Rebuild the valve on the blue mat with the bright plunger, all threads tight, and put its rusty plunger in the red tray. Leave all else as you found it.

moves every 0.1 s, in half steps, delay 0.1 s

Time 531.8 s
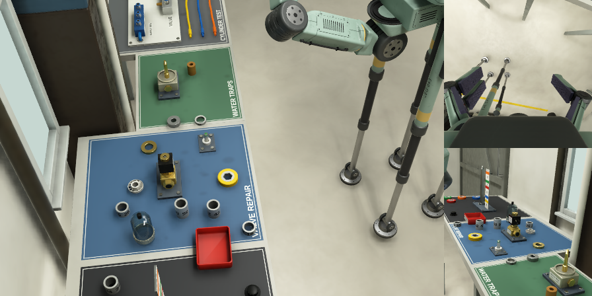C550 R555774655500600500464500593120e541749573

hold
B502502500
B506506500
B513512500
B519518500
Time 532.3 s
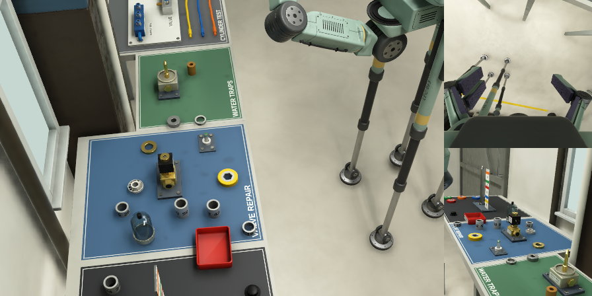C550 R553774652500600500464500593120e540749570

B525524500
B530529500
B534533500
B538537500
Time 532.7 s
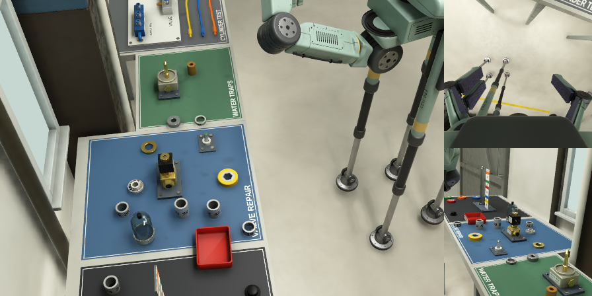C550 R546774637500600500464500593120e533749555

B542540501
B543541501
B544543500
B544542500
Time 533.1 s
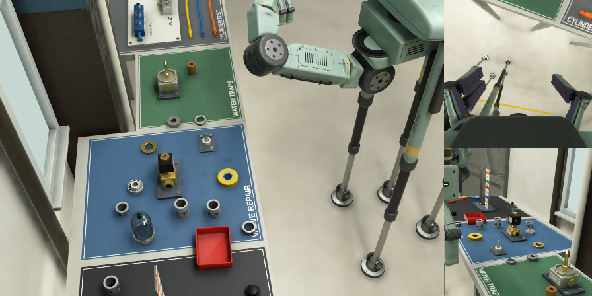C550 R535775614500600500464500593120e522749531

B543541500
B540538500
B538536500
B534533500
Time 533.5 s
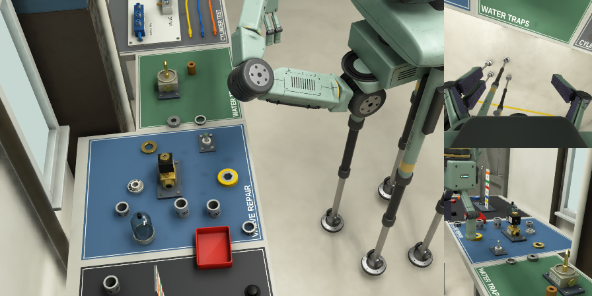C550 R526774594500600500464500593120e514749514

B530529500
B525524500
B519518501
B513512500
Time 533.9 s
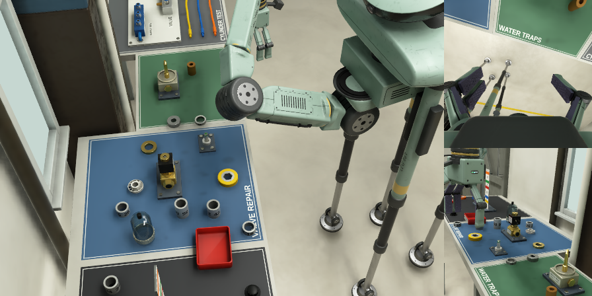C550 R519774578500600500464500593120e506749498

B507506500
hold
hold
hold
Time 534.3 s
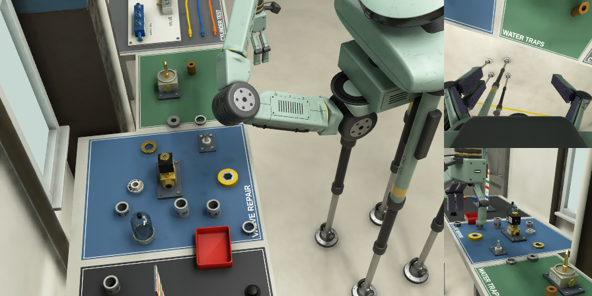C550 R517774575500600500464500593120e504749493

hold
hold
R499500497
R492500482500502500500
R481500461500504500500e514500455
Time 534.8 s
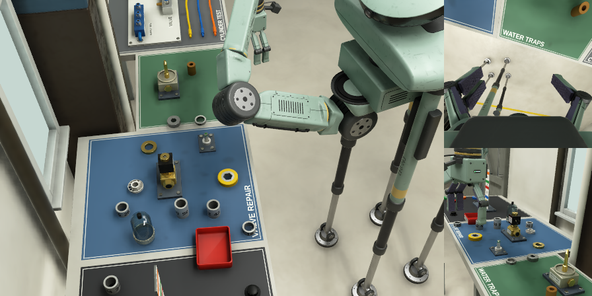C550 R517774575500600500464500593120e504749493

R467500433500506500500e531496423
R458500409500508500500e547494402
R447502388500510500500e564494389
R443502382500510500500e567504396
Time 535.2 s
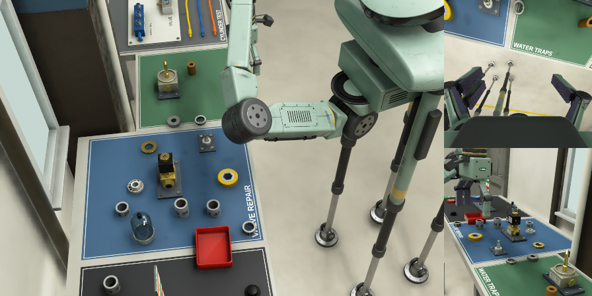C550 R509775559500600501469499595120e510749478

R443500379498510499500e571506405
R440500375497512501500e579498414
R440500375497512501500e587486425
R440500375499510502500e577494438
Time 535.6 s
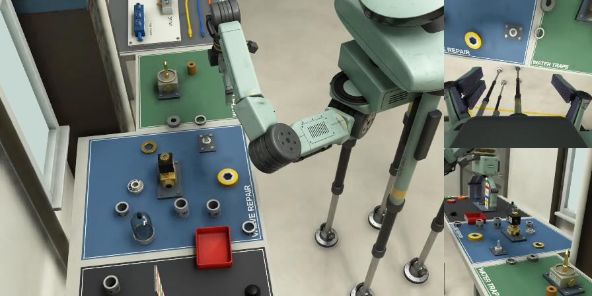C550 R497775532500600501477500597120e526749457

R441500378499510502500e566498453
R439502377497512501500e553502464
R447502388498510499500e547494474
R454500404500508500500e533496482
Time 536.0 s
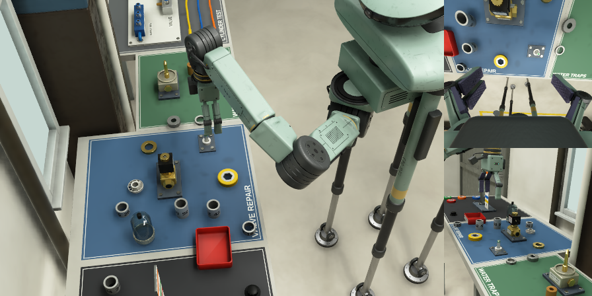C550 R484775503501600501486499599120e543749445

R466500432499506502500
R476502454
R487502479497502501500
hold
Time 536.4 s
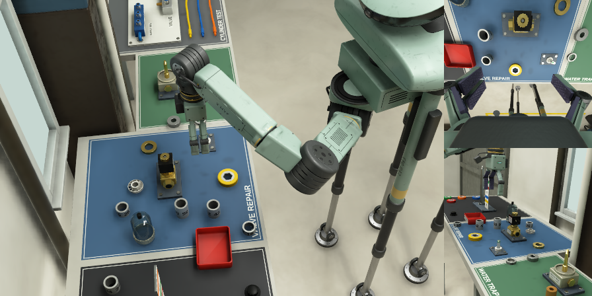C550 R478775492501600501489499599120e545750443

hold
hold
hold
R499498502
hold
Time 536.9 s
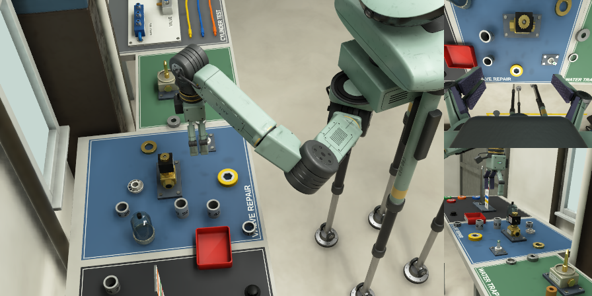C550 R478775492500600500489500599120e545750443

hold
hold
R487508502500506500490
R474514501500510500479
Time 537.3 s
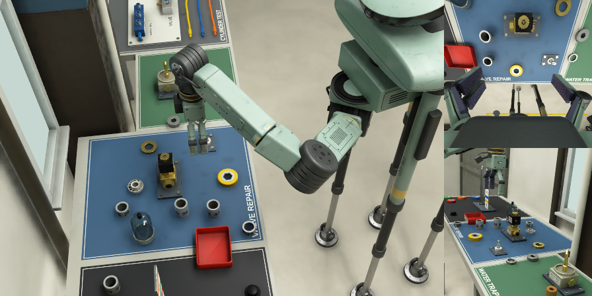C550 R477775493500600500491500600119e544750443

R467518502500514500500
R464518502500516500473
R462520501499516502500
R462522501499516502478
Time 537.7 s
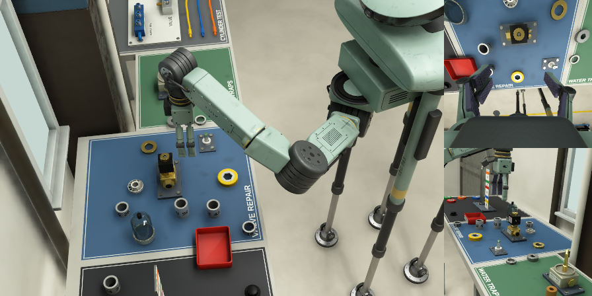C550 R470779493501600500502500600089e538753446

R464520502500516500500
R464520502500516500484
R464522502502516501500
R467522502501516503480
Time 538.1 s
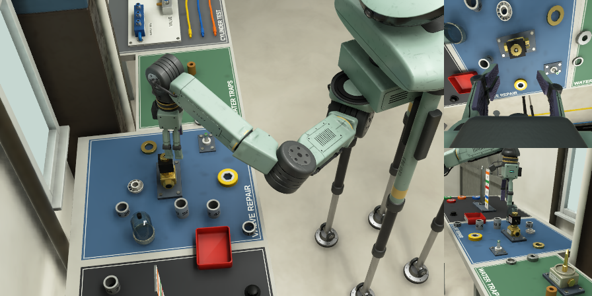C550 R463783493501600500513500599070e534755448

R469522501499516502500
R471524502499516502484
R476526502500516500500e491498508
R482528499500514500500e501486505
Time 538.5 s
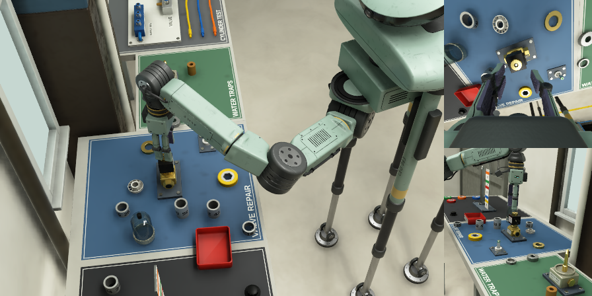C550 R456789494500600500525500597046e529758450

R491522499e504492500
R496520500
R500518500
R500514500
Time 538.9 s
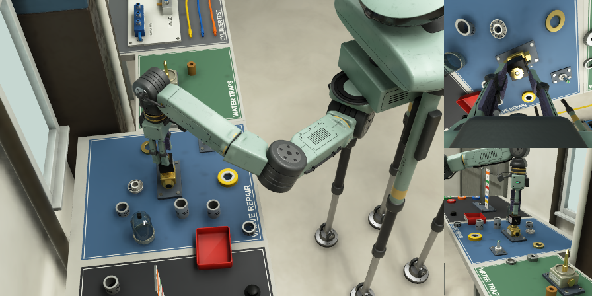C550 R454794494500600500529500596042e529757450

R500508500
hold
hold
R500500500500502500475
hold
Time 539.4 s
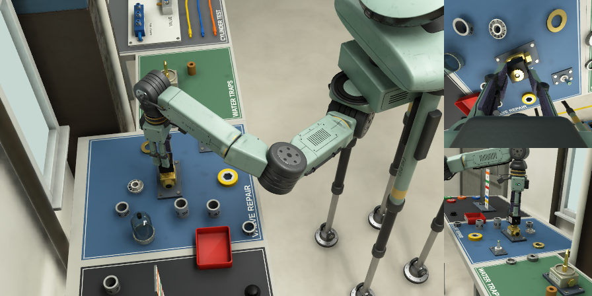C550 R454795494500600500529500596042e529758449

R500500500500500500500
hold
hold
hold
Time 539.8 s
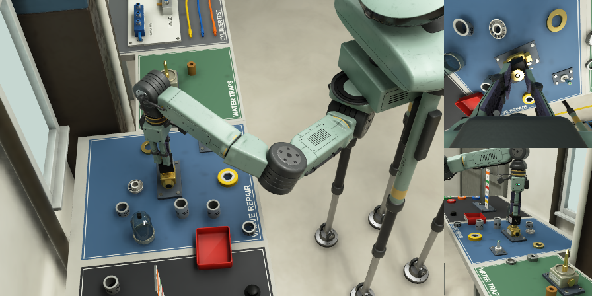C550 R454795493500600500529500596024e529758449

hold
hold
hold
hold
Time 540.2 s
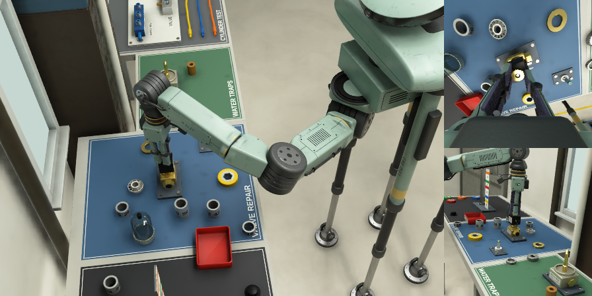C550 R454795493500600500530500596024e529758449

R502500501500478500500
R502500501500452500500
R502500501500418500500
R502500501500394500500
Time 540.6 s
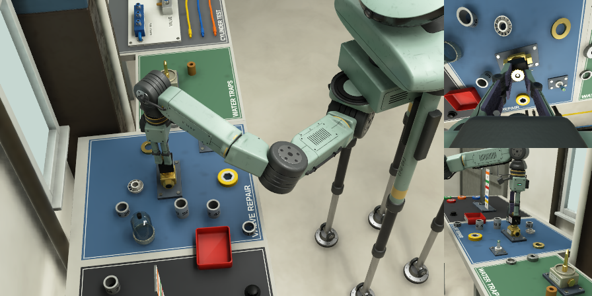C550 R454795493500600500506500600024e530757449

R502498501500386500500
R502498501501384498500
R501498503501382498500
R501498503500382500500
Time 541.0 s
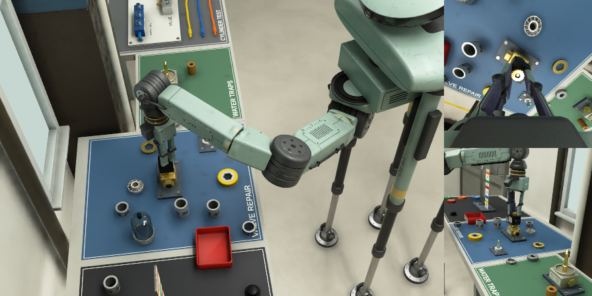C550 R454795493500600500429500571024e532753450

R501498503500384500500e505486503
R501498503500382500500
R501498503500382500500e500500500
R501498503502380501500e498504499
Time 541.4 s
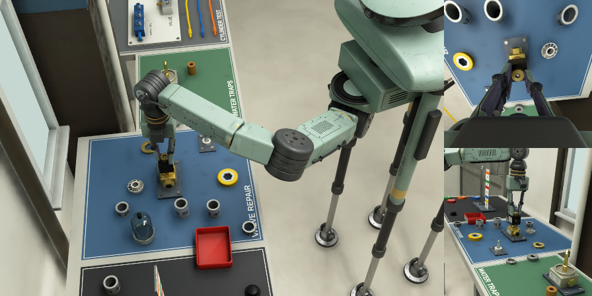C550 R454795493500600499400500492024e533748451

R501498503502382501500e500502500
R501498503502382501500e500500500
R501498503500384500500e502494501
R501496503500382500500e498502499
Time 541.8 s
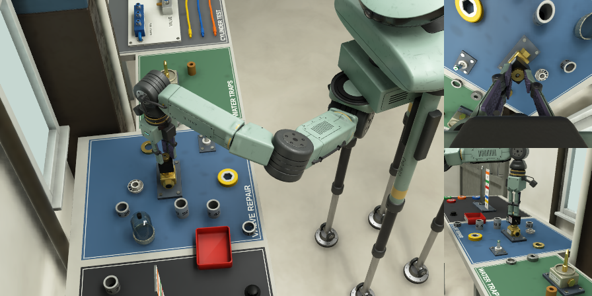C550 R454795493500600500441500419024e533749451

R501496503500382500500
R500496504500380500500e500502500
R501496503499380502500e500500500
R501496503499382502500e500502500
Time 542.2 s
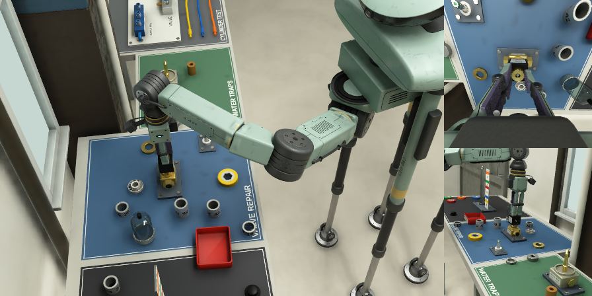C550 R455795493501600500522500403024e533749451

R499496502500380500500e499498502
R499496502500382500500e501496503
R499496502500380500500e499500502
R499496502500382500500
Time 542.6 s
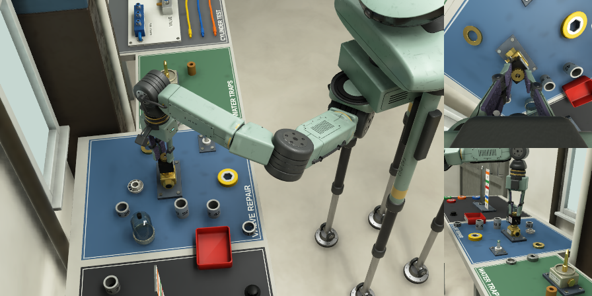C550 R454795493500600500594500465024e533749451

R499496502500384500500e498502499
R499496502500392500500
R499496502500430500500e501496503
R500496500500472500500
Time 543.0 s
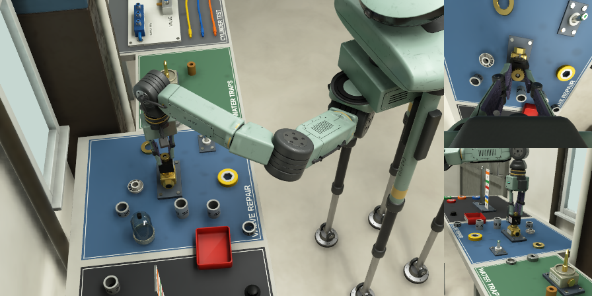C550 R454795493500600500594500533024e533748451

hold
hold
R501498503500504500511
R501500503500512500500
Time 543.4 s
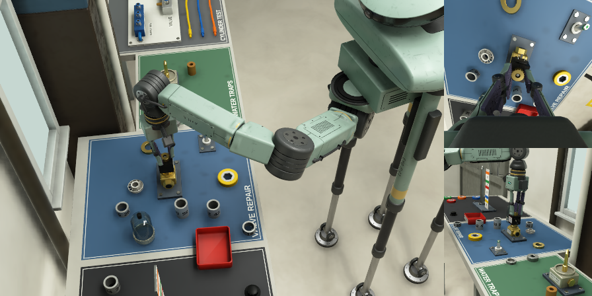C550 R454795493500600500593500537025e533748452

R500500500500550500500
R499502497500590500500
R500502500500610500500
R500502500500614500500
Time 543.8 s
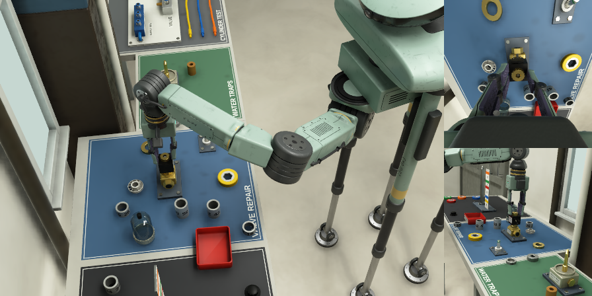C550 R454795493500600500600500494035e532750451

R500500500500616500500
R500500500500614500500
R500500500500616500500e489530496
R500500500500614500500e494512499
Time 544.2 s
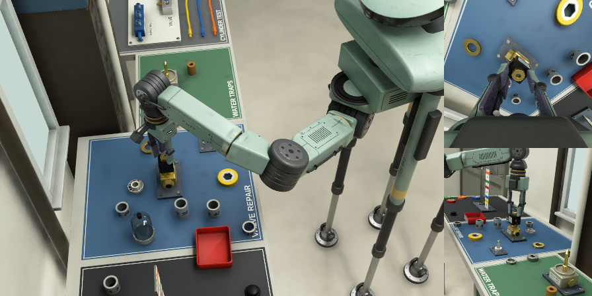C550 R454795494500600500561500421035e530756450

R500500500500614500500e500498500
R500500500500616500500
R500500500500612500500e501504498
R500500500500612500500e504494500
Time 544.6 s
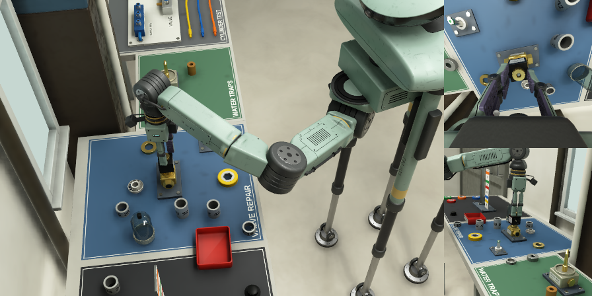C550 R454795494500600500481500402035e529758450

R501500498500612500500
R500500500500612500500e503498499
R500500500500614500500e502492501
R500498500500612500500
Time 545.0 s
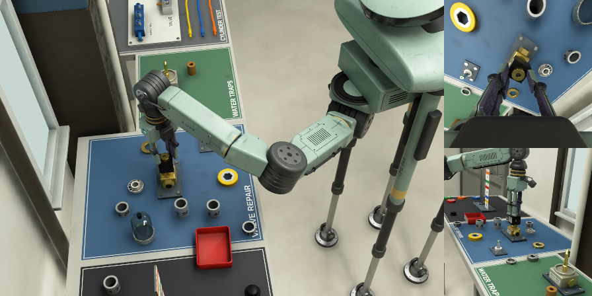C550 R454795494500600500414500448035e530758450

R500500500500614500500e498504499
R500502500500614500500e502494501
R500500500500614500500
R500500500500614500500e500500500
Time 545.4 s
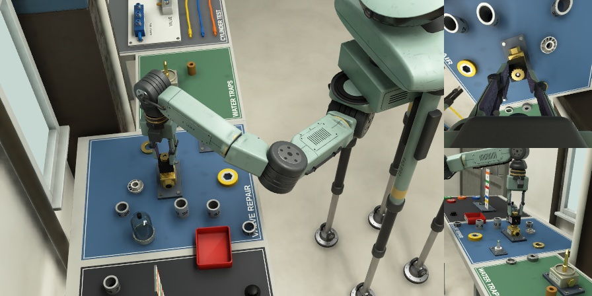C550 R455795493500600500404500529035e530757449

R500500500500616500500e502494501
R500500500500614500500
R500500500500616500500e498504499
R498500499500614500500e502492501
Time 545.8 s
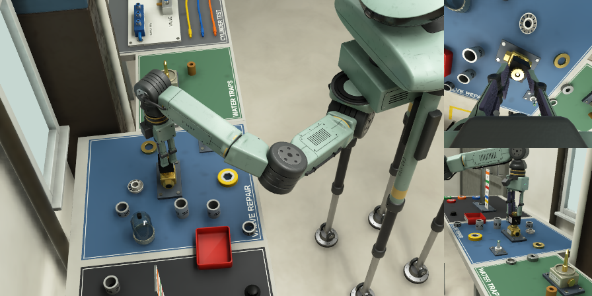C550 R454795494500600500469500595035e530758449

R501498498500612500500
R500500500500606500481
R500502500500564500500
R500500500500514500500
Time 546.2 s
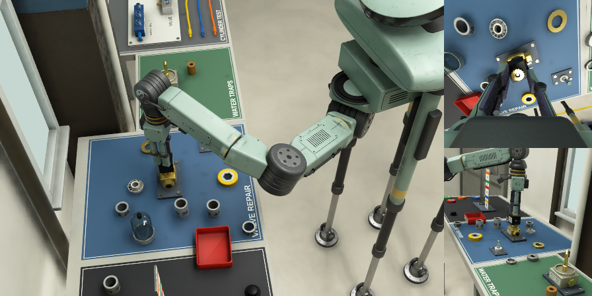C550 R454795493500600500534500594033e529759449

R500498500500454500500
R500500500500410500500
R500498500500390500500
R500498500500388500500
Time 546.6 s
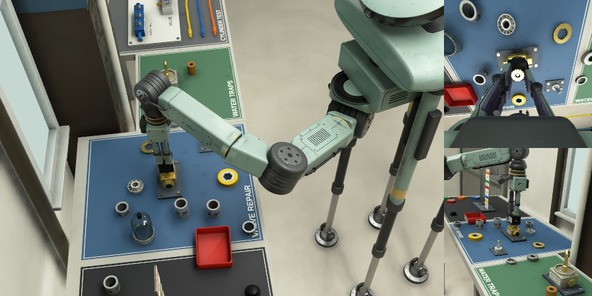C550 R454795493500600500494500600024e530758449

R500498500500384500500e512466507
R500498500500384500500
R500498500500386500500
R502498501500386500500
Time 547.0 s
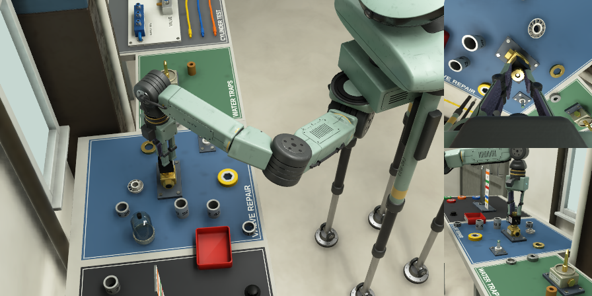C550 R454795493500600500422500562024e532752450

R502498501500386500500e502488504
R502498501500384500500
R502498501500386500500e499498502
R502498501500386500500e497506498
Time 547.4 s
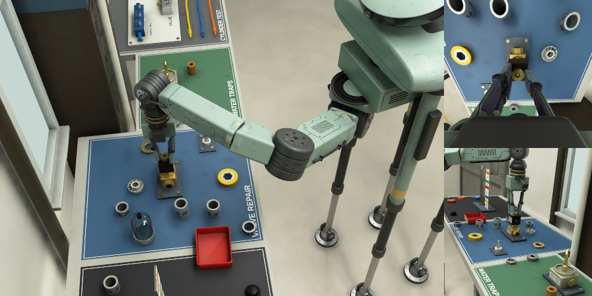C550 R454795493500600500404500473024e533748451

R501498503500384500500
R501496503500386500500e498504499
R501496503502388501500
R501496503502386501500e498506499
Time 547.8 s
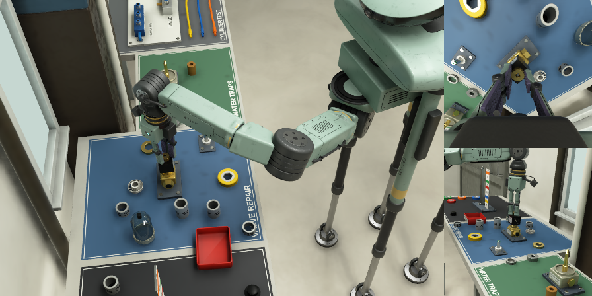C550 R454795493500600500447500415024e533748451

R501496503500386500500
R499496502500386500500e497504501
R501496503500386500500e499506497
R499496502500388500500
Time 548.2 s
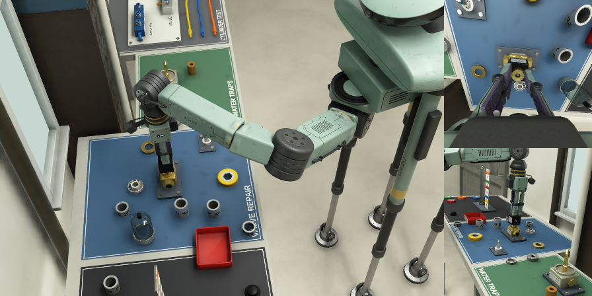C550 R454795493500600500529500404024e533748452

R499496502500388500500e499498502
R499496502499386502500e500500500
R499496502500386500500e498504499
R499496502500386500500e500500500
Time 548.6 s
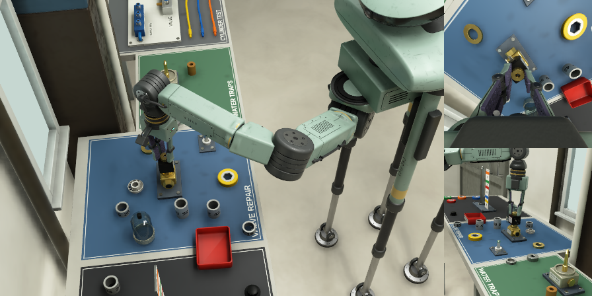C550 R454795493500600500590500457024e533748452

R499496502500386500500e500500500
R499494502500394500500e500502500
R499496502500434500500
R499496502500474500500
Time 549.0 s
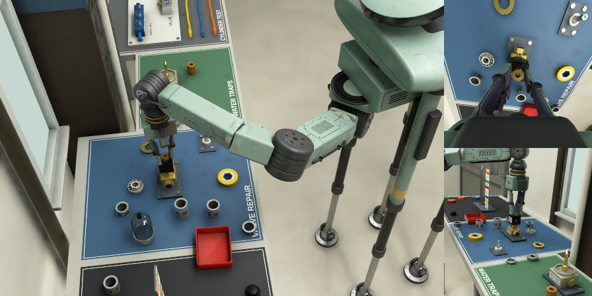C550 R454795493500600500593500536024e533748451

hold
hold
R500498500500504500511
R500500500500512500500
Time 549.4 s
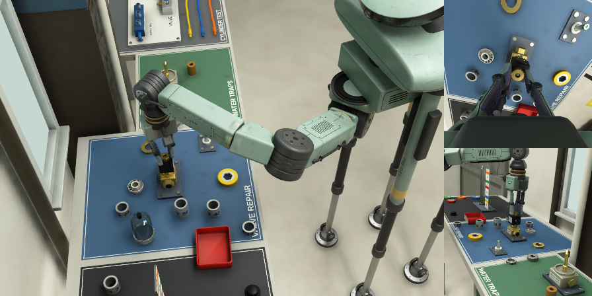C550 R454795493500600500593500538024e533748451

R499500502500550500500
R500500500500590500500
R500502500500610500500
R500500500500614500500e488534493
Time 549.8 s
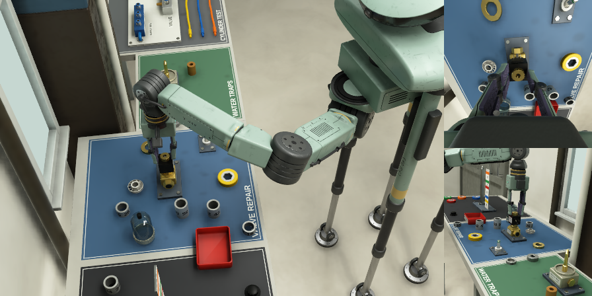C550 R454794493500600500600500492035e532751451

R500500500500612500500
R500500500500614500500
R500500500500614500500
R500502500500612500500e500498500
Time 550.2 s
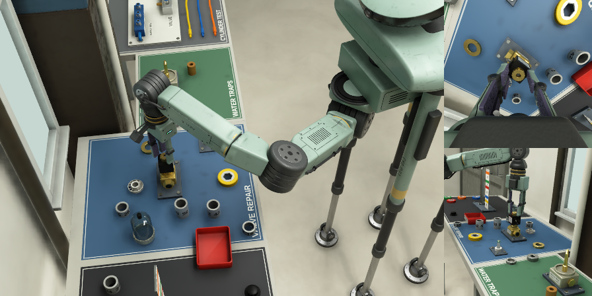C550 R454794494500600500561500421035e530757450

R500500500500614500500
R501498498500616500500
R500502500500614500500e502496501
R500502500500612500500
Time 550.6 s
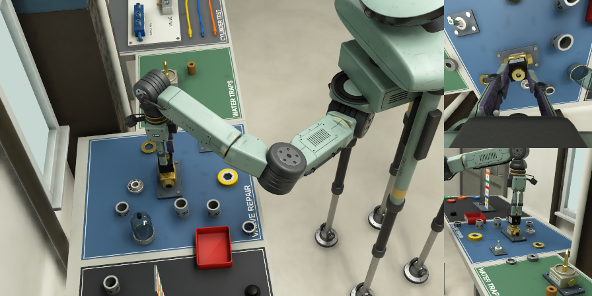C550 R454795493500600500471500404035e529758450

R500498500500614500500e500502500
R500500500500616500500e503496499
R500500500500612500500
R500498500500614500500e498508499
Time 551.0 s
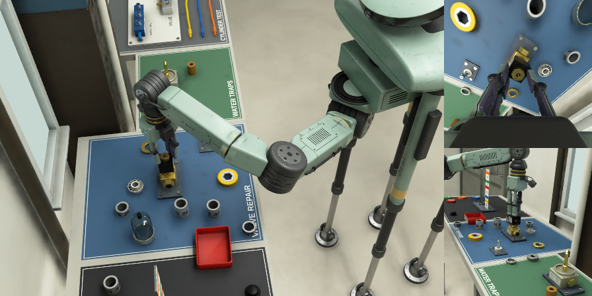C550 R454795493500600500414500448035e530758450

R500500500500614500500e504494500
R500500500500612500500
R500500500500614500500
R500502500500616500500e500496500
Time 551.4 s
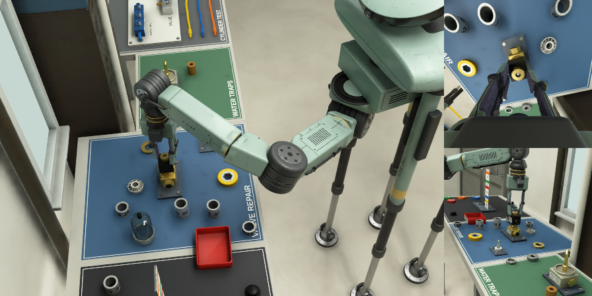C550 R455794493500600500404500529035e530758450

R500502500500614500500e504488500
R500498500500616500500
R500500500501612498500e502496501
R500500500500612500500
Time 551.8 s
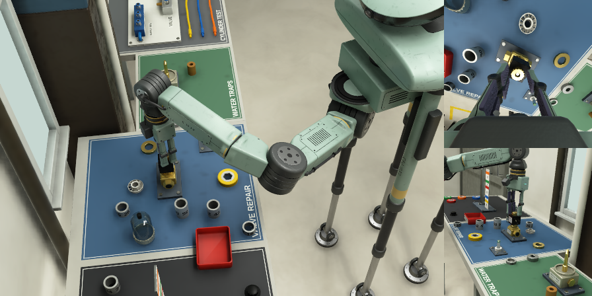C550 R454795493500600500469500595035e530758450

R500498500500612500500
R500500500500608500481
R498502499500566500500
R500500500500514500500
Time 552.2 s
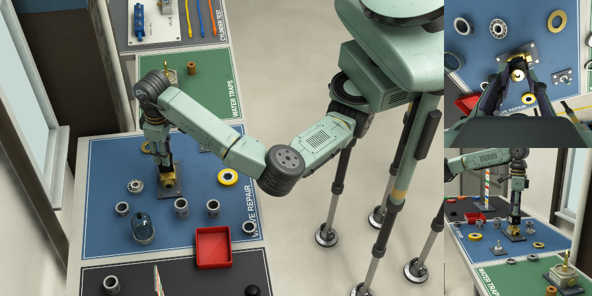C550 R454795493500600500536500593031e528761449

R500500500500454500500
R500500500500410500500e511474502
R502500501500390500500
R502500501500386500500
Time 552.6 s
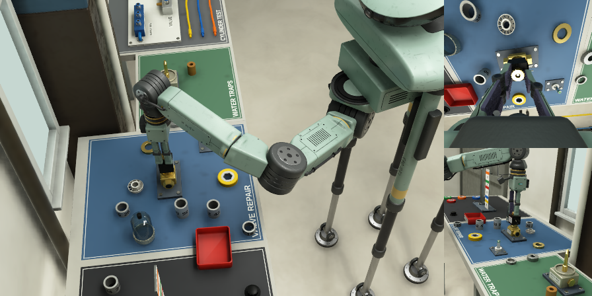C550 R454795493500600500494500600024e529758449

R502498501500386500500
R502498501500386500500
R501498503501388498500
R501498503501388498500
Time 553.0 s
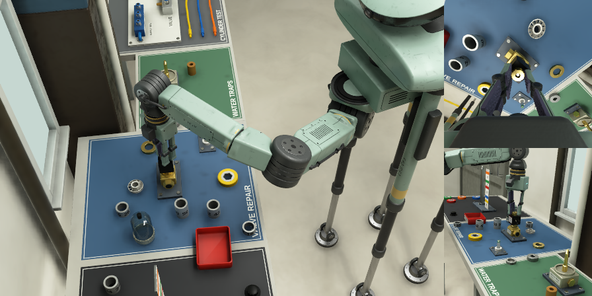C550 R454795493499600500422500562024e532753450

R501498503500386500500
R501498503500386500500e502490504
R501498503500386500500
R501498503500388500500e497504501
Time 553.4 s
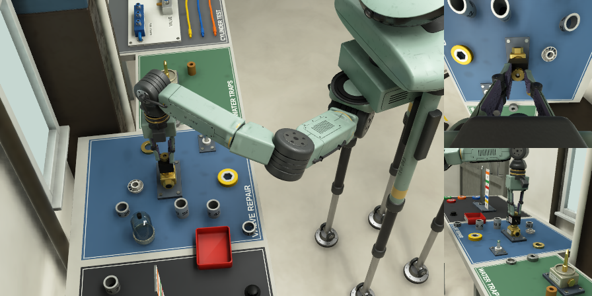C550 R454795493500600500402500483024e533748451

R501498503500386500500
R499498502502388501500e498504499
R499498502502386501500e498504499
R499498502500388500500e500500500
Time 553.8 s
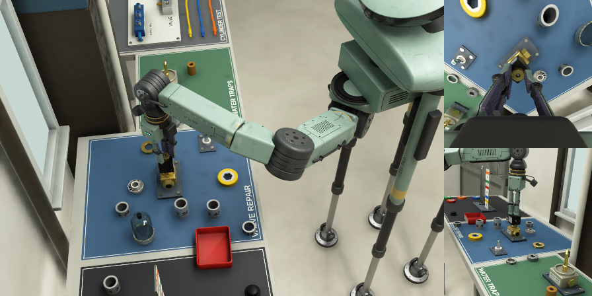C550 R454794493500600500447500415024e533748452

R499496502500386500500e498502499
R499496502502384501500
R499496502502386501500e498504499
R499496502500388500500
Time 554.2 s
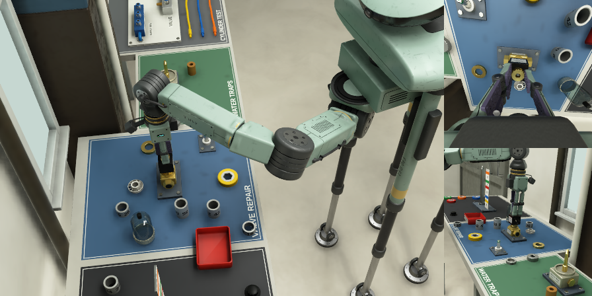C550 R454794493500600500529500404024e533748452

R499496502500388500500e498504499
R499496502499386502500e500502500
R499496502499386502500e500500500
R500496500500388500500e500500500
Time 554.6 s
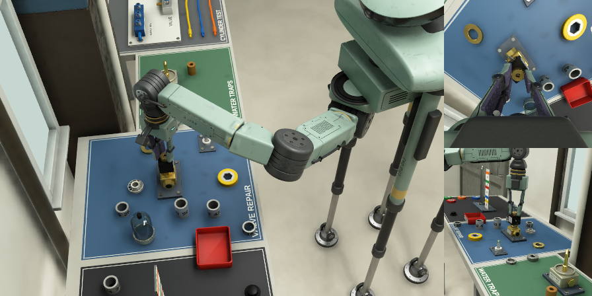C550 R454794493500600500595500468024e533748451

R500496500500388500500
R500496500500392500500
R500496500500432500500
hold
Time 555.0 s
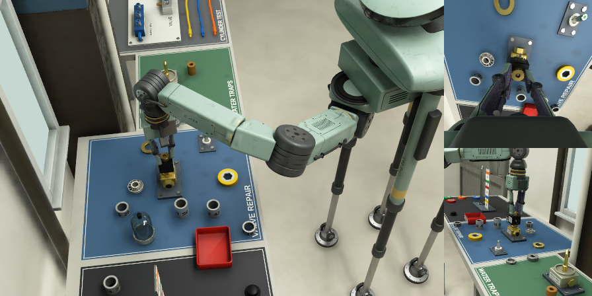C550 R454794493500600500594500533024e534746452

hold
hold
R500498500500502500511e497506498
R500500500500512500500e498510496
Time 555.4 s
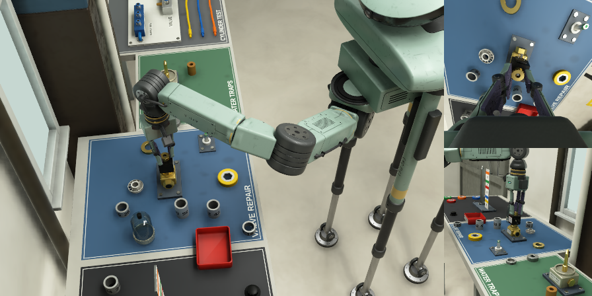C550 R454794493500600500593500537025e534745452

R500500500500550500500
R500502500500590500500
R500502500500608500500
R500502500500614500500
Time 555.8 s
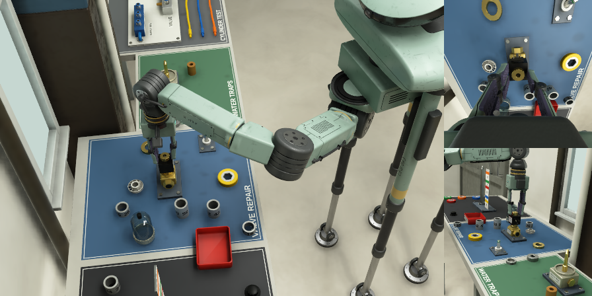C550 R454794493500600500600500493035e533748452

R500500500500616500500
R499500502500614500500
R500500500500614500500
R500500500500612500500
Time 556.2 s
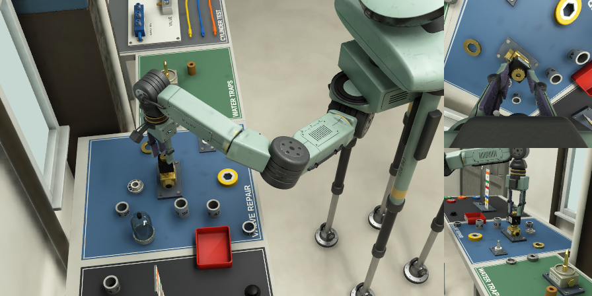C550 R454794493500600500561500421035e531754450

R502500501500616500500
R500500500500612500500e501502498
R500500500500614500500
R500500500500614500500e501504498
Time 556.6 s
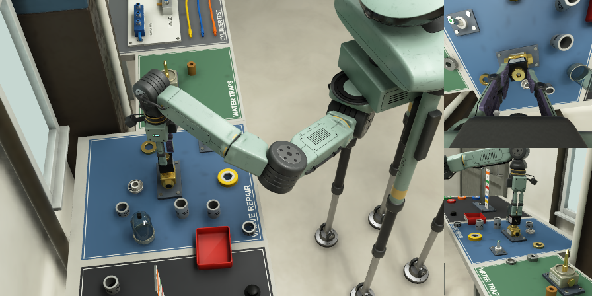C550 R454794493500600500481500402035e530757450

R500502500500612500500e503498499
R500500500500614500500
R500498500500616500500e498506499
R500500500500616500500e504492500
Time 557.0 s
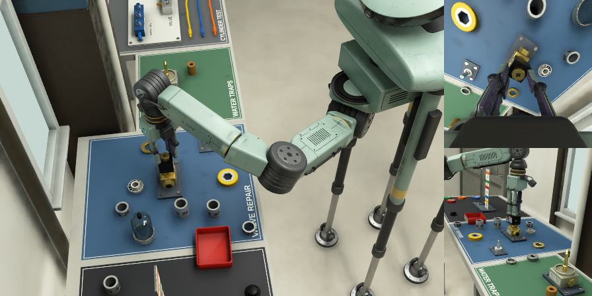C550 R454794494500600500415500448035e529758450

R500500500500616500500
R500500500500612500500e498506499
R500502500500614500500e503496499
R500500500500614500500
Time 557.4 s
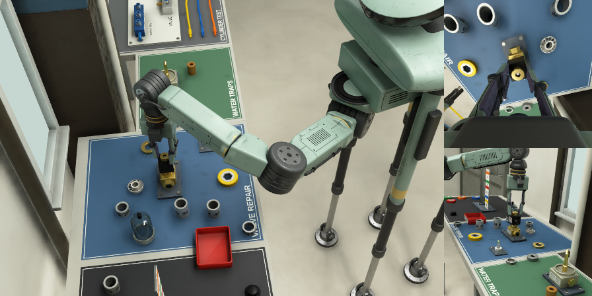C550 R454795493500600500405500530035e529758450

R500498500500612500500e495506501
R500500500500614500500e502492501
R500500500500614500500
R500500500500614500500
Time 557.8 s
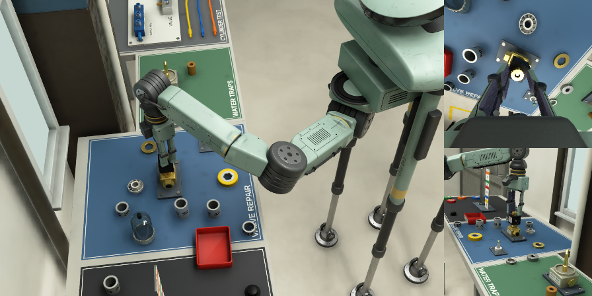C550 R454794493500600500459500591035e530758450

R500502500500612500500
R500500500500604500481
R500498500500564500500
R500500500500514500500
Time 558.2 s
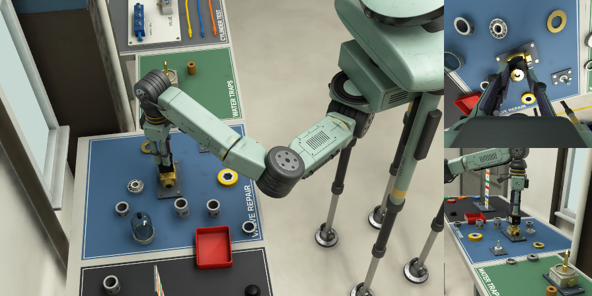C550 R454794493500600500536500593028e528762449

R500500500498454499500
R500500500498410499500
R500500500500388500500
R500500500500384500500e512472503
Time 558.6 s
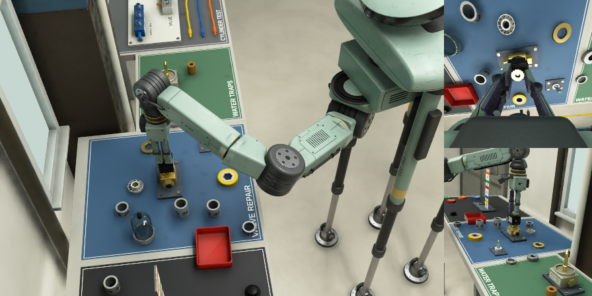C550 R454794493500600500494500600024e528760449

R502500501500386500500
R502500501500388500500
R502500501500386500500
R502500501500386500500
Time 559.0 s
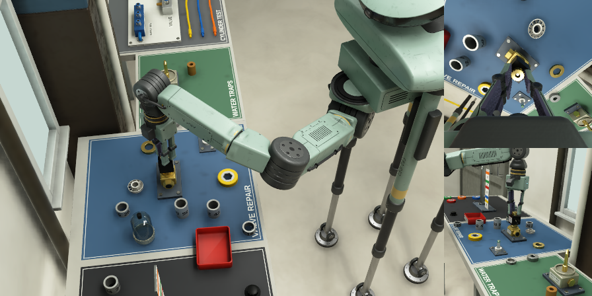C550 R454794493500600500422500562024e531754450

R502498501500386500500
R502498501500388500500
R501498503500388500500e502490504
R501498503500386500500
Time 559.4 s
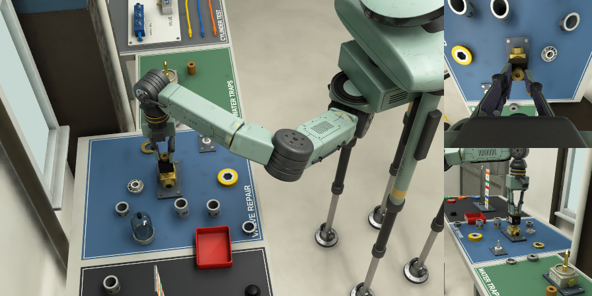C550 R454794493500600500404500472024e533748451

R501498503500386500500e500502500
R501498503500388500500e498504499
R501498503502386501500e498502499
R501498503500386500500e501502498
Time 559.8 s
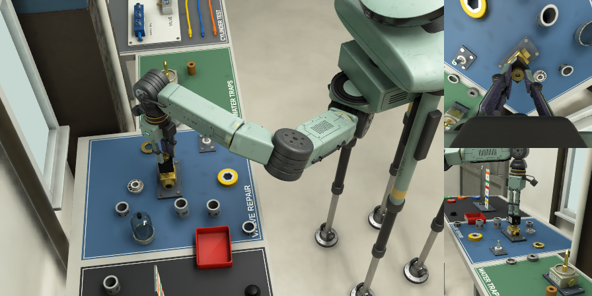C550 R454794493500600500447500415024e533748452

R501498503500384500500
R499498502500386500500e498504499
R499498502499386502500
R499498502500388500500e500500500
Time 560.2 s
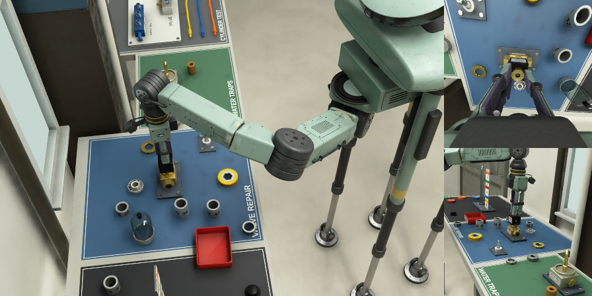C550 R454794493500600500539500408024e533748452

R499496502500388500500e500502500
R499496502500386500500e499498502
R499496502499386502500e500502500
R499496502500384500500
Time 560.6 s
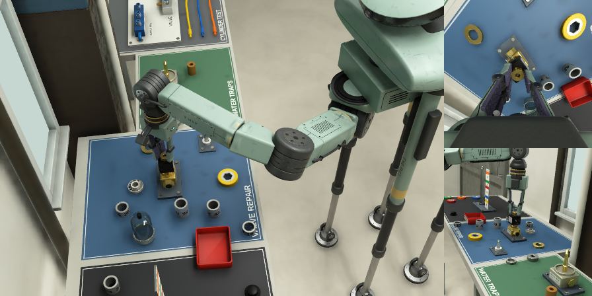C550 R455794493500600500590500456024e533748452

R499496502500384500500e497502501
R499496502500394500500
R500496500500432500500e499498502
R500496500500476500500
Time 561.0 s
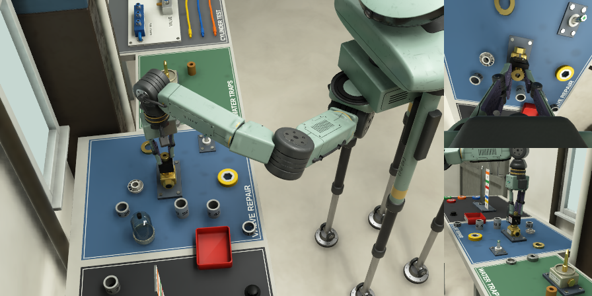C550 R454794493500600500594500533024e533748452

hold
hold
R500498500500502500511
R500500500500512500500
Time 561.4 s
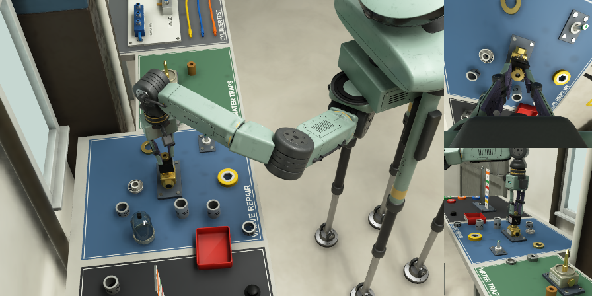C550 R454794493500600500593500537024e533748452

R500502500500550500500
R500502500500590500500
R500502500500610500500
R500502500500616500500
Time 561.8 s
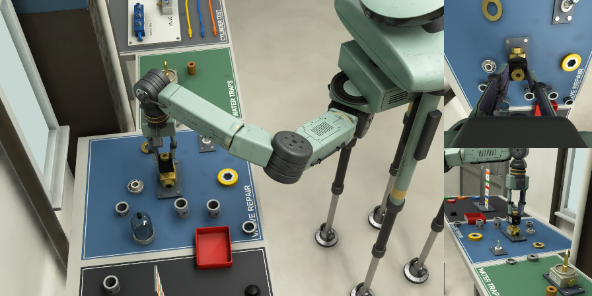C550 R454794493500600500600500493035e532750451

R500502500500616500500
R500500500500612500500
R500500500500612500500
R500500500500616500500e494512499
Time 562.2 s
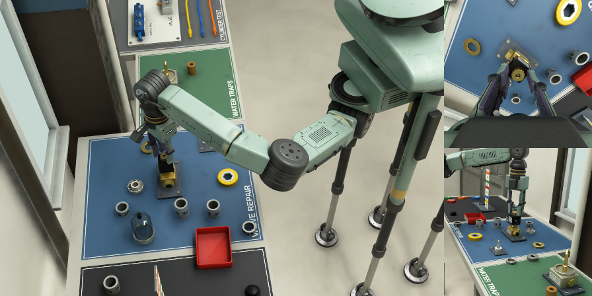C550 R454794493500600500561500421035e530756450

R500500500499614502500e500500500
R500500500499612502500
R500500500500614500500e498504499
R500500500500616500500e499494502
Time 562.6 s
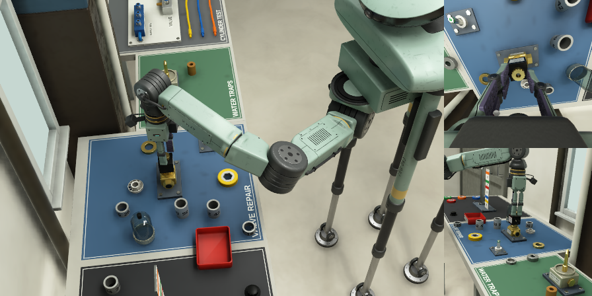C550 R454794493500600500482500402035e530758450

R500500500500614500500
R500500500500614500500e499498502
R500500500500612500500e502492501
R500498500500614500500
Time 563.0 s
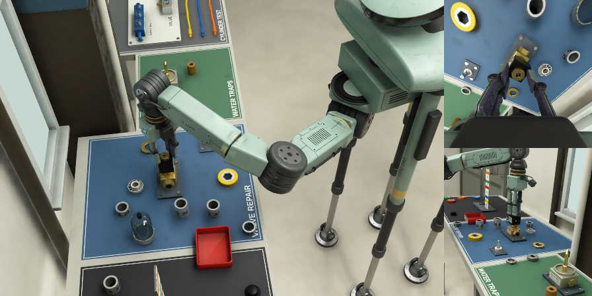C550 R454794493500600500409500458035e530757450

R500500500500612500500e498506499
R500502500500616500500e502496501
R500500500500612500500
R500498500500614500500e500500500
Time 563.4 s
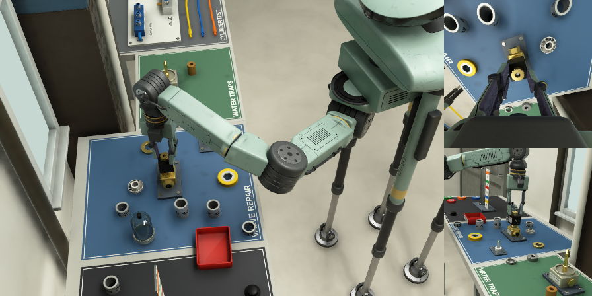C550 R454794493500600500408500539035e530758450

R500500500500616500500e502492501
R500500500500616500500
R500500500500614500500e497504501
R500502500500612500500e502494501
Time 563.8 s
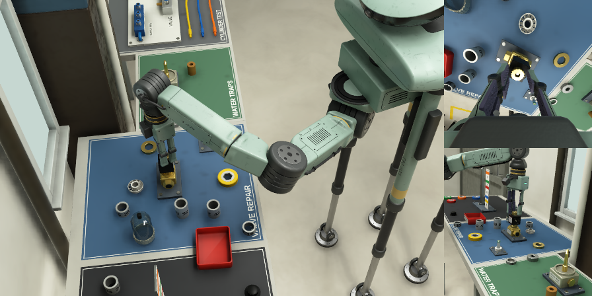C550 R454794493500600500469500595035e529758450

R500500500500612500500
R500498500500604500481
R500500500500566500500
R500502500500512500500
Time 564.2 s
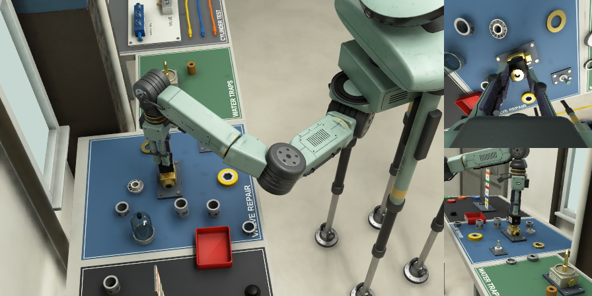C550 R454794493500600500534500594033e529759450

R500500500500452500500
R500500500500406500500
R500498500500386500500
R500498500500382500500
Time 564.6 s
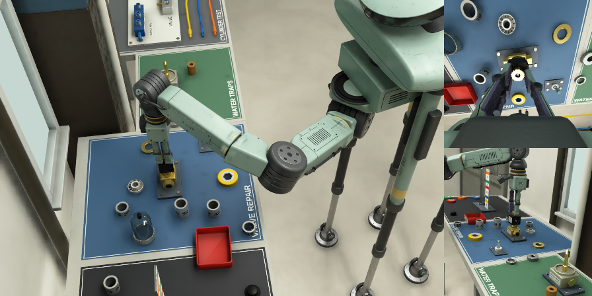C550 R454794493500600500492500600024e530758450

R500498500500384500500e512466507
R502498501500382500500
R502498501500384500500
R502498501500382500500
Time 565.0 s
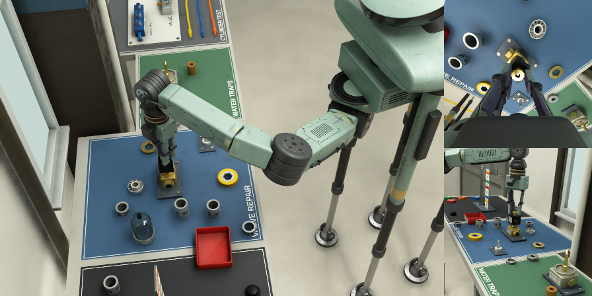C550 R454794493500600500413500549023e533750451

R502498501500384500500e501490503
R502498501500382500500
R501498503500382500500e497502501
R501496503500380500500e496502502
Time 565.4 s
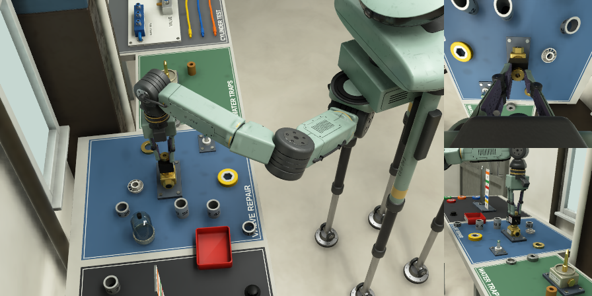C550 R454794493500600500403500477023e533748451

R501496503500382500500e499502502
R501496503500384500500e500500500
R499496502500382500500e497502501
R499496502500382500500e497502501
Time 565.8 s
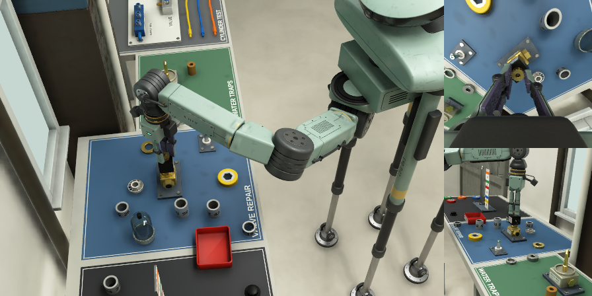C550 R454794493500600500466500406023e533748452

R499496502502384501500e502496501
R501496503500382500500e500502500
R502498501500382500500
R500500500500388500500e499506497
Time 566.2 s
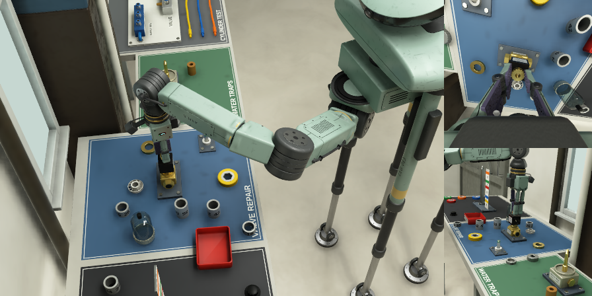C550 R454794493500600499548499413023e533747452

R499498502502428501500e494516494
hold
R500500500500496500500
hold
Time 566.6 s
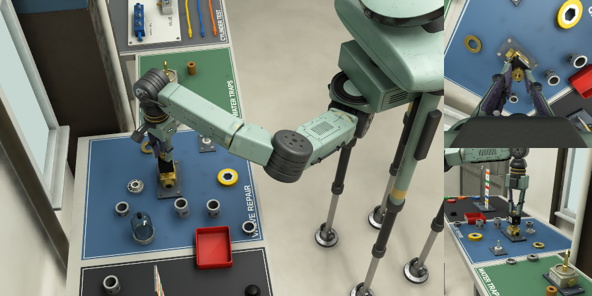C550 R454793493500600500574500432023e533749451

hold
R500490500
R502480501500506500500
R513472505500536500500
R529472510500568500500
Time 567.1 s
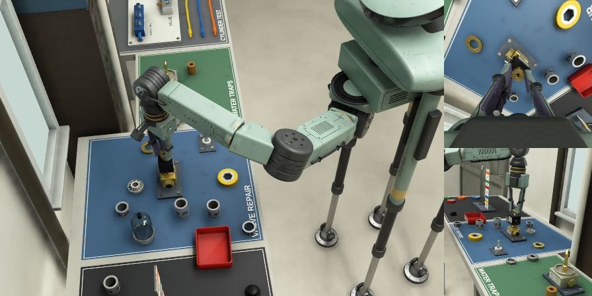C550 R455791494500600500570500429023e533748451

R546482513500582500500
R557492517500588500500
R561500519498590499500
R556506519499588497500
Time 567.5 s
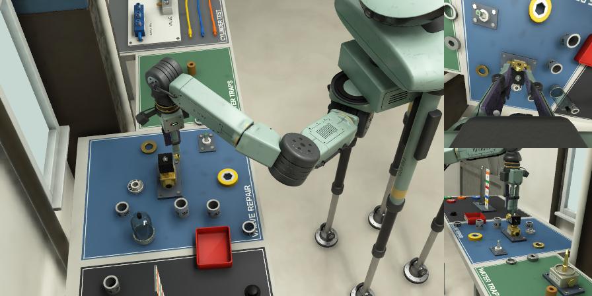C550 R463787496499600500524500403024e537750448

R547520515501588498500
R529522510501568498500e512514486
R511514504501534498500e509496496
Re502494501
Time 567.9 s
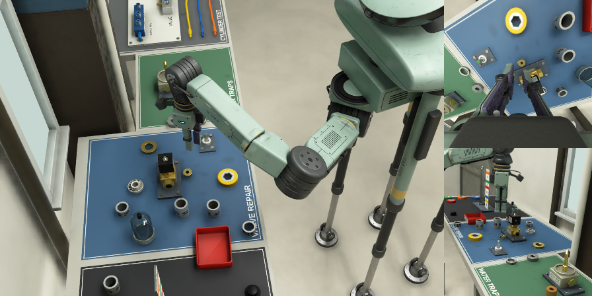C550 R473790499499600500465500406016e540755444

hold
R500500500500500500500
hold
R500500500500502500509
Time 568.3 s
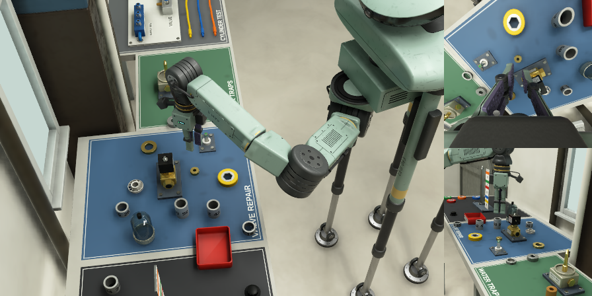C550 R473791500500600500461500408016e540754444

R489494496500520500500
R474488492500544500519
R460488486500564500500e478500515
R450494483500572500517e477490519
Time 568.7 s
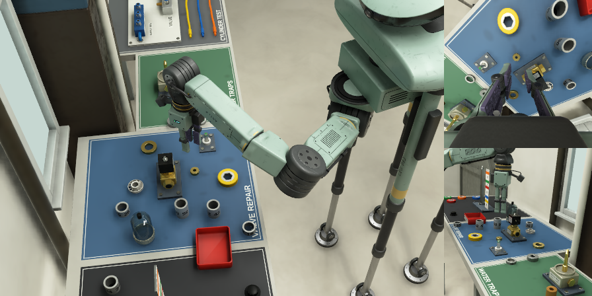C550 R471789499500600500447500415030e538755445

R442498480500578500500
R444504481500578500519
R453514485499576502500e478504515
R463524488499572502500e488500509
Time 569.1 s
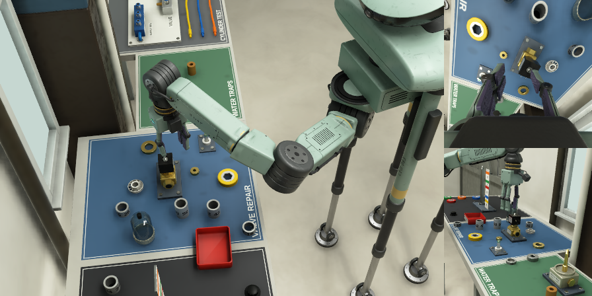C550 R459789495501600501410501456054e532756449

R479534492499548502500e493510500
R492544498500520500500
R498540499
R500530500
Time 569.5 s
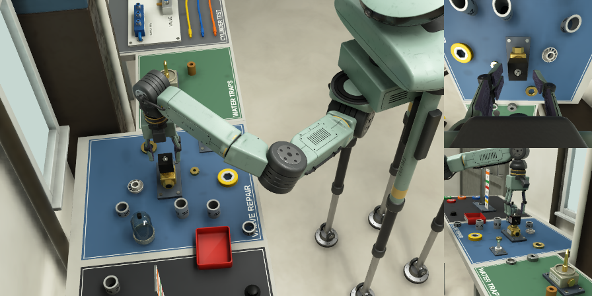C550 R454796493500600500400500490058e530758449

R500522500
R500520500501500503474
R502512501
R500504500500500500500
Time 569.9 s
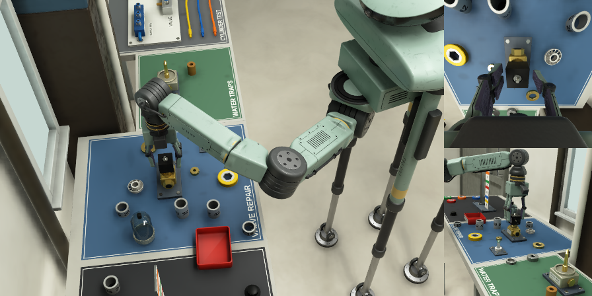C550 R454802493499600500400499490054e530761448

R500500500
hold
hold
hold
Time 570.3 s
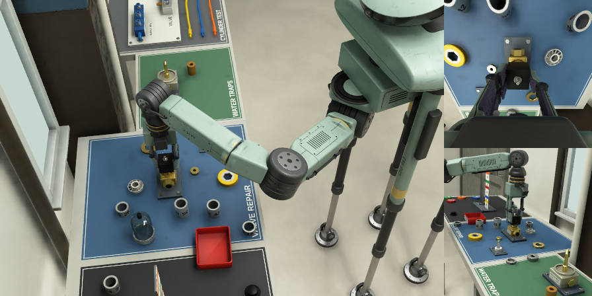C550 R454802493500600500400500490039e530761448

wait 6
R501500498
hold
hold
R500484500
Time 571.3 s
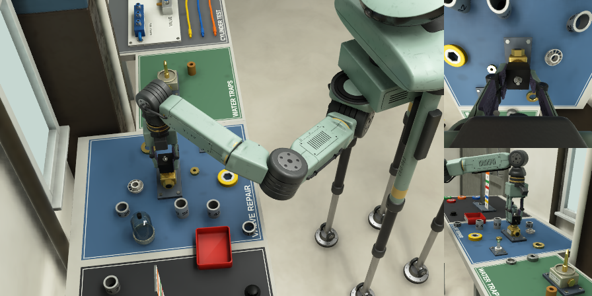C550 R454802493500600500400500490039e530761448

R500468500
R500456500
R500454500
R500454500
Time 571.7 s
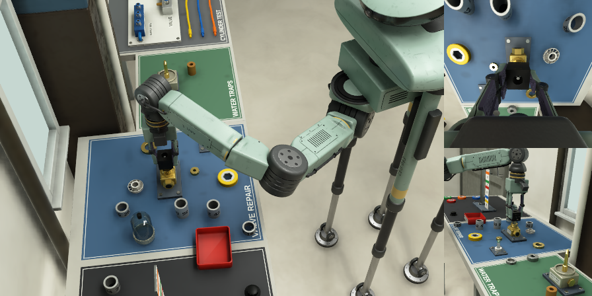C550 R454797493500600500400500490039e530759449

R501454503
R502458517
R504468537
R508482567
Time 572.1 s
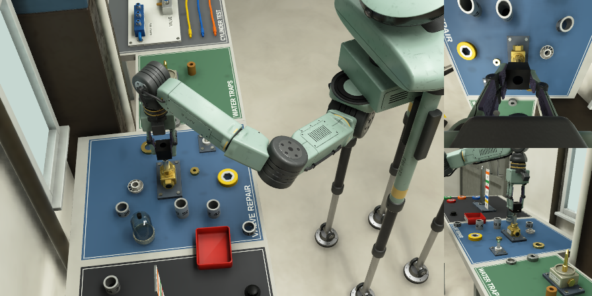C550 R455787494500600501400500490039e529754451

R510494587
R508510586
R507528571
R505560551
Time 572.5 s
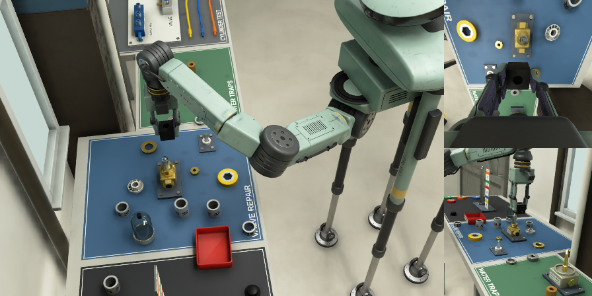C550 R456786513500600500400500490039e523752458

R504584530
R501596514
R500592504
R500576500
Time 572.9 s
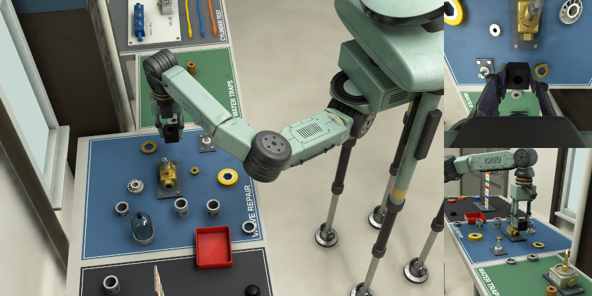C550 R457804518500600500400500490039e521760456

R500562500
R500542500
R500528500
R502514501
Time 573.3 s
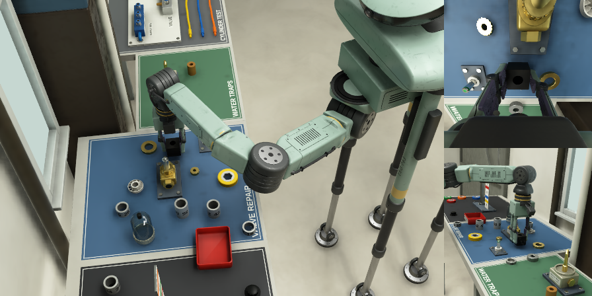C550 R457817518500600500400500490039e521765455

hold
hold
hold
R500500500500500500516
hold
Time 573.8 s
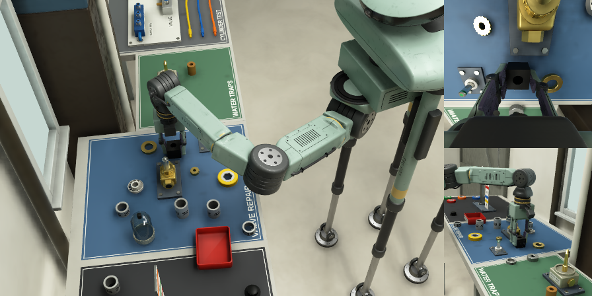C550 R457818519500600500400500490039e521765455

hold
hold
hold
hold
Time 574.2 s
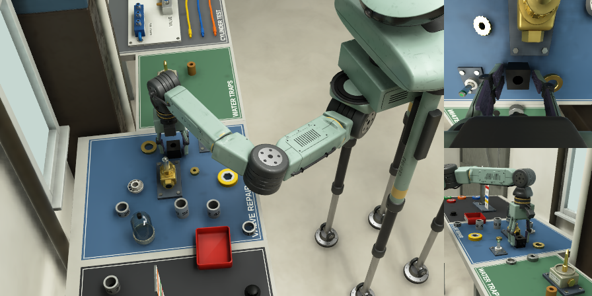C550 R457818519500600500400500490055e521765455

R500494500
R500482500
R500468500
R500460500
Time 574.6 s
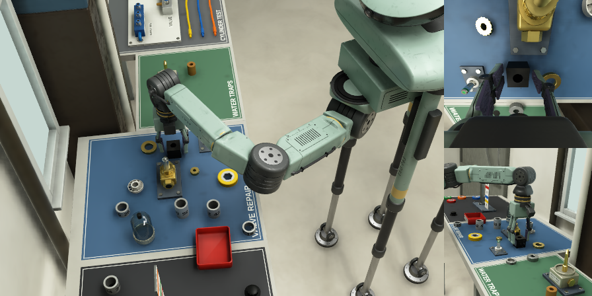C550 R457815519500600500400500490055e521765455

R499448497500520500500
R499436497500556500500
R500428496500580500497
R500432493500590500500
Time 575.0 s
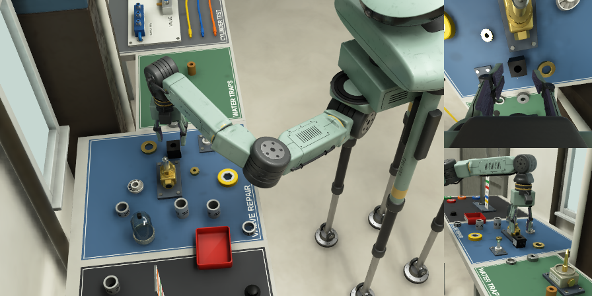C550 R457803518500600501401500517055e521761456

R498440483498590499496e505476507
R496450475498588499500e509472505
R495462460500590500500e513488494
R494480443500590500500e521488484
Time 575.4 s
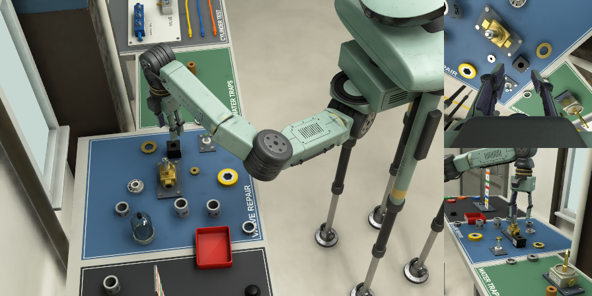C550 R456790513500600500439500579051e522756457

R492492431500590500497e525496477
R494498427500592500500e521510475
R494510434500588500500e523508476
R494522446500584500500e521504480
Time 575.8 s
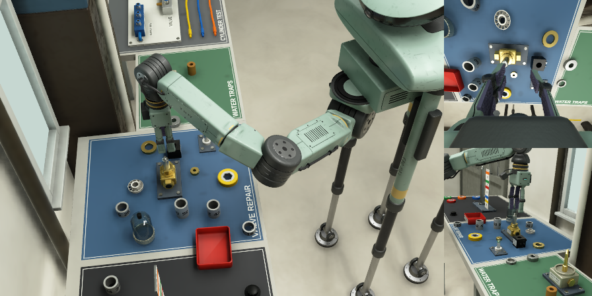C550 R455789499500600501494499600048e526756453

R495536465498566499500
R498556483497534501500
R499566497
R500562500500500500500
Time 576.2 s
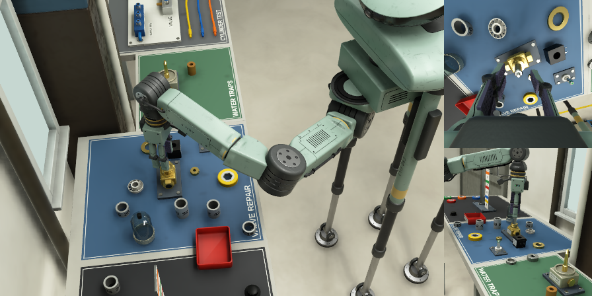C550 R454798493500600500531500595048e529760449

R500548500
R500536500
R502522501500500500471
hold
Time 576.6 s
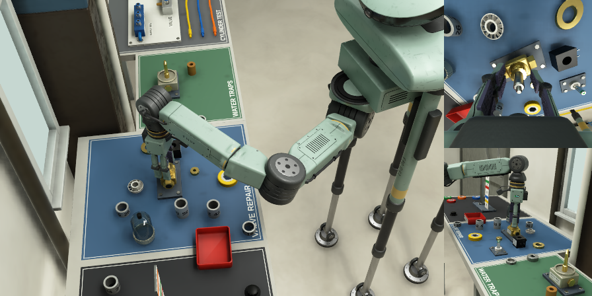C550 R454808493501600500531500595048e529765447

R500502500
hold
hold
R498500499
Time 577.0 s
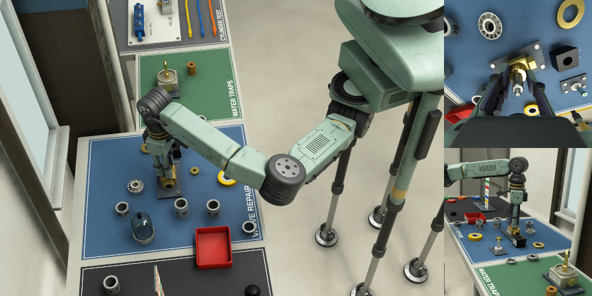C550 R455809493501600500531500595031e530766447

hold
hold
hold
hold
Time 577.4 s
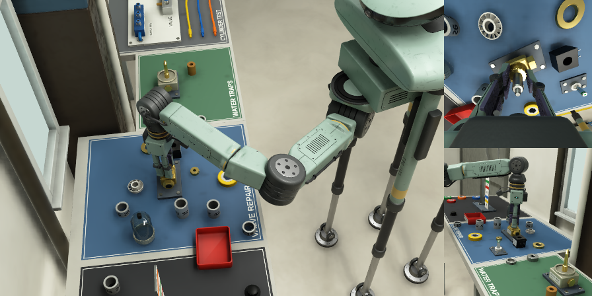C550 R455809493501600500531500595030e529766447

hold
hold
R498500499499478502500
R498500499499450502500
R499500497500416500500
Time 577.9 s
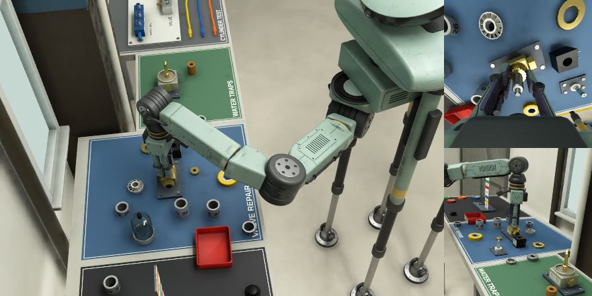C550 R454809493500600500521500598030e530765447

R499500497500392500500
R501500498500380500500
R501498498500376500500
R501498498500380500500
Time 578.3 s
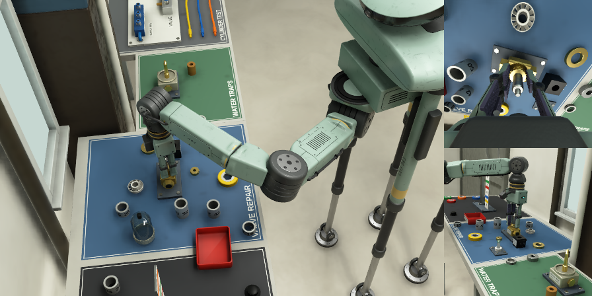C550 R454808493500600500455500589030e531762447

R501498498500380500500
R501498498500380500500
R501498498500378500500e512464507
R501498498500378500500e509476505
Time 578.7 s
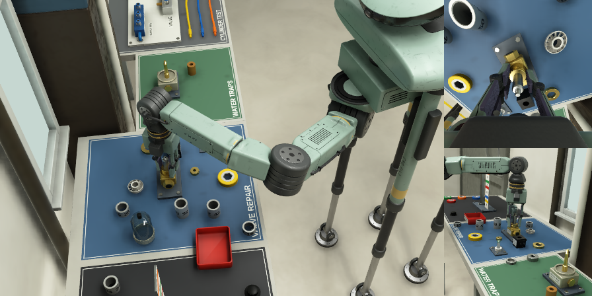C550 R454808493500600500402500522030e532757448

R501498498500380500500e502496501
R500498500500376500500
R500498500500378500500e498504499
R500498500500380500500
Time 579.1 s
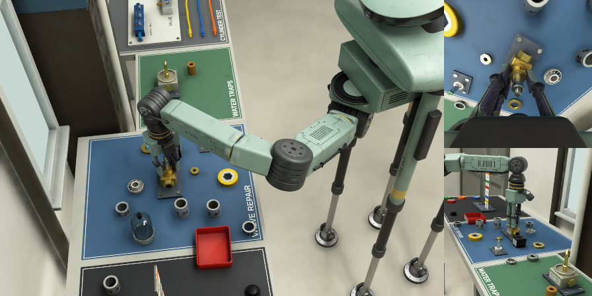C550 R454808493500600500423500437030e533753449

R500496500500380500500e500500500
R500496500500380500500e497502501
R498496499500382500500
R498496499500380500500e497500501
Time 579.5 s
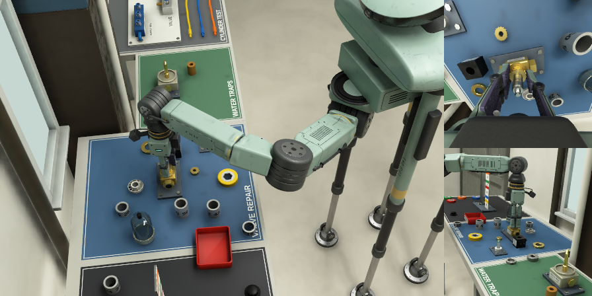C550 R454808493500600500500500400030e533754448

R499496497500378500500
R499496497500378500500e497504501
R499496497500380500500e497504501
R498496499500380500500e501494503
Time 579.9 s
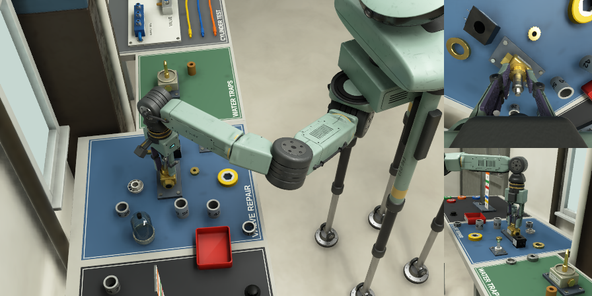C550 R454808493500600500578500438030e533754449

R499496497498388499500e497502501
R499496497498428499500
hold
hold
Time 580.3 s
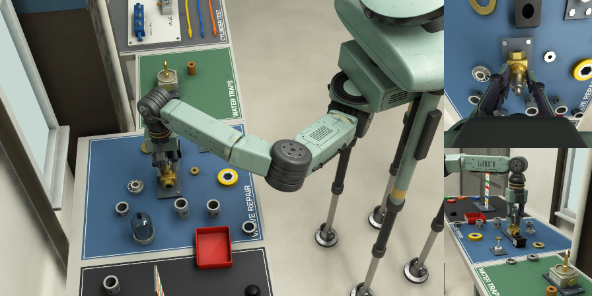C550 R454808493500600500600500508030e533755448

hold
R499498497498502499511
R499500497498512499500
R500500500500552500500
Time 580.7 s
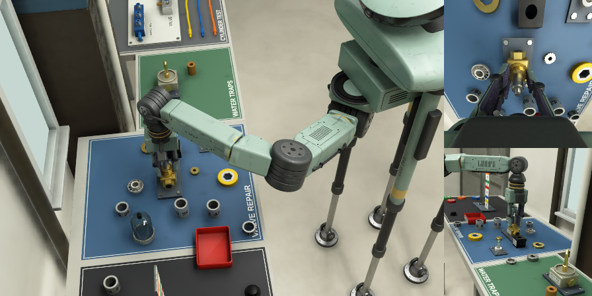C550 R454808493500600500600500508034e533754448

R501502503500594500500
R500502500500612500500e492532493
R500500500500618500500
R501500498500616500500
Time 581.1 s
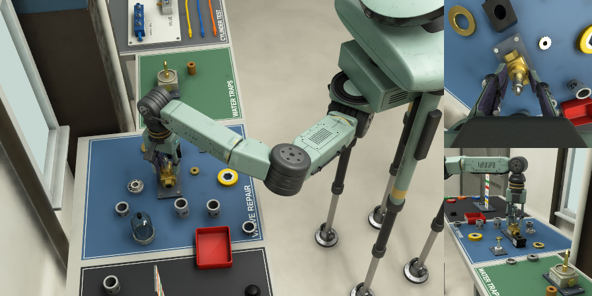C550 R454808493500600500583500444041e531760447

R500500500500616500500
R500500500500616500500
R500500500500618500500
R500500500499616502500e501502498
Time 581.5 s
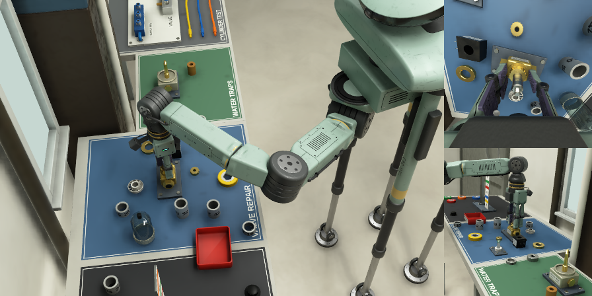C550 R454808493500600500522500402041e531764447

R499500502500618500500e502492501
R500500500500620500500
R500500500500618500500
R500500500500616500500e502492501
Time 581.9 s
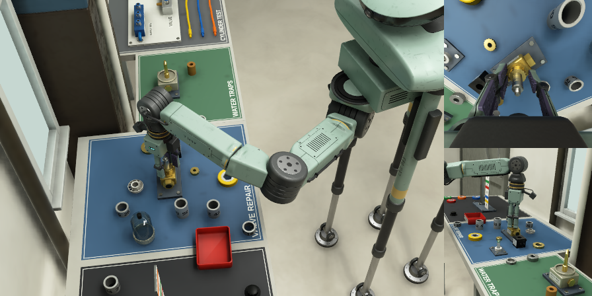C550 R454808493500600500439500421041e530764447

R500500500500618500500
R500500500500616500500
R500502500500618500500e500500500
R500500500500616500500e503486502
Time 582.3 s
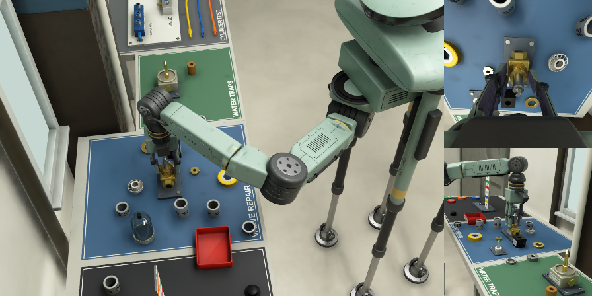C550 R454808493500600501400500505041e530765447

R500498500500618500500
R500500500500618500500
R500500500500618500500e502494501
R500500500500616500500
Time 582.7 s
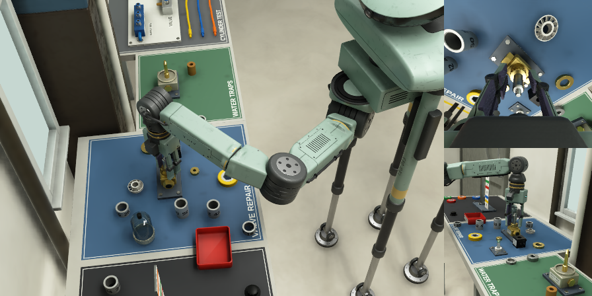C550 R454808493500600500432500573041e530765447

R500498500500616500500
R500502500500616500500
R500500500500610500478
R500500500500570500500
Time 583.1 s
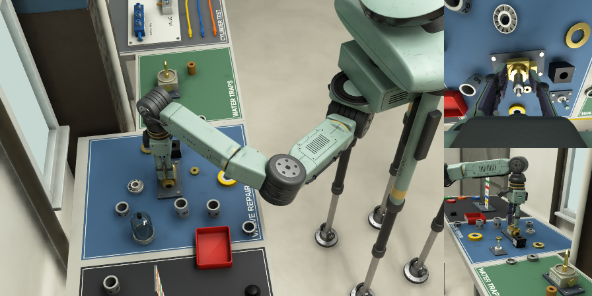C550 R454808493500600500510500600041e530766447

R500500500500512500500
R500500500500452500500
R499500497500406500500
R499500497500386500500
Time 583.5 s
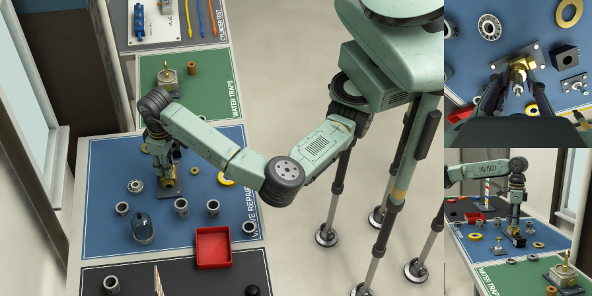C550 R454808493500600500525500597030e529767447

R499498497500382500500e508470502
R499498497500380500500
R499498497498382499500
R499498497500382500500
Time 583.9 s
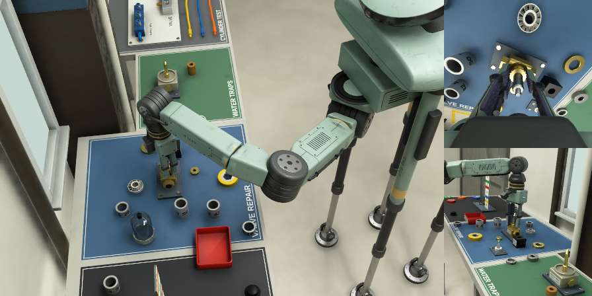C550 R454808493500600501444499583030e531762447

R499498497500382500500
R499498497498382499500
R499498497498380499500
R499498497500380500500
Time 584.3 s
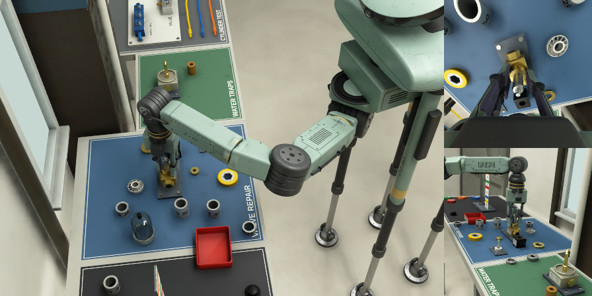C550 R454808493500600501401500512030e532757448

R499498497500380500500e502494501
R499498497498380499500
R499498497498382499500e499500502
R499496497500382500500e498504499
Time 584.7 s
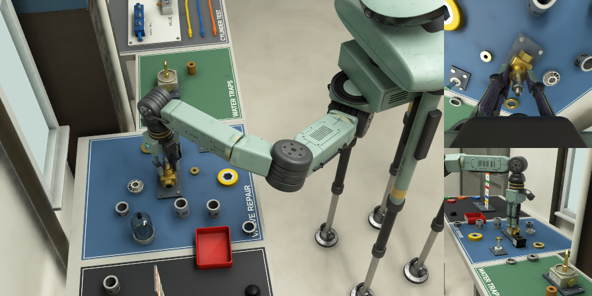C550 R454808493499600500427500431030e533754449

R501496498500380500500
R501496498500380500500e500500500
R501496498500382500500
R501496498500382500500e499498502
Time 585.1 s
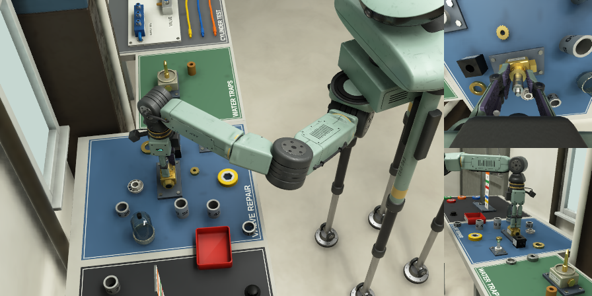C550 R454808493499600500505500400030e533754449

R501496498500380500500e498504499
R501496498500382500500
R501496498500380500500e497502501
R501496498500382500500e498504499
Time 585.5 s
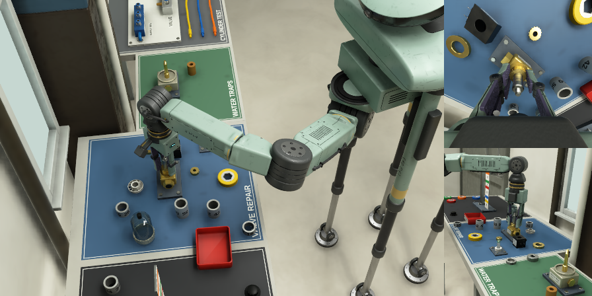C550 R454808493500600500580500440030e533753449

R501496498500392500500
R501496498500430500500
hold
hold
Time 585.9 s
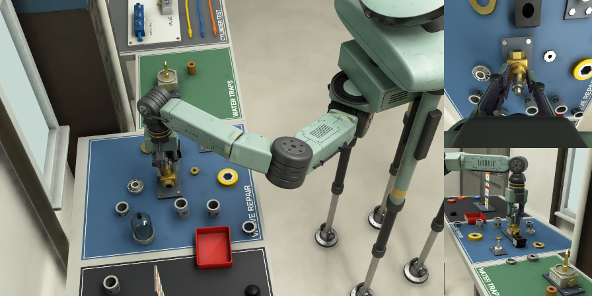C550 R454808493500600500600500509030e533752449

R501496498500500500500
R501496498500500500511
R501498498500502500500
R500500500500514500500
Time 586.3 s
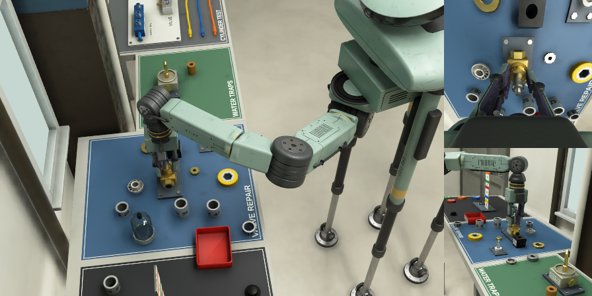C550 R454808493500600500600500510031e533752449

R500504500500552500500
R500502500500594500500
R500502500500614500500
R499500502500618500500
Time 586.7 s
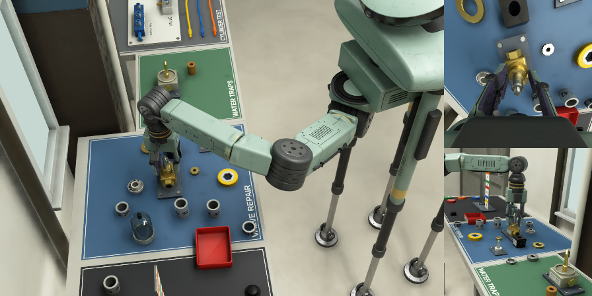C550 R455808493500600500597500474041e533754448

R499500502500616500500
R500500500500618500500
R500500500500616500500
R500500500500618500500
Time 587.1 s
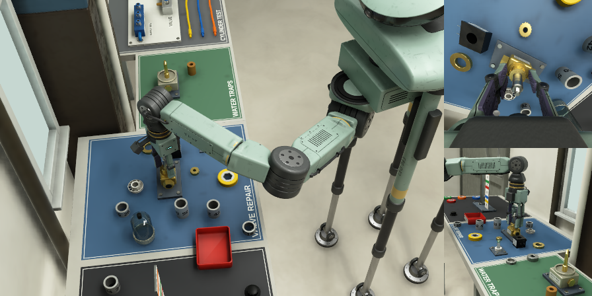C550 R454808493500600500533500405041e531761447

R500500500500618500500
R500500500500616500500
R500500500500618500500e500500500
R500500500500618500500
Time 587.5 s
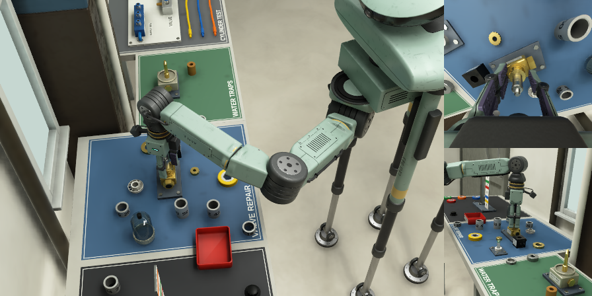C550 R454808493500600500449500414041e530764447

R500500500500618500500
R500502500500618500500e500500500
R500500500500618500500e503486502
R500498500500616500500
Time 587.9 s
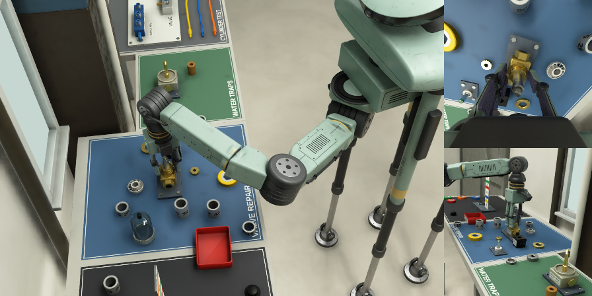C550 R454808493500600500401500484041e530764447

R498500499500616500500
R498502499500620500500e502494501
R500500500500616500500
R502498501500616500500
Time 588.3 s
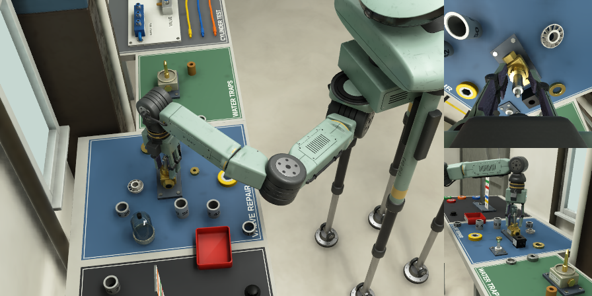C550 R454808493500600500424500565041e530764447

R500500500500616500500e497502501
R500500500500616500500e503484502
R500500500500618500500
R500500500500608500478
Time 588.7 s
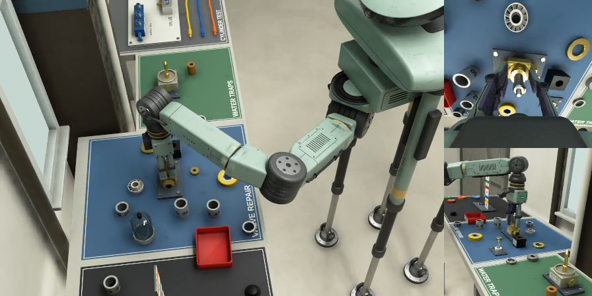C550 R454808493500600500489500599041e530763447

R500502500500566500500
R502500501500516500500
R500498500500454500500
R499498497500406500500
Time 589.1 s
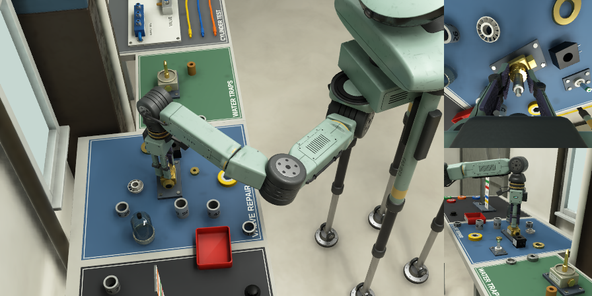C550 R454808493500600500534500594030e530765447

R499498497500384500500
R499498497500380500500
R499498497500380500500
R499498497500380500500
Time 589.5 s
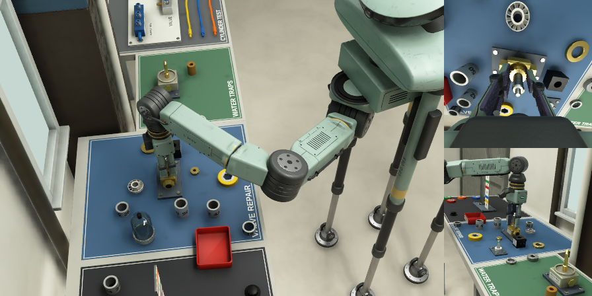C550 R454808493500600500464500593030e531762447

R499498497500378500500
R499498497500378500500
R499498497500382500500e509464508
R499496497500380500500e506478506
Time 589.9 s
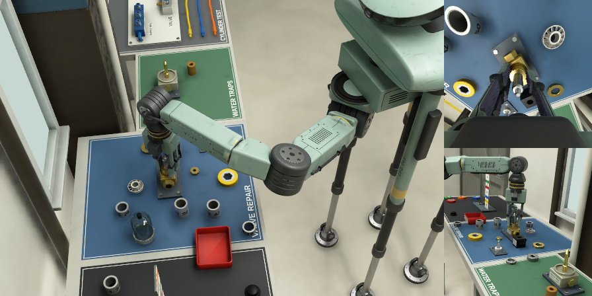C550 R454808493500600501403500522030e533755448

R499496497498382499500e501494503
R499496497498380499500
R499496497500382500500e500500500
R499496497500382500500
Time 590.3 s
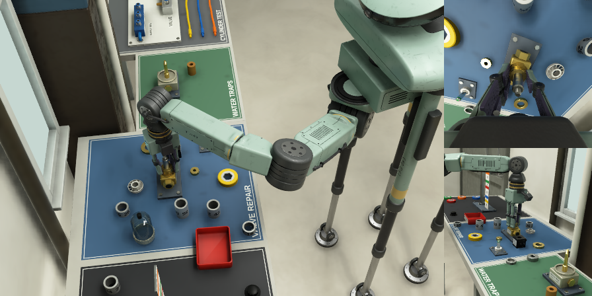C550 R454808493500600501414500449030e533753449

R501496498500380500500e497508498
R501496498500380500500e497506498
R501496498500380500500
R501496498500382500500e499500502
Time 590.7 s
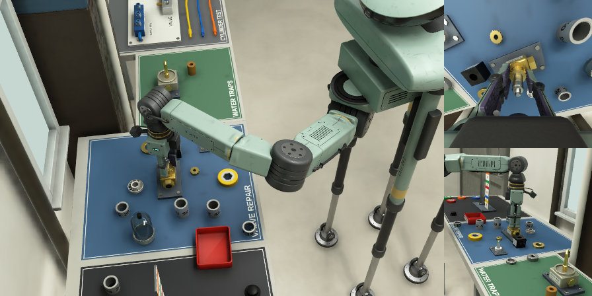C550 R454808493499600500484500401030e533754448

R501496498500380500500
R501496498500380500500e501494503
R501496498500382500500e497500501
R501494498500382500500
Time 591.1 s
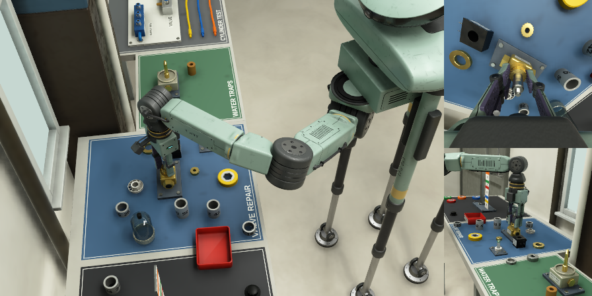C550 R454808493500600499573500431030e533754449

R501494498500384500500e500500500
R501494498500390500500e498506499
R501494498500428500500
R500494500500474500500
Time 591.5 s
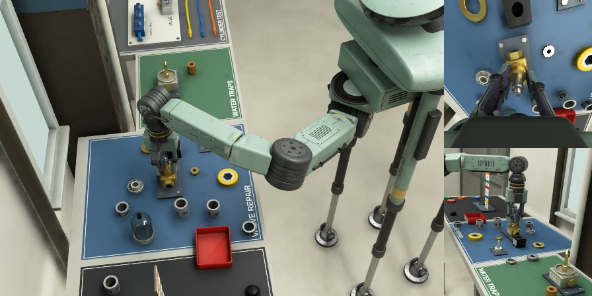C550 R454808493500600500600500498030e533754449

hold
hold
R499496497500504500511
R499498497500512500500
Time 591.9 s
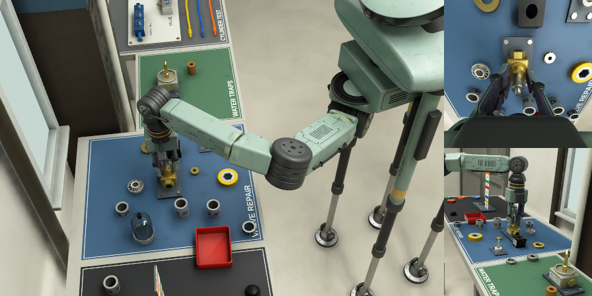C550 R454808493500600499600500510030e533753449

R499500497500552500500
R500502500500594500500
R501502503500612500500
R501500503500616500500
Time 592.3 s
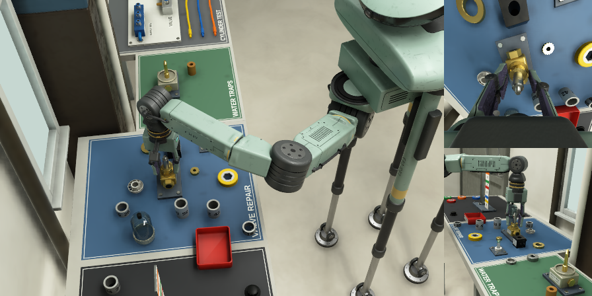C550 R454808493500600500596500473041e532756448

R500500500500618500500
R500502500500618500500
R500502500500618500500
R500500500498616499500
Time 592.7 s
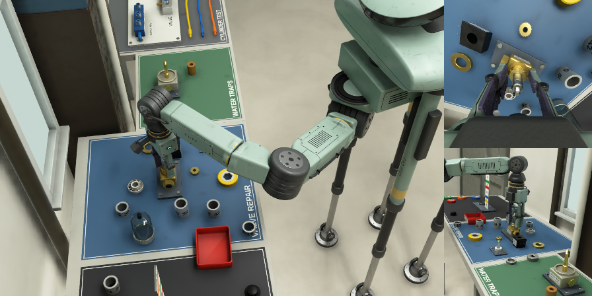C550 R454808493499600500532500405041e531762447

R500500500500618500500
R500500500500618500500e500500500
R500500500500616500500
R500498500500620500500
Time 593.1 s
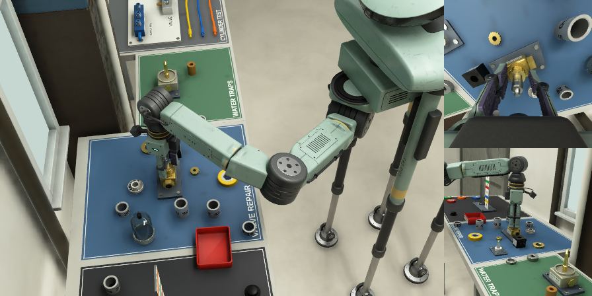C550 R454808493500600500448500414041e530764447

R500500500500616500500e497502501
R500502500500616500500e504488500
R500500500500618500500
R500500500500618500500
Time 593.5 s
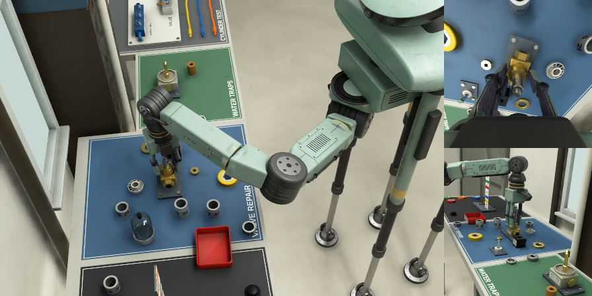C550 R454808493500600500404500473041e530764447

R500500500500616500500e502494501
R500500500500618500500
R500498500500616500500
R500500500500618500500e500498500
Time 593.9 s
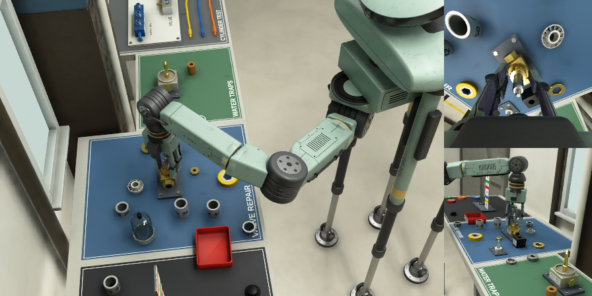C550 R454808493500600500417500556041e530764447

R500500500500616500500e503484502
R500500500500618500500
R500502500500616500500
R500500500500610500478
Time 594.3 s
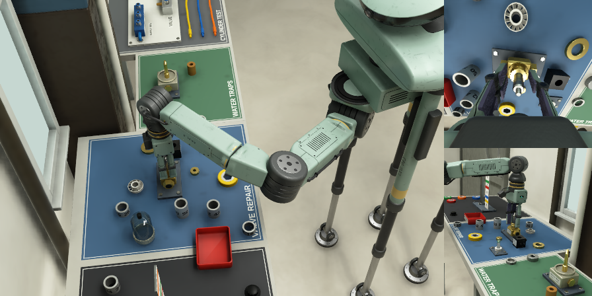C550 R454808493500600500499500600041e530765447

R500498500500570500500
R500500500500514500500
R500500500500452500500
R499500497498406499500
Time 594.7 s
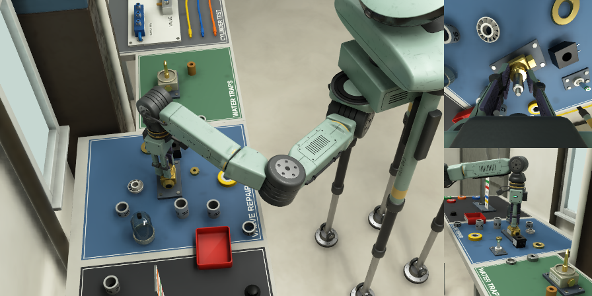C550 R454808493500600500534499594030e530766447

R499500497498384499500
R499500497500378500500
R499500497499378502500
R499500497500382500500
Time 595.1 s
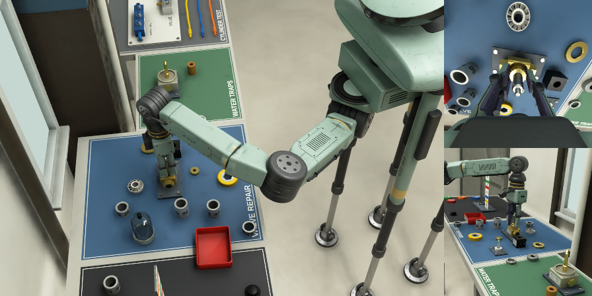C550 R454808493501600501463500593030e530763447

R499500497500382500500
R499500497498380499500
R499498497498380499500e509464508
R499498497498378499500
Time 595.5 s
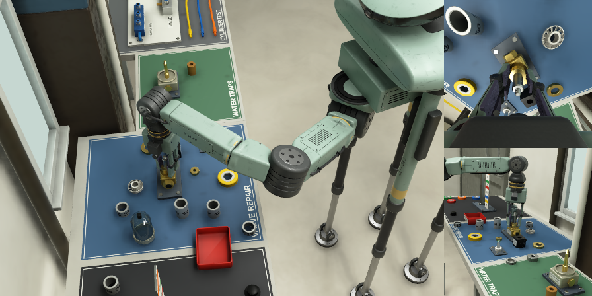C550 R454808493500600501406500533030e532758448

R499498497498378499500e505484503
R499498497500378500500e502496501
R501498498500382500500e500500500
R501498498500382500500e498504499
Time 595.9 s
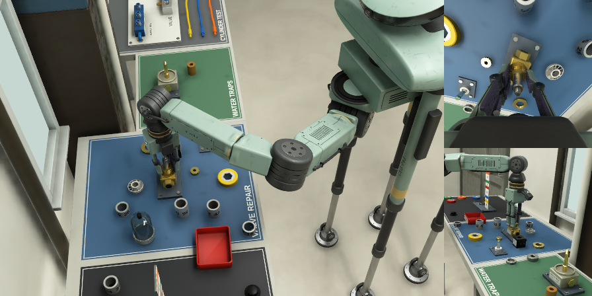C550 R454808493499600501415500447030e533754448

R501498498500382500500
R501498498500378500500e497502501
R501498498500378500500
R501498498500380500500e501494503
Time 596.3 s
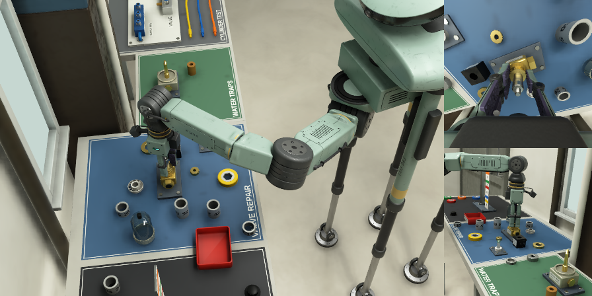C550 R454808493499600500497500400030e533753449

R501496498500384500500e497504501
R500498500500388500500
R500500500500428500500
R500498500500474500500
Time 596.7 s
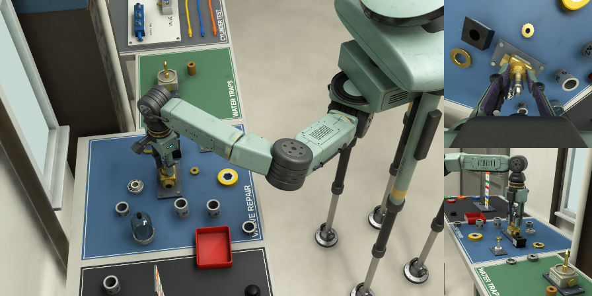C550 R454807493500600500565500424030e533753449

hold
hold
R500484500
R500466500
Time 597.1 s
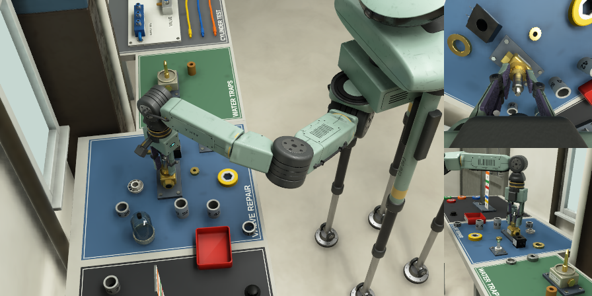C550 R454807493500600500574500432030e533752449

R500452500
R503452499500506500500
R512460491500536500500
R523468483500568500500
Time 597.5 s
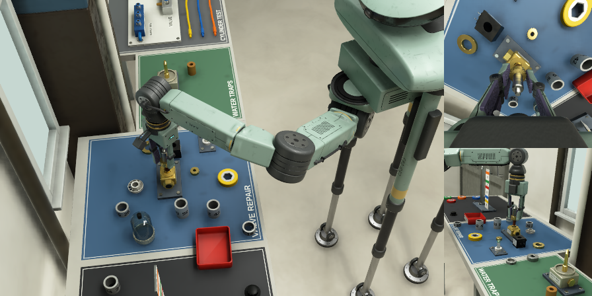C550 R455798493499600500570500429030e535748450

R539482476500584500500
R550492469498588499500e535528463
R555498465499590497500
R553500464499588497500
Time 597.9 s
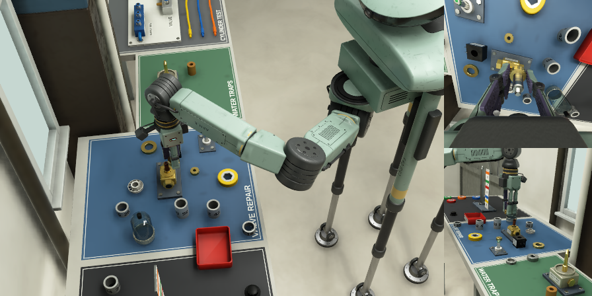C550 R464794487499600500516500401030e542753443

R551504467501588498500
R547510470500590500500e546518471
R537522475500590500500e543510478
R528530484499588497500e529518482
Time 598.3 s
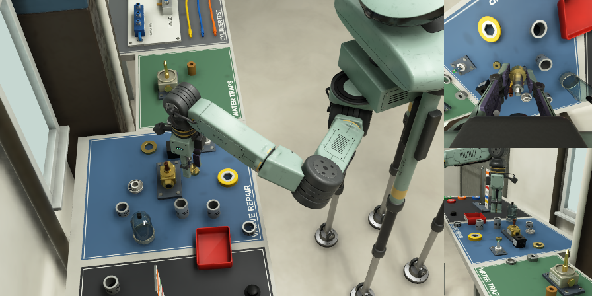C550 R473795481499600500459500409030e550757438

R520542489499590497500e524514486
R512550491500588500500e517522487
R507554495500590500500e511526488
R504558498500582500500e509518492
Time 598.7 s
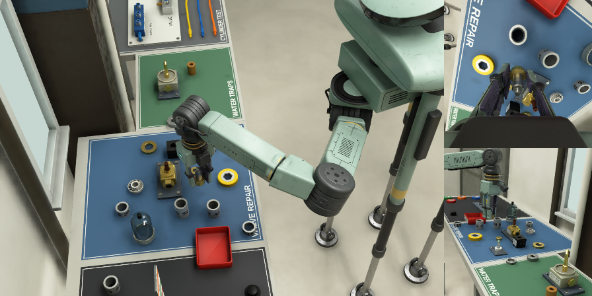C550 R478804478500600500412500453030e555761434

R501558498500552500500e508516493
R502554501
R500544500
R500528500
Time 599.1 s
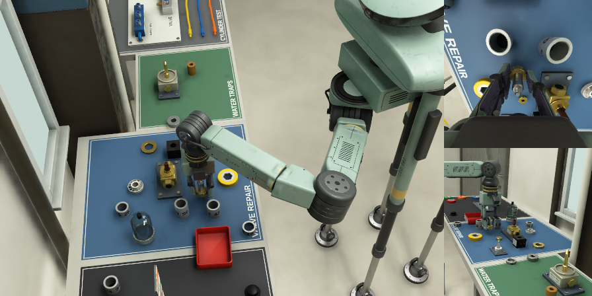C550 R479816478500600500400500490030e556766433

R500514500500500500500
R500504500
hold
hold
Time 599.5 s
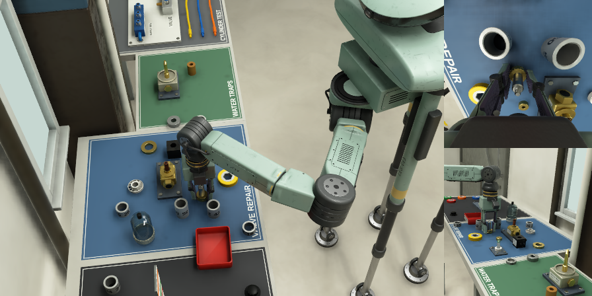C550 R479820478500600500400500491030e556768432

R500500500
hold
hold
hold
R500500500500500500515
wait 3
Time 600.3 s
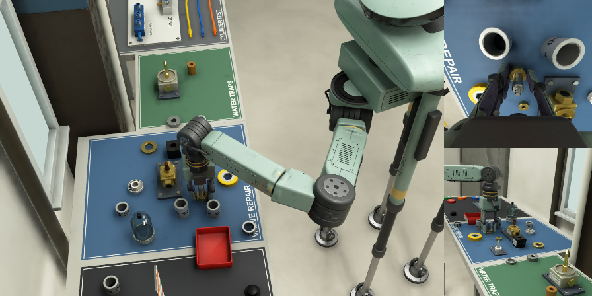C550 R479820478500600500400500490041e556768432

hold
hold
R500494500
R500478500
R500462500
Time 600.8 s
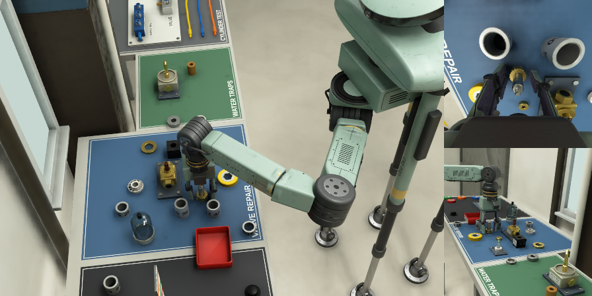C550 R479820478500600500400500490045e556767432

R500452500
R500444500
R500442500
R496440502500500500496
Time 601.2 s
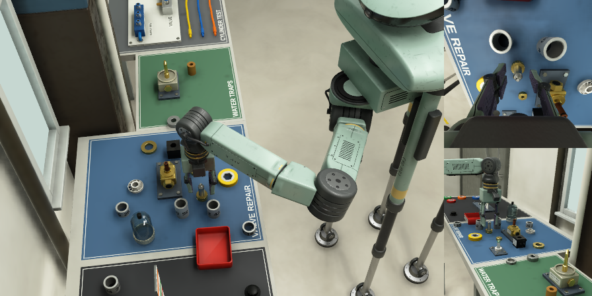C550 R478810478500600500400500490045e556763434

R485442510
R467450520500500500492
R445470535
R427488546500500500495
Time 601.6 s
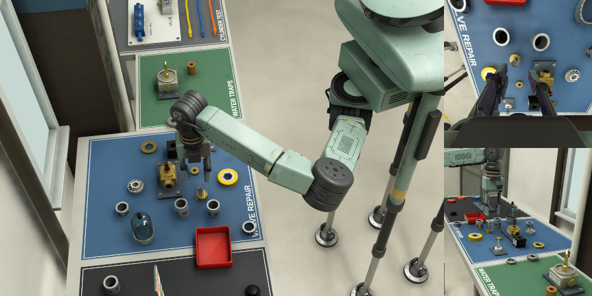C550 R474797481500600501400500490037e549756439

R417500552
R425508547500500500496
R442518536
R461528524499500502500
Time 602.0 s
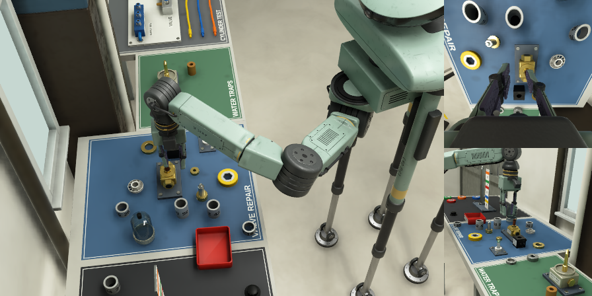C550 R459796490501600501400501490029e536755446

R483534509
R496534502
R500530500
R501522498
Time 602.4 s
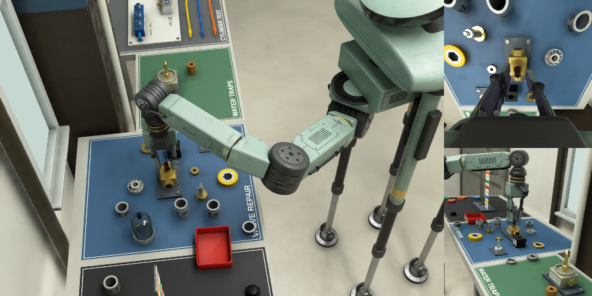C550 R454803493500600500400500490029e531758448

hold
R500502500
R499500502500500500470
R500500500
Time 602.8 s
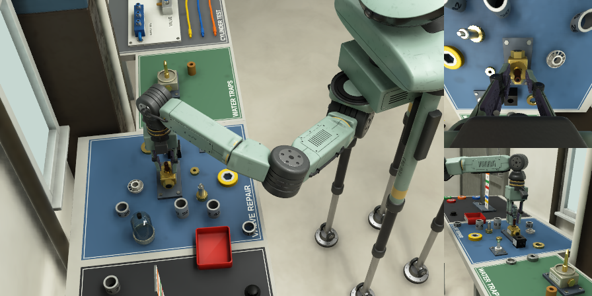C550 R454806493500600500400500490029e531759448

hold
hold
hold
hold
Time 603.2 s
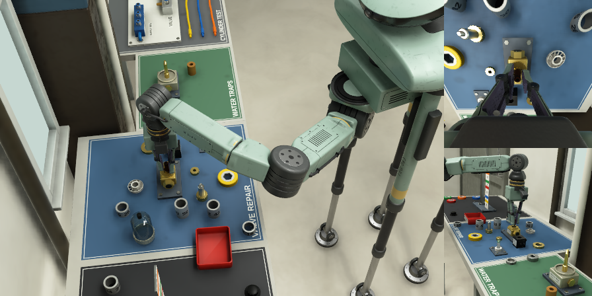C550 R454806493500600500400500490011e531759448

hold
hold
hold
hold
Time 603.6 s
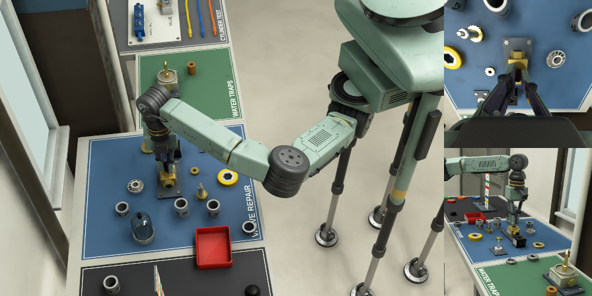C550 R454806493500600500400500490009e531759448

R500492500
R500482500
R500476500
R501474498
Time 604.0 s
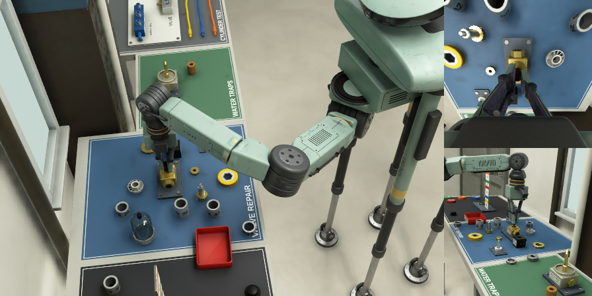C550 R454803493500600500400500490008e531758448

R508468486
R516466468
R530476444
R540488426
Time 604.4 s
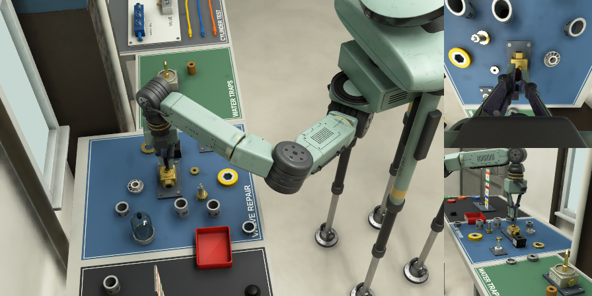C550 R456798490500600500400500490008e534755447

R546498416
R549500411
R549500411
R550500413
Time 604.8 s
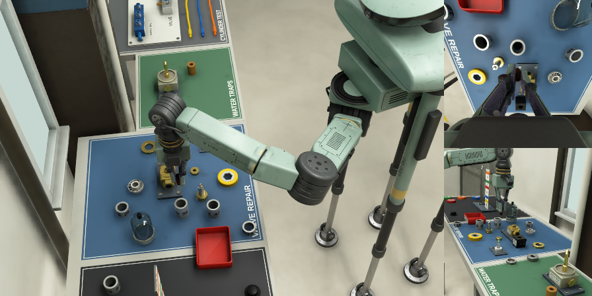C550 R465796472499600500400500490008e547756439

R548500412
R549500411
R549500411
R547502414e564494489
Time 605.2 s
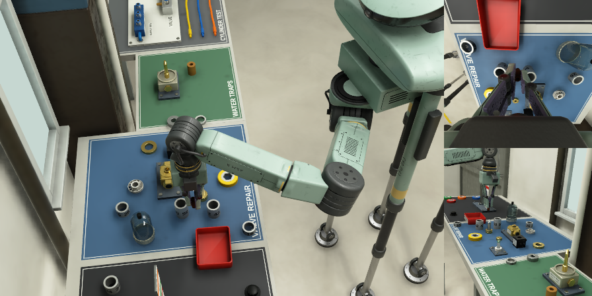C550 R476796453500600501400500490008e561759433

R543510421e559484495
R536518433e547494495
R523528460
R511532481
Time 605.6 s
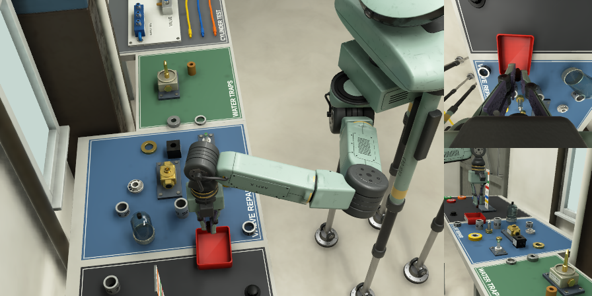C550 R486798437500600501400500490008e573758431

R503518495
R501506498
hold
R499500502
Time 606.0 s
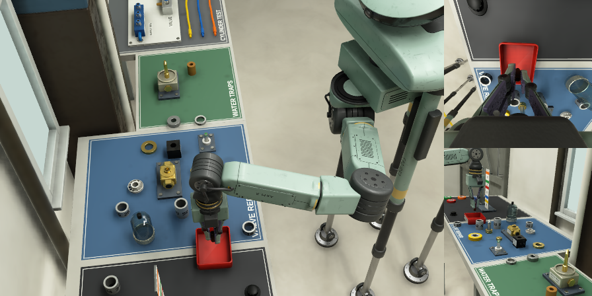C550 R487802434500600500400500490008e576760430

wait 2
R500518500
R500538500
R500550500
R500548500
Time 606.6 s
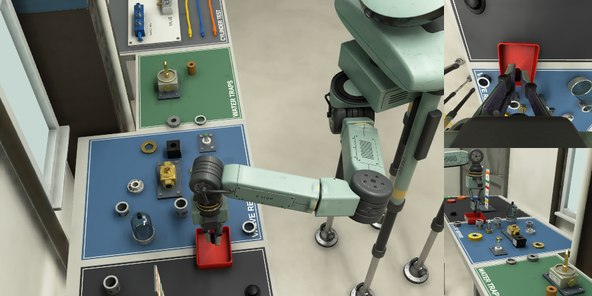C550 R487808434500600500400500491008e576763430

R500538500
R500526500
R500514500
hold
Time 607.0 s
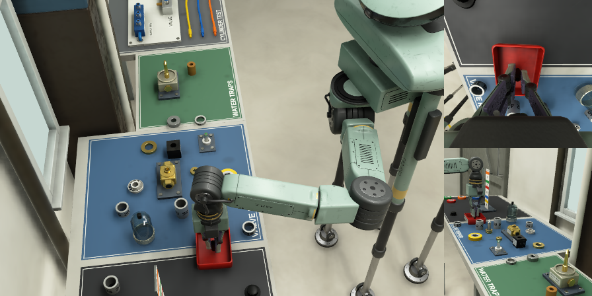C550 R487815434500600500400500490008e576766429

hold
R500500500500500500519
hold
hold
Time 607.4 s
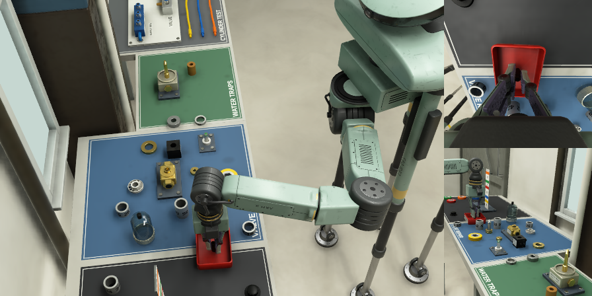C550 R487815434500600500400500490013e576766429

hold
hold
hold
R500498500
R500490500
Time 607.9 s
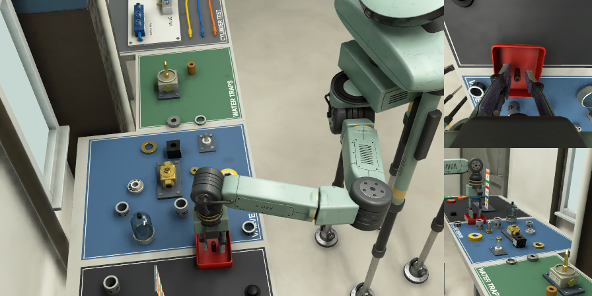C550 R487815434500600500400500490028e576766429

R500478500
R500466500
R499460502
R499454513
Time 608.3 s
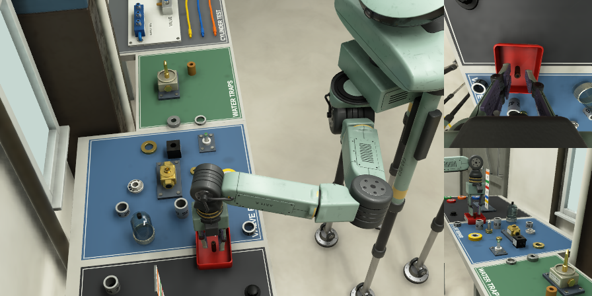C550 R487811434500600500400500490028e576764429

R499452530
R497464561
R495482589
R493494609
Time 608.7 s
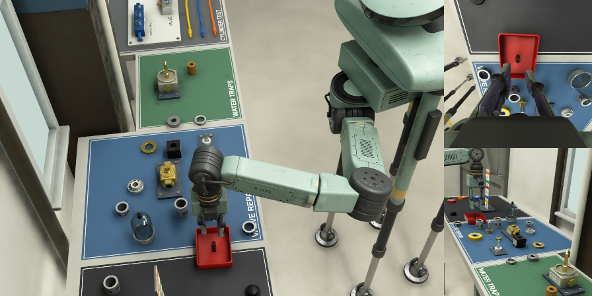C550 R486802444500600500400500490028e574758431

R491500620
R492500627
R493500625
R493500625
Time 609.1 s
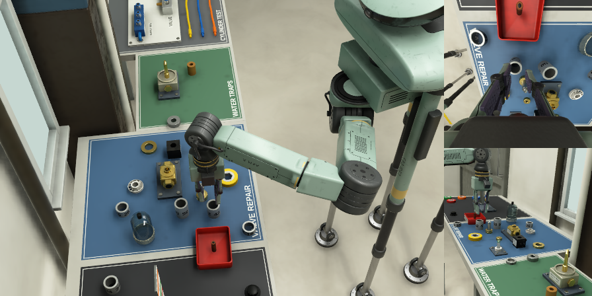C550 R485801470500600500400500490028e565754434

R494500623
R492500627e430486529
R492500627e418504531
R493500625e416502537
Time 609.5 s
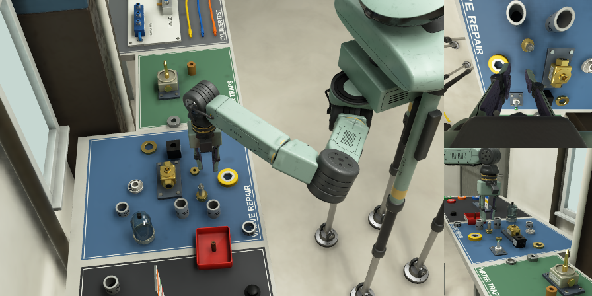C550 R483801493500600500400500490028e554751439

R493502621e421494545
R494504607e422508543
R494510591502500501503e428522537
R495518557
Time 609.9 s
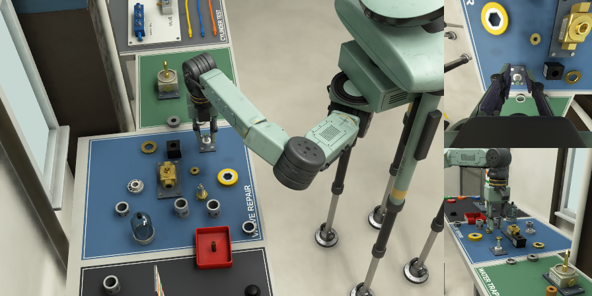C550 R482801519500600500400500490028e536751448

R499524530
R501516510
hold
R498500499
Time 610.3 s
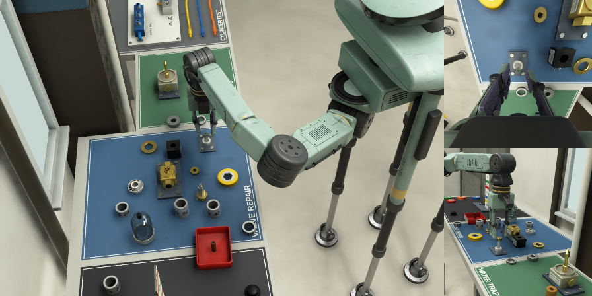C550 R481805527500600500400500490031e530754451

hold
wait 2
R500514500
R499528502
R499532502
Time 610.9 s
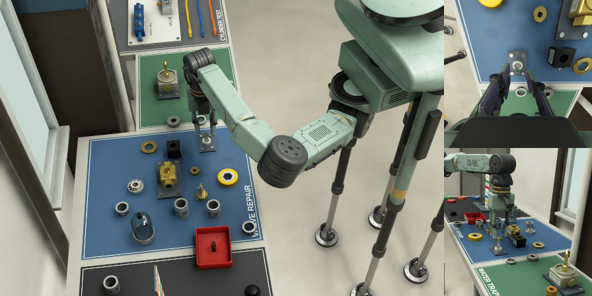C550 R481807527500600500400500490031e529755451

R500530500
R500528500
R500522500
R500512500
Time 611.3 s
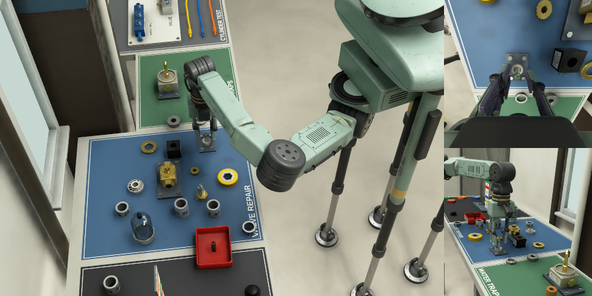C550 R481814527500600500400500490031e529758450

hold
hold
R500500500500500500469
hold
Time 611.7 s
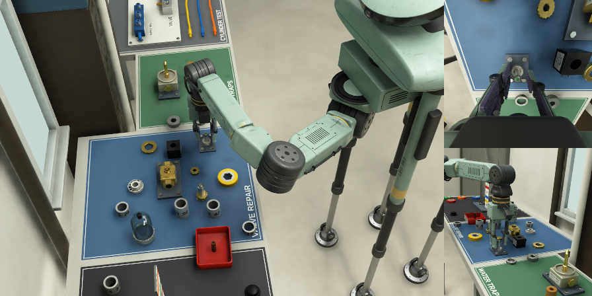C550 R481815527500600500400500490030e529758450

hold
hold
hold
hold
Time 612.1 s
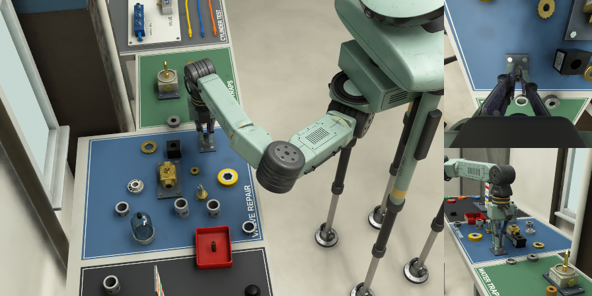C550 R481815527500600500400500490010e529758450

hold
hold
hold
hold
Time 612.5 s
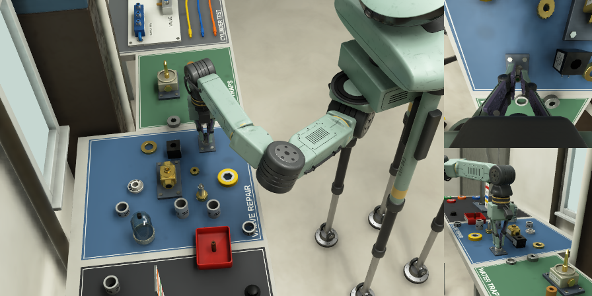C550 R481815527500600500400500490009e529758450

R500480500
R498460499
R497442494
R490434485
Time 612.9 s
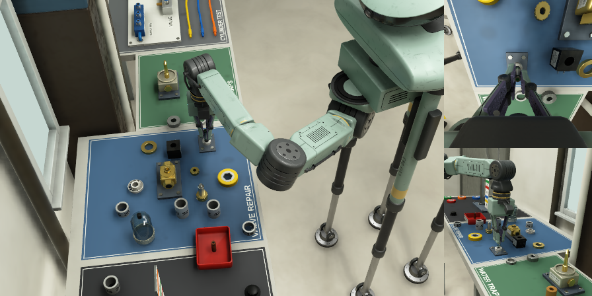C550 R481809527500600500400500490008e529756451

R474442469
R461462452
R448482433
R442494425
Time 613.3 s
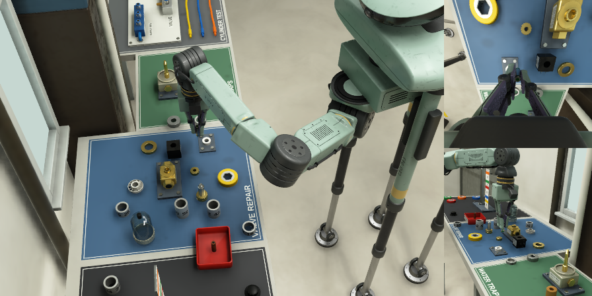C550 R473798517500600501400500490008e532753450

R438500423
R438502420
R442504425
R447506432
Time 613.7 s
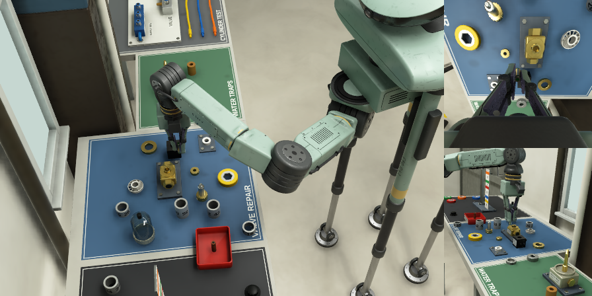C550 R461798502500600501400500490008e532756448

R461510452
R477514473
R490510490
R498504496
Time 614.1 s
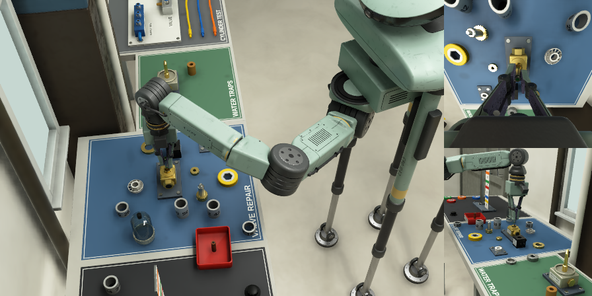C550 R454801493500600500400500490008e531758448

hold
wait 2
R501504503
R501508503
R499512502
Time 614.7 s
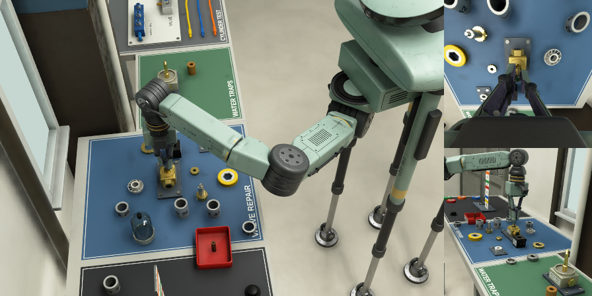C550 R454802493500600500400500490008e531759448

R499512502
R500512500
R500512500
R500512500
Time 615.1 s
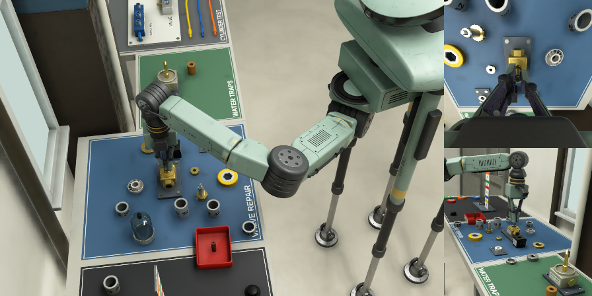C550 R454804493500600500400500490008e531760448

R500510500
R500506500
hold
hold
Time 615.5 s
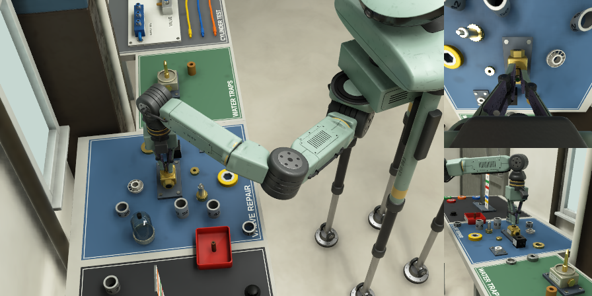C550 R454806493500600500400500490008e531761447

R500500500500500500519
hold
hold
hold
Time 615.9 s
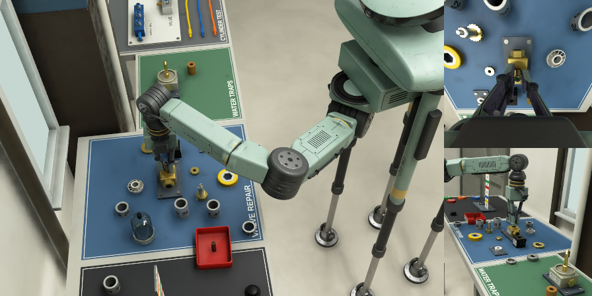C550 R454806493500600500400500490017e531761447

hold
hold
R500498500
R500488500
R500478500
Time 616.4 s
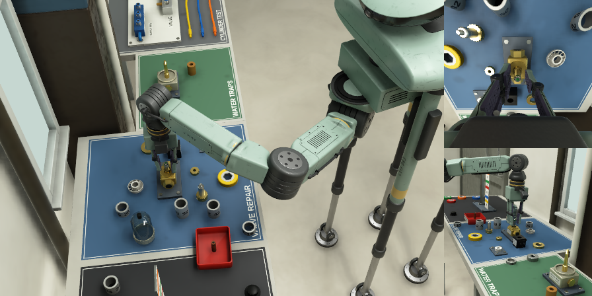C550 R454805493500600500400500490028e531760448

R500468500
R503462499500500500503
R511464493
R526472483500500500508
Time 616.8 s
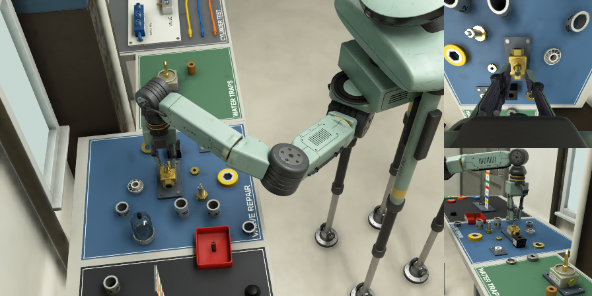C550 R454799493500600500400500490028e531758448

R547484470
R563492458500500500507
R575498451
R574504452501500498506
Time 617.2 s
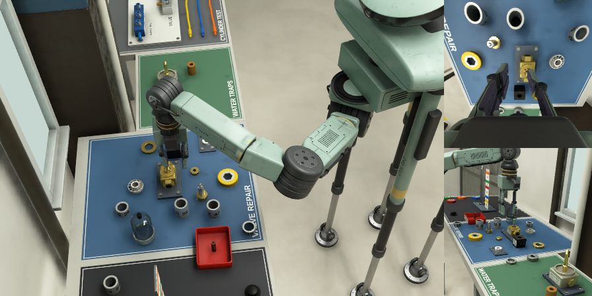C550 R464795487499600500400499490039e540756443

R562516460
R548528468
R527534481
R511530493
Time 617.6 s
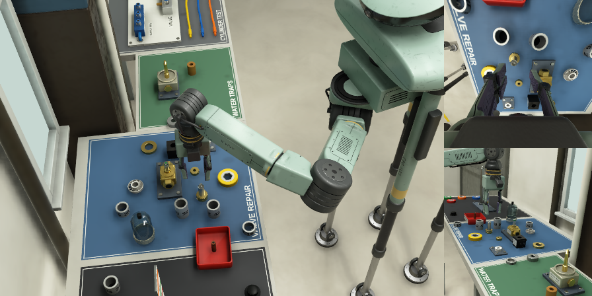C550 R478799478499600501400499490045e555760435

R503518499
hold
R500500500
hold
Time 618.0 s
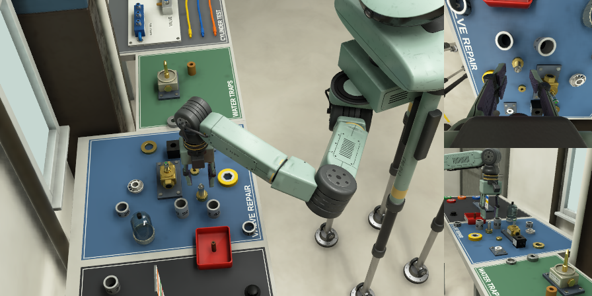C550 R479802478500600501400500490045e556761434

R500502500
R500516500
R500534500
R500550500
R498558499
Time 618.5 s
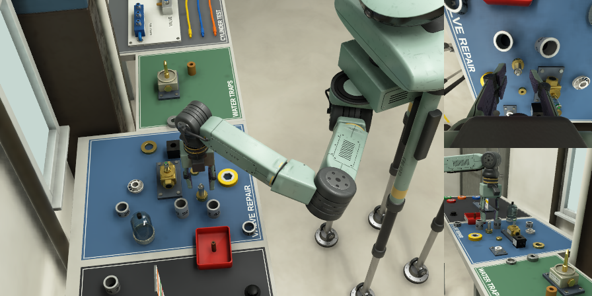C550 R479809478500600500400500490045e556764433

R500554500
R500542500
R500530500
R500524500
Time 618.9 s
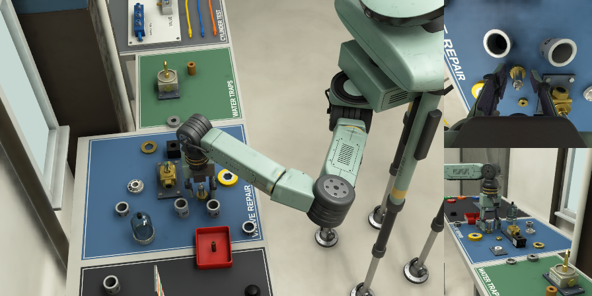C550 R478818477500600500400500490045e556768432

hold
R500504500
hold
R500500500500500500474
hold
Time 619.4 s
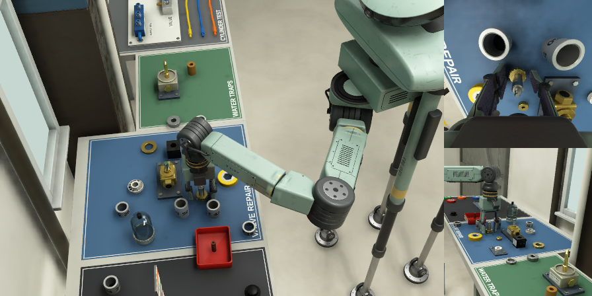C550 R478820478500600501400500490045e556769432

hold
hold
hold
hold
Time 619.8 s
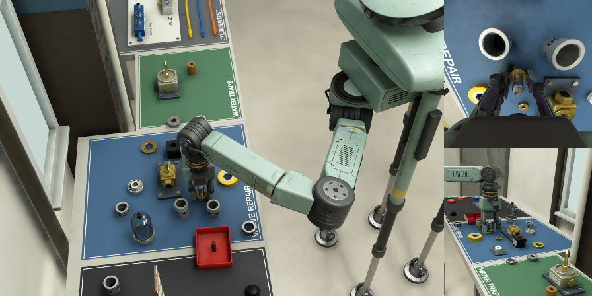C550 R478820478500600501400500490030e556769432

hold
hold
hold
hold
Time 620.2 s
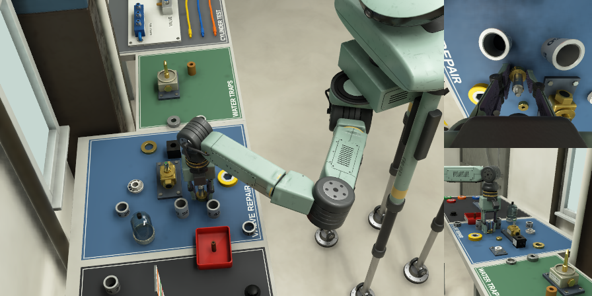C550 R478820478500600501400500490030e556769432

R500490500
R500478500500498500500
R500458500500488500500
R499442502500474500500
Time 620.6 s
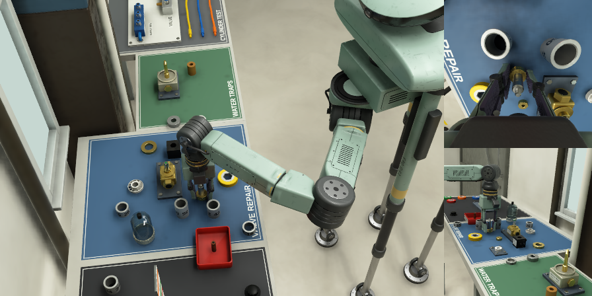C550 R478818477500600501401500490030e556768432

R497436501500450500500
R496440502500428500500
R492446507500418500500
R486452508500418500500
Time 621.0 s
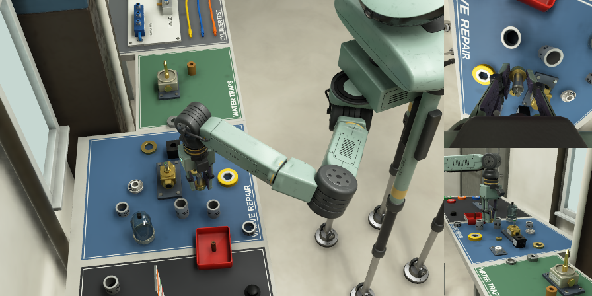C550 R478805478500600500410500456030e556759435

R480460511500418500500
R474468517500416500500
R463480525500416500500e461484524
R455490530500416500500e449498524
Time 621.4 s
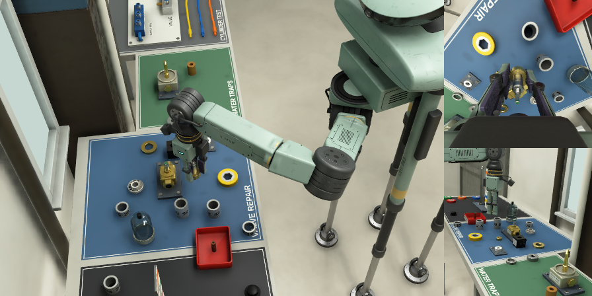C550 R474797480500600500452500412030e554749440

R450498531500416500500e446502526
R446498534499416502500e443506527
R448502535499416502500e448500530
R452506532499418502500e456492532
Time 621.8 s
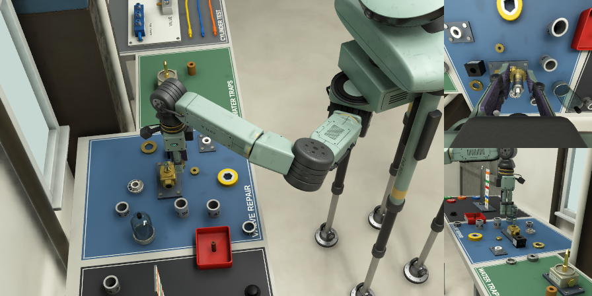C550 R462795488500600500520500402030e539749447

R463510525499424502500e462510522
R474514517500438500500e472516512
R486510508502464501500e486510504
hold
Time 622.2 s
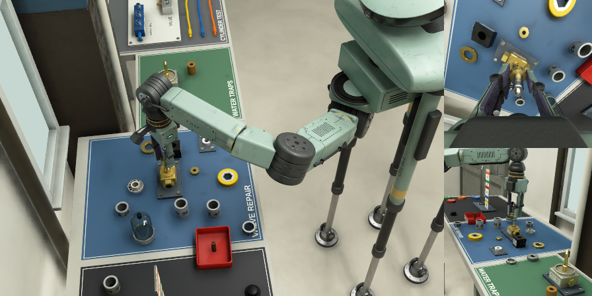C550 R455798493500600499562499422030e533751450

hold
R501500498500500500500
R500502500
R502504501
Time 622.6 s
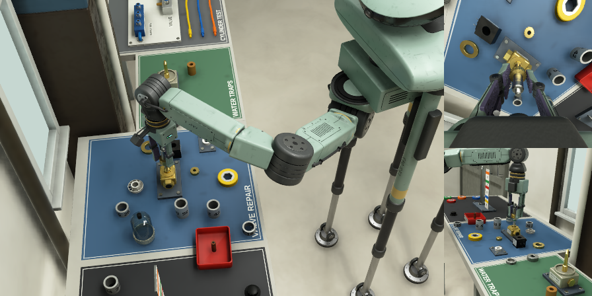C550 R454798493500600500566500425030e533751450

R502508501
R500510500
R500510500
R500510500
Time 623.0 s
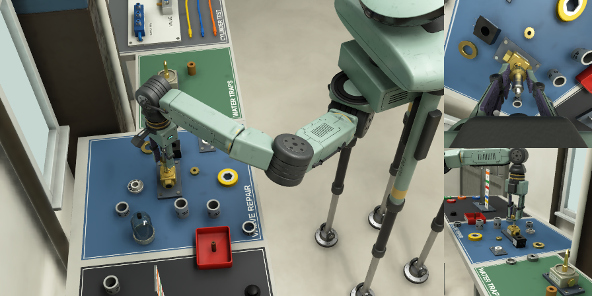C550 R454800493500600500566500425030e533752450

R500510500
R500510500
R500510500
R500510500
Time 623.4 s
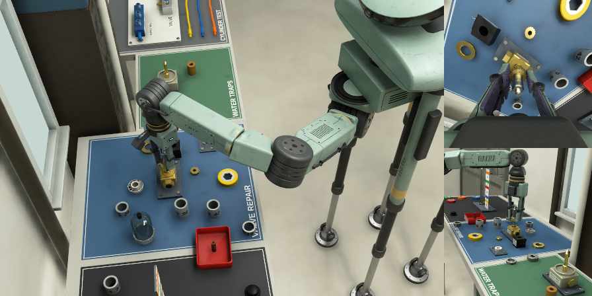C550 R455802493500600500566500425030e533753449

R500510500
R500510500
R500510500
R500510500
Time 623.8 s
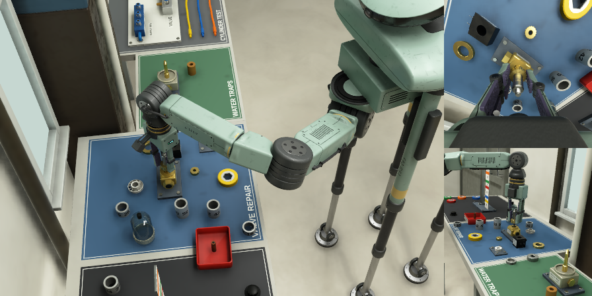C550 R454804493500600500566500425030e533753449

R500510500
R500510500
R500510500
R500510500
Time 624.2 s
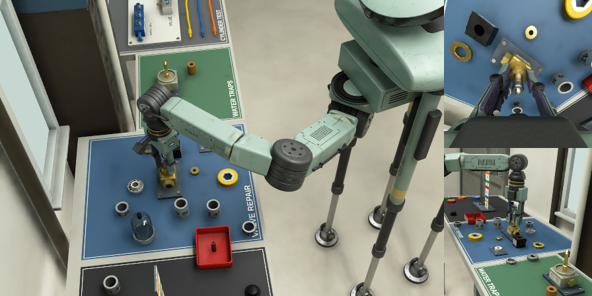C550 R454806493500600500566500425030e533754449

R500510500
hold
hold
R500504500500546500500
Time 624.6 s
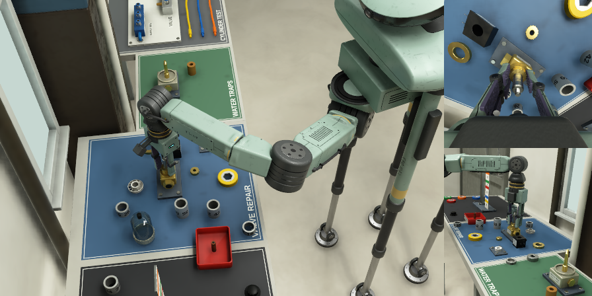C550 R454808493500600500566500425030e533755448

R500504500500594500500
R500504500500614500500
R500504500500614500500
R500504500500616500500
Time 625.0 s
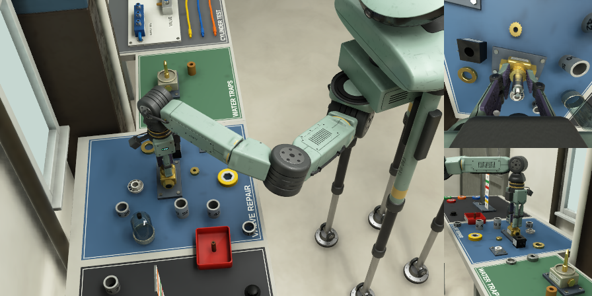C550 R454808493500600500508500400030e531760447

R500504500500616500500
R500504500500616500500
R500504500500616500500
R500504500500618500500e501506498
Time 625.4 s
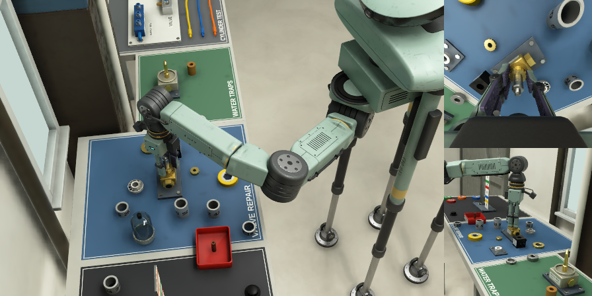C550 R454808493500600500431500428030e530764447

R500504500500616500500e503496499
R500504500500614500500
R500504500500616500500e498508499
R501504498500618500500e505494499
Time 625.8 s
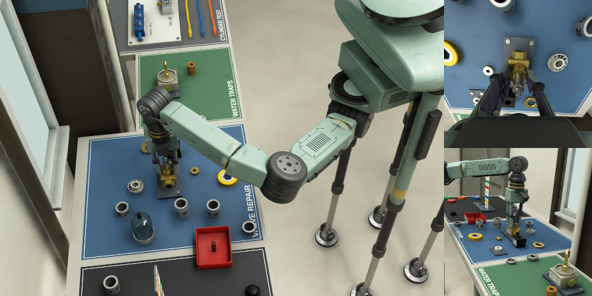C550 R454808493500600500400500494030e530764447

R501504498500616500500
R501504498500618500500
R503504499500614500500e501502498
R501504498500614500500e504488500
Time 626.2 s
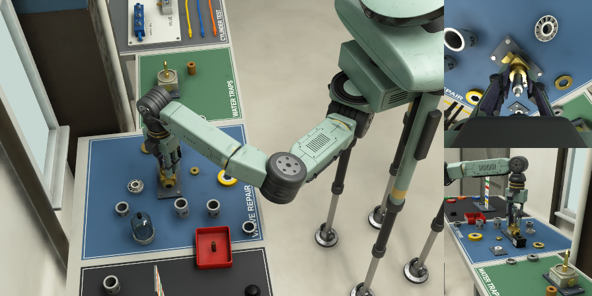C550 R454808493500600500430500572030e530765447

R501504498500616500500
R501504498500618500500
R501504498500608500500
R501504498500570500500
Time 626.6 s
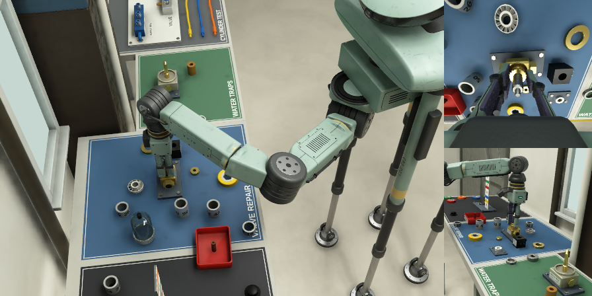C550 R454808493500600500517500599030e530766447

R501504498500526500500
hold
hold
R501502498501498498511
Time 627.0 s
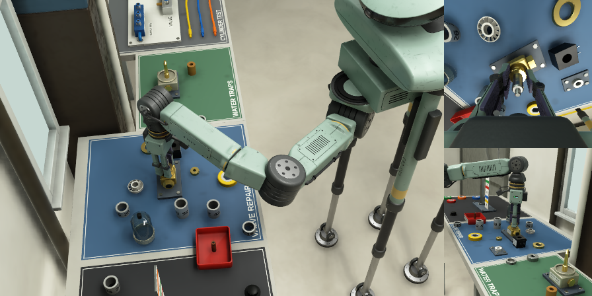C550 R454808493500600500537500593030e529767447

R501502498501488498500
R500500500500448500500
R500498500500408500500
R500498500500388500500
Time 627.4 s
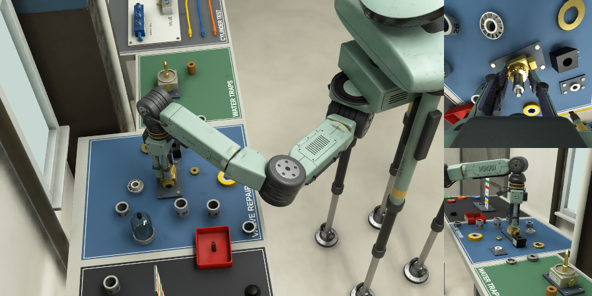C550 R454808493500600500521500598041e530766447

R500500500500382500500
R500500500500382500500
R501500498500382500500
R500500500500384500500
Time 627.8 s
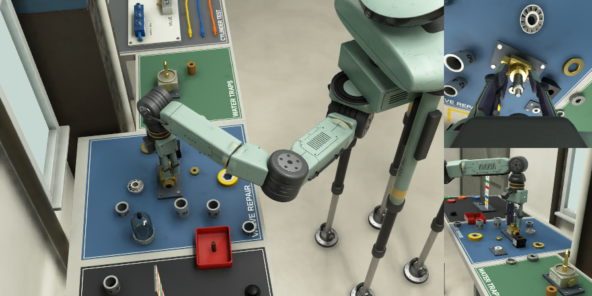C550 R455808493500600500432500573041e531760447

R500500500500384500500
R500500500500384500500
R500500500500382500500e509466508
R499498502500382500500e505486503
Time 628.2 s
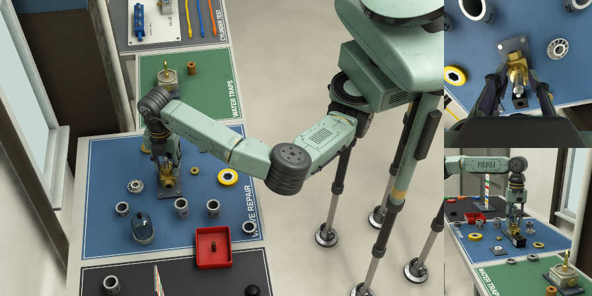C550 R455808493500600500400500507041e533756448

R500498500500382500500
R500500500500382500500e502494501
R500500500500384500500e499506497
R500502500500382500500
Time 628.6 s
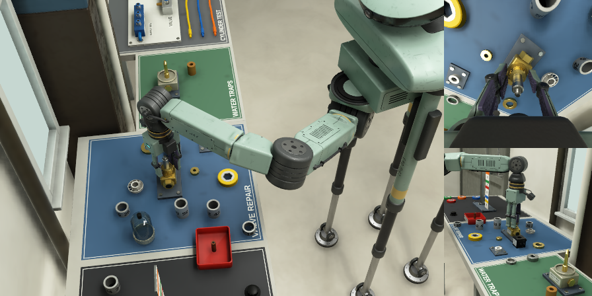C550 R455808493500600500439500421041e533754449

R498502499500382500500e500502500
R500498500500382500500e498504499
R500500500500382500500
R500500500500382500500e500502500
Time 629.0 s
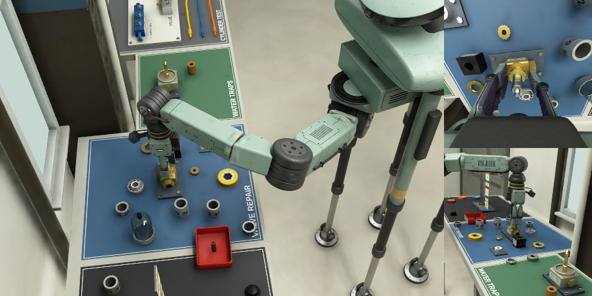C550 R454808493500600500510500401041e533754449

R500500500500382500500e501504498
R500502500500384500500e497502501
R500498500500384500500e497502501
R500500500500382500500
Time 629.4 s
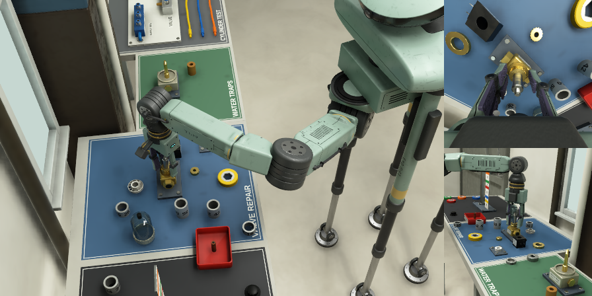C550 R454808493500600500588500453041e533754449

R500500500500390500478e498504499
R500498500500434500500e493516496
R500502500500486500500
R500502500498548499500
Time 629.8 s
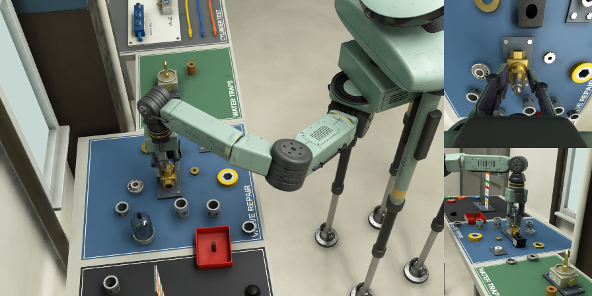C550 R454808493500600500599500512035e533755448

R500502500500594500500
R500502500500614500500
R500502500500620500500
R500502500500618500500
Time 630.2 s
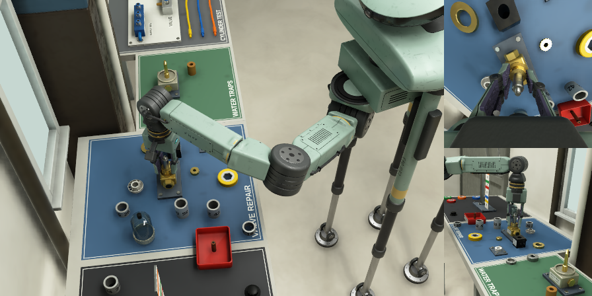C550 R454808493500600500591500458030e532758448

R500502500500616500500e494530494
R501502498500618500500
R501502498500618500500
R501502498500618500500e503496499
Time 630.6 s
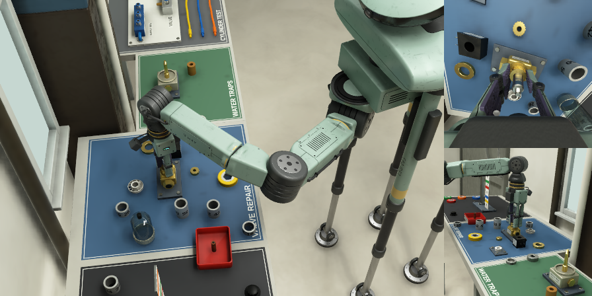C550 R454808493499600500515500401030e530765447

R501502498500616500500
R501502498500618500500
R501502498500616500500e498506499
R501502498500618500500e504488500
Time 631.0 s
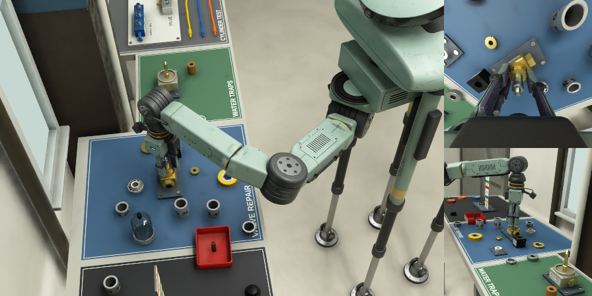C550 R454808493499600500435500424030e530765447

R501502498498618499500
R501502498498618499500
R501502498500616500500e503496499
R499502497500618500500
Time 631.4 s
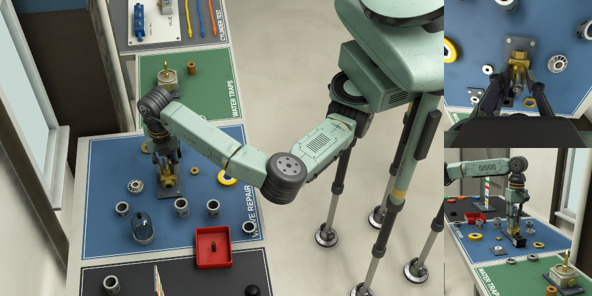C550 R454808493500600500401500490030e530765447

R499502497500618500500
R499502497500616500500e500498500
R499502497500620500500e503484502
R499502497500616500500
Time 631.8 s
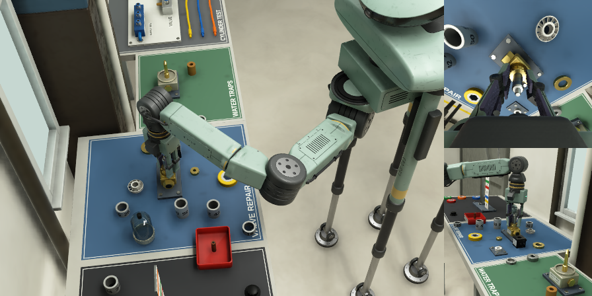C550 R454808493500600501429500570030e530765447

R499502497500616500500
R499502497500618500500
R499502497500612500500
R499500497500568500500
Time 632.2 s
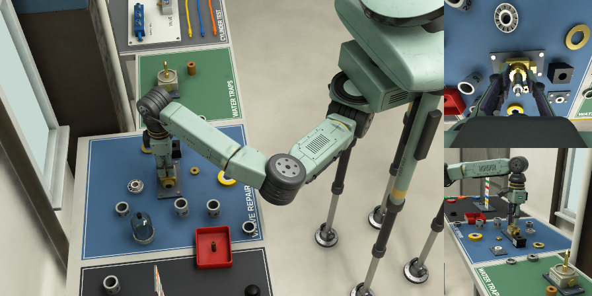C550 R455808493501600500517500599030e529767447

R498500499500528500500
hold
hold
R499500497500496500511
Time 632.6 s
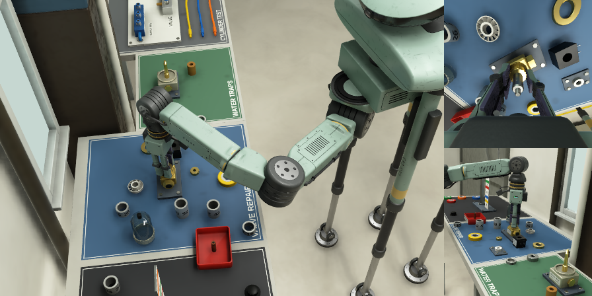C550 R455808493501600500538500593030e529768447

R499500497500486500500
R498500499500446500500
R500500500500406500500
R500500500500386500500
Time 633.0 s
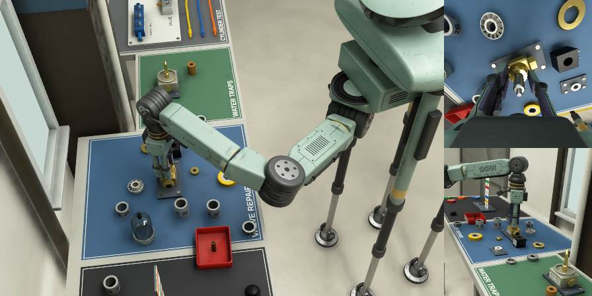C550 R454808493501600500522500598041e529767447

R500500500500382500500
R500500500500380500500
R500500500500382500500
R500500500500384500500
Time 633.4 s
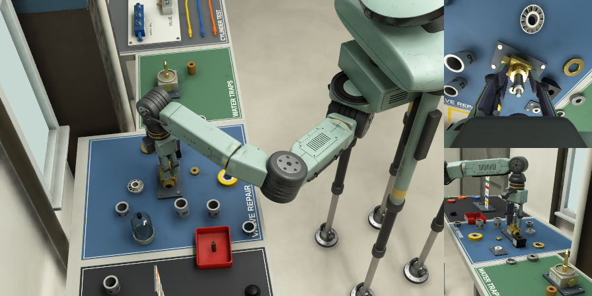C550 R454808493500600500440500580041e531763447

R500500500500382500500
R500500500500382500500
R500500500500384500500
R500500500500382500500
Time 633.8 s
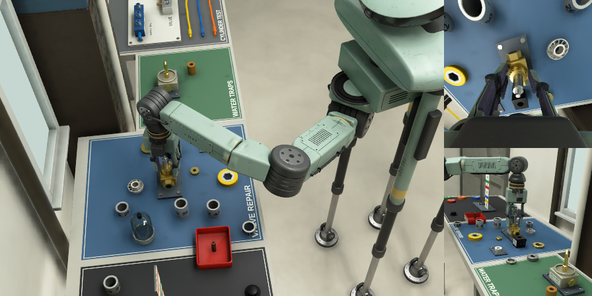C550 R454808493500600501400500507041e532758448

R500500500500382500500e503490502
R500500500500382500500
R500500500500382500500e501492503
R500498500500382500500e498504499
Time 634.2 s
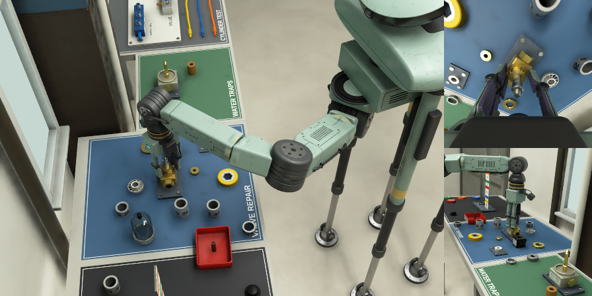C550 R454808493500600500439500421041e533753449

R500500500500384500500
R500500500500382500500e498504499
R500498500500384500500e498504499
R500500500500380500500e501494503
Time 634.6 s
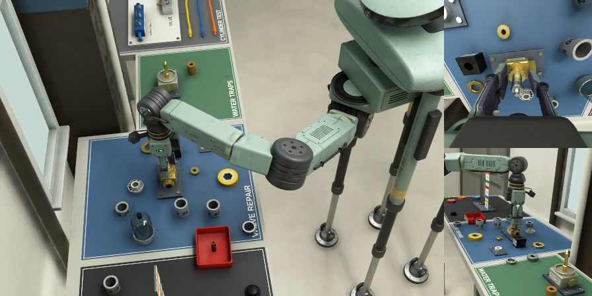C550 R454808493500600500520500402041e533754448

R500502500498382499500e496502502
R502500501500382500500
R499500502500382500500e497502501
R500498500500382500500e498504499
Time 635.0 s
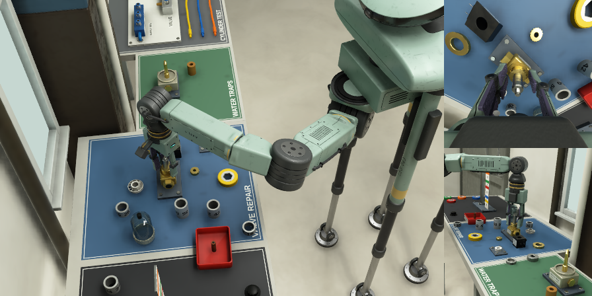C550 R454808493500600500582500443041e533754449

R500502500500390500478
R500500500500432500500
R500498500500486500500
R500500500500548500500
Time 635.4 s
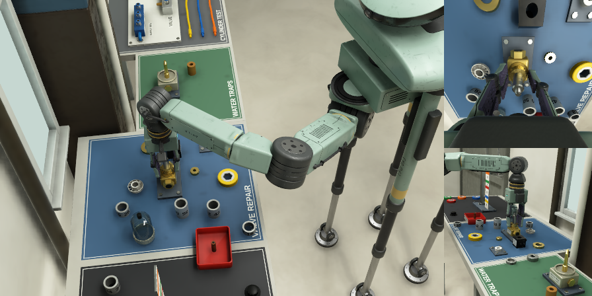C550 R454808493500600500599500512037e533752449

R500502500500594500500
R500502500500614500500
R500502500500618500500e493532492
R500502500500618500500
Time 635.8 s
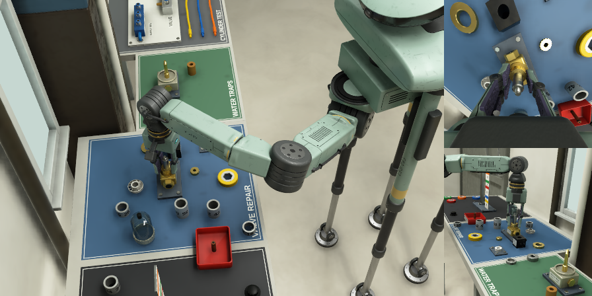C550 R454808493500600500591500458030e532756448

R501502498500620500500
R501502498500618500500
R501502498500616500500
R501502498500618500500
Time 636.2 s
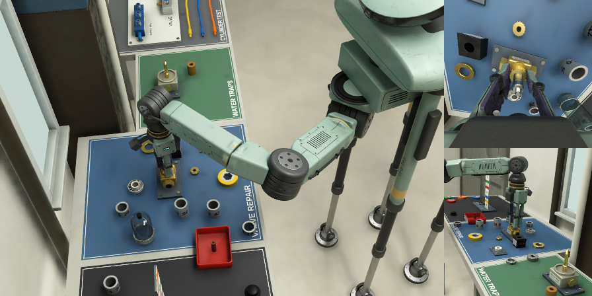C550 R454808493500600500526500404030e531762447

R501502498500620500500e496510500
R501502498500618500500e503498499
R501502498500618500500
R501502498500618500500
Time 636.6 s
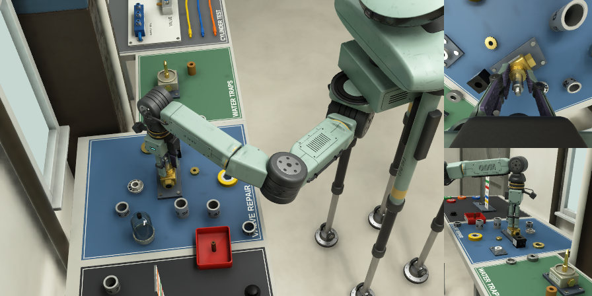C550 R454808493499600500443500418030e530764447

R501502498500616500500e503494499
R501502498500616500500
R499502497500616500500
R499502497500618500500e500500500
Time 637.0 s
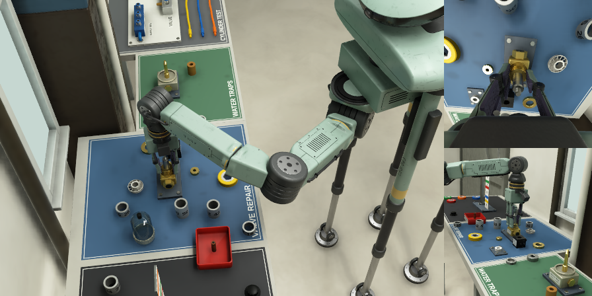C550 R454808493500600501400500501030e530765447

R499502497500618500500e503486502
R499502497500616500500
R499502497500616500500
R499502497500618500500e500498500
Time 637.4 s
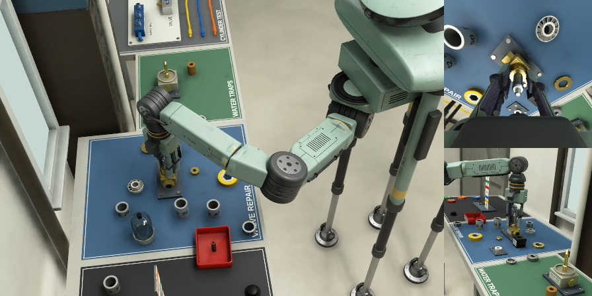C550 R454808493500600501428500570030e530764447

R499502497500616500500e504488500
R499502497500618500500
R499502497500608500500
R499502497500568500500
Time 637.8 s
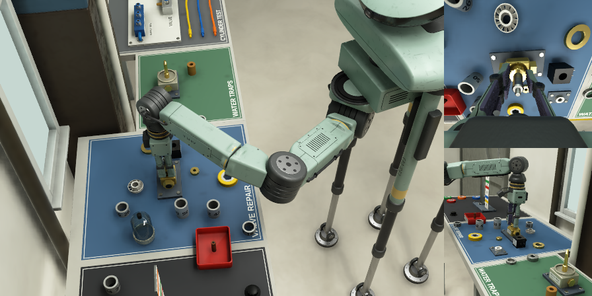C550 R454808493501600500517500599030e530765447

R499502497500526500500
hold
hold
R500500500500500500500
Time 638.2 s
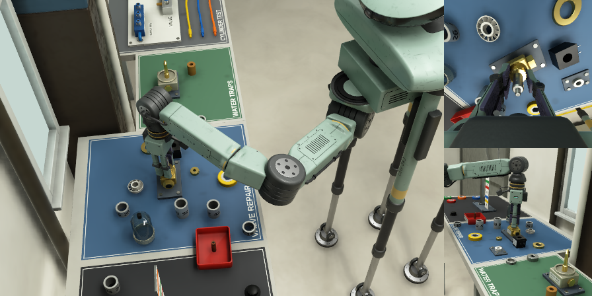C550 R454808493501600500538500593030e529766447

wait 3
R499502497500496500511
R499502497500486500500
R498502499500448500500
R500500500500408500500
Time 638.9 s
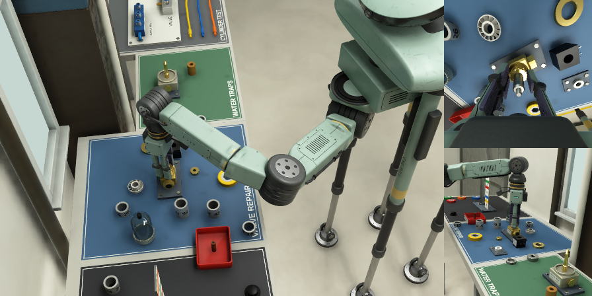C550 R454809493501600500534500594037e529766447

R502498501500388500500
R502500501500380500500
R500500500500382500500
R500500500500384500500
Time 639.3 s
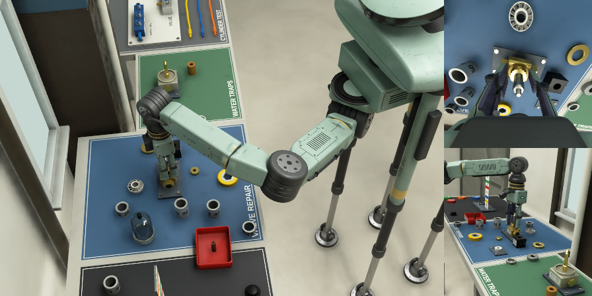C550 R454809493501600500450500586041e531761447

R498500499499382502500
R500500500500380500500
R500498500500382500500
R500500500500382500500
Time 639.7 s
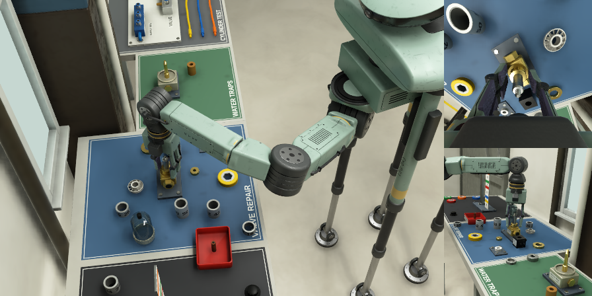C550 R454809493500600500404500529041e532757448

R500500500500382500500e504492500
R500500500500382500500
R500500500500382500500e503498499
R500498500499382502500e499506497
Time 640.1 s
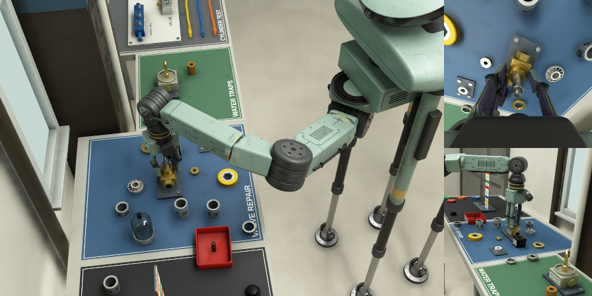C550 R454809493500600500416500445041e533754449

R500500500500382500500
R500500500500384500500e500502500
R500500500500382500500e500502500
R500502500500380500500e499498502
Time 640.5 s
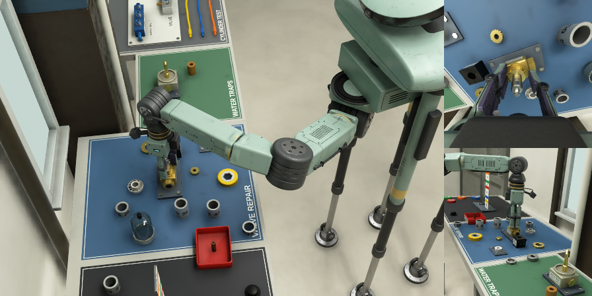C550 R454808493500600500488500401041e533754449

R500500500500382500500e498502499
R499500502500382500500
R500500500500382500500e500502500
R500498500500382500500e500504500
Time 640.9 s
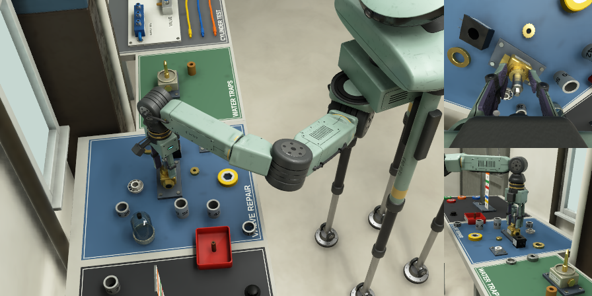C550 R454809493500600500568500427041e533753449

R500500500500382500500e502496501
R500500500500390500478e498504499
R502500501500432500500
R500502500500486500500
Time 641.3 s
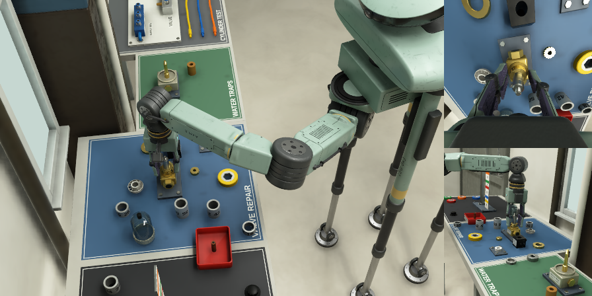C550 R454808493500600500600500503041e533754449

R500500500500546500500
R500500500500590500500
R500500500500610500500e491532492
R500500500500614500500
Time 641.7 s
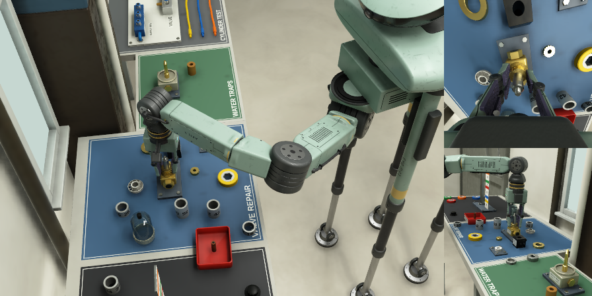C550 R454809493500600500595500469030e532758448

R502500501500612500500
R502500501500614500500
R503500499500612500500
R503500499500614500500
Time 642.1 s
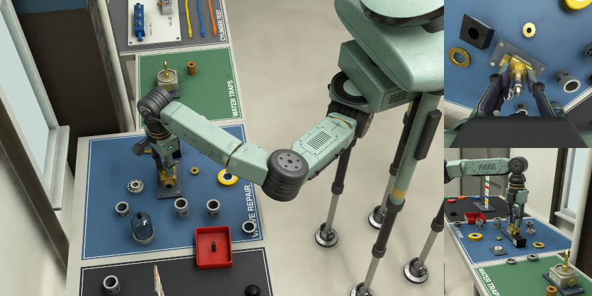C550 R454809493499600500542500409030e531763447

R503500499500616500500
R503500499500614500500e502494501
R503500499498614499500
R502500497498614499500
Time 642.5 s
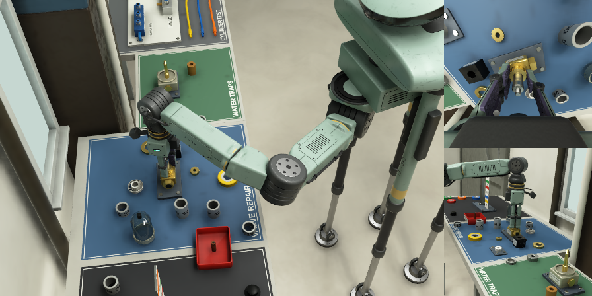C550 R454809493499600500460500409030e530764447

R502500497498614499500e500500500
R502500497500614500500e504488500
R502500497500612500500
R500500496498616499500
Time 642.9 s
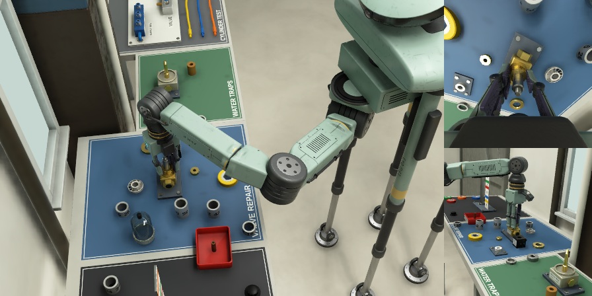C550 R454809494500600501405500469030e530765447

R500500496498612499500e502492501
R500500496499608502500
R500500496499600502500
R500500496500586500500
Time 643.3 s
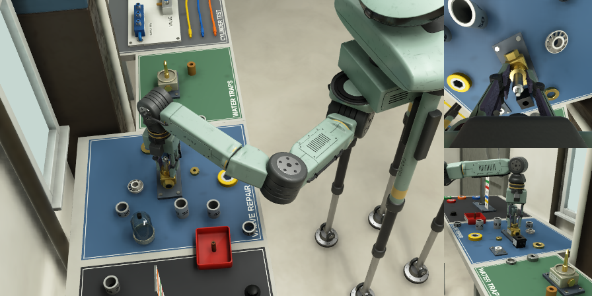C550 R455809494500600501409500541030e530765447

R498500496500574500500e500500500
R498500496499564502500e506480501
R498500496499560502500
R499500497499554502500e502494501
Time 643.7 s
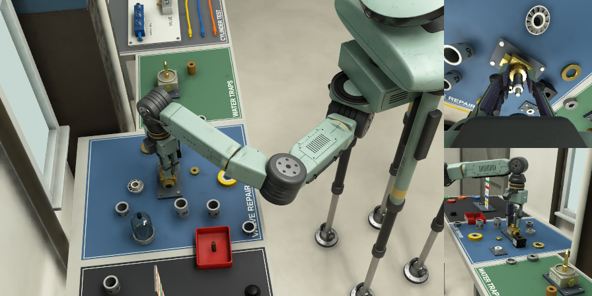C550 R454809493500600501448500585030e530764447

R501500498500542500500
R501500498500526500500
R499500497498520499500
R499500497498518499500
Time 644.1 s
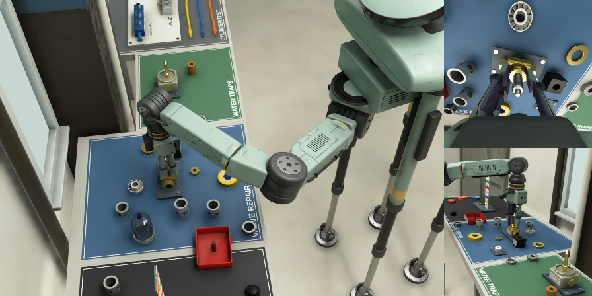C550 R454809493500600501470499595030e530764447

R499500497500518500500
R499500497500520500500
R499500497500528500500
R499500497499536502500
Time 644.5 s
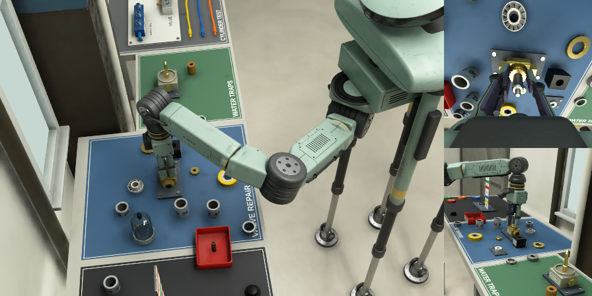C550 R454809493501600500483500599030e530765447

R499500497499538502500
R499500497500536500500
R501500498500524500500
R501500498500514500500
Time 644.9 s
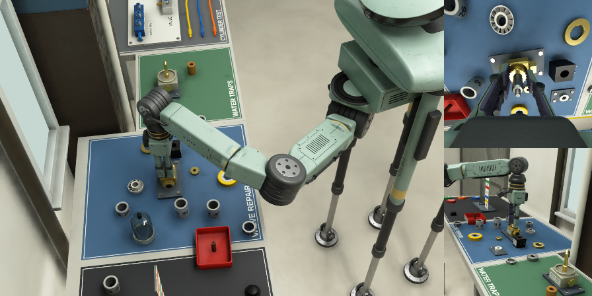C550 R454809493500600501508499600030e530766447

R501500498498510499500
R499500497498508499500
R499500497500508500500
R499500497500508500500
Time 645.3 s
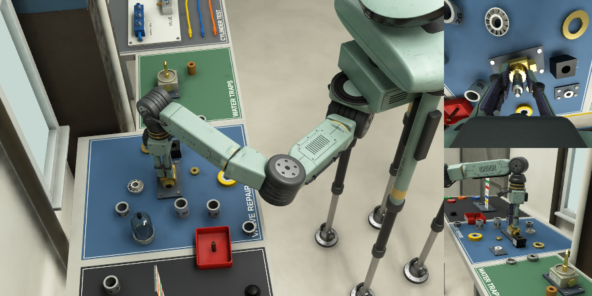C550 R454809493501600500515500599030e529766447

R499500497500510500500
R499500497500512500500
hold
hold
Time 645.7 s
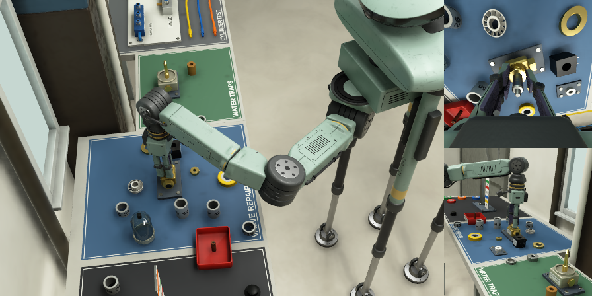C550 R454809493501600501521499598030e529767447

R500500500500500500500
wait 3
R500500500500500500515
hold
hold
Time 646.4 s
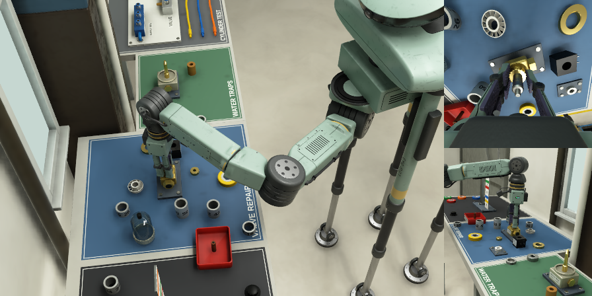C550 R454809493501600501522499598030e529767447

hold
hold
hold
hold
R501486498
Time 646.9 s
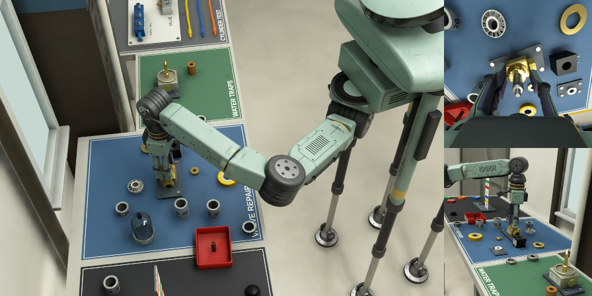C550 R454809493501600501522499598045e529767447

R499468497499502502500
R499452497
R500444500
R502442501
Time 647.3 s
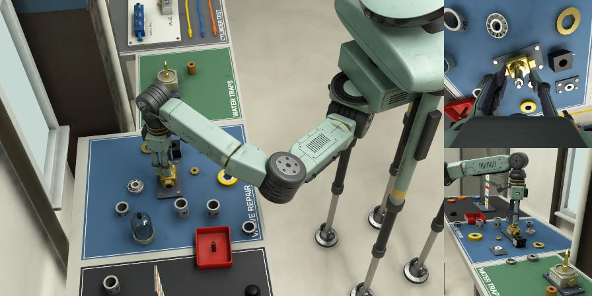C550 R454801493500600500523500597045e529762448

R501444503500498500500
R500454512501476498500
R501466526499448497504
R505480544498430499500
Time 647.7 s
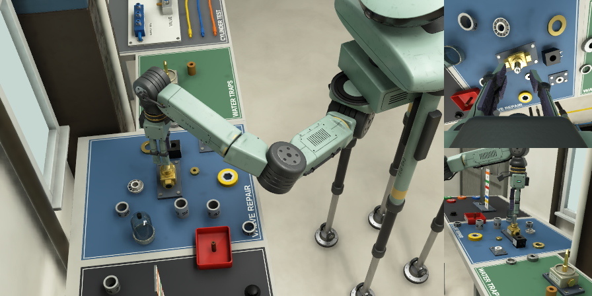C550 R454790495501600501511499599045e528756452

R508492558499422502505
R509498565500420500500
R506502566500420500500
R505510559500420500500
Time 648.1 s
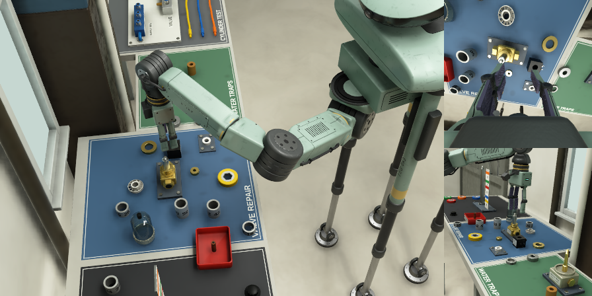C550 R456788505500600500462500592051e527752455

R505522547502420501504
R504536533502420501500
R502546524502420501503e492516498
R501554514500420500500e491522495
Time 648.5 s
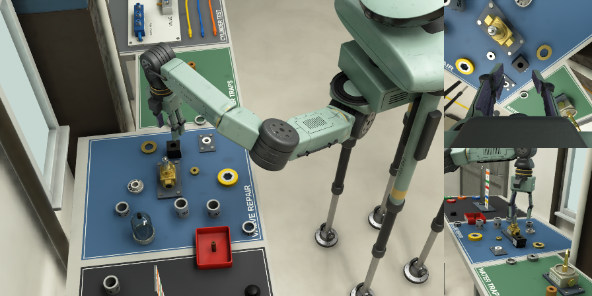C550 R457793516500600500417500555055e525748459

R501558510500420500500e497516494
R501552505500434500500e493526492
R502538501502452501500e493534489
R500524500502472501500e495522493
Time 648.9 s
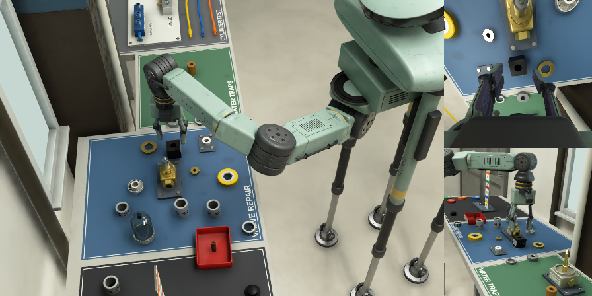C550 R457804518500600500400500503057e523753458

hold
R500500500
R500500500500500500500
hold
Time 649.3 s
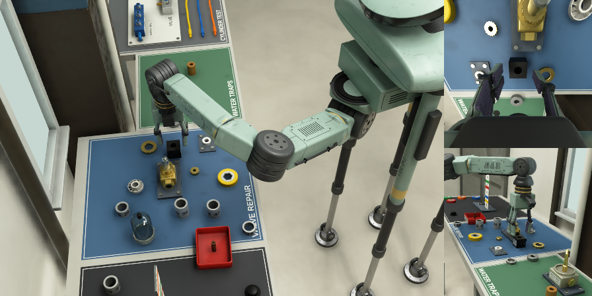C550 R457807518500600500400500490057e523755457

R500500500
R500512500
R500526500
R500536500
R500538500
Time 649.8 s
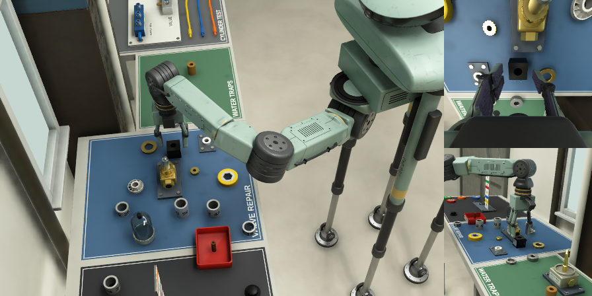C550 R457811518500600500400500490057e523757456

R499532502
R500524500
R500514500
hold
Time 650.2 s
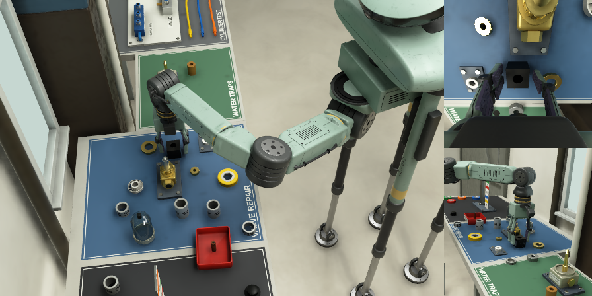C550 R457817518500600500400500490057e522760455

hold
R500500500500500500475
hold
hold
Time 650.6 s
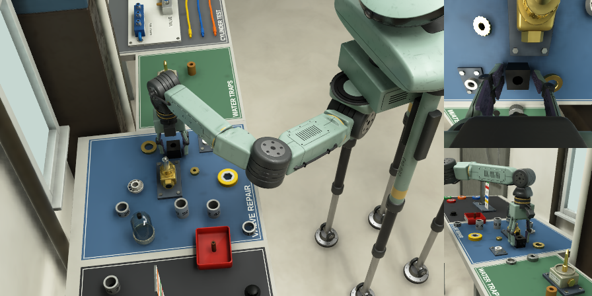C550 R457818518500600500400500490054e522760455

hold
hold
hold
hold
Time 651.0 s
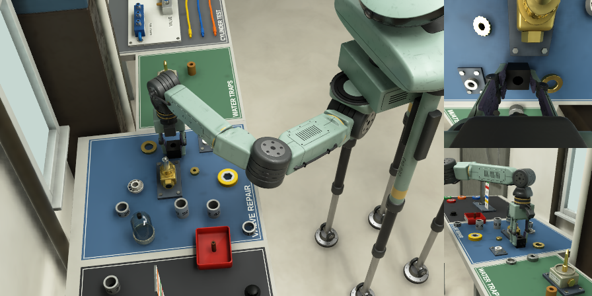C550 R457818518500600500400500490039e522760455

hold
hold
hold
R500490500
R500476500
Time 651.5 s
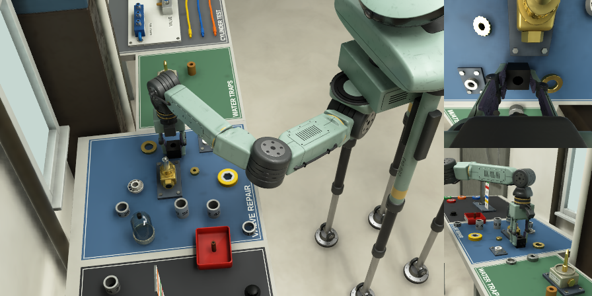C550 R457817518500600500400500490039e522760455

R500450500
R500428500
R501412498
R500406493
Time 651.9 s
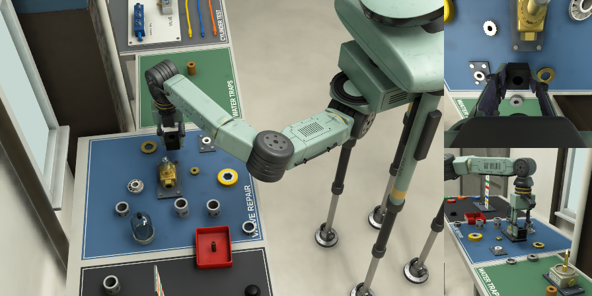C550 R457803518500600500400500490039e523754457

R497406482
R497422466
R494450443500502500500
R492476426
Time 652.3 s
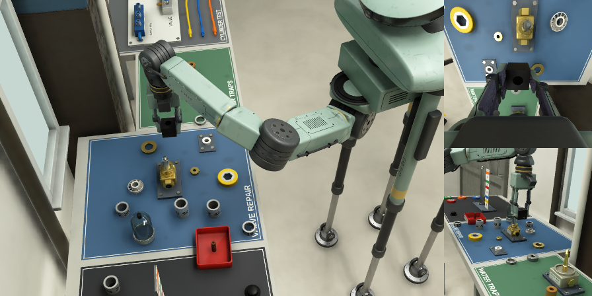C550 R456788513499600501400500491039e525748459

R490494418
R491502419
R496510440
R498516464
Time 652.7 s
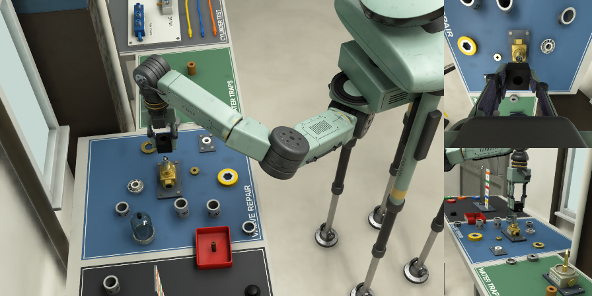C550 R455787496500600501400500491039e530749453

R497512485
hold
hold
hold
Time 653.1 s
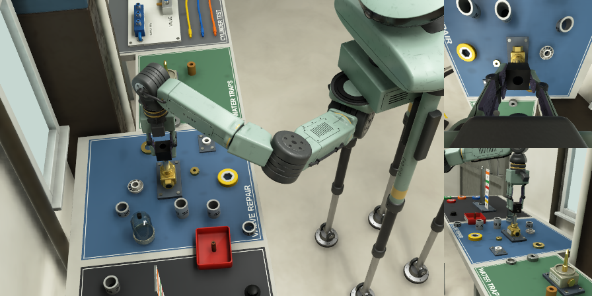C550 R454789493500600501400500491039e532750451

hold
R500504500
R500508500
R500510500
R500510500
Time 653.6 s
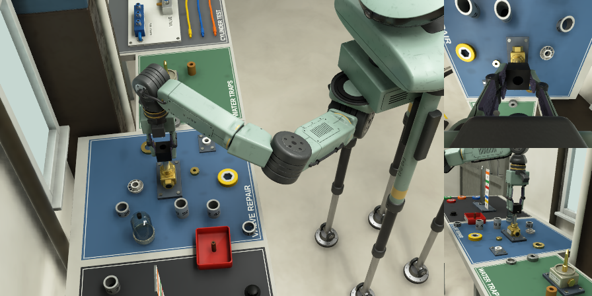C550 R454790493500600500400500491039e532751451

R500512500
R500512500
R500512500
R500510500
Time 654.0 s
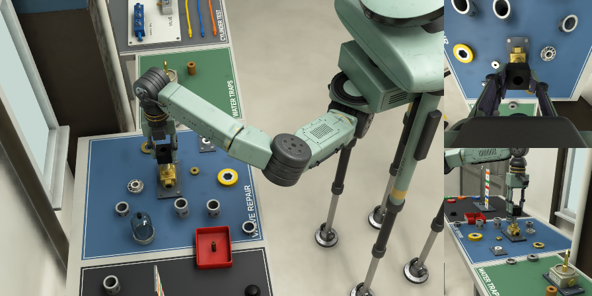C550 R454793493500600500400500491039e532752450

R500510500
R500510500
R500510500
R500510500
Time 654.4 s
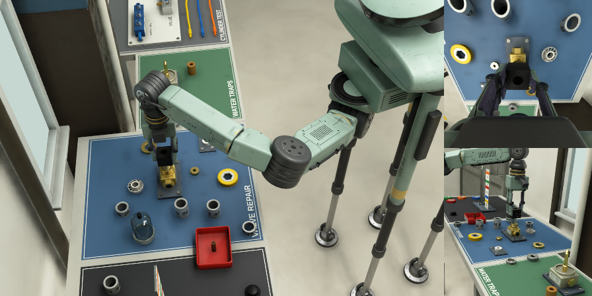C550 R454795493500600501400500491039e532753450

R500510500
R500510500
R500510500
R500512500
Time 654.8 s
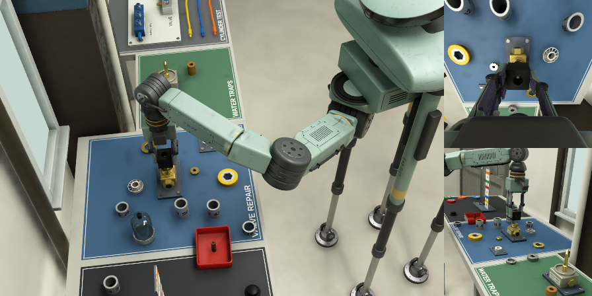C550 R454798493500600501400500491039e532755449

R500512500
R500510500
R500510500
R500510500
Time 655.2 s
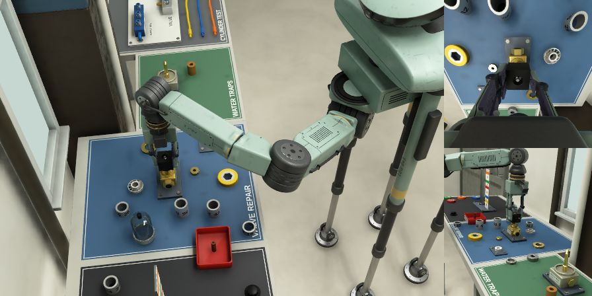C550 R454800493500600501400500491039e532755449

R500510500
R500510500
hold
hold
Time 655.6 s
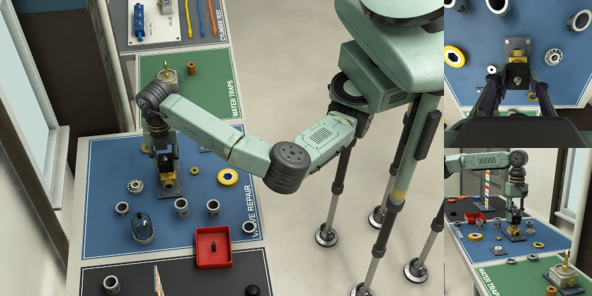C550 R454802493500600500400500491039e532757448

R500500500
hold
R500500500500500500516
hold
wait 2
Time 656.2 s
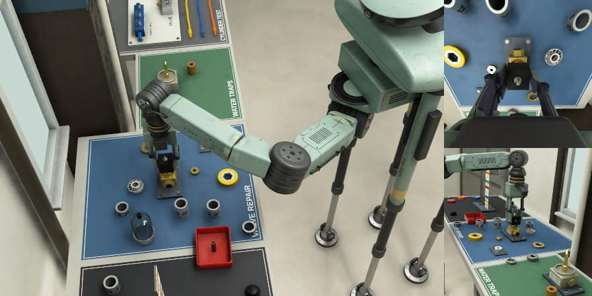C550 R454802493500600500400500491046e532757448

hold
hold
R500498500
R500484500
R500466500
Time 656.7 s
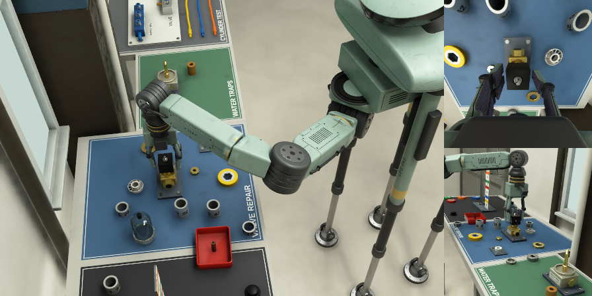C550 R454802493500600500400500491055e532756449

R502452501
R504448500500500500497
R518454506
R536468514498500499495
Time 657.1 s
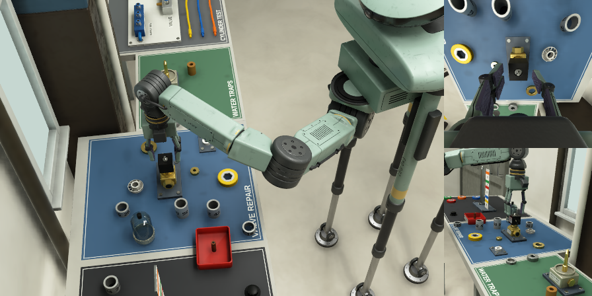C550 R455793493499600501400500491055e532752450

R557486521
R571506525500500500496
R564538521
R547568518501498498496
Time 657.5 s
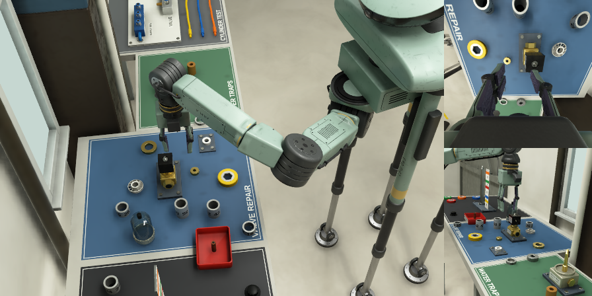C550 R466789497499600500400499491047e538750447

R526588511
R511588504
R504570500
R500548500
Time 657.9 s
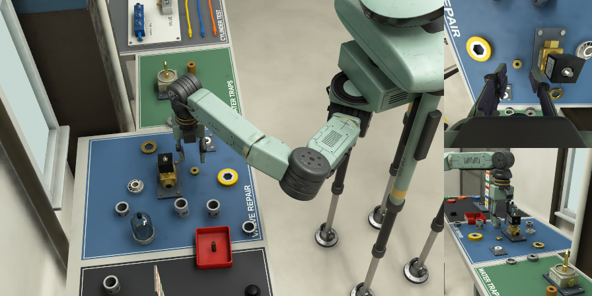C550 R473806500500600500400500490043e542756442

R500522500
hold
R500500500
hold
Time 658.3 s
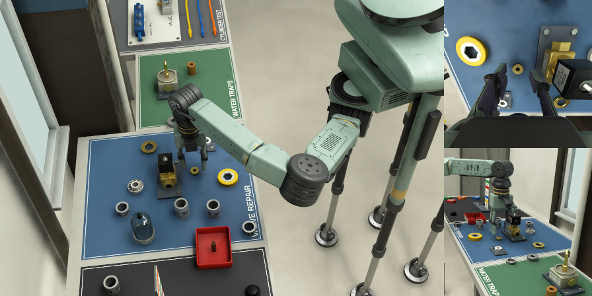C550 R473812500500600500400500490043e541759441

R500502500
R500512500
R500524500
R500528500
R500524500
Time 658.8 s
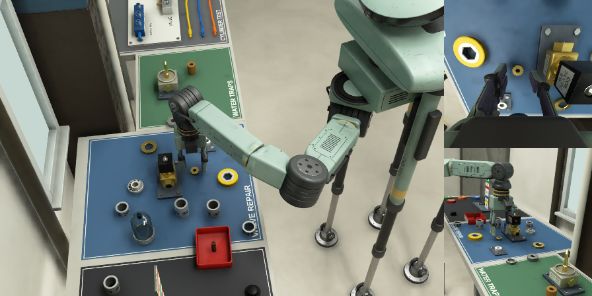C550 R473815500500600500400500491043e541760441

R500522500
R500518500
hold
R500502500
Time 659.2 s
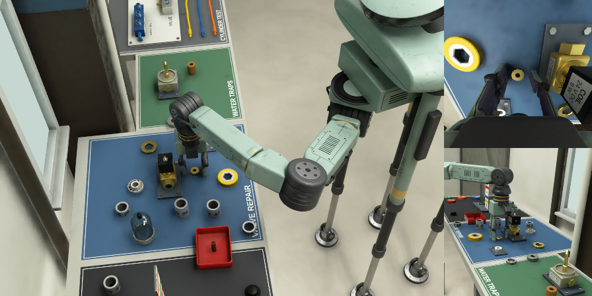C550 R473820500500600500400500491043e541763440

R500500500500500500470
hold
hold
hold
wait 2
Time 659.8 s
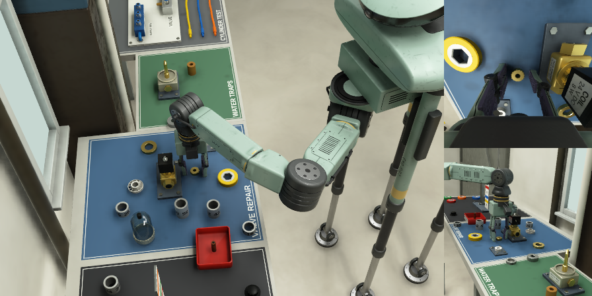C550 R473820500500600500400500491042e541763440

hold
hold
hold
hold
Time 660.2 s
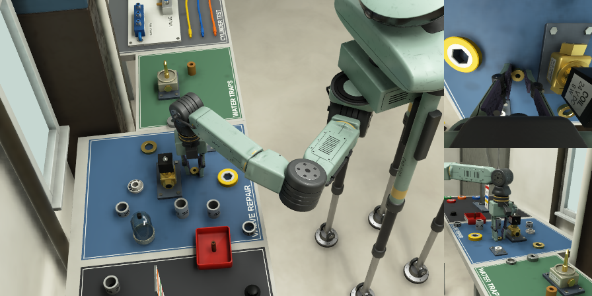C550 R473820500500600500400500491024e541763440

hold
hold
hold
hold
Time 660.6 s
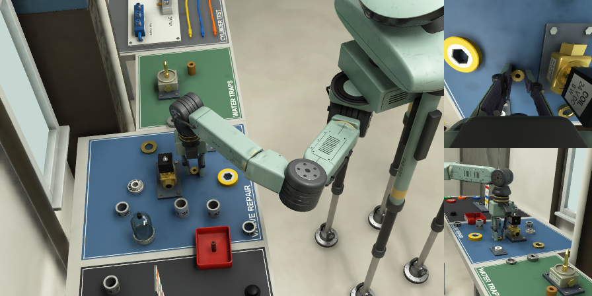C550 R473820500500600500400500491024e541763440

R500490500
R500478500500498500500
R500458500500488500500
R500444500500474500500
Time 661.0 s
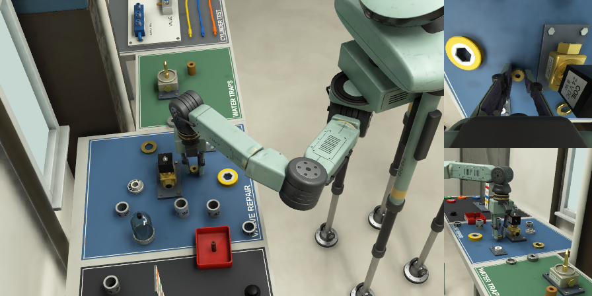C550 R473817500500600500401500489024e541762441

R500436500500450500500
R500436500500428500500
R498442499500420500500e503474511
R496444500500416500500e500478512
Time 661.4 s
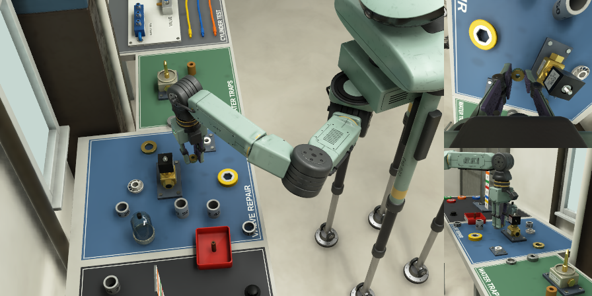C550 R473804500500600500413500450024e543753443

R492450498500416500500e497476512
R487452495500416500500e493482512
R481460493500416500500e492482514
R475468490500416500500e483494513
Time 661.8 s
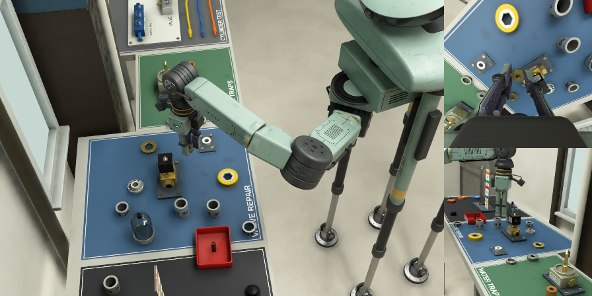C550 R470793499500600500459500409024e542749445

R466476487500416500500e479496516
R454488483500416500500
R448498482500418500500e476490521
R450502483499418502500e470508515
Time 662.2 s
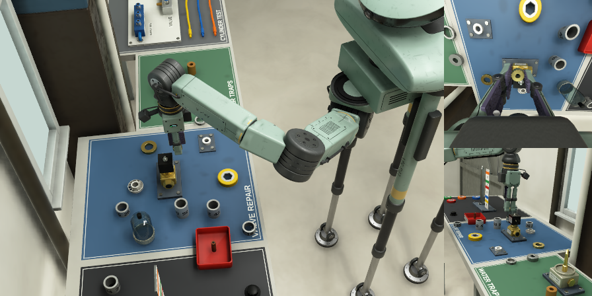C550 R462789496500600500520500402024e538746449

R461512484499426502500e476512509
R472516488499438502500
R485510494499464502500
hold
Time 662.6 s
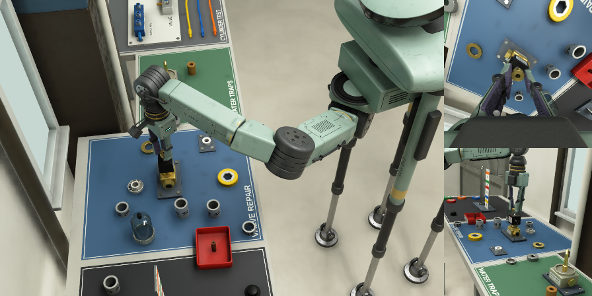C550 R454791493500600500566500425024e533747452

hold
R500500500500500500500
hold
R502504501
R502510504
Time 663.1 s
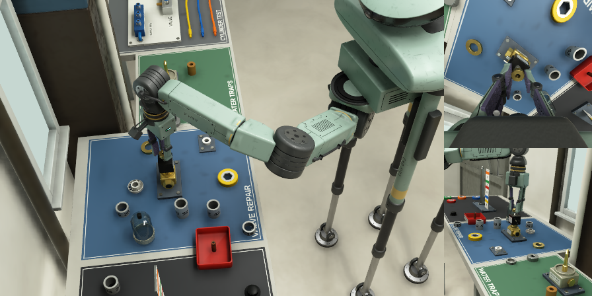C550 R454791493499600500566500425024e533747452

R501512503
R502512501
R500512500
R500510500
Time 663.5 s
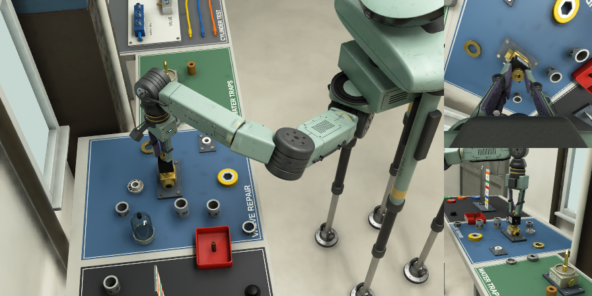C550 R455794493500600500566500425024e534748451

R500506500
hold
hold
R500492500
R500484500
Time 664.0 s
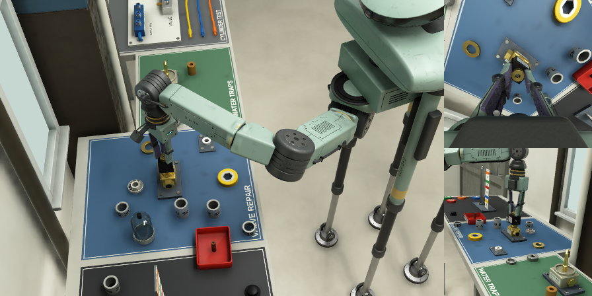C550 R455795493500600500566500425024e534748451

R500480500
R500484500500504500500
R503492499500526500500
R505498496500550500500
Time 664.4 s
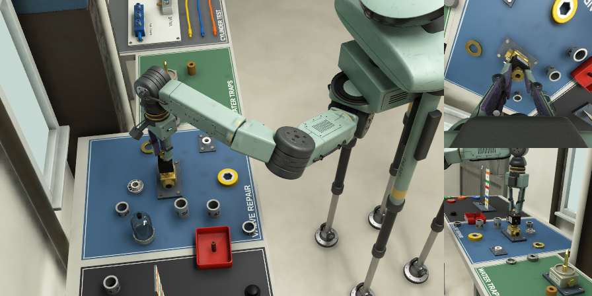C550 R455791493499600500566500424024e534747452

R506500494500562500500
R506500494500562500500
R506500494498562499500
R506498494498562499500
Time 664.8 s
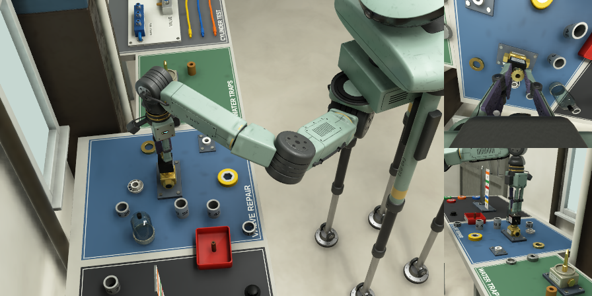C550 R456791492499600500530500404024e534750450

R505500496500564500500
R506500494501564498500
R506500494501564498500
R505500496500562500500
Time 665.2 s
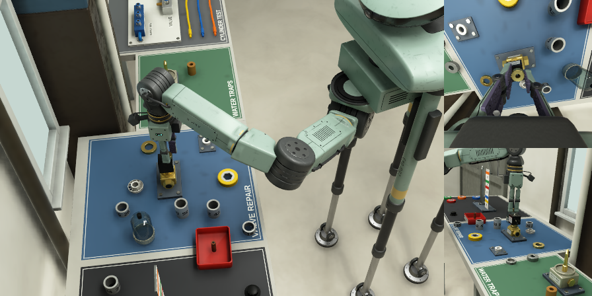C550 R457791491500600500483500401024e534753449

R506500494500562500500
R506500494500560500500
R504508498500538500500
R501516498
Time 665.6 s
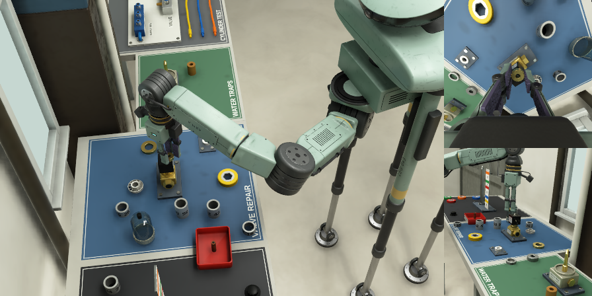C550 R458791490500600500438500421024e534757447

R500518500
R500518500500500500522
R500512500
hold
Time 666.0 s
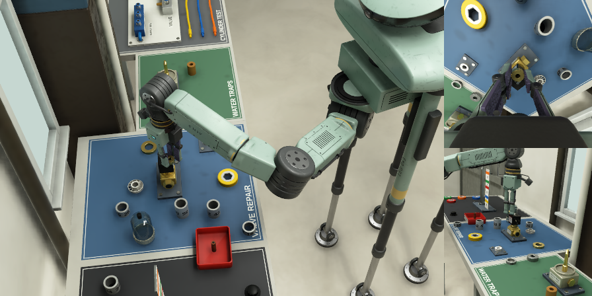C550 R458795490500600500436500423024e534759446

hold
hold
hold
R500500500502500504500
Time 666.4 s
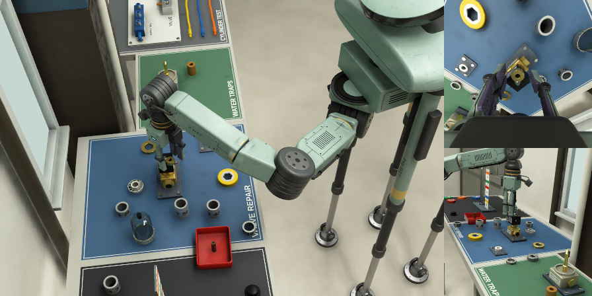C550 R458795490500600500436500423046e534759446

R501502498513500517500
R505504496525500528500
R506504494532500537500
R505502496531500539500e572580447
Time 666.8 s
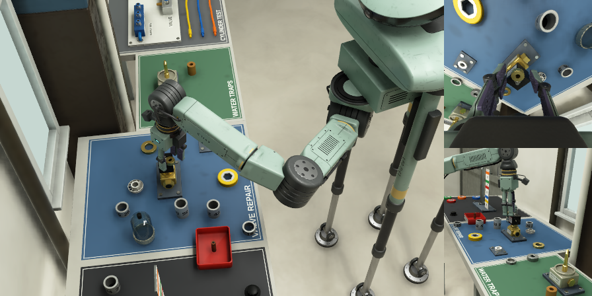C550 R459796489489599509436500423046e540763441

R505502496534500538500
R506502494534500538500
R505504496532500537500
R504506498531500539500
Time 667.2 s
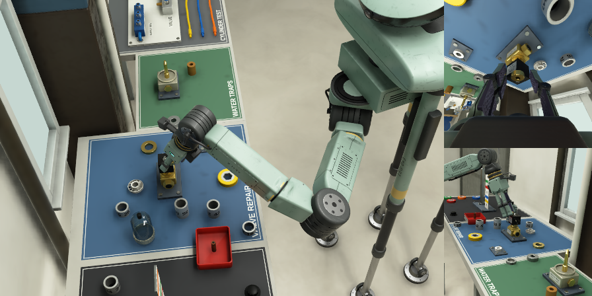C550 R460796488462587532437500423046e556782431

R504508498533500540500
R504508498532500537500
R501508498532500537500
R501506498528502535473
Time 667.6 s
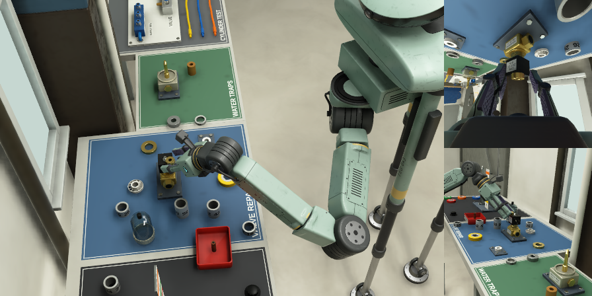C550 R461798488440563549437500422046e570806430

R501504498518502522500
hold
R502500501
hold
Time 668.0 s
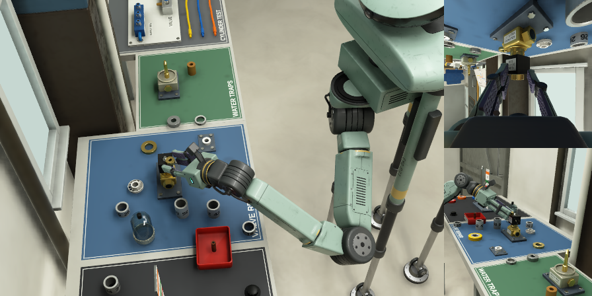C550 R461798488431545557436500423028e576822434

hold
hold
hold
hold
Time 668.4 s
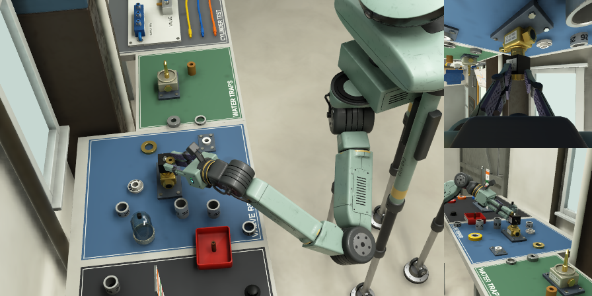C550 R461798487431545557436500423025e576822434

hold
R500482500
R500464500498500499500
R509460501490510490500
R518466501481522477500
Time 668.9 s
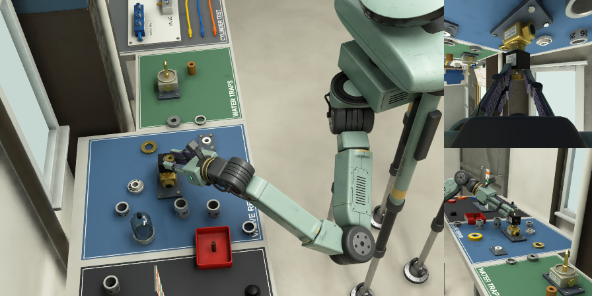C550 R461795487431546557436500423024e575818433

R525480501469530470500
R532492500462536466500
R533502498460538470500
R533502498457538471500
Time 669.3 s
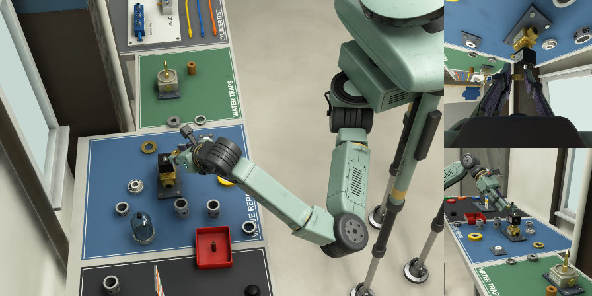C550 R466790488455569556422499438024e566798429

R531504499455536474500
R531502499451538476500
R527504497451538481500e472396521
R525506496451536485500e489376526
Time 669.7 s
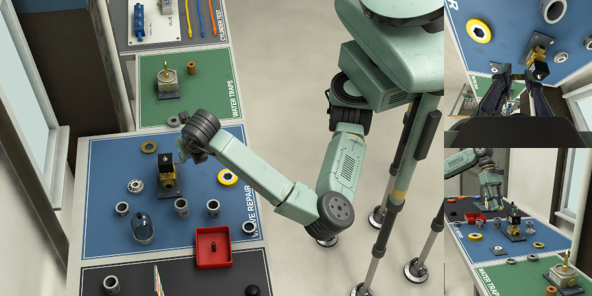C550 R473791487484591538407500463024e555779431

R524508495449536489500e489392531
R519510495449536492500e480428530
R515514495447538495500
R512516495447538500500
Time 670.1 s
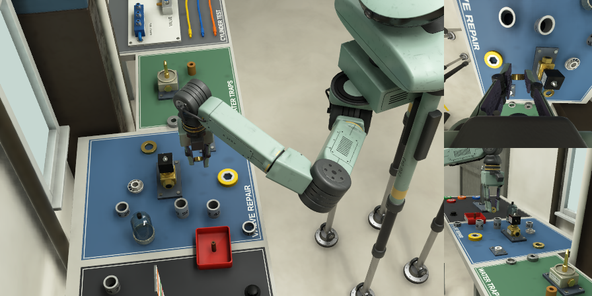C550 R478793486499600503401499489024e552757437

R509518496447538504500
R506520497448538507500
R502522497450536510500
R499524497451536513500e487484515
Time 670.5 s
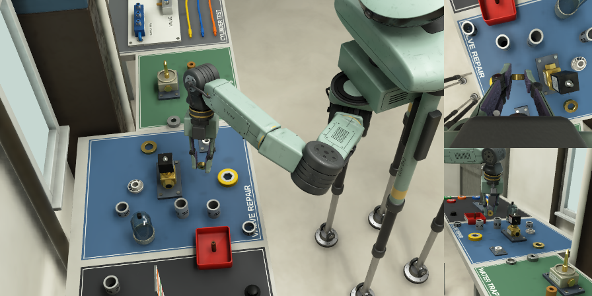C550 R480797485491592461402499521024e547747444

R497526498452538516500e486492513
R497524498454536520500e493486512
R498524499454536524500e496478514
R498526499458536524500e490500506
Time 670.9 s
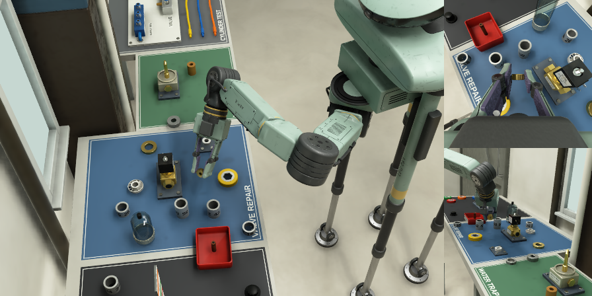C550 R480802485470573439410500544024e546745446

R497536501474524517500e479532492
R497544501488512509500e476536493
R500550500e477526500
R500546500e478522501
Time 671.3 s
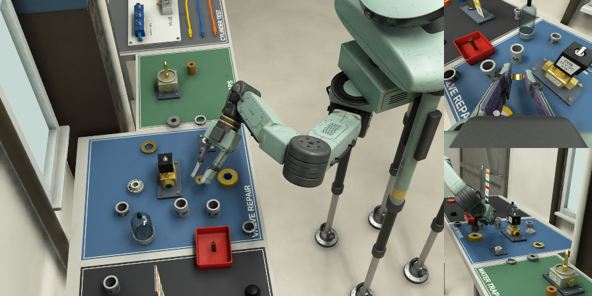C550 R479811485449553433421500561024e541749446

R500536500
R500524500500500500525
R502512501
R500504500
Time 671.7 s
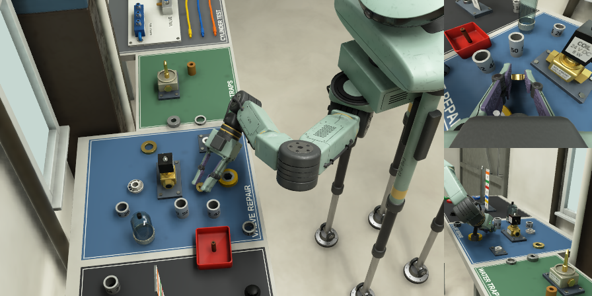C550 R479817485449553433420500561026e538752446

hold
hold
hold
R501498503
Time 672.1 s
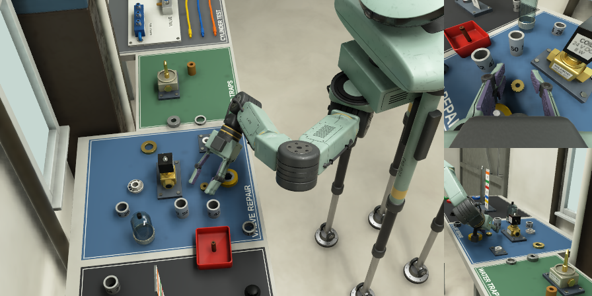C550 R479818485449553433421500561050e538752446

R505484507
R510470515503500499500
R515460518507500495500
R515456518514500487500
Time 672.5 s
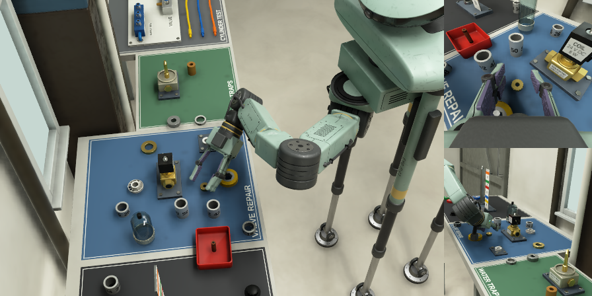C550 R480815486449554433421500561050e539750447

R510462510525498480500e540506475
R502474504534498473500e544526463
R498486496540500470500
R493490492540502470500
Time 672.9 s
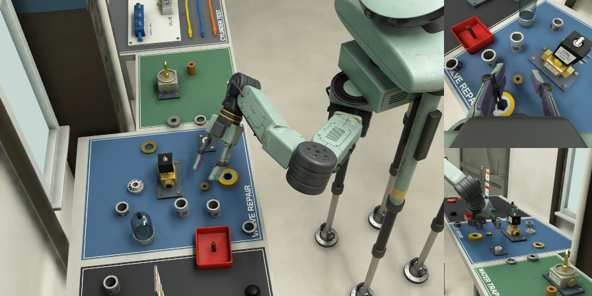C550 R483807489458571444420500560050e546751442

R491492488541500468500
R489498487541500468500e520526481
R488500484541500468500e519512488
R487500483540500470500e508518491
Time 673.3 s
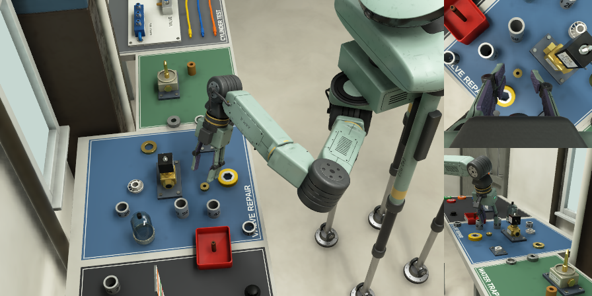C550 R481805487477592470420500561050e553759436

R487502483538500471500e499520495
R488502484534500473500e497504501
R494500490521500484500e501492503
R498500496507500495500
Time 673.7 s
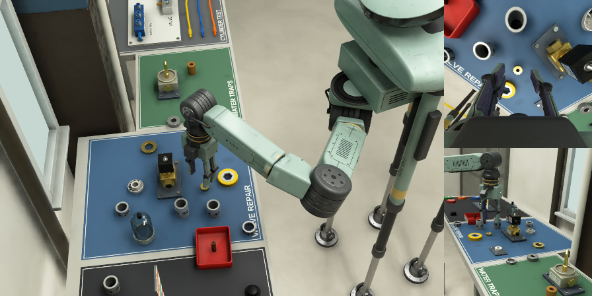C550 R478805483498600497420500561050e553761435

hold
hold
R508504509
R517512519
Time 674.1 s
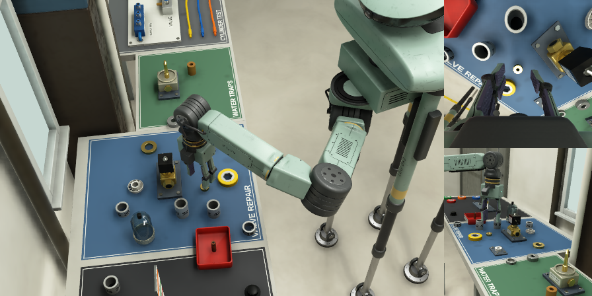C550 R478805483500600501421500561050e553761435

R513530517
R505548507
R499552502
R500546500
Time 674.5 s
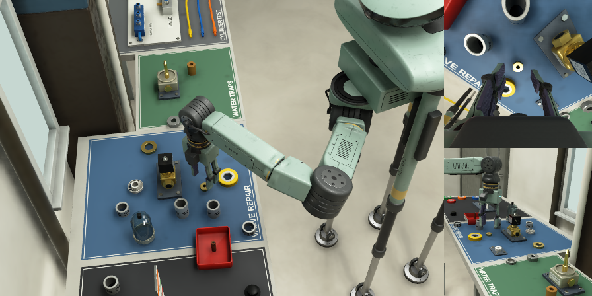C550 R480813486500600500420500561050e554764434

R500536500
R501526498
R500512500
R500504500
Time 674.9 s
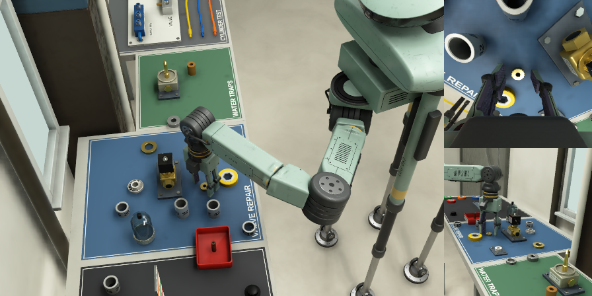C550 R480820486500600500420500561050e554767433

hold
R500500500500500500464
hold
hold
hold
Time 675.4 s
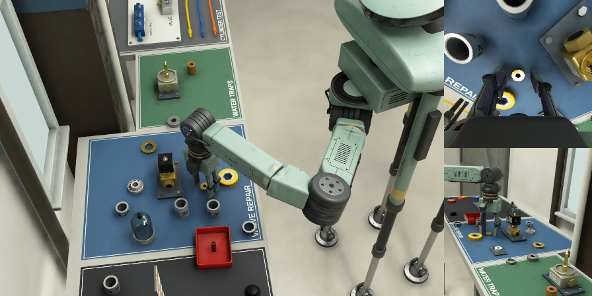C550 R480820486500600500420500561041e554767433

hold
hold
hold
hold
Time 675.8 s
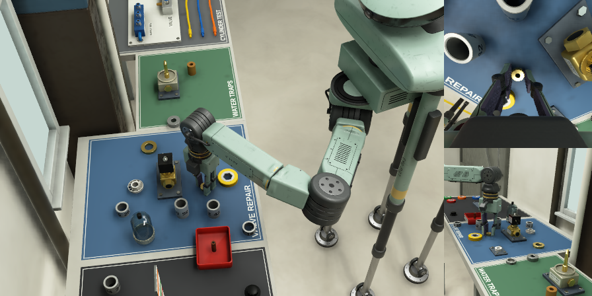C550 R480820486500600500420500561024e554767433

hold
hold
hold
hold
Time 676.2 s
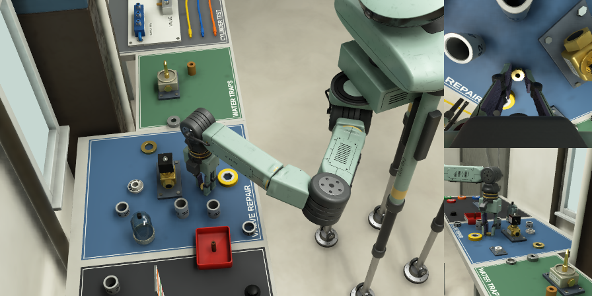C550 R480820486500600500420500561024e554767433

R500490500
R500478500500498500500
R500456500500488500500
R500438500500472500500
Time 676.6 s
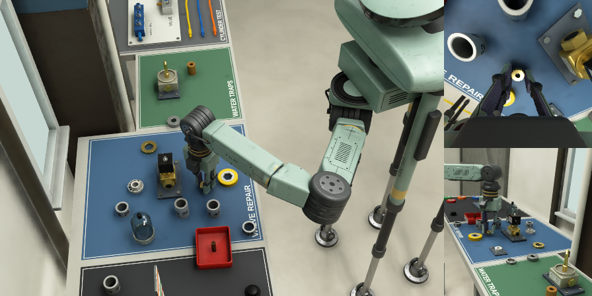C550 R480817486500600500420500559024e554766434

R500430500500448500500
R500430500500428500500
R496434500500418500500
R492438502500416500500
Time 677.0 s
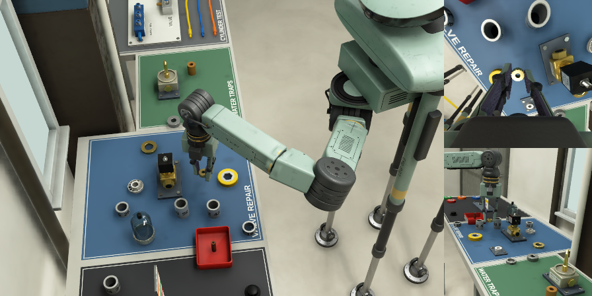C550 R480801486500600500401500514024e555753437

R484444504500416500500e491464520
R477452508500414500500e482474520
R466464511500416500500e465494517
R455474513500414500500e457492522
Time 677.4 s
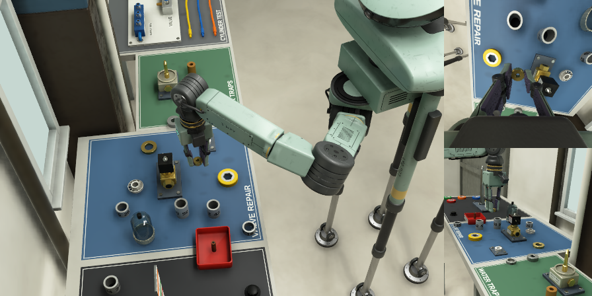C550 R476791487500600500409500460024e553748441

R443488515500416500500e450494527
R434498518499416502500e444500530
R434504518499416502500e446498534
R437506517499416502500e451492537
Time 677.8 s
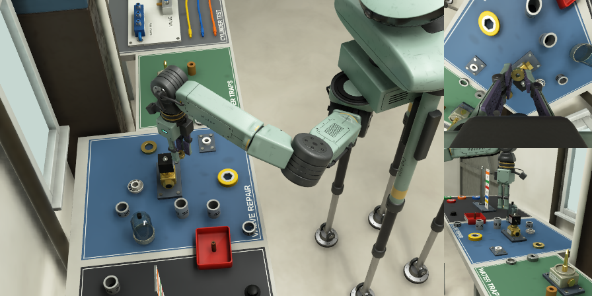C550 R462789491500600500456500410024e539747448

R452510516499428502500e458508524
R468514512499442502500e471518511
R485512503500468500500
R496504500500488500500
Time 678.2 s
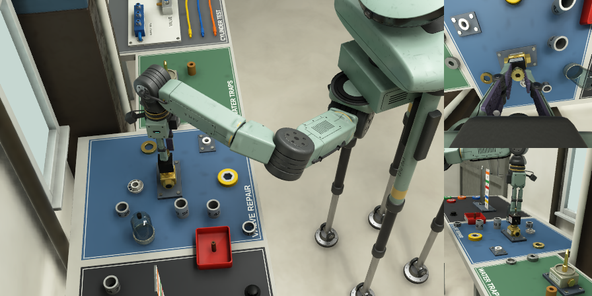C550 R455791493500600500496500400024e533748452

hold
R500500500
hold
R499504502
R499510502
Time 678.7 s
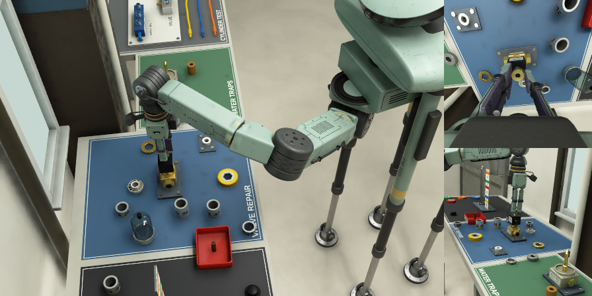C550 R454791493500600500498500400024e533748452

R499512502
R500512500
R500512500
R500510500
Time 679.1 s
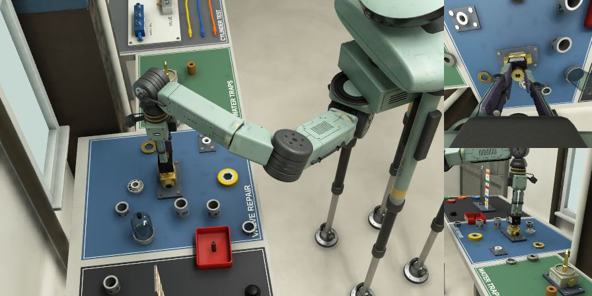C550 R454794493500600500498500400024e533750451

R500506500
R500506500
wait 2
R500506500500548500500
R500506500500596500500
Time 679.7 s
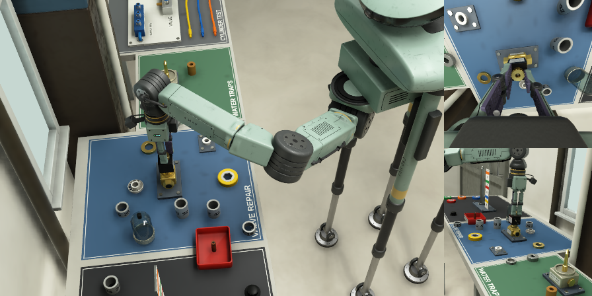C550 R454794493500600500494500400024e532751451

R500506500500614500500
R500506500500616500500
R500506500500620500500
R500506500500618500500
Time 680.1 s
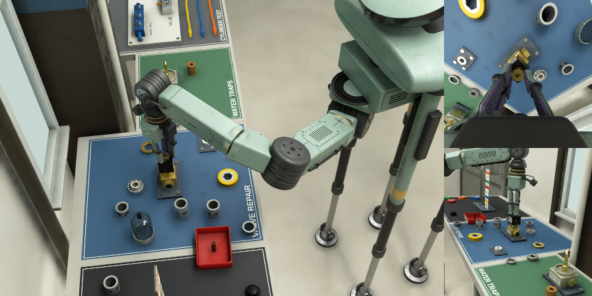C550 R454794493499600500429500430024e531755450

R500506500500618500500e497510498
R500506500500620500500e500500500
R500506500500620500500
R500504500500618500500e500498500
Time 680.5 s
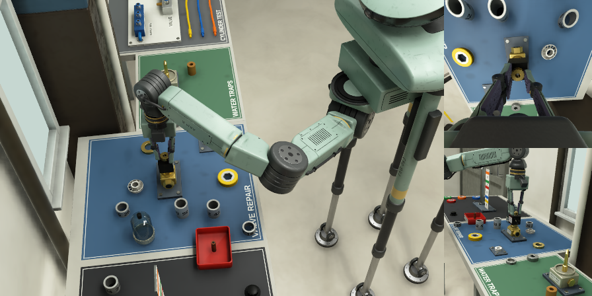C550 R454794493499600501400499509024e530758449

R500504500500620500500e503496499
R500504500500620500500
R500504500500620500500e502496501
R501504498500618500500
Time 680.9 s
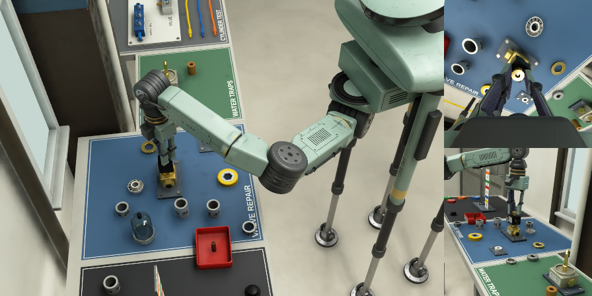C550 R454794493500600500442500582024e529758450

R501504498500616500500
R500504500500610500500
R500504500500570500500
hold
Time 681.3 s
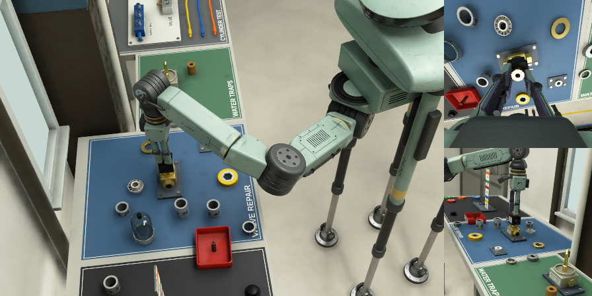C550 R454794493500600500523500597024e529760449

R501504498500504500500
hold
R500504500500500500511
R500502500500498500500
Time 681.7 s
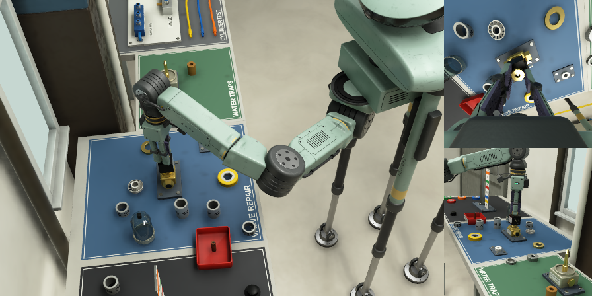C550 R454794493500600500534500594024e528761449

R500500500500488500500
R500498500500448500500
R500498500500406500500
R501500498500386500500e512470503
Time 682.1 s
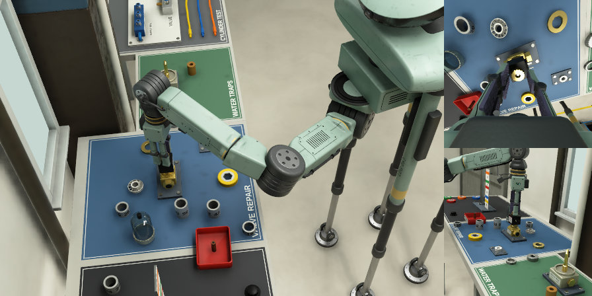C550 R454794493500600500519500598035e529760449

R501500498500382500500
R500498500500380500500
R499500502500382500500
R498500499500382500500
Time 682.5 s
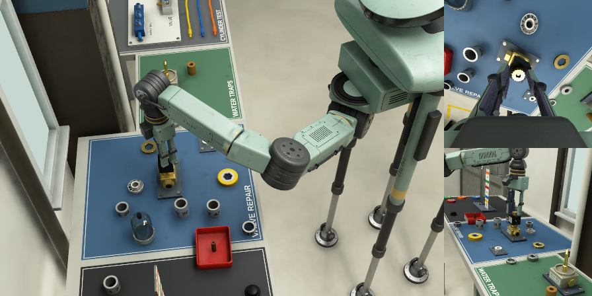C550 R454794493500600500438500579035e531754450

R500500500500384500500
R500500500500382500500e505486503
R500500500500380500500e504494500
R500500500500382500500e503498499
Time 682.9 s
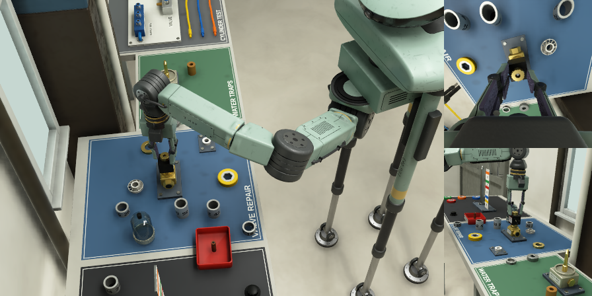C550 R454794493500600500400500492035e533749451

R501500498500382500500e501500498
R500500500500382500500e503496499
R500500500500380500500e501504498
R500500500500380500500
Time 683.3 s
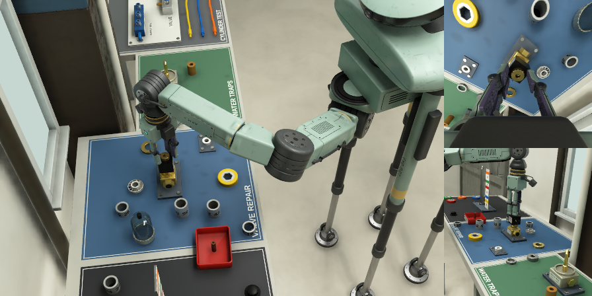C550 R454794493500600500433500426035e533749451

R500500500500384500500e501502498
R500498500499384502500e501500498
R500500500500384500500e498502499
R500500500500382500500e499500502
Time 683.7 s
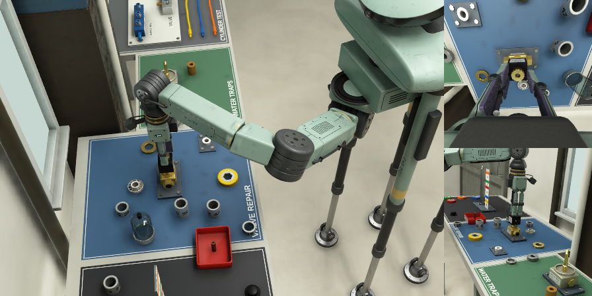C550 R454794493500600500515500401035e533749451

R500500500500382500500e501496503
R500500500500382500500e500502500
R500500500500380500500
R500502500500382500500e498504499
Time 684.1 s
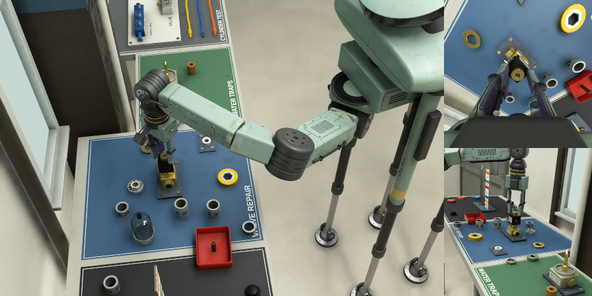C550 R454794493500600500585500448035e533748451

R500500500500382500500
R500500500500380500500e504486505
R501498498500390500479
R501500498500434500500
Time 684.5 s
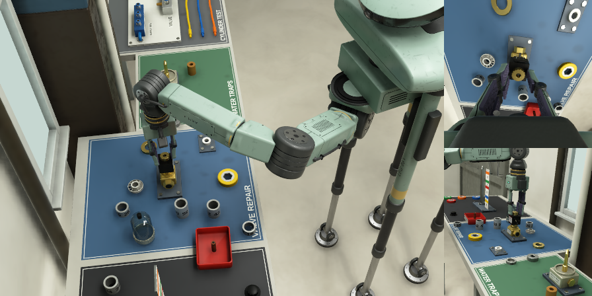C550 R454794493500600499591500542035e534745453

R500500500500486500500
R500500500500546500500
R500500500500594500500
R500502500500614500500
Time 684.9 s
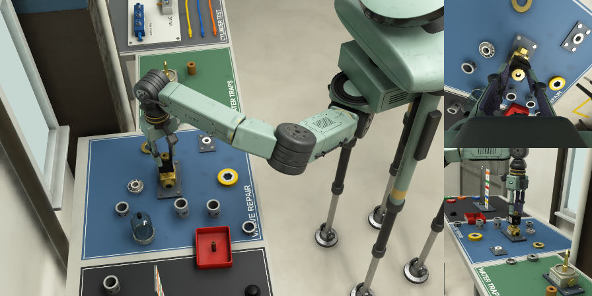C550 R454794493500600500589500545035e534745452

R500502500500618500500
R499500502500618500500
R500500500500618500500
R500500500500620500500
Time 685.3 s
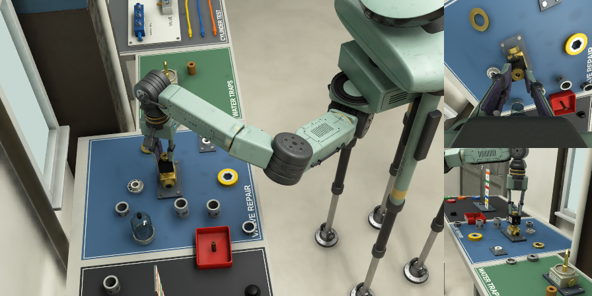C550 R454794493500600500593500463024e532752450

R500500500500616500500
R502500501500618500500e489530496
R502500501500616500500e494514499
R502500501500618500500e500498500
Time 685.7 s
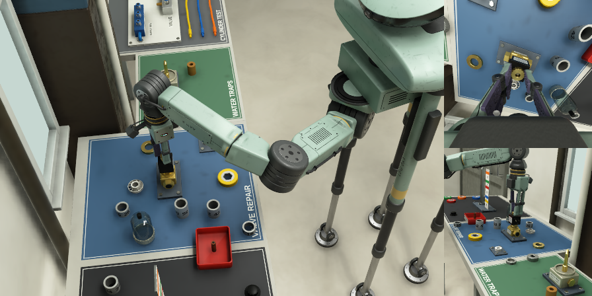C550 R454794493499600500530500405024e530758449

R503500499500616500500
R503500499498618499500e503498499
R503500499498618499500e502494501
R501500498500618500500
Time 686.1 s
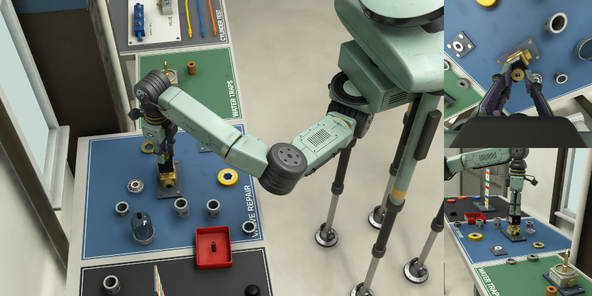C550 R454795493499600500447500415024e530758449

R502500497500618500500e502494501
R502500497498620499500
R502500497498618499500
R502500497500616500500e502492501
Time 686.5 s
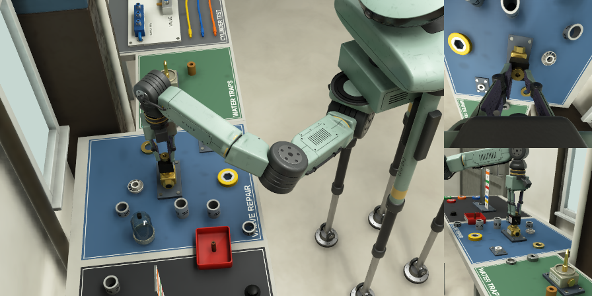C550 R454795494500600501401500487024e530758449

R500500496500616500500
R500500496499616502500e498504499
R500500496499618502500e502492501
R499500497499618502500
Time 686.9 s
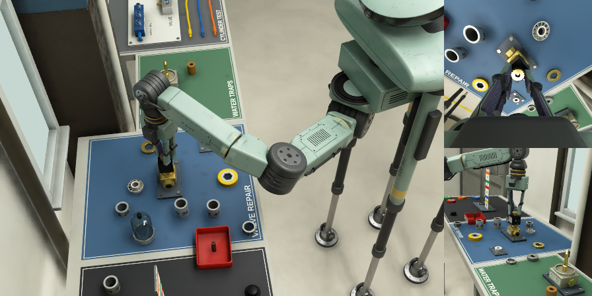C550 R455795493500600501426500567024e529759449

R498500496499616502500
R498500496500618500500
R498500496500608500500e501492503
R498500496499568502500
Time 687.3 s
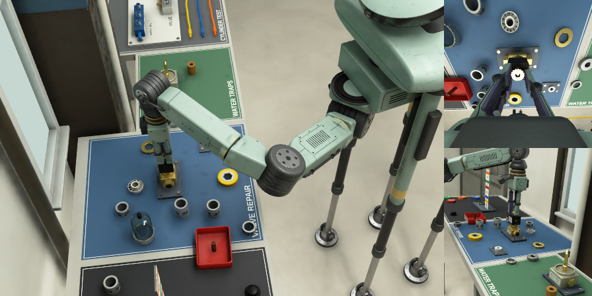C550 R455795493501600500515499599024e529760450

R499500497499524502500e507486500
hold
hold
R497500498500496500511
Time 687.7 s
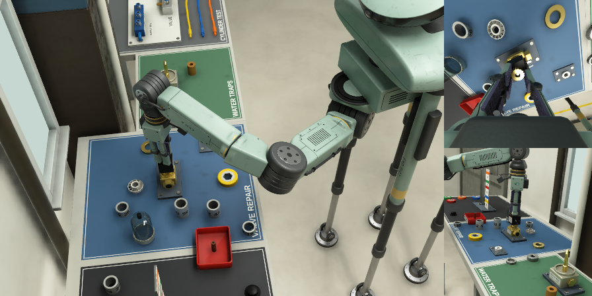C550 R455795493501600500535500594024e529758450

R497500498500486500500
R498500499499448502500
R500500500499406502500
R500500500500386500500
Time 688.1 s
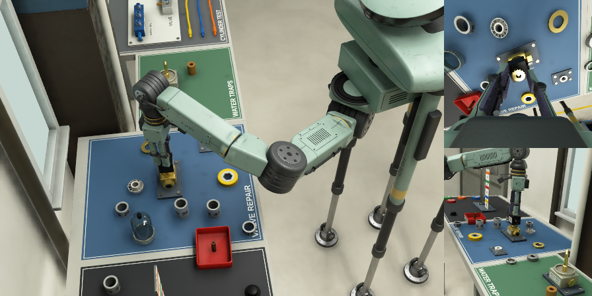C550 R454795493501600500519500598035e530757450

R500500500500382500500
R500500500500380500500
R502498501500384500500e514466508
R500500500500380500500e510476506
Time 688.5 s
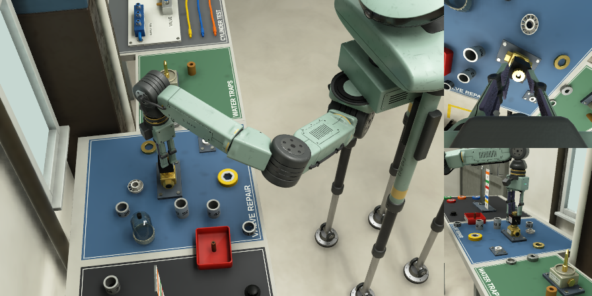C550 R454795493500600500430500572035e533750451

R500500500500380500500e503492502
R500500500500384500500
R500500500500380500500e501502498
R500498500500384500500
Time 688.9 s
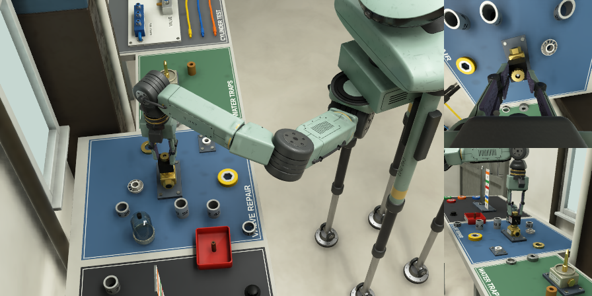C550 R454795493500600500400500502035e533748452

R500502500500382500500e500508496
R500498500499382502500
R500500500500380500500e498510496
R501500498500384500500
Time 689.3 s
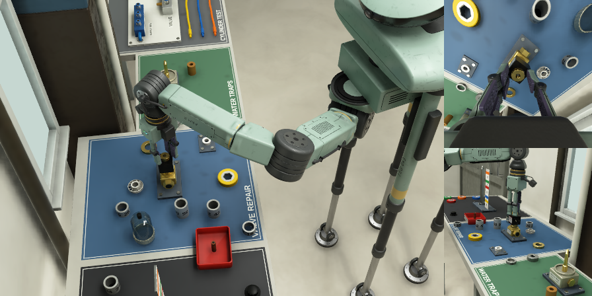C550 R454795493500600500434500425035e534748451

R500502500500382500500e498504499
R500500500500380500500e498504499
R500500500500384500500e499498502
R498500499500380500500e500500500
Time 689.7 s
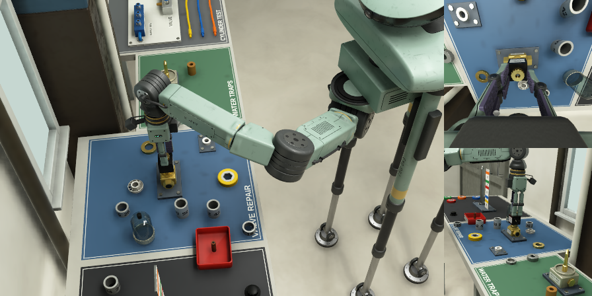C550 R454795493500600500514500401035e533749451

R500498500500382500500
R500500500500380500500e498504499
R500500500500384500500
R500502500500384500500e498506499
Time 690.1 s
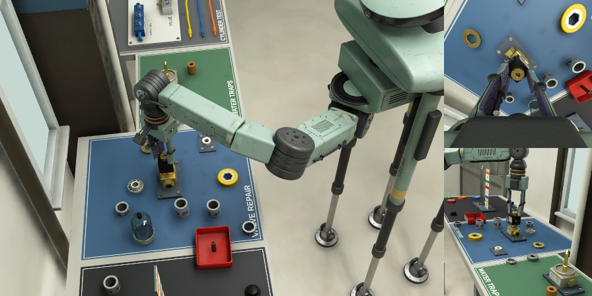C550 R454794493500600500586500448035e533748451

R500498500500380500500e497502501
R500500500500380500500
R500500500500388500479
R502500501500432500500
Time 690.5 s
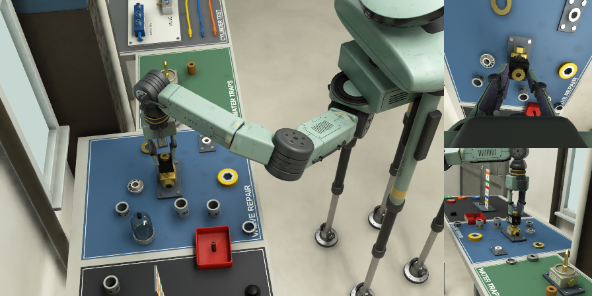C550 R454795493500600500595500532035e533747452

R500500500500486500500
R500500500500548500500
R499500497500594500500
R498500499500616500500
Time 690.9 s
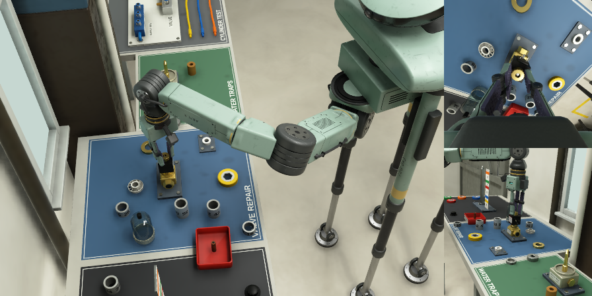C550 R454795493500600500593500537024e534747452

R498500499500618500500e487538490
R498500499500618500500
R498500499500620500500
R500500500500620500500
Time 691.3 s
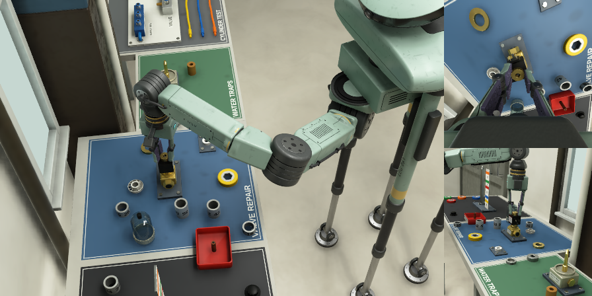C550 R454795493500600500593500463024e532753450

R500500500500616500500
R500500500500618500500
R500500500500620500500e498502499
R501500498500618500500
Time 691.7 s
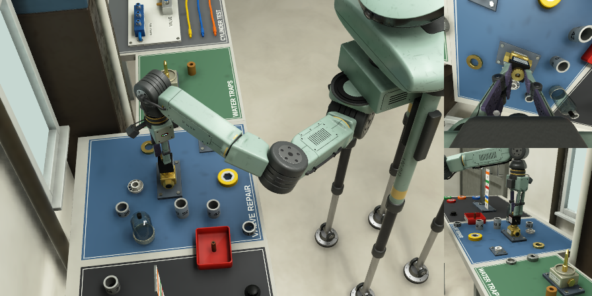C550 R454795493500600500521500402024e530758449

R501500498500620500500e501502498
R501500498500620500500e502494501
R501500498500618500500
R501500498500618500500e500502500
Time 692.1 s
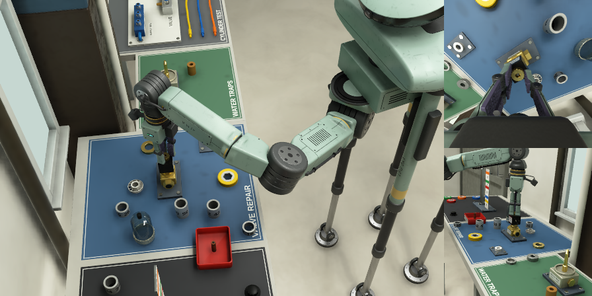C550 R454795493499600500447500415024e530758449

R501500498500618500500e502494501
R501500498500618500500
R501500498498620499500e499498502
R501500498500618500500e502494501
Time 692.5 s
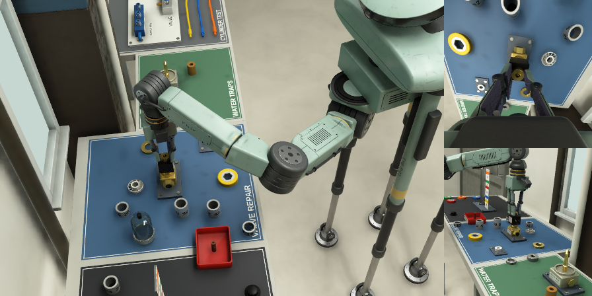C550 R454795493500600501401500487024e530758449

R501500498500616500500
R501500498500616500500e503498499
R499500497499618502500e504494500
R499500497499618502500
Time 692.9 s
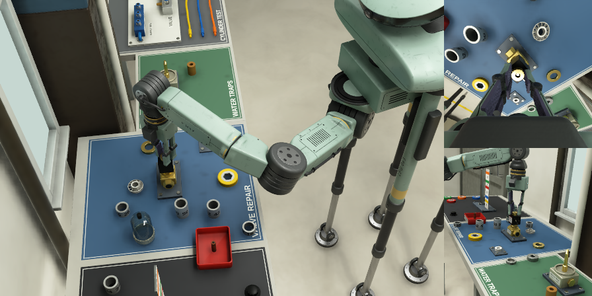C550 R454795493500600501426500567024e530758449

R499500497500618500500e497510498
R499500497500618500500e502494501
R499500497500608500500
R499500497500570500500
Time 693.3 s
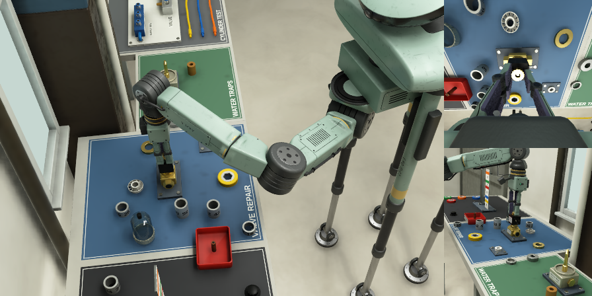C550 R454795493501600500514500599024e529758450

hold
R499500497500504500500
hold
hold
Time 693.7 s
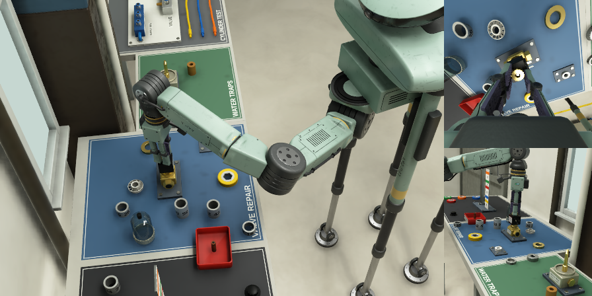C550 R454795493501600500535500594024e529759450

R500500500500500500500
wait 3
R499500497500496500511
R499500497500486500500
R499500497500446500500
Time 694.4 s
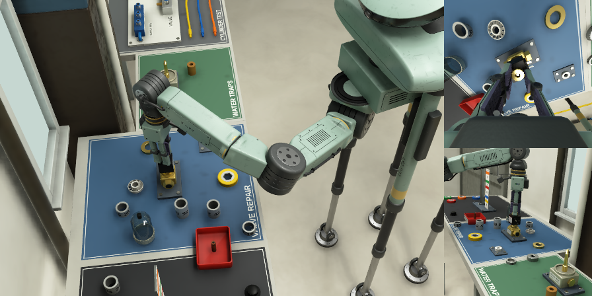C550 R454795493501600500531500595028e529759450

R500500500500406500500
R500500500500386500500
R500500500500382500500
R499500502500380500500
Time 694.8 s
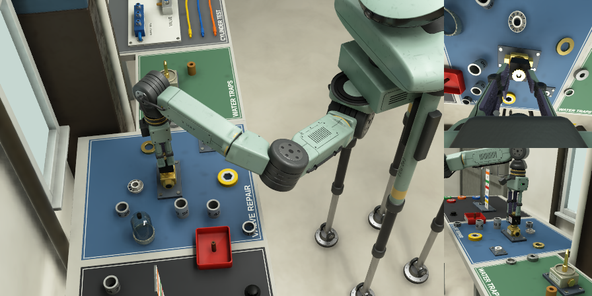C550 R454795493501600500467500594035e530756450

R500500500500380500500
R500500500499380502500
R500500500500382500500e510480503
R502498501500382500500e506490501
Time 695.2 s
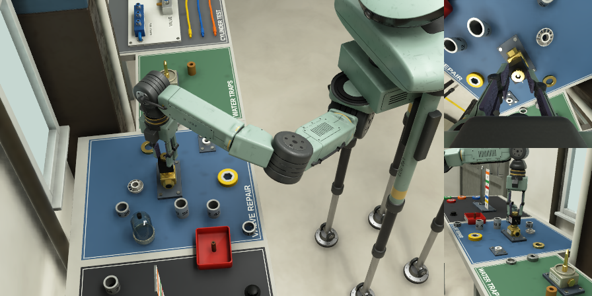C550 R454795493500600500403500524035e533749451

R500500500500384500500e504494500
R500500500500382500500e501502498
R500500500500382500500
R500500500500382500500e498504499
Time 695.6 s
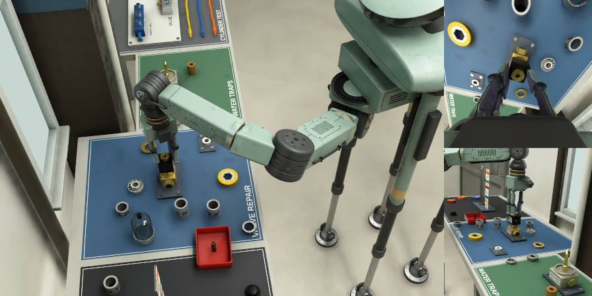C550 R454795493500600500413500450035e533749451

R500498500500382500500
R500500500500382500500e497508498
R500500500500380500500
R500502500500382500500e498506499
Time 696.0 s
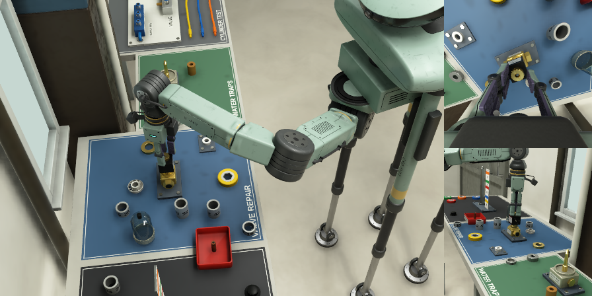C550 R454795493500600500493500400035e533749451

R501500498500382500500e500502500
R500500500500384500500e500500500
R500500500500380500500e497500501
R500500500500382500500e499496502
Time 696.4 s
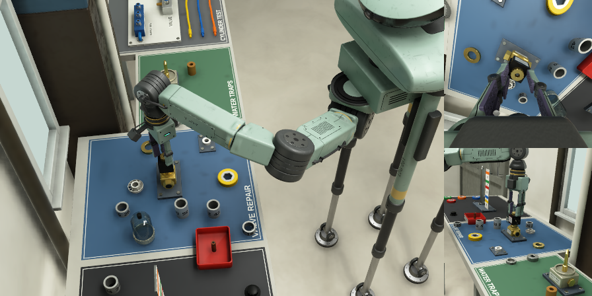C550 R454795493500600500564500423035e533749451

R500500500500382500500e497502501
R500500500500382500500
R500500500500380500500e497504501
R500498500500384500500e497502501
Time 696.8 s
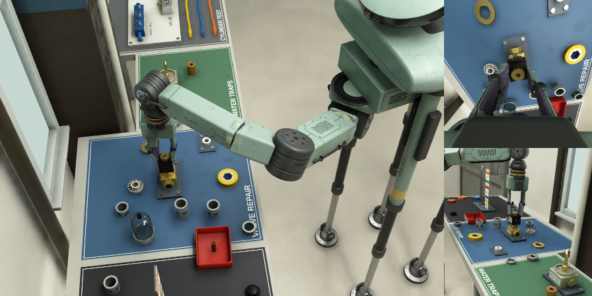C550 R454795493500600500600500501035e533748452

R500500500500392500479
R500500500500432500500
R500500500500488500500
R500502500500548500500
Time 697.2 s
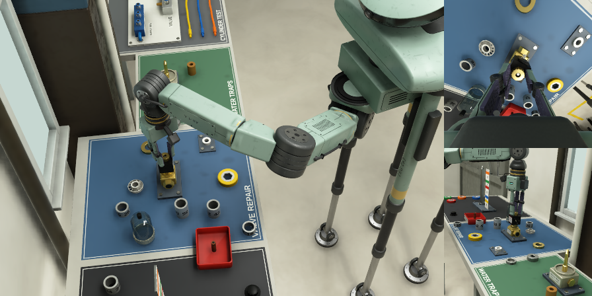C550 R454795493500600500582500558025e534747452

R498500499500594500500
R498500499500616500500
R500500500500618500500
R500500500500618500500e486534492
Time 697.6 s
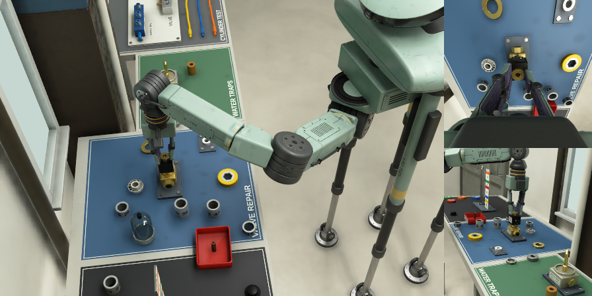C550 R454795493500600500600500494024e533751451

R500500500500618500500
R500500500500618500500
R500500500500620500500
R500500500500618500500e500502500
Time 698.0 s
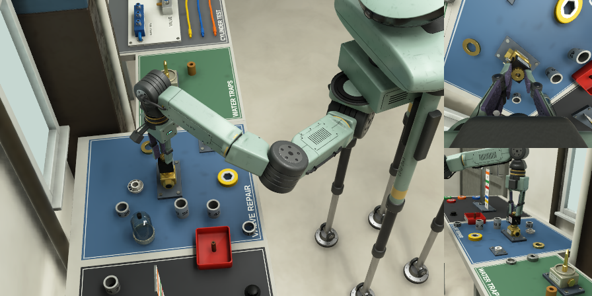C550 R454795493499600500559500420024e530757450

R501500498500616500500
R501500498500616500500e498506499
R501500498500618500500e502494501
R501500498500620500500
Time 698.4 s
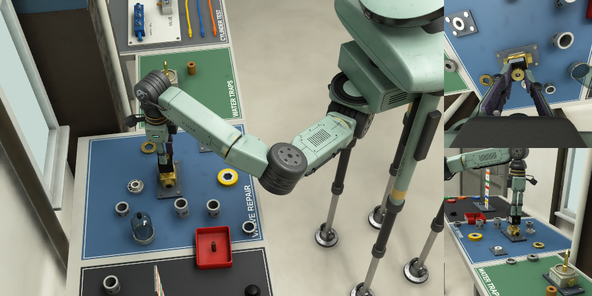C550 R454795493499600500477500403024e530759449

R501500498498618499500e498504499
R501500498498620499500e502494501
R501500498500618500500
R501500498500616500500e498508499
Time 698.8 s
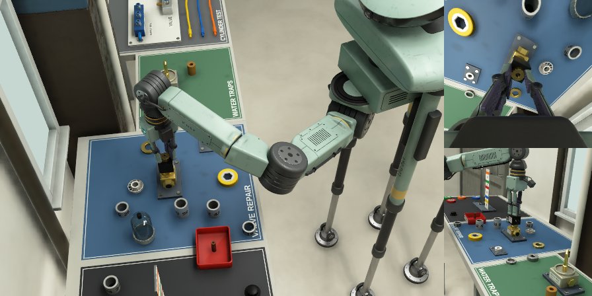C550 R454795493500600501406500465024e530759449

R501500498500620500500e502494501
R499500497500618500500
R499500497500616500500e498504499
R499500497500618500500e504492500
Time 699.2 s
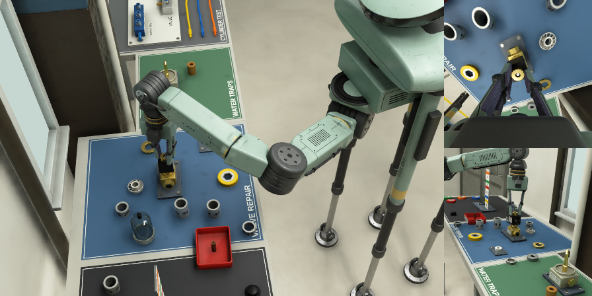C550 R454795493500600501408500540024e530759449

R499500497499618502500
R499500497499616502500e500502500
R499500497500620500500e502494501
R499500497500620500500
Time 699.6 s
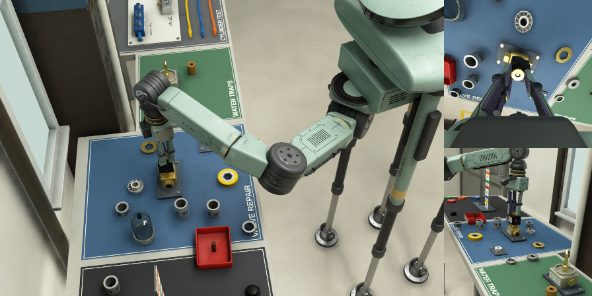C550 R455795493501600500471500596024e530759449

R499500497500610500500
R499500497500572500500
hold
hold
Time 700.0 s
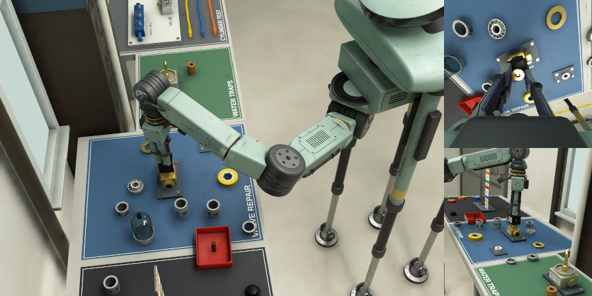C550 R455795493501600500534500594024e529760449

hold
R498500499500498500511
R498500499500488500500
R498500499500446500500
R500500500499406502500
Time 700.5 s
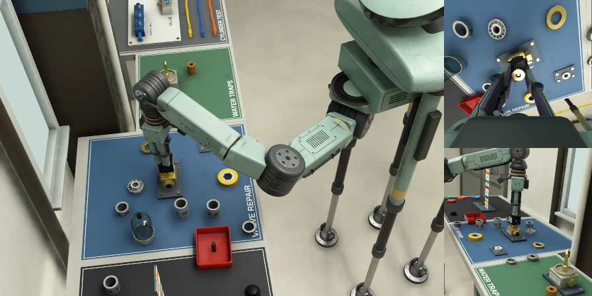C550 R454795493501600500528500596033e529760450

R500500500499384502500
R500500500500384500500
R500500500500382500500e513468505
R500500500502384501500
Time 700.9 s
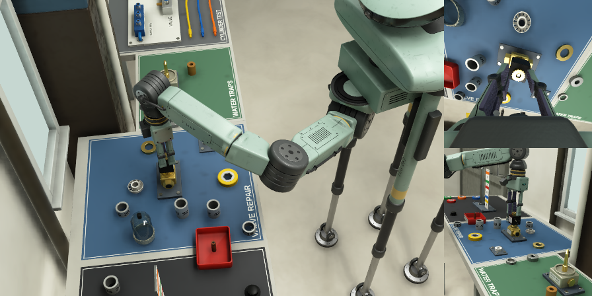C550 R454795493500600500456500590035e530756450

R500500500502384501500
R500500500500382500500
R500500500500380500500e503490502
R500500500500382500500
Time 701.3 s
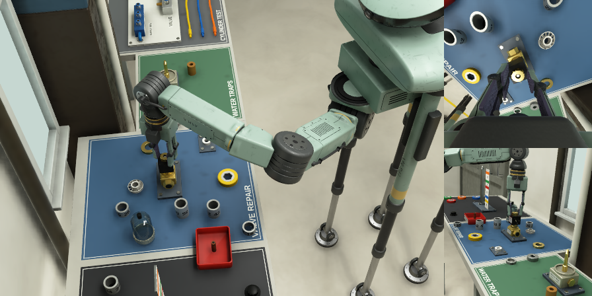C550 R454795493500600500401500514035e533749451

R500500500500382500500e501502498
R500498500500380500500e501502498
R500500500500382500500e501502498
R500500500500382500500e500500500
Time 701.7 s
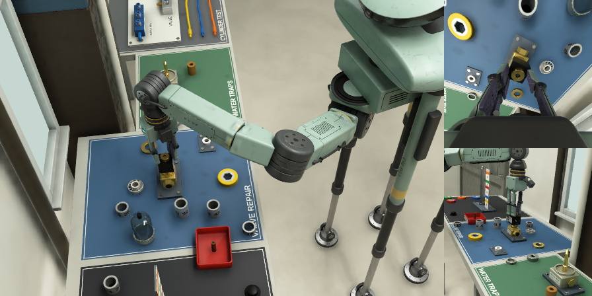C550 R454795493500600500419500441035e533749451

R500500500500382500500
R500500500500382500500e500502500
R501500498500380500500e498504499
R500502500500382500500e497510498
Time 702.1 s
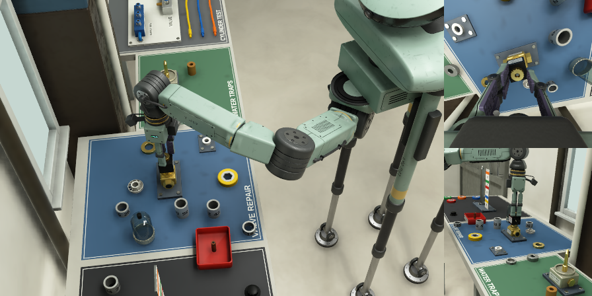C550 R454795493500600500493500400035e533748451

R500500500500380500500
R500500500500382500500e498504499
R500498500500380500500e498500499
R500500500500384500500e501494503
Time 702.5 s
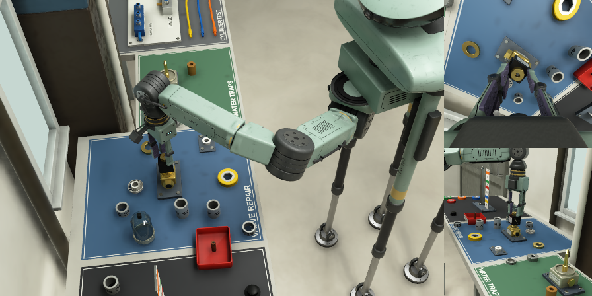C550 R454795493500600500579500439035e533749451

R500500500500382500500e499498502
R500500500500382500500
R500500500500382500500e503492502
R502500501500390500478e500502500
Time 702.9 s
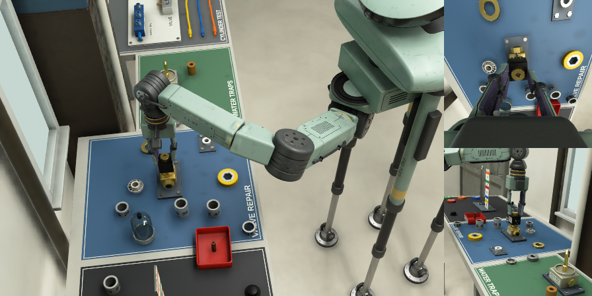C550 R454795493500600500598500522035e534747452

R500502500500434500500
R500500500500486500500
R500498500500546500500
R498498499500592500500
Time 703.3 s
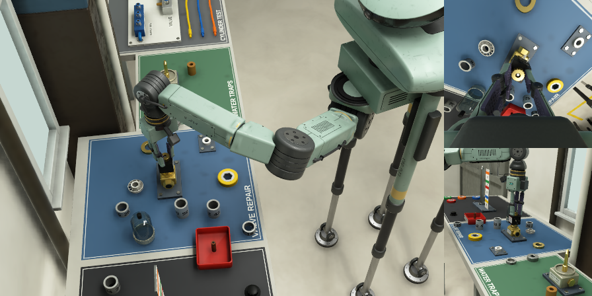C550 R455795493500600500582500557025e534748452

R498500499500612500500
R500500500500614500500
R500500500500616500500e488532493
R500500500500614500500
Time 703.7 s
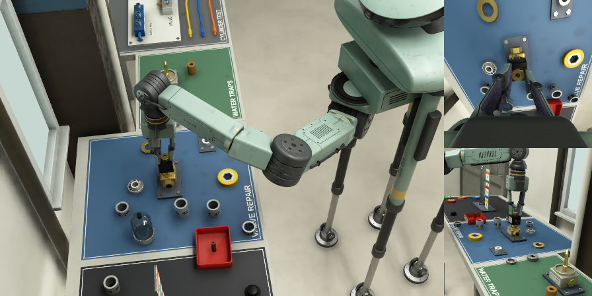C550 R454795493500600500599500486024e532753450

R500500500500612500500
R500500500500616500500
R500500500500614500500e500498500
R501500498500616500500
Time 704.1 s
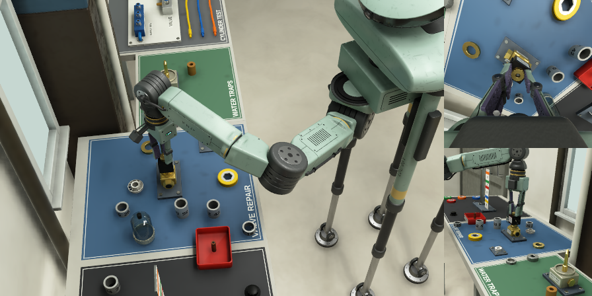C550 R454795493500600500556500417023e530759449

R501500498500616500500
R501500498500614500500e502496501
R501500498500616500500
R501500498500614500500e500500500
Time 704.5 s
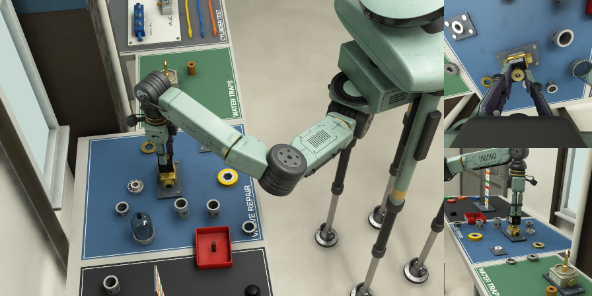C550 R454795493499600500474500404023e530759449

R501500498498616499500e502492501
R501500498498616499500
R501500498500614500500e496508500
R501500498500616500500e502494501
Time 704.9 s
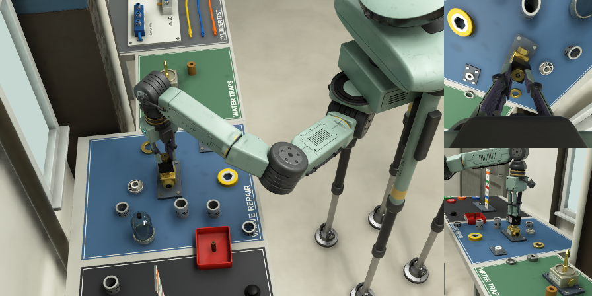C550 R454795493500600500410500455023e530758449

R501500498500616500500
R501500498500612500500e497504501
R499500497500600500500e503490502
R499500497500586500500
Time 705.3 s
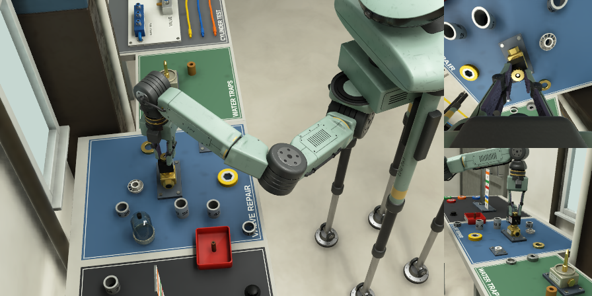C550 R454795493500600501411500546023e530758449

R499500497499572502500
R499500497499564502500
R499500497500558500500
R499498497500554500500e504492500
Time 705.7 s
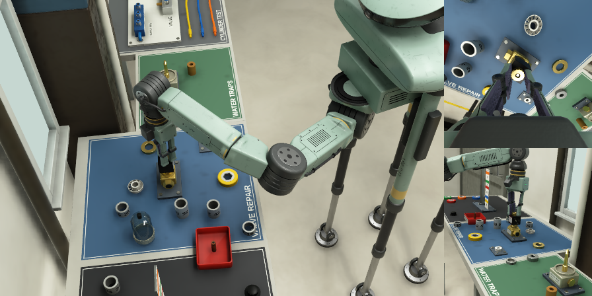C550 R454795493500600501442500582023e529759449

R499498497500550500500e508478502
R499498497499550502500
R499498497499546502500
R499498497500542500500
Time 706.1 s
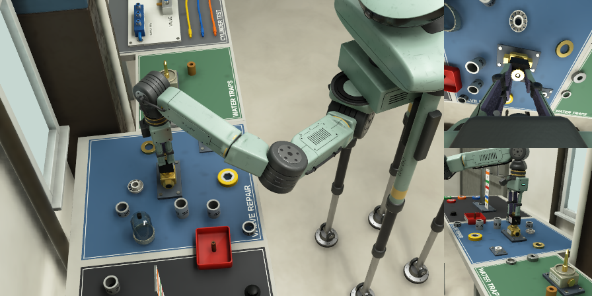C550 R454795493500600500482500598023e530758449

R499498497500536500500
R499498497500532500500
R499498497499528502500
R499498497499524502500
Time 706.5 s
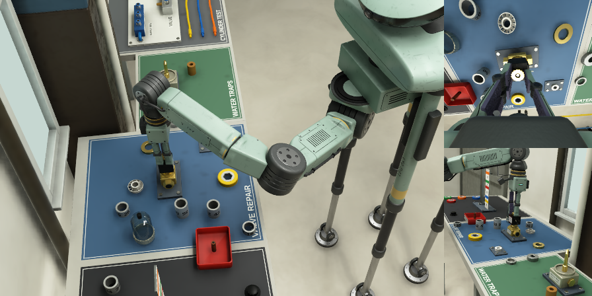C550 R454795493501600500508500600023e529760449

R499498497500518500500
R499498497500514500500
hold
hold
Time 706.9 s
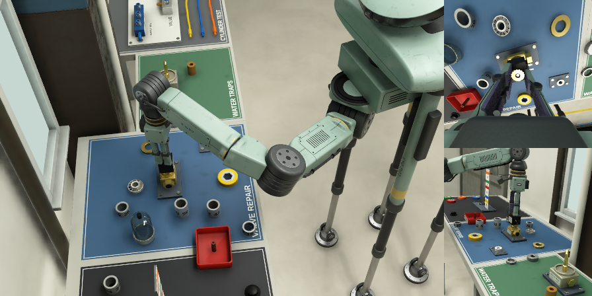C550 R454795493501600500519500598023e529760449

R500500500500500500500
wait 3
R500500500500500500516
hold
hold
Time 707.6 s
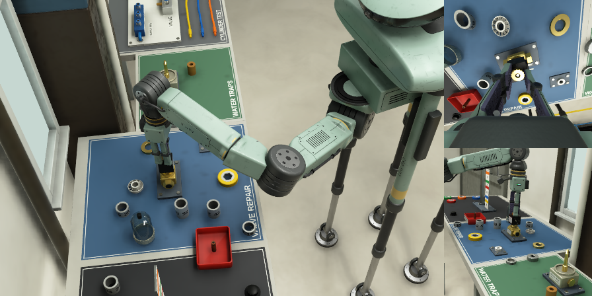C550 R454795493501600500519500598024e529760449

hold
hold
hold
R500498500
R501484498
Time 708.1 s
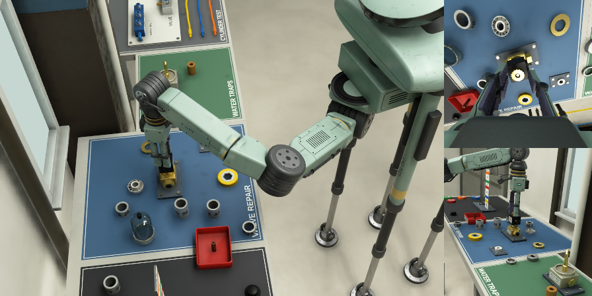C550 R454795493501600500519500598040e529760449

R501466498500502500513
R508450498
R518440497500500500524
R537444491
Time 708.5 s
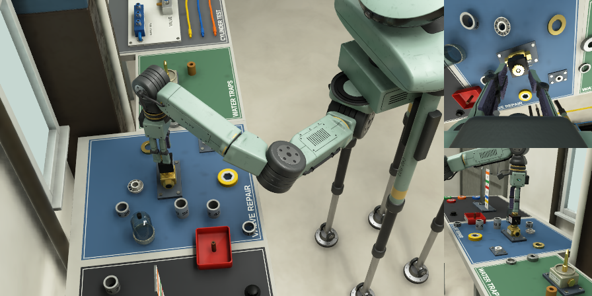C550 R455789493501600500520499598044e529757450

R555458488500500500524
R569474484
R576482484500500500511
R564490486
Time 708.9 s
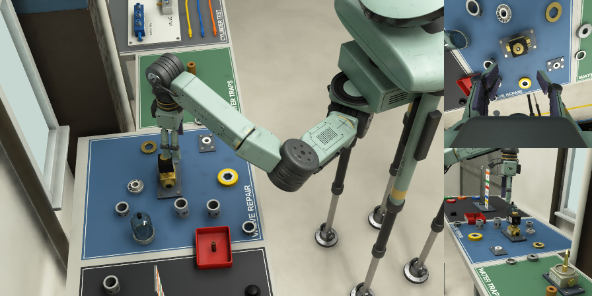C550 R468779490500600500520500598077e540753445

R547494490
R526496494
hold
hold
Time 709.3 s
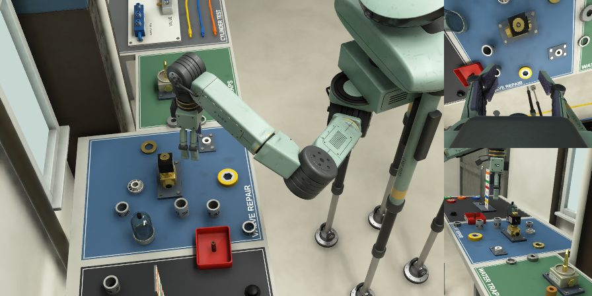C550 R477778488500600500520500598079e545753442

hold
hold
hold
hold
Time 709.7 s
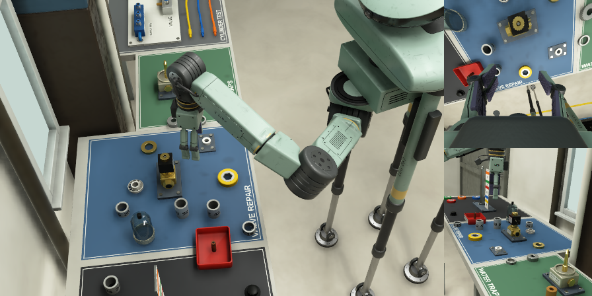C550 R477778488500600500520500598079e545753442

hold
hold
hold
hold
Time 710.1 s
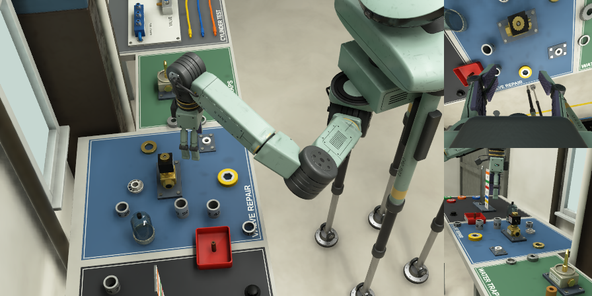C550 R477778489500600500520500598079e545753442

hold
hold
hold
hold
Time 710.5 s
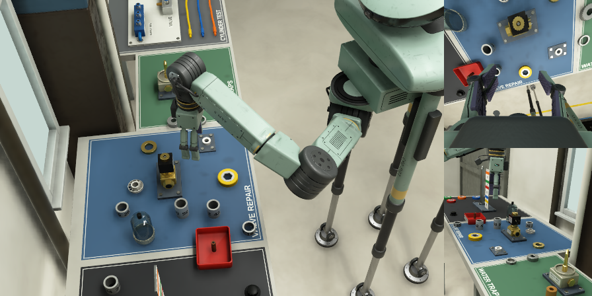C550 R477778489500600500520500598079e545753442

done
